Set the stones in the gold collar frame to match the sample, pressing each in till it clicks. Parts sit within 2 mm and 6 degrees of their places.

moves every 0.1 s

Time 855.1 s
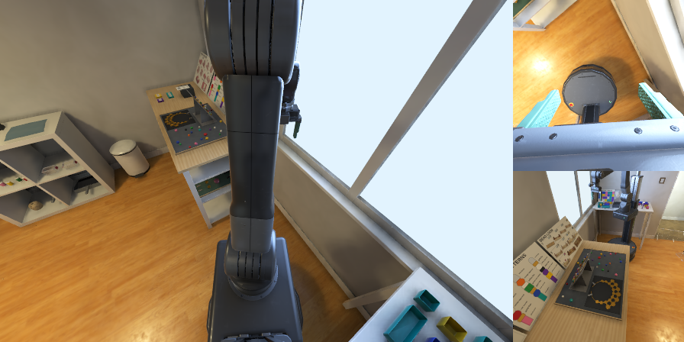C547 R524606394500600500600500504110e498510313

R500499499
B501502500
B503506500
B506512500
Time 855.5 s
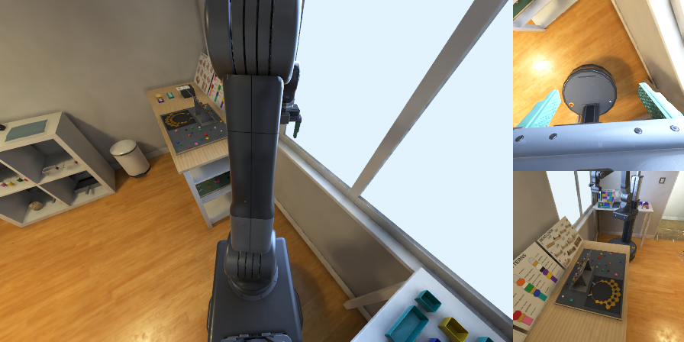C547 R523606394500600500600500504110e498510313

R498500500 B510518500
B513524500
B516530500
B519535500
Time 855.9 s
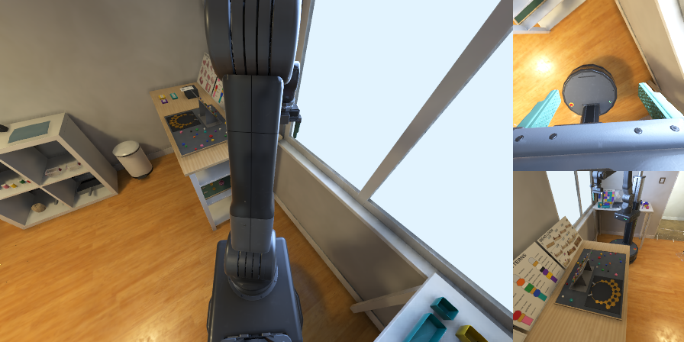C547 R523606394500600500600500504110e500510313

B521540500
B524545500
B526549500
B528553500
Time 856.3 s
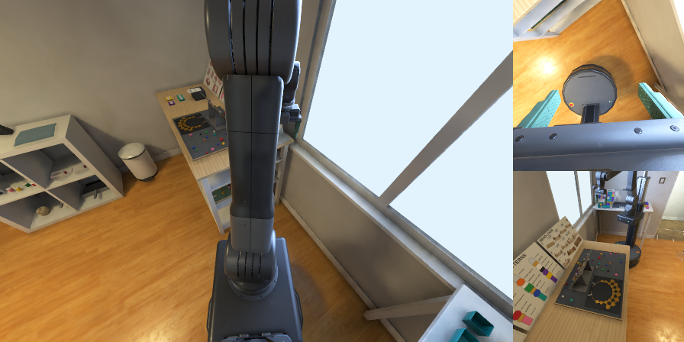C547 R523606394500600500600500504110e501510312

B530556500
B532559500
B533561500
B534563500
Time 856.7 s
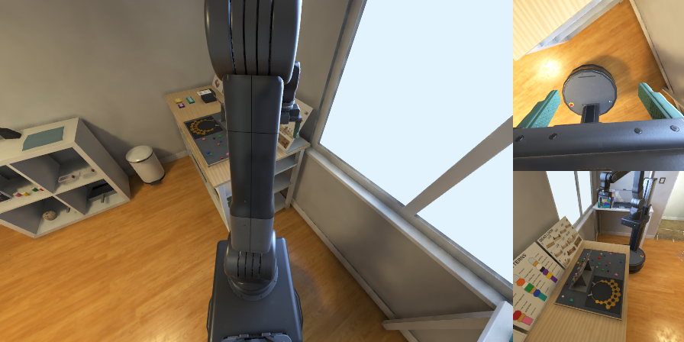C547 R524606394500600500600500504110e502510312

B534564500
B534565500
B535565500
B535565500
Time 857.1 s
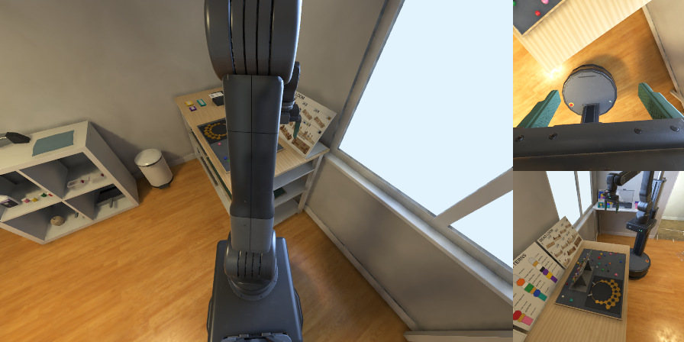C547 R524606394500600500600500504110e502510312

B534564500
B533562500
B532560500
B530557500
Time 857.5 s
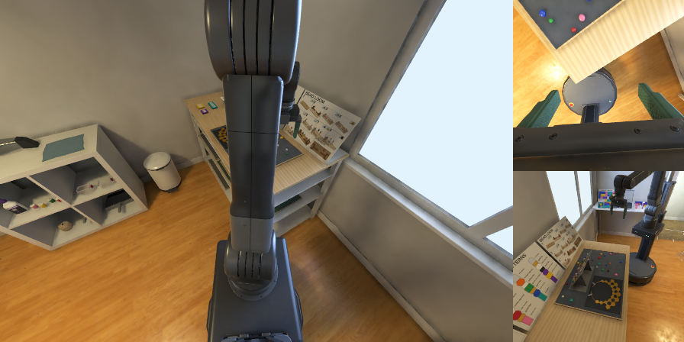C547 R524606394500600500600500504110e502510312

B528553500
B526550500
B525546500
B522541500
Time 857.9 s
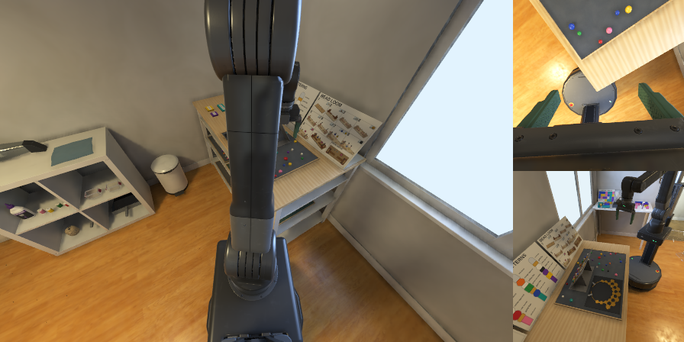C547 R524606394500600500600500504110e501510312

B519536500
B516531500
B514525500
B511519500
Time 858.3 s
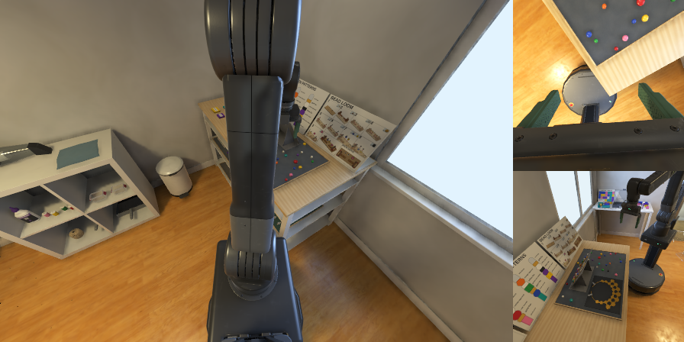C547 R524606394500600500600500504110e500510313

B507514500
B504508500
B502503500
B505504498
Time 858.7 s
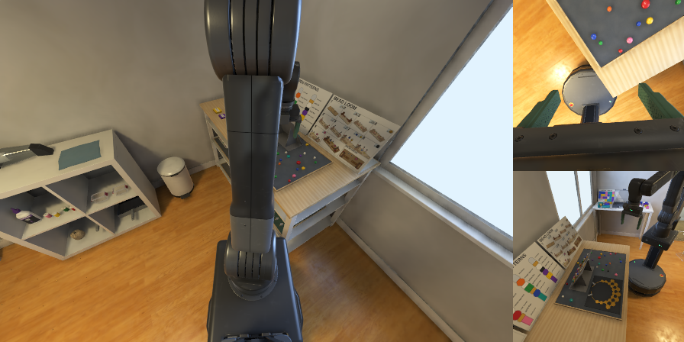C547 R524606394500600500600500504110e498510313

B511509494
B518515490
B524521488
B529526485
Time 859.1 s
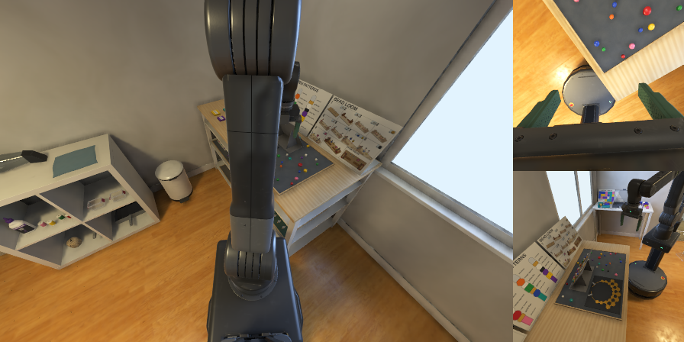C547 R523606394500600500600500504110e498510314

B535529482
B540533480
B544537478
B547540476
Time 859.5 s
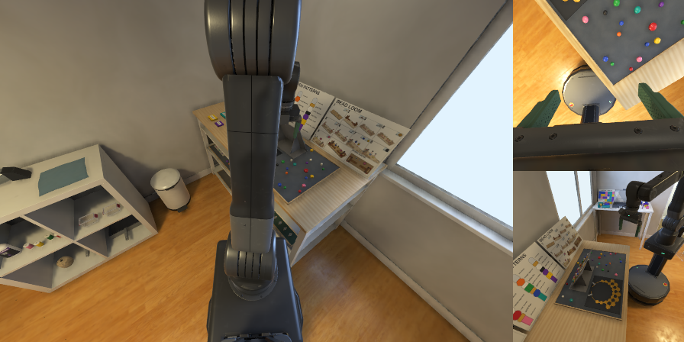C547 R523606394500600500600500504110e500510311

B550542474
B553544473
B555545472
B555546472
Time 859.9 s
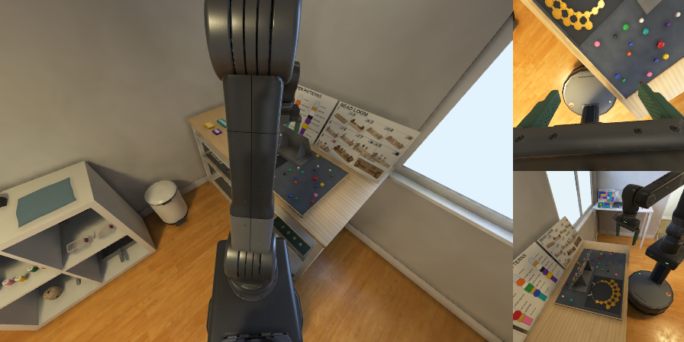C547 R524606394500600500600500504110e500510311

B555546472
B554545472
B553544473
B551543474
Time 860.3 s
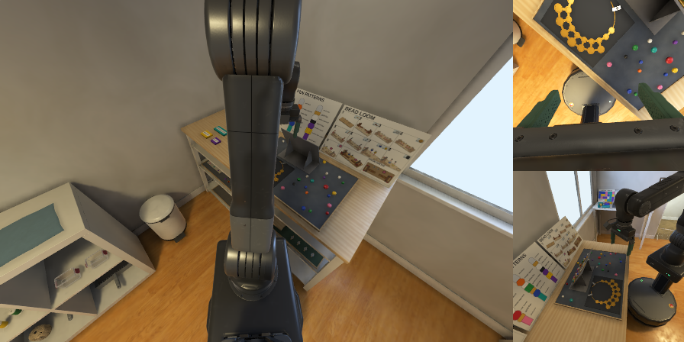C547 R524606394500600500600500504110e500510311

B548540476
B544537478
B539533480
B535529482
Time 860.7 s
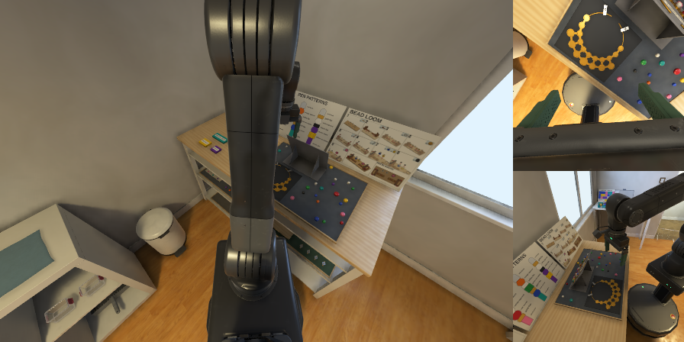C547 R524606394500600500600500504110e500510311

B530525484
B524521487
B517516491
B511510494
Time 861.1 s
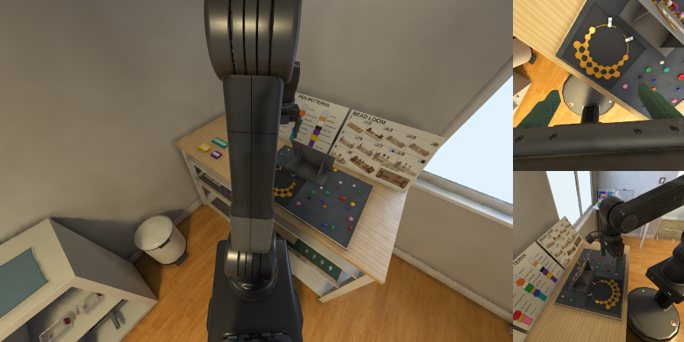C547 R524606394500600500600500504110e499510312

B505504497
hold
hold
hold
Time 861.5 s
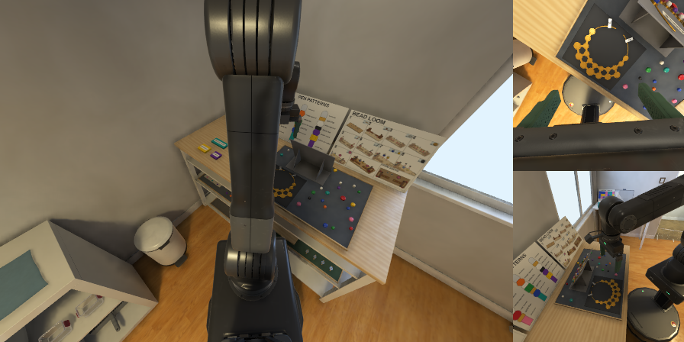C547 R524606394500600500600500504110e498510313

hold
R508502507500506501460
R517506515499512501460
R526510524498518502460
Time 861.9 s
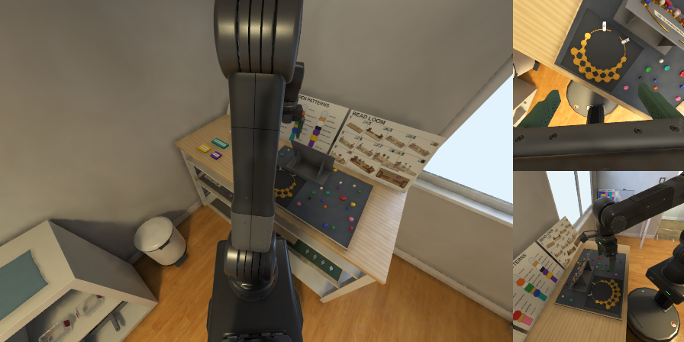C547 R528608399498600499600501492110e500511318

R531512530499523502500
R534514532499525502500
R533515532499525503460
R533516532499525503460
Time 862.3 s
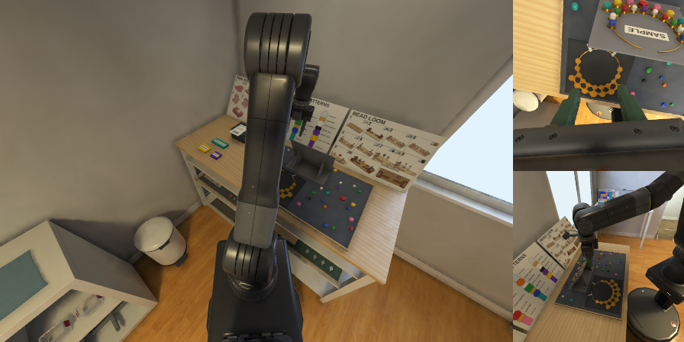C547 R543614412493600498590505457042e508519334

R533516531498525502469
R532516531498525502500
R532517531499525502500
R532518531499525502500
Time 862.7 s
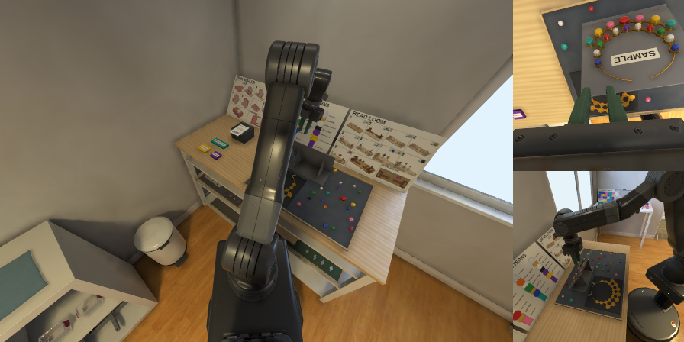C547 R557622426489599498567506426021e518531350

R532519531499525502500
R531522531499525503500
R529523529499524503500
R523520522499520502500
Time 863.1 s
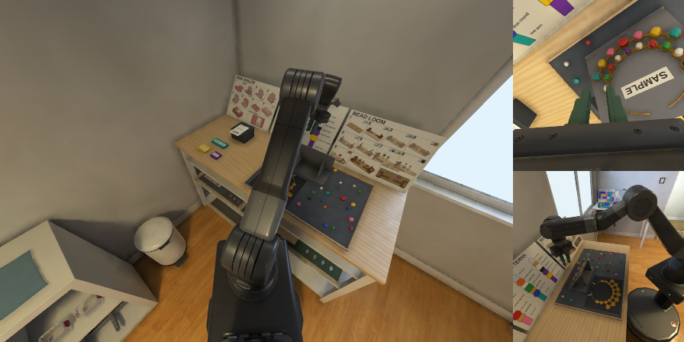C547 R570632439484599500537506407021e528547363

R514516514500514501500
R506508506500507500500
hold
R499499499
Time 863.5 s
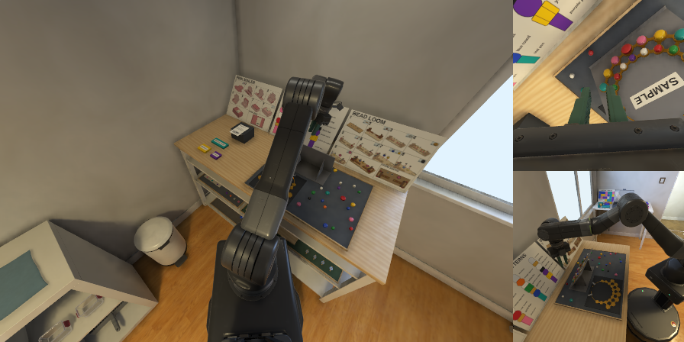C547 R573635442484599501528505404021e531554367

hold
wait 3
R498498498
hold
hold
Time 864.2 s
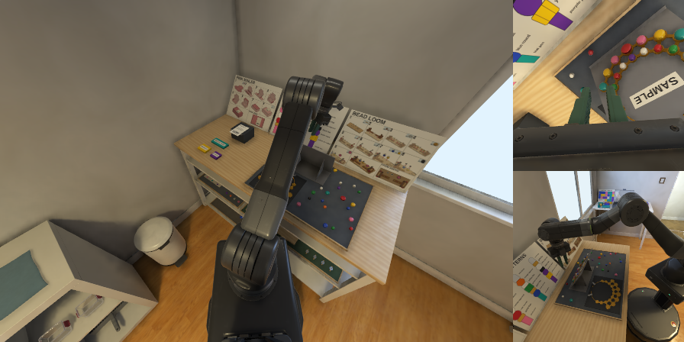C547 R573635441484599501528506404021e531553366

hold
R498512502500494500500
R496527505498487501500
R495543509497481501500
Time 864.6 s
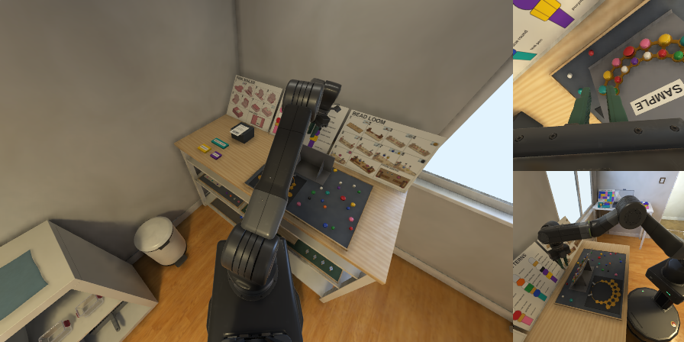C547 R572641443483599498537505407021e532558370

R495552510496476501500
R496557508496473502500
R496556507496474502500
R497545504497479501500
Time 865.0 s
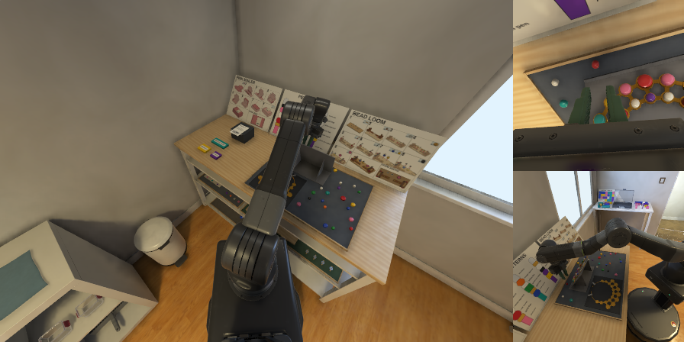C547 R571664447483598486568501427021e533579380

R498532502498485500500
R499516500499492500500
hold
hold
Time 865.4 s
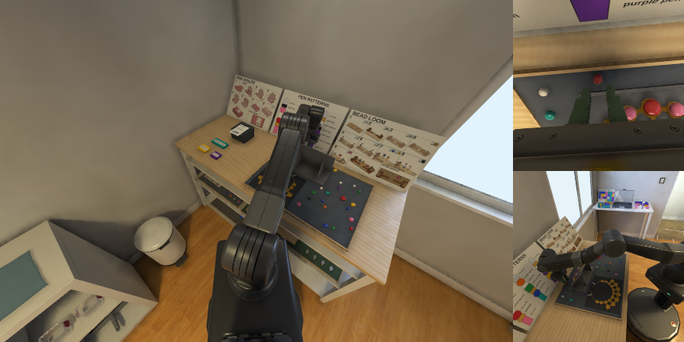C547 R571673447485597481578500437021e533588383

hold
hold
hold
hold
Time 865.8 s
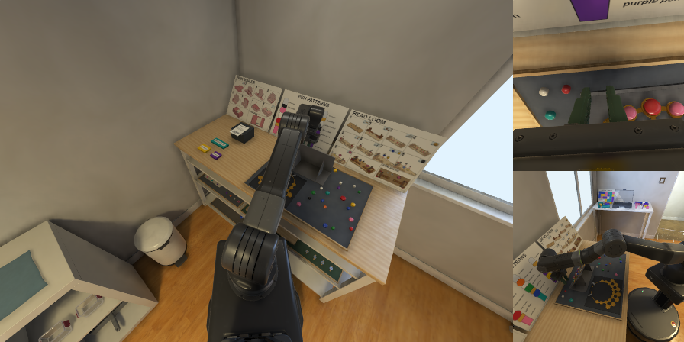C547 R571673447485597481578500437021e533588383

R512493492
R527487484
R543483475
R551483467
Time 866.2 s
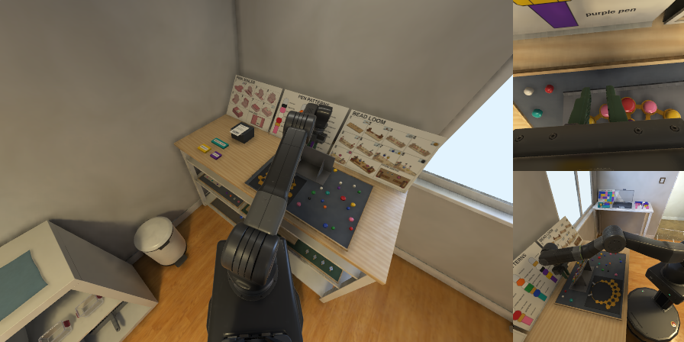C547 R581669442485597482578500437021e538585380

R555484461501500500500
R554487458501500499500
R552491455502500498500
R549494453503500497500
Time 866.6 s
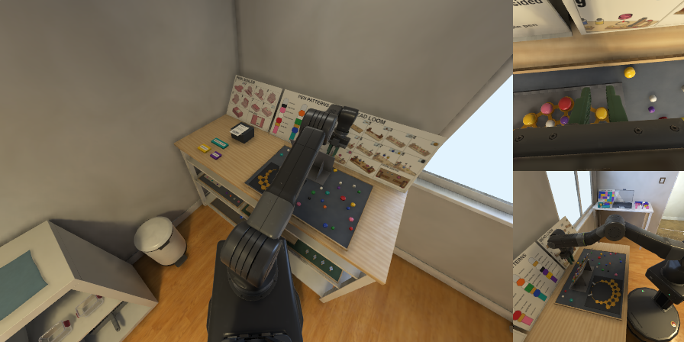C547 R605664424486598484578501437021e551578370

R546495450504500496500
R543497447504500496500
R537500442504500496500
R529504439504500496500
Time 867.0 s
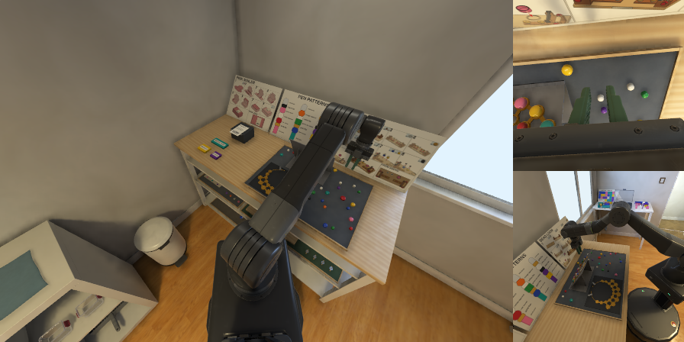C547 R623664401491599490578500437021e560567357

R515506437504500496500
R498509437504500496500
R475510444504500496500
R457510454504500497500
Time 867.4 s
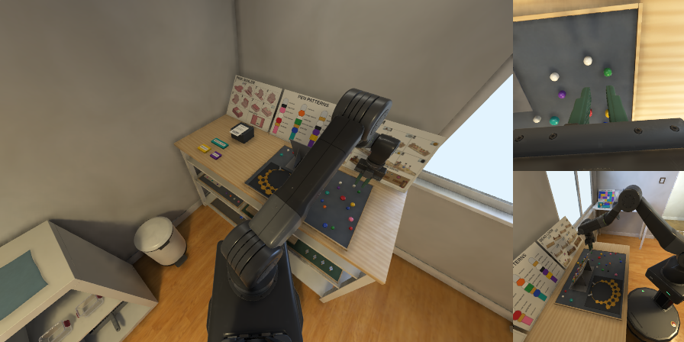C547 R623668376497600496577500437021e560551344

R443510467503500497500
R436510477502500498500
R432508486501499499500
R433506491
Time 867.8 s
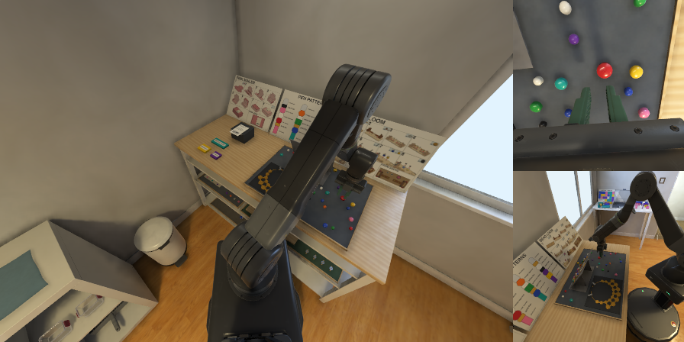C547 R597672366500600500578500437021e548538340

R444505495500500500500
R460503497
R479501498
hold
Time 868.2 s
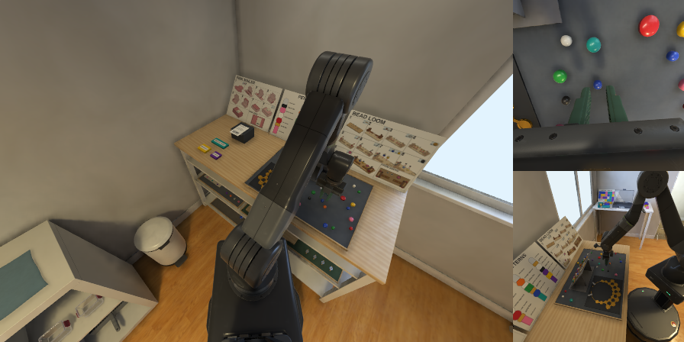C547 R580674364501600500578500437021e540534342

hold
hold
hold
hold
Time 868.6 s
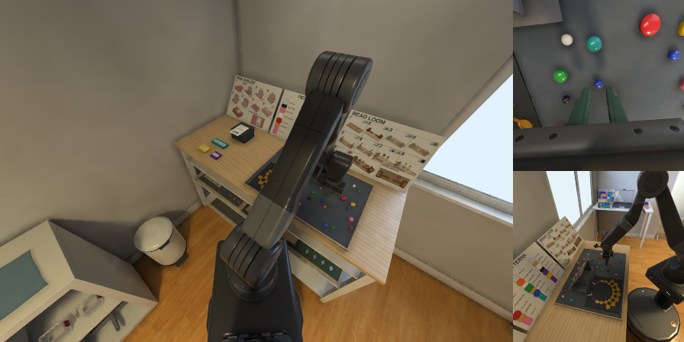C547 R579674365500600500578500437021e540534342

R499507500
R500514501
R500515501
R499510499
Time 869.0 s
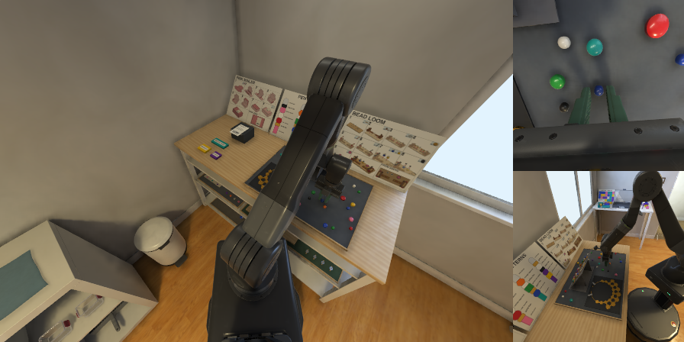C547 R580679365500600500578500437021e542537344

R499505499
hold
hold
hold
R499499499500500500479
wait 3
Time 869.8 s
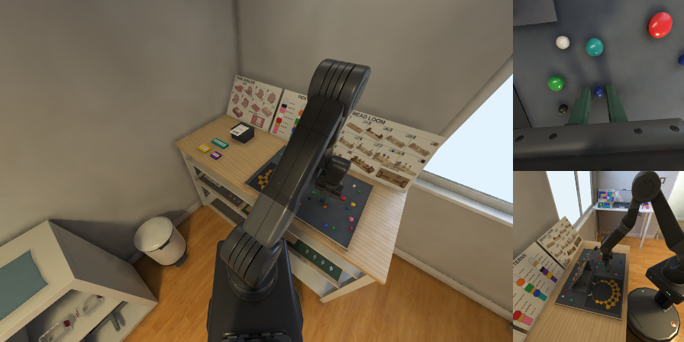C547 R580680365500600500578500437021e543538345

hold
hold
R499494499
R499485499
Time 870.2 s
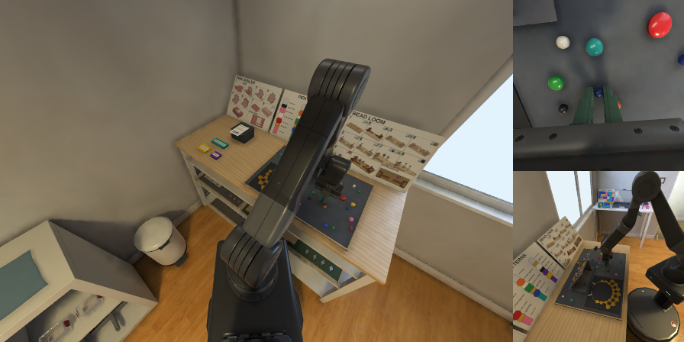C547 R579679365500600500578500437012e542538345

R494480503
R484482511
R472485521
R461487531
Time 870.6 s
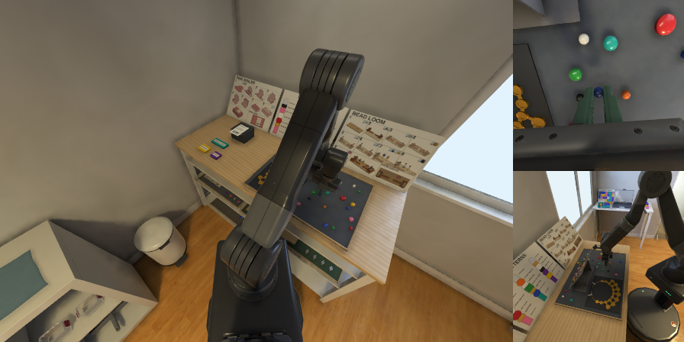C547 R573672370500600500578500437012e535533344

R454489536
R451492537
R451495537
R451497537
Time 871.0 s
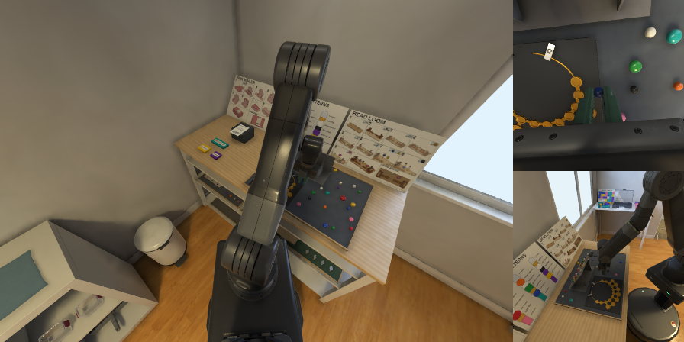C547 R554668386501600499578499437012e521531349

R451499537
R451502538
R452505537
R452507537
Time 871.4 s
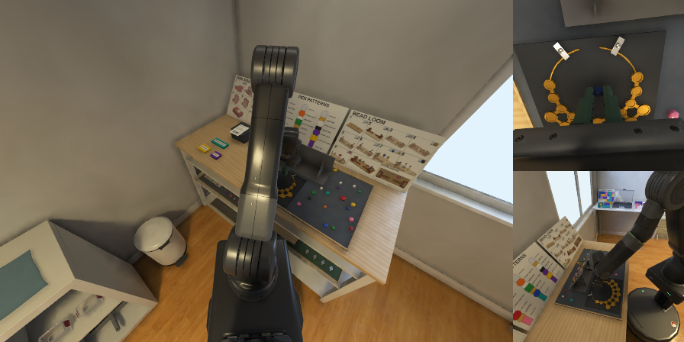C547 R533669402501600499578499437012e508534357

R458509532
R468510524
R480508515
hold
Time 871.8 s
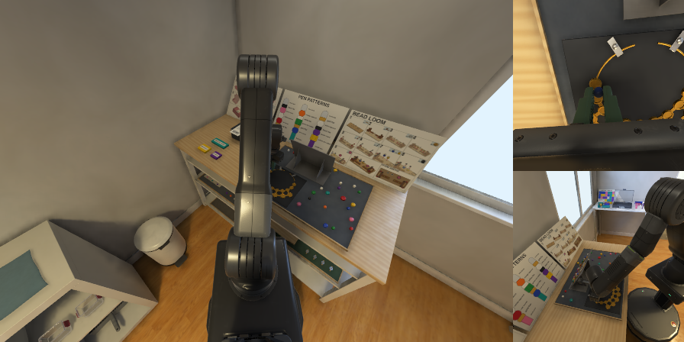C547 R519673414500600499578499437012e500539363

hold
hold
hold
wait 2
R501500500
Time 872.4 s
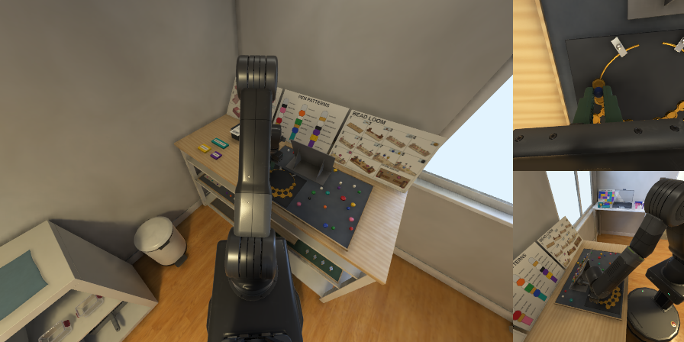C547 R519674414500600500578500437012e500540363

hold
hold
hold
R499506499
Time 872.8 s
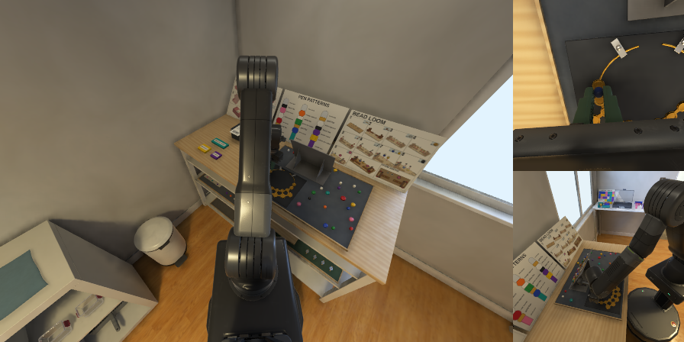C547 R519674414500600500578500437012e500540363

R499512499
R500511499
R500507499
R500506499
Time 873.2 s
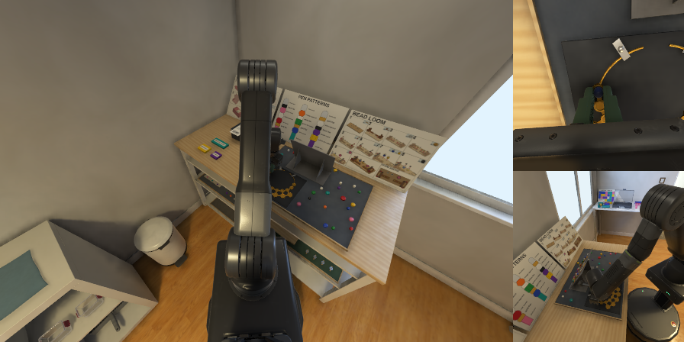C547 R519678414500600500578500437012e500543366

R500507499
R500508499
R499509499
hold
R500507499
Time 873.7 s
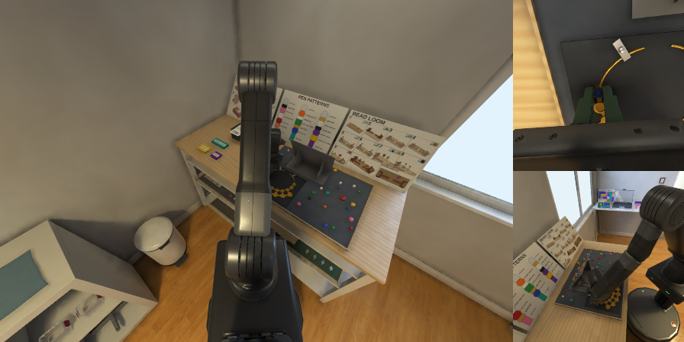C547 R519679415500600500578500437013e500543367

R500501499
R500496499
R500495499
hold
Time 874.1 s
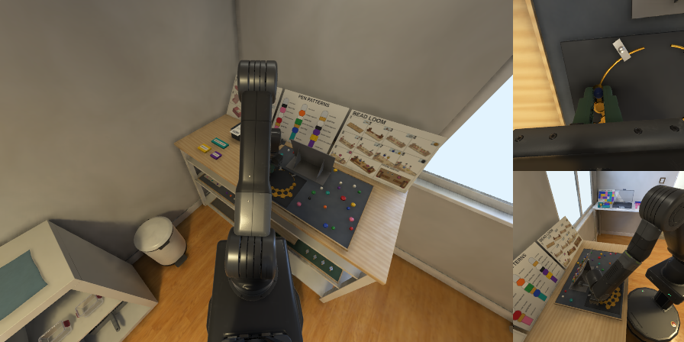C547 R519679414500600500578500437013e500543366

hold
R499495499501500500510
R499495499500500500508
hold
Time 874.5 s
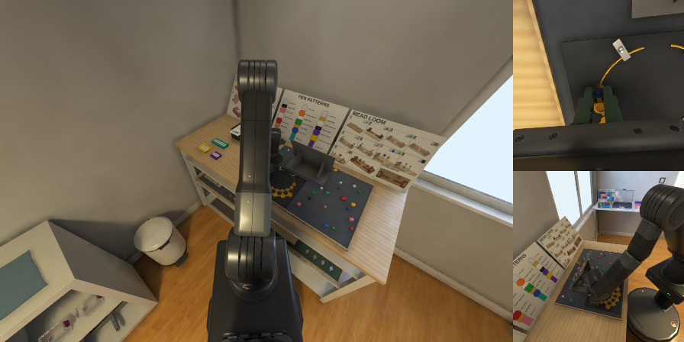C547 R519678414500600500578500437018e500543366

hold
R500499499
hold
R500495499
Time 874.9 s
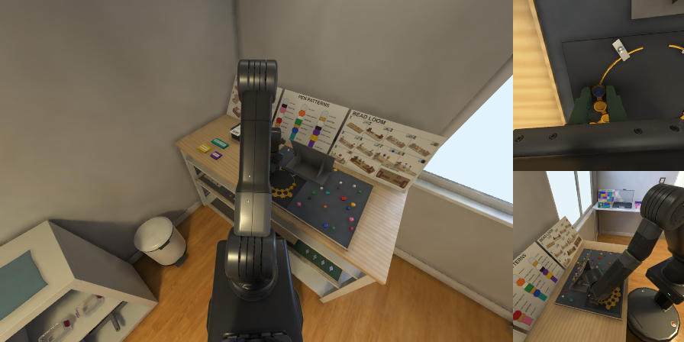C547 R519678414500600500578500437021e500542365

R500485499
R495481504
R488484515
R486488531
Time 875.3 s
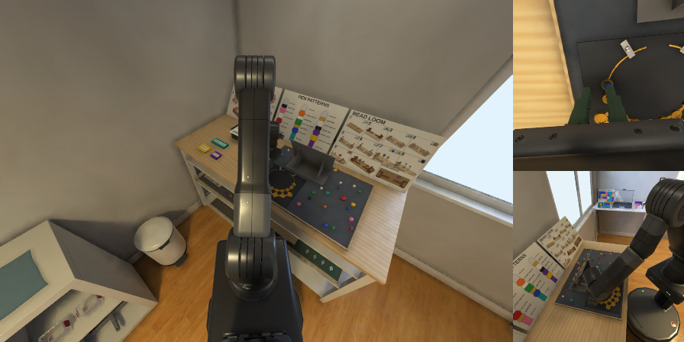C547 R516671419500600500578500437021e498540363

R492489547
R505491555
R521495555
R535500550
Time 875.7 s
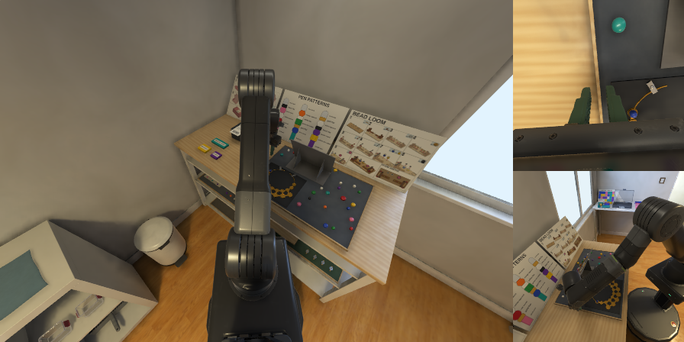C547 R521668442500600499578500437021e499549371

R544504544501500500500
R549507537
R553509530
R549510523
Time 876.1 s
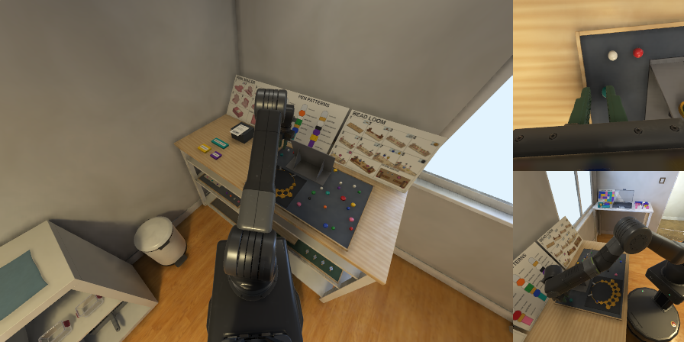C547 R542672457500600499578500437021e511566380

R539509515
R524505507
R510501502
hold
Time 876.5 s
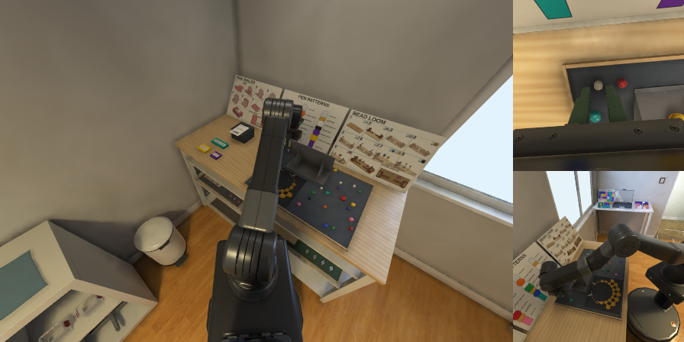C547 R551674460500600500578500437021e517575383

hold
hold
hold
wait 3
R499506499
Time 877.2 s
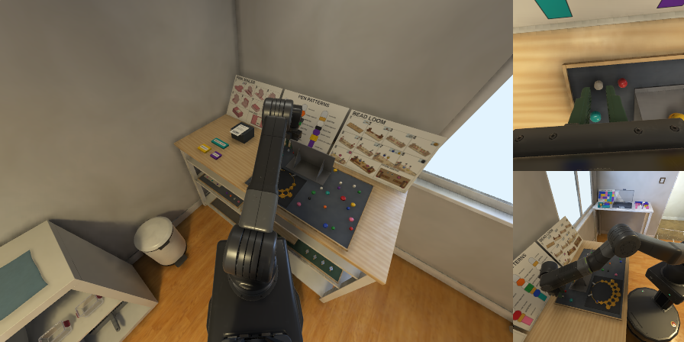C547 R551674460500600500578500437021e517575383

R498512499
R499514499
R499510499
R500505499
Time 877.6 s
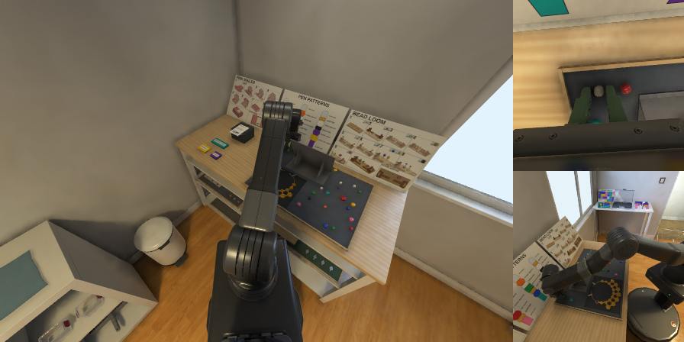C547 R551679460500600500578500437021e517578384

R499501499
hold
hold
R499499499500500500479
hold
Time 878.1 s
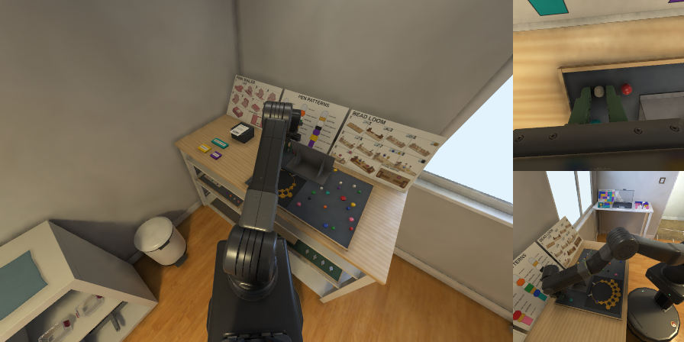C547 R551680460500600500578500437019e517578384

hold
hold
R500493499
R500484499
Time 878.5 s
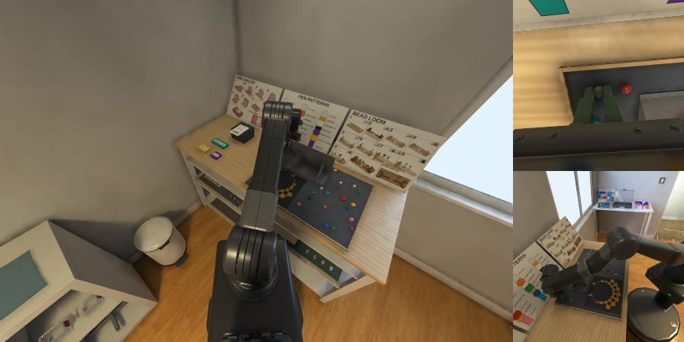C547 R551678460500600500578500437012e517578384

R492480499
R477483498
R461485492
R448485480
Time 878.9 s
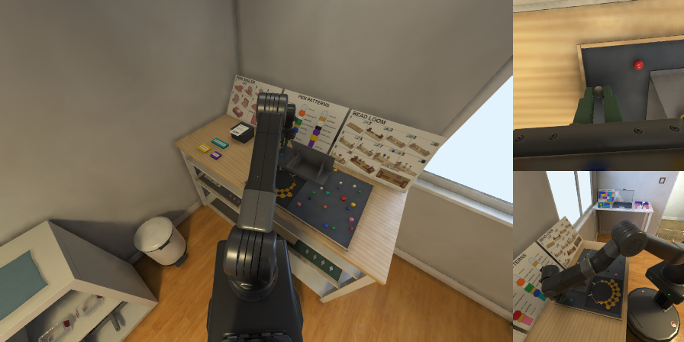C547 R539671458500600500578500437012e512570382

R444486467
R448490456
R456496448
R464500442
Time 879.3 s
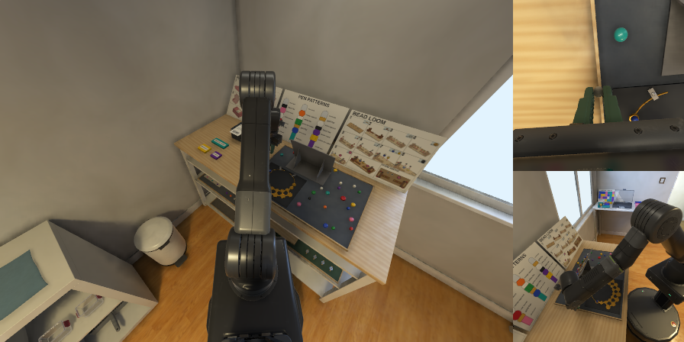C547 R518668439500600500578500437012e500551372

R474504438
R485508435
R496510441
R505509454
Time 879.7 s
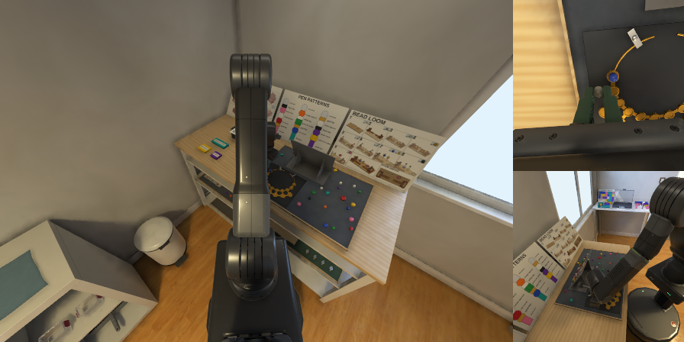C547 R513672414500600500578500437012e496539362

R508507472
R504503488
hold
hold
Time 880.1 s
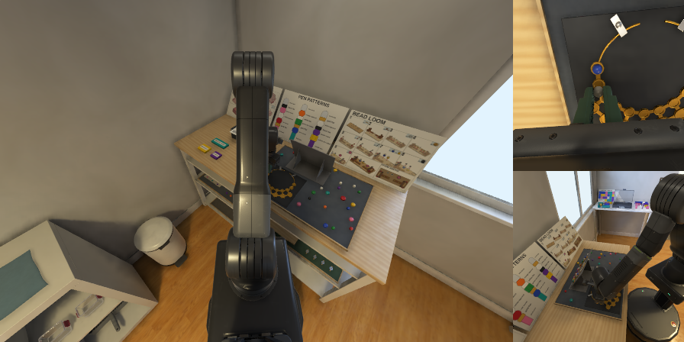C547 R515673409500600500578500437012e497537361

R500506499
R500513499
R500513499
R500507500
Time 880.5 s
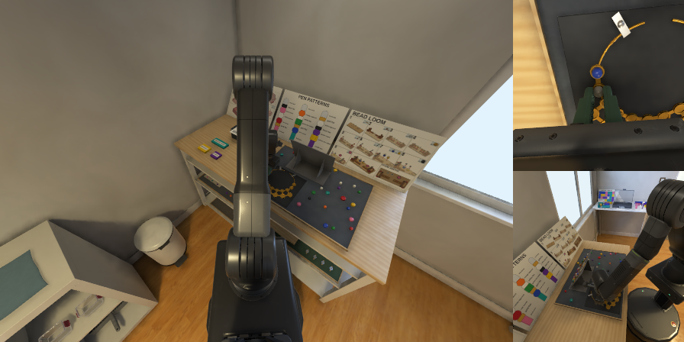C547 R515678409500600500578500437012e497540363

R500505499
R499507499
R499508499
R499509499
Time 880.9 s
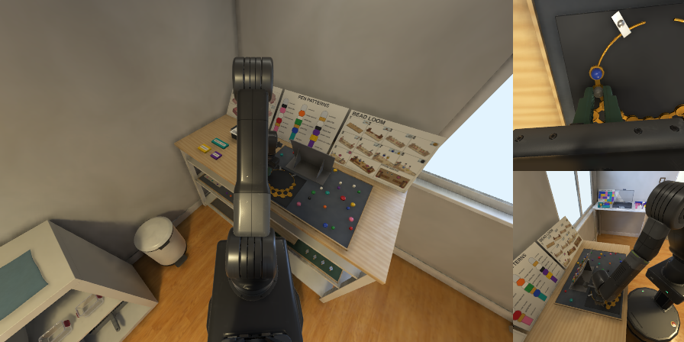C547 R515679409500600500578500437012e497541365

R499508500
R499506500
R499501500
R499496500
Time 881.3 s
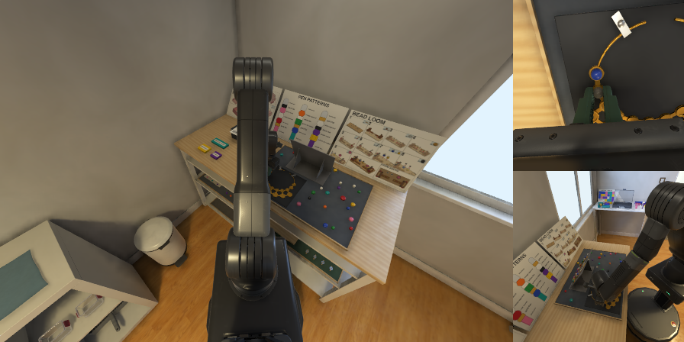C547 R515679409500600500578500437012e497541364

R499495500
hold
hold
R499495500501500500510
R499495500501500500509
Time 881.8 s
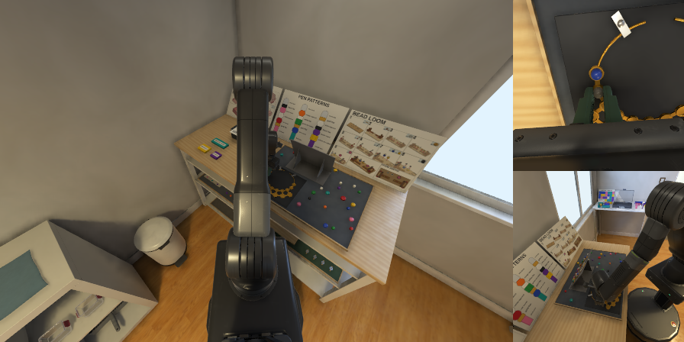C547 R514679408500600500578500437012e497540364

hold
R500496500
hold
hold
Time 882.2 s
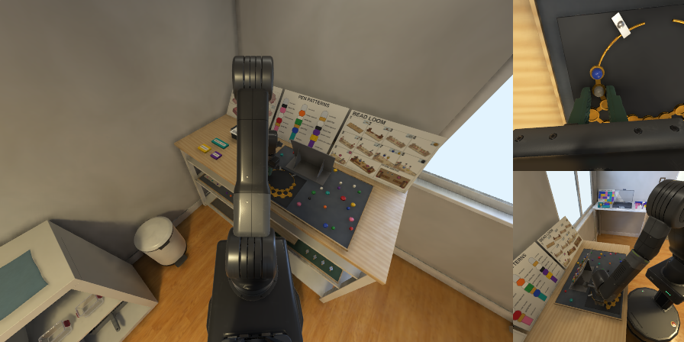C547 R515678409500600500578500437021e497540363

R500495499
R499485499
R505482493
R514488483
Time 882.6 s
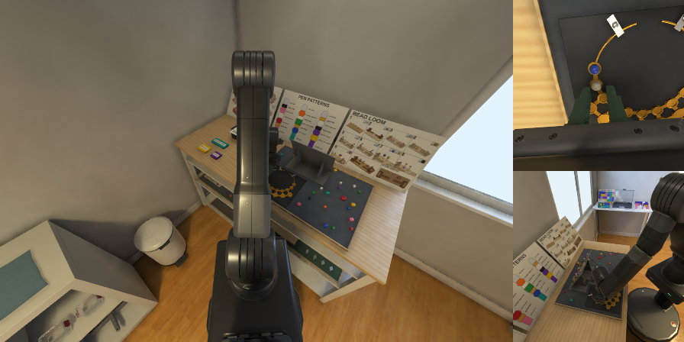C547 R516673407500600501578500437021e497537360

R527494472
R538494463
R545494459
R548494459
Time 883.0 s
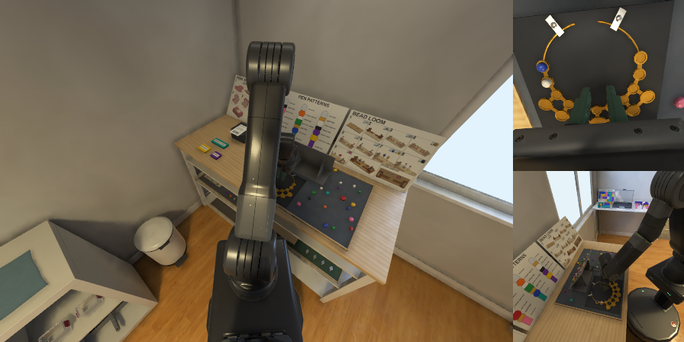C547 R532670392500600501578501437021e507531354

R550494462
R551495464
R553496466
R555496468
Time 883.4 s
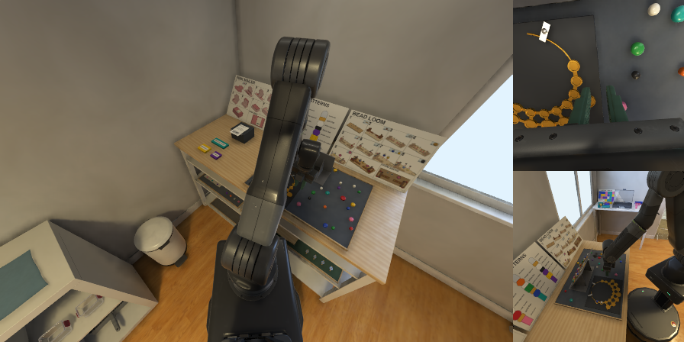C547 R555669377499600501578501437021e521529346

R556497472
R557498475
R559499478
R561499482
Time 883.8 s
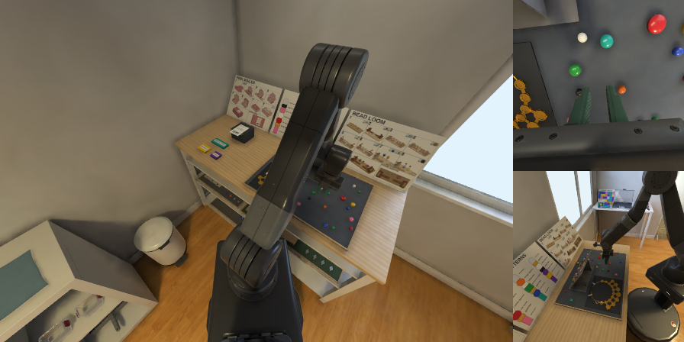C547 R576668367499600501578501437021e535530340

R561500486
R562501491
R562503498
R561504505
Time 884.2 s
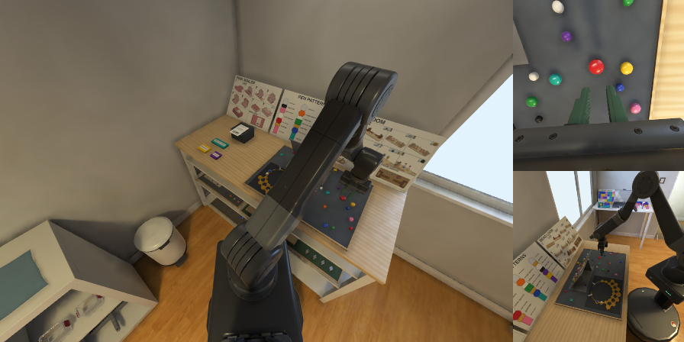C547 R606669364499600501578501437021e550538337

R558506514
R554508525
R543509530
R528508529
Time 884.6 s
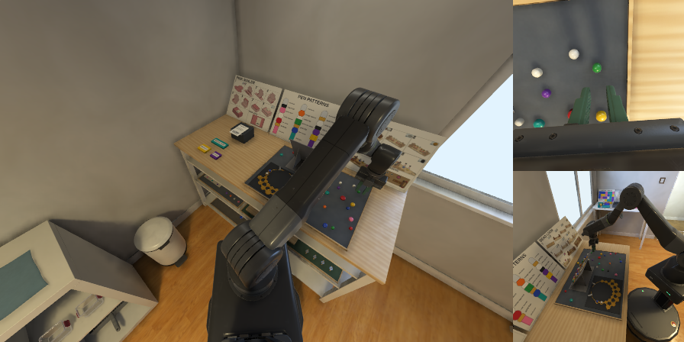C547 R627673374499600500578501437021e562552341

R514505520
R505501509
hold
hold
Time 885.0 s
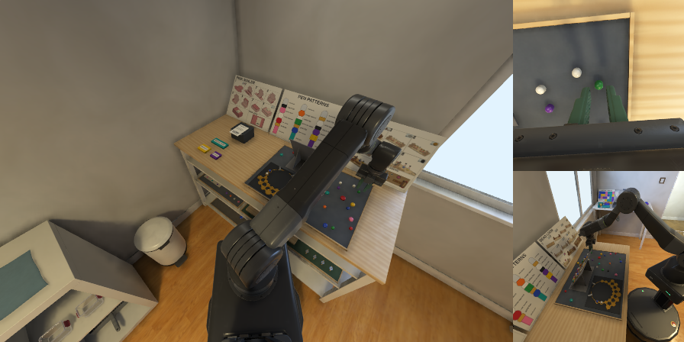C547 R629674378500600500578500437021e565557344

hold
R499507500
R499513500
R500514499
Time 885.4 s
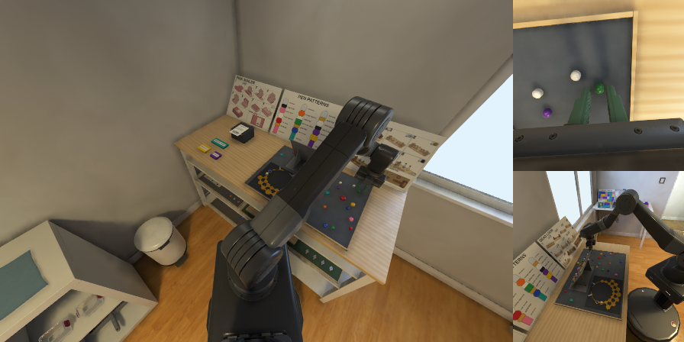C547 R630677378500600500578500437021e565559345

R500510499
R499506499
hold
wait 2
R499499499500500500479
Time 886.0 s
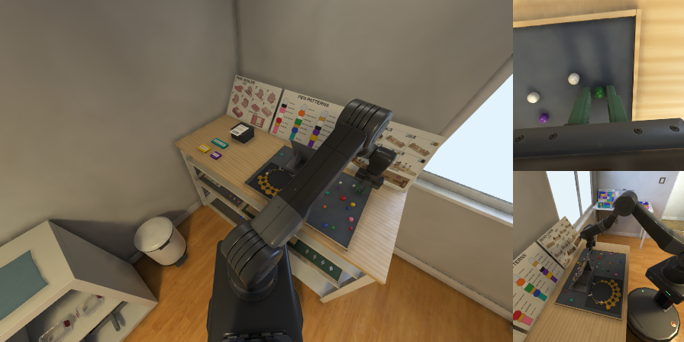C547 R629680378500600500578500437021e566561346

hold
hold
hold
hold
hold
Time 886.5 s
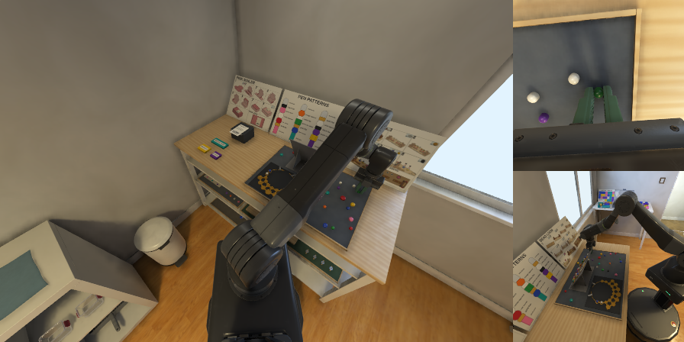C547 R629680378500600500578500437013e566561346

R499493499
R499484499
R494481494
R484486485
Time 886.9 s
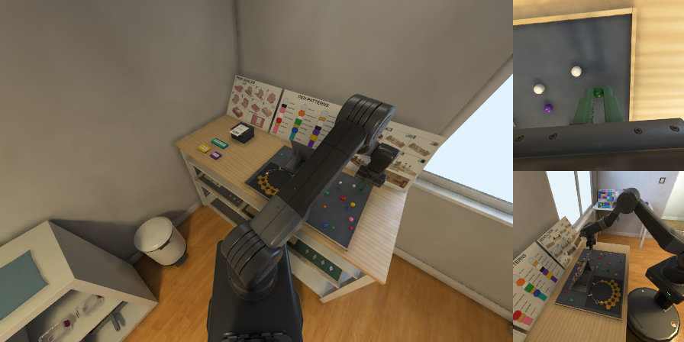C547 R628674376500600500578500437013e564557344

R470489477
R455490473
R444490475
R440491481
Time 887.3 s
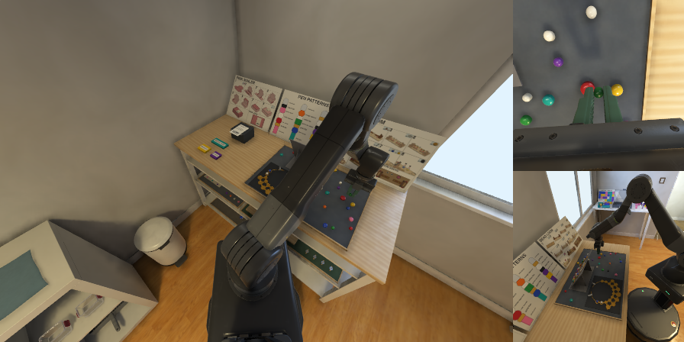C547 R608671366500600501578500437013e555543339

R438493487
R437494493
R437495498
R437497502
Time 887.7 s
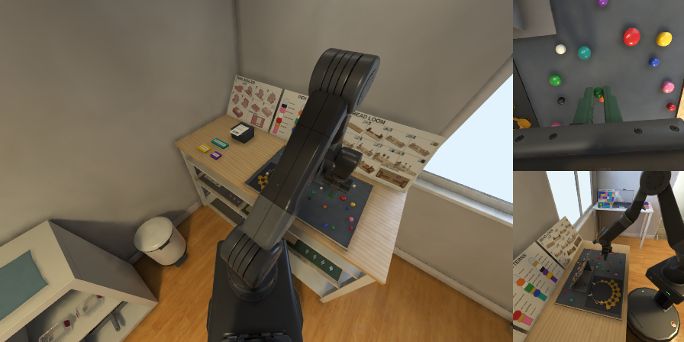C547 R582668364500600500578500437013e541532339

R437498505
R437498509
R438499513
R439500517
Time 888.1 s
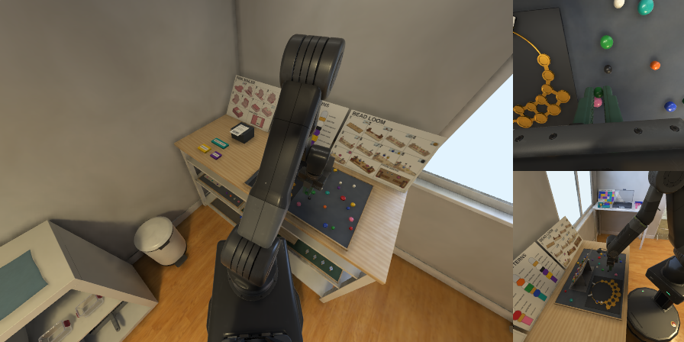C547 R555668369501600500578500437013e525527342

R441501521
R442502524
R444504529
R446505533
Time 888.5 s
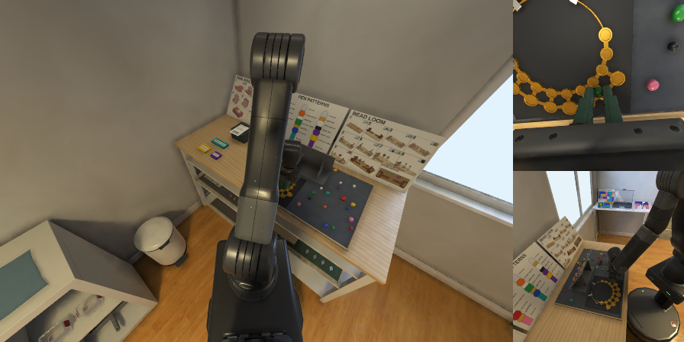C547 R531670381501600500578499437013e509527347

R450506538
R456507544
R465508543
R477507537
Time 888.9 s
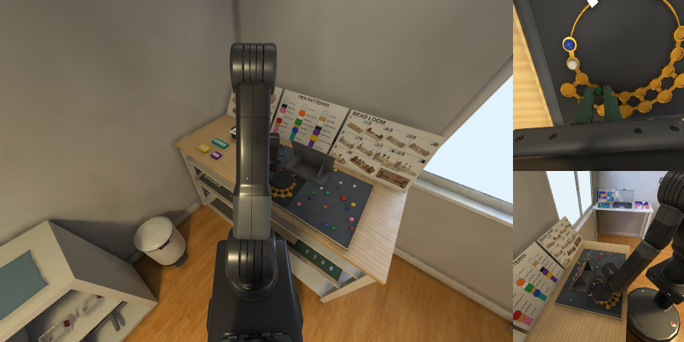C547 R514673398500600500578499437013e498532355

R488504525
hold
hold
hold
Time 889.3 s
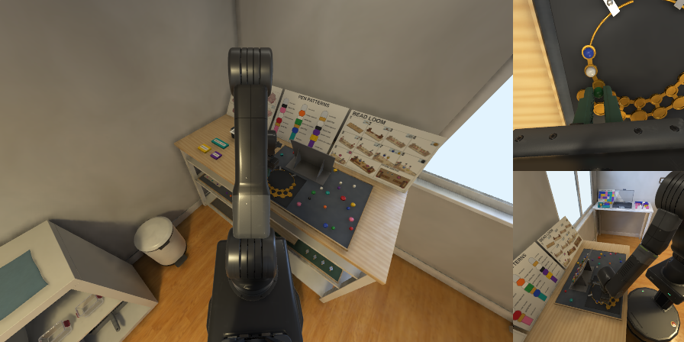C547 R512674402500600500578500437013e496535358

R500500500
R500501500
R500506499
R500512499
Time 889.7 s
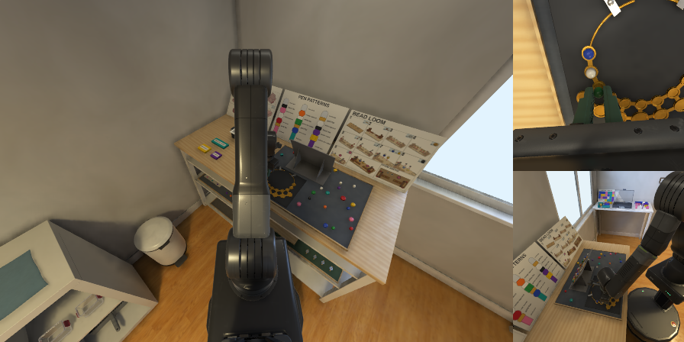C547 R513675403500600500578500437013e496536359

R500512499
R500507500
R500506499
R500507500
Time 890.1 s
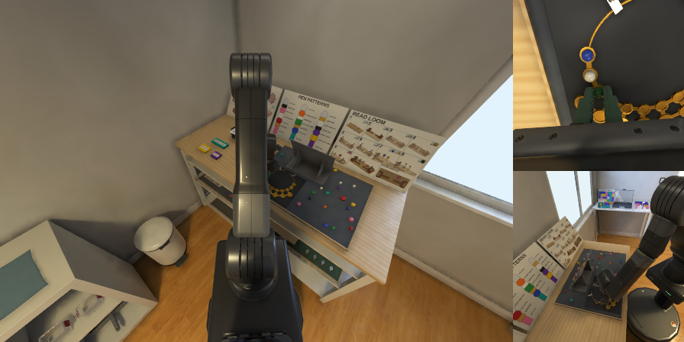C547 R513678403500600500578500437013e496538362

R500509500
R500510500
hold
R500507500
R500503500
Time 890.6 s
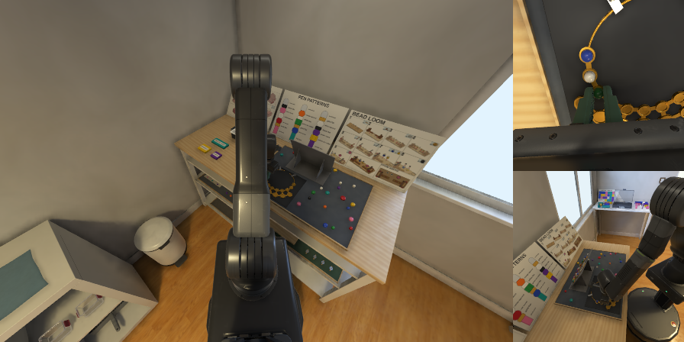C547 R513679403500600500578500437013e496539363

R500498500
R500497500
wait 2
R500497500500500500510
R500497500500500500508
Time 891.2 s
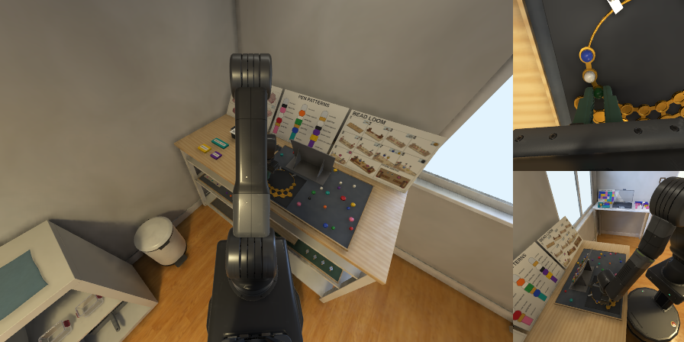C547 R513679402500600500578500437013e496538362

hold
hold
hold
hold
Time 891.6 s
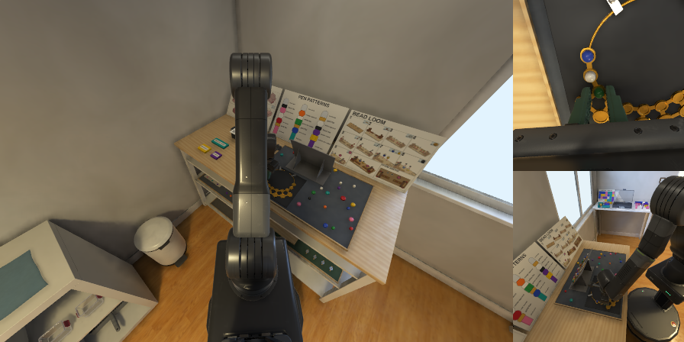C547 R513678403500600500578500437021e496538362

R499494499
R499485499
R499482507500497500500
R499488521500492500500
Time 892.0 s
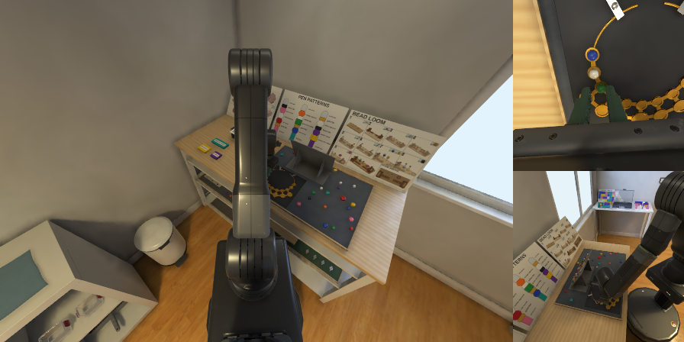C547 R512673405500600500580500440021e496535359

R500493539500485500500
R501492554500479500500
R505488562500476500500
R509486563500475500500
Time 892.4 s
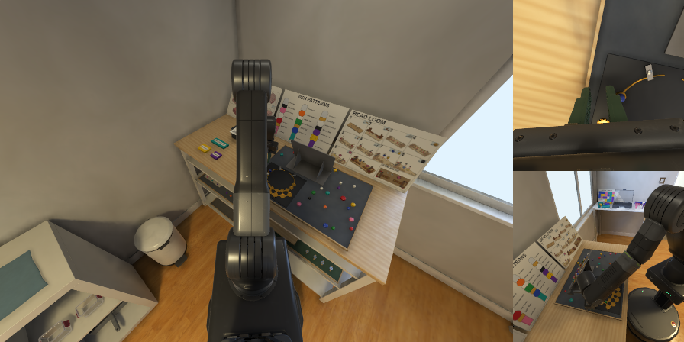C547 R514669429500600499595500467021e496542365

R516484560501475500500
R524481557501475500500
R534480551501475500500
R543480543501475500500
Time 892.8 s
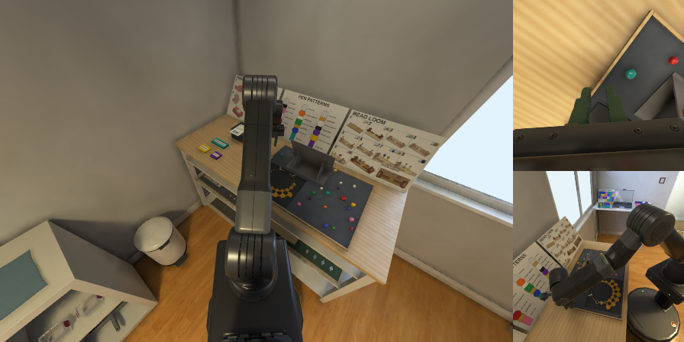C547 R526661452500600500600500504021e502554374

R552484530501475500500
R560491516500475500500
R560506503500475500500
R554524492501476499500
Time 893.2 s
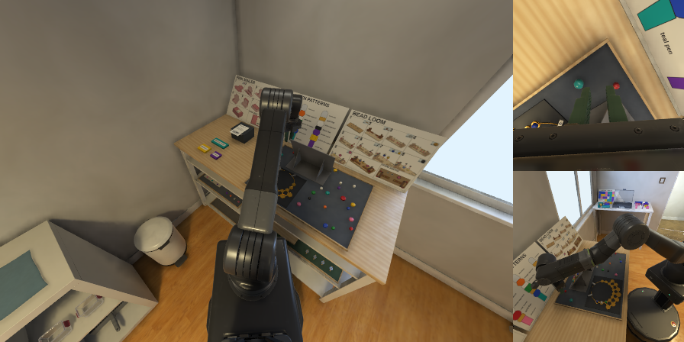C547 R551661457499600500591501540021e515565379

R539535488501481499500
R521535490
R507525494
R501511497
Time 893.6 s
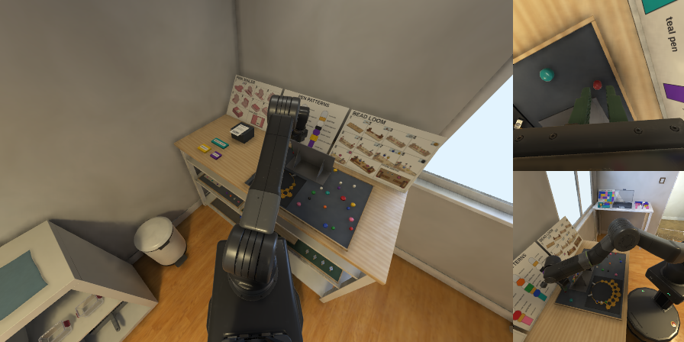C547 R559674454500600500586500551021e521571380

hold
hold
hold
R498505499
R497512499
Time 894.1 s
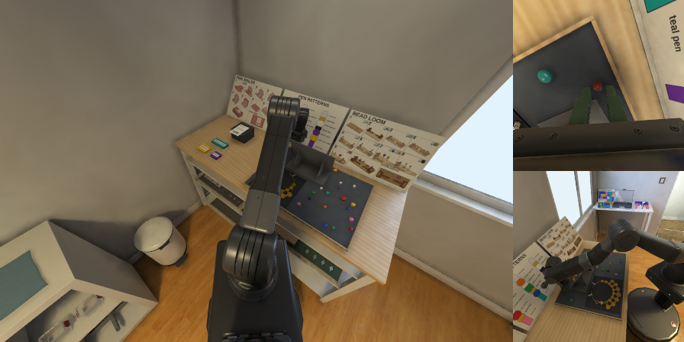C547 R559676454500600500586500551021e521572381

R498514499
R499510499
hold
R499501499
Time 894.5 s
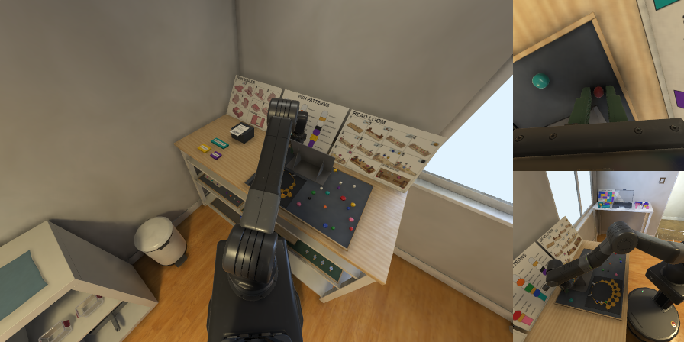C547 R559680454500600500586500551021e522575382

hold
hold
R499499499500499500479
hold
R500499499500500500500
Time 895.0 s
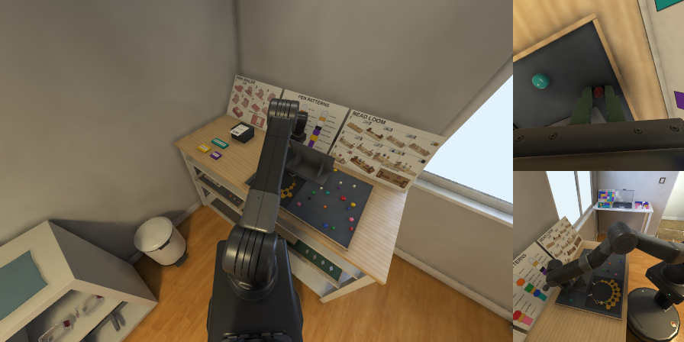C547 R559680454500600500586500552013e522575382

hold
R499497499
R499489499
R498480501500501500500
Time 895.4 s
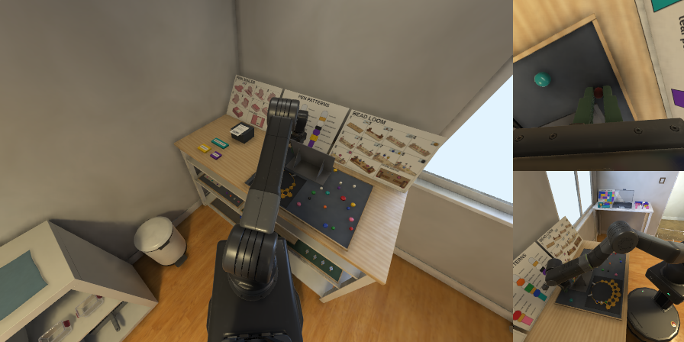C547 R559677454500600500586500551012e521574382

R492478510500505500500
R482479521500510500500
R465478522500516500500
R450476514500520500500
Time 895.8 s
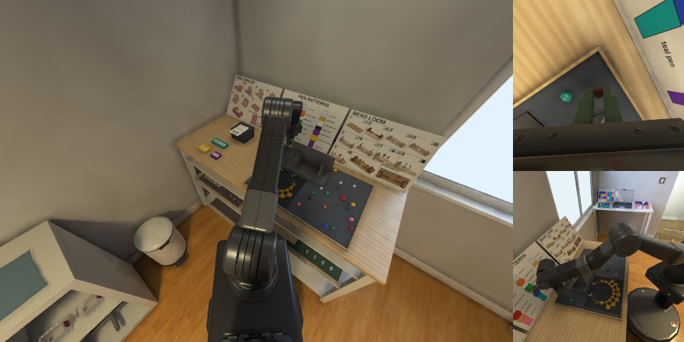C547 R548668462500600500594500535012e516574382

R443479493501521500500
R443487472500521500500
R449494456500522500500
R456500448500522500500
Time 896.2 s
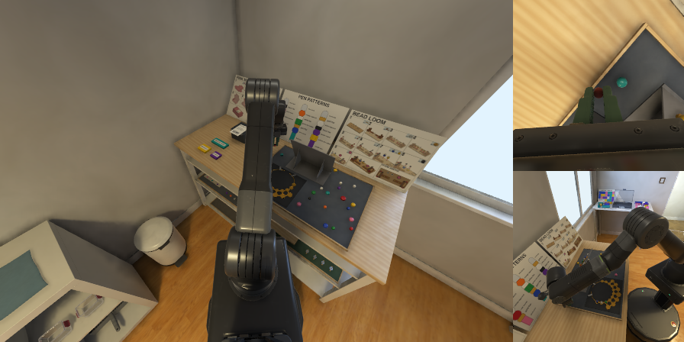C547 R525664450501600501600499503012e504557376

R465504442500522501500
R471507438499522501500
R477510435499521500500
R483511434499521500500
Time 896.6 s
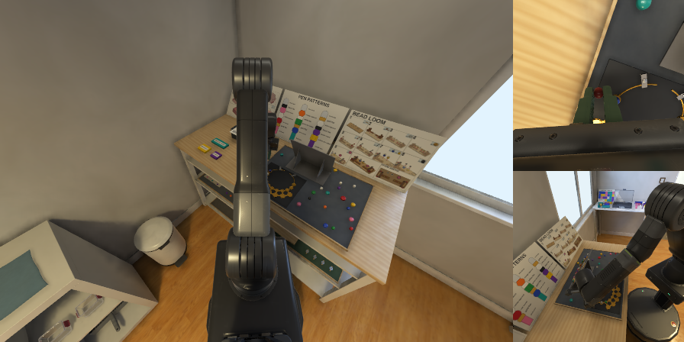C547 R513667423500600500596500472012e497541365

R491513433500522500500
R497513435500521500500
R501511447500516501500
R503508462499511501500
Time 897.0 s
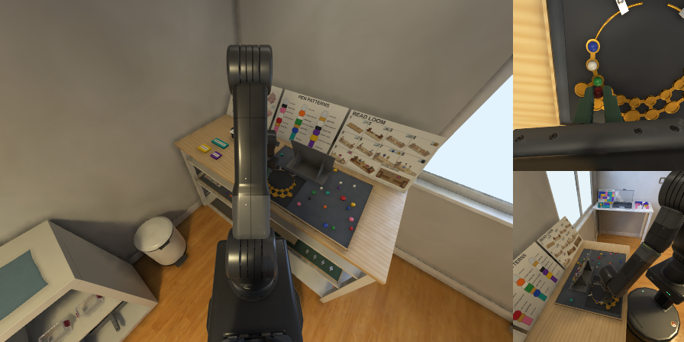C547 R512672399500600501585501447012e495533357

R503505480499506500500
R501502493
hold
R500499499
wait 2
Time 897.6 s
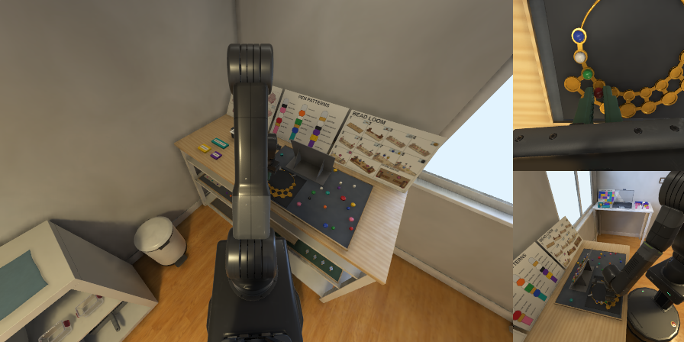C547 R513673396500600500583500444012e496533356

hold
R501500499
hold
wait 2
R500506499
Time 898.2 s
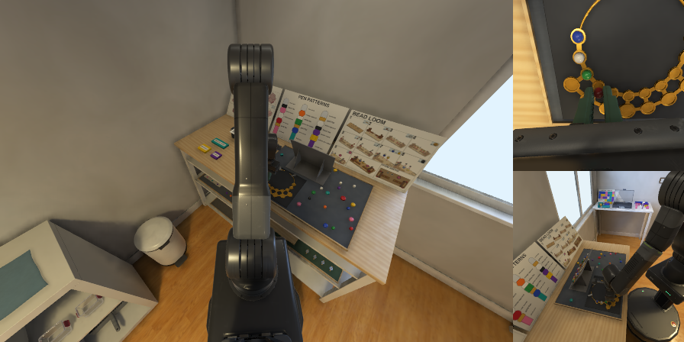C547 R513673396500600500583500444012e496533356

R500512499
R499511500
R499507500
R500506499
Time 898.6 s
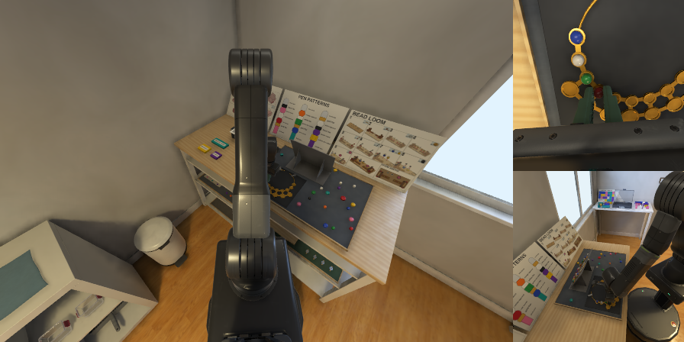C547 R513678396500600500583500444012e496536359

R500507499
R500508499
R500509500
hold
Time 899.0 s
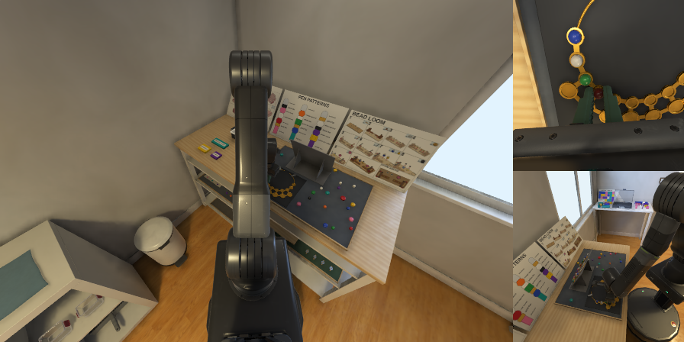C547 R513679396500600500583500444013e496537361

R500506500
R500501500
R500497499
R500496499
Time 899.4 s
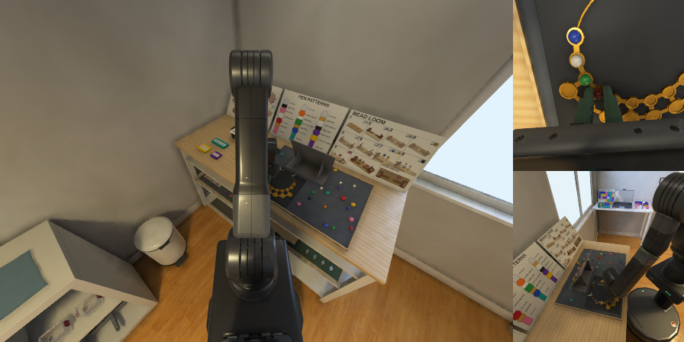C547 R513679396500600500583500444013e496536360

hold
hold
R500495500500500500510
R500495500500500500508
hold
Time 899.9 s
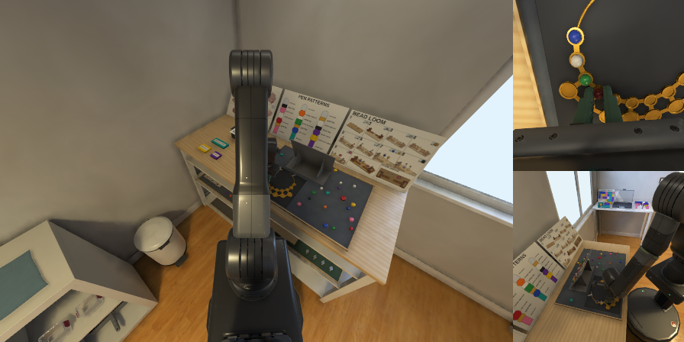C547 R513679396500600500583500444013e496536360

R500496499
hold
hold
R500495499
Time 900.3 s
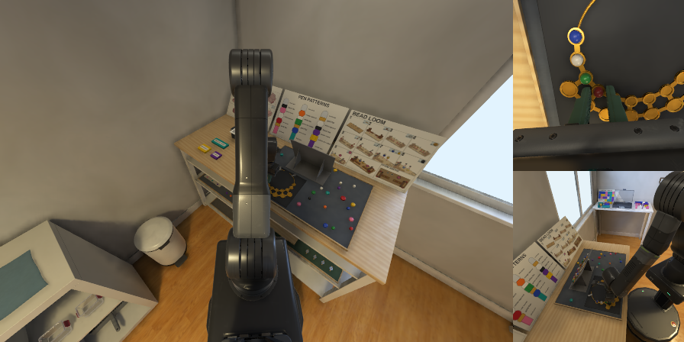C547 R513678396500600500583500444021e496536359

R500486499
R508482497
R522485495
R539489491
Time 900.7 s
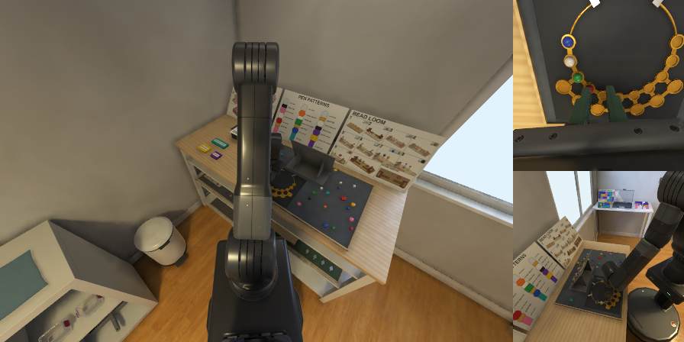C547 R519671395500600500583500444021e499532355

R554488487500501500500
R562486483500502500500
R564485480500502500500
R563486477500502499500
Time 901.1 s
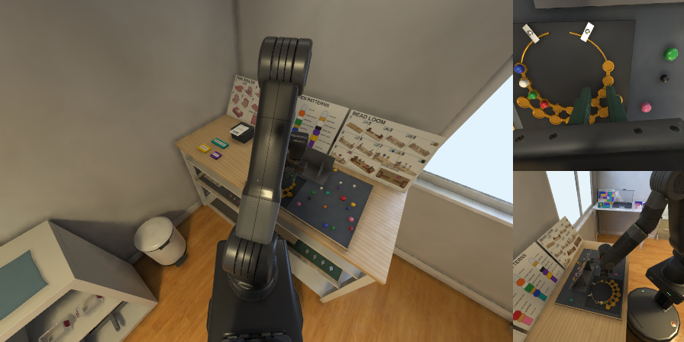C547 R545666387499600500581501442021e513529349

R561487473500502499500
R559488469500502499500
R558489465500502499500
R555492460500502499500
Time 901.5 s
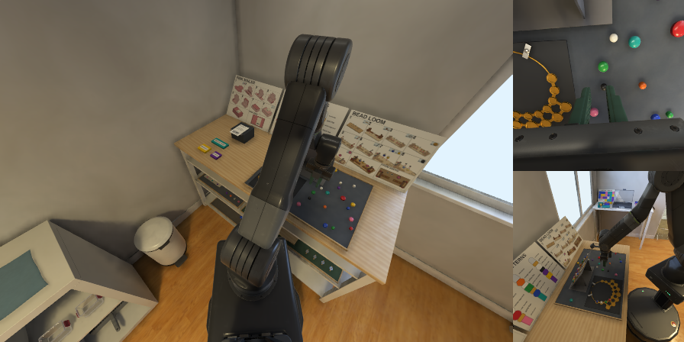C547 R570661374499600501580501440021e527527340

R551495455499502499500
R548501453499502499500
R547509454
R548516473500501500500
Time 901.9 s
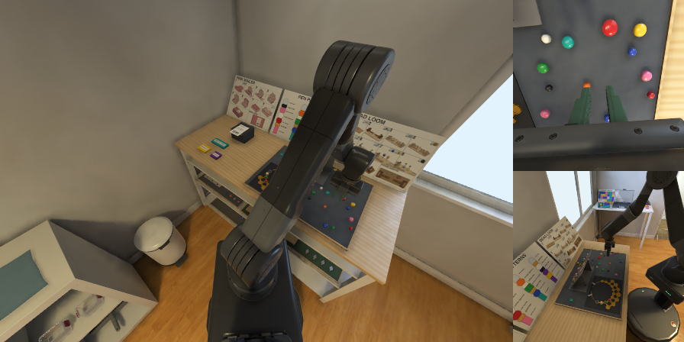C547 R591663355499600500578501438021e541528332

R549520505
R548520532
R546517545
R543512550
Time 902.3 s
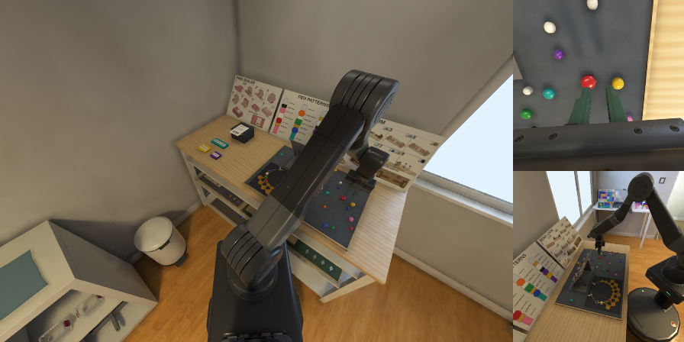C547 R612671368499600500578501437021e554542338

R542509552
R537506547
R528504536
R517502522
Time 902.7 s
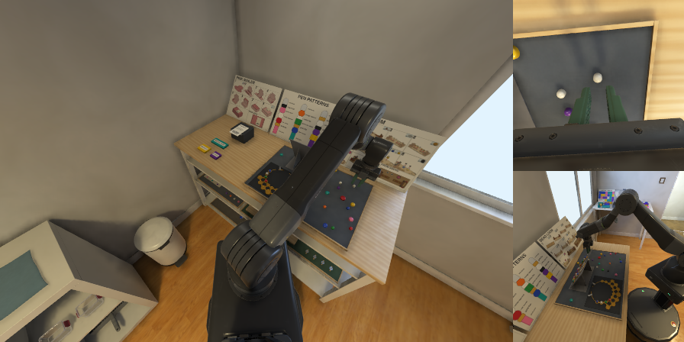C547 R626674386499600500578501437021e562558348

R507500509
hold
hold
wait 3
R498499500
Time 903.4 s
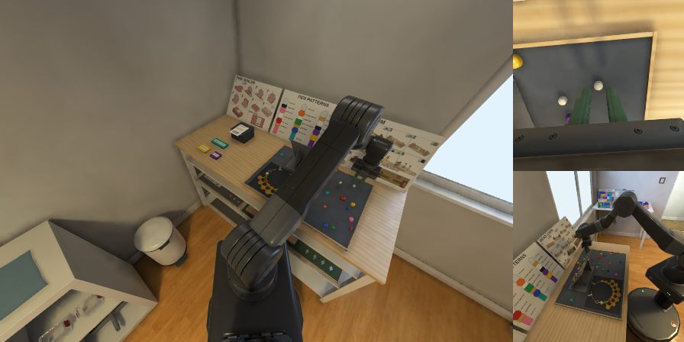C547 R627674387500600500578501437021e563560349

hold
hold
hold
R499506498
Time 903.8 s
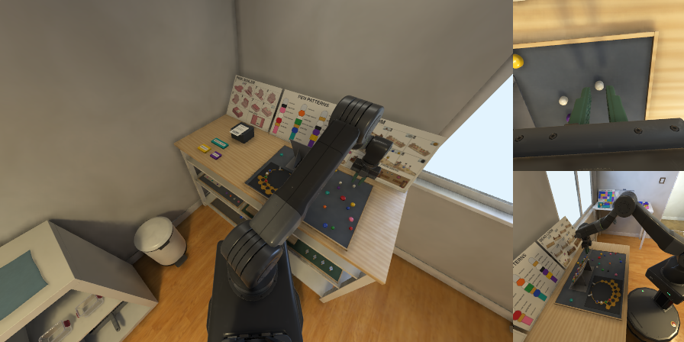C547 R627674387500600500578500437021e563560349

R499513498
R499514499
R500510500
R499505499
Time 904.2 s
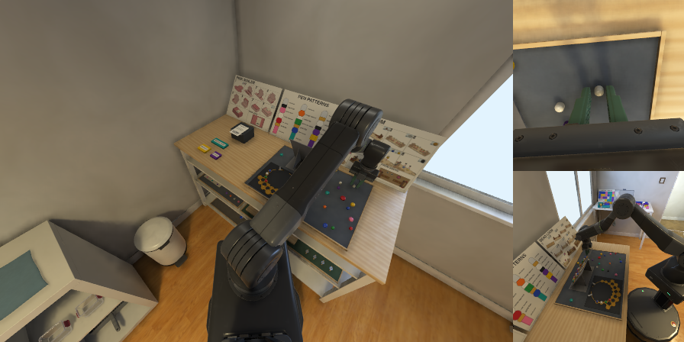C547 R627679387500600500578501437021e564563350

hold
hold
hold
R499499499500500499479
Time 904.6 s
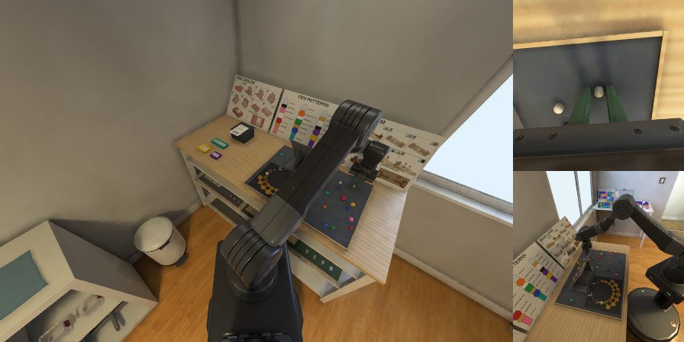C547 R627680387500600500578500437021e564563350

hold
hold
hold
R500498500
R500489499
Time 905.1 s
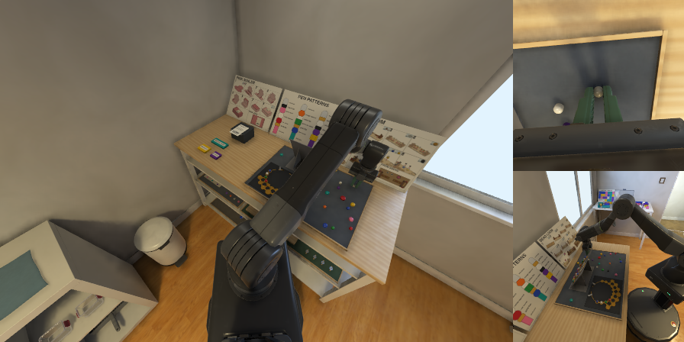C547 R627680387500600500578500437012e564563350

R498481497
R494481485500499500500
R488487471500498501500
R474489460500497501500
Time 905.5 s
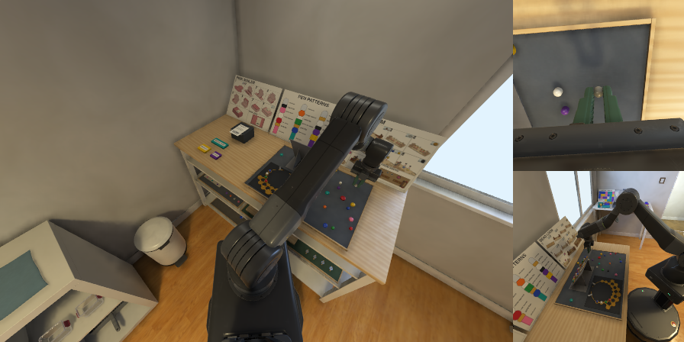C547 R625673381500600500579500439012e562555346

R460488457500495500500
R447488463500495500500
R440491472499495500500
R436495482499495500500
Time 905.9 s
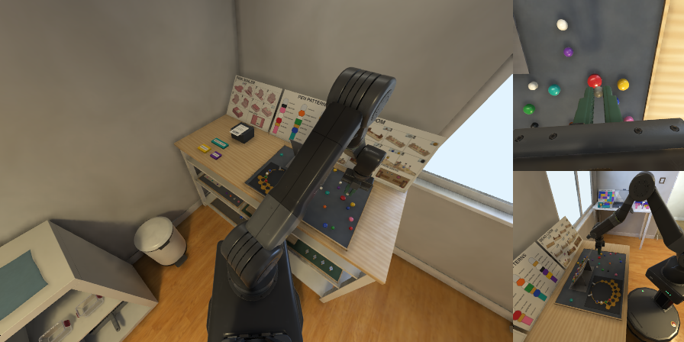C547 R604669366500600501583500444012e551539339

R434497489500495500500
R433498496500495501500
R433499502500494501500
R433500508500494501500
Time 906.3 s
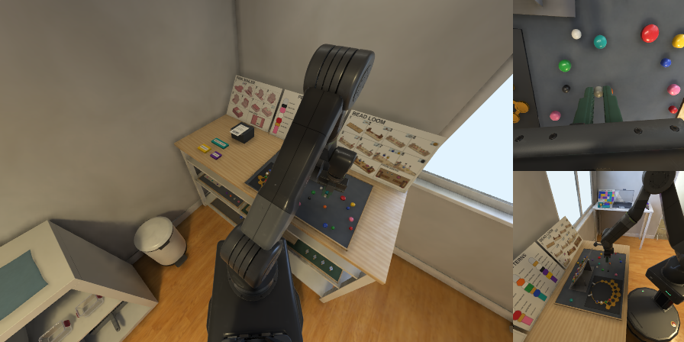C547 R576668365500600500587500451012e535530339

R434501511500495500500
R435503515500495500500
R436504519500495501500
R437505523500495501500
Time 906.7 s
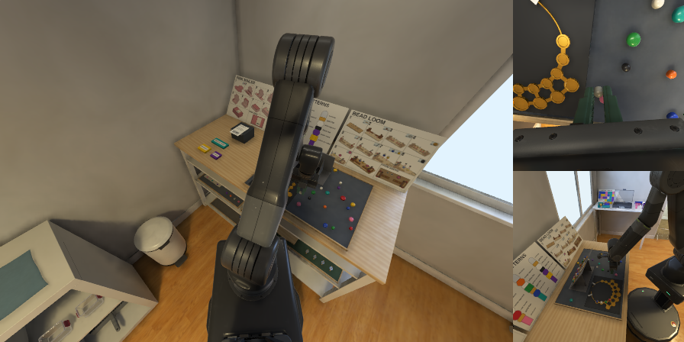C547 R549669371501600500591499458012e519527344

R438505527500495501500
R440506530500495501500
R443506532501495501500
R454505528501496501500
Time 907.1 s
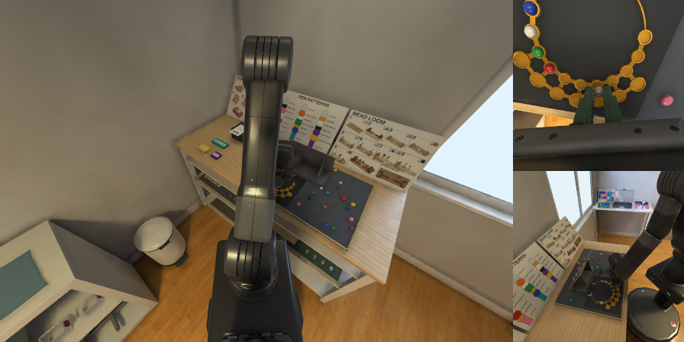C547 R523672383500600500594499465012e503529351

R468504521500497501500
R484502512
hold
R499500500501500500500
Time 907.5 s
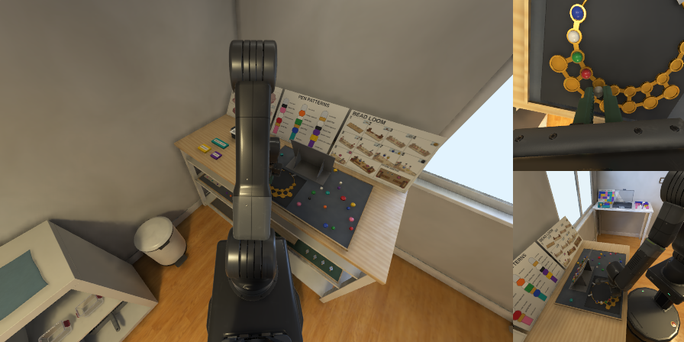C547 R515673389500600500595500467012e497531353

hold
hold
hold
hold
R501500499
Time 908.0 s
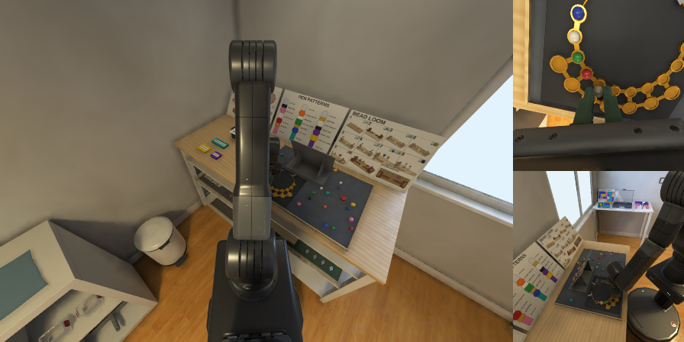C547 R515673389500600500595500467012e497531354

hold
hold
hold
R501506499
R501512500
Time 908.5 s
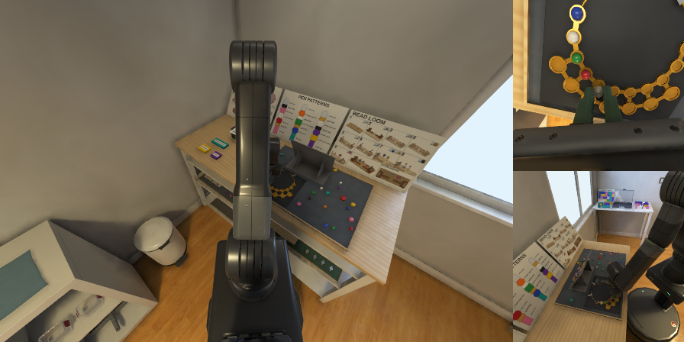C547 R515674389500600500595500467012e498532355

R500511500
R500507499
R500506499
R500506499
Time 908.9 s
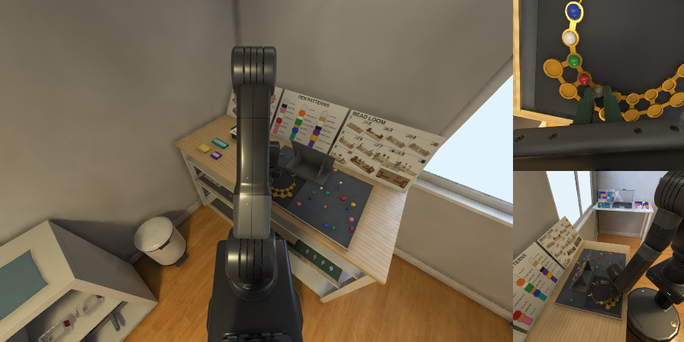C547 R515678390500600500595500467012e498534358

R500508500
R500509500
R500508500
R500506499
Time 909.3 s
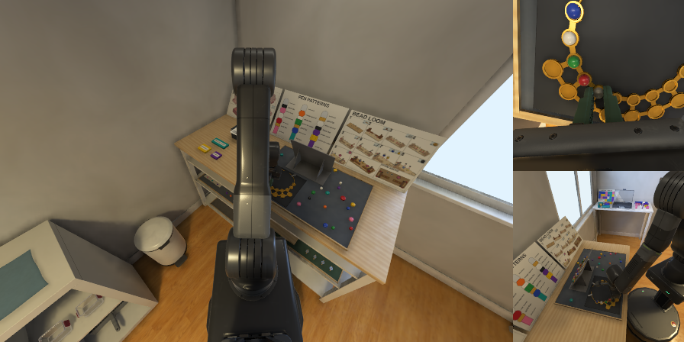C547 R515679390500600500595500468013e498535359

R500501499
R500497499
R500495499
hold
hold
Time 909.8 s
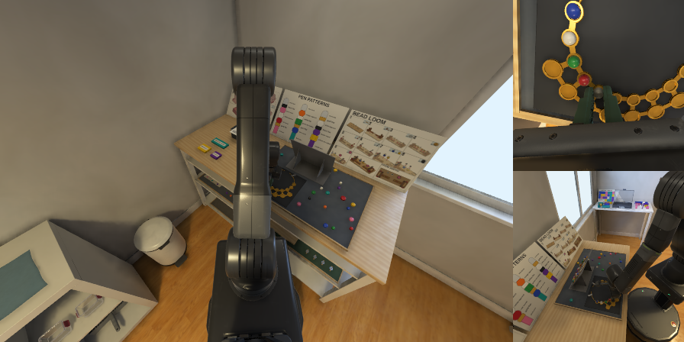C547 R515679389500600500595500467013e498534358

R500495499500500500510
R500496499500500500508
hold
R500497499
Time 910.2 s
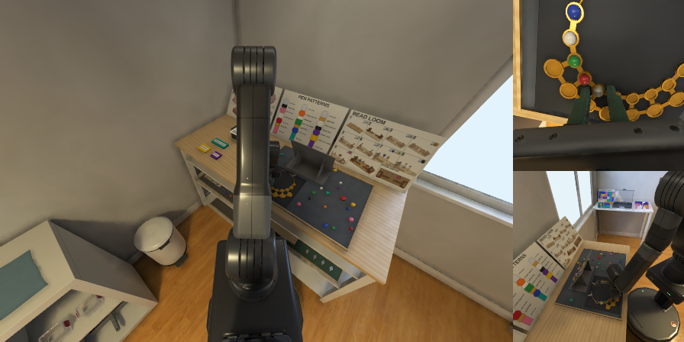C547 R515678389500600500595500467023e498534357

R500494499
R500486499
R503483492500498500500
R509487480501495500500
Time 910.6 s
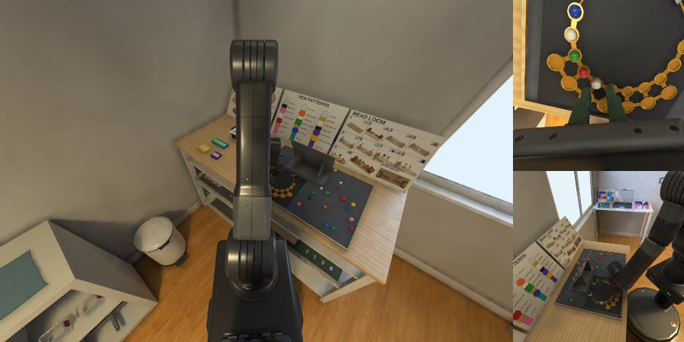C547 R516673387500600500595500470021e498530353

R521491469501492500500
R534492460502488500500
R544492460502486500500
R551493465502486500500
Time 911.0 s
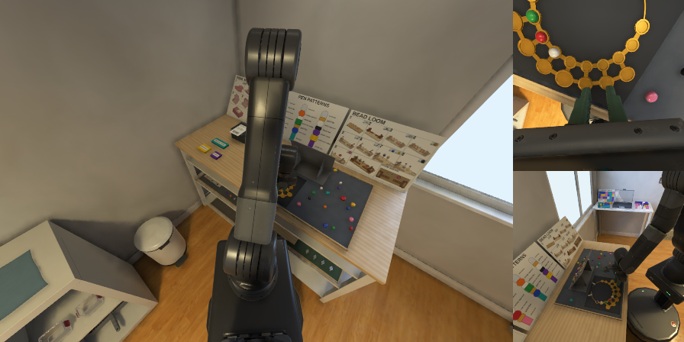C547 R531669372499600503599501487021e507525345

R556494473502486500500
R560496479502485500500
R562497486501485499500
R564499493501485499500
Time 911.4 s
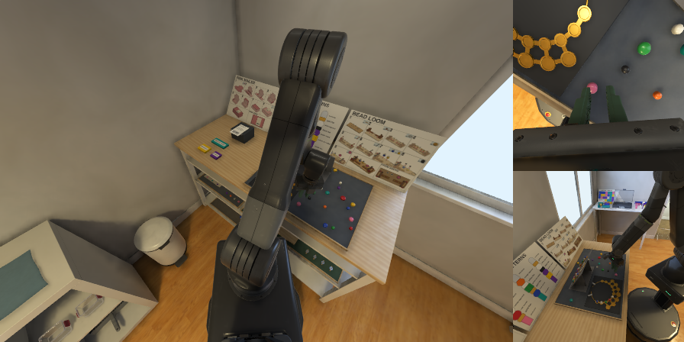C547 R557668364498600506600502509021e524525338

R564501500502486499500
R563502506502486500500
R561503513502485500500
R560505520502485499500
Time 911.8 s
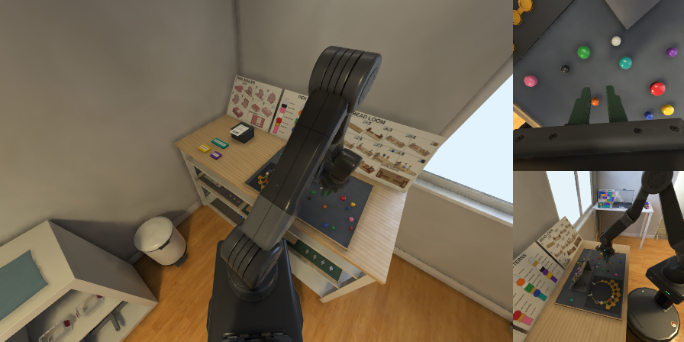C547 R584669367495600508595502530021e540531337

R556507527502486499500
R550508535502486499500
R540508537502487499500
R526507532502490500500
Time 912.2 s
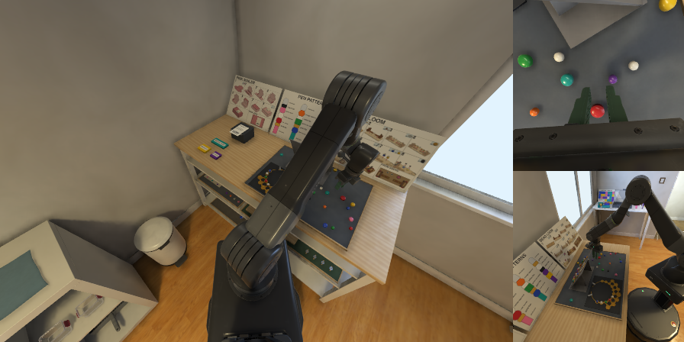C547 R603673381494599510587501549021e552544343

R514504522501494500500
hold
R500499502
hold
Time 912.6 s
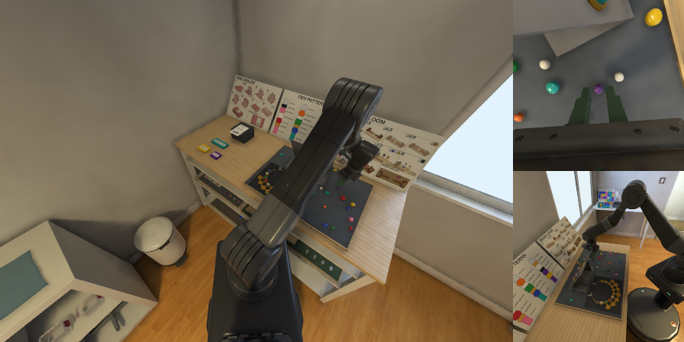C547 R606673385493599510586500552021e554548346

hold
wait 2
R498499498
hold
hold
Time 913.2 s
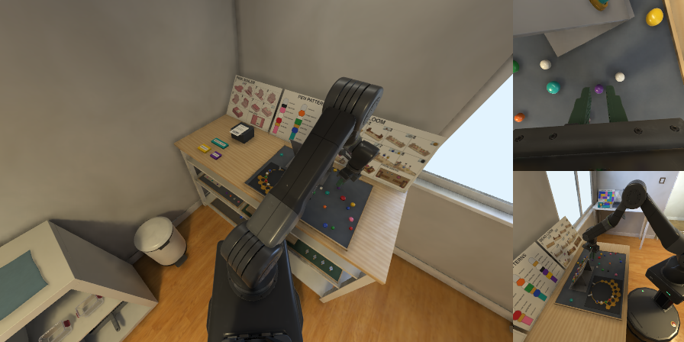C547 R606674385494599510586500552021e554548346

hold
R499506500
R499513500
R499514499
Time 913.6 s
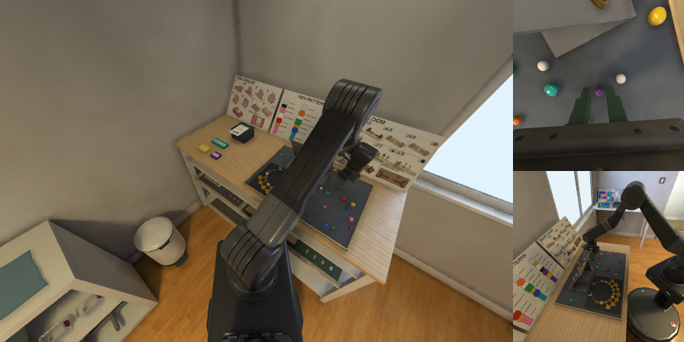C547 R606677385493599510586500552021e555550347

R499510499
R499505499
hold
hold
hold
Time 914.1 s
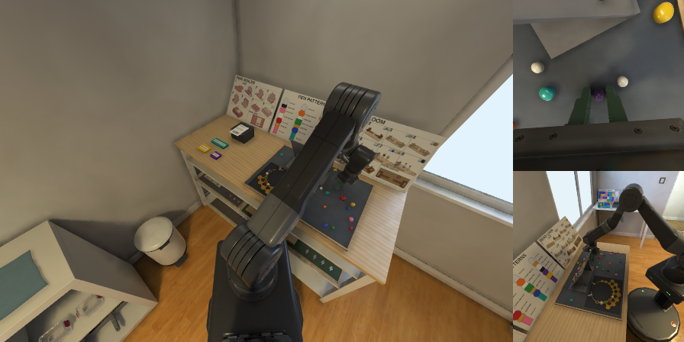C547 R606680385493599510586500552021e556551348

R499499499500500500479
hold
hold
hold
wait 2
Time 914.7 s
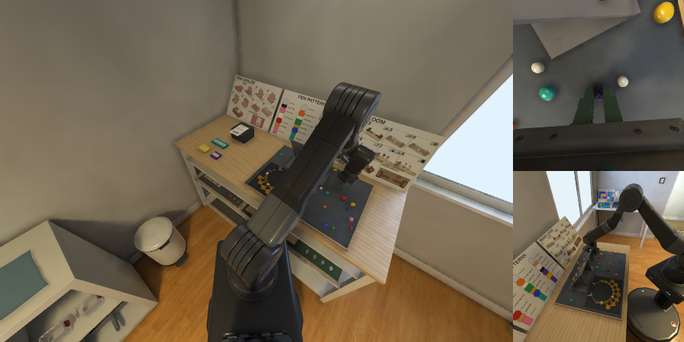C547 R605680385493599510586501552012e556551348

R500494499
R500485499
R496481493501501499500
R489485481500502500500
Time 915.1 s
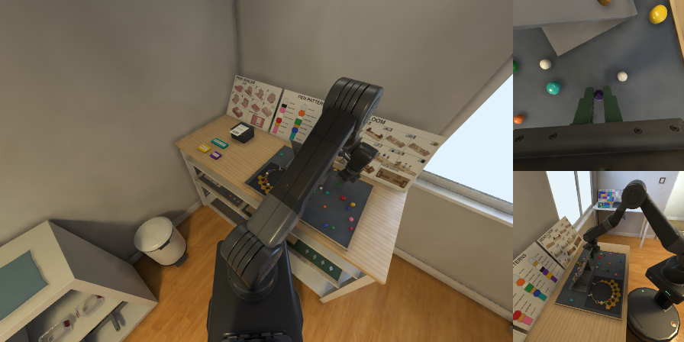C547 R604674383494599511586500551012e554548346

R479489469500503500500
R467489461500505500500
R456489461500506500500
R449490466500506500500
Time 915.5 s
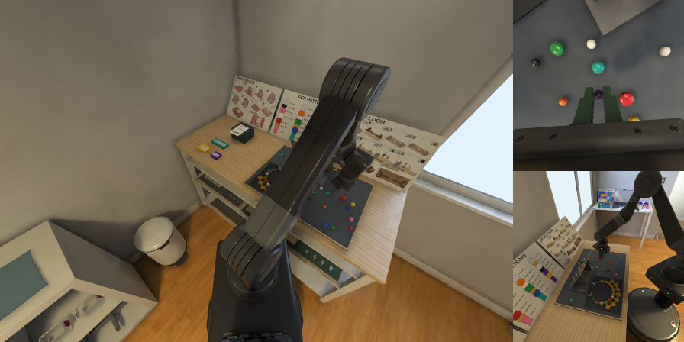C547 R589670368495599511590499544012e547536338

R445493474499505500500
R442494481499505501500
R440496488500506501500
R438498494500506500500
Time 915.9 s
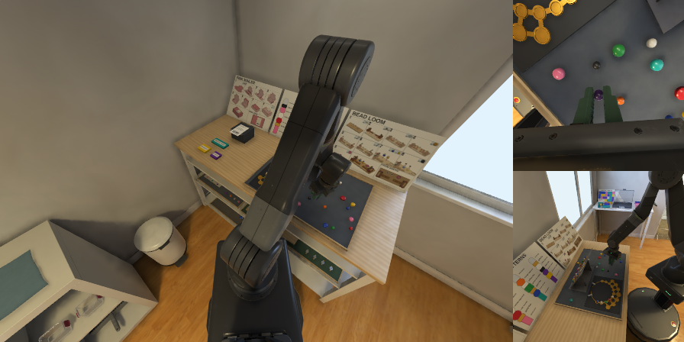C547 R565668362496599511593500536012e534527335

R438500501500505500500
R439501508500505501500
R441502515500506501500
R443504522500506500500
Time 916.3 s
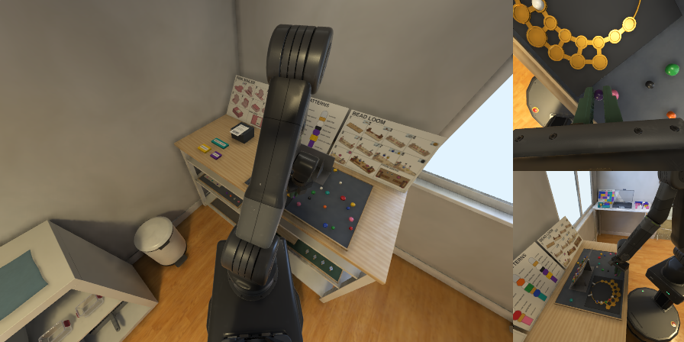C547 R539669366497599511596500528012e518523339

R447506530501506501500
R452508538501506501500
R462508539500505501500
R474507534500503501500
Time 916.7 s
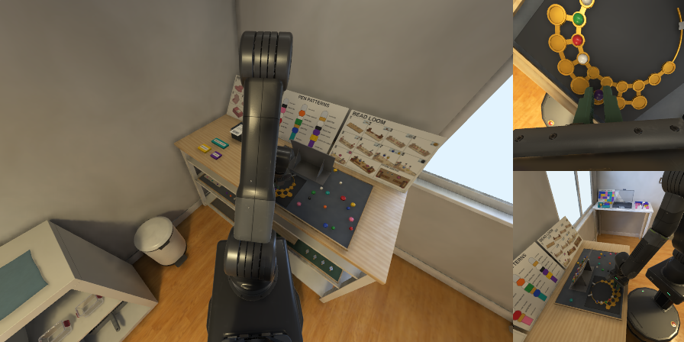C547 R521672381498599511598500521012e504526347

R487504523501502500500
R495502510
hold
hold
hold
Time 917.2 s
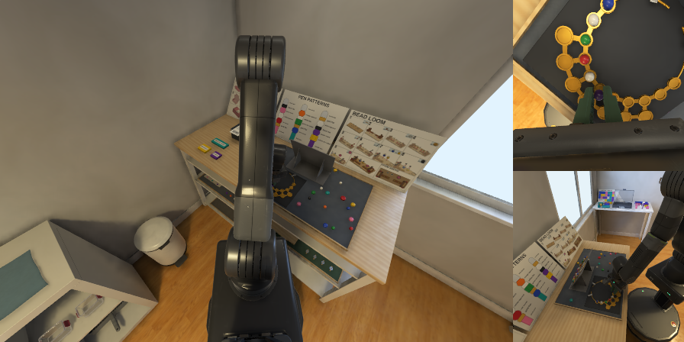C547 R519673386498599512598500519012e501528350

hold
R501500500
hold
hold
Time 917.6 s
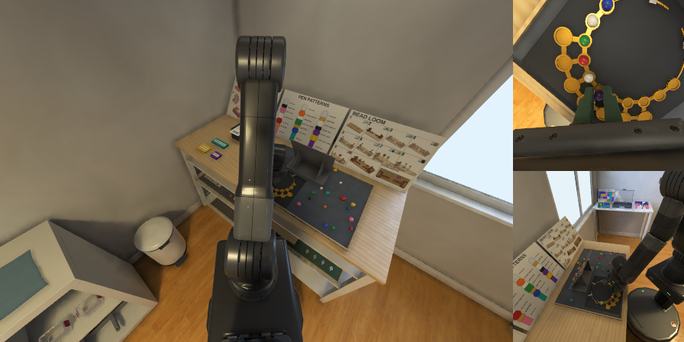C547 R519673386498599512598500519012e501529351

R500499499
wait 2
R500506499
R500512499
R500512499
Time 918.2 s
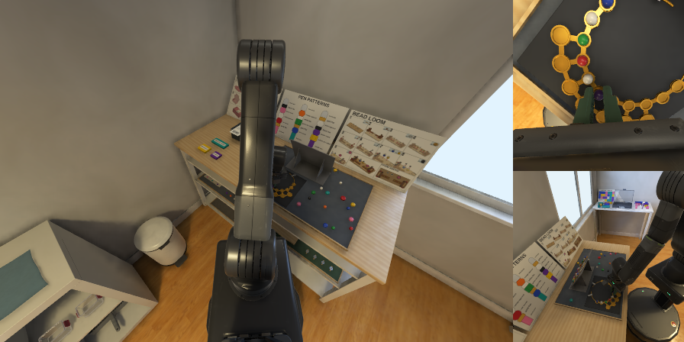C547 R519677386498599512598500519012e502530353

R500507499
R500506499
R500507500
R500508500
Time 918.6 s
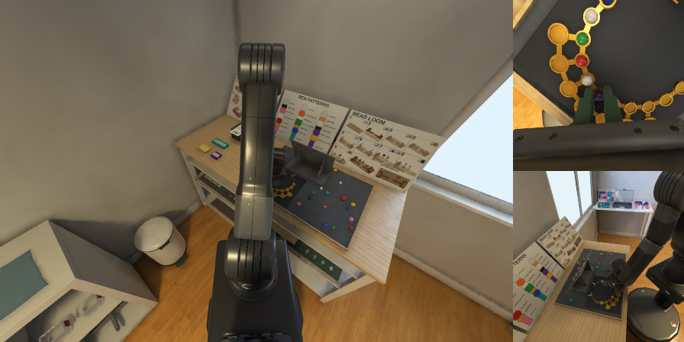C547 R519678386498599512598500519012e502532356

R500509500
R500508500
R500507500
R500501500
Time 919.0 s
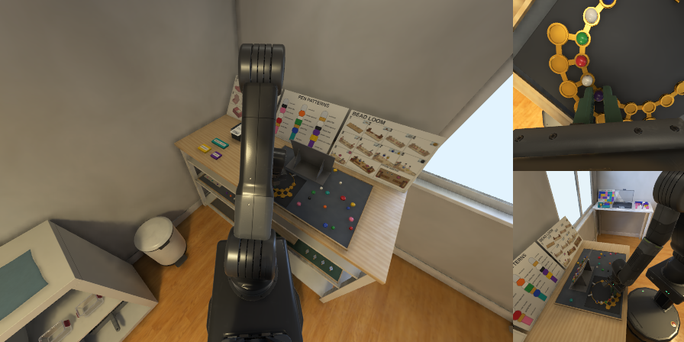C547 R519679386498599512598500519012e502533356

R500496499
R500495499
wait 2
R500495499500500500510
R500495499500500500509
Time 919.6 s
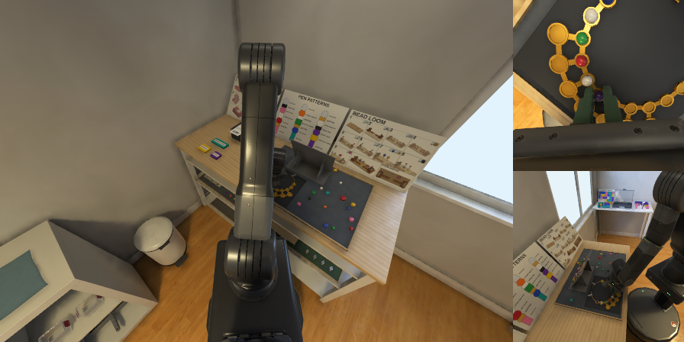C547 R519678385498599512598500519012e502532355

hold
hold
R500498499
hold
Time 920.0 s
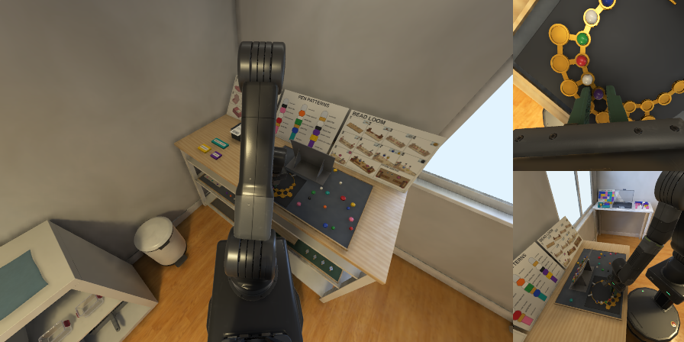C547 R519677386498599512598500519021e502531354

R500495499
R500485499
R506483494500499500500
R518488486500496500500
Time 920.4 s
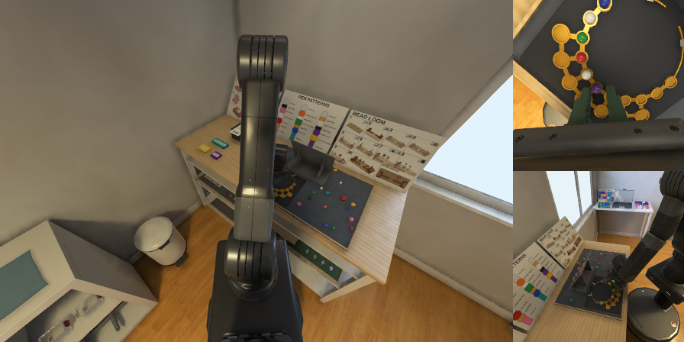C547 R522672384498599512598500521021e502528350

R533493478499493500500
R546494473498491499500
R555494472498489498500
R559493473498488498500
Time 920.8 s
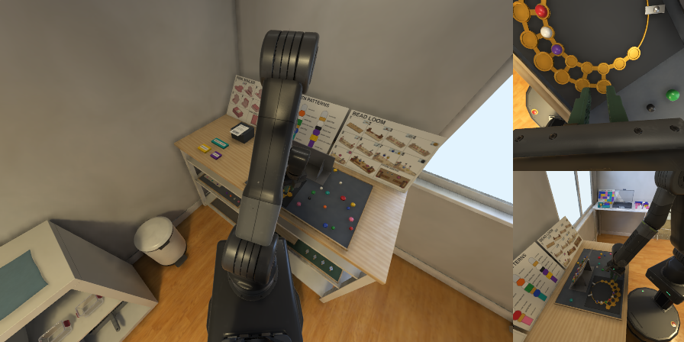C547 R542670373497600509594499535021e515526344

R560494477498488499500
R562495482498489499500
R563497488498489498500
R564498493498488498500
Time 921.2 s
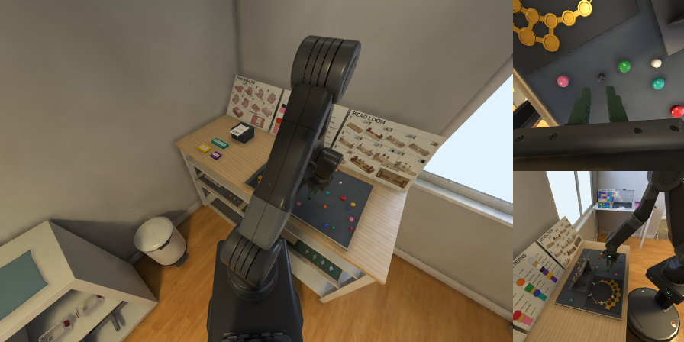C547 R568668366497600506587500550021e530527339

R564499499498488498500
R564500506498489498500
R561502515498489498500
R558504524498488498500
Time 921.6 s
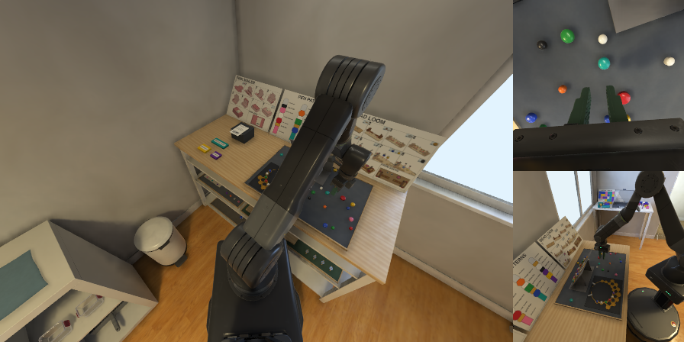C547 R595669370498600503577500564021e545535339

R550507534498488498500
R541509544499489498500
R527509546499490498500
R514508539499492498500
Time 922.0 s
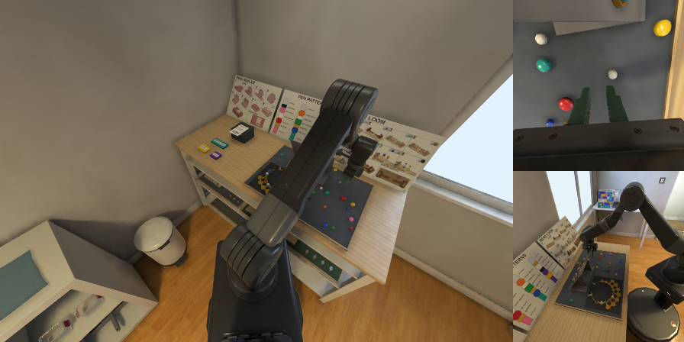C547 R611673388499600500565501576021e553550348

R505505526500495499500
hold
R499500501
R499499499
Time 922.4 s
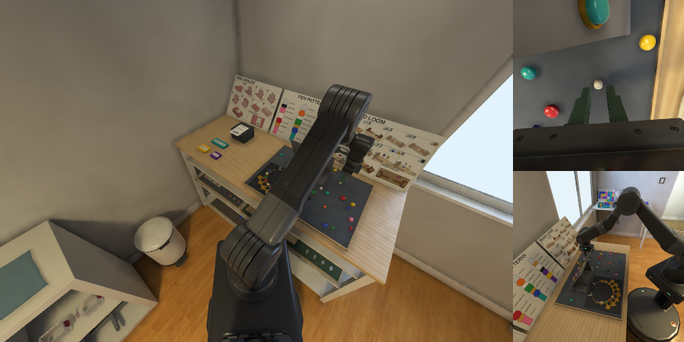C547 R611674392500600500563500578021e554554352

hold
R499503500
R498510499
R498514499
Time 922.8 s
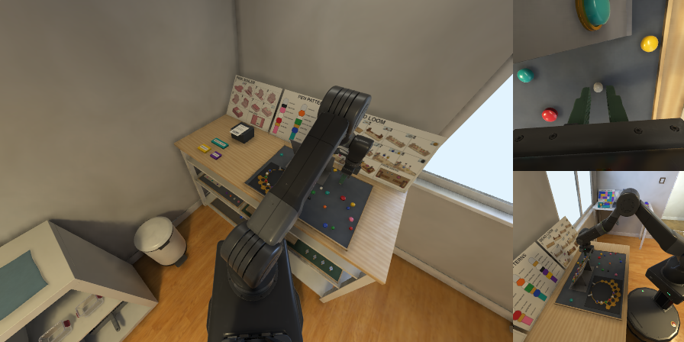C547 R611677392500600500563500578021e555555353

R499512499
R499508499
hold
hold
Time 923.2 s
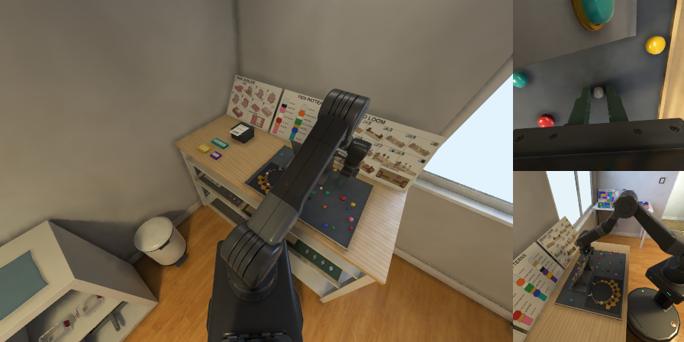C547 R611680392500600500563500578021e555557354

hold
hold
hold
R499498499
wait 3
R499499499500500499479
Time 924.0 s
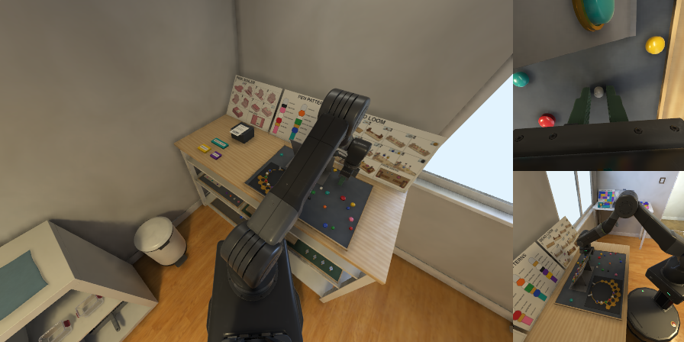C547 R611680392500600500563500578021e555557354

hold
R499499500500500500500
R499499500
hold
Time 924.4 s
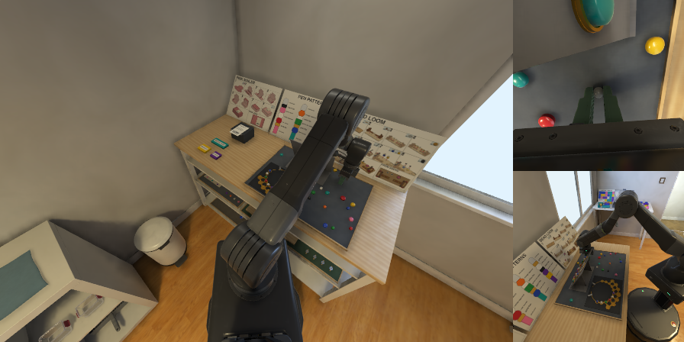C547 R611680393500600500563500578012e555557354

hold
R499493499
R499484499
R499481492500501500500
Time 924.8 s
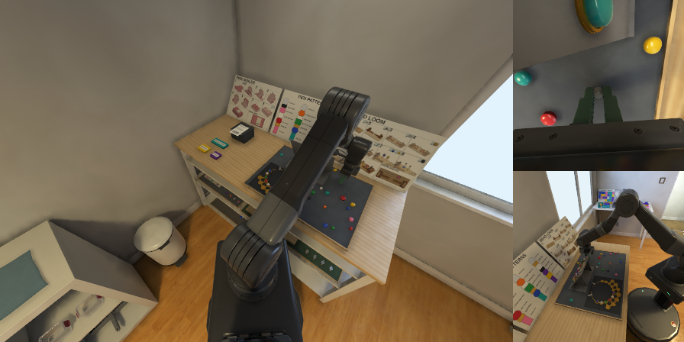C547 R611677392500600500563500578012e554555353

R497485479500503500500
R491488464500505500500
R481488453500507500500
R468488452500508500500
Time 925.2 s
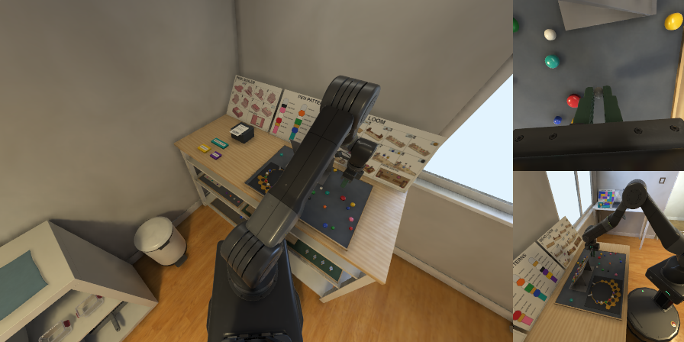C547 R607671379500600500568500573012e552545345

R457489458500509500500
R448492468499509500500
R443495478499508500500
R440498487500508501500
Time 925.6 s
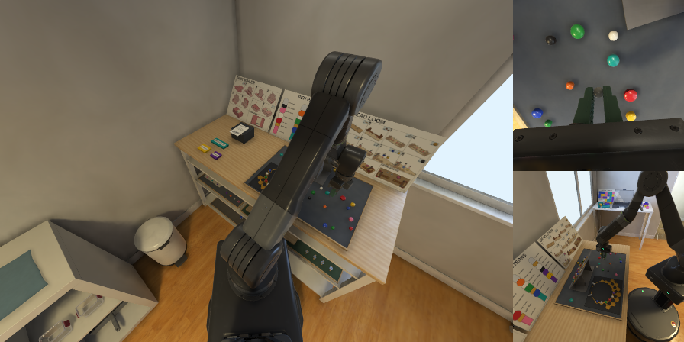C547 R586668365501600500577499563012e541532339

R439500494500509501500
R438502501500509500500
R438503508500508500500
R439503513500508501500
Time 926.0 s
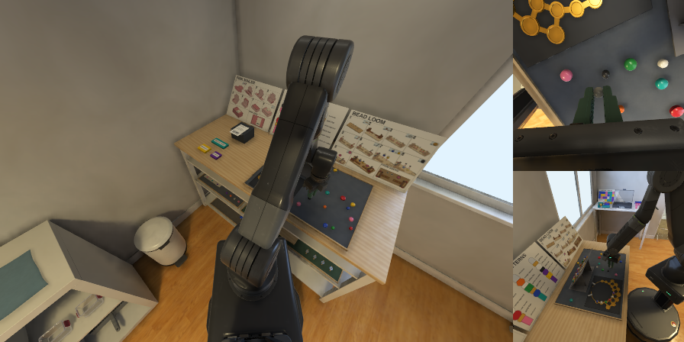C547 R560669366501600500585499553012e526527341

R441504517500509501500
R442506521500509501500
R444507525500508501500
R451507525501507501500
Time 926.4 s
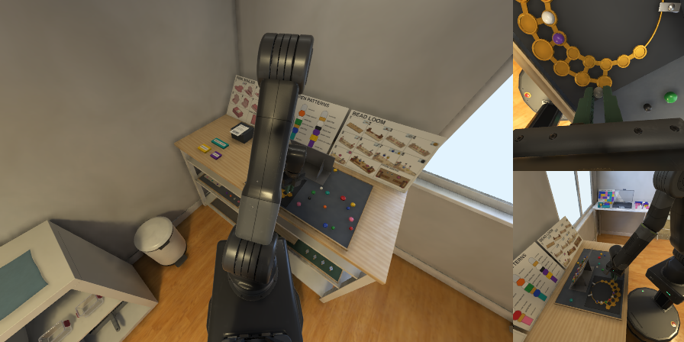C547 R536671375500600499591500541012e511527347

R463505522501506501500
R477503514500504501500
R491501506
R498500501
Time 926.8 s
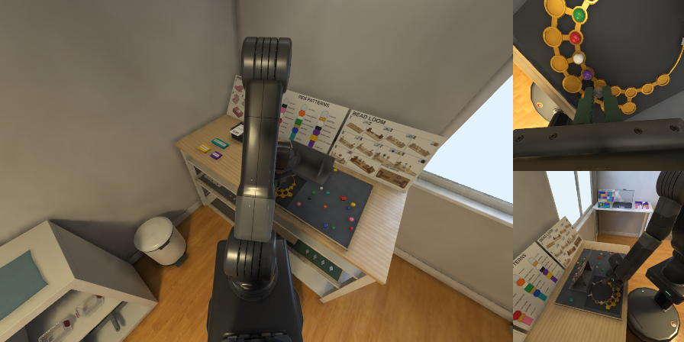C547 R525673381500600500593500536012e504529351

R500500500501500500500
hold
hold
R501506499
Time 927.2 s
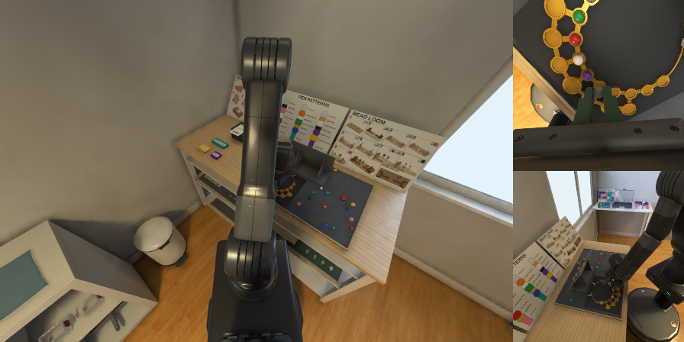C547 R525673381500600500593500536012e504529351

R501512499
R501512500
R500508500
R500506499
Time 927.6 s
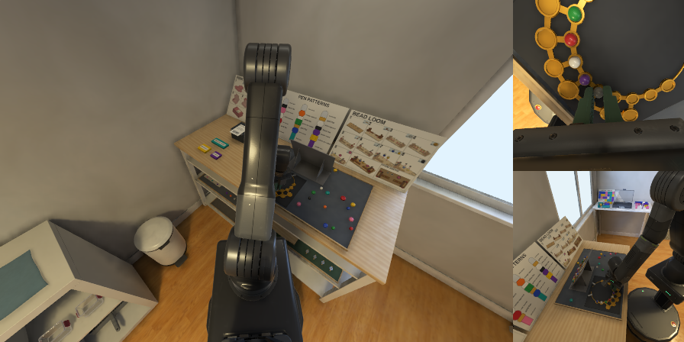C547 R525678381500600500593500536012e505533355

R500506499
R499508499
R499510500
hold
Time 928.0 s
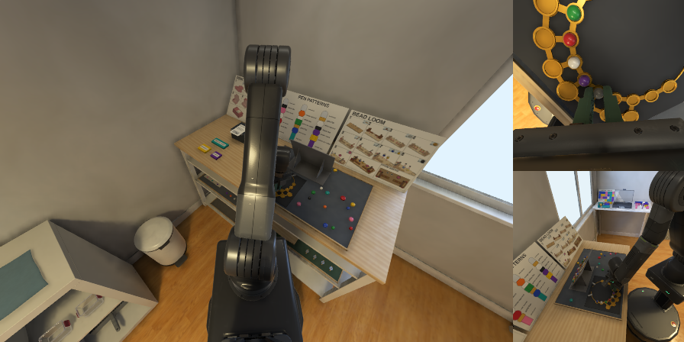C547 R525679382500600500593500536013e505533357

R499506499
R500501499
R500496499
R500495499
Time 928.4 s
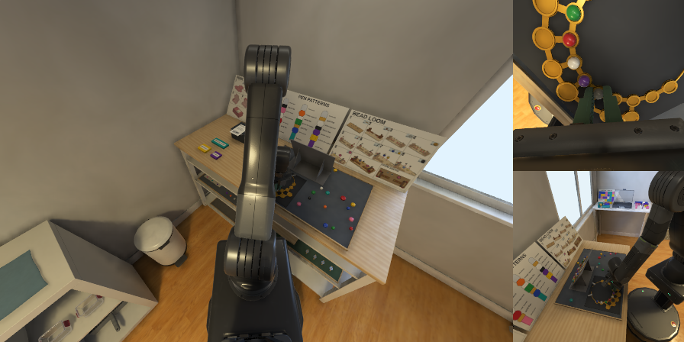C547 R525679381500600500593500536012e505533356

hold
hold
R499495499500500500510
R499495499500500500509
hold
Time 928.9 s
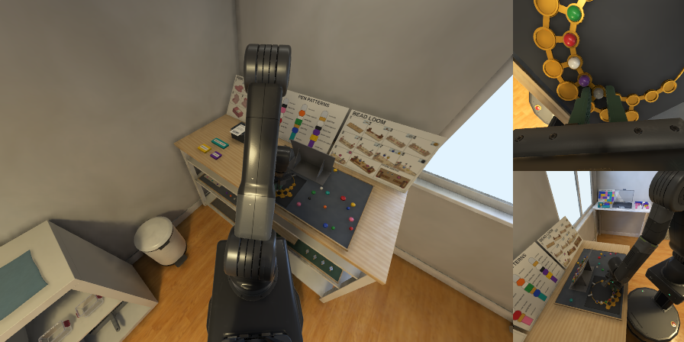C547 R525678381500600500593500536022e505533355

hold
R500495500
R500486500
R506481495500499500500
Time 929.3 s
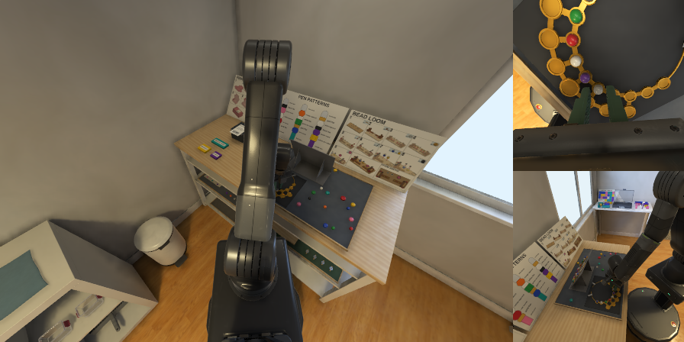C547 R526674381500600500593500536021e505531353

R516484487500497500500
R530489479500494500500
R542491472500492500500
R549492466500490499500
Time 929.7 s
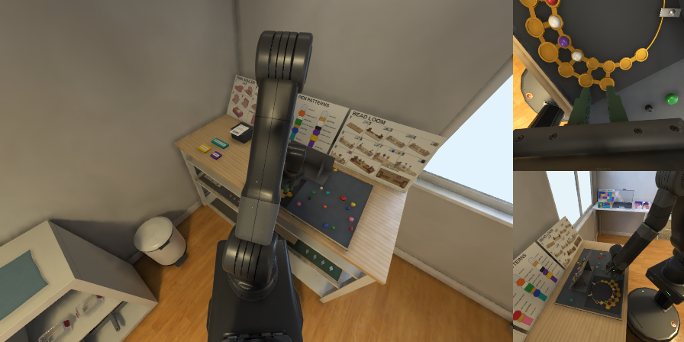C547 R540669372499600500589500545021e512526345

R551494464500490499500
R551496465500490499500
R551498465500490500500
R551500465499490499500
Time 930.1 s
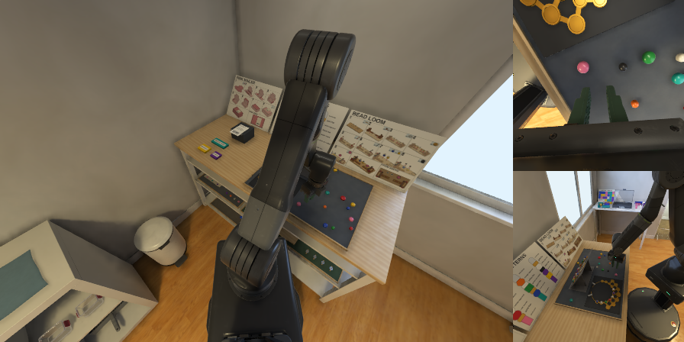C547 R561668357499600501582500558021e527525337

R551501465499490499500
R550502465499490499500
R551503465500490499500
R551505465500490499500
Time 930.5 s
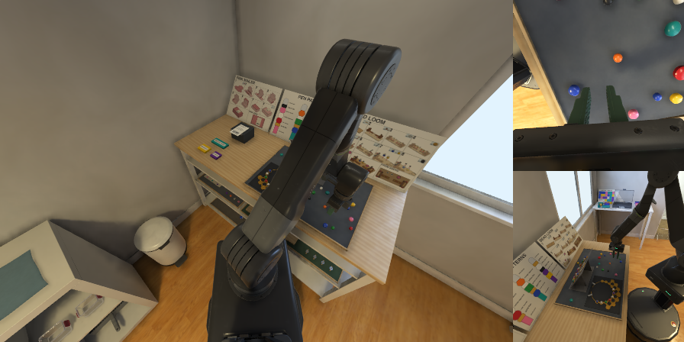C547 R583669342499600501572500569021e541527329

R550508465500490499500
R544510469499491499500
R534510476499493500500
R521508486500496499500
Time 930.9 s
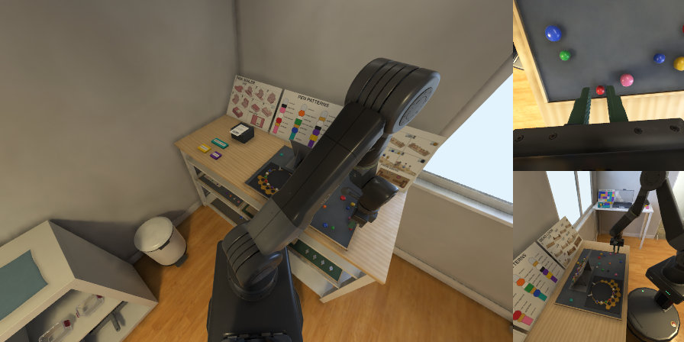C547 R600673330499600500564500577021e555533323

R509504494500498499500
hold
hold
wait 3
R499500501
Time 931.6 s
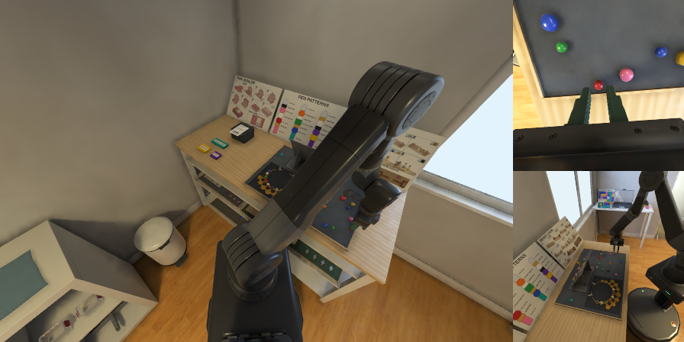C547 R601674329500600500563500578021e557534322

hold
hold
hold
R499506499
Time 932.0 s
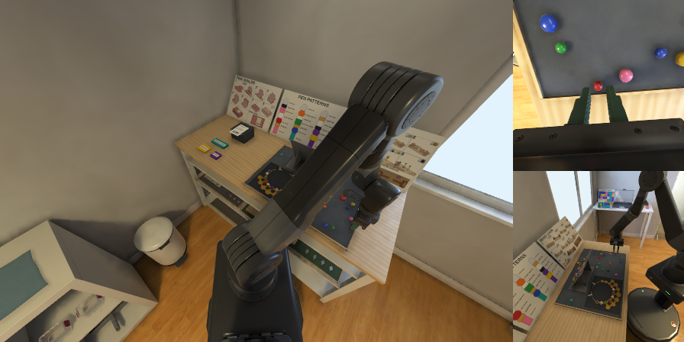C547 R601674330500600500563500578021e557534322

R499513499
R500514500
R500511500
R499505500
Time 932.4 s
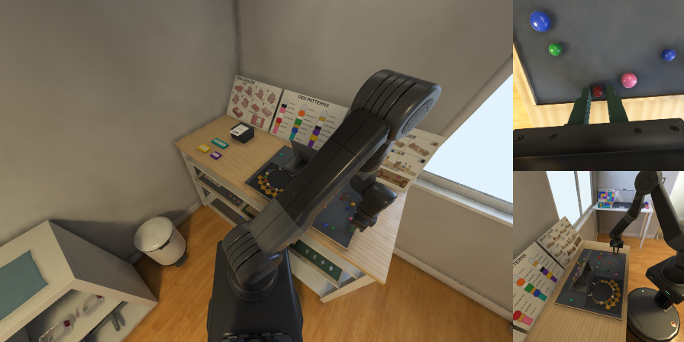C547 R601680330500600500563500578021e560538324

hold
hold
hold
R499500499500500500479
hold
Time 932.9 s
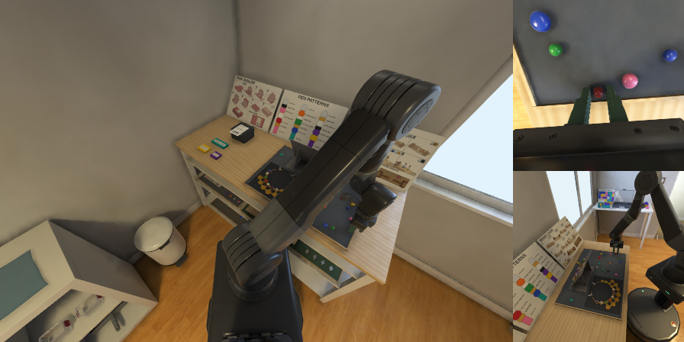C547 R601680329500600500563500578020e560538324

hold
hold
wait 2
R499494500
R499485500
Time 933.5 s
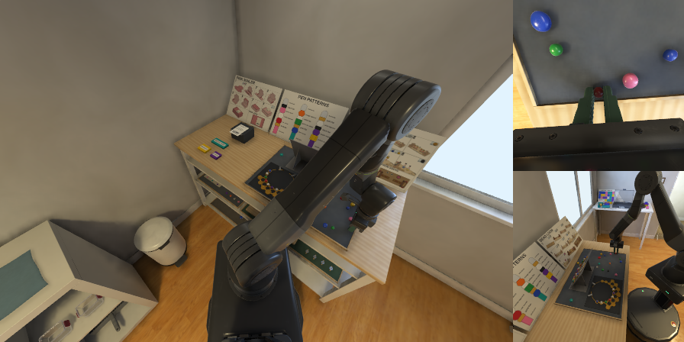C547 R601679329500600500563500578013e560537324

R493480504
R482481512500501500500
R468485523500503500500
R455488532500504500500
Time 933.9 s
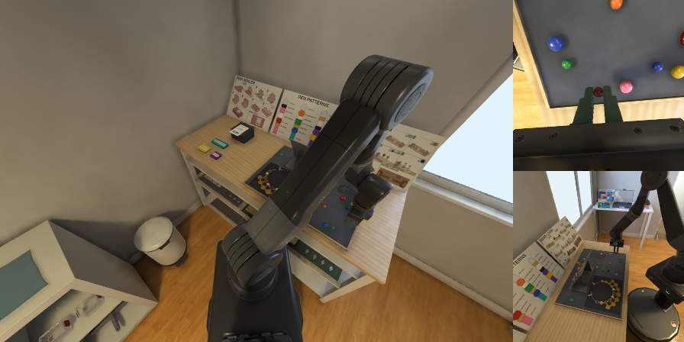C547 R594672335500600500564500576013e551531325

R447490537500504500500
R445492539500503500500
R445495539500503501500
R445497539501504501500
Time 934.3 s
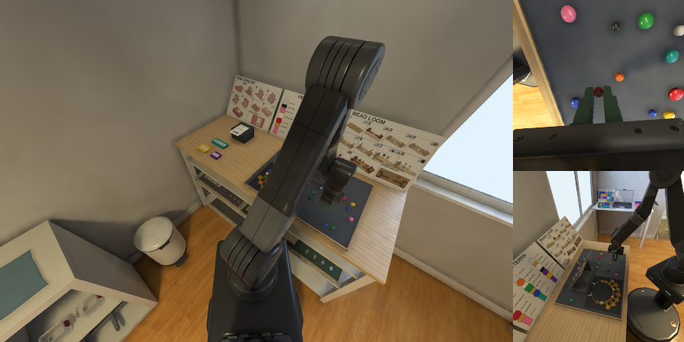C547 R575668349501600499568500574013e535526334

R444500539501504501500
R444502539501504501500
R445504539500504501500
R445507539500504500500
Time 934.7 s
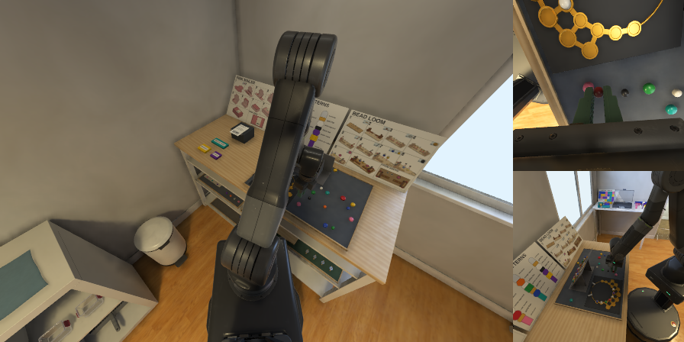C547 R549669368500600500573500569013e519526343

R451509534501503500500
R462510526501502501500
R477508516501502501500
R491504507
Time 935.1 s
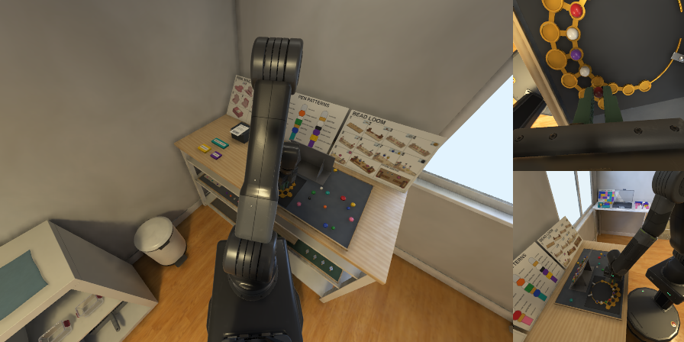C547 R532673380500600500575500566013e509529350

R498501501
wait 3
R500499499
hold
hold
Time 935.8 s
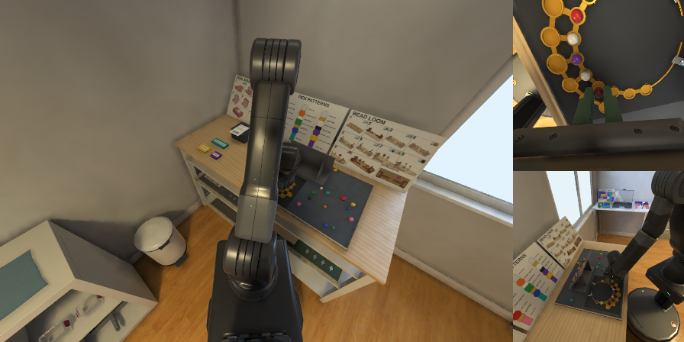C547 R532673380500600500575500566013e509530351

R500506498
R501512498
R500511499
R500507499
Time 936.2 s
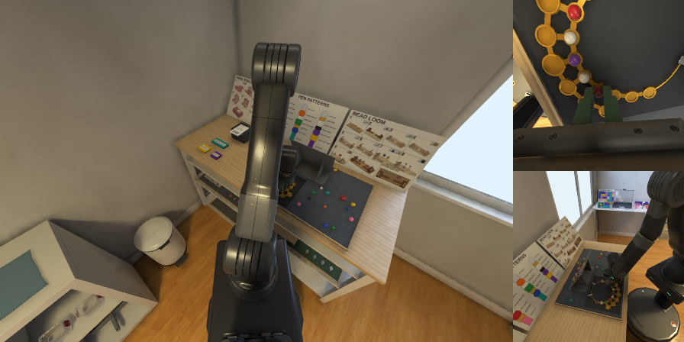C547 R532677380500600500576500566013e510532354

R499506499
R500507499
R500508499
R500509499
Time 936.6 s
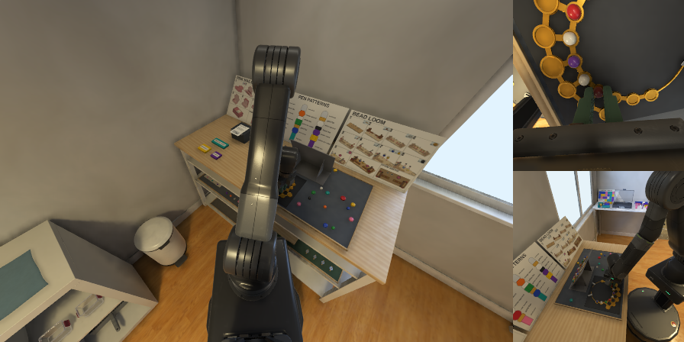C547 R532679380500600501575500566013e510533356

hold
R500506499
R500501499
R500496499
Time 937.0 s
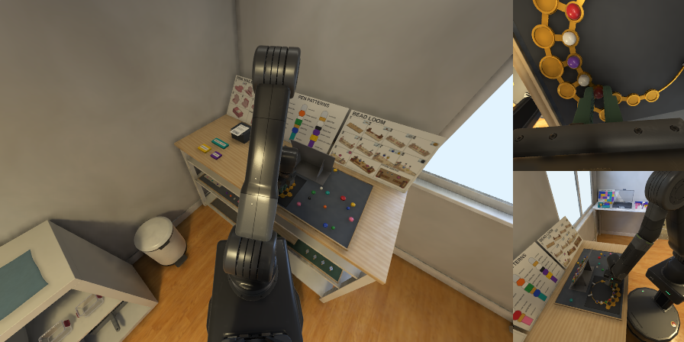C547 R532679380500600500576500566013e510534356

R500495499
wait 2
R500495499500500500510
R500495499500500500508
hold
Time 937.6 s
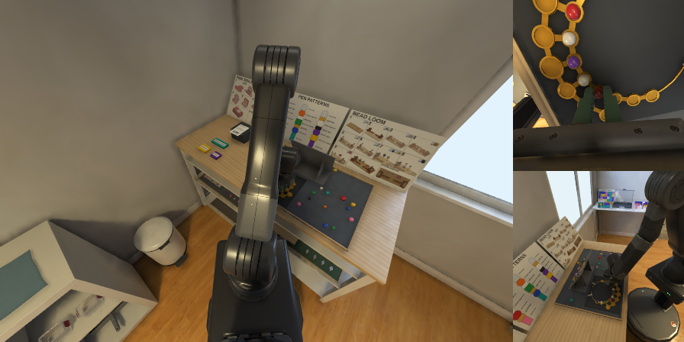C547 R532679380500600500575500566013e510533355

hold
hold
hold
R499496499
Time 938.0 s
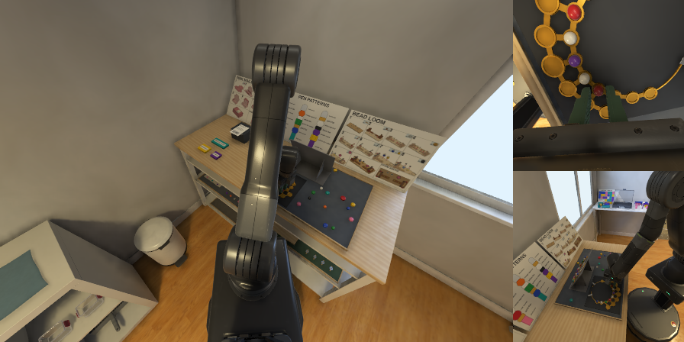C547 R532678380500600500576500566021e510533354

R499486499
R505480493
R515483484500501500500
R527487472500503500500
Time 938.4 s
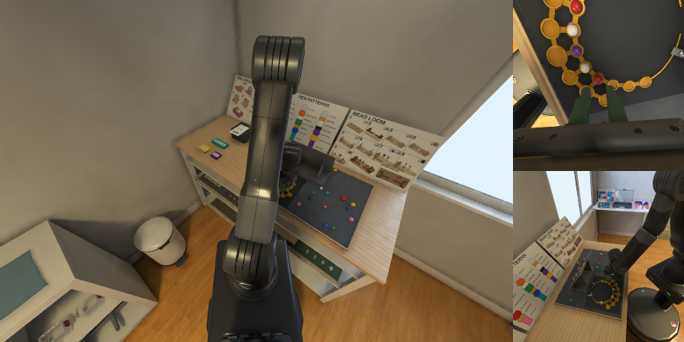C547 R535671377500600500576500565021e511528348

R538490462500504500500
R545492455500505500500
R547495452500505500500
R547498452500505499500
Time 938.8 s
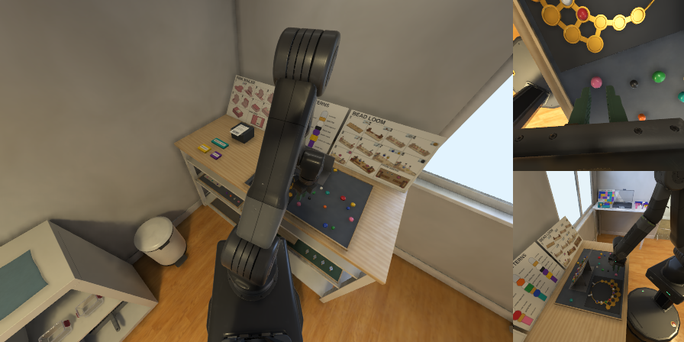C547 R553668359499600501580500560021e523524338

R547501453499504499500
R547504453499504499500
R547508452499505499500
R541511458499504499500
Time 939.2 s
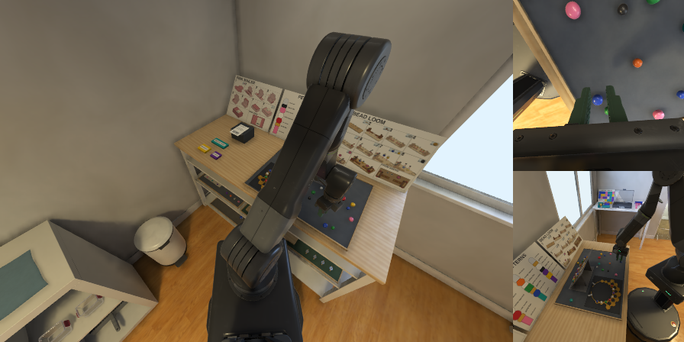C547 R573670339500600500584500554021e539525328

R531512468500503500500
R519510481
R508505492499501499500
R501501498
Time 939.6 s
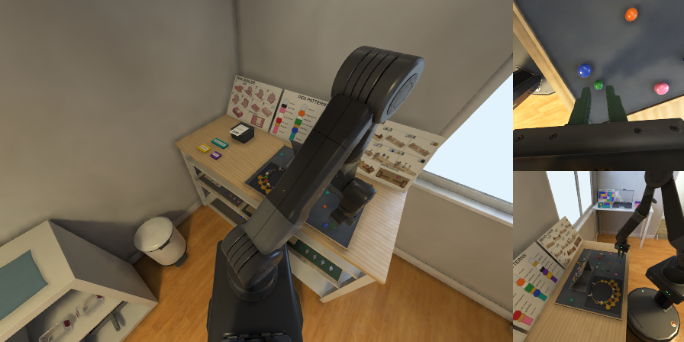C547 R582674330499600500586500552021e548529325

hold
hold
R500507500
R499514501
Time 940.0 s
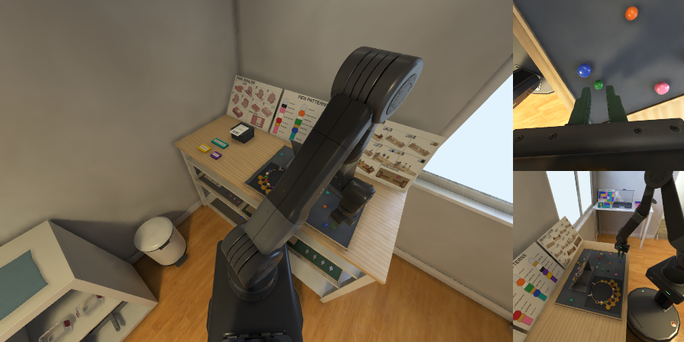C547 R582675330500600500586500552021e549530326

R499514501
R499510500
R499505499
hold
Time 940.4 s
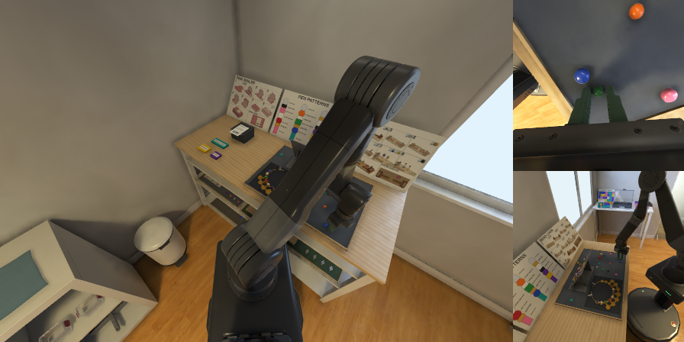C547 R582680330500600500586500552021e552533328

hold
R499500500500500500479
hold
hold
hold
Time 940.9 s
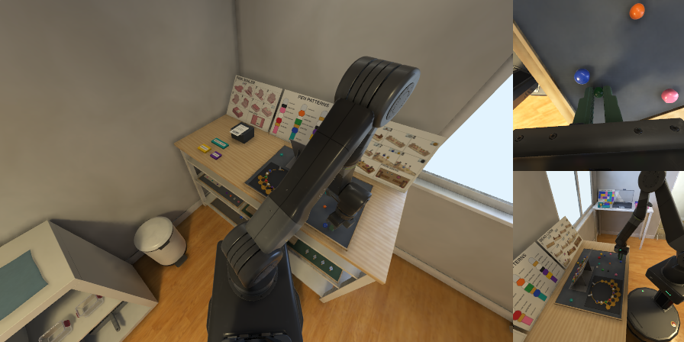C547 R582680330500600500586500552012e552533329

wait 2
R500498499
R500489499
R498481501501501500500
R491481508500506500500
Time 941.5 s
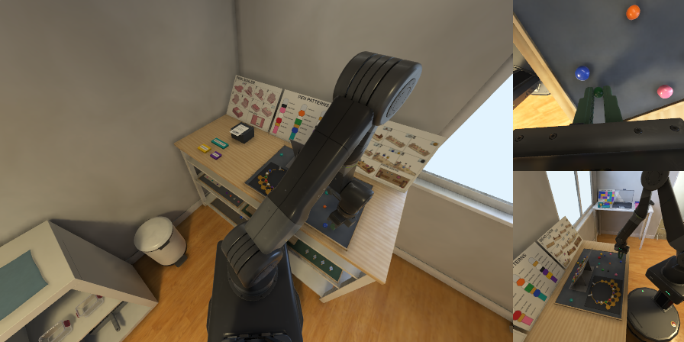C547 R582676330500600500586500551012e549530326

R484484517500512500500
R476487527500519500500
R469488535500525500500
R465491539500527500500
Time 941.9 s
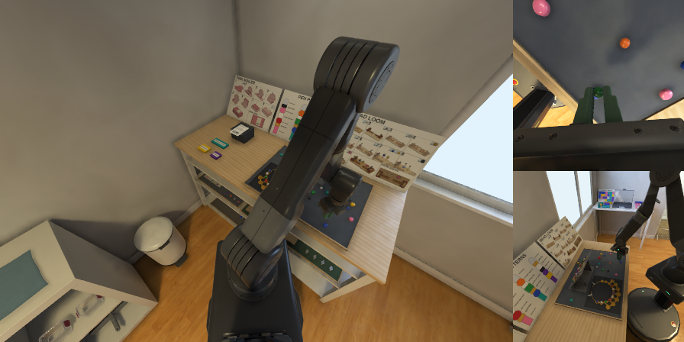C547 R573670341500600500596500527012e538526330

R465493540501527500500
R465496540501527501500
R465499540501527501500
R464501540500527500500
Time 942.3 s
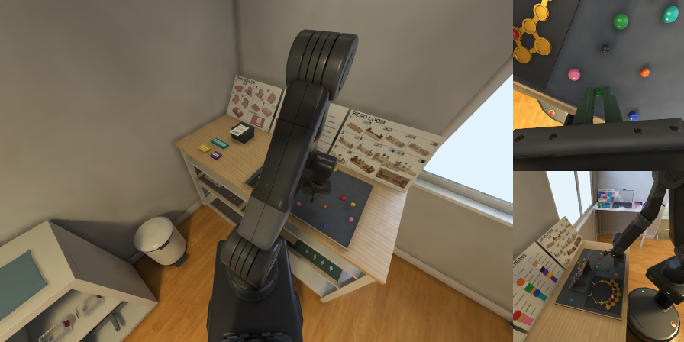C547 R558668359500600500599500487012e526525337

R464503540500527500500
R465506539501527501500
R466508537501527501500
R473510530501522500500
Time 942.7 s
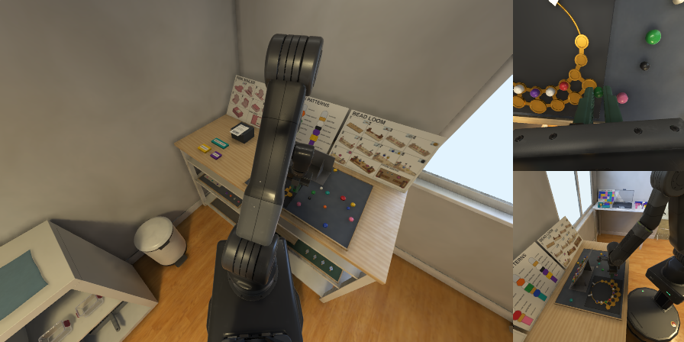C547 R543670375500600500586500449012e516528347

R481510521501515500500
R491506510501508501500
R497501503
R500499500500501500500
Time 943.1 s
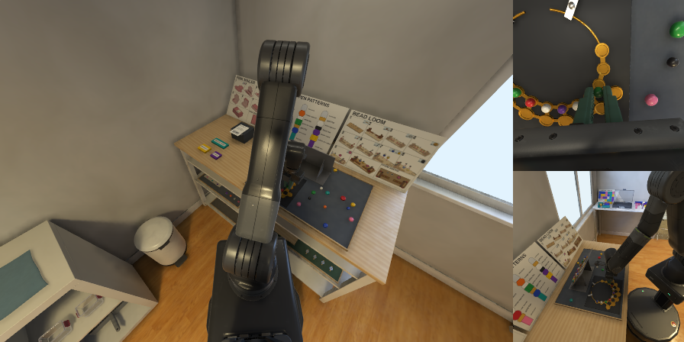C547 R539673381500600500578500437012e513531351

hold
R499500499
R499501498
R500506499
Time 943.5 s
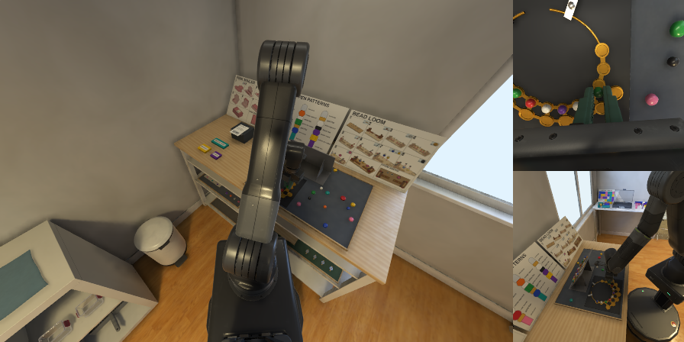C547 R538673381500600500578500437012e513531351

R500512500
R500512500
R500507499
R500506498
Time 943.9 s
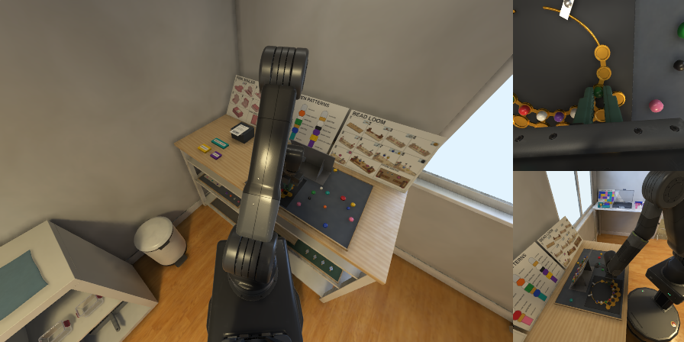C547 R539678382500600500578500437012e514534355

R499506499
R499508499
R499509499
hold
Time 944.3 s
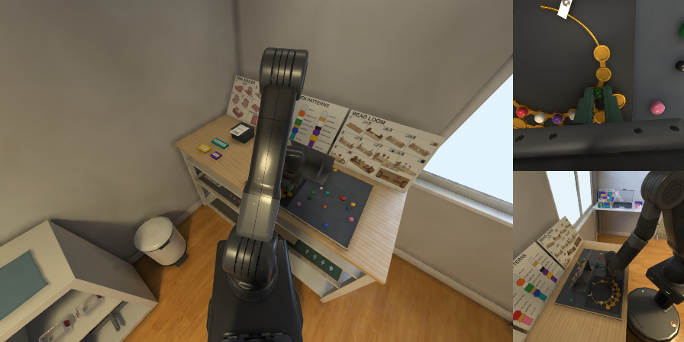C547 R539679382500600500578500437012e514535356

hold
R499502499
R499497499
R499496499
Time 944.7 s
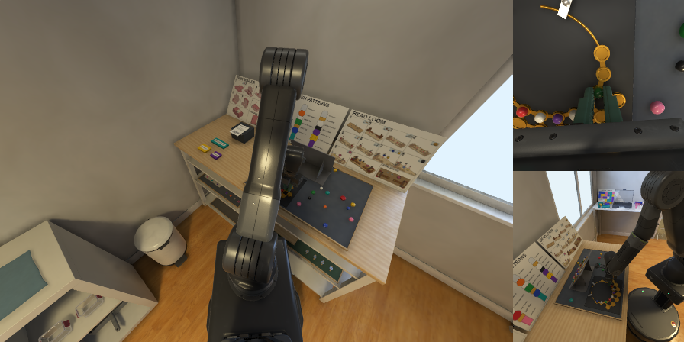C547 R539679381500600500578500437012e514534355

hold
hold
R499496499500500500510
R499496499500500500509
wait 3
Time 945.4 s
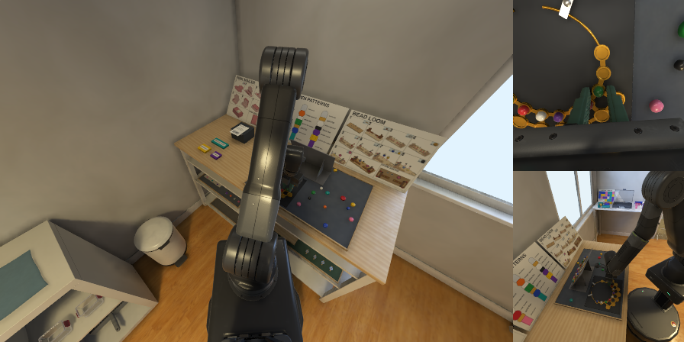C547 R539678381500600500578500437021e514534355

hold
R500495499
R500485499
R508480500502500499500
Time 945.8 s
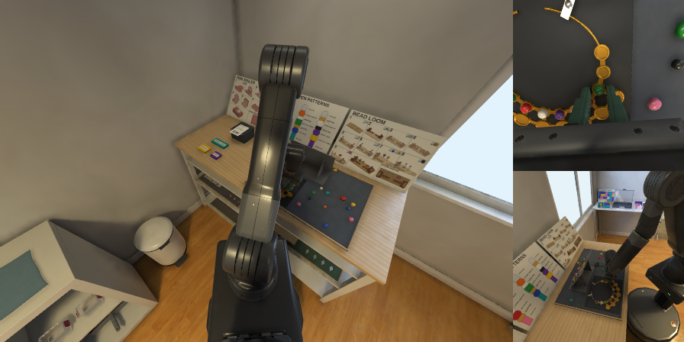C547 R539675381500600500578500437021e514532353

R522481501505500497500
R541486502507500494500
R558490504510500492500
R568496505512500490500
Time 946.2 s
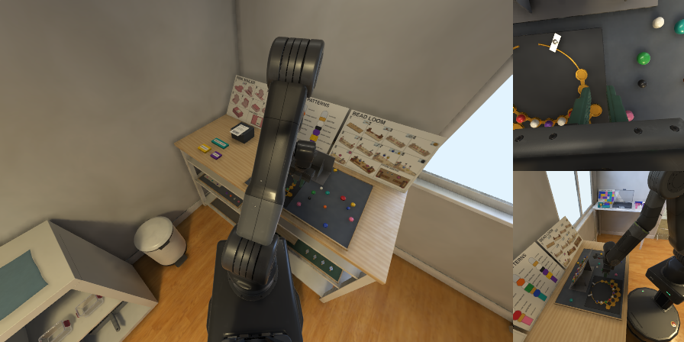C547 R555669383508599510578500437021e520529346

R572502505513500490500
R563508505511500491500
R548512503509500492500
R528510502506500494500
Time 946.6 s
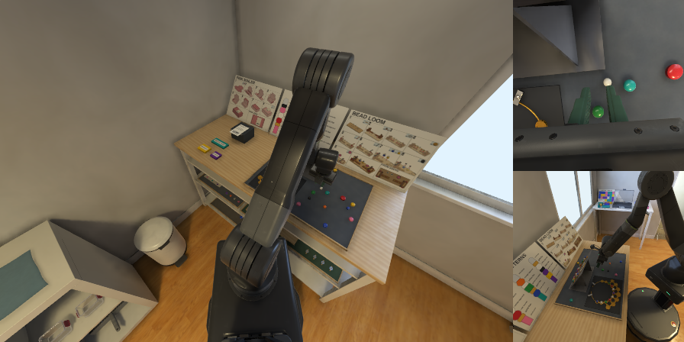C547 R581672385520595525578501437021e534534346

R511504500
hold
R500500499
R500500499
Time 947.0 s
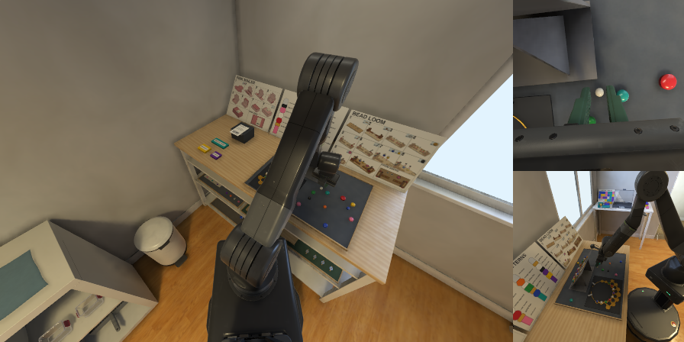C547 R584673385522594527578500437021e536536347

R500503499
R500510500
R500514500
R500513500
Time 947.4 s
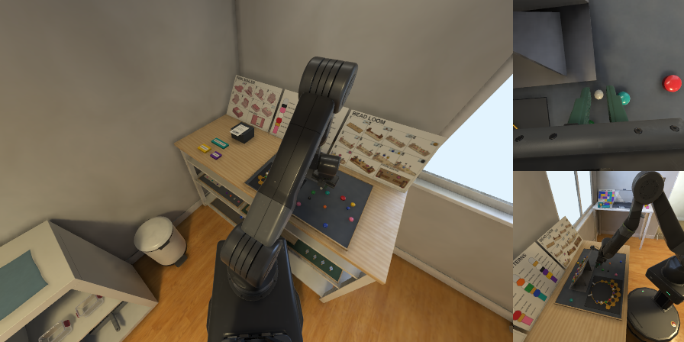C547 R584676385522594527578500437021e538538349

R499508499
hold
hold
hold
R499499499500500500479
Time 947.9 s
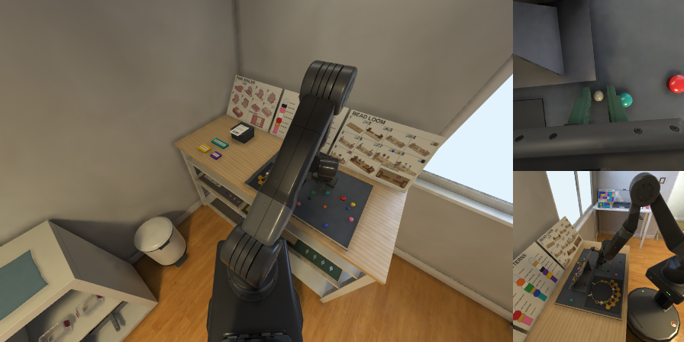C547 R584679385522594527578500437021e539540350

hold
hold
hold
hold
hold
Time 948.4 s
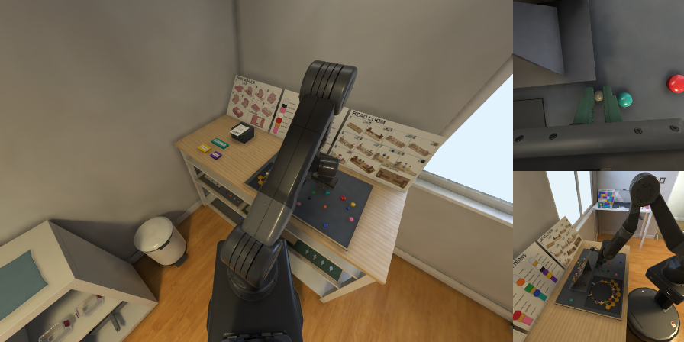C547 R584679385522594527578500437012e539540350

R499494499
R499485499
R494479505
R484480514
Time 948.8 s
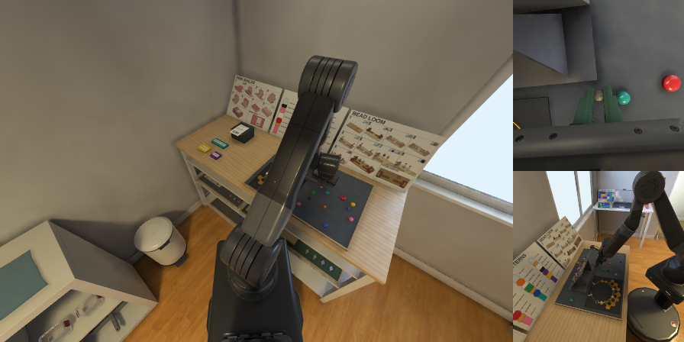C547 R584674386522594527578500437012e536536348

R470485517
R459490514
R454492511
R464495506501500500500
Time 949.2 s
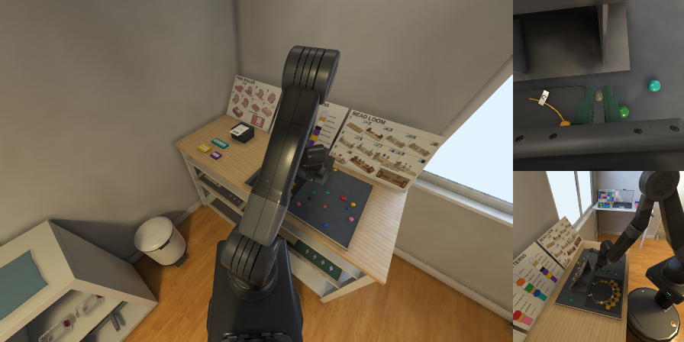C547 R569669393522594527578499437012e526532348

R477499500e501497496
R485501497e512499493
R483502495e515499491
R483502495e513499491
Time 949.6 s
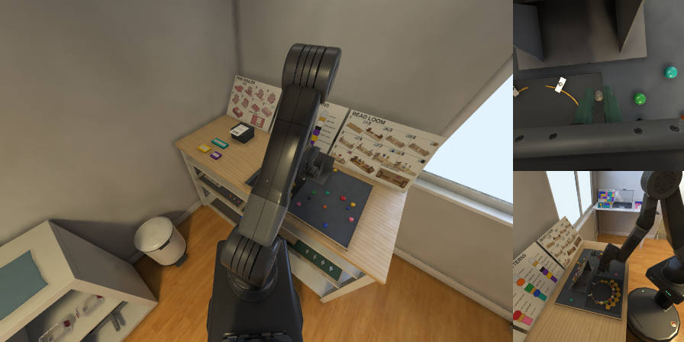C547 R562669393523593527578499437012e528531346

R485502495e509499493
R487502496e506499495
R487501496e503499497
R487501496e501499498
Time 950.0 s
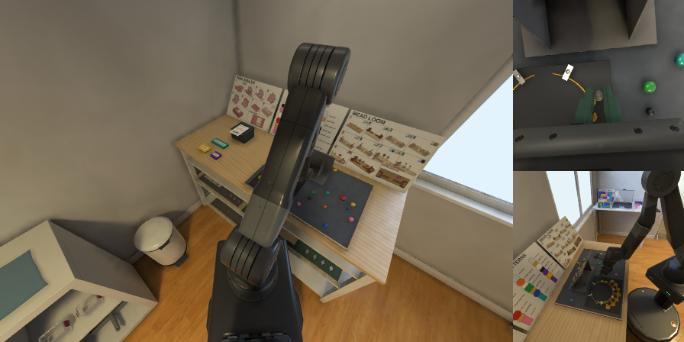C547 R555670391523593527578500437012e530531344

R487501496
R485503494
R482506488
R482508485
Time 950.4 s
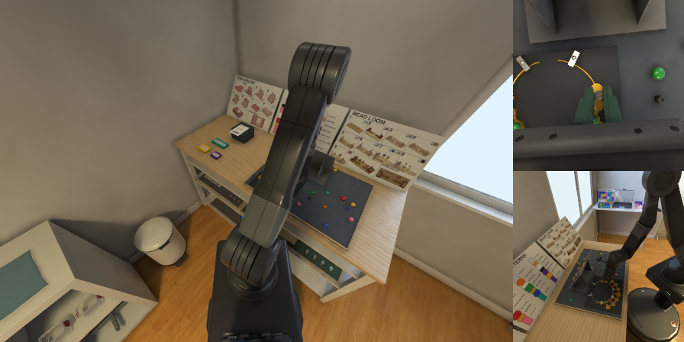C547 R548672389523593527578499437012e530531344

R488505489
hold
hold
R500500500
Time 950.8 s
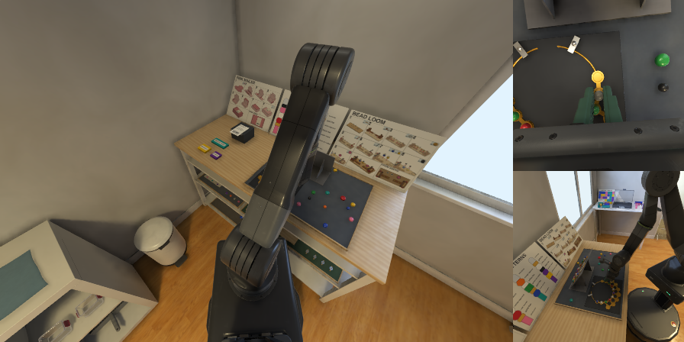C547 R545673386522594527578500437012e531531343

R500506500
R500512500
R500511500
R500507500
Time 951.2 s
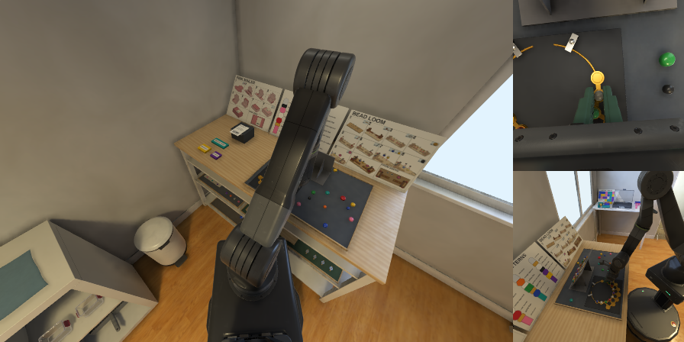C547 R545677386522594527578500437012e534534346

R500505499
R500506500
R500508500
R501510501
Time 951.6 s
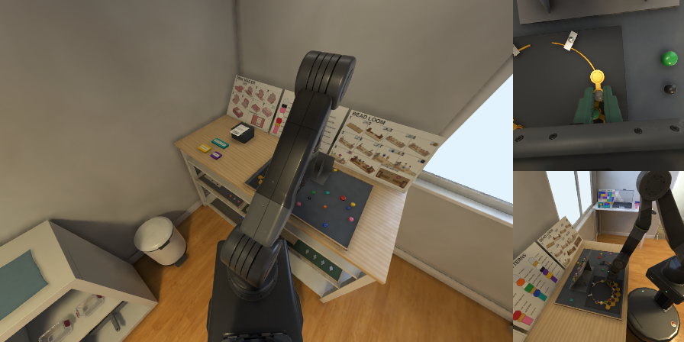C547 R546678387523593528578500437012e535535347

hold
R501508501
R500503500
R499498499
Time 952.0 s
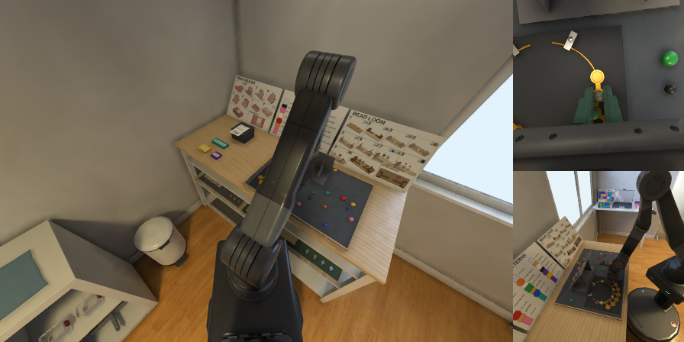C547 R546678387522593528578500437012e535535347

hold
R499497499
hold
hold
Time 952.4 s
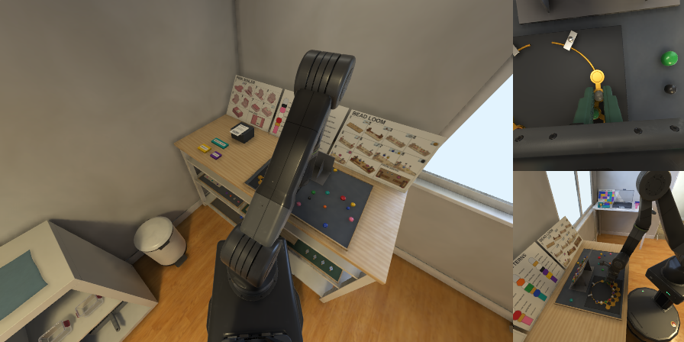C547 R545678386522594527578500437012e534534346

R500497499500500500510
R500497499500500500509
hold
hold
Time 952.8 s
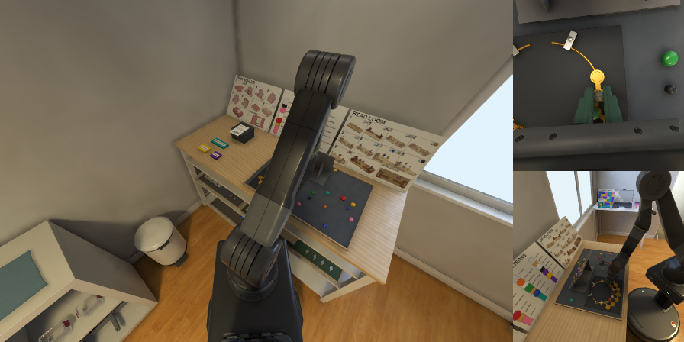C547 R546678386522594527578500437020e534534346

hold
hold
R499499499
R499490499
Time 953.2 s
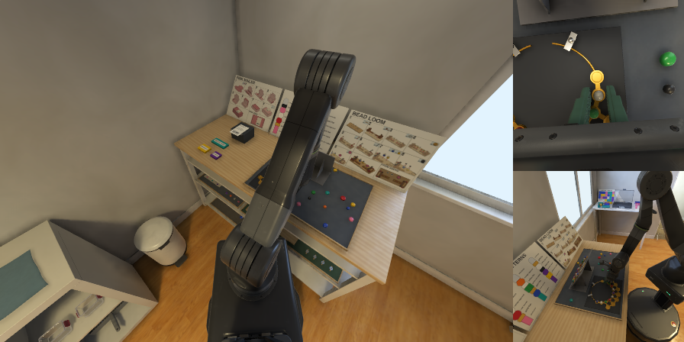C547 R546677386522594527578500437021e534534346

R500482498
R506483495500500501500
R513489492499500502500
R518492491497500502500e499495493
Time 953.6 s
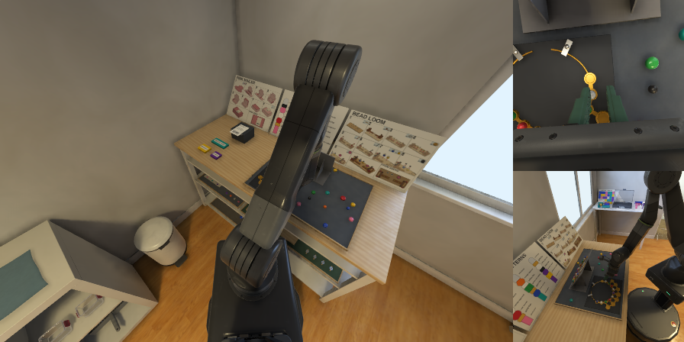C547 R550671384520594526578501437021e532529340

R517494492497500501500e493497500
R515497491497500501500e491499503
R510498492e490500505
R504499495e492500504
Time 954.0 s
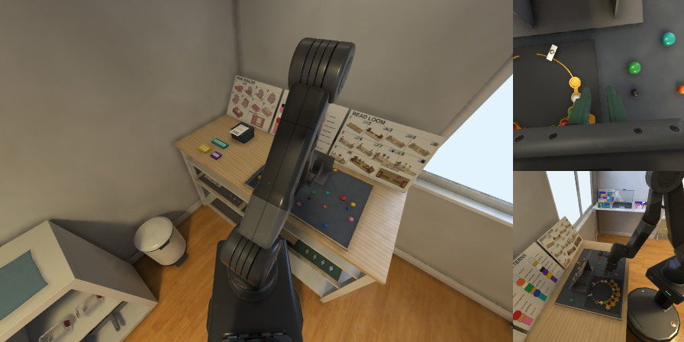C547 R555669381518595524578501437021e529528341

hold
hold
hold
hold
hold
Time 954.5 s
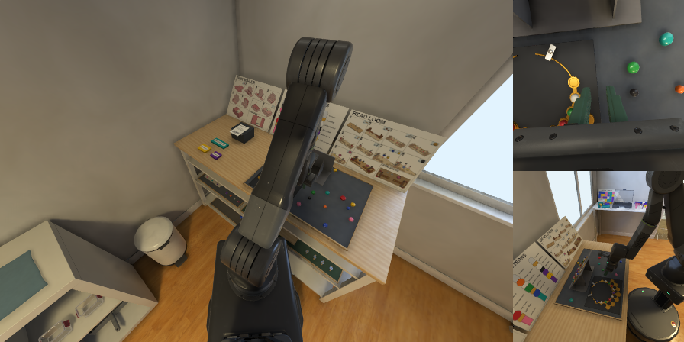C547 R555669381519595523578500437021e528528341

R516499493499500498500e500500501
R532498486498501497500e501501501
R533498483497502497500e500501502
R527498484496502498500e500500501
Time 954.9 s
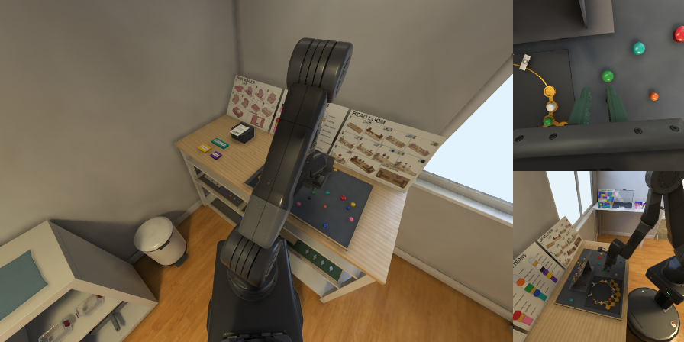C547 R566669376522596520577496436021e529529342

R523498485496501498500e503500499
R522497485496501498500
R526497481495501499500
R530497475493502501500
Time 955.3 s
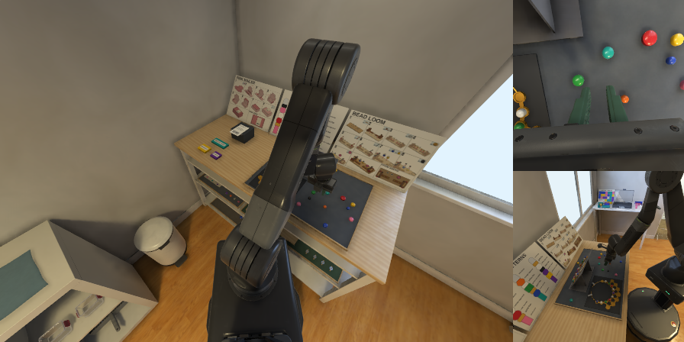C547 R577669368523596514576491435021e531529340

R530497474493501504500
R525498477494500507500
R522500483495499509500
R521501490497498510500
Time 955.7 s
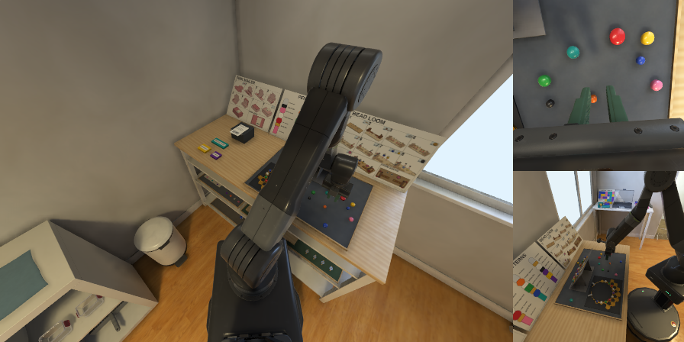C547 R588669360512599506577495436021e539530336

R524503494498498509500
R530505493497499507500
R532507491496500504500
R529508490497501503500
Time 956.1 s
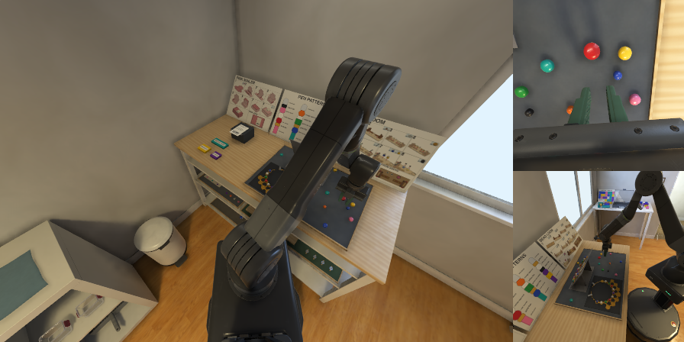C547 R600671357502600502578500437021e549535335

R523507491498501502500
R516506493498500501500
R509504495
R504501498499500500500
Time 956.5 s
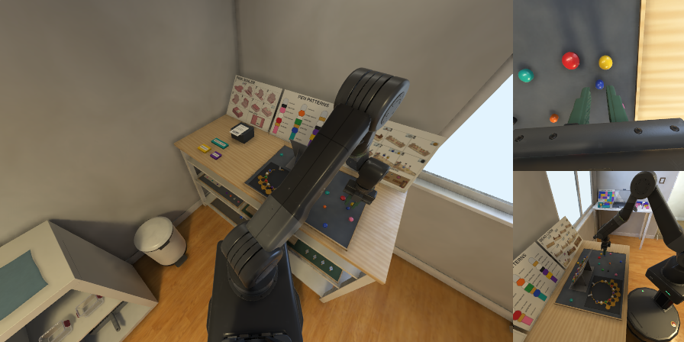C547 R607674354500600500578500437021e555540334

hold
R499500500500500500500
hold
R500503499
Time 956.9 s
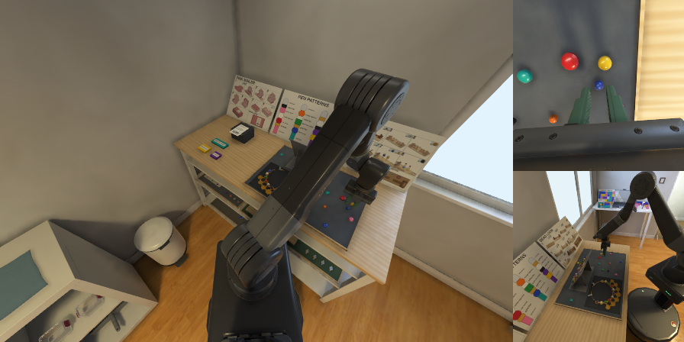C547 R607674354500600500578500437021e556540335

R500509499
R500513500
R499512500
R499508499
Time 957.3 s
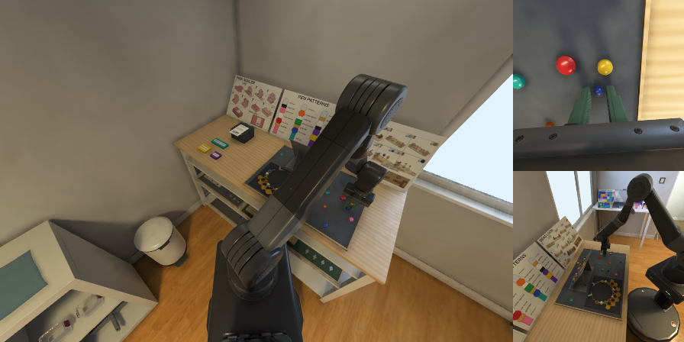C547 R607679354500600500578500437021e558543336

R499504499
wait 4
R499499500500500500479
hold
hold
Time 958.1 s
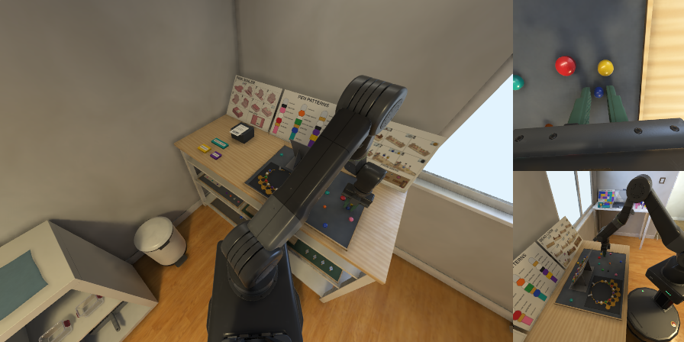C547 R607680354500600500578500437021e558544337

hold
hold
hold
R499495499
R499486499
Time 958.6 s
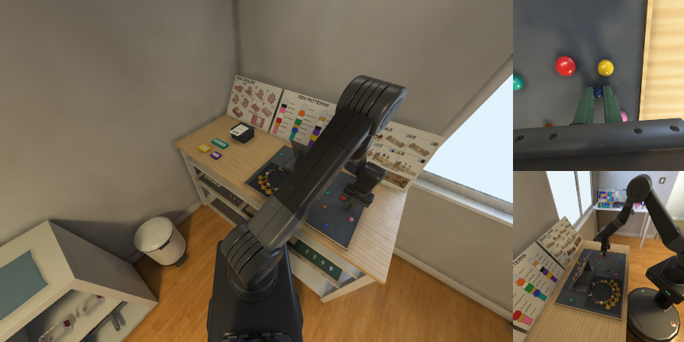C547 R607679354500600500578500437012e558543337

R493480499
R480481500
R463484504
R448486512
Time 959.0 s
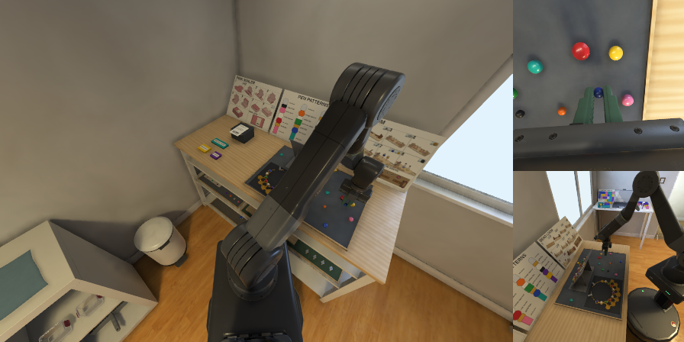C547 R599672355500600500578500437012e550536335

R440488520
R439492527
R440496531
R442500535
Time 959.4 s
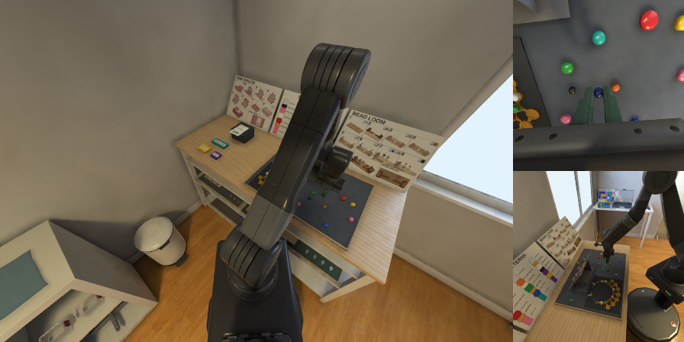C547 R574668366501600499578499437012e534530340

R445503539
R449507543
R457510542
R470512536
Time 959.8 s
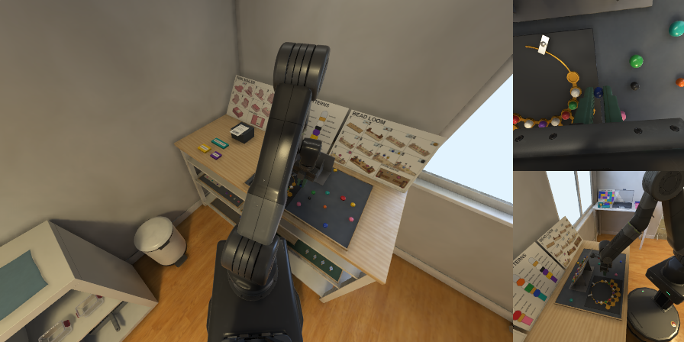C547 R553671384501600499578499437012e521532350

R483510525
hold
R499500502
hold
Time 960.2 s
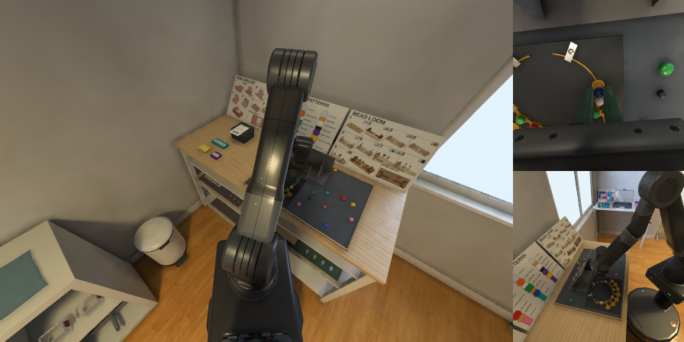C547 R549674390500600500578500437012e519535354

hold
R499506500
R499512500
R500512500
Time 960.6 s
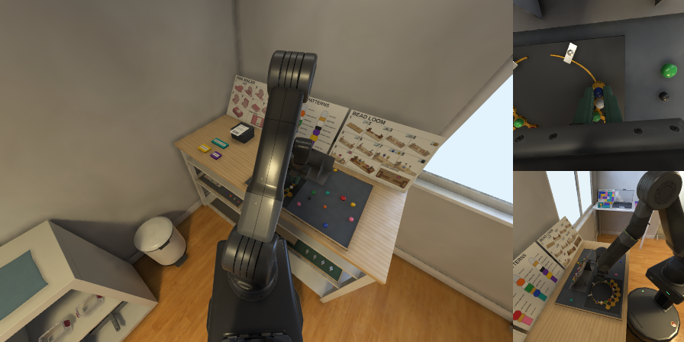C547 R549676391500600500578500437012e519537356

R500507500
R500506499
R499507499
R499508499
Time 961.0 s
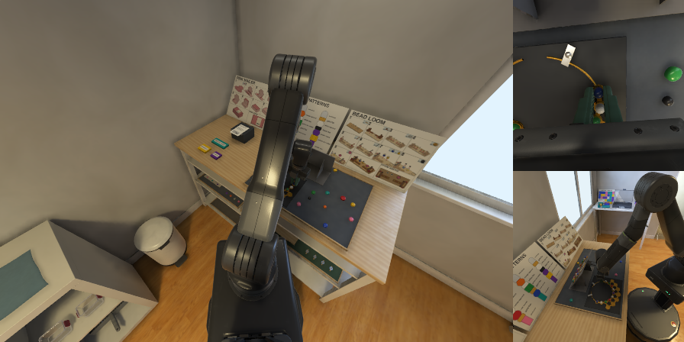C547 R549679391500600500578500437012e520538358

R499509499
hold
hold
R499503499
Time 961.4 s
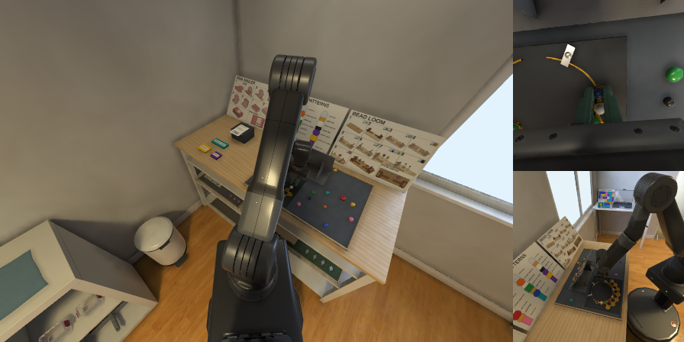C547 R549679391500600500578500437012e520539359

R499498499
R499497499
hold
hold
R499497499500500500520
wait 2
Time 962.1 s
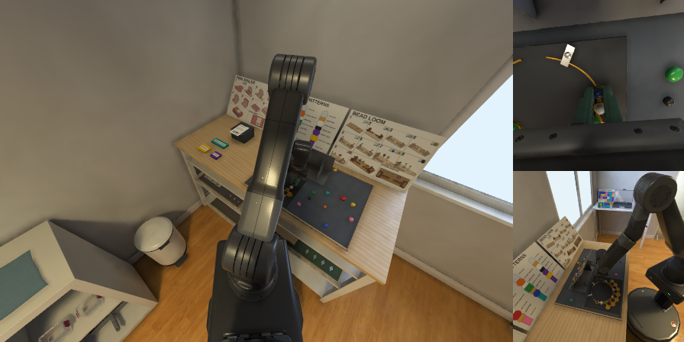C547 R549679390500600500578500437012e520538358

hold
hold
hold
R500494500
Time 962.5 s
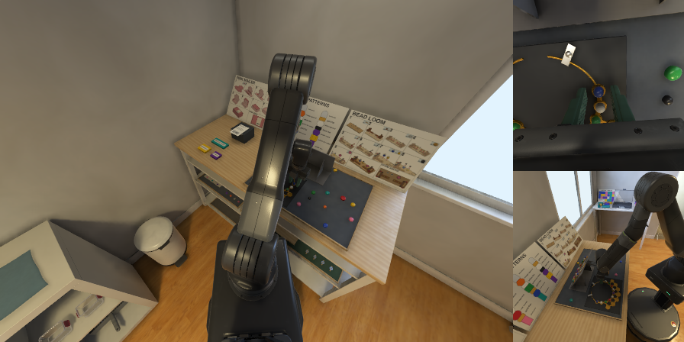C547 R549678391500600500578500437032e520538358

R500485500
R502481491
R505484477
R515488464
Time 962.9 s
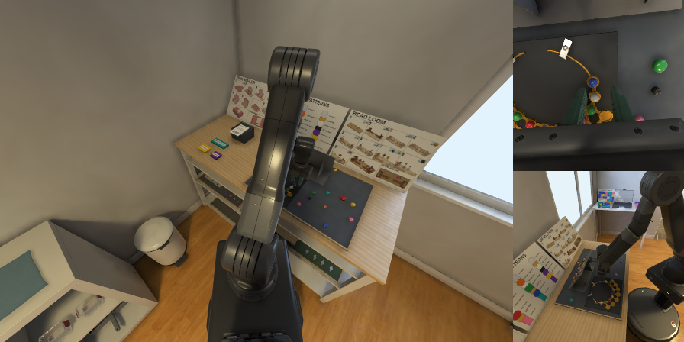C547 R550673388500600500578500437032e520533352

R530489455
R544490455
R553493460
R559498470
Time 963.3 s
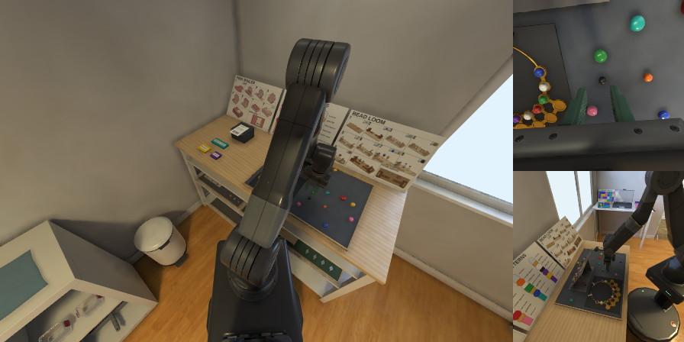C547 R567668369500600500578500437032e530529341

R563502479
R565505490
R565509501
R556511511500500499500
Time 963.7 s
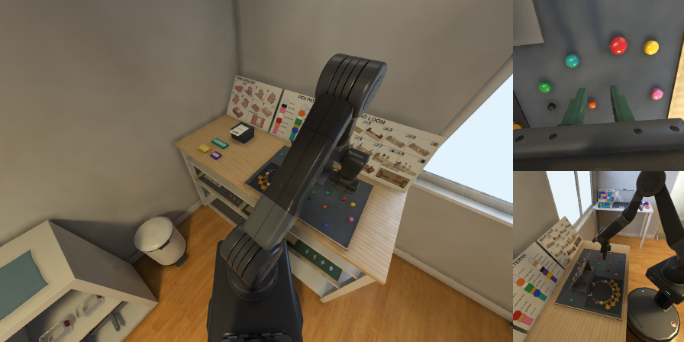C547 R594670364499600500578500437032e547536339

R541511516
R524507514
R509503507
hold
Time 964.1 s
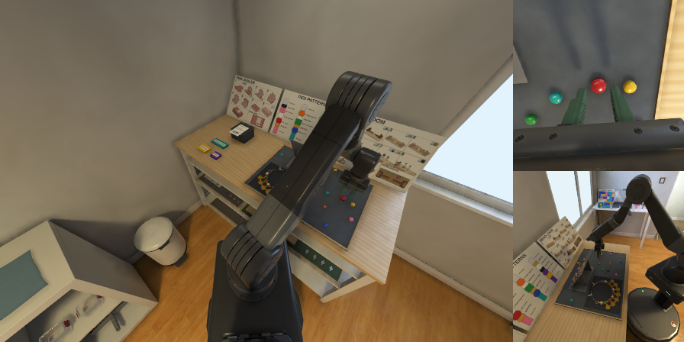C547 R606674368500600500578500437032e553543341

hold
hold
hold
R499507499
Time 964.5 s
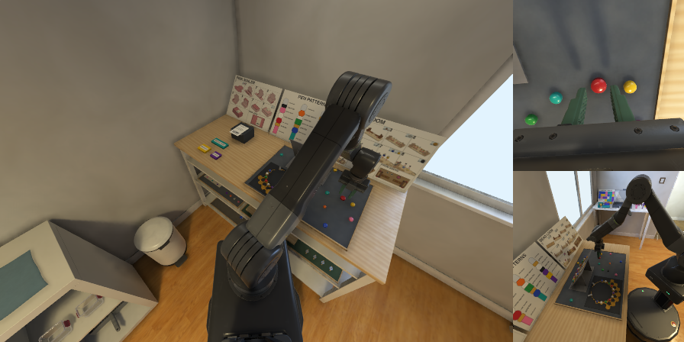C547 R606674369500600500578500437032e554543342

R499513499
R500514499
R500510499
R499505499
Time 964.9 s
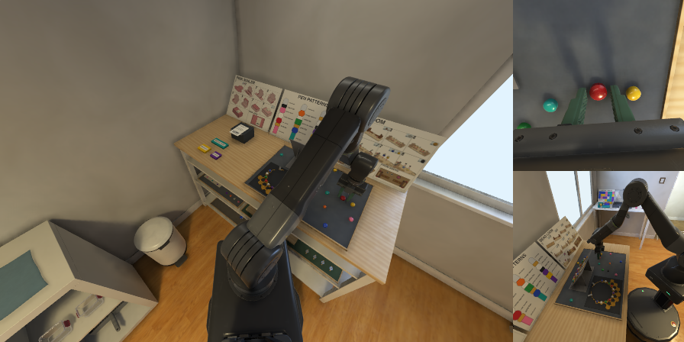C547 R606680368500600500578500437032e556547343

hold
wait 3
R499500499500500500468
hold
hold
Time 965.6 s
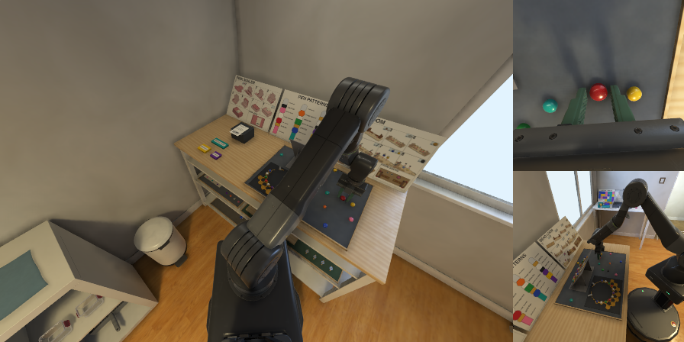C547 R606680368500600500578500437032e556547344

hold
hold
hold
R499497500
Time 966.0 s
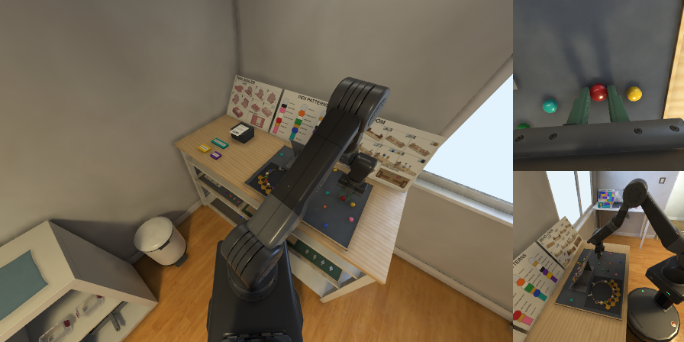C547 R606680368500600500578500437023e556547344

R500489500
R498481498
R488479492
R476482487
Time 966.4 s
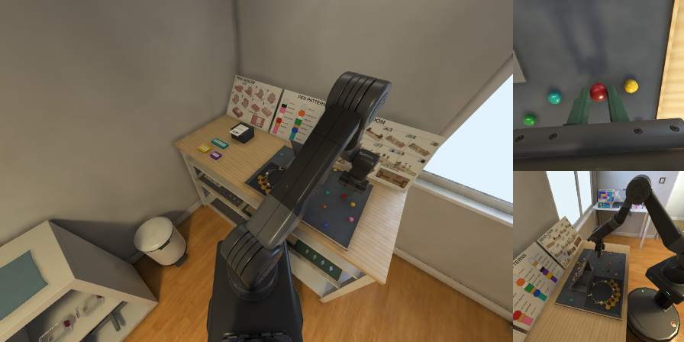C547 R604674367500600500578500437023e553542341

R459485488
R445488491
R437491496
R436494500
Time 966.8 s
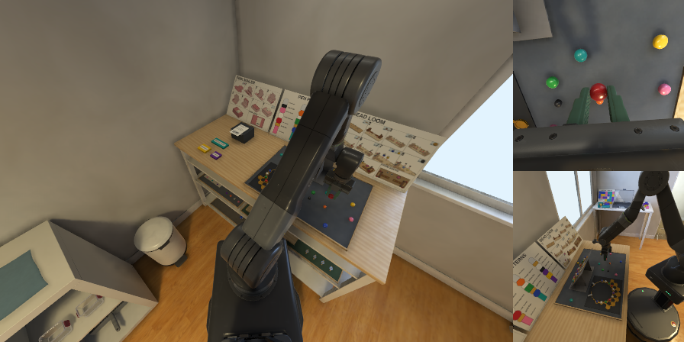C547 R583669364501600500578499437023e540532339

R436498504
R436500506
R437501509
R437502510
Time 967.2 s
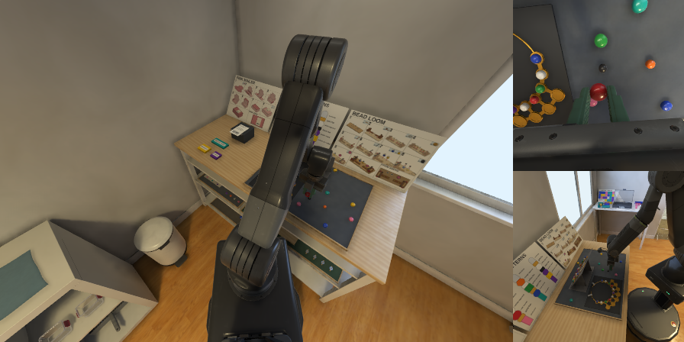C547 R556669367501600500578499437023e524527342

R437504512
R438506514
R438507517
R441508517
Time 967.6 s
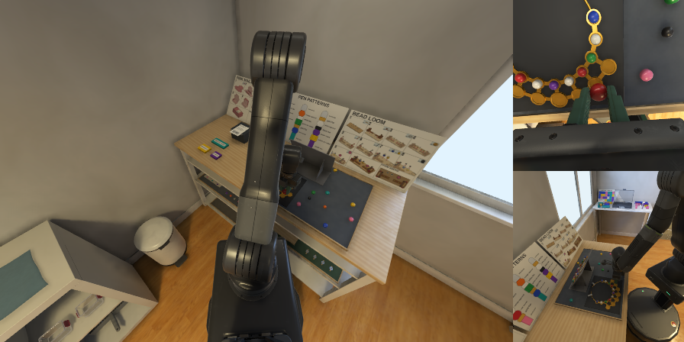C547 R530671373501600499578499437023e507526347

R452507515
R466506511
R482503507
hold
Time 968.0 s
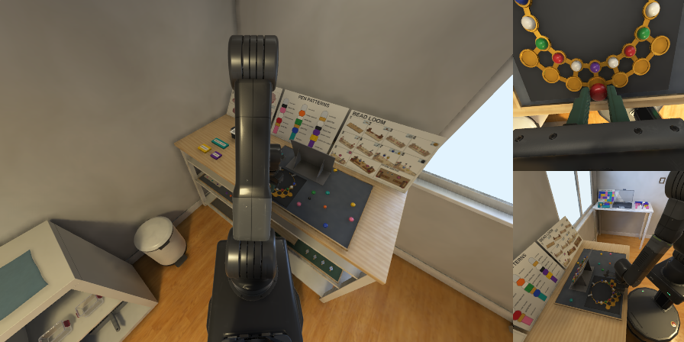C547 R515674378501600500578499437023e497528350

hold
R500499499
R500501499
R500506499
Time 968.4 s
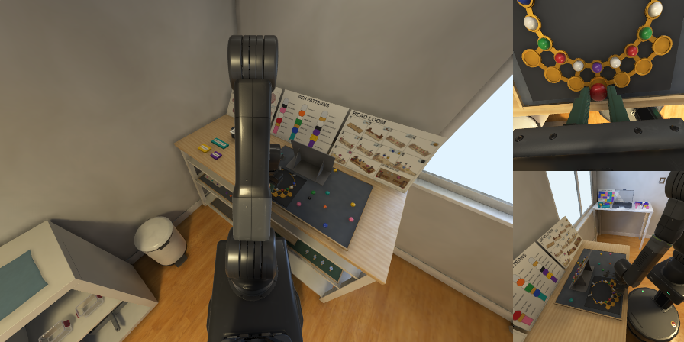C547 R515674379500600500578500437023e497528351

R500511499
R500511499
R500508499
R500506499
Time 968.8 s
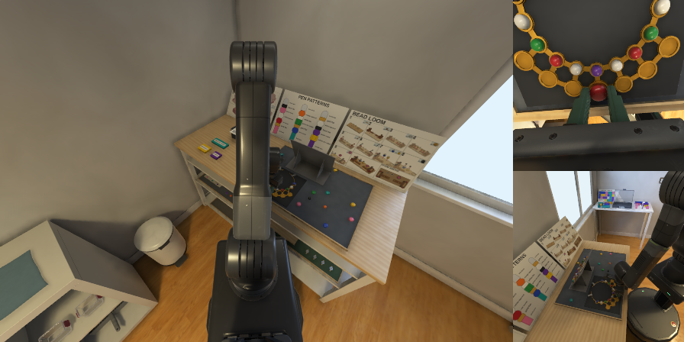C547 R515678379500600500578500437023e498532355

R500506499
R500508499
R500509499
R500508499
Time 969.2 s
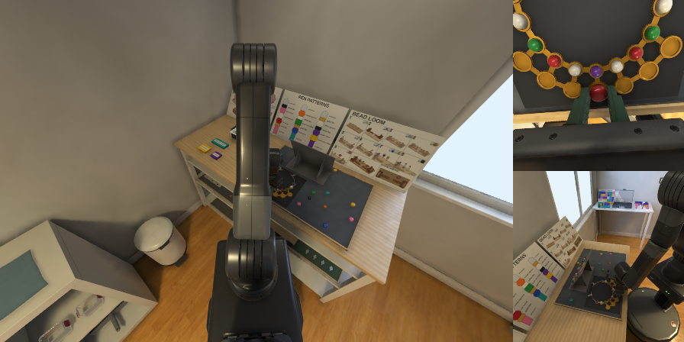C547 R515679379500600500578500437024e498532356

R500506499
R500502499
R500497499
R500496499
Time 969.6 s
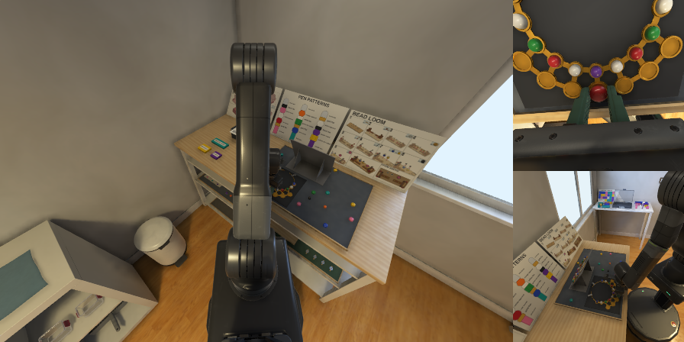C547 R515679378500600500578500437023e498532355

hold
hold
R500496499500500500510
R500496499500500500508
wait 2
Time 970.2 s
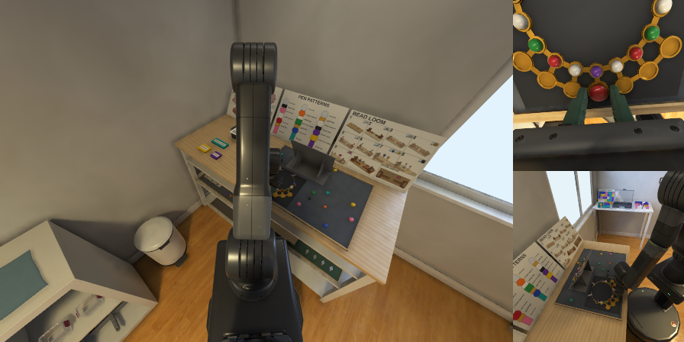C547 R515679378500600500578500437031e498532355

hold
hold
R499495499
R499485499
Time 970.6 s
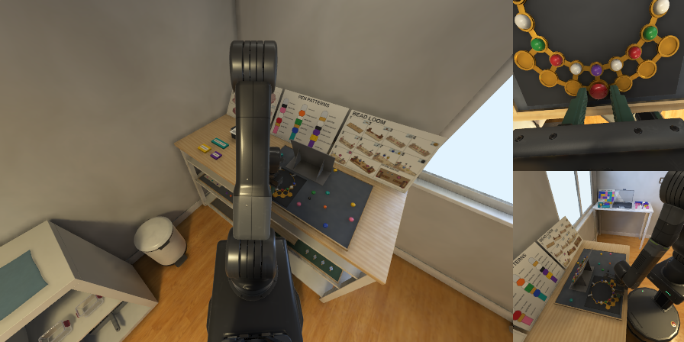C547 R515676378500600500578500437031e498531354

R506480496
R518483490
R533488483
R546492477
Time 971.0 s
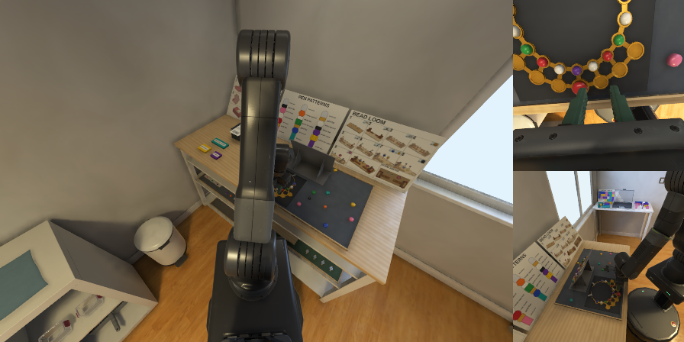C547 R525670373500600500578500437031e503526347

R553496473
R555502471
R548508474
R536512480
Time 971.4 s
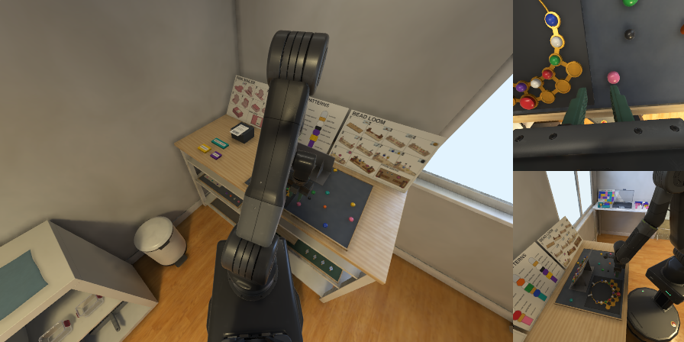C547 R546672362499600500578501437031e518526343

R522510488
R509505495
hold
hold
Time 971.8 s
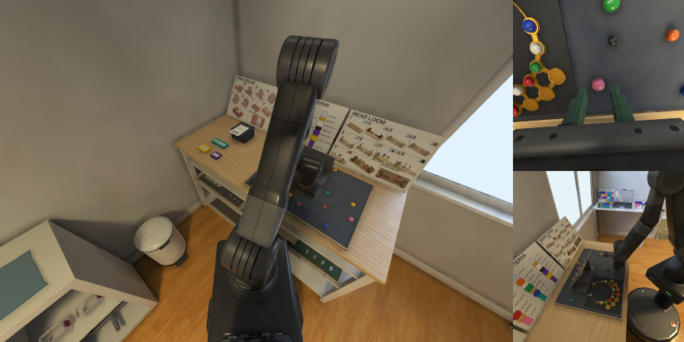C547 R550674360500600500578500437031e523528344

hold
hold
R500507500
R500514500
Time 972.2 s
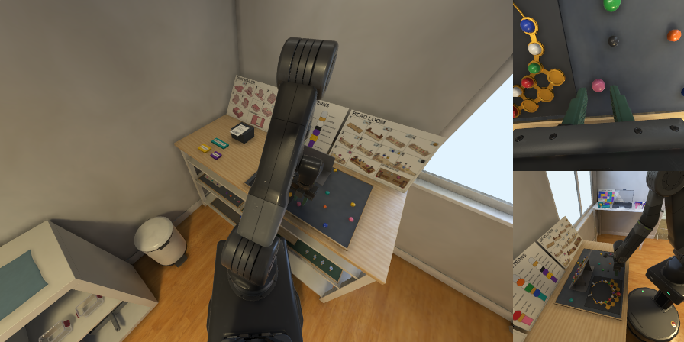C547 R550676361500600500578500437031e524529345

R500515500
R500511500
hold
R499501499
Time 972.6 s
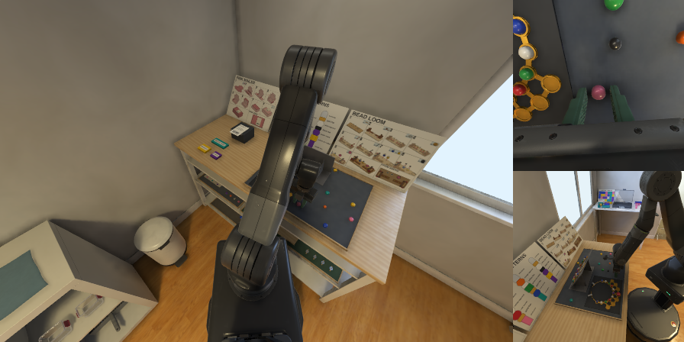C547 R550680361500600500578500437031e526533349

hold
hold
R500499499500500500468
hold
hold
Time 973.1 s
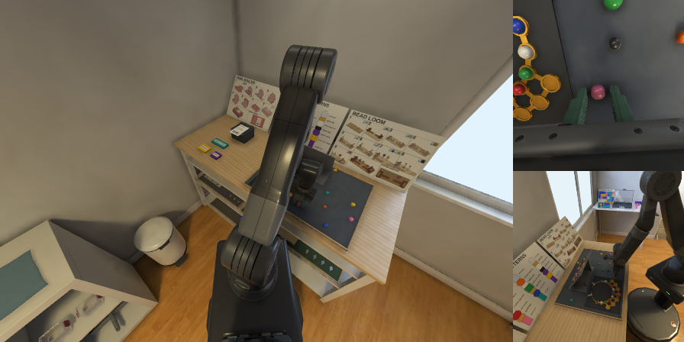C547 R550680361500600500578500437024e526532349

hold
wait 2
R499498500
R499490500
R498482500500501500500
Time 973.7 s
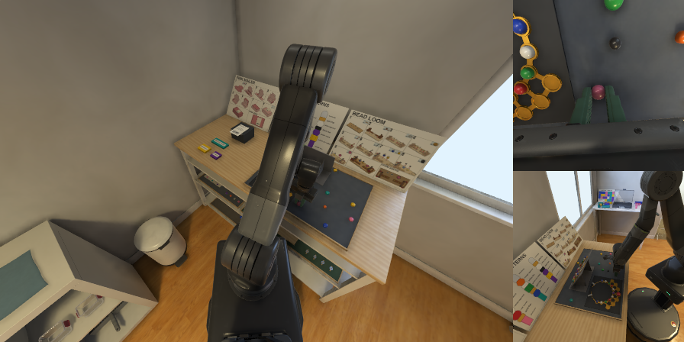C547 R550678361500600500578500437018e525531347

R492480503501506500500
R483483508500512500500
R472486515500518500500
R464488520500523500500
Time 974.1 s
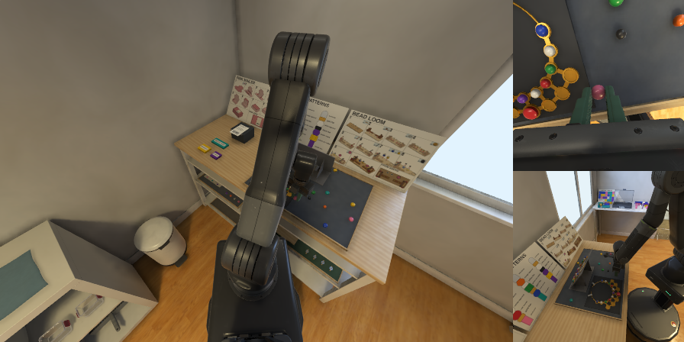C547 R543671365500600500566500425018e517526343

R461491522500525500500
R460495523500525500500
R459499523501525500500
R459501523501526501500
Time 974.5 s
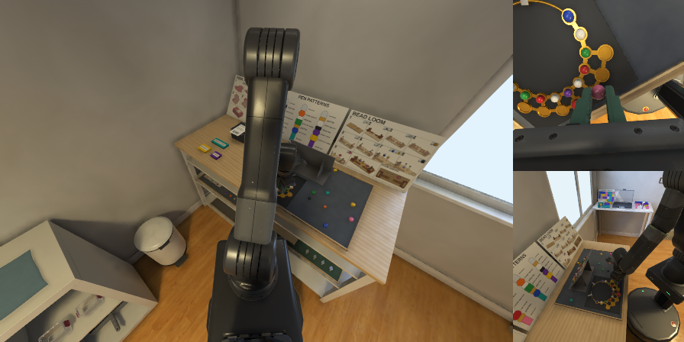C547 R527669375501600500534499406018e505525345

R460505523501526501500
R462508521500524501500
R470510517500520500500
R480511511501515500500
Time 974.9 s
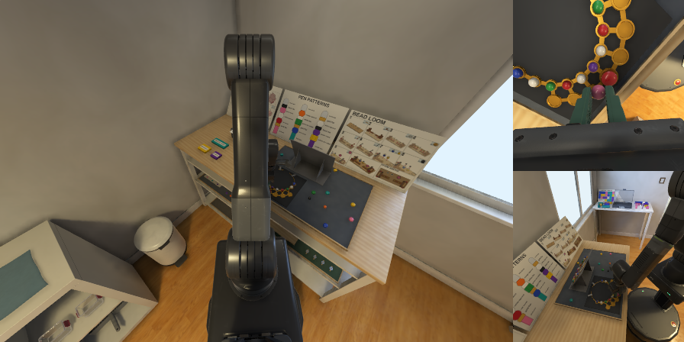C547 R511672384501600499500499400018e495528351

R490507506501508501500
hold
hold
hold
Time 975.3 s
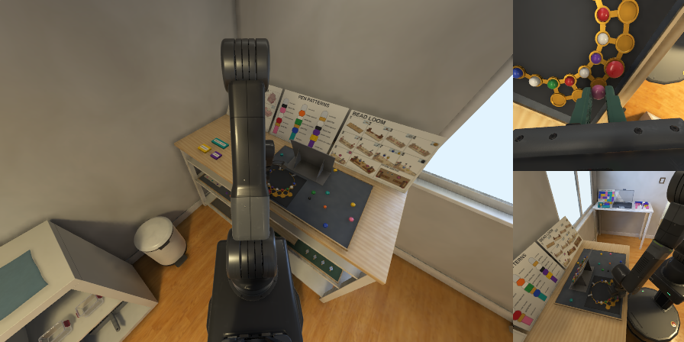C547 R509674385500600500493500400018e493530353

R500506499
R500511499
R500511499
R500507499
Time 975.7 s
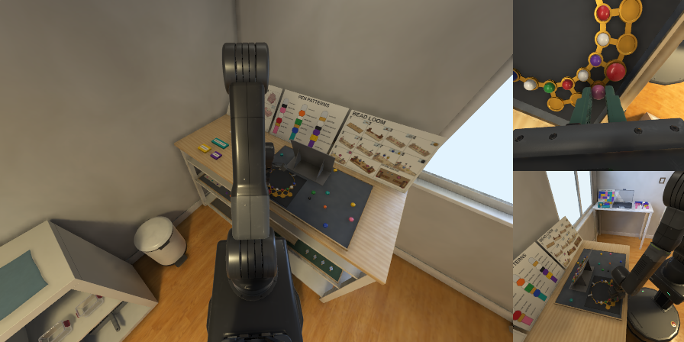C547 R509677385500600500493500400018e493532355

R500506499
R500507499
R500508499
R500509499
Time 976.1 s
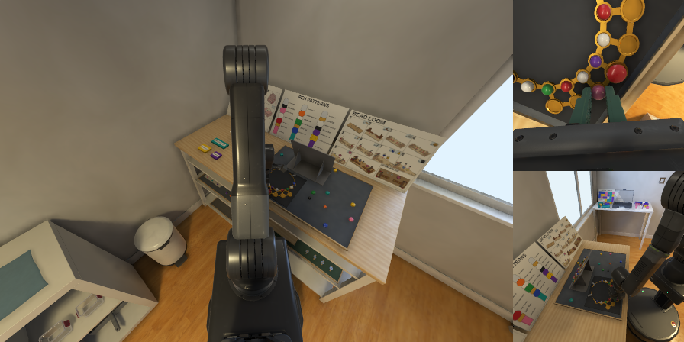C547 R509679386500600500493500400019e493533357

hold
hold
R500502499
R500497499
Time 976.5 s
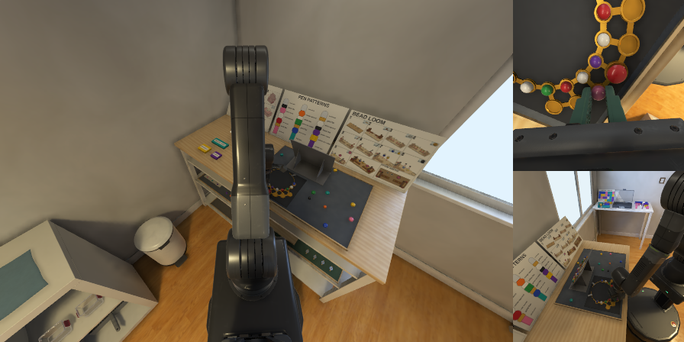C547 R509679386500600500493500400018e493534357

R500496499
hold
hold
R500496499500500500510
R500496499500500500508
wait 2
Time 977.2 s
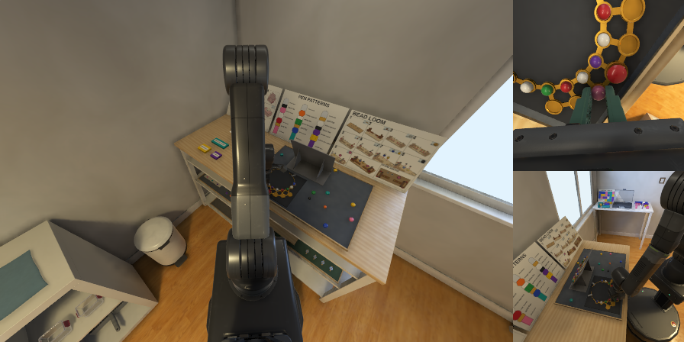C547 R509679385500600500493500400018e493533356

hold
hold
R500495499
R500486499
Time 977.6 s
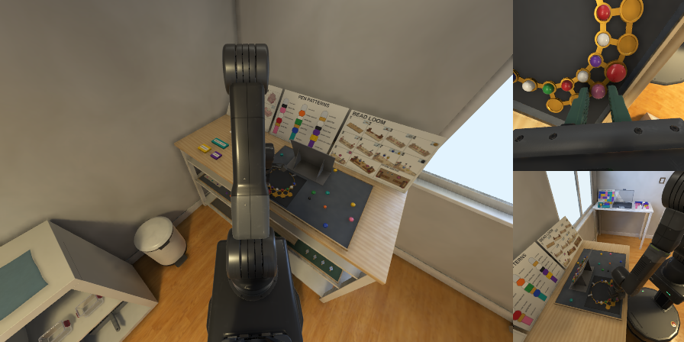C547 R509677385500600500493500400026e493532355

R507482494500498500500
R518485487500495500500
R533489480500491500500
R547491475500487500500
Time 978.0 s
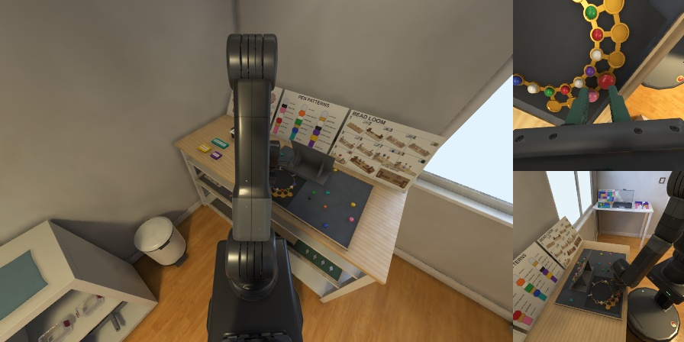C547 R516671381500600500501500400026e499527349

R556492474500485499500
R560493476500484499500
R561495478500484500500
R562497480500484500500
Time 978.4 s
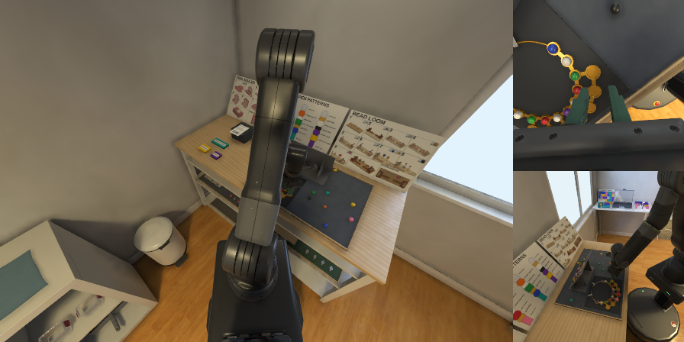C547 R541668370499600500524501403026e515525343

R563498482500484499500
R564499483499484499500
R564500485499484499500
R564502487500484499500
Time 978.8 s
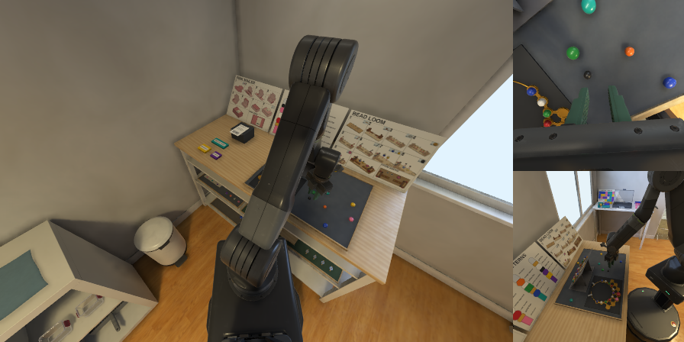C547 R568668363499600500546500411026e531528339

R564503488500484499500
R564504490500484499500
R564505493500483499500
R564507495500484499500
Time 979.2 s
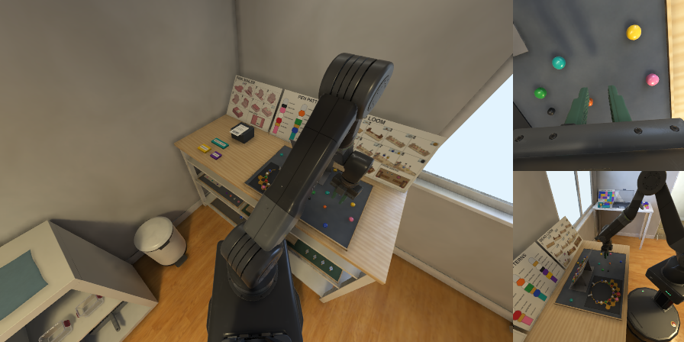C547 R595670359499600500566501425026e548535336

R557509498500486499500
R543509502500489499500
R526506504500493499500
R510502502
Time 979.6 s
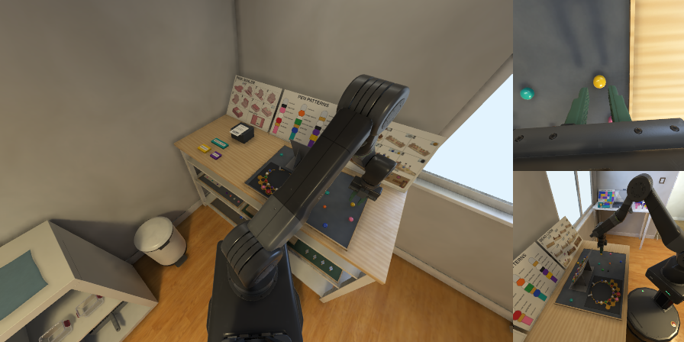C547 R614673359499600500577501437026e559544336

R501500500
R499499500500500499500
hold
hold
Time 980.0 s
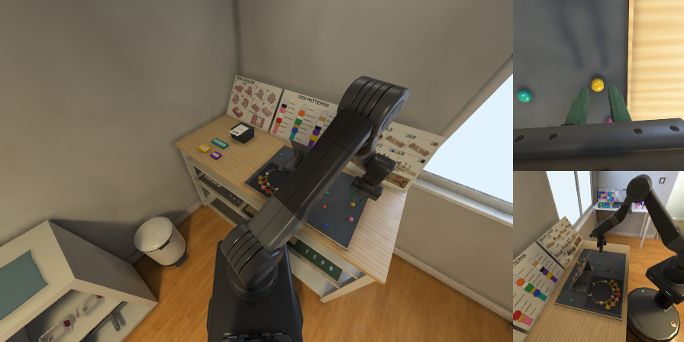C547 R615674359500600500578500437026e559544336

hold
hold
hold
R498499499
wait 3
R499507500
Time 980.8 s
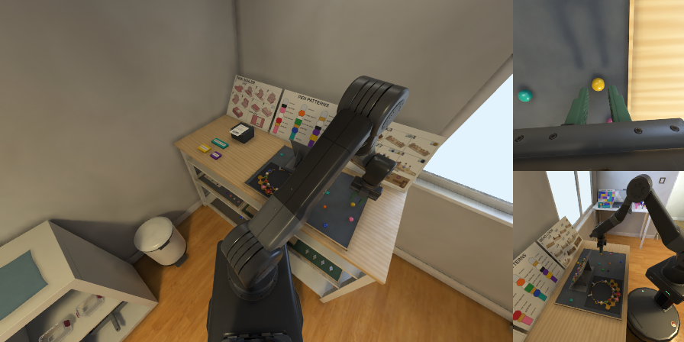C547 R615674359500600500578500437026e559544336

R499514501
R499514501
R500510500
R500505499
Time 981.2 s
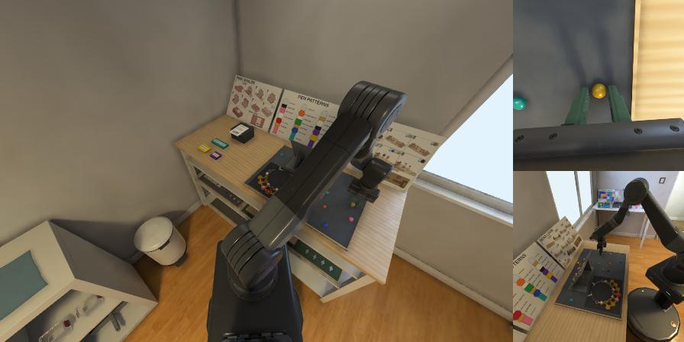C547 R615679359500600500578500437026e561547338

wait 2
R499499499500500500473
hold
R499499500
hold
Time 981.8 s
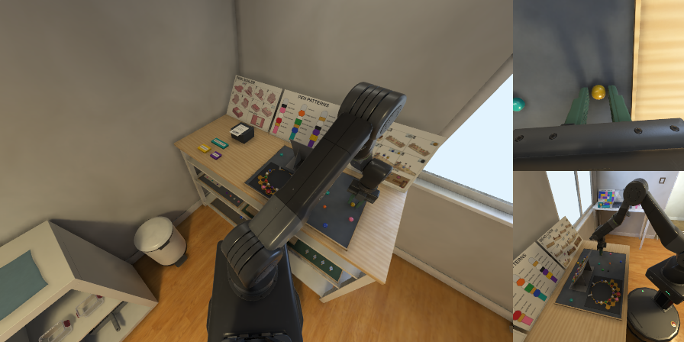C547 R615680359500600500578500437021e561548338

hold
hold
R499498499
R499490499
R497481499
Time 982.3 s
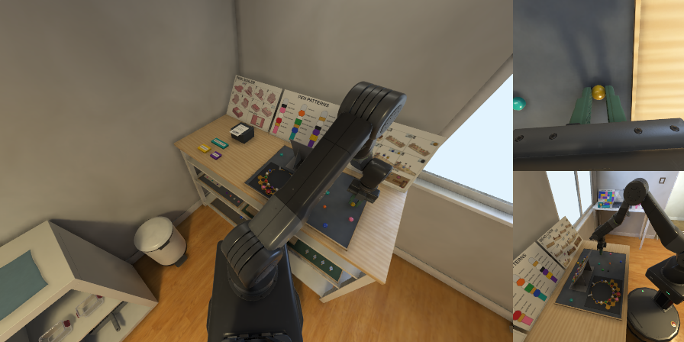C547 R615678359500600500578500437018e561547338

R484481498500499500500
R468485498
R451488502500498500500
R439489506500497500500
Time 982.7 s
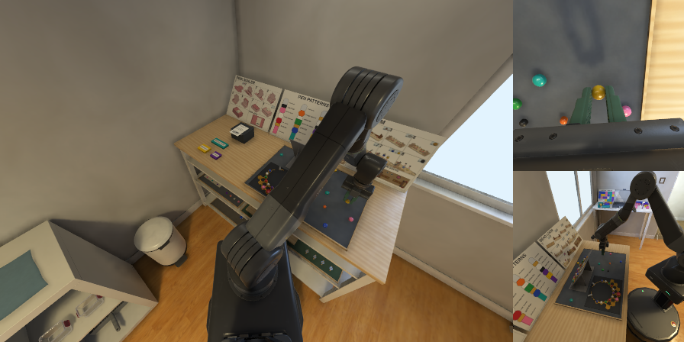C547 R602672360500600500579500438018e552538337

R433491509500497500500
R433493511500497500500
R433495514500497501500
R433496516500497501500
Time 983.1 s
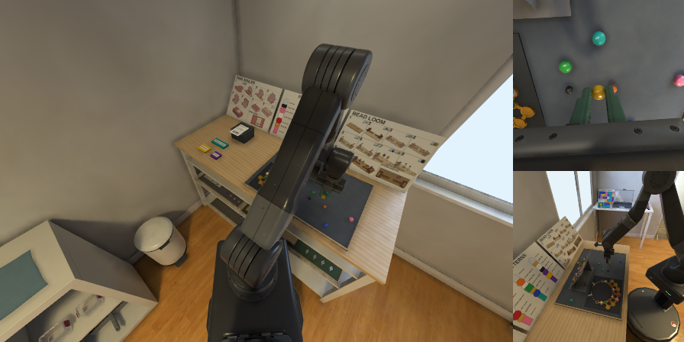C547 R574669365501600500582499442018e535530340

R434497518500497501500
R434499520500497501500
R434500521500497501500
R435501522501497500500
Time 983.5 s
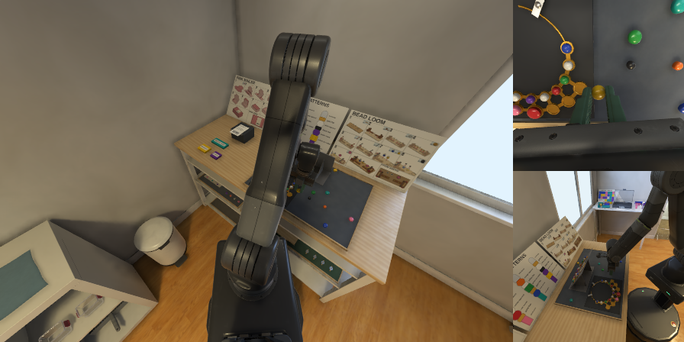C547 R546668373500600499584499446018e517527344

R436503524501497500500
R436504526500497501500
R438506529500497501500
R442508530500497501500
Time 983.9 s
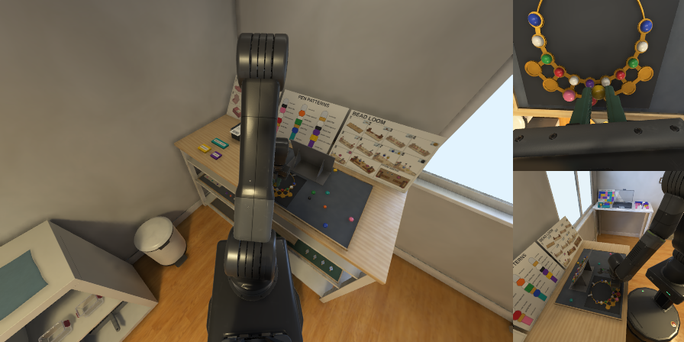C547 R520670385501600499586499450018e500528350

R454509528
R468509522501499501500
R484505513501499501500
hold
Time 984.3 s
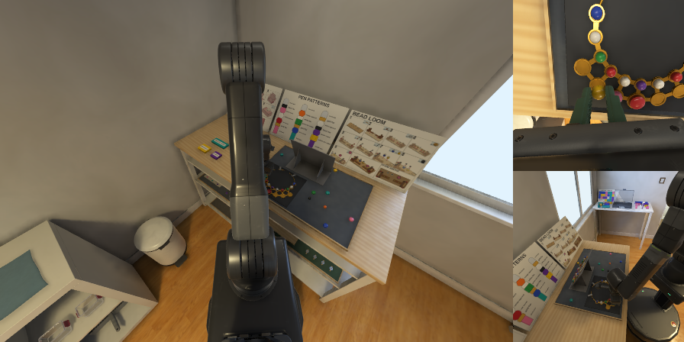C547 R505673394500600500587500452018e491532355

R500499500
hold
hold
hold
R501500499
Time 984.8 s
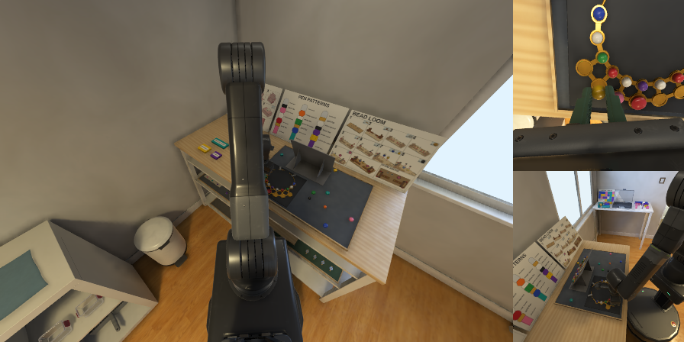C547 R505673394500600500588500452018e491532355

hold
hold
hold
R500506499
R500512499
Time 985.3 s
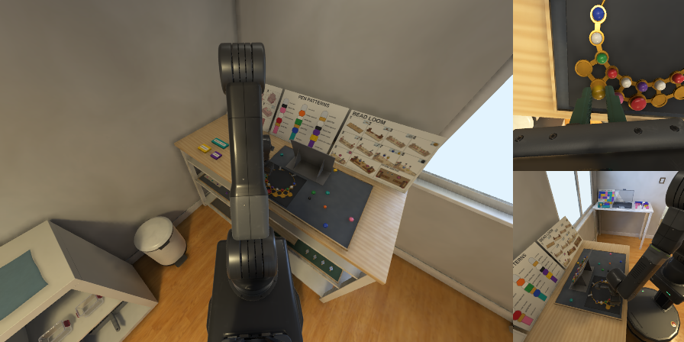C547 R506674394500600500588500452018e491533356

R500512500
R500507500
R500506499
R500507499
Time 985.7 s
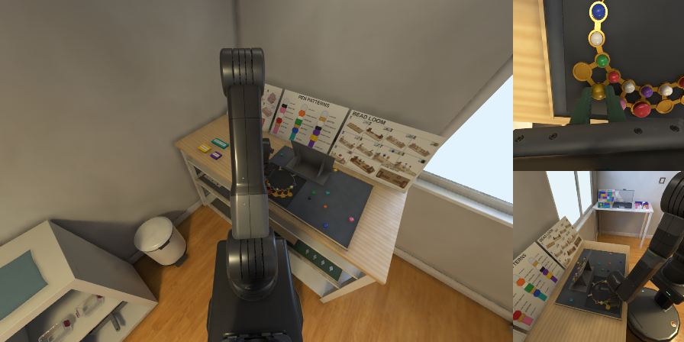C547 R506678394500600500588500452018e491535359

R500509499
R500510499
hold
R500506500
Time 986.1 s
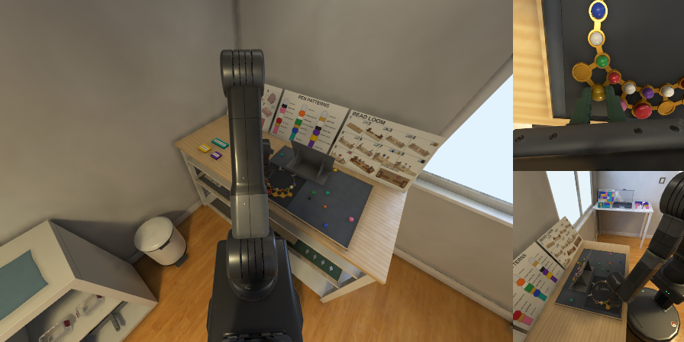C547 R505679395500600500588500452018e491536360

R500502500
R500497499
R500496499
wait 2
R500496499500500500510
R500496499500500500508
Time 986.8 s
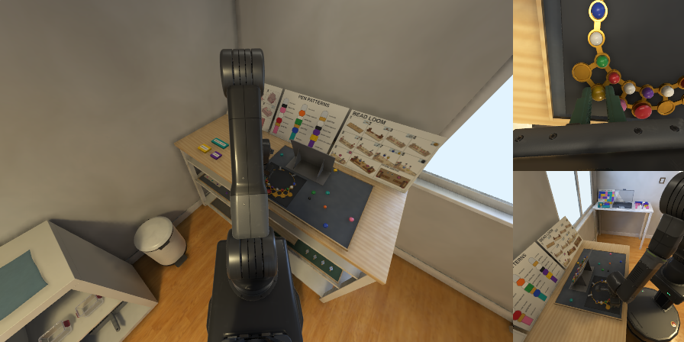C547 R505679394500600500588500452018e491536359

hold
hold
R500497499
hold
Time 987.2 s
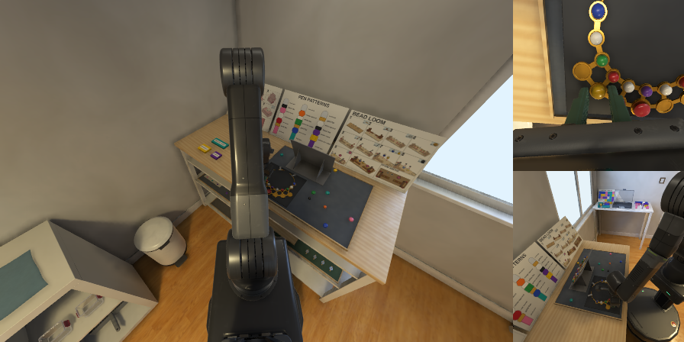C547 R505678394500600500588500452026e491535358

R500495500
R500486499
R500481503500504500500
R499485511500510500500
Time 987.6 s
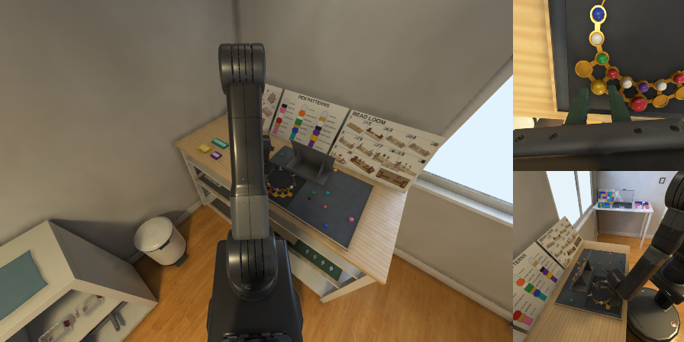C547 R505673395500600500586500450026e491532355

R501490522500517500500
R504492531500524500500
R508492536500528500500
R512494537500529500500
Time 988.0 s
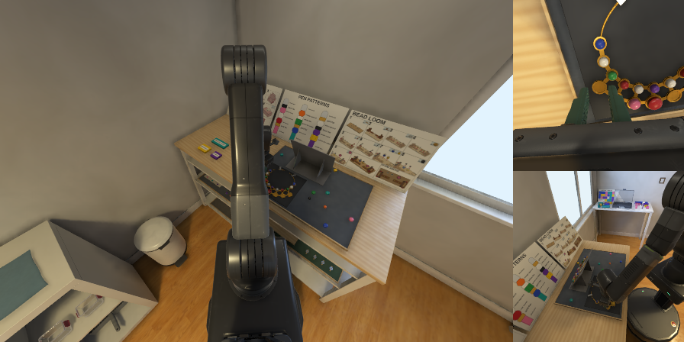C547 R507669407500600500566500425026e493534357

R514495536501529500500
R516496535501529500500
R518498534500528500500
R520500533500528500500
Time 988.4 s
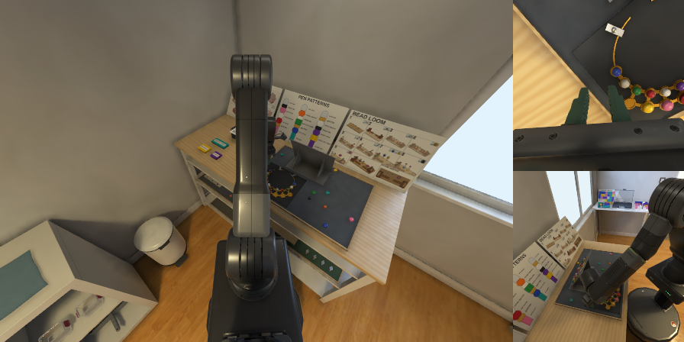C547 R514668423500600500528500404026e497540364

R521500533501529499500
R522500532501529499500
R523502530500529500500
R524504529500529500500
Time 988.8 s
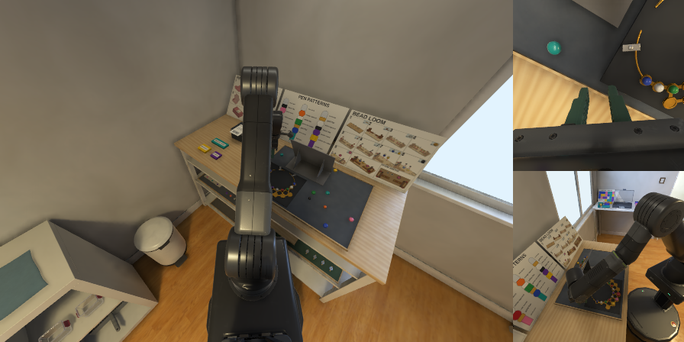C547 R524669437500600499485499401026e502549371

R526506528501529500500
R528508525501529500500
R527509519501525500500
R521508513500519499500
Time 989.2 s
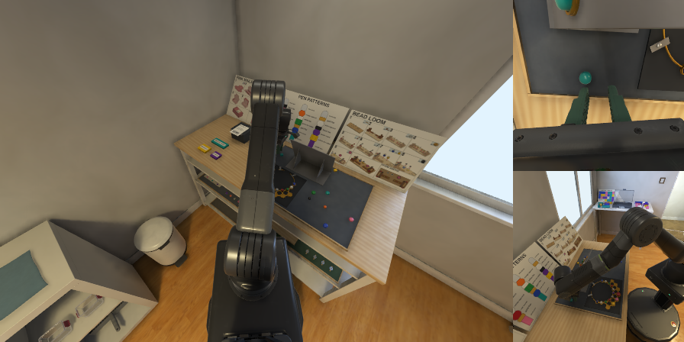C547 R535672447500600500446500416026e509559377

R513505506500512499500
R506502502501506500500
hold
hold
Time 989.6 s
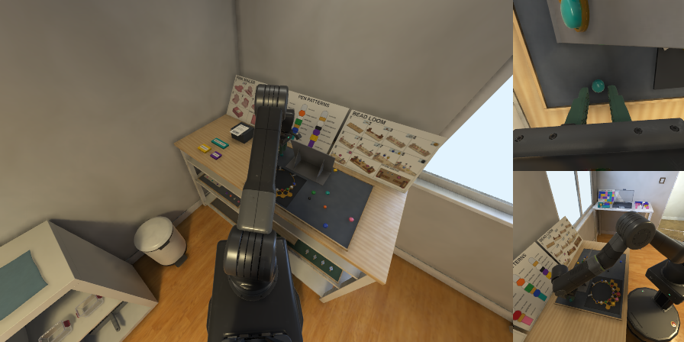C547 R539674449500600500437500423026e511562378

hold
R499499499
hold
R498499498
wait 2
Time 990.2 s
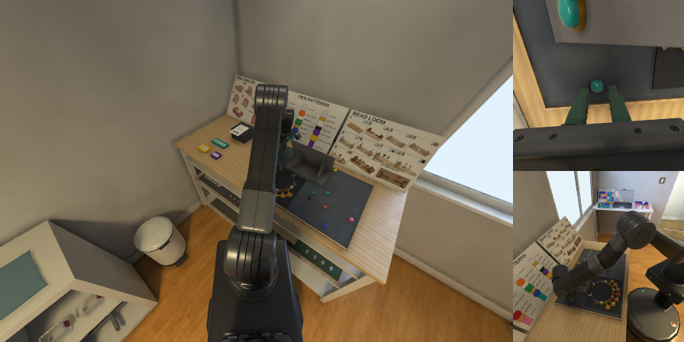C547 R539674449500600500437500422026e510562378

hold
R500506501
R500513502
R500514501
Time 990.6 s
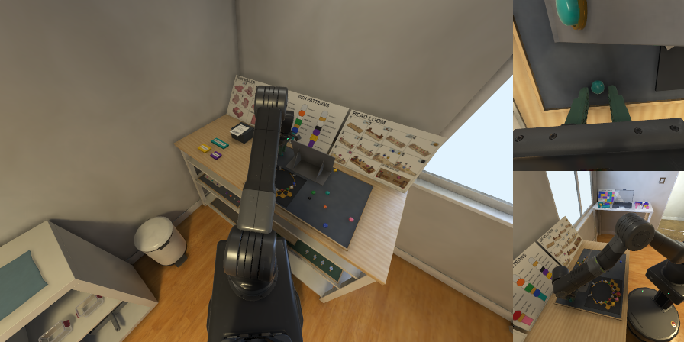C547 R539677449500600500437500422026e511564379

R500509500
R500505498
hold
hold
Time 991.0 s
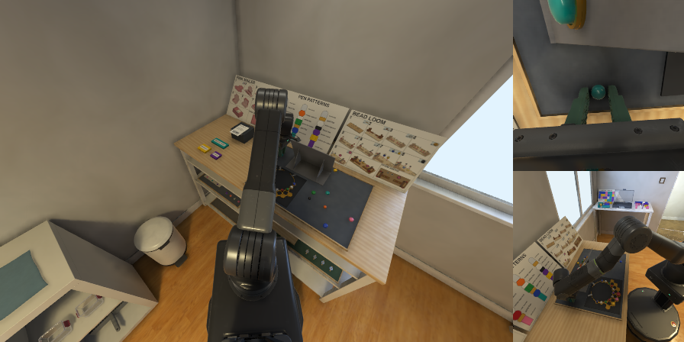C547 R539680449500600500437500422026e511566380

hold
R500499500500500500474
hold
R499499499
hold
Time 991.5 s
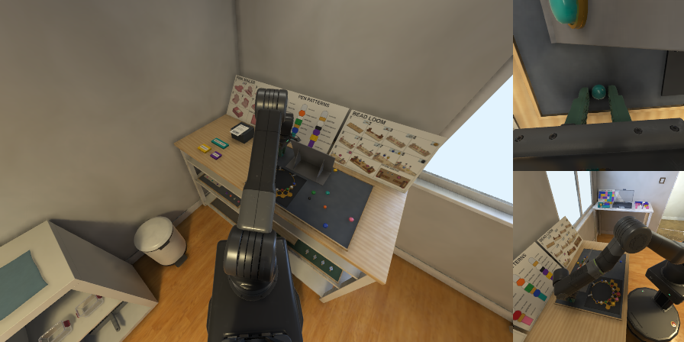C547 R539680449500600500437500422026e511566380

hold
hold
hold
hold
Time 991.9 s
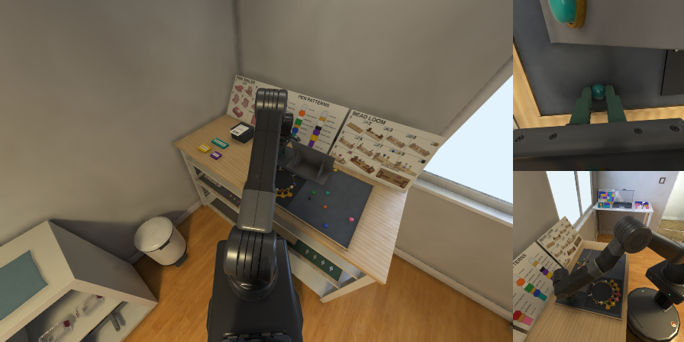C547 R539680449500600500437500422018e511566380

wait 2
R500494499
R500485499
R495480498500496500500
R487483496500491500500
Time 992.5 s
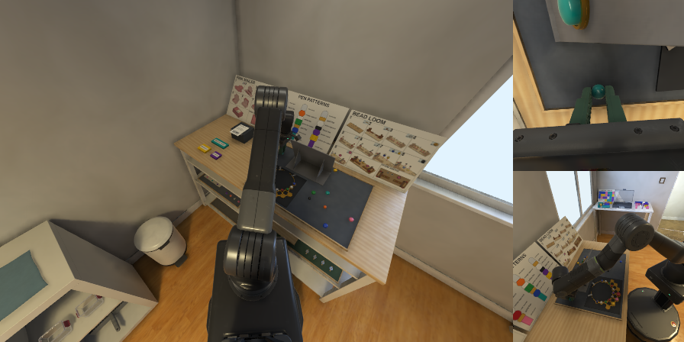C547 R538675449500600500439500421018e510563379

R479487491500484500500
R472488483500478500500
R468488477500475500500
R468490472500474500500
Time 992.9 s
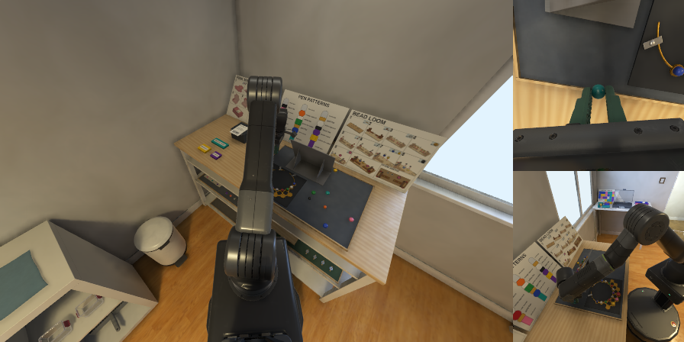C547 R528670443500600500464500407018e504554374

R471494470499474500500
R473496468499473500500
R475498466500473500500
R476499465500474500500
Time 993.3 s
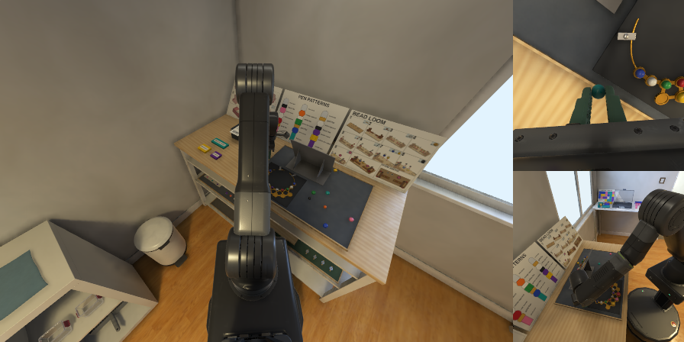C547 R516668430500600500504500400018e497544367

R478500464500474500500
R480502463499474500500
R483505462499474500500
R487508462500474500500
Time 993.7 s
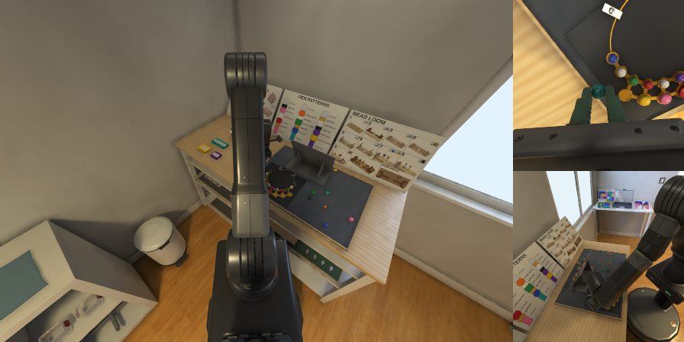C547 R508669417501600500537500407018e492537361

R492509465500477501500
R497508473500482501500
R500506483499489500500
R500503492499495500500
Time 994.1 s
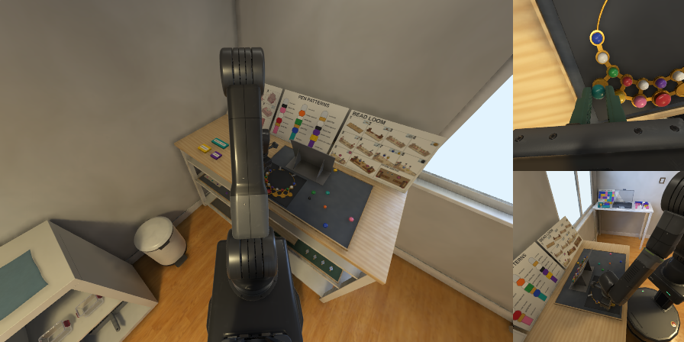C547 R505673404500600500565500424018e491535358

hold
hold
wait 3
R501500500
hold
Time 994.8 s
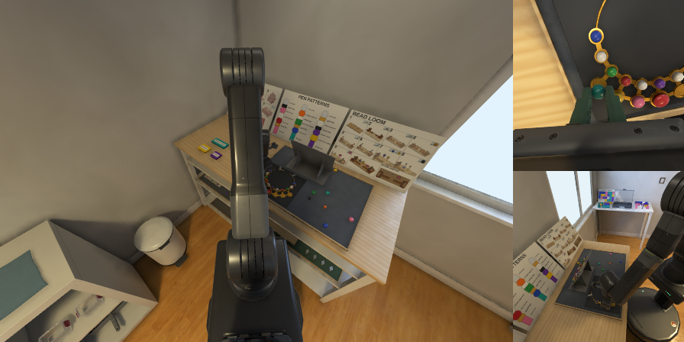C547 R505674403500600499566500425018e491535358

hold
hold
R500506498
R500512498
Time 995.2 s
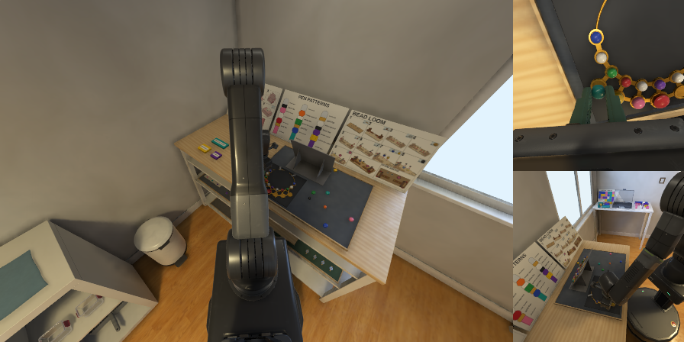C547 R505675403500600499566500425018e491536359

R500511499501500500500
R500507500
R500506499
R500507499
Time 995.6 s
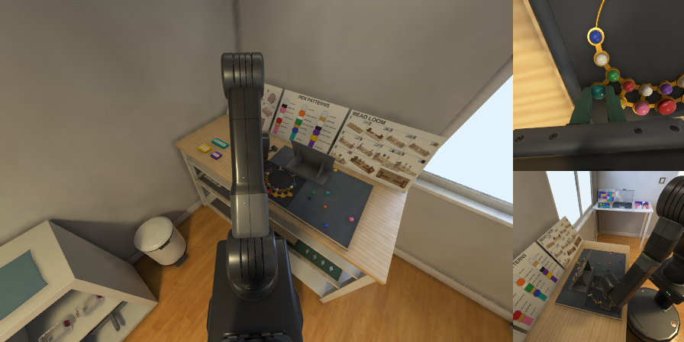C547 R505678403500600500566500425018e491538362

R500509499
R500510499
hold
hold
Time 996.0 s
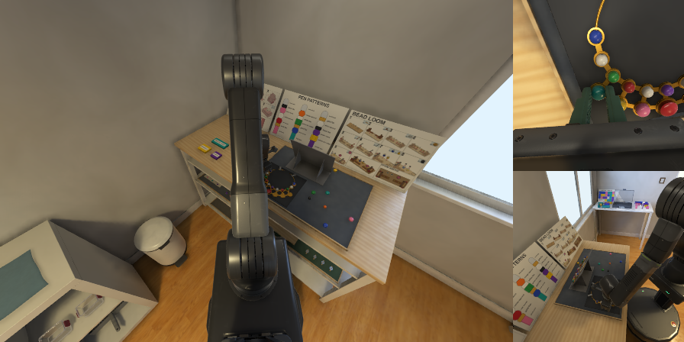C547 R505679404500600500566500425019e491539363

R500502499
R500497499
R500496499
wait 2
R500496499500500500510
R500496499500500500508
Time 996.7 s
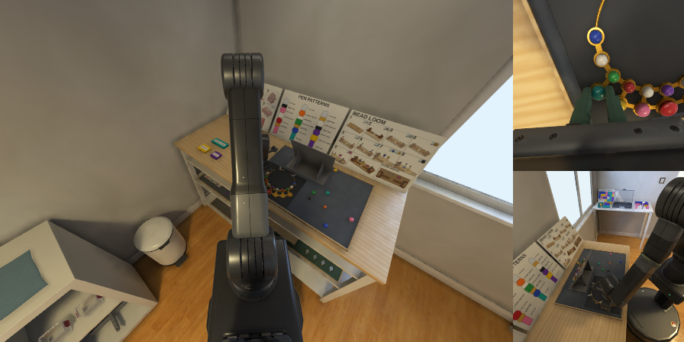C547 R505679403500600500566500425018e491538361

hold
hold
hold
hold
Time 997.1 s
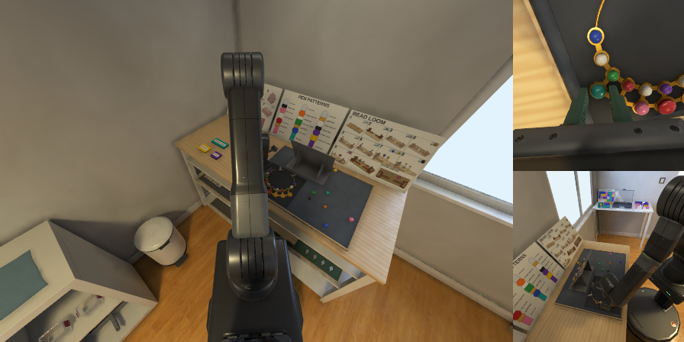C547 R505678403500600500566500425028e491538361

R500495499
R500485499
R507481495
R520485487500499500500
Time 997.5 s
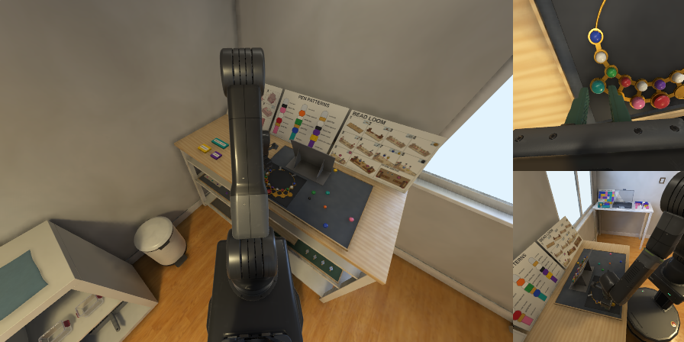C547 R506673402500600500566500425026e492534358

R536489478500498500500
R549491470500498500500
R556492465500497499500
R558494463500497499500
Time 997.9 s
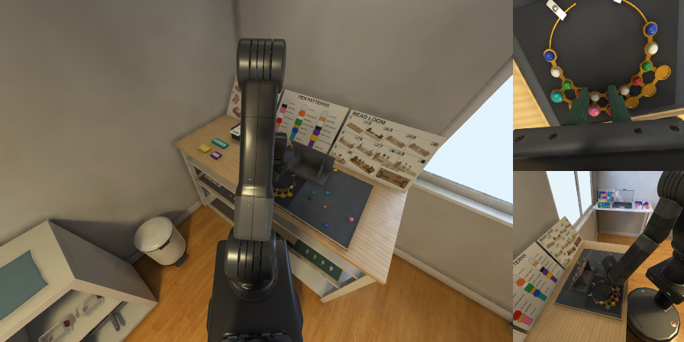C547 R525669391500600500568500427026e503529351

R559495463500497500500
R559497463499497500500
R559498463499497499500
R559499462500497499500
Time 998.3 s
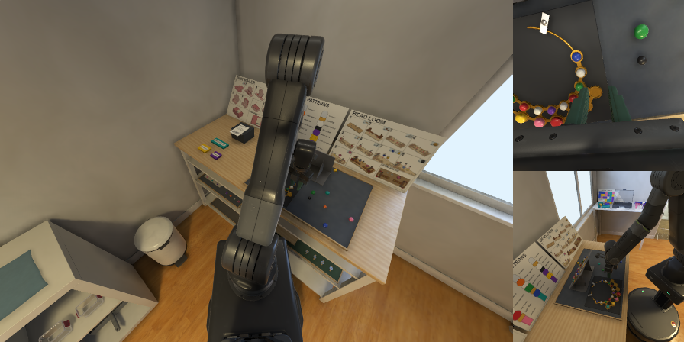C547 R550668375499600500571501430026e519527344

R559500462500497499500
R559501463499497499500
R559502464499497499500
R559503464500497499500
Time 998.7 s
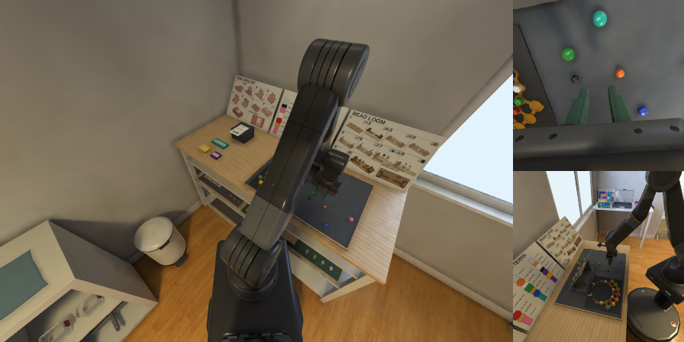C547 R575668359499600500574501433026e536529337

R559506463500497499500
R559508463499497499500
R552509468499497499500
R539509475
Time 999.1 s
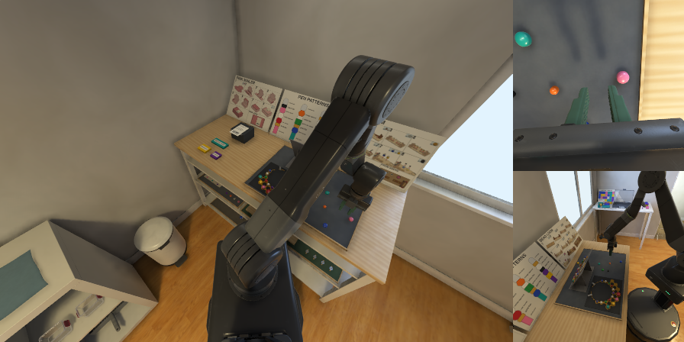C547 R599672344499600500577500436026e552534329

R524507485500499499500
R510503493
hold
hold
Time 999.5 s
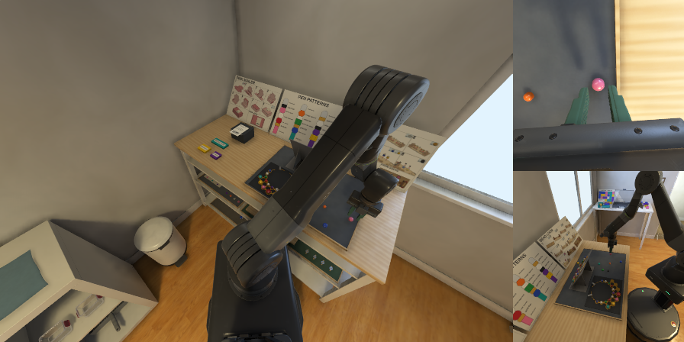C547 R605674340500600500578500437026e557537327

hold
R500500500
hold
R499500501
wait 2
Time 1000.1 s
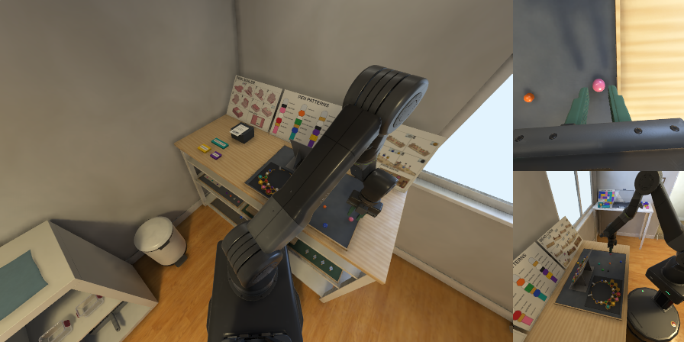C547 R605674340500600500578500437026e557537328

hold
R500506499
R500513499
R499515499
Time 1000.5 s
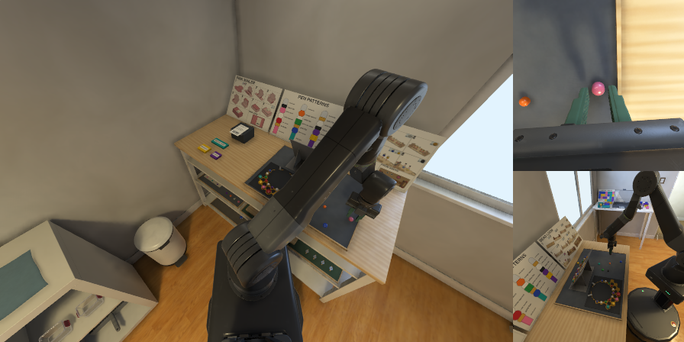C547 R605677340500600500578500437026e558539329

R499511499
R499505500
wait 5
R499499499
hold
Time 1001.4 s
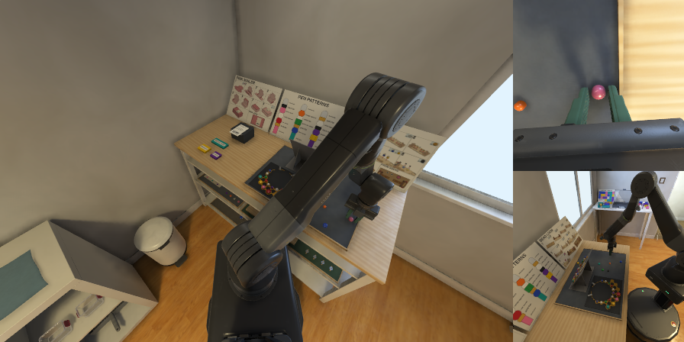C547 R605680340500600500578500437026e560540330

R499499499
hold
hold
R499499499500500500473
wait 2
R499500500
hold
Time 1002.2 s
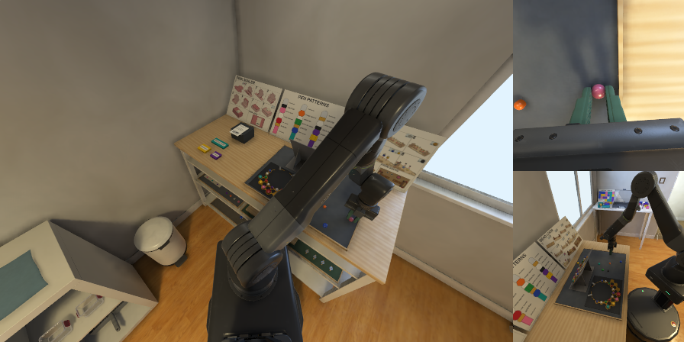C547 R605680340500600500578500437018e560540330

hold
R499494500
R499485500
R493480502500498500500
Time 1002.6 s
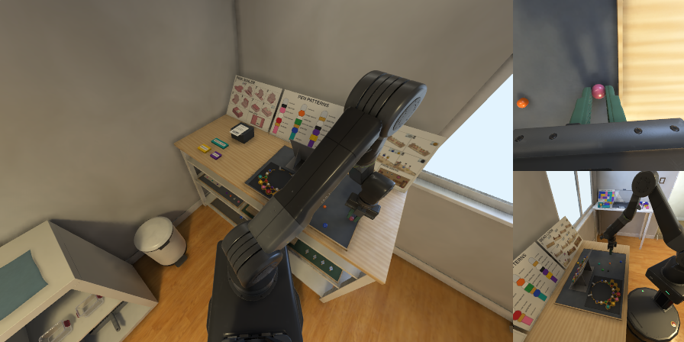C547 R605677340500600500578500437018e558539329

R482482506500494500500
R467486512500489500500
R454488518500485500500
R446490521500482500500
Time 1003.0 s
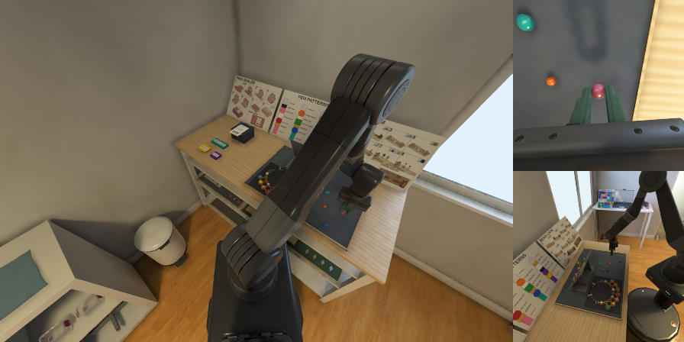C547 R593670345500600500586500449018e548532330

R444492522500482500500
R444494522500482501500
R444496522500482501500
R444498522500481501500
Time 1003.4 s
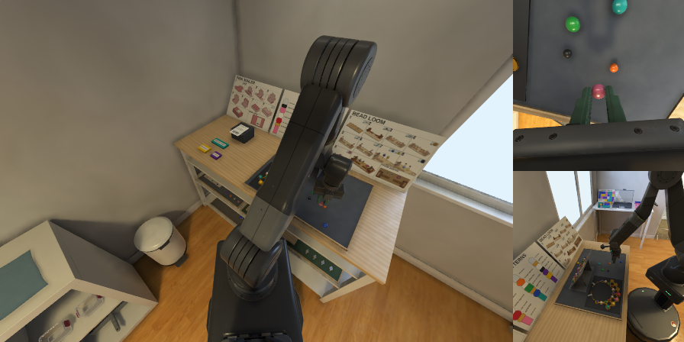C547 R572668354500600500596499471018e533526335

R443500522500481501500
R444501522501482500500
R444503522501482500500
R443505522500482501500
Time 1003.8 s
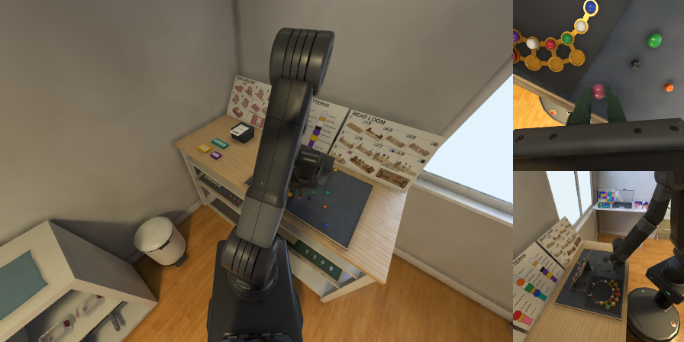C547 R546669365501600500600499502018e518525341

R443507522500482501500
R451509519501484501500
R462509514501487501500
R477507509500492501500
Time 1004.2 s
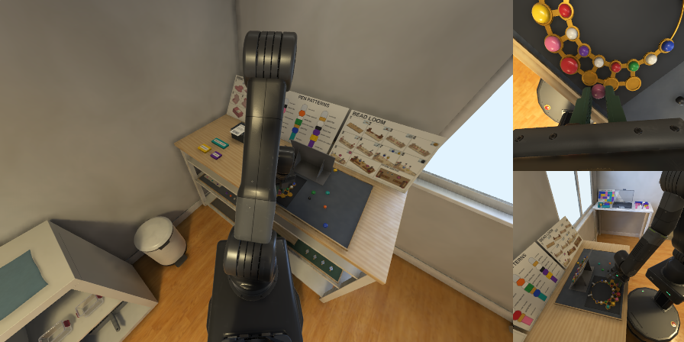C547 R525672373501600500597500525018e505527348

R490504504
hold
hold
hold
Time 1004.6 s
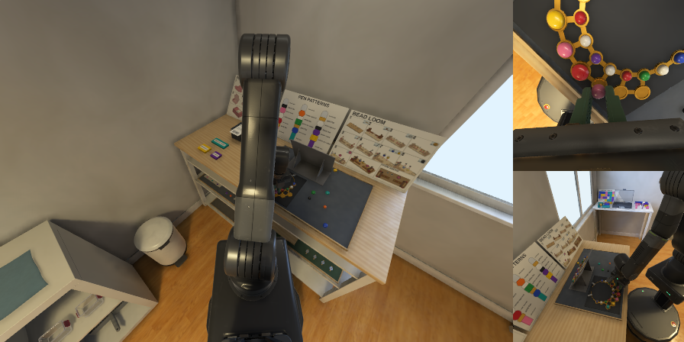C547 R523673374500600500596500527018e503528349

hold
R500506499
R501512499
R501512499
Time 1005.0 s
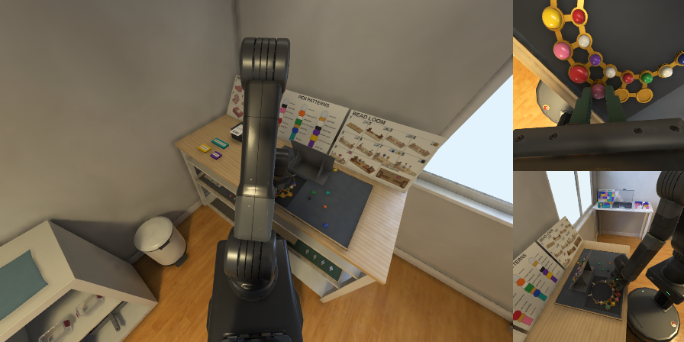C547 R523677374500600500596500527018e504529352

R500507499
R499506499
R499507499
R500508499
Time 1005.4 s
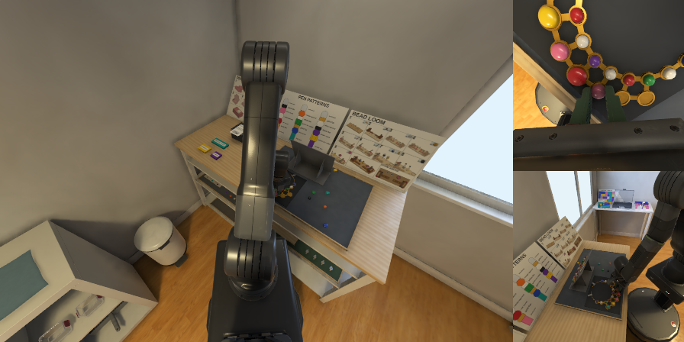C547 R523678374500600500596500527018e504531354

R500509499
R499508499
R499506499
R499500499
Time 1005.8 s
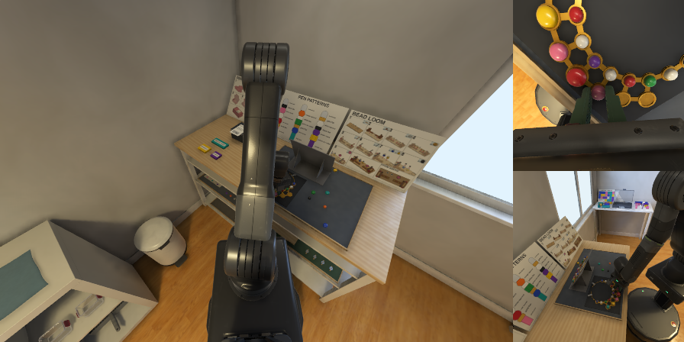C547 R523679374500600500596500527018e504532355

R499495499
hold
hold
R500495499
hold
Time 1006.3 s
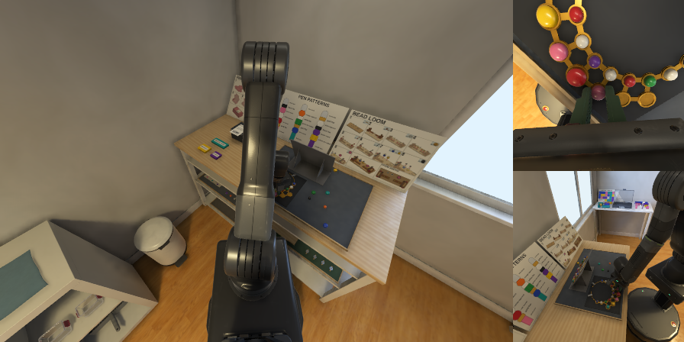C547 R523679374500600500596500527018e504531354

hold
R500496499501500499510
R500496499501500499508
hold
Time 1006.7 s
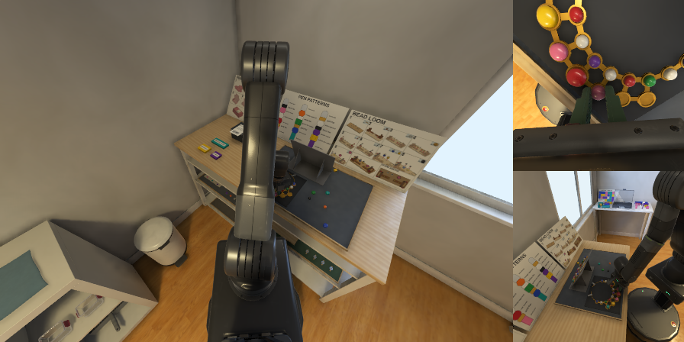C547 R523678374500600500596500527018e504531354

hold
R500497499500500500500
hold
R500499499
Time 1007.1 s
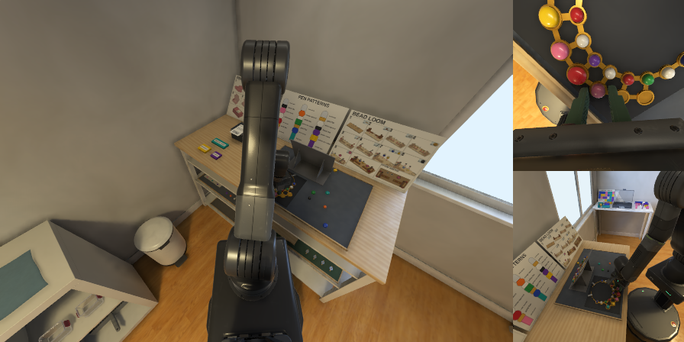C547 R523678374500600500596500527026e504531353

R499490499
R502482498
R514485493
R530492488
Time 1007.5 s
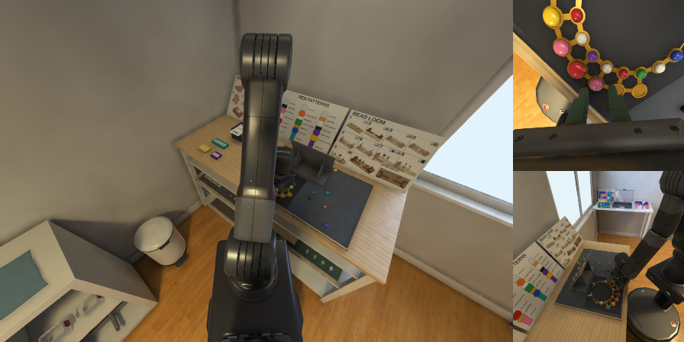C547 R526673373500600500596500527026e505527348

R547495483
R560495480
R566495481499503500500
R567494484498507500500
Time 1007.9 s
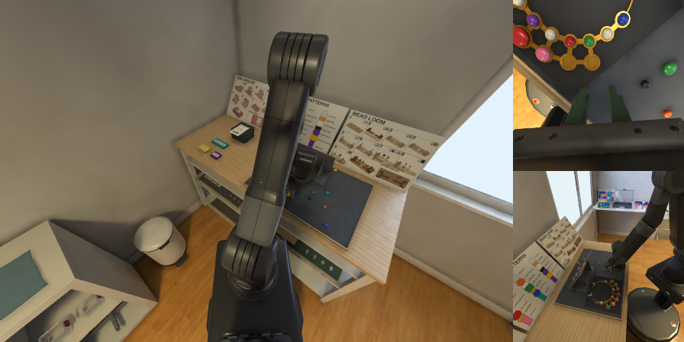C547 R549671366499600500597501526026e521527343

R568494488496515500500
R568495492494522500500
R568495499493525500500
R567496506493525500500
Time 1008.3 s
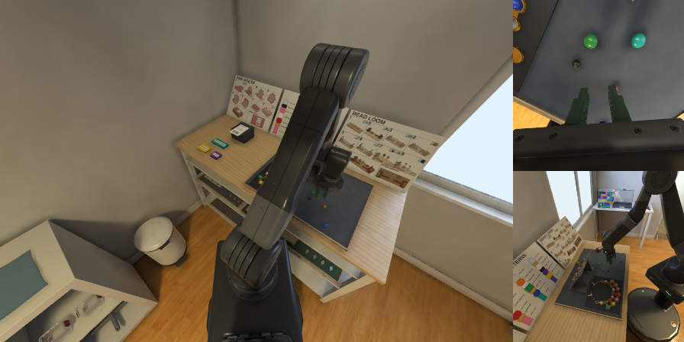C547 R578668362497600493600503498026e538531340

R565496516493526500500
R561497525493526501500
R554499537493525501500
R545501546493524500500
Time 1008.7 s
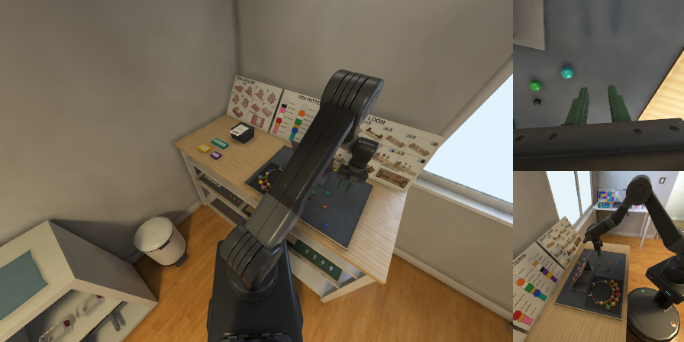C547 R604667372490598485592503461026e552546346

R532503555494522500500
R521505562496519500500
R507508566498512500500
R496510564
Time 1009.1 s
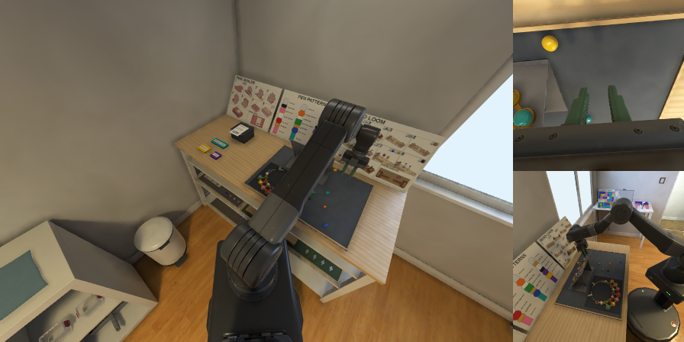C547 R614670398485597481578500437026e558568359

R489509552
R488507537
R492503519
R496500506
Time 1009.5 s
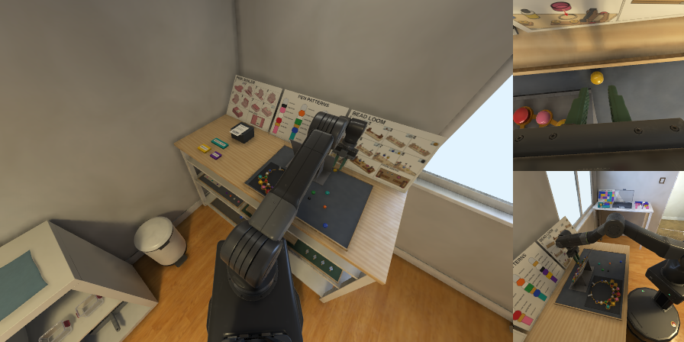C547 R611673414485597481578500437026e556581367

hold
hold
R500507499
R500513498
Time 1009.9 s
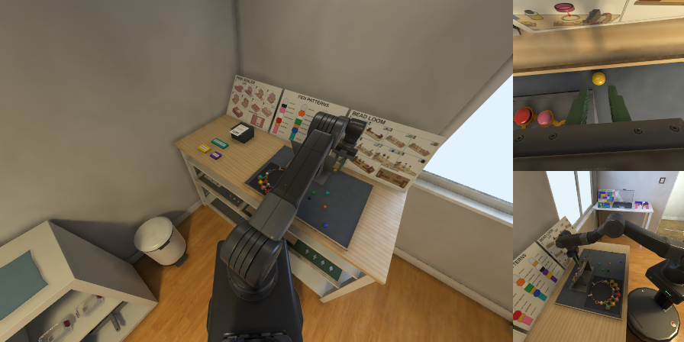C547 R611674415485597481578500437026e556581368

R500514498
R500509499
R499505499
hold
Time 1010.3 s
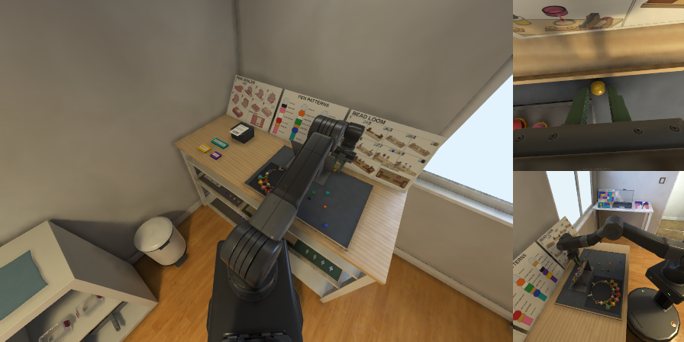C547 R611679414485597481578500437026e556584368

hold
hold
R499499499500500500474
hold
hold
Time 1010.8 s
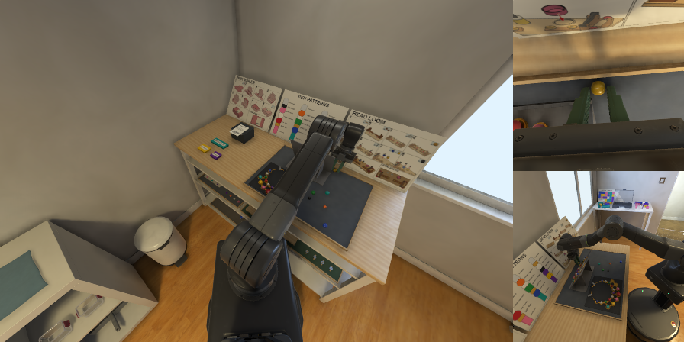C547 R611679414485597481578500437019e556584368

hold
R500494499
R500484499
R501479492500499500500
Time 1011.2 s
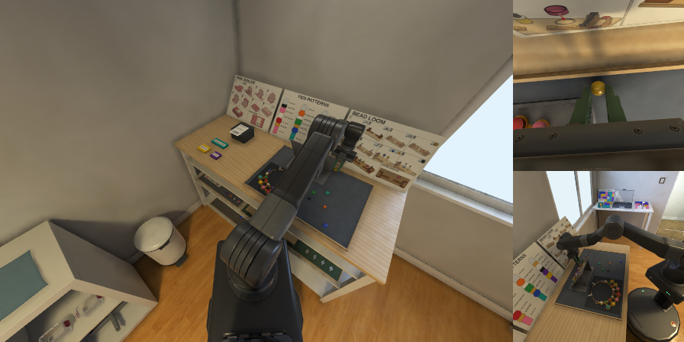C547 R611677414485597481578500437018e556582368

R503480478500498500500
R505481462500496500500
R506477448500494500500
R503475439500494500500
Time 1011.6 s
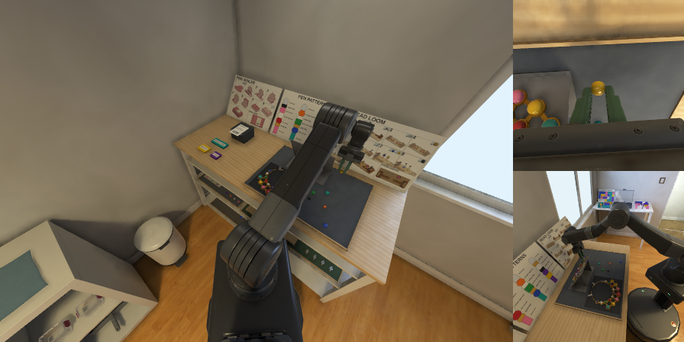C547 R613668400486597481581500442018e557567360

R497476436500494500500
R488480437499493500500
R477484440499493500500
R464489448499493500500
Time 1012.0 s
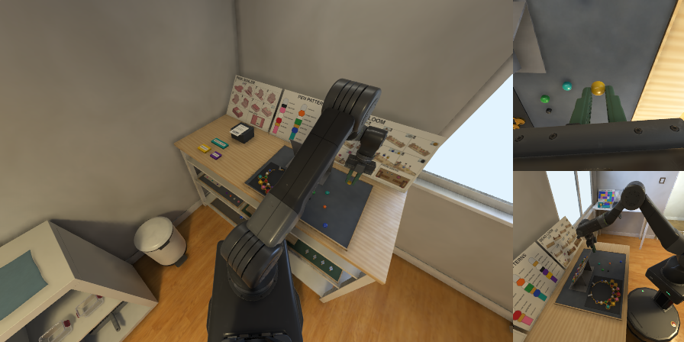C547 R608660374488597480586500450018e553546346

R451496458500494500500
R441502471500494500500
R436507482499493500500
R435510493499493500500
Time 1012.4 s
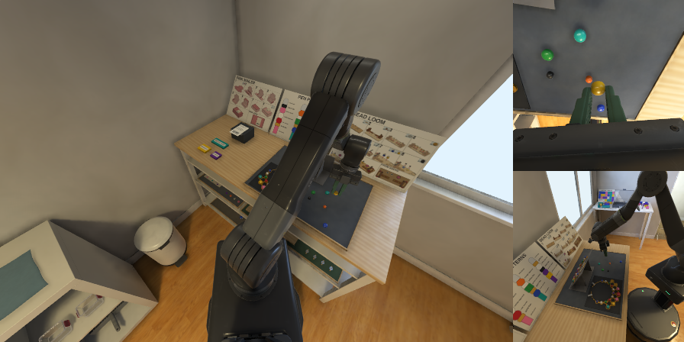C547 R585661361490597478591500458018e540533340

R435513501500493500500
R435513507500494501500
R435514511500494501500
R436514514500494501500
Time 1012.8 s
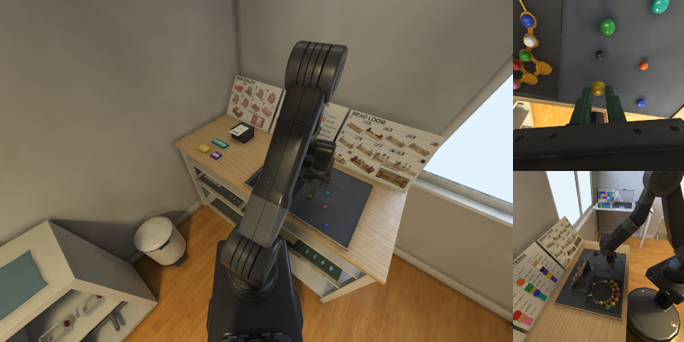C547 R557667363493597477595499467018e526530345

R437515516501494501500
R444513516501494500500
R457510513501496500500
R473506509500498501500
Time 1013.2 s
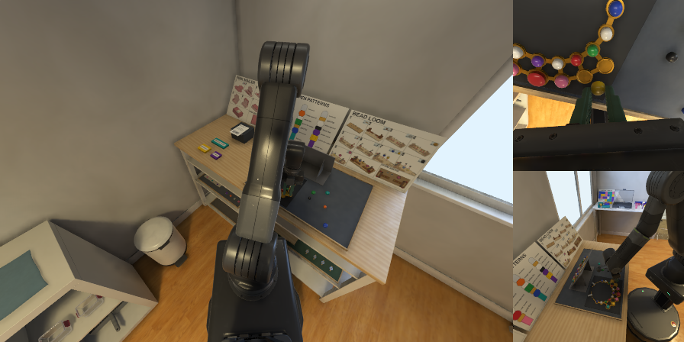C547 R535672370495597477597499475018e513531352

R488503504
hold
hold
hold
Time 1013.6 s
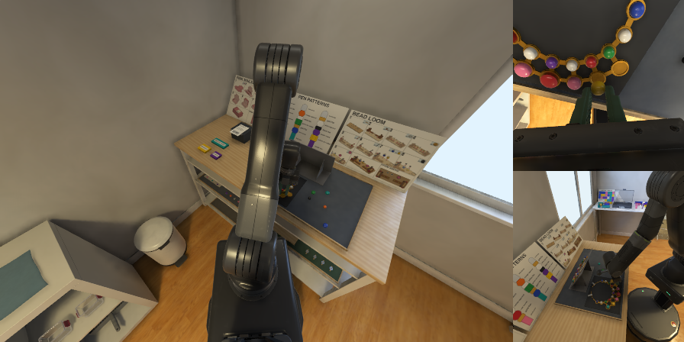C547 R531673371494597476597500476018e511532354

hold
R500506500
R500512500
R499512499
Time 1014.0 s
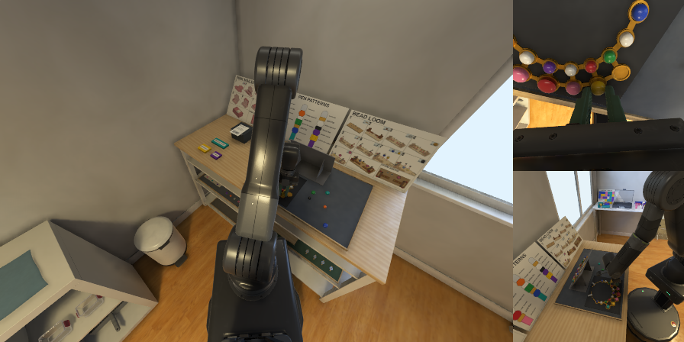C547 R532677371494597476597500476018e511534356

R499507499
R499506499
R500506499
R500508498
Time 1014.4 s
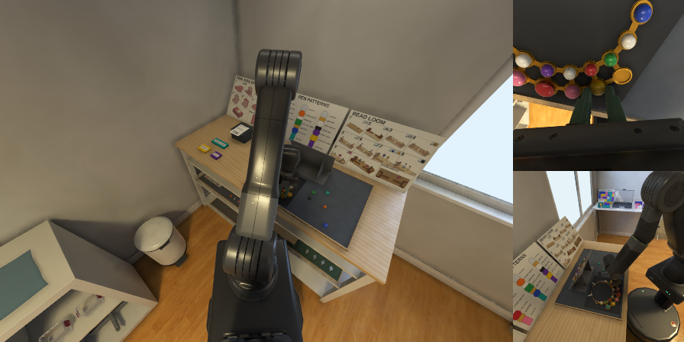C547 R532678372494597476597500476019e512536358

R499509498
hold
hold
R500502499500500500500
R500497500
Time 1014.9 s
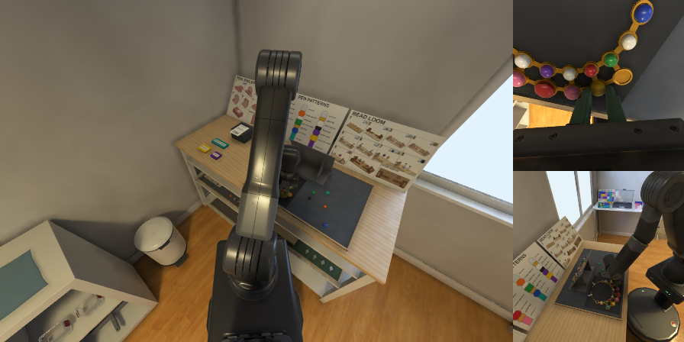C547 R532678371494597477597500476018e512536358

R500495500
hold
hold
hold
R499496500500500500510
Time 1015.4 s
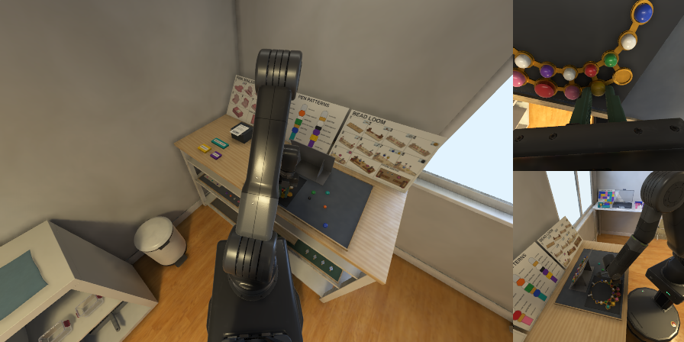C547 R532678371494597477597500476018e512536357

R499496500500500500508
hold
hold
hold
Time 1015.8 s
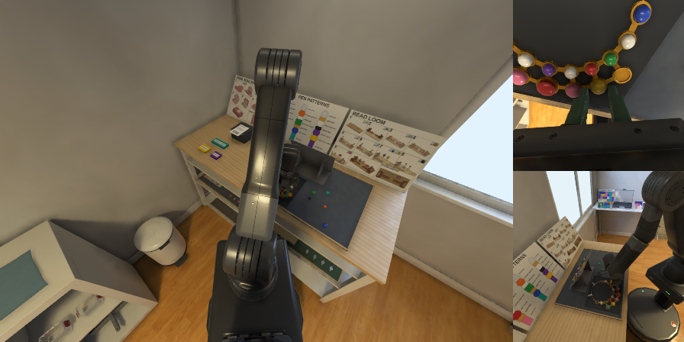C547 R532677372494597477597500476026e511535357

hold
R500495498
R500485498
R507480500502500500500
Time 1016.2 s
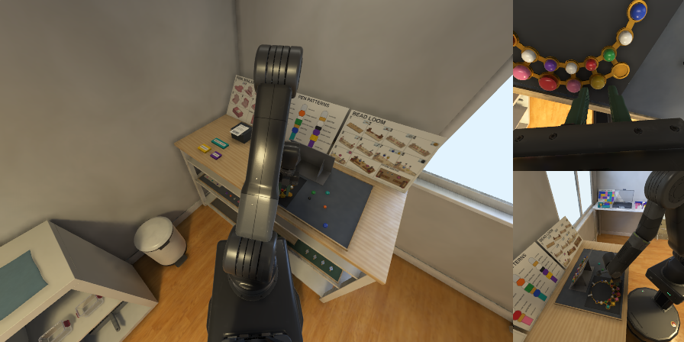C547 R532673371494597477597500476026e511533355

R521483502505499499500
R539487504507498498500
R555490506509498498500
R565493507511497498500
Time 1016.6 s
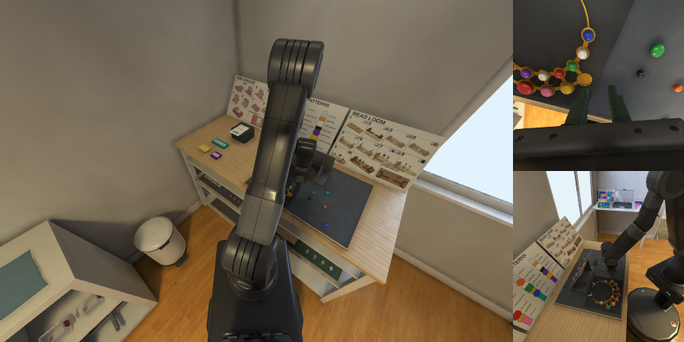C547 R551668374497599488598501478026e519530348

R568497506512497497500
R568502506512497497500
R567507507512497497500
R559511506511498497500
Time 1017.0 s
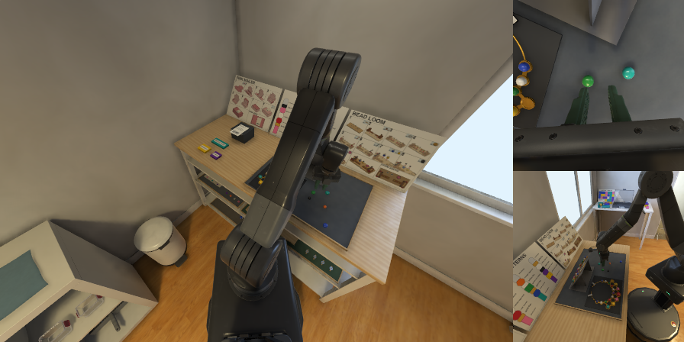C547 R580670376500600505599501483026e535533344

R544513505508498498500
R526510503505499498500
R510505501
R501500499501500499500
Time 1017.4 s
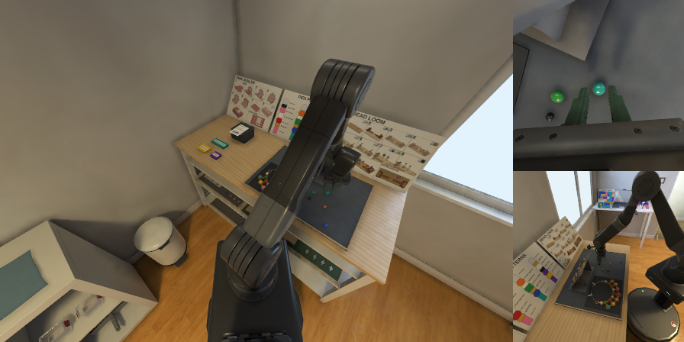C547 R589674377502599512599500484026e544538344

hold
hold
R500507500
R500514501
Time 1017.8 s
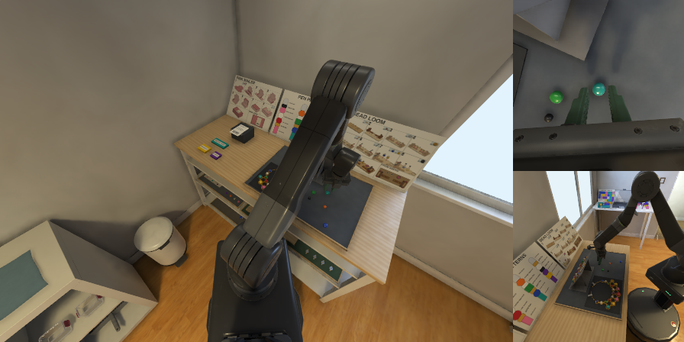C547 R589676378502599512599500484026e544539344

R500515501
R499510499
R499505499
R499501499
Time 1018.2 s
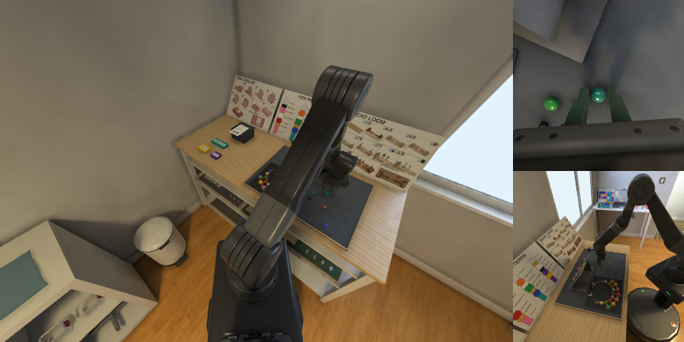C547 R589680378502599512599500484026e546542347

hold
hold
R499499499500500500473
hold
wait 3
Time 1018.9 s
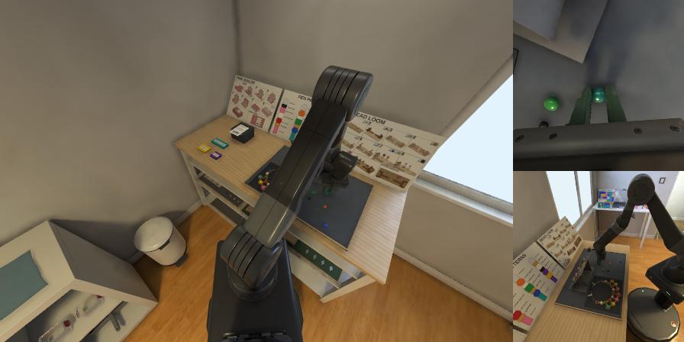C547 R589680378502599512599500484019e546542347

hold
R499497499
R499489499
R498481499
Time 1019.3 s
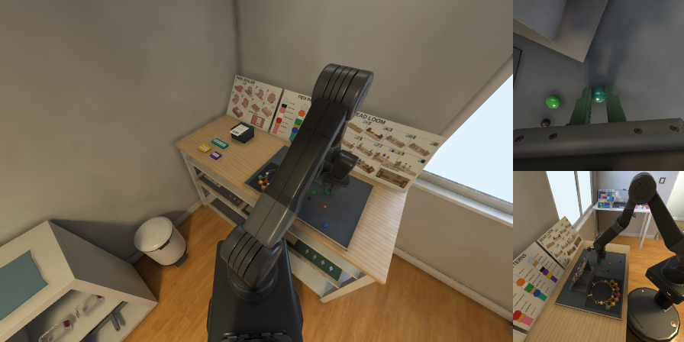C547 R589677378502599512599500484018e545541346

R488479499500502500500
R476482498500505500500
R460484497500509500500
R448487496500511500500
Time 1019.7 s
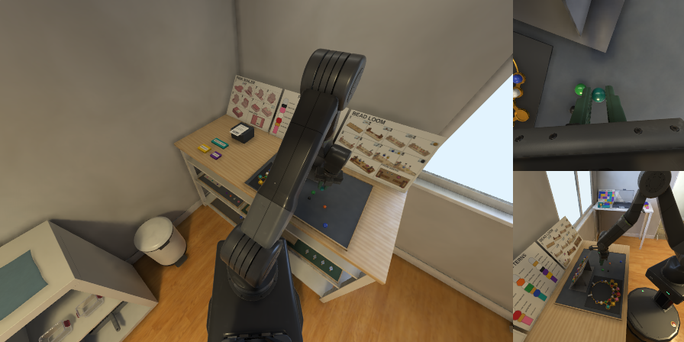C547 R577670377503599511597500475018e537533343

R442492496500511500500
R442497496500511501500
R442503496500511501500
R444508496500511500500
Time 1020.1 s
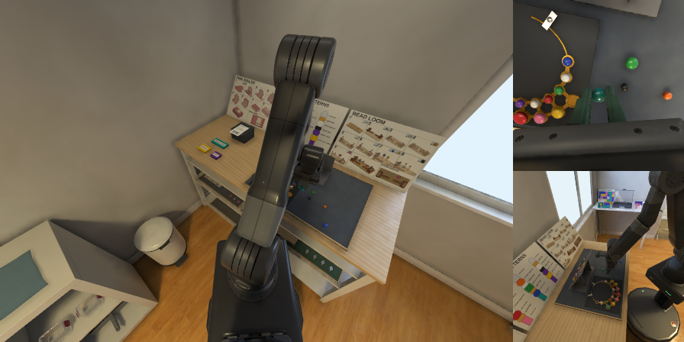C547 R552670376505599510591499459018e522527343

R455511496501509500500
R469511497501507501500
R485507498
R495502499
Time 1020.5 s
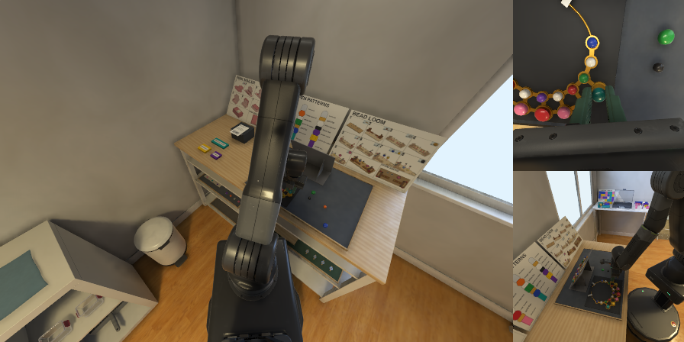C547 R542673375506599511588500452018e514528348

hold
R500500499
hold
hold
R500506499
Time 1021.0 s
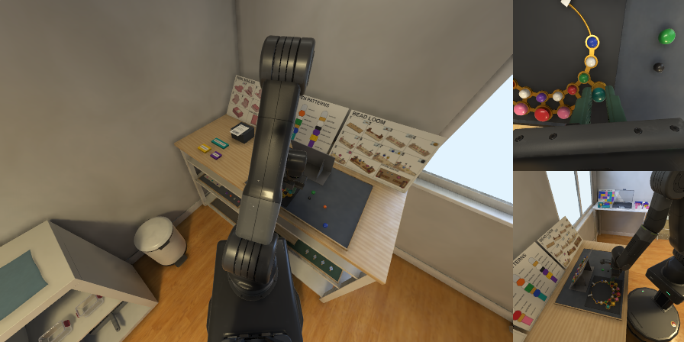C547 R541674375505599511588500452018e514528348

R500512499
R500512500
R500507500
R500506499
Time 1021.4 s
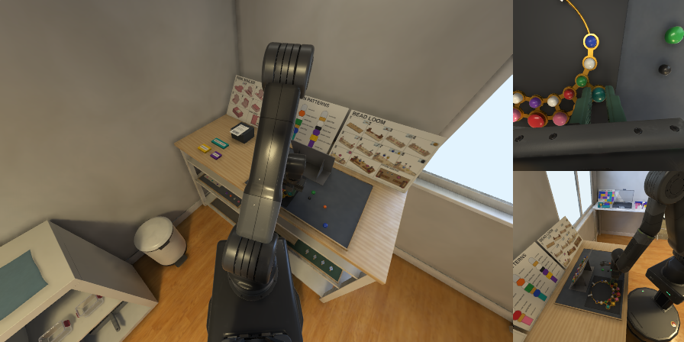C547 R542678375505599510588500452018e516532352

R500507500
R500509500
R500509500
R500508500
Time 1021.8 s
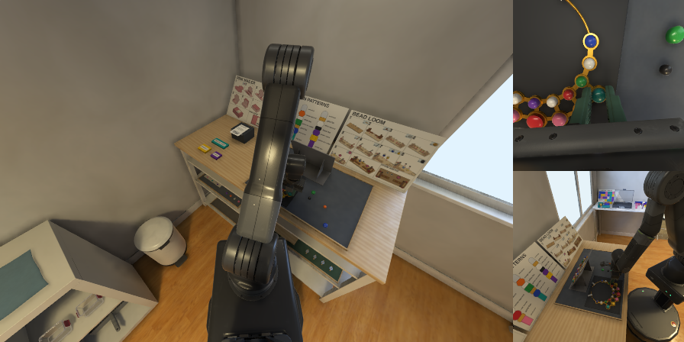C547 R542679376506599511588500452018e516533353

hold
R500502500
R500497500
R500496499
hold
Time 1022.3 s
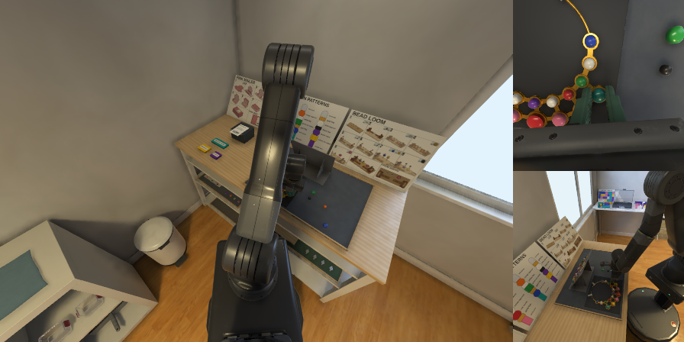C547 R542678375505599510588500452018e516532352

hold
R499496499500500499510
R499496499500500499508
hold
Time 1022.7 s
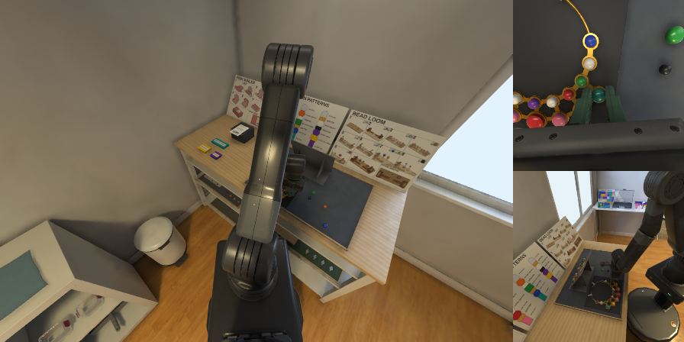C547 R541679375506599510588500452018e515532352

hold
R500494499
R500485500
R498476500500501501500
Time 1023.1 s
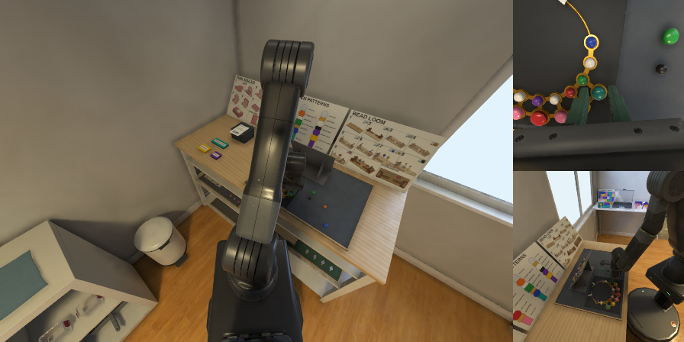C547 R542675375506599510588500452026e515529349

R496469500499501501500
R490460503497500501500
R480450508496501502500
R470447513495501503500
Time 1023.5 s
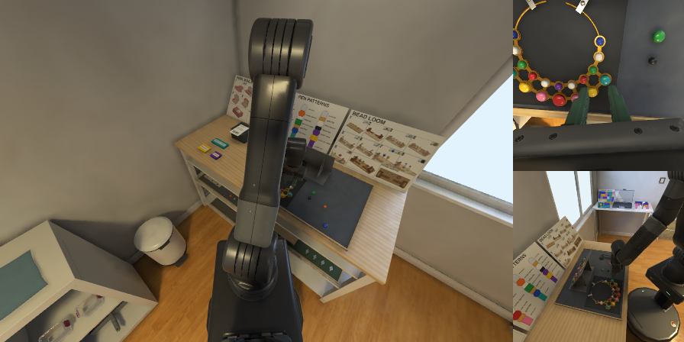C547 R537658377504600507587500451026e508519335

R462450517495501503500
R462459518496501503500
R469470515497501502500
R480483510
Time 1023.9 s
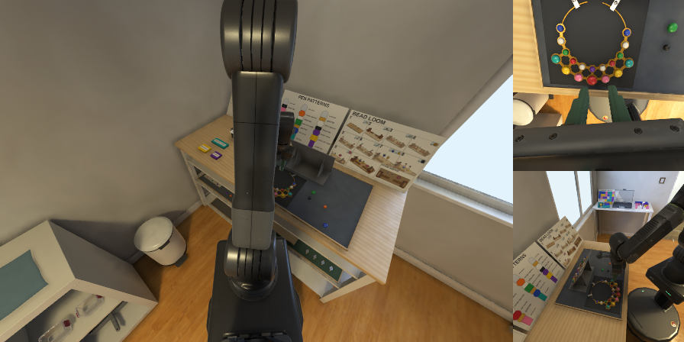C547 R523640385501600501586500449026e499514325

R491493504499500501500
hold
R500500499
hold
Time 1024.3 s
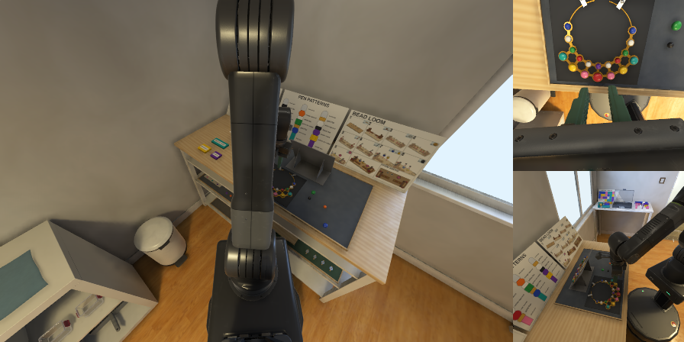C547 R520639386500600500586500449026e499514324

hold
R499500499500500500540
R499500500500500500540
R500499500500500500540
R500499499500500500540
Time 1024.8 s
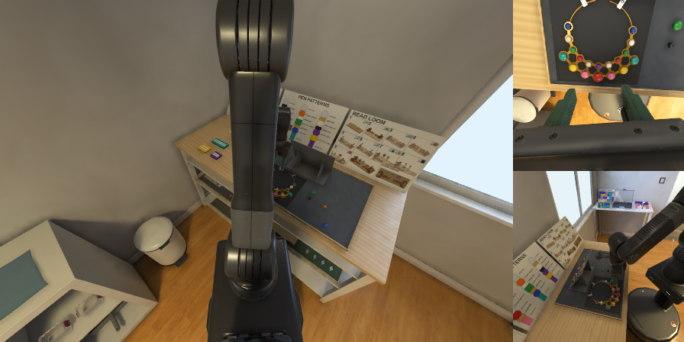C547 R520639386500600500586500449066e499514325

R500500499500500500540
R500500499500500500540
R500499499500500500520
hold
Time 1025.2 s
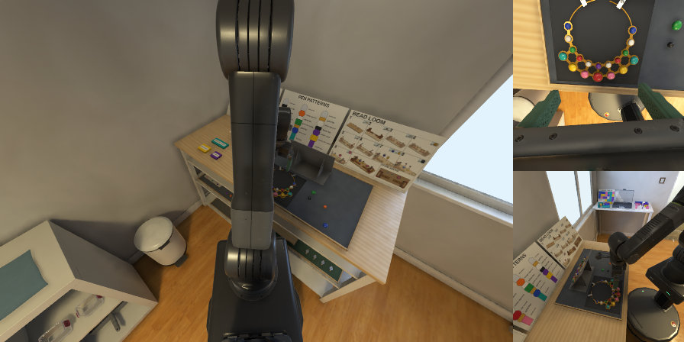C547 R520639386500600500586500449109e499514325

hold
hold
hold
hold
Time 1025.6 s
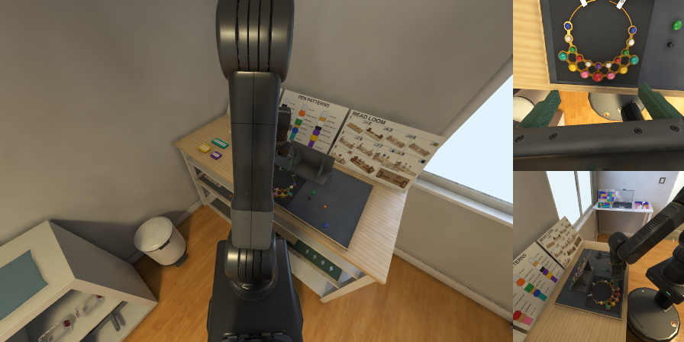C547 R520639386500600500586500449109e499514324

hold
hold
hold
hold
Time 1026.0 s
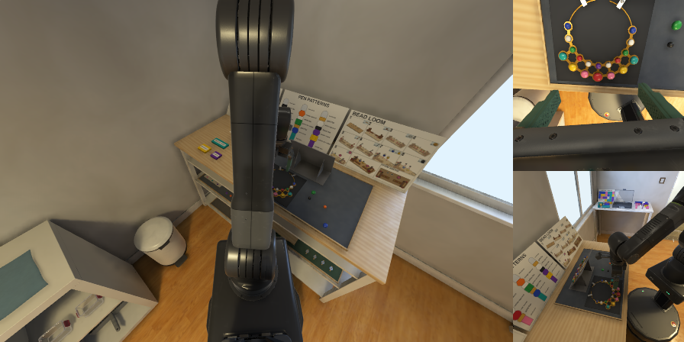C547 R520639386500600500586500449109e499514324

done
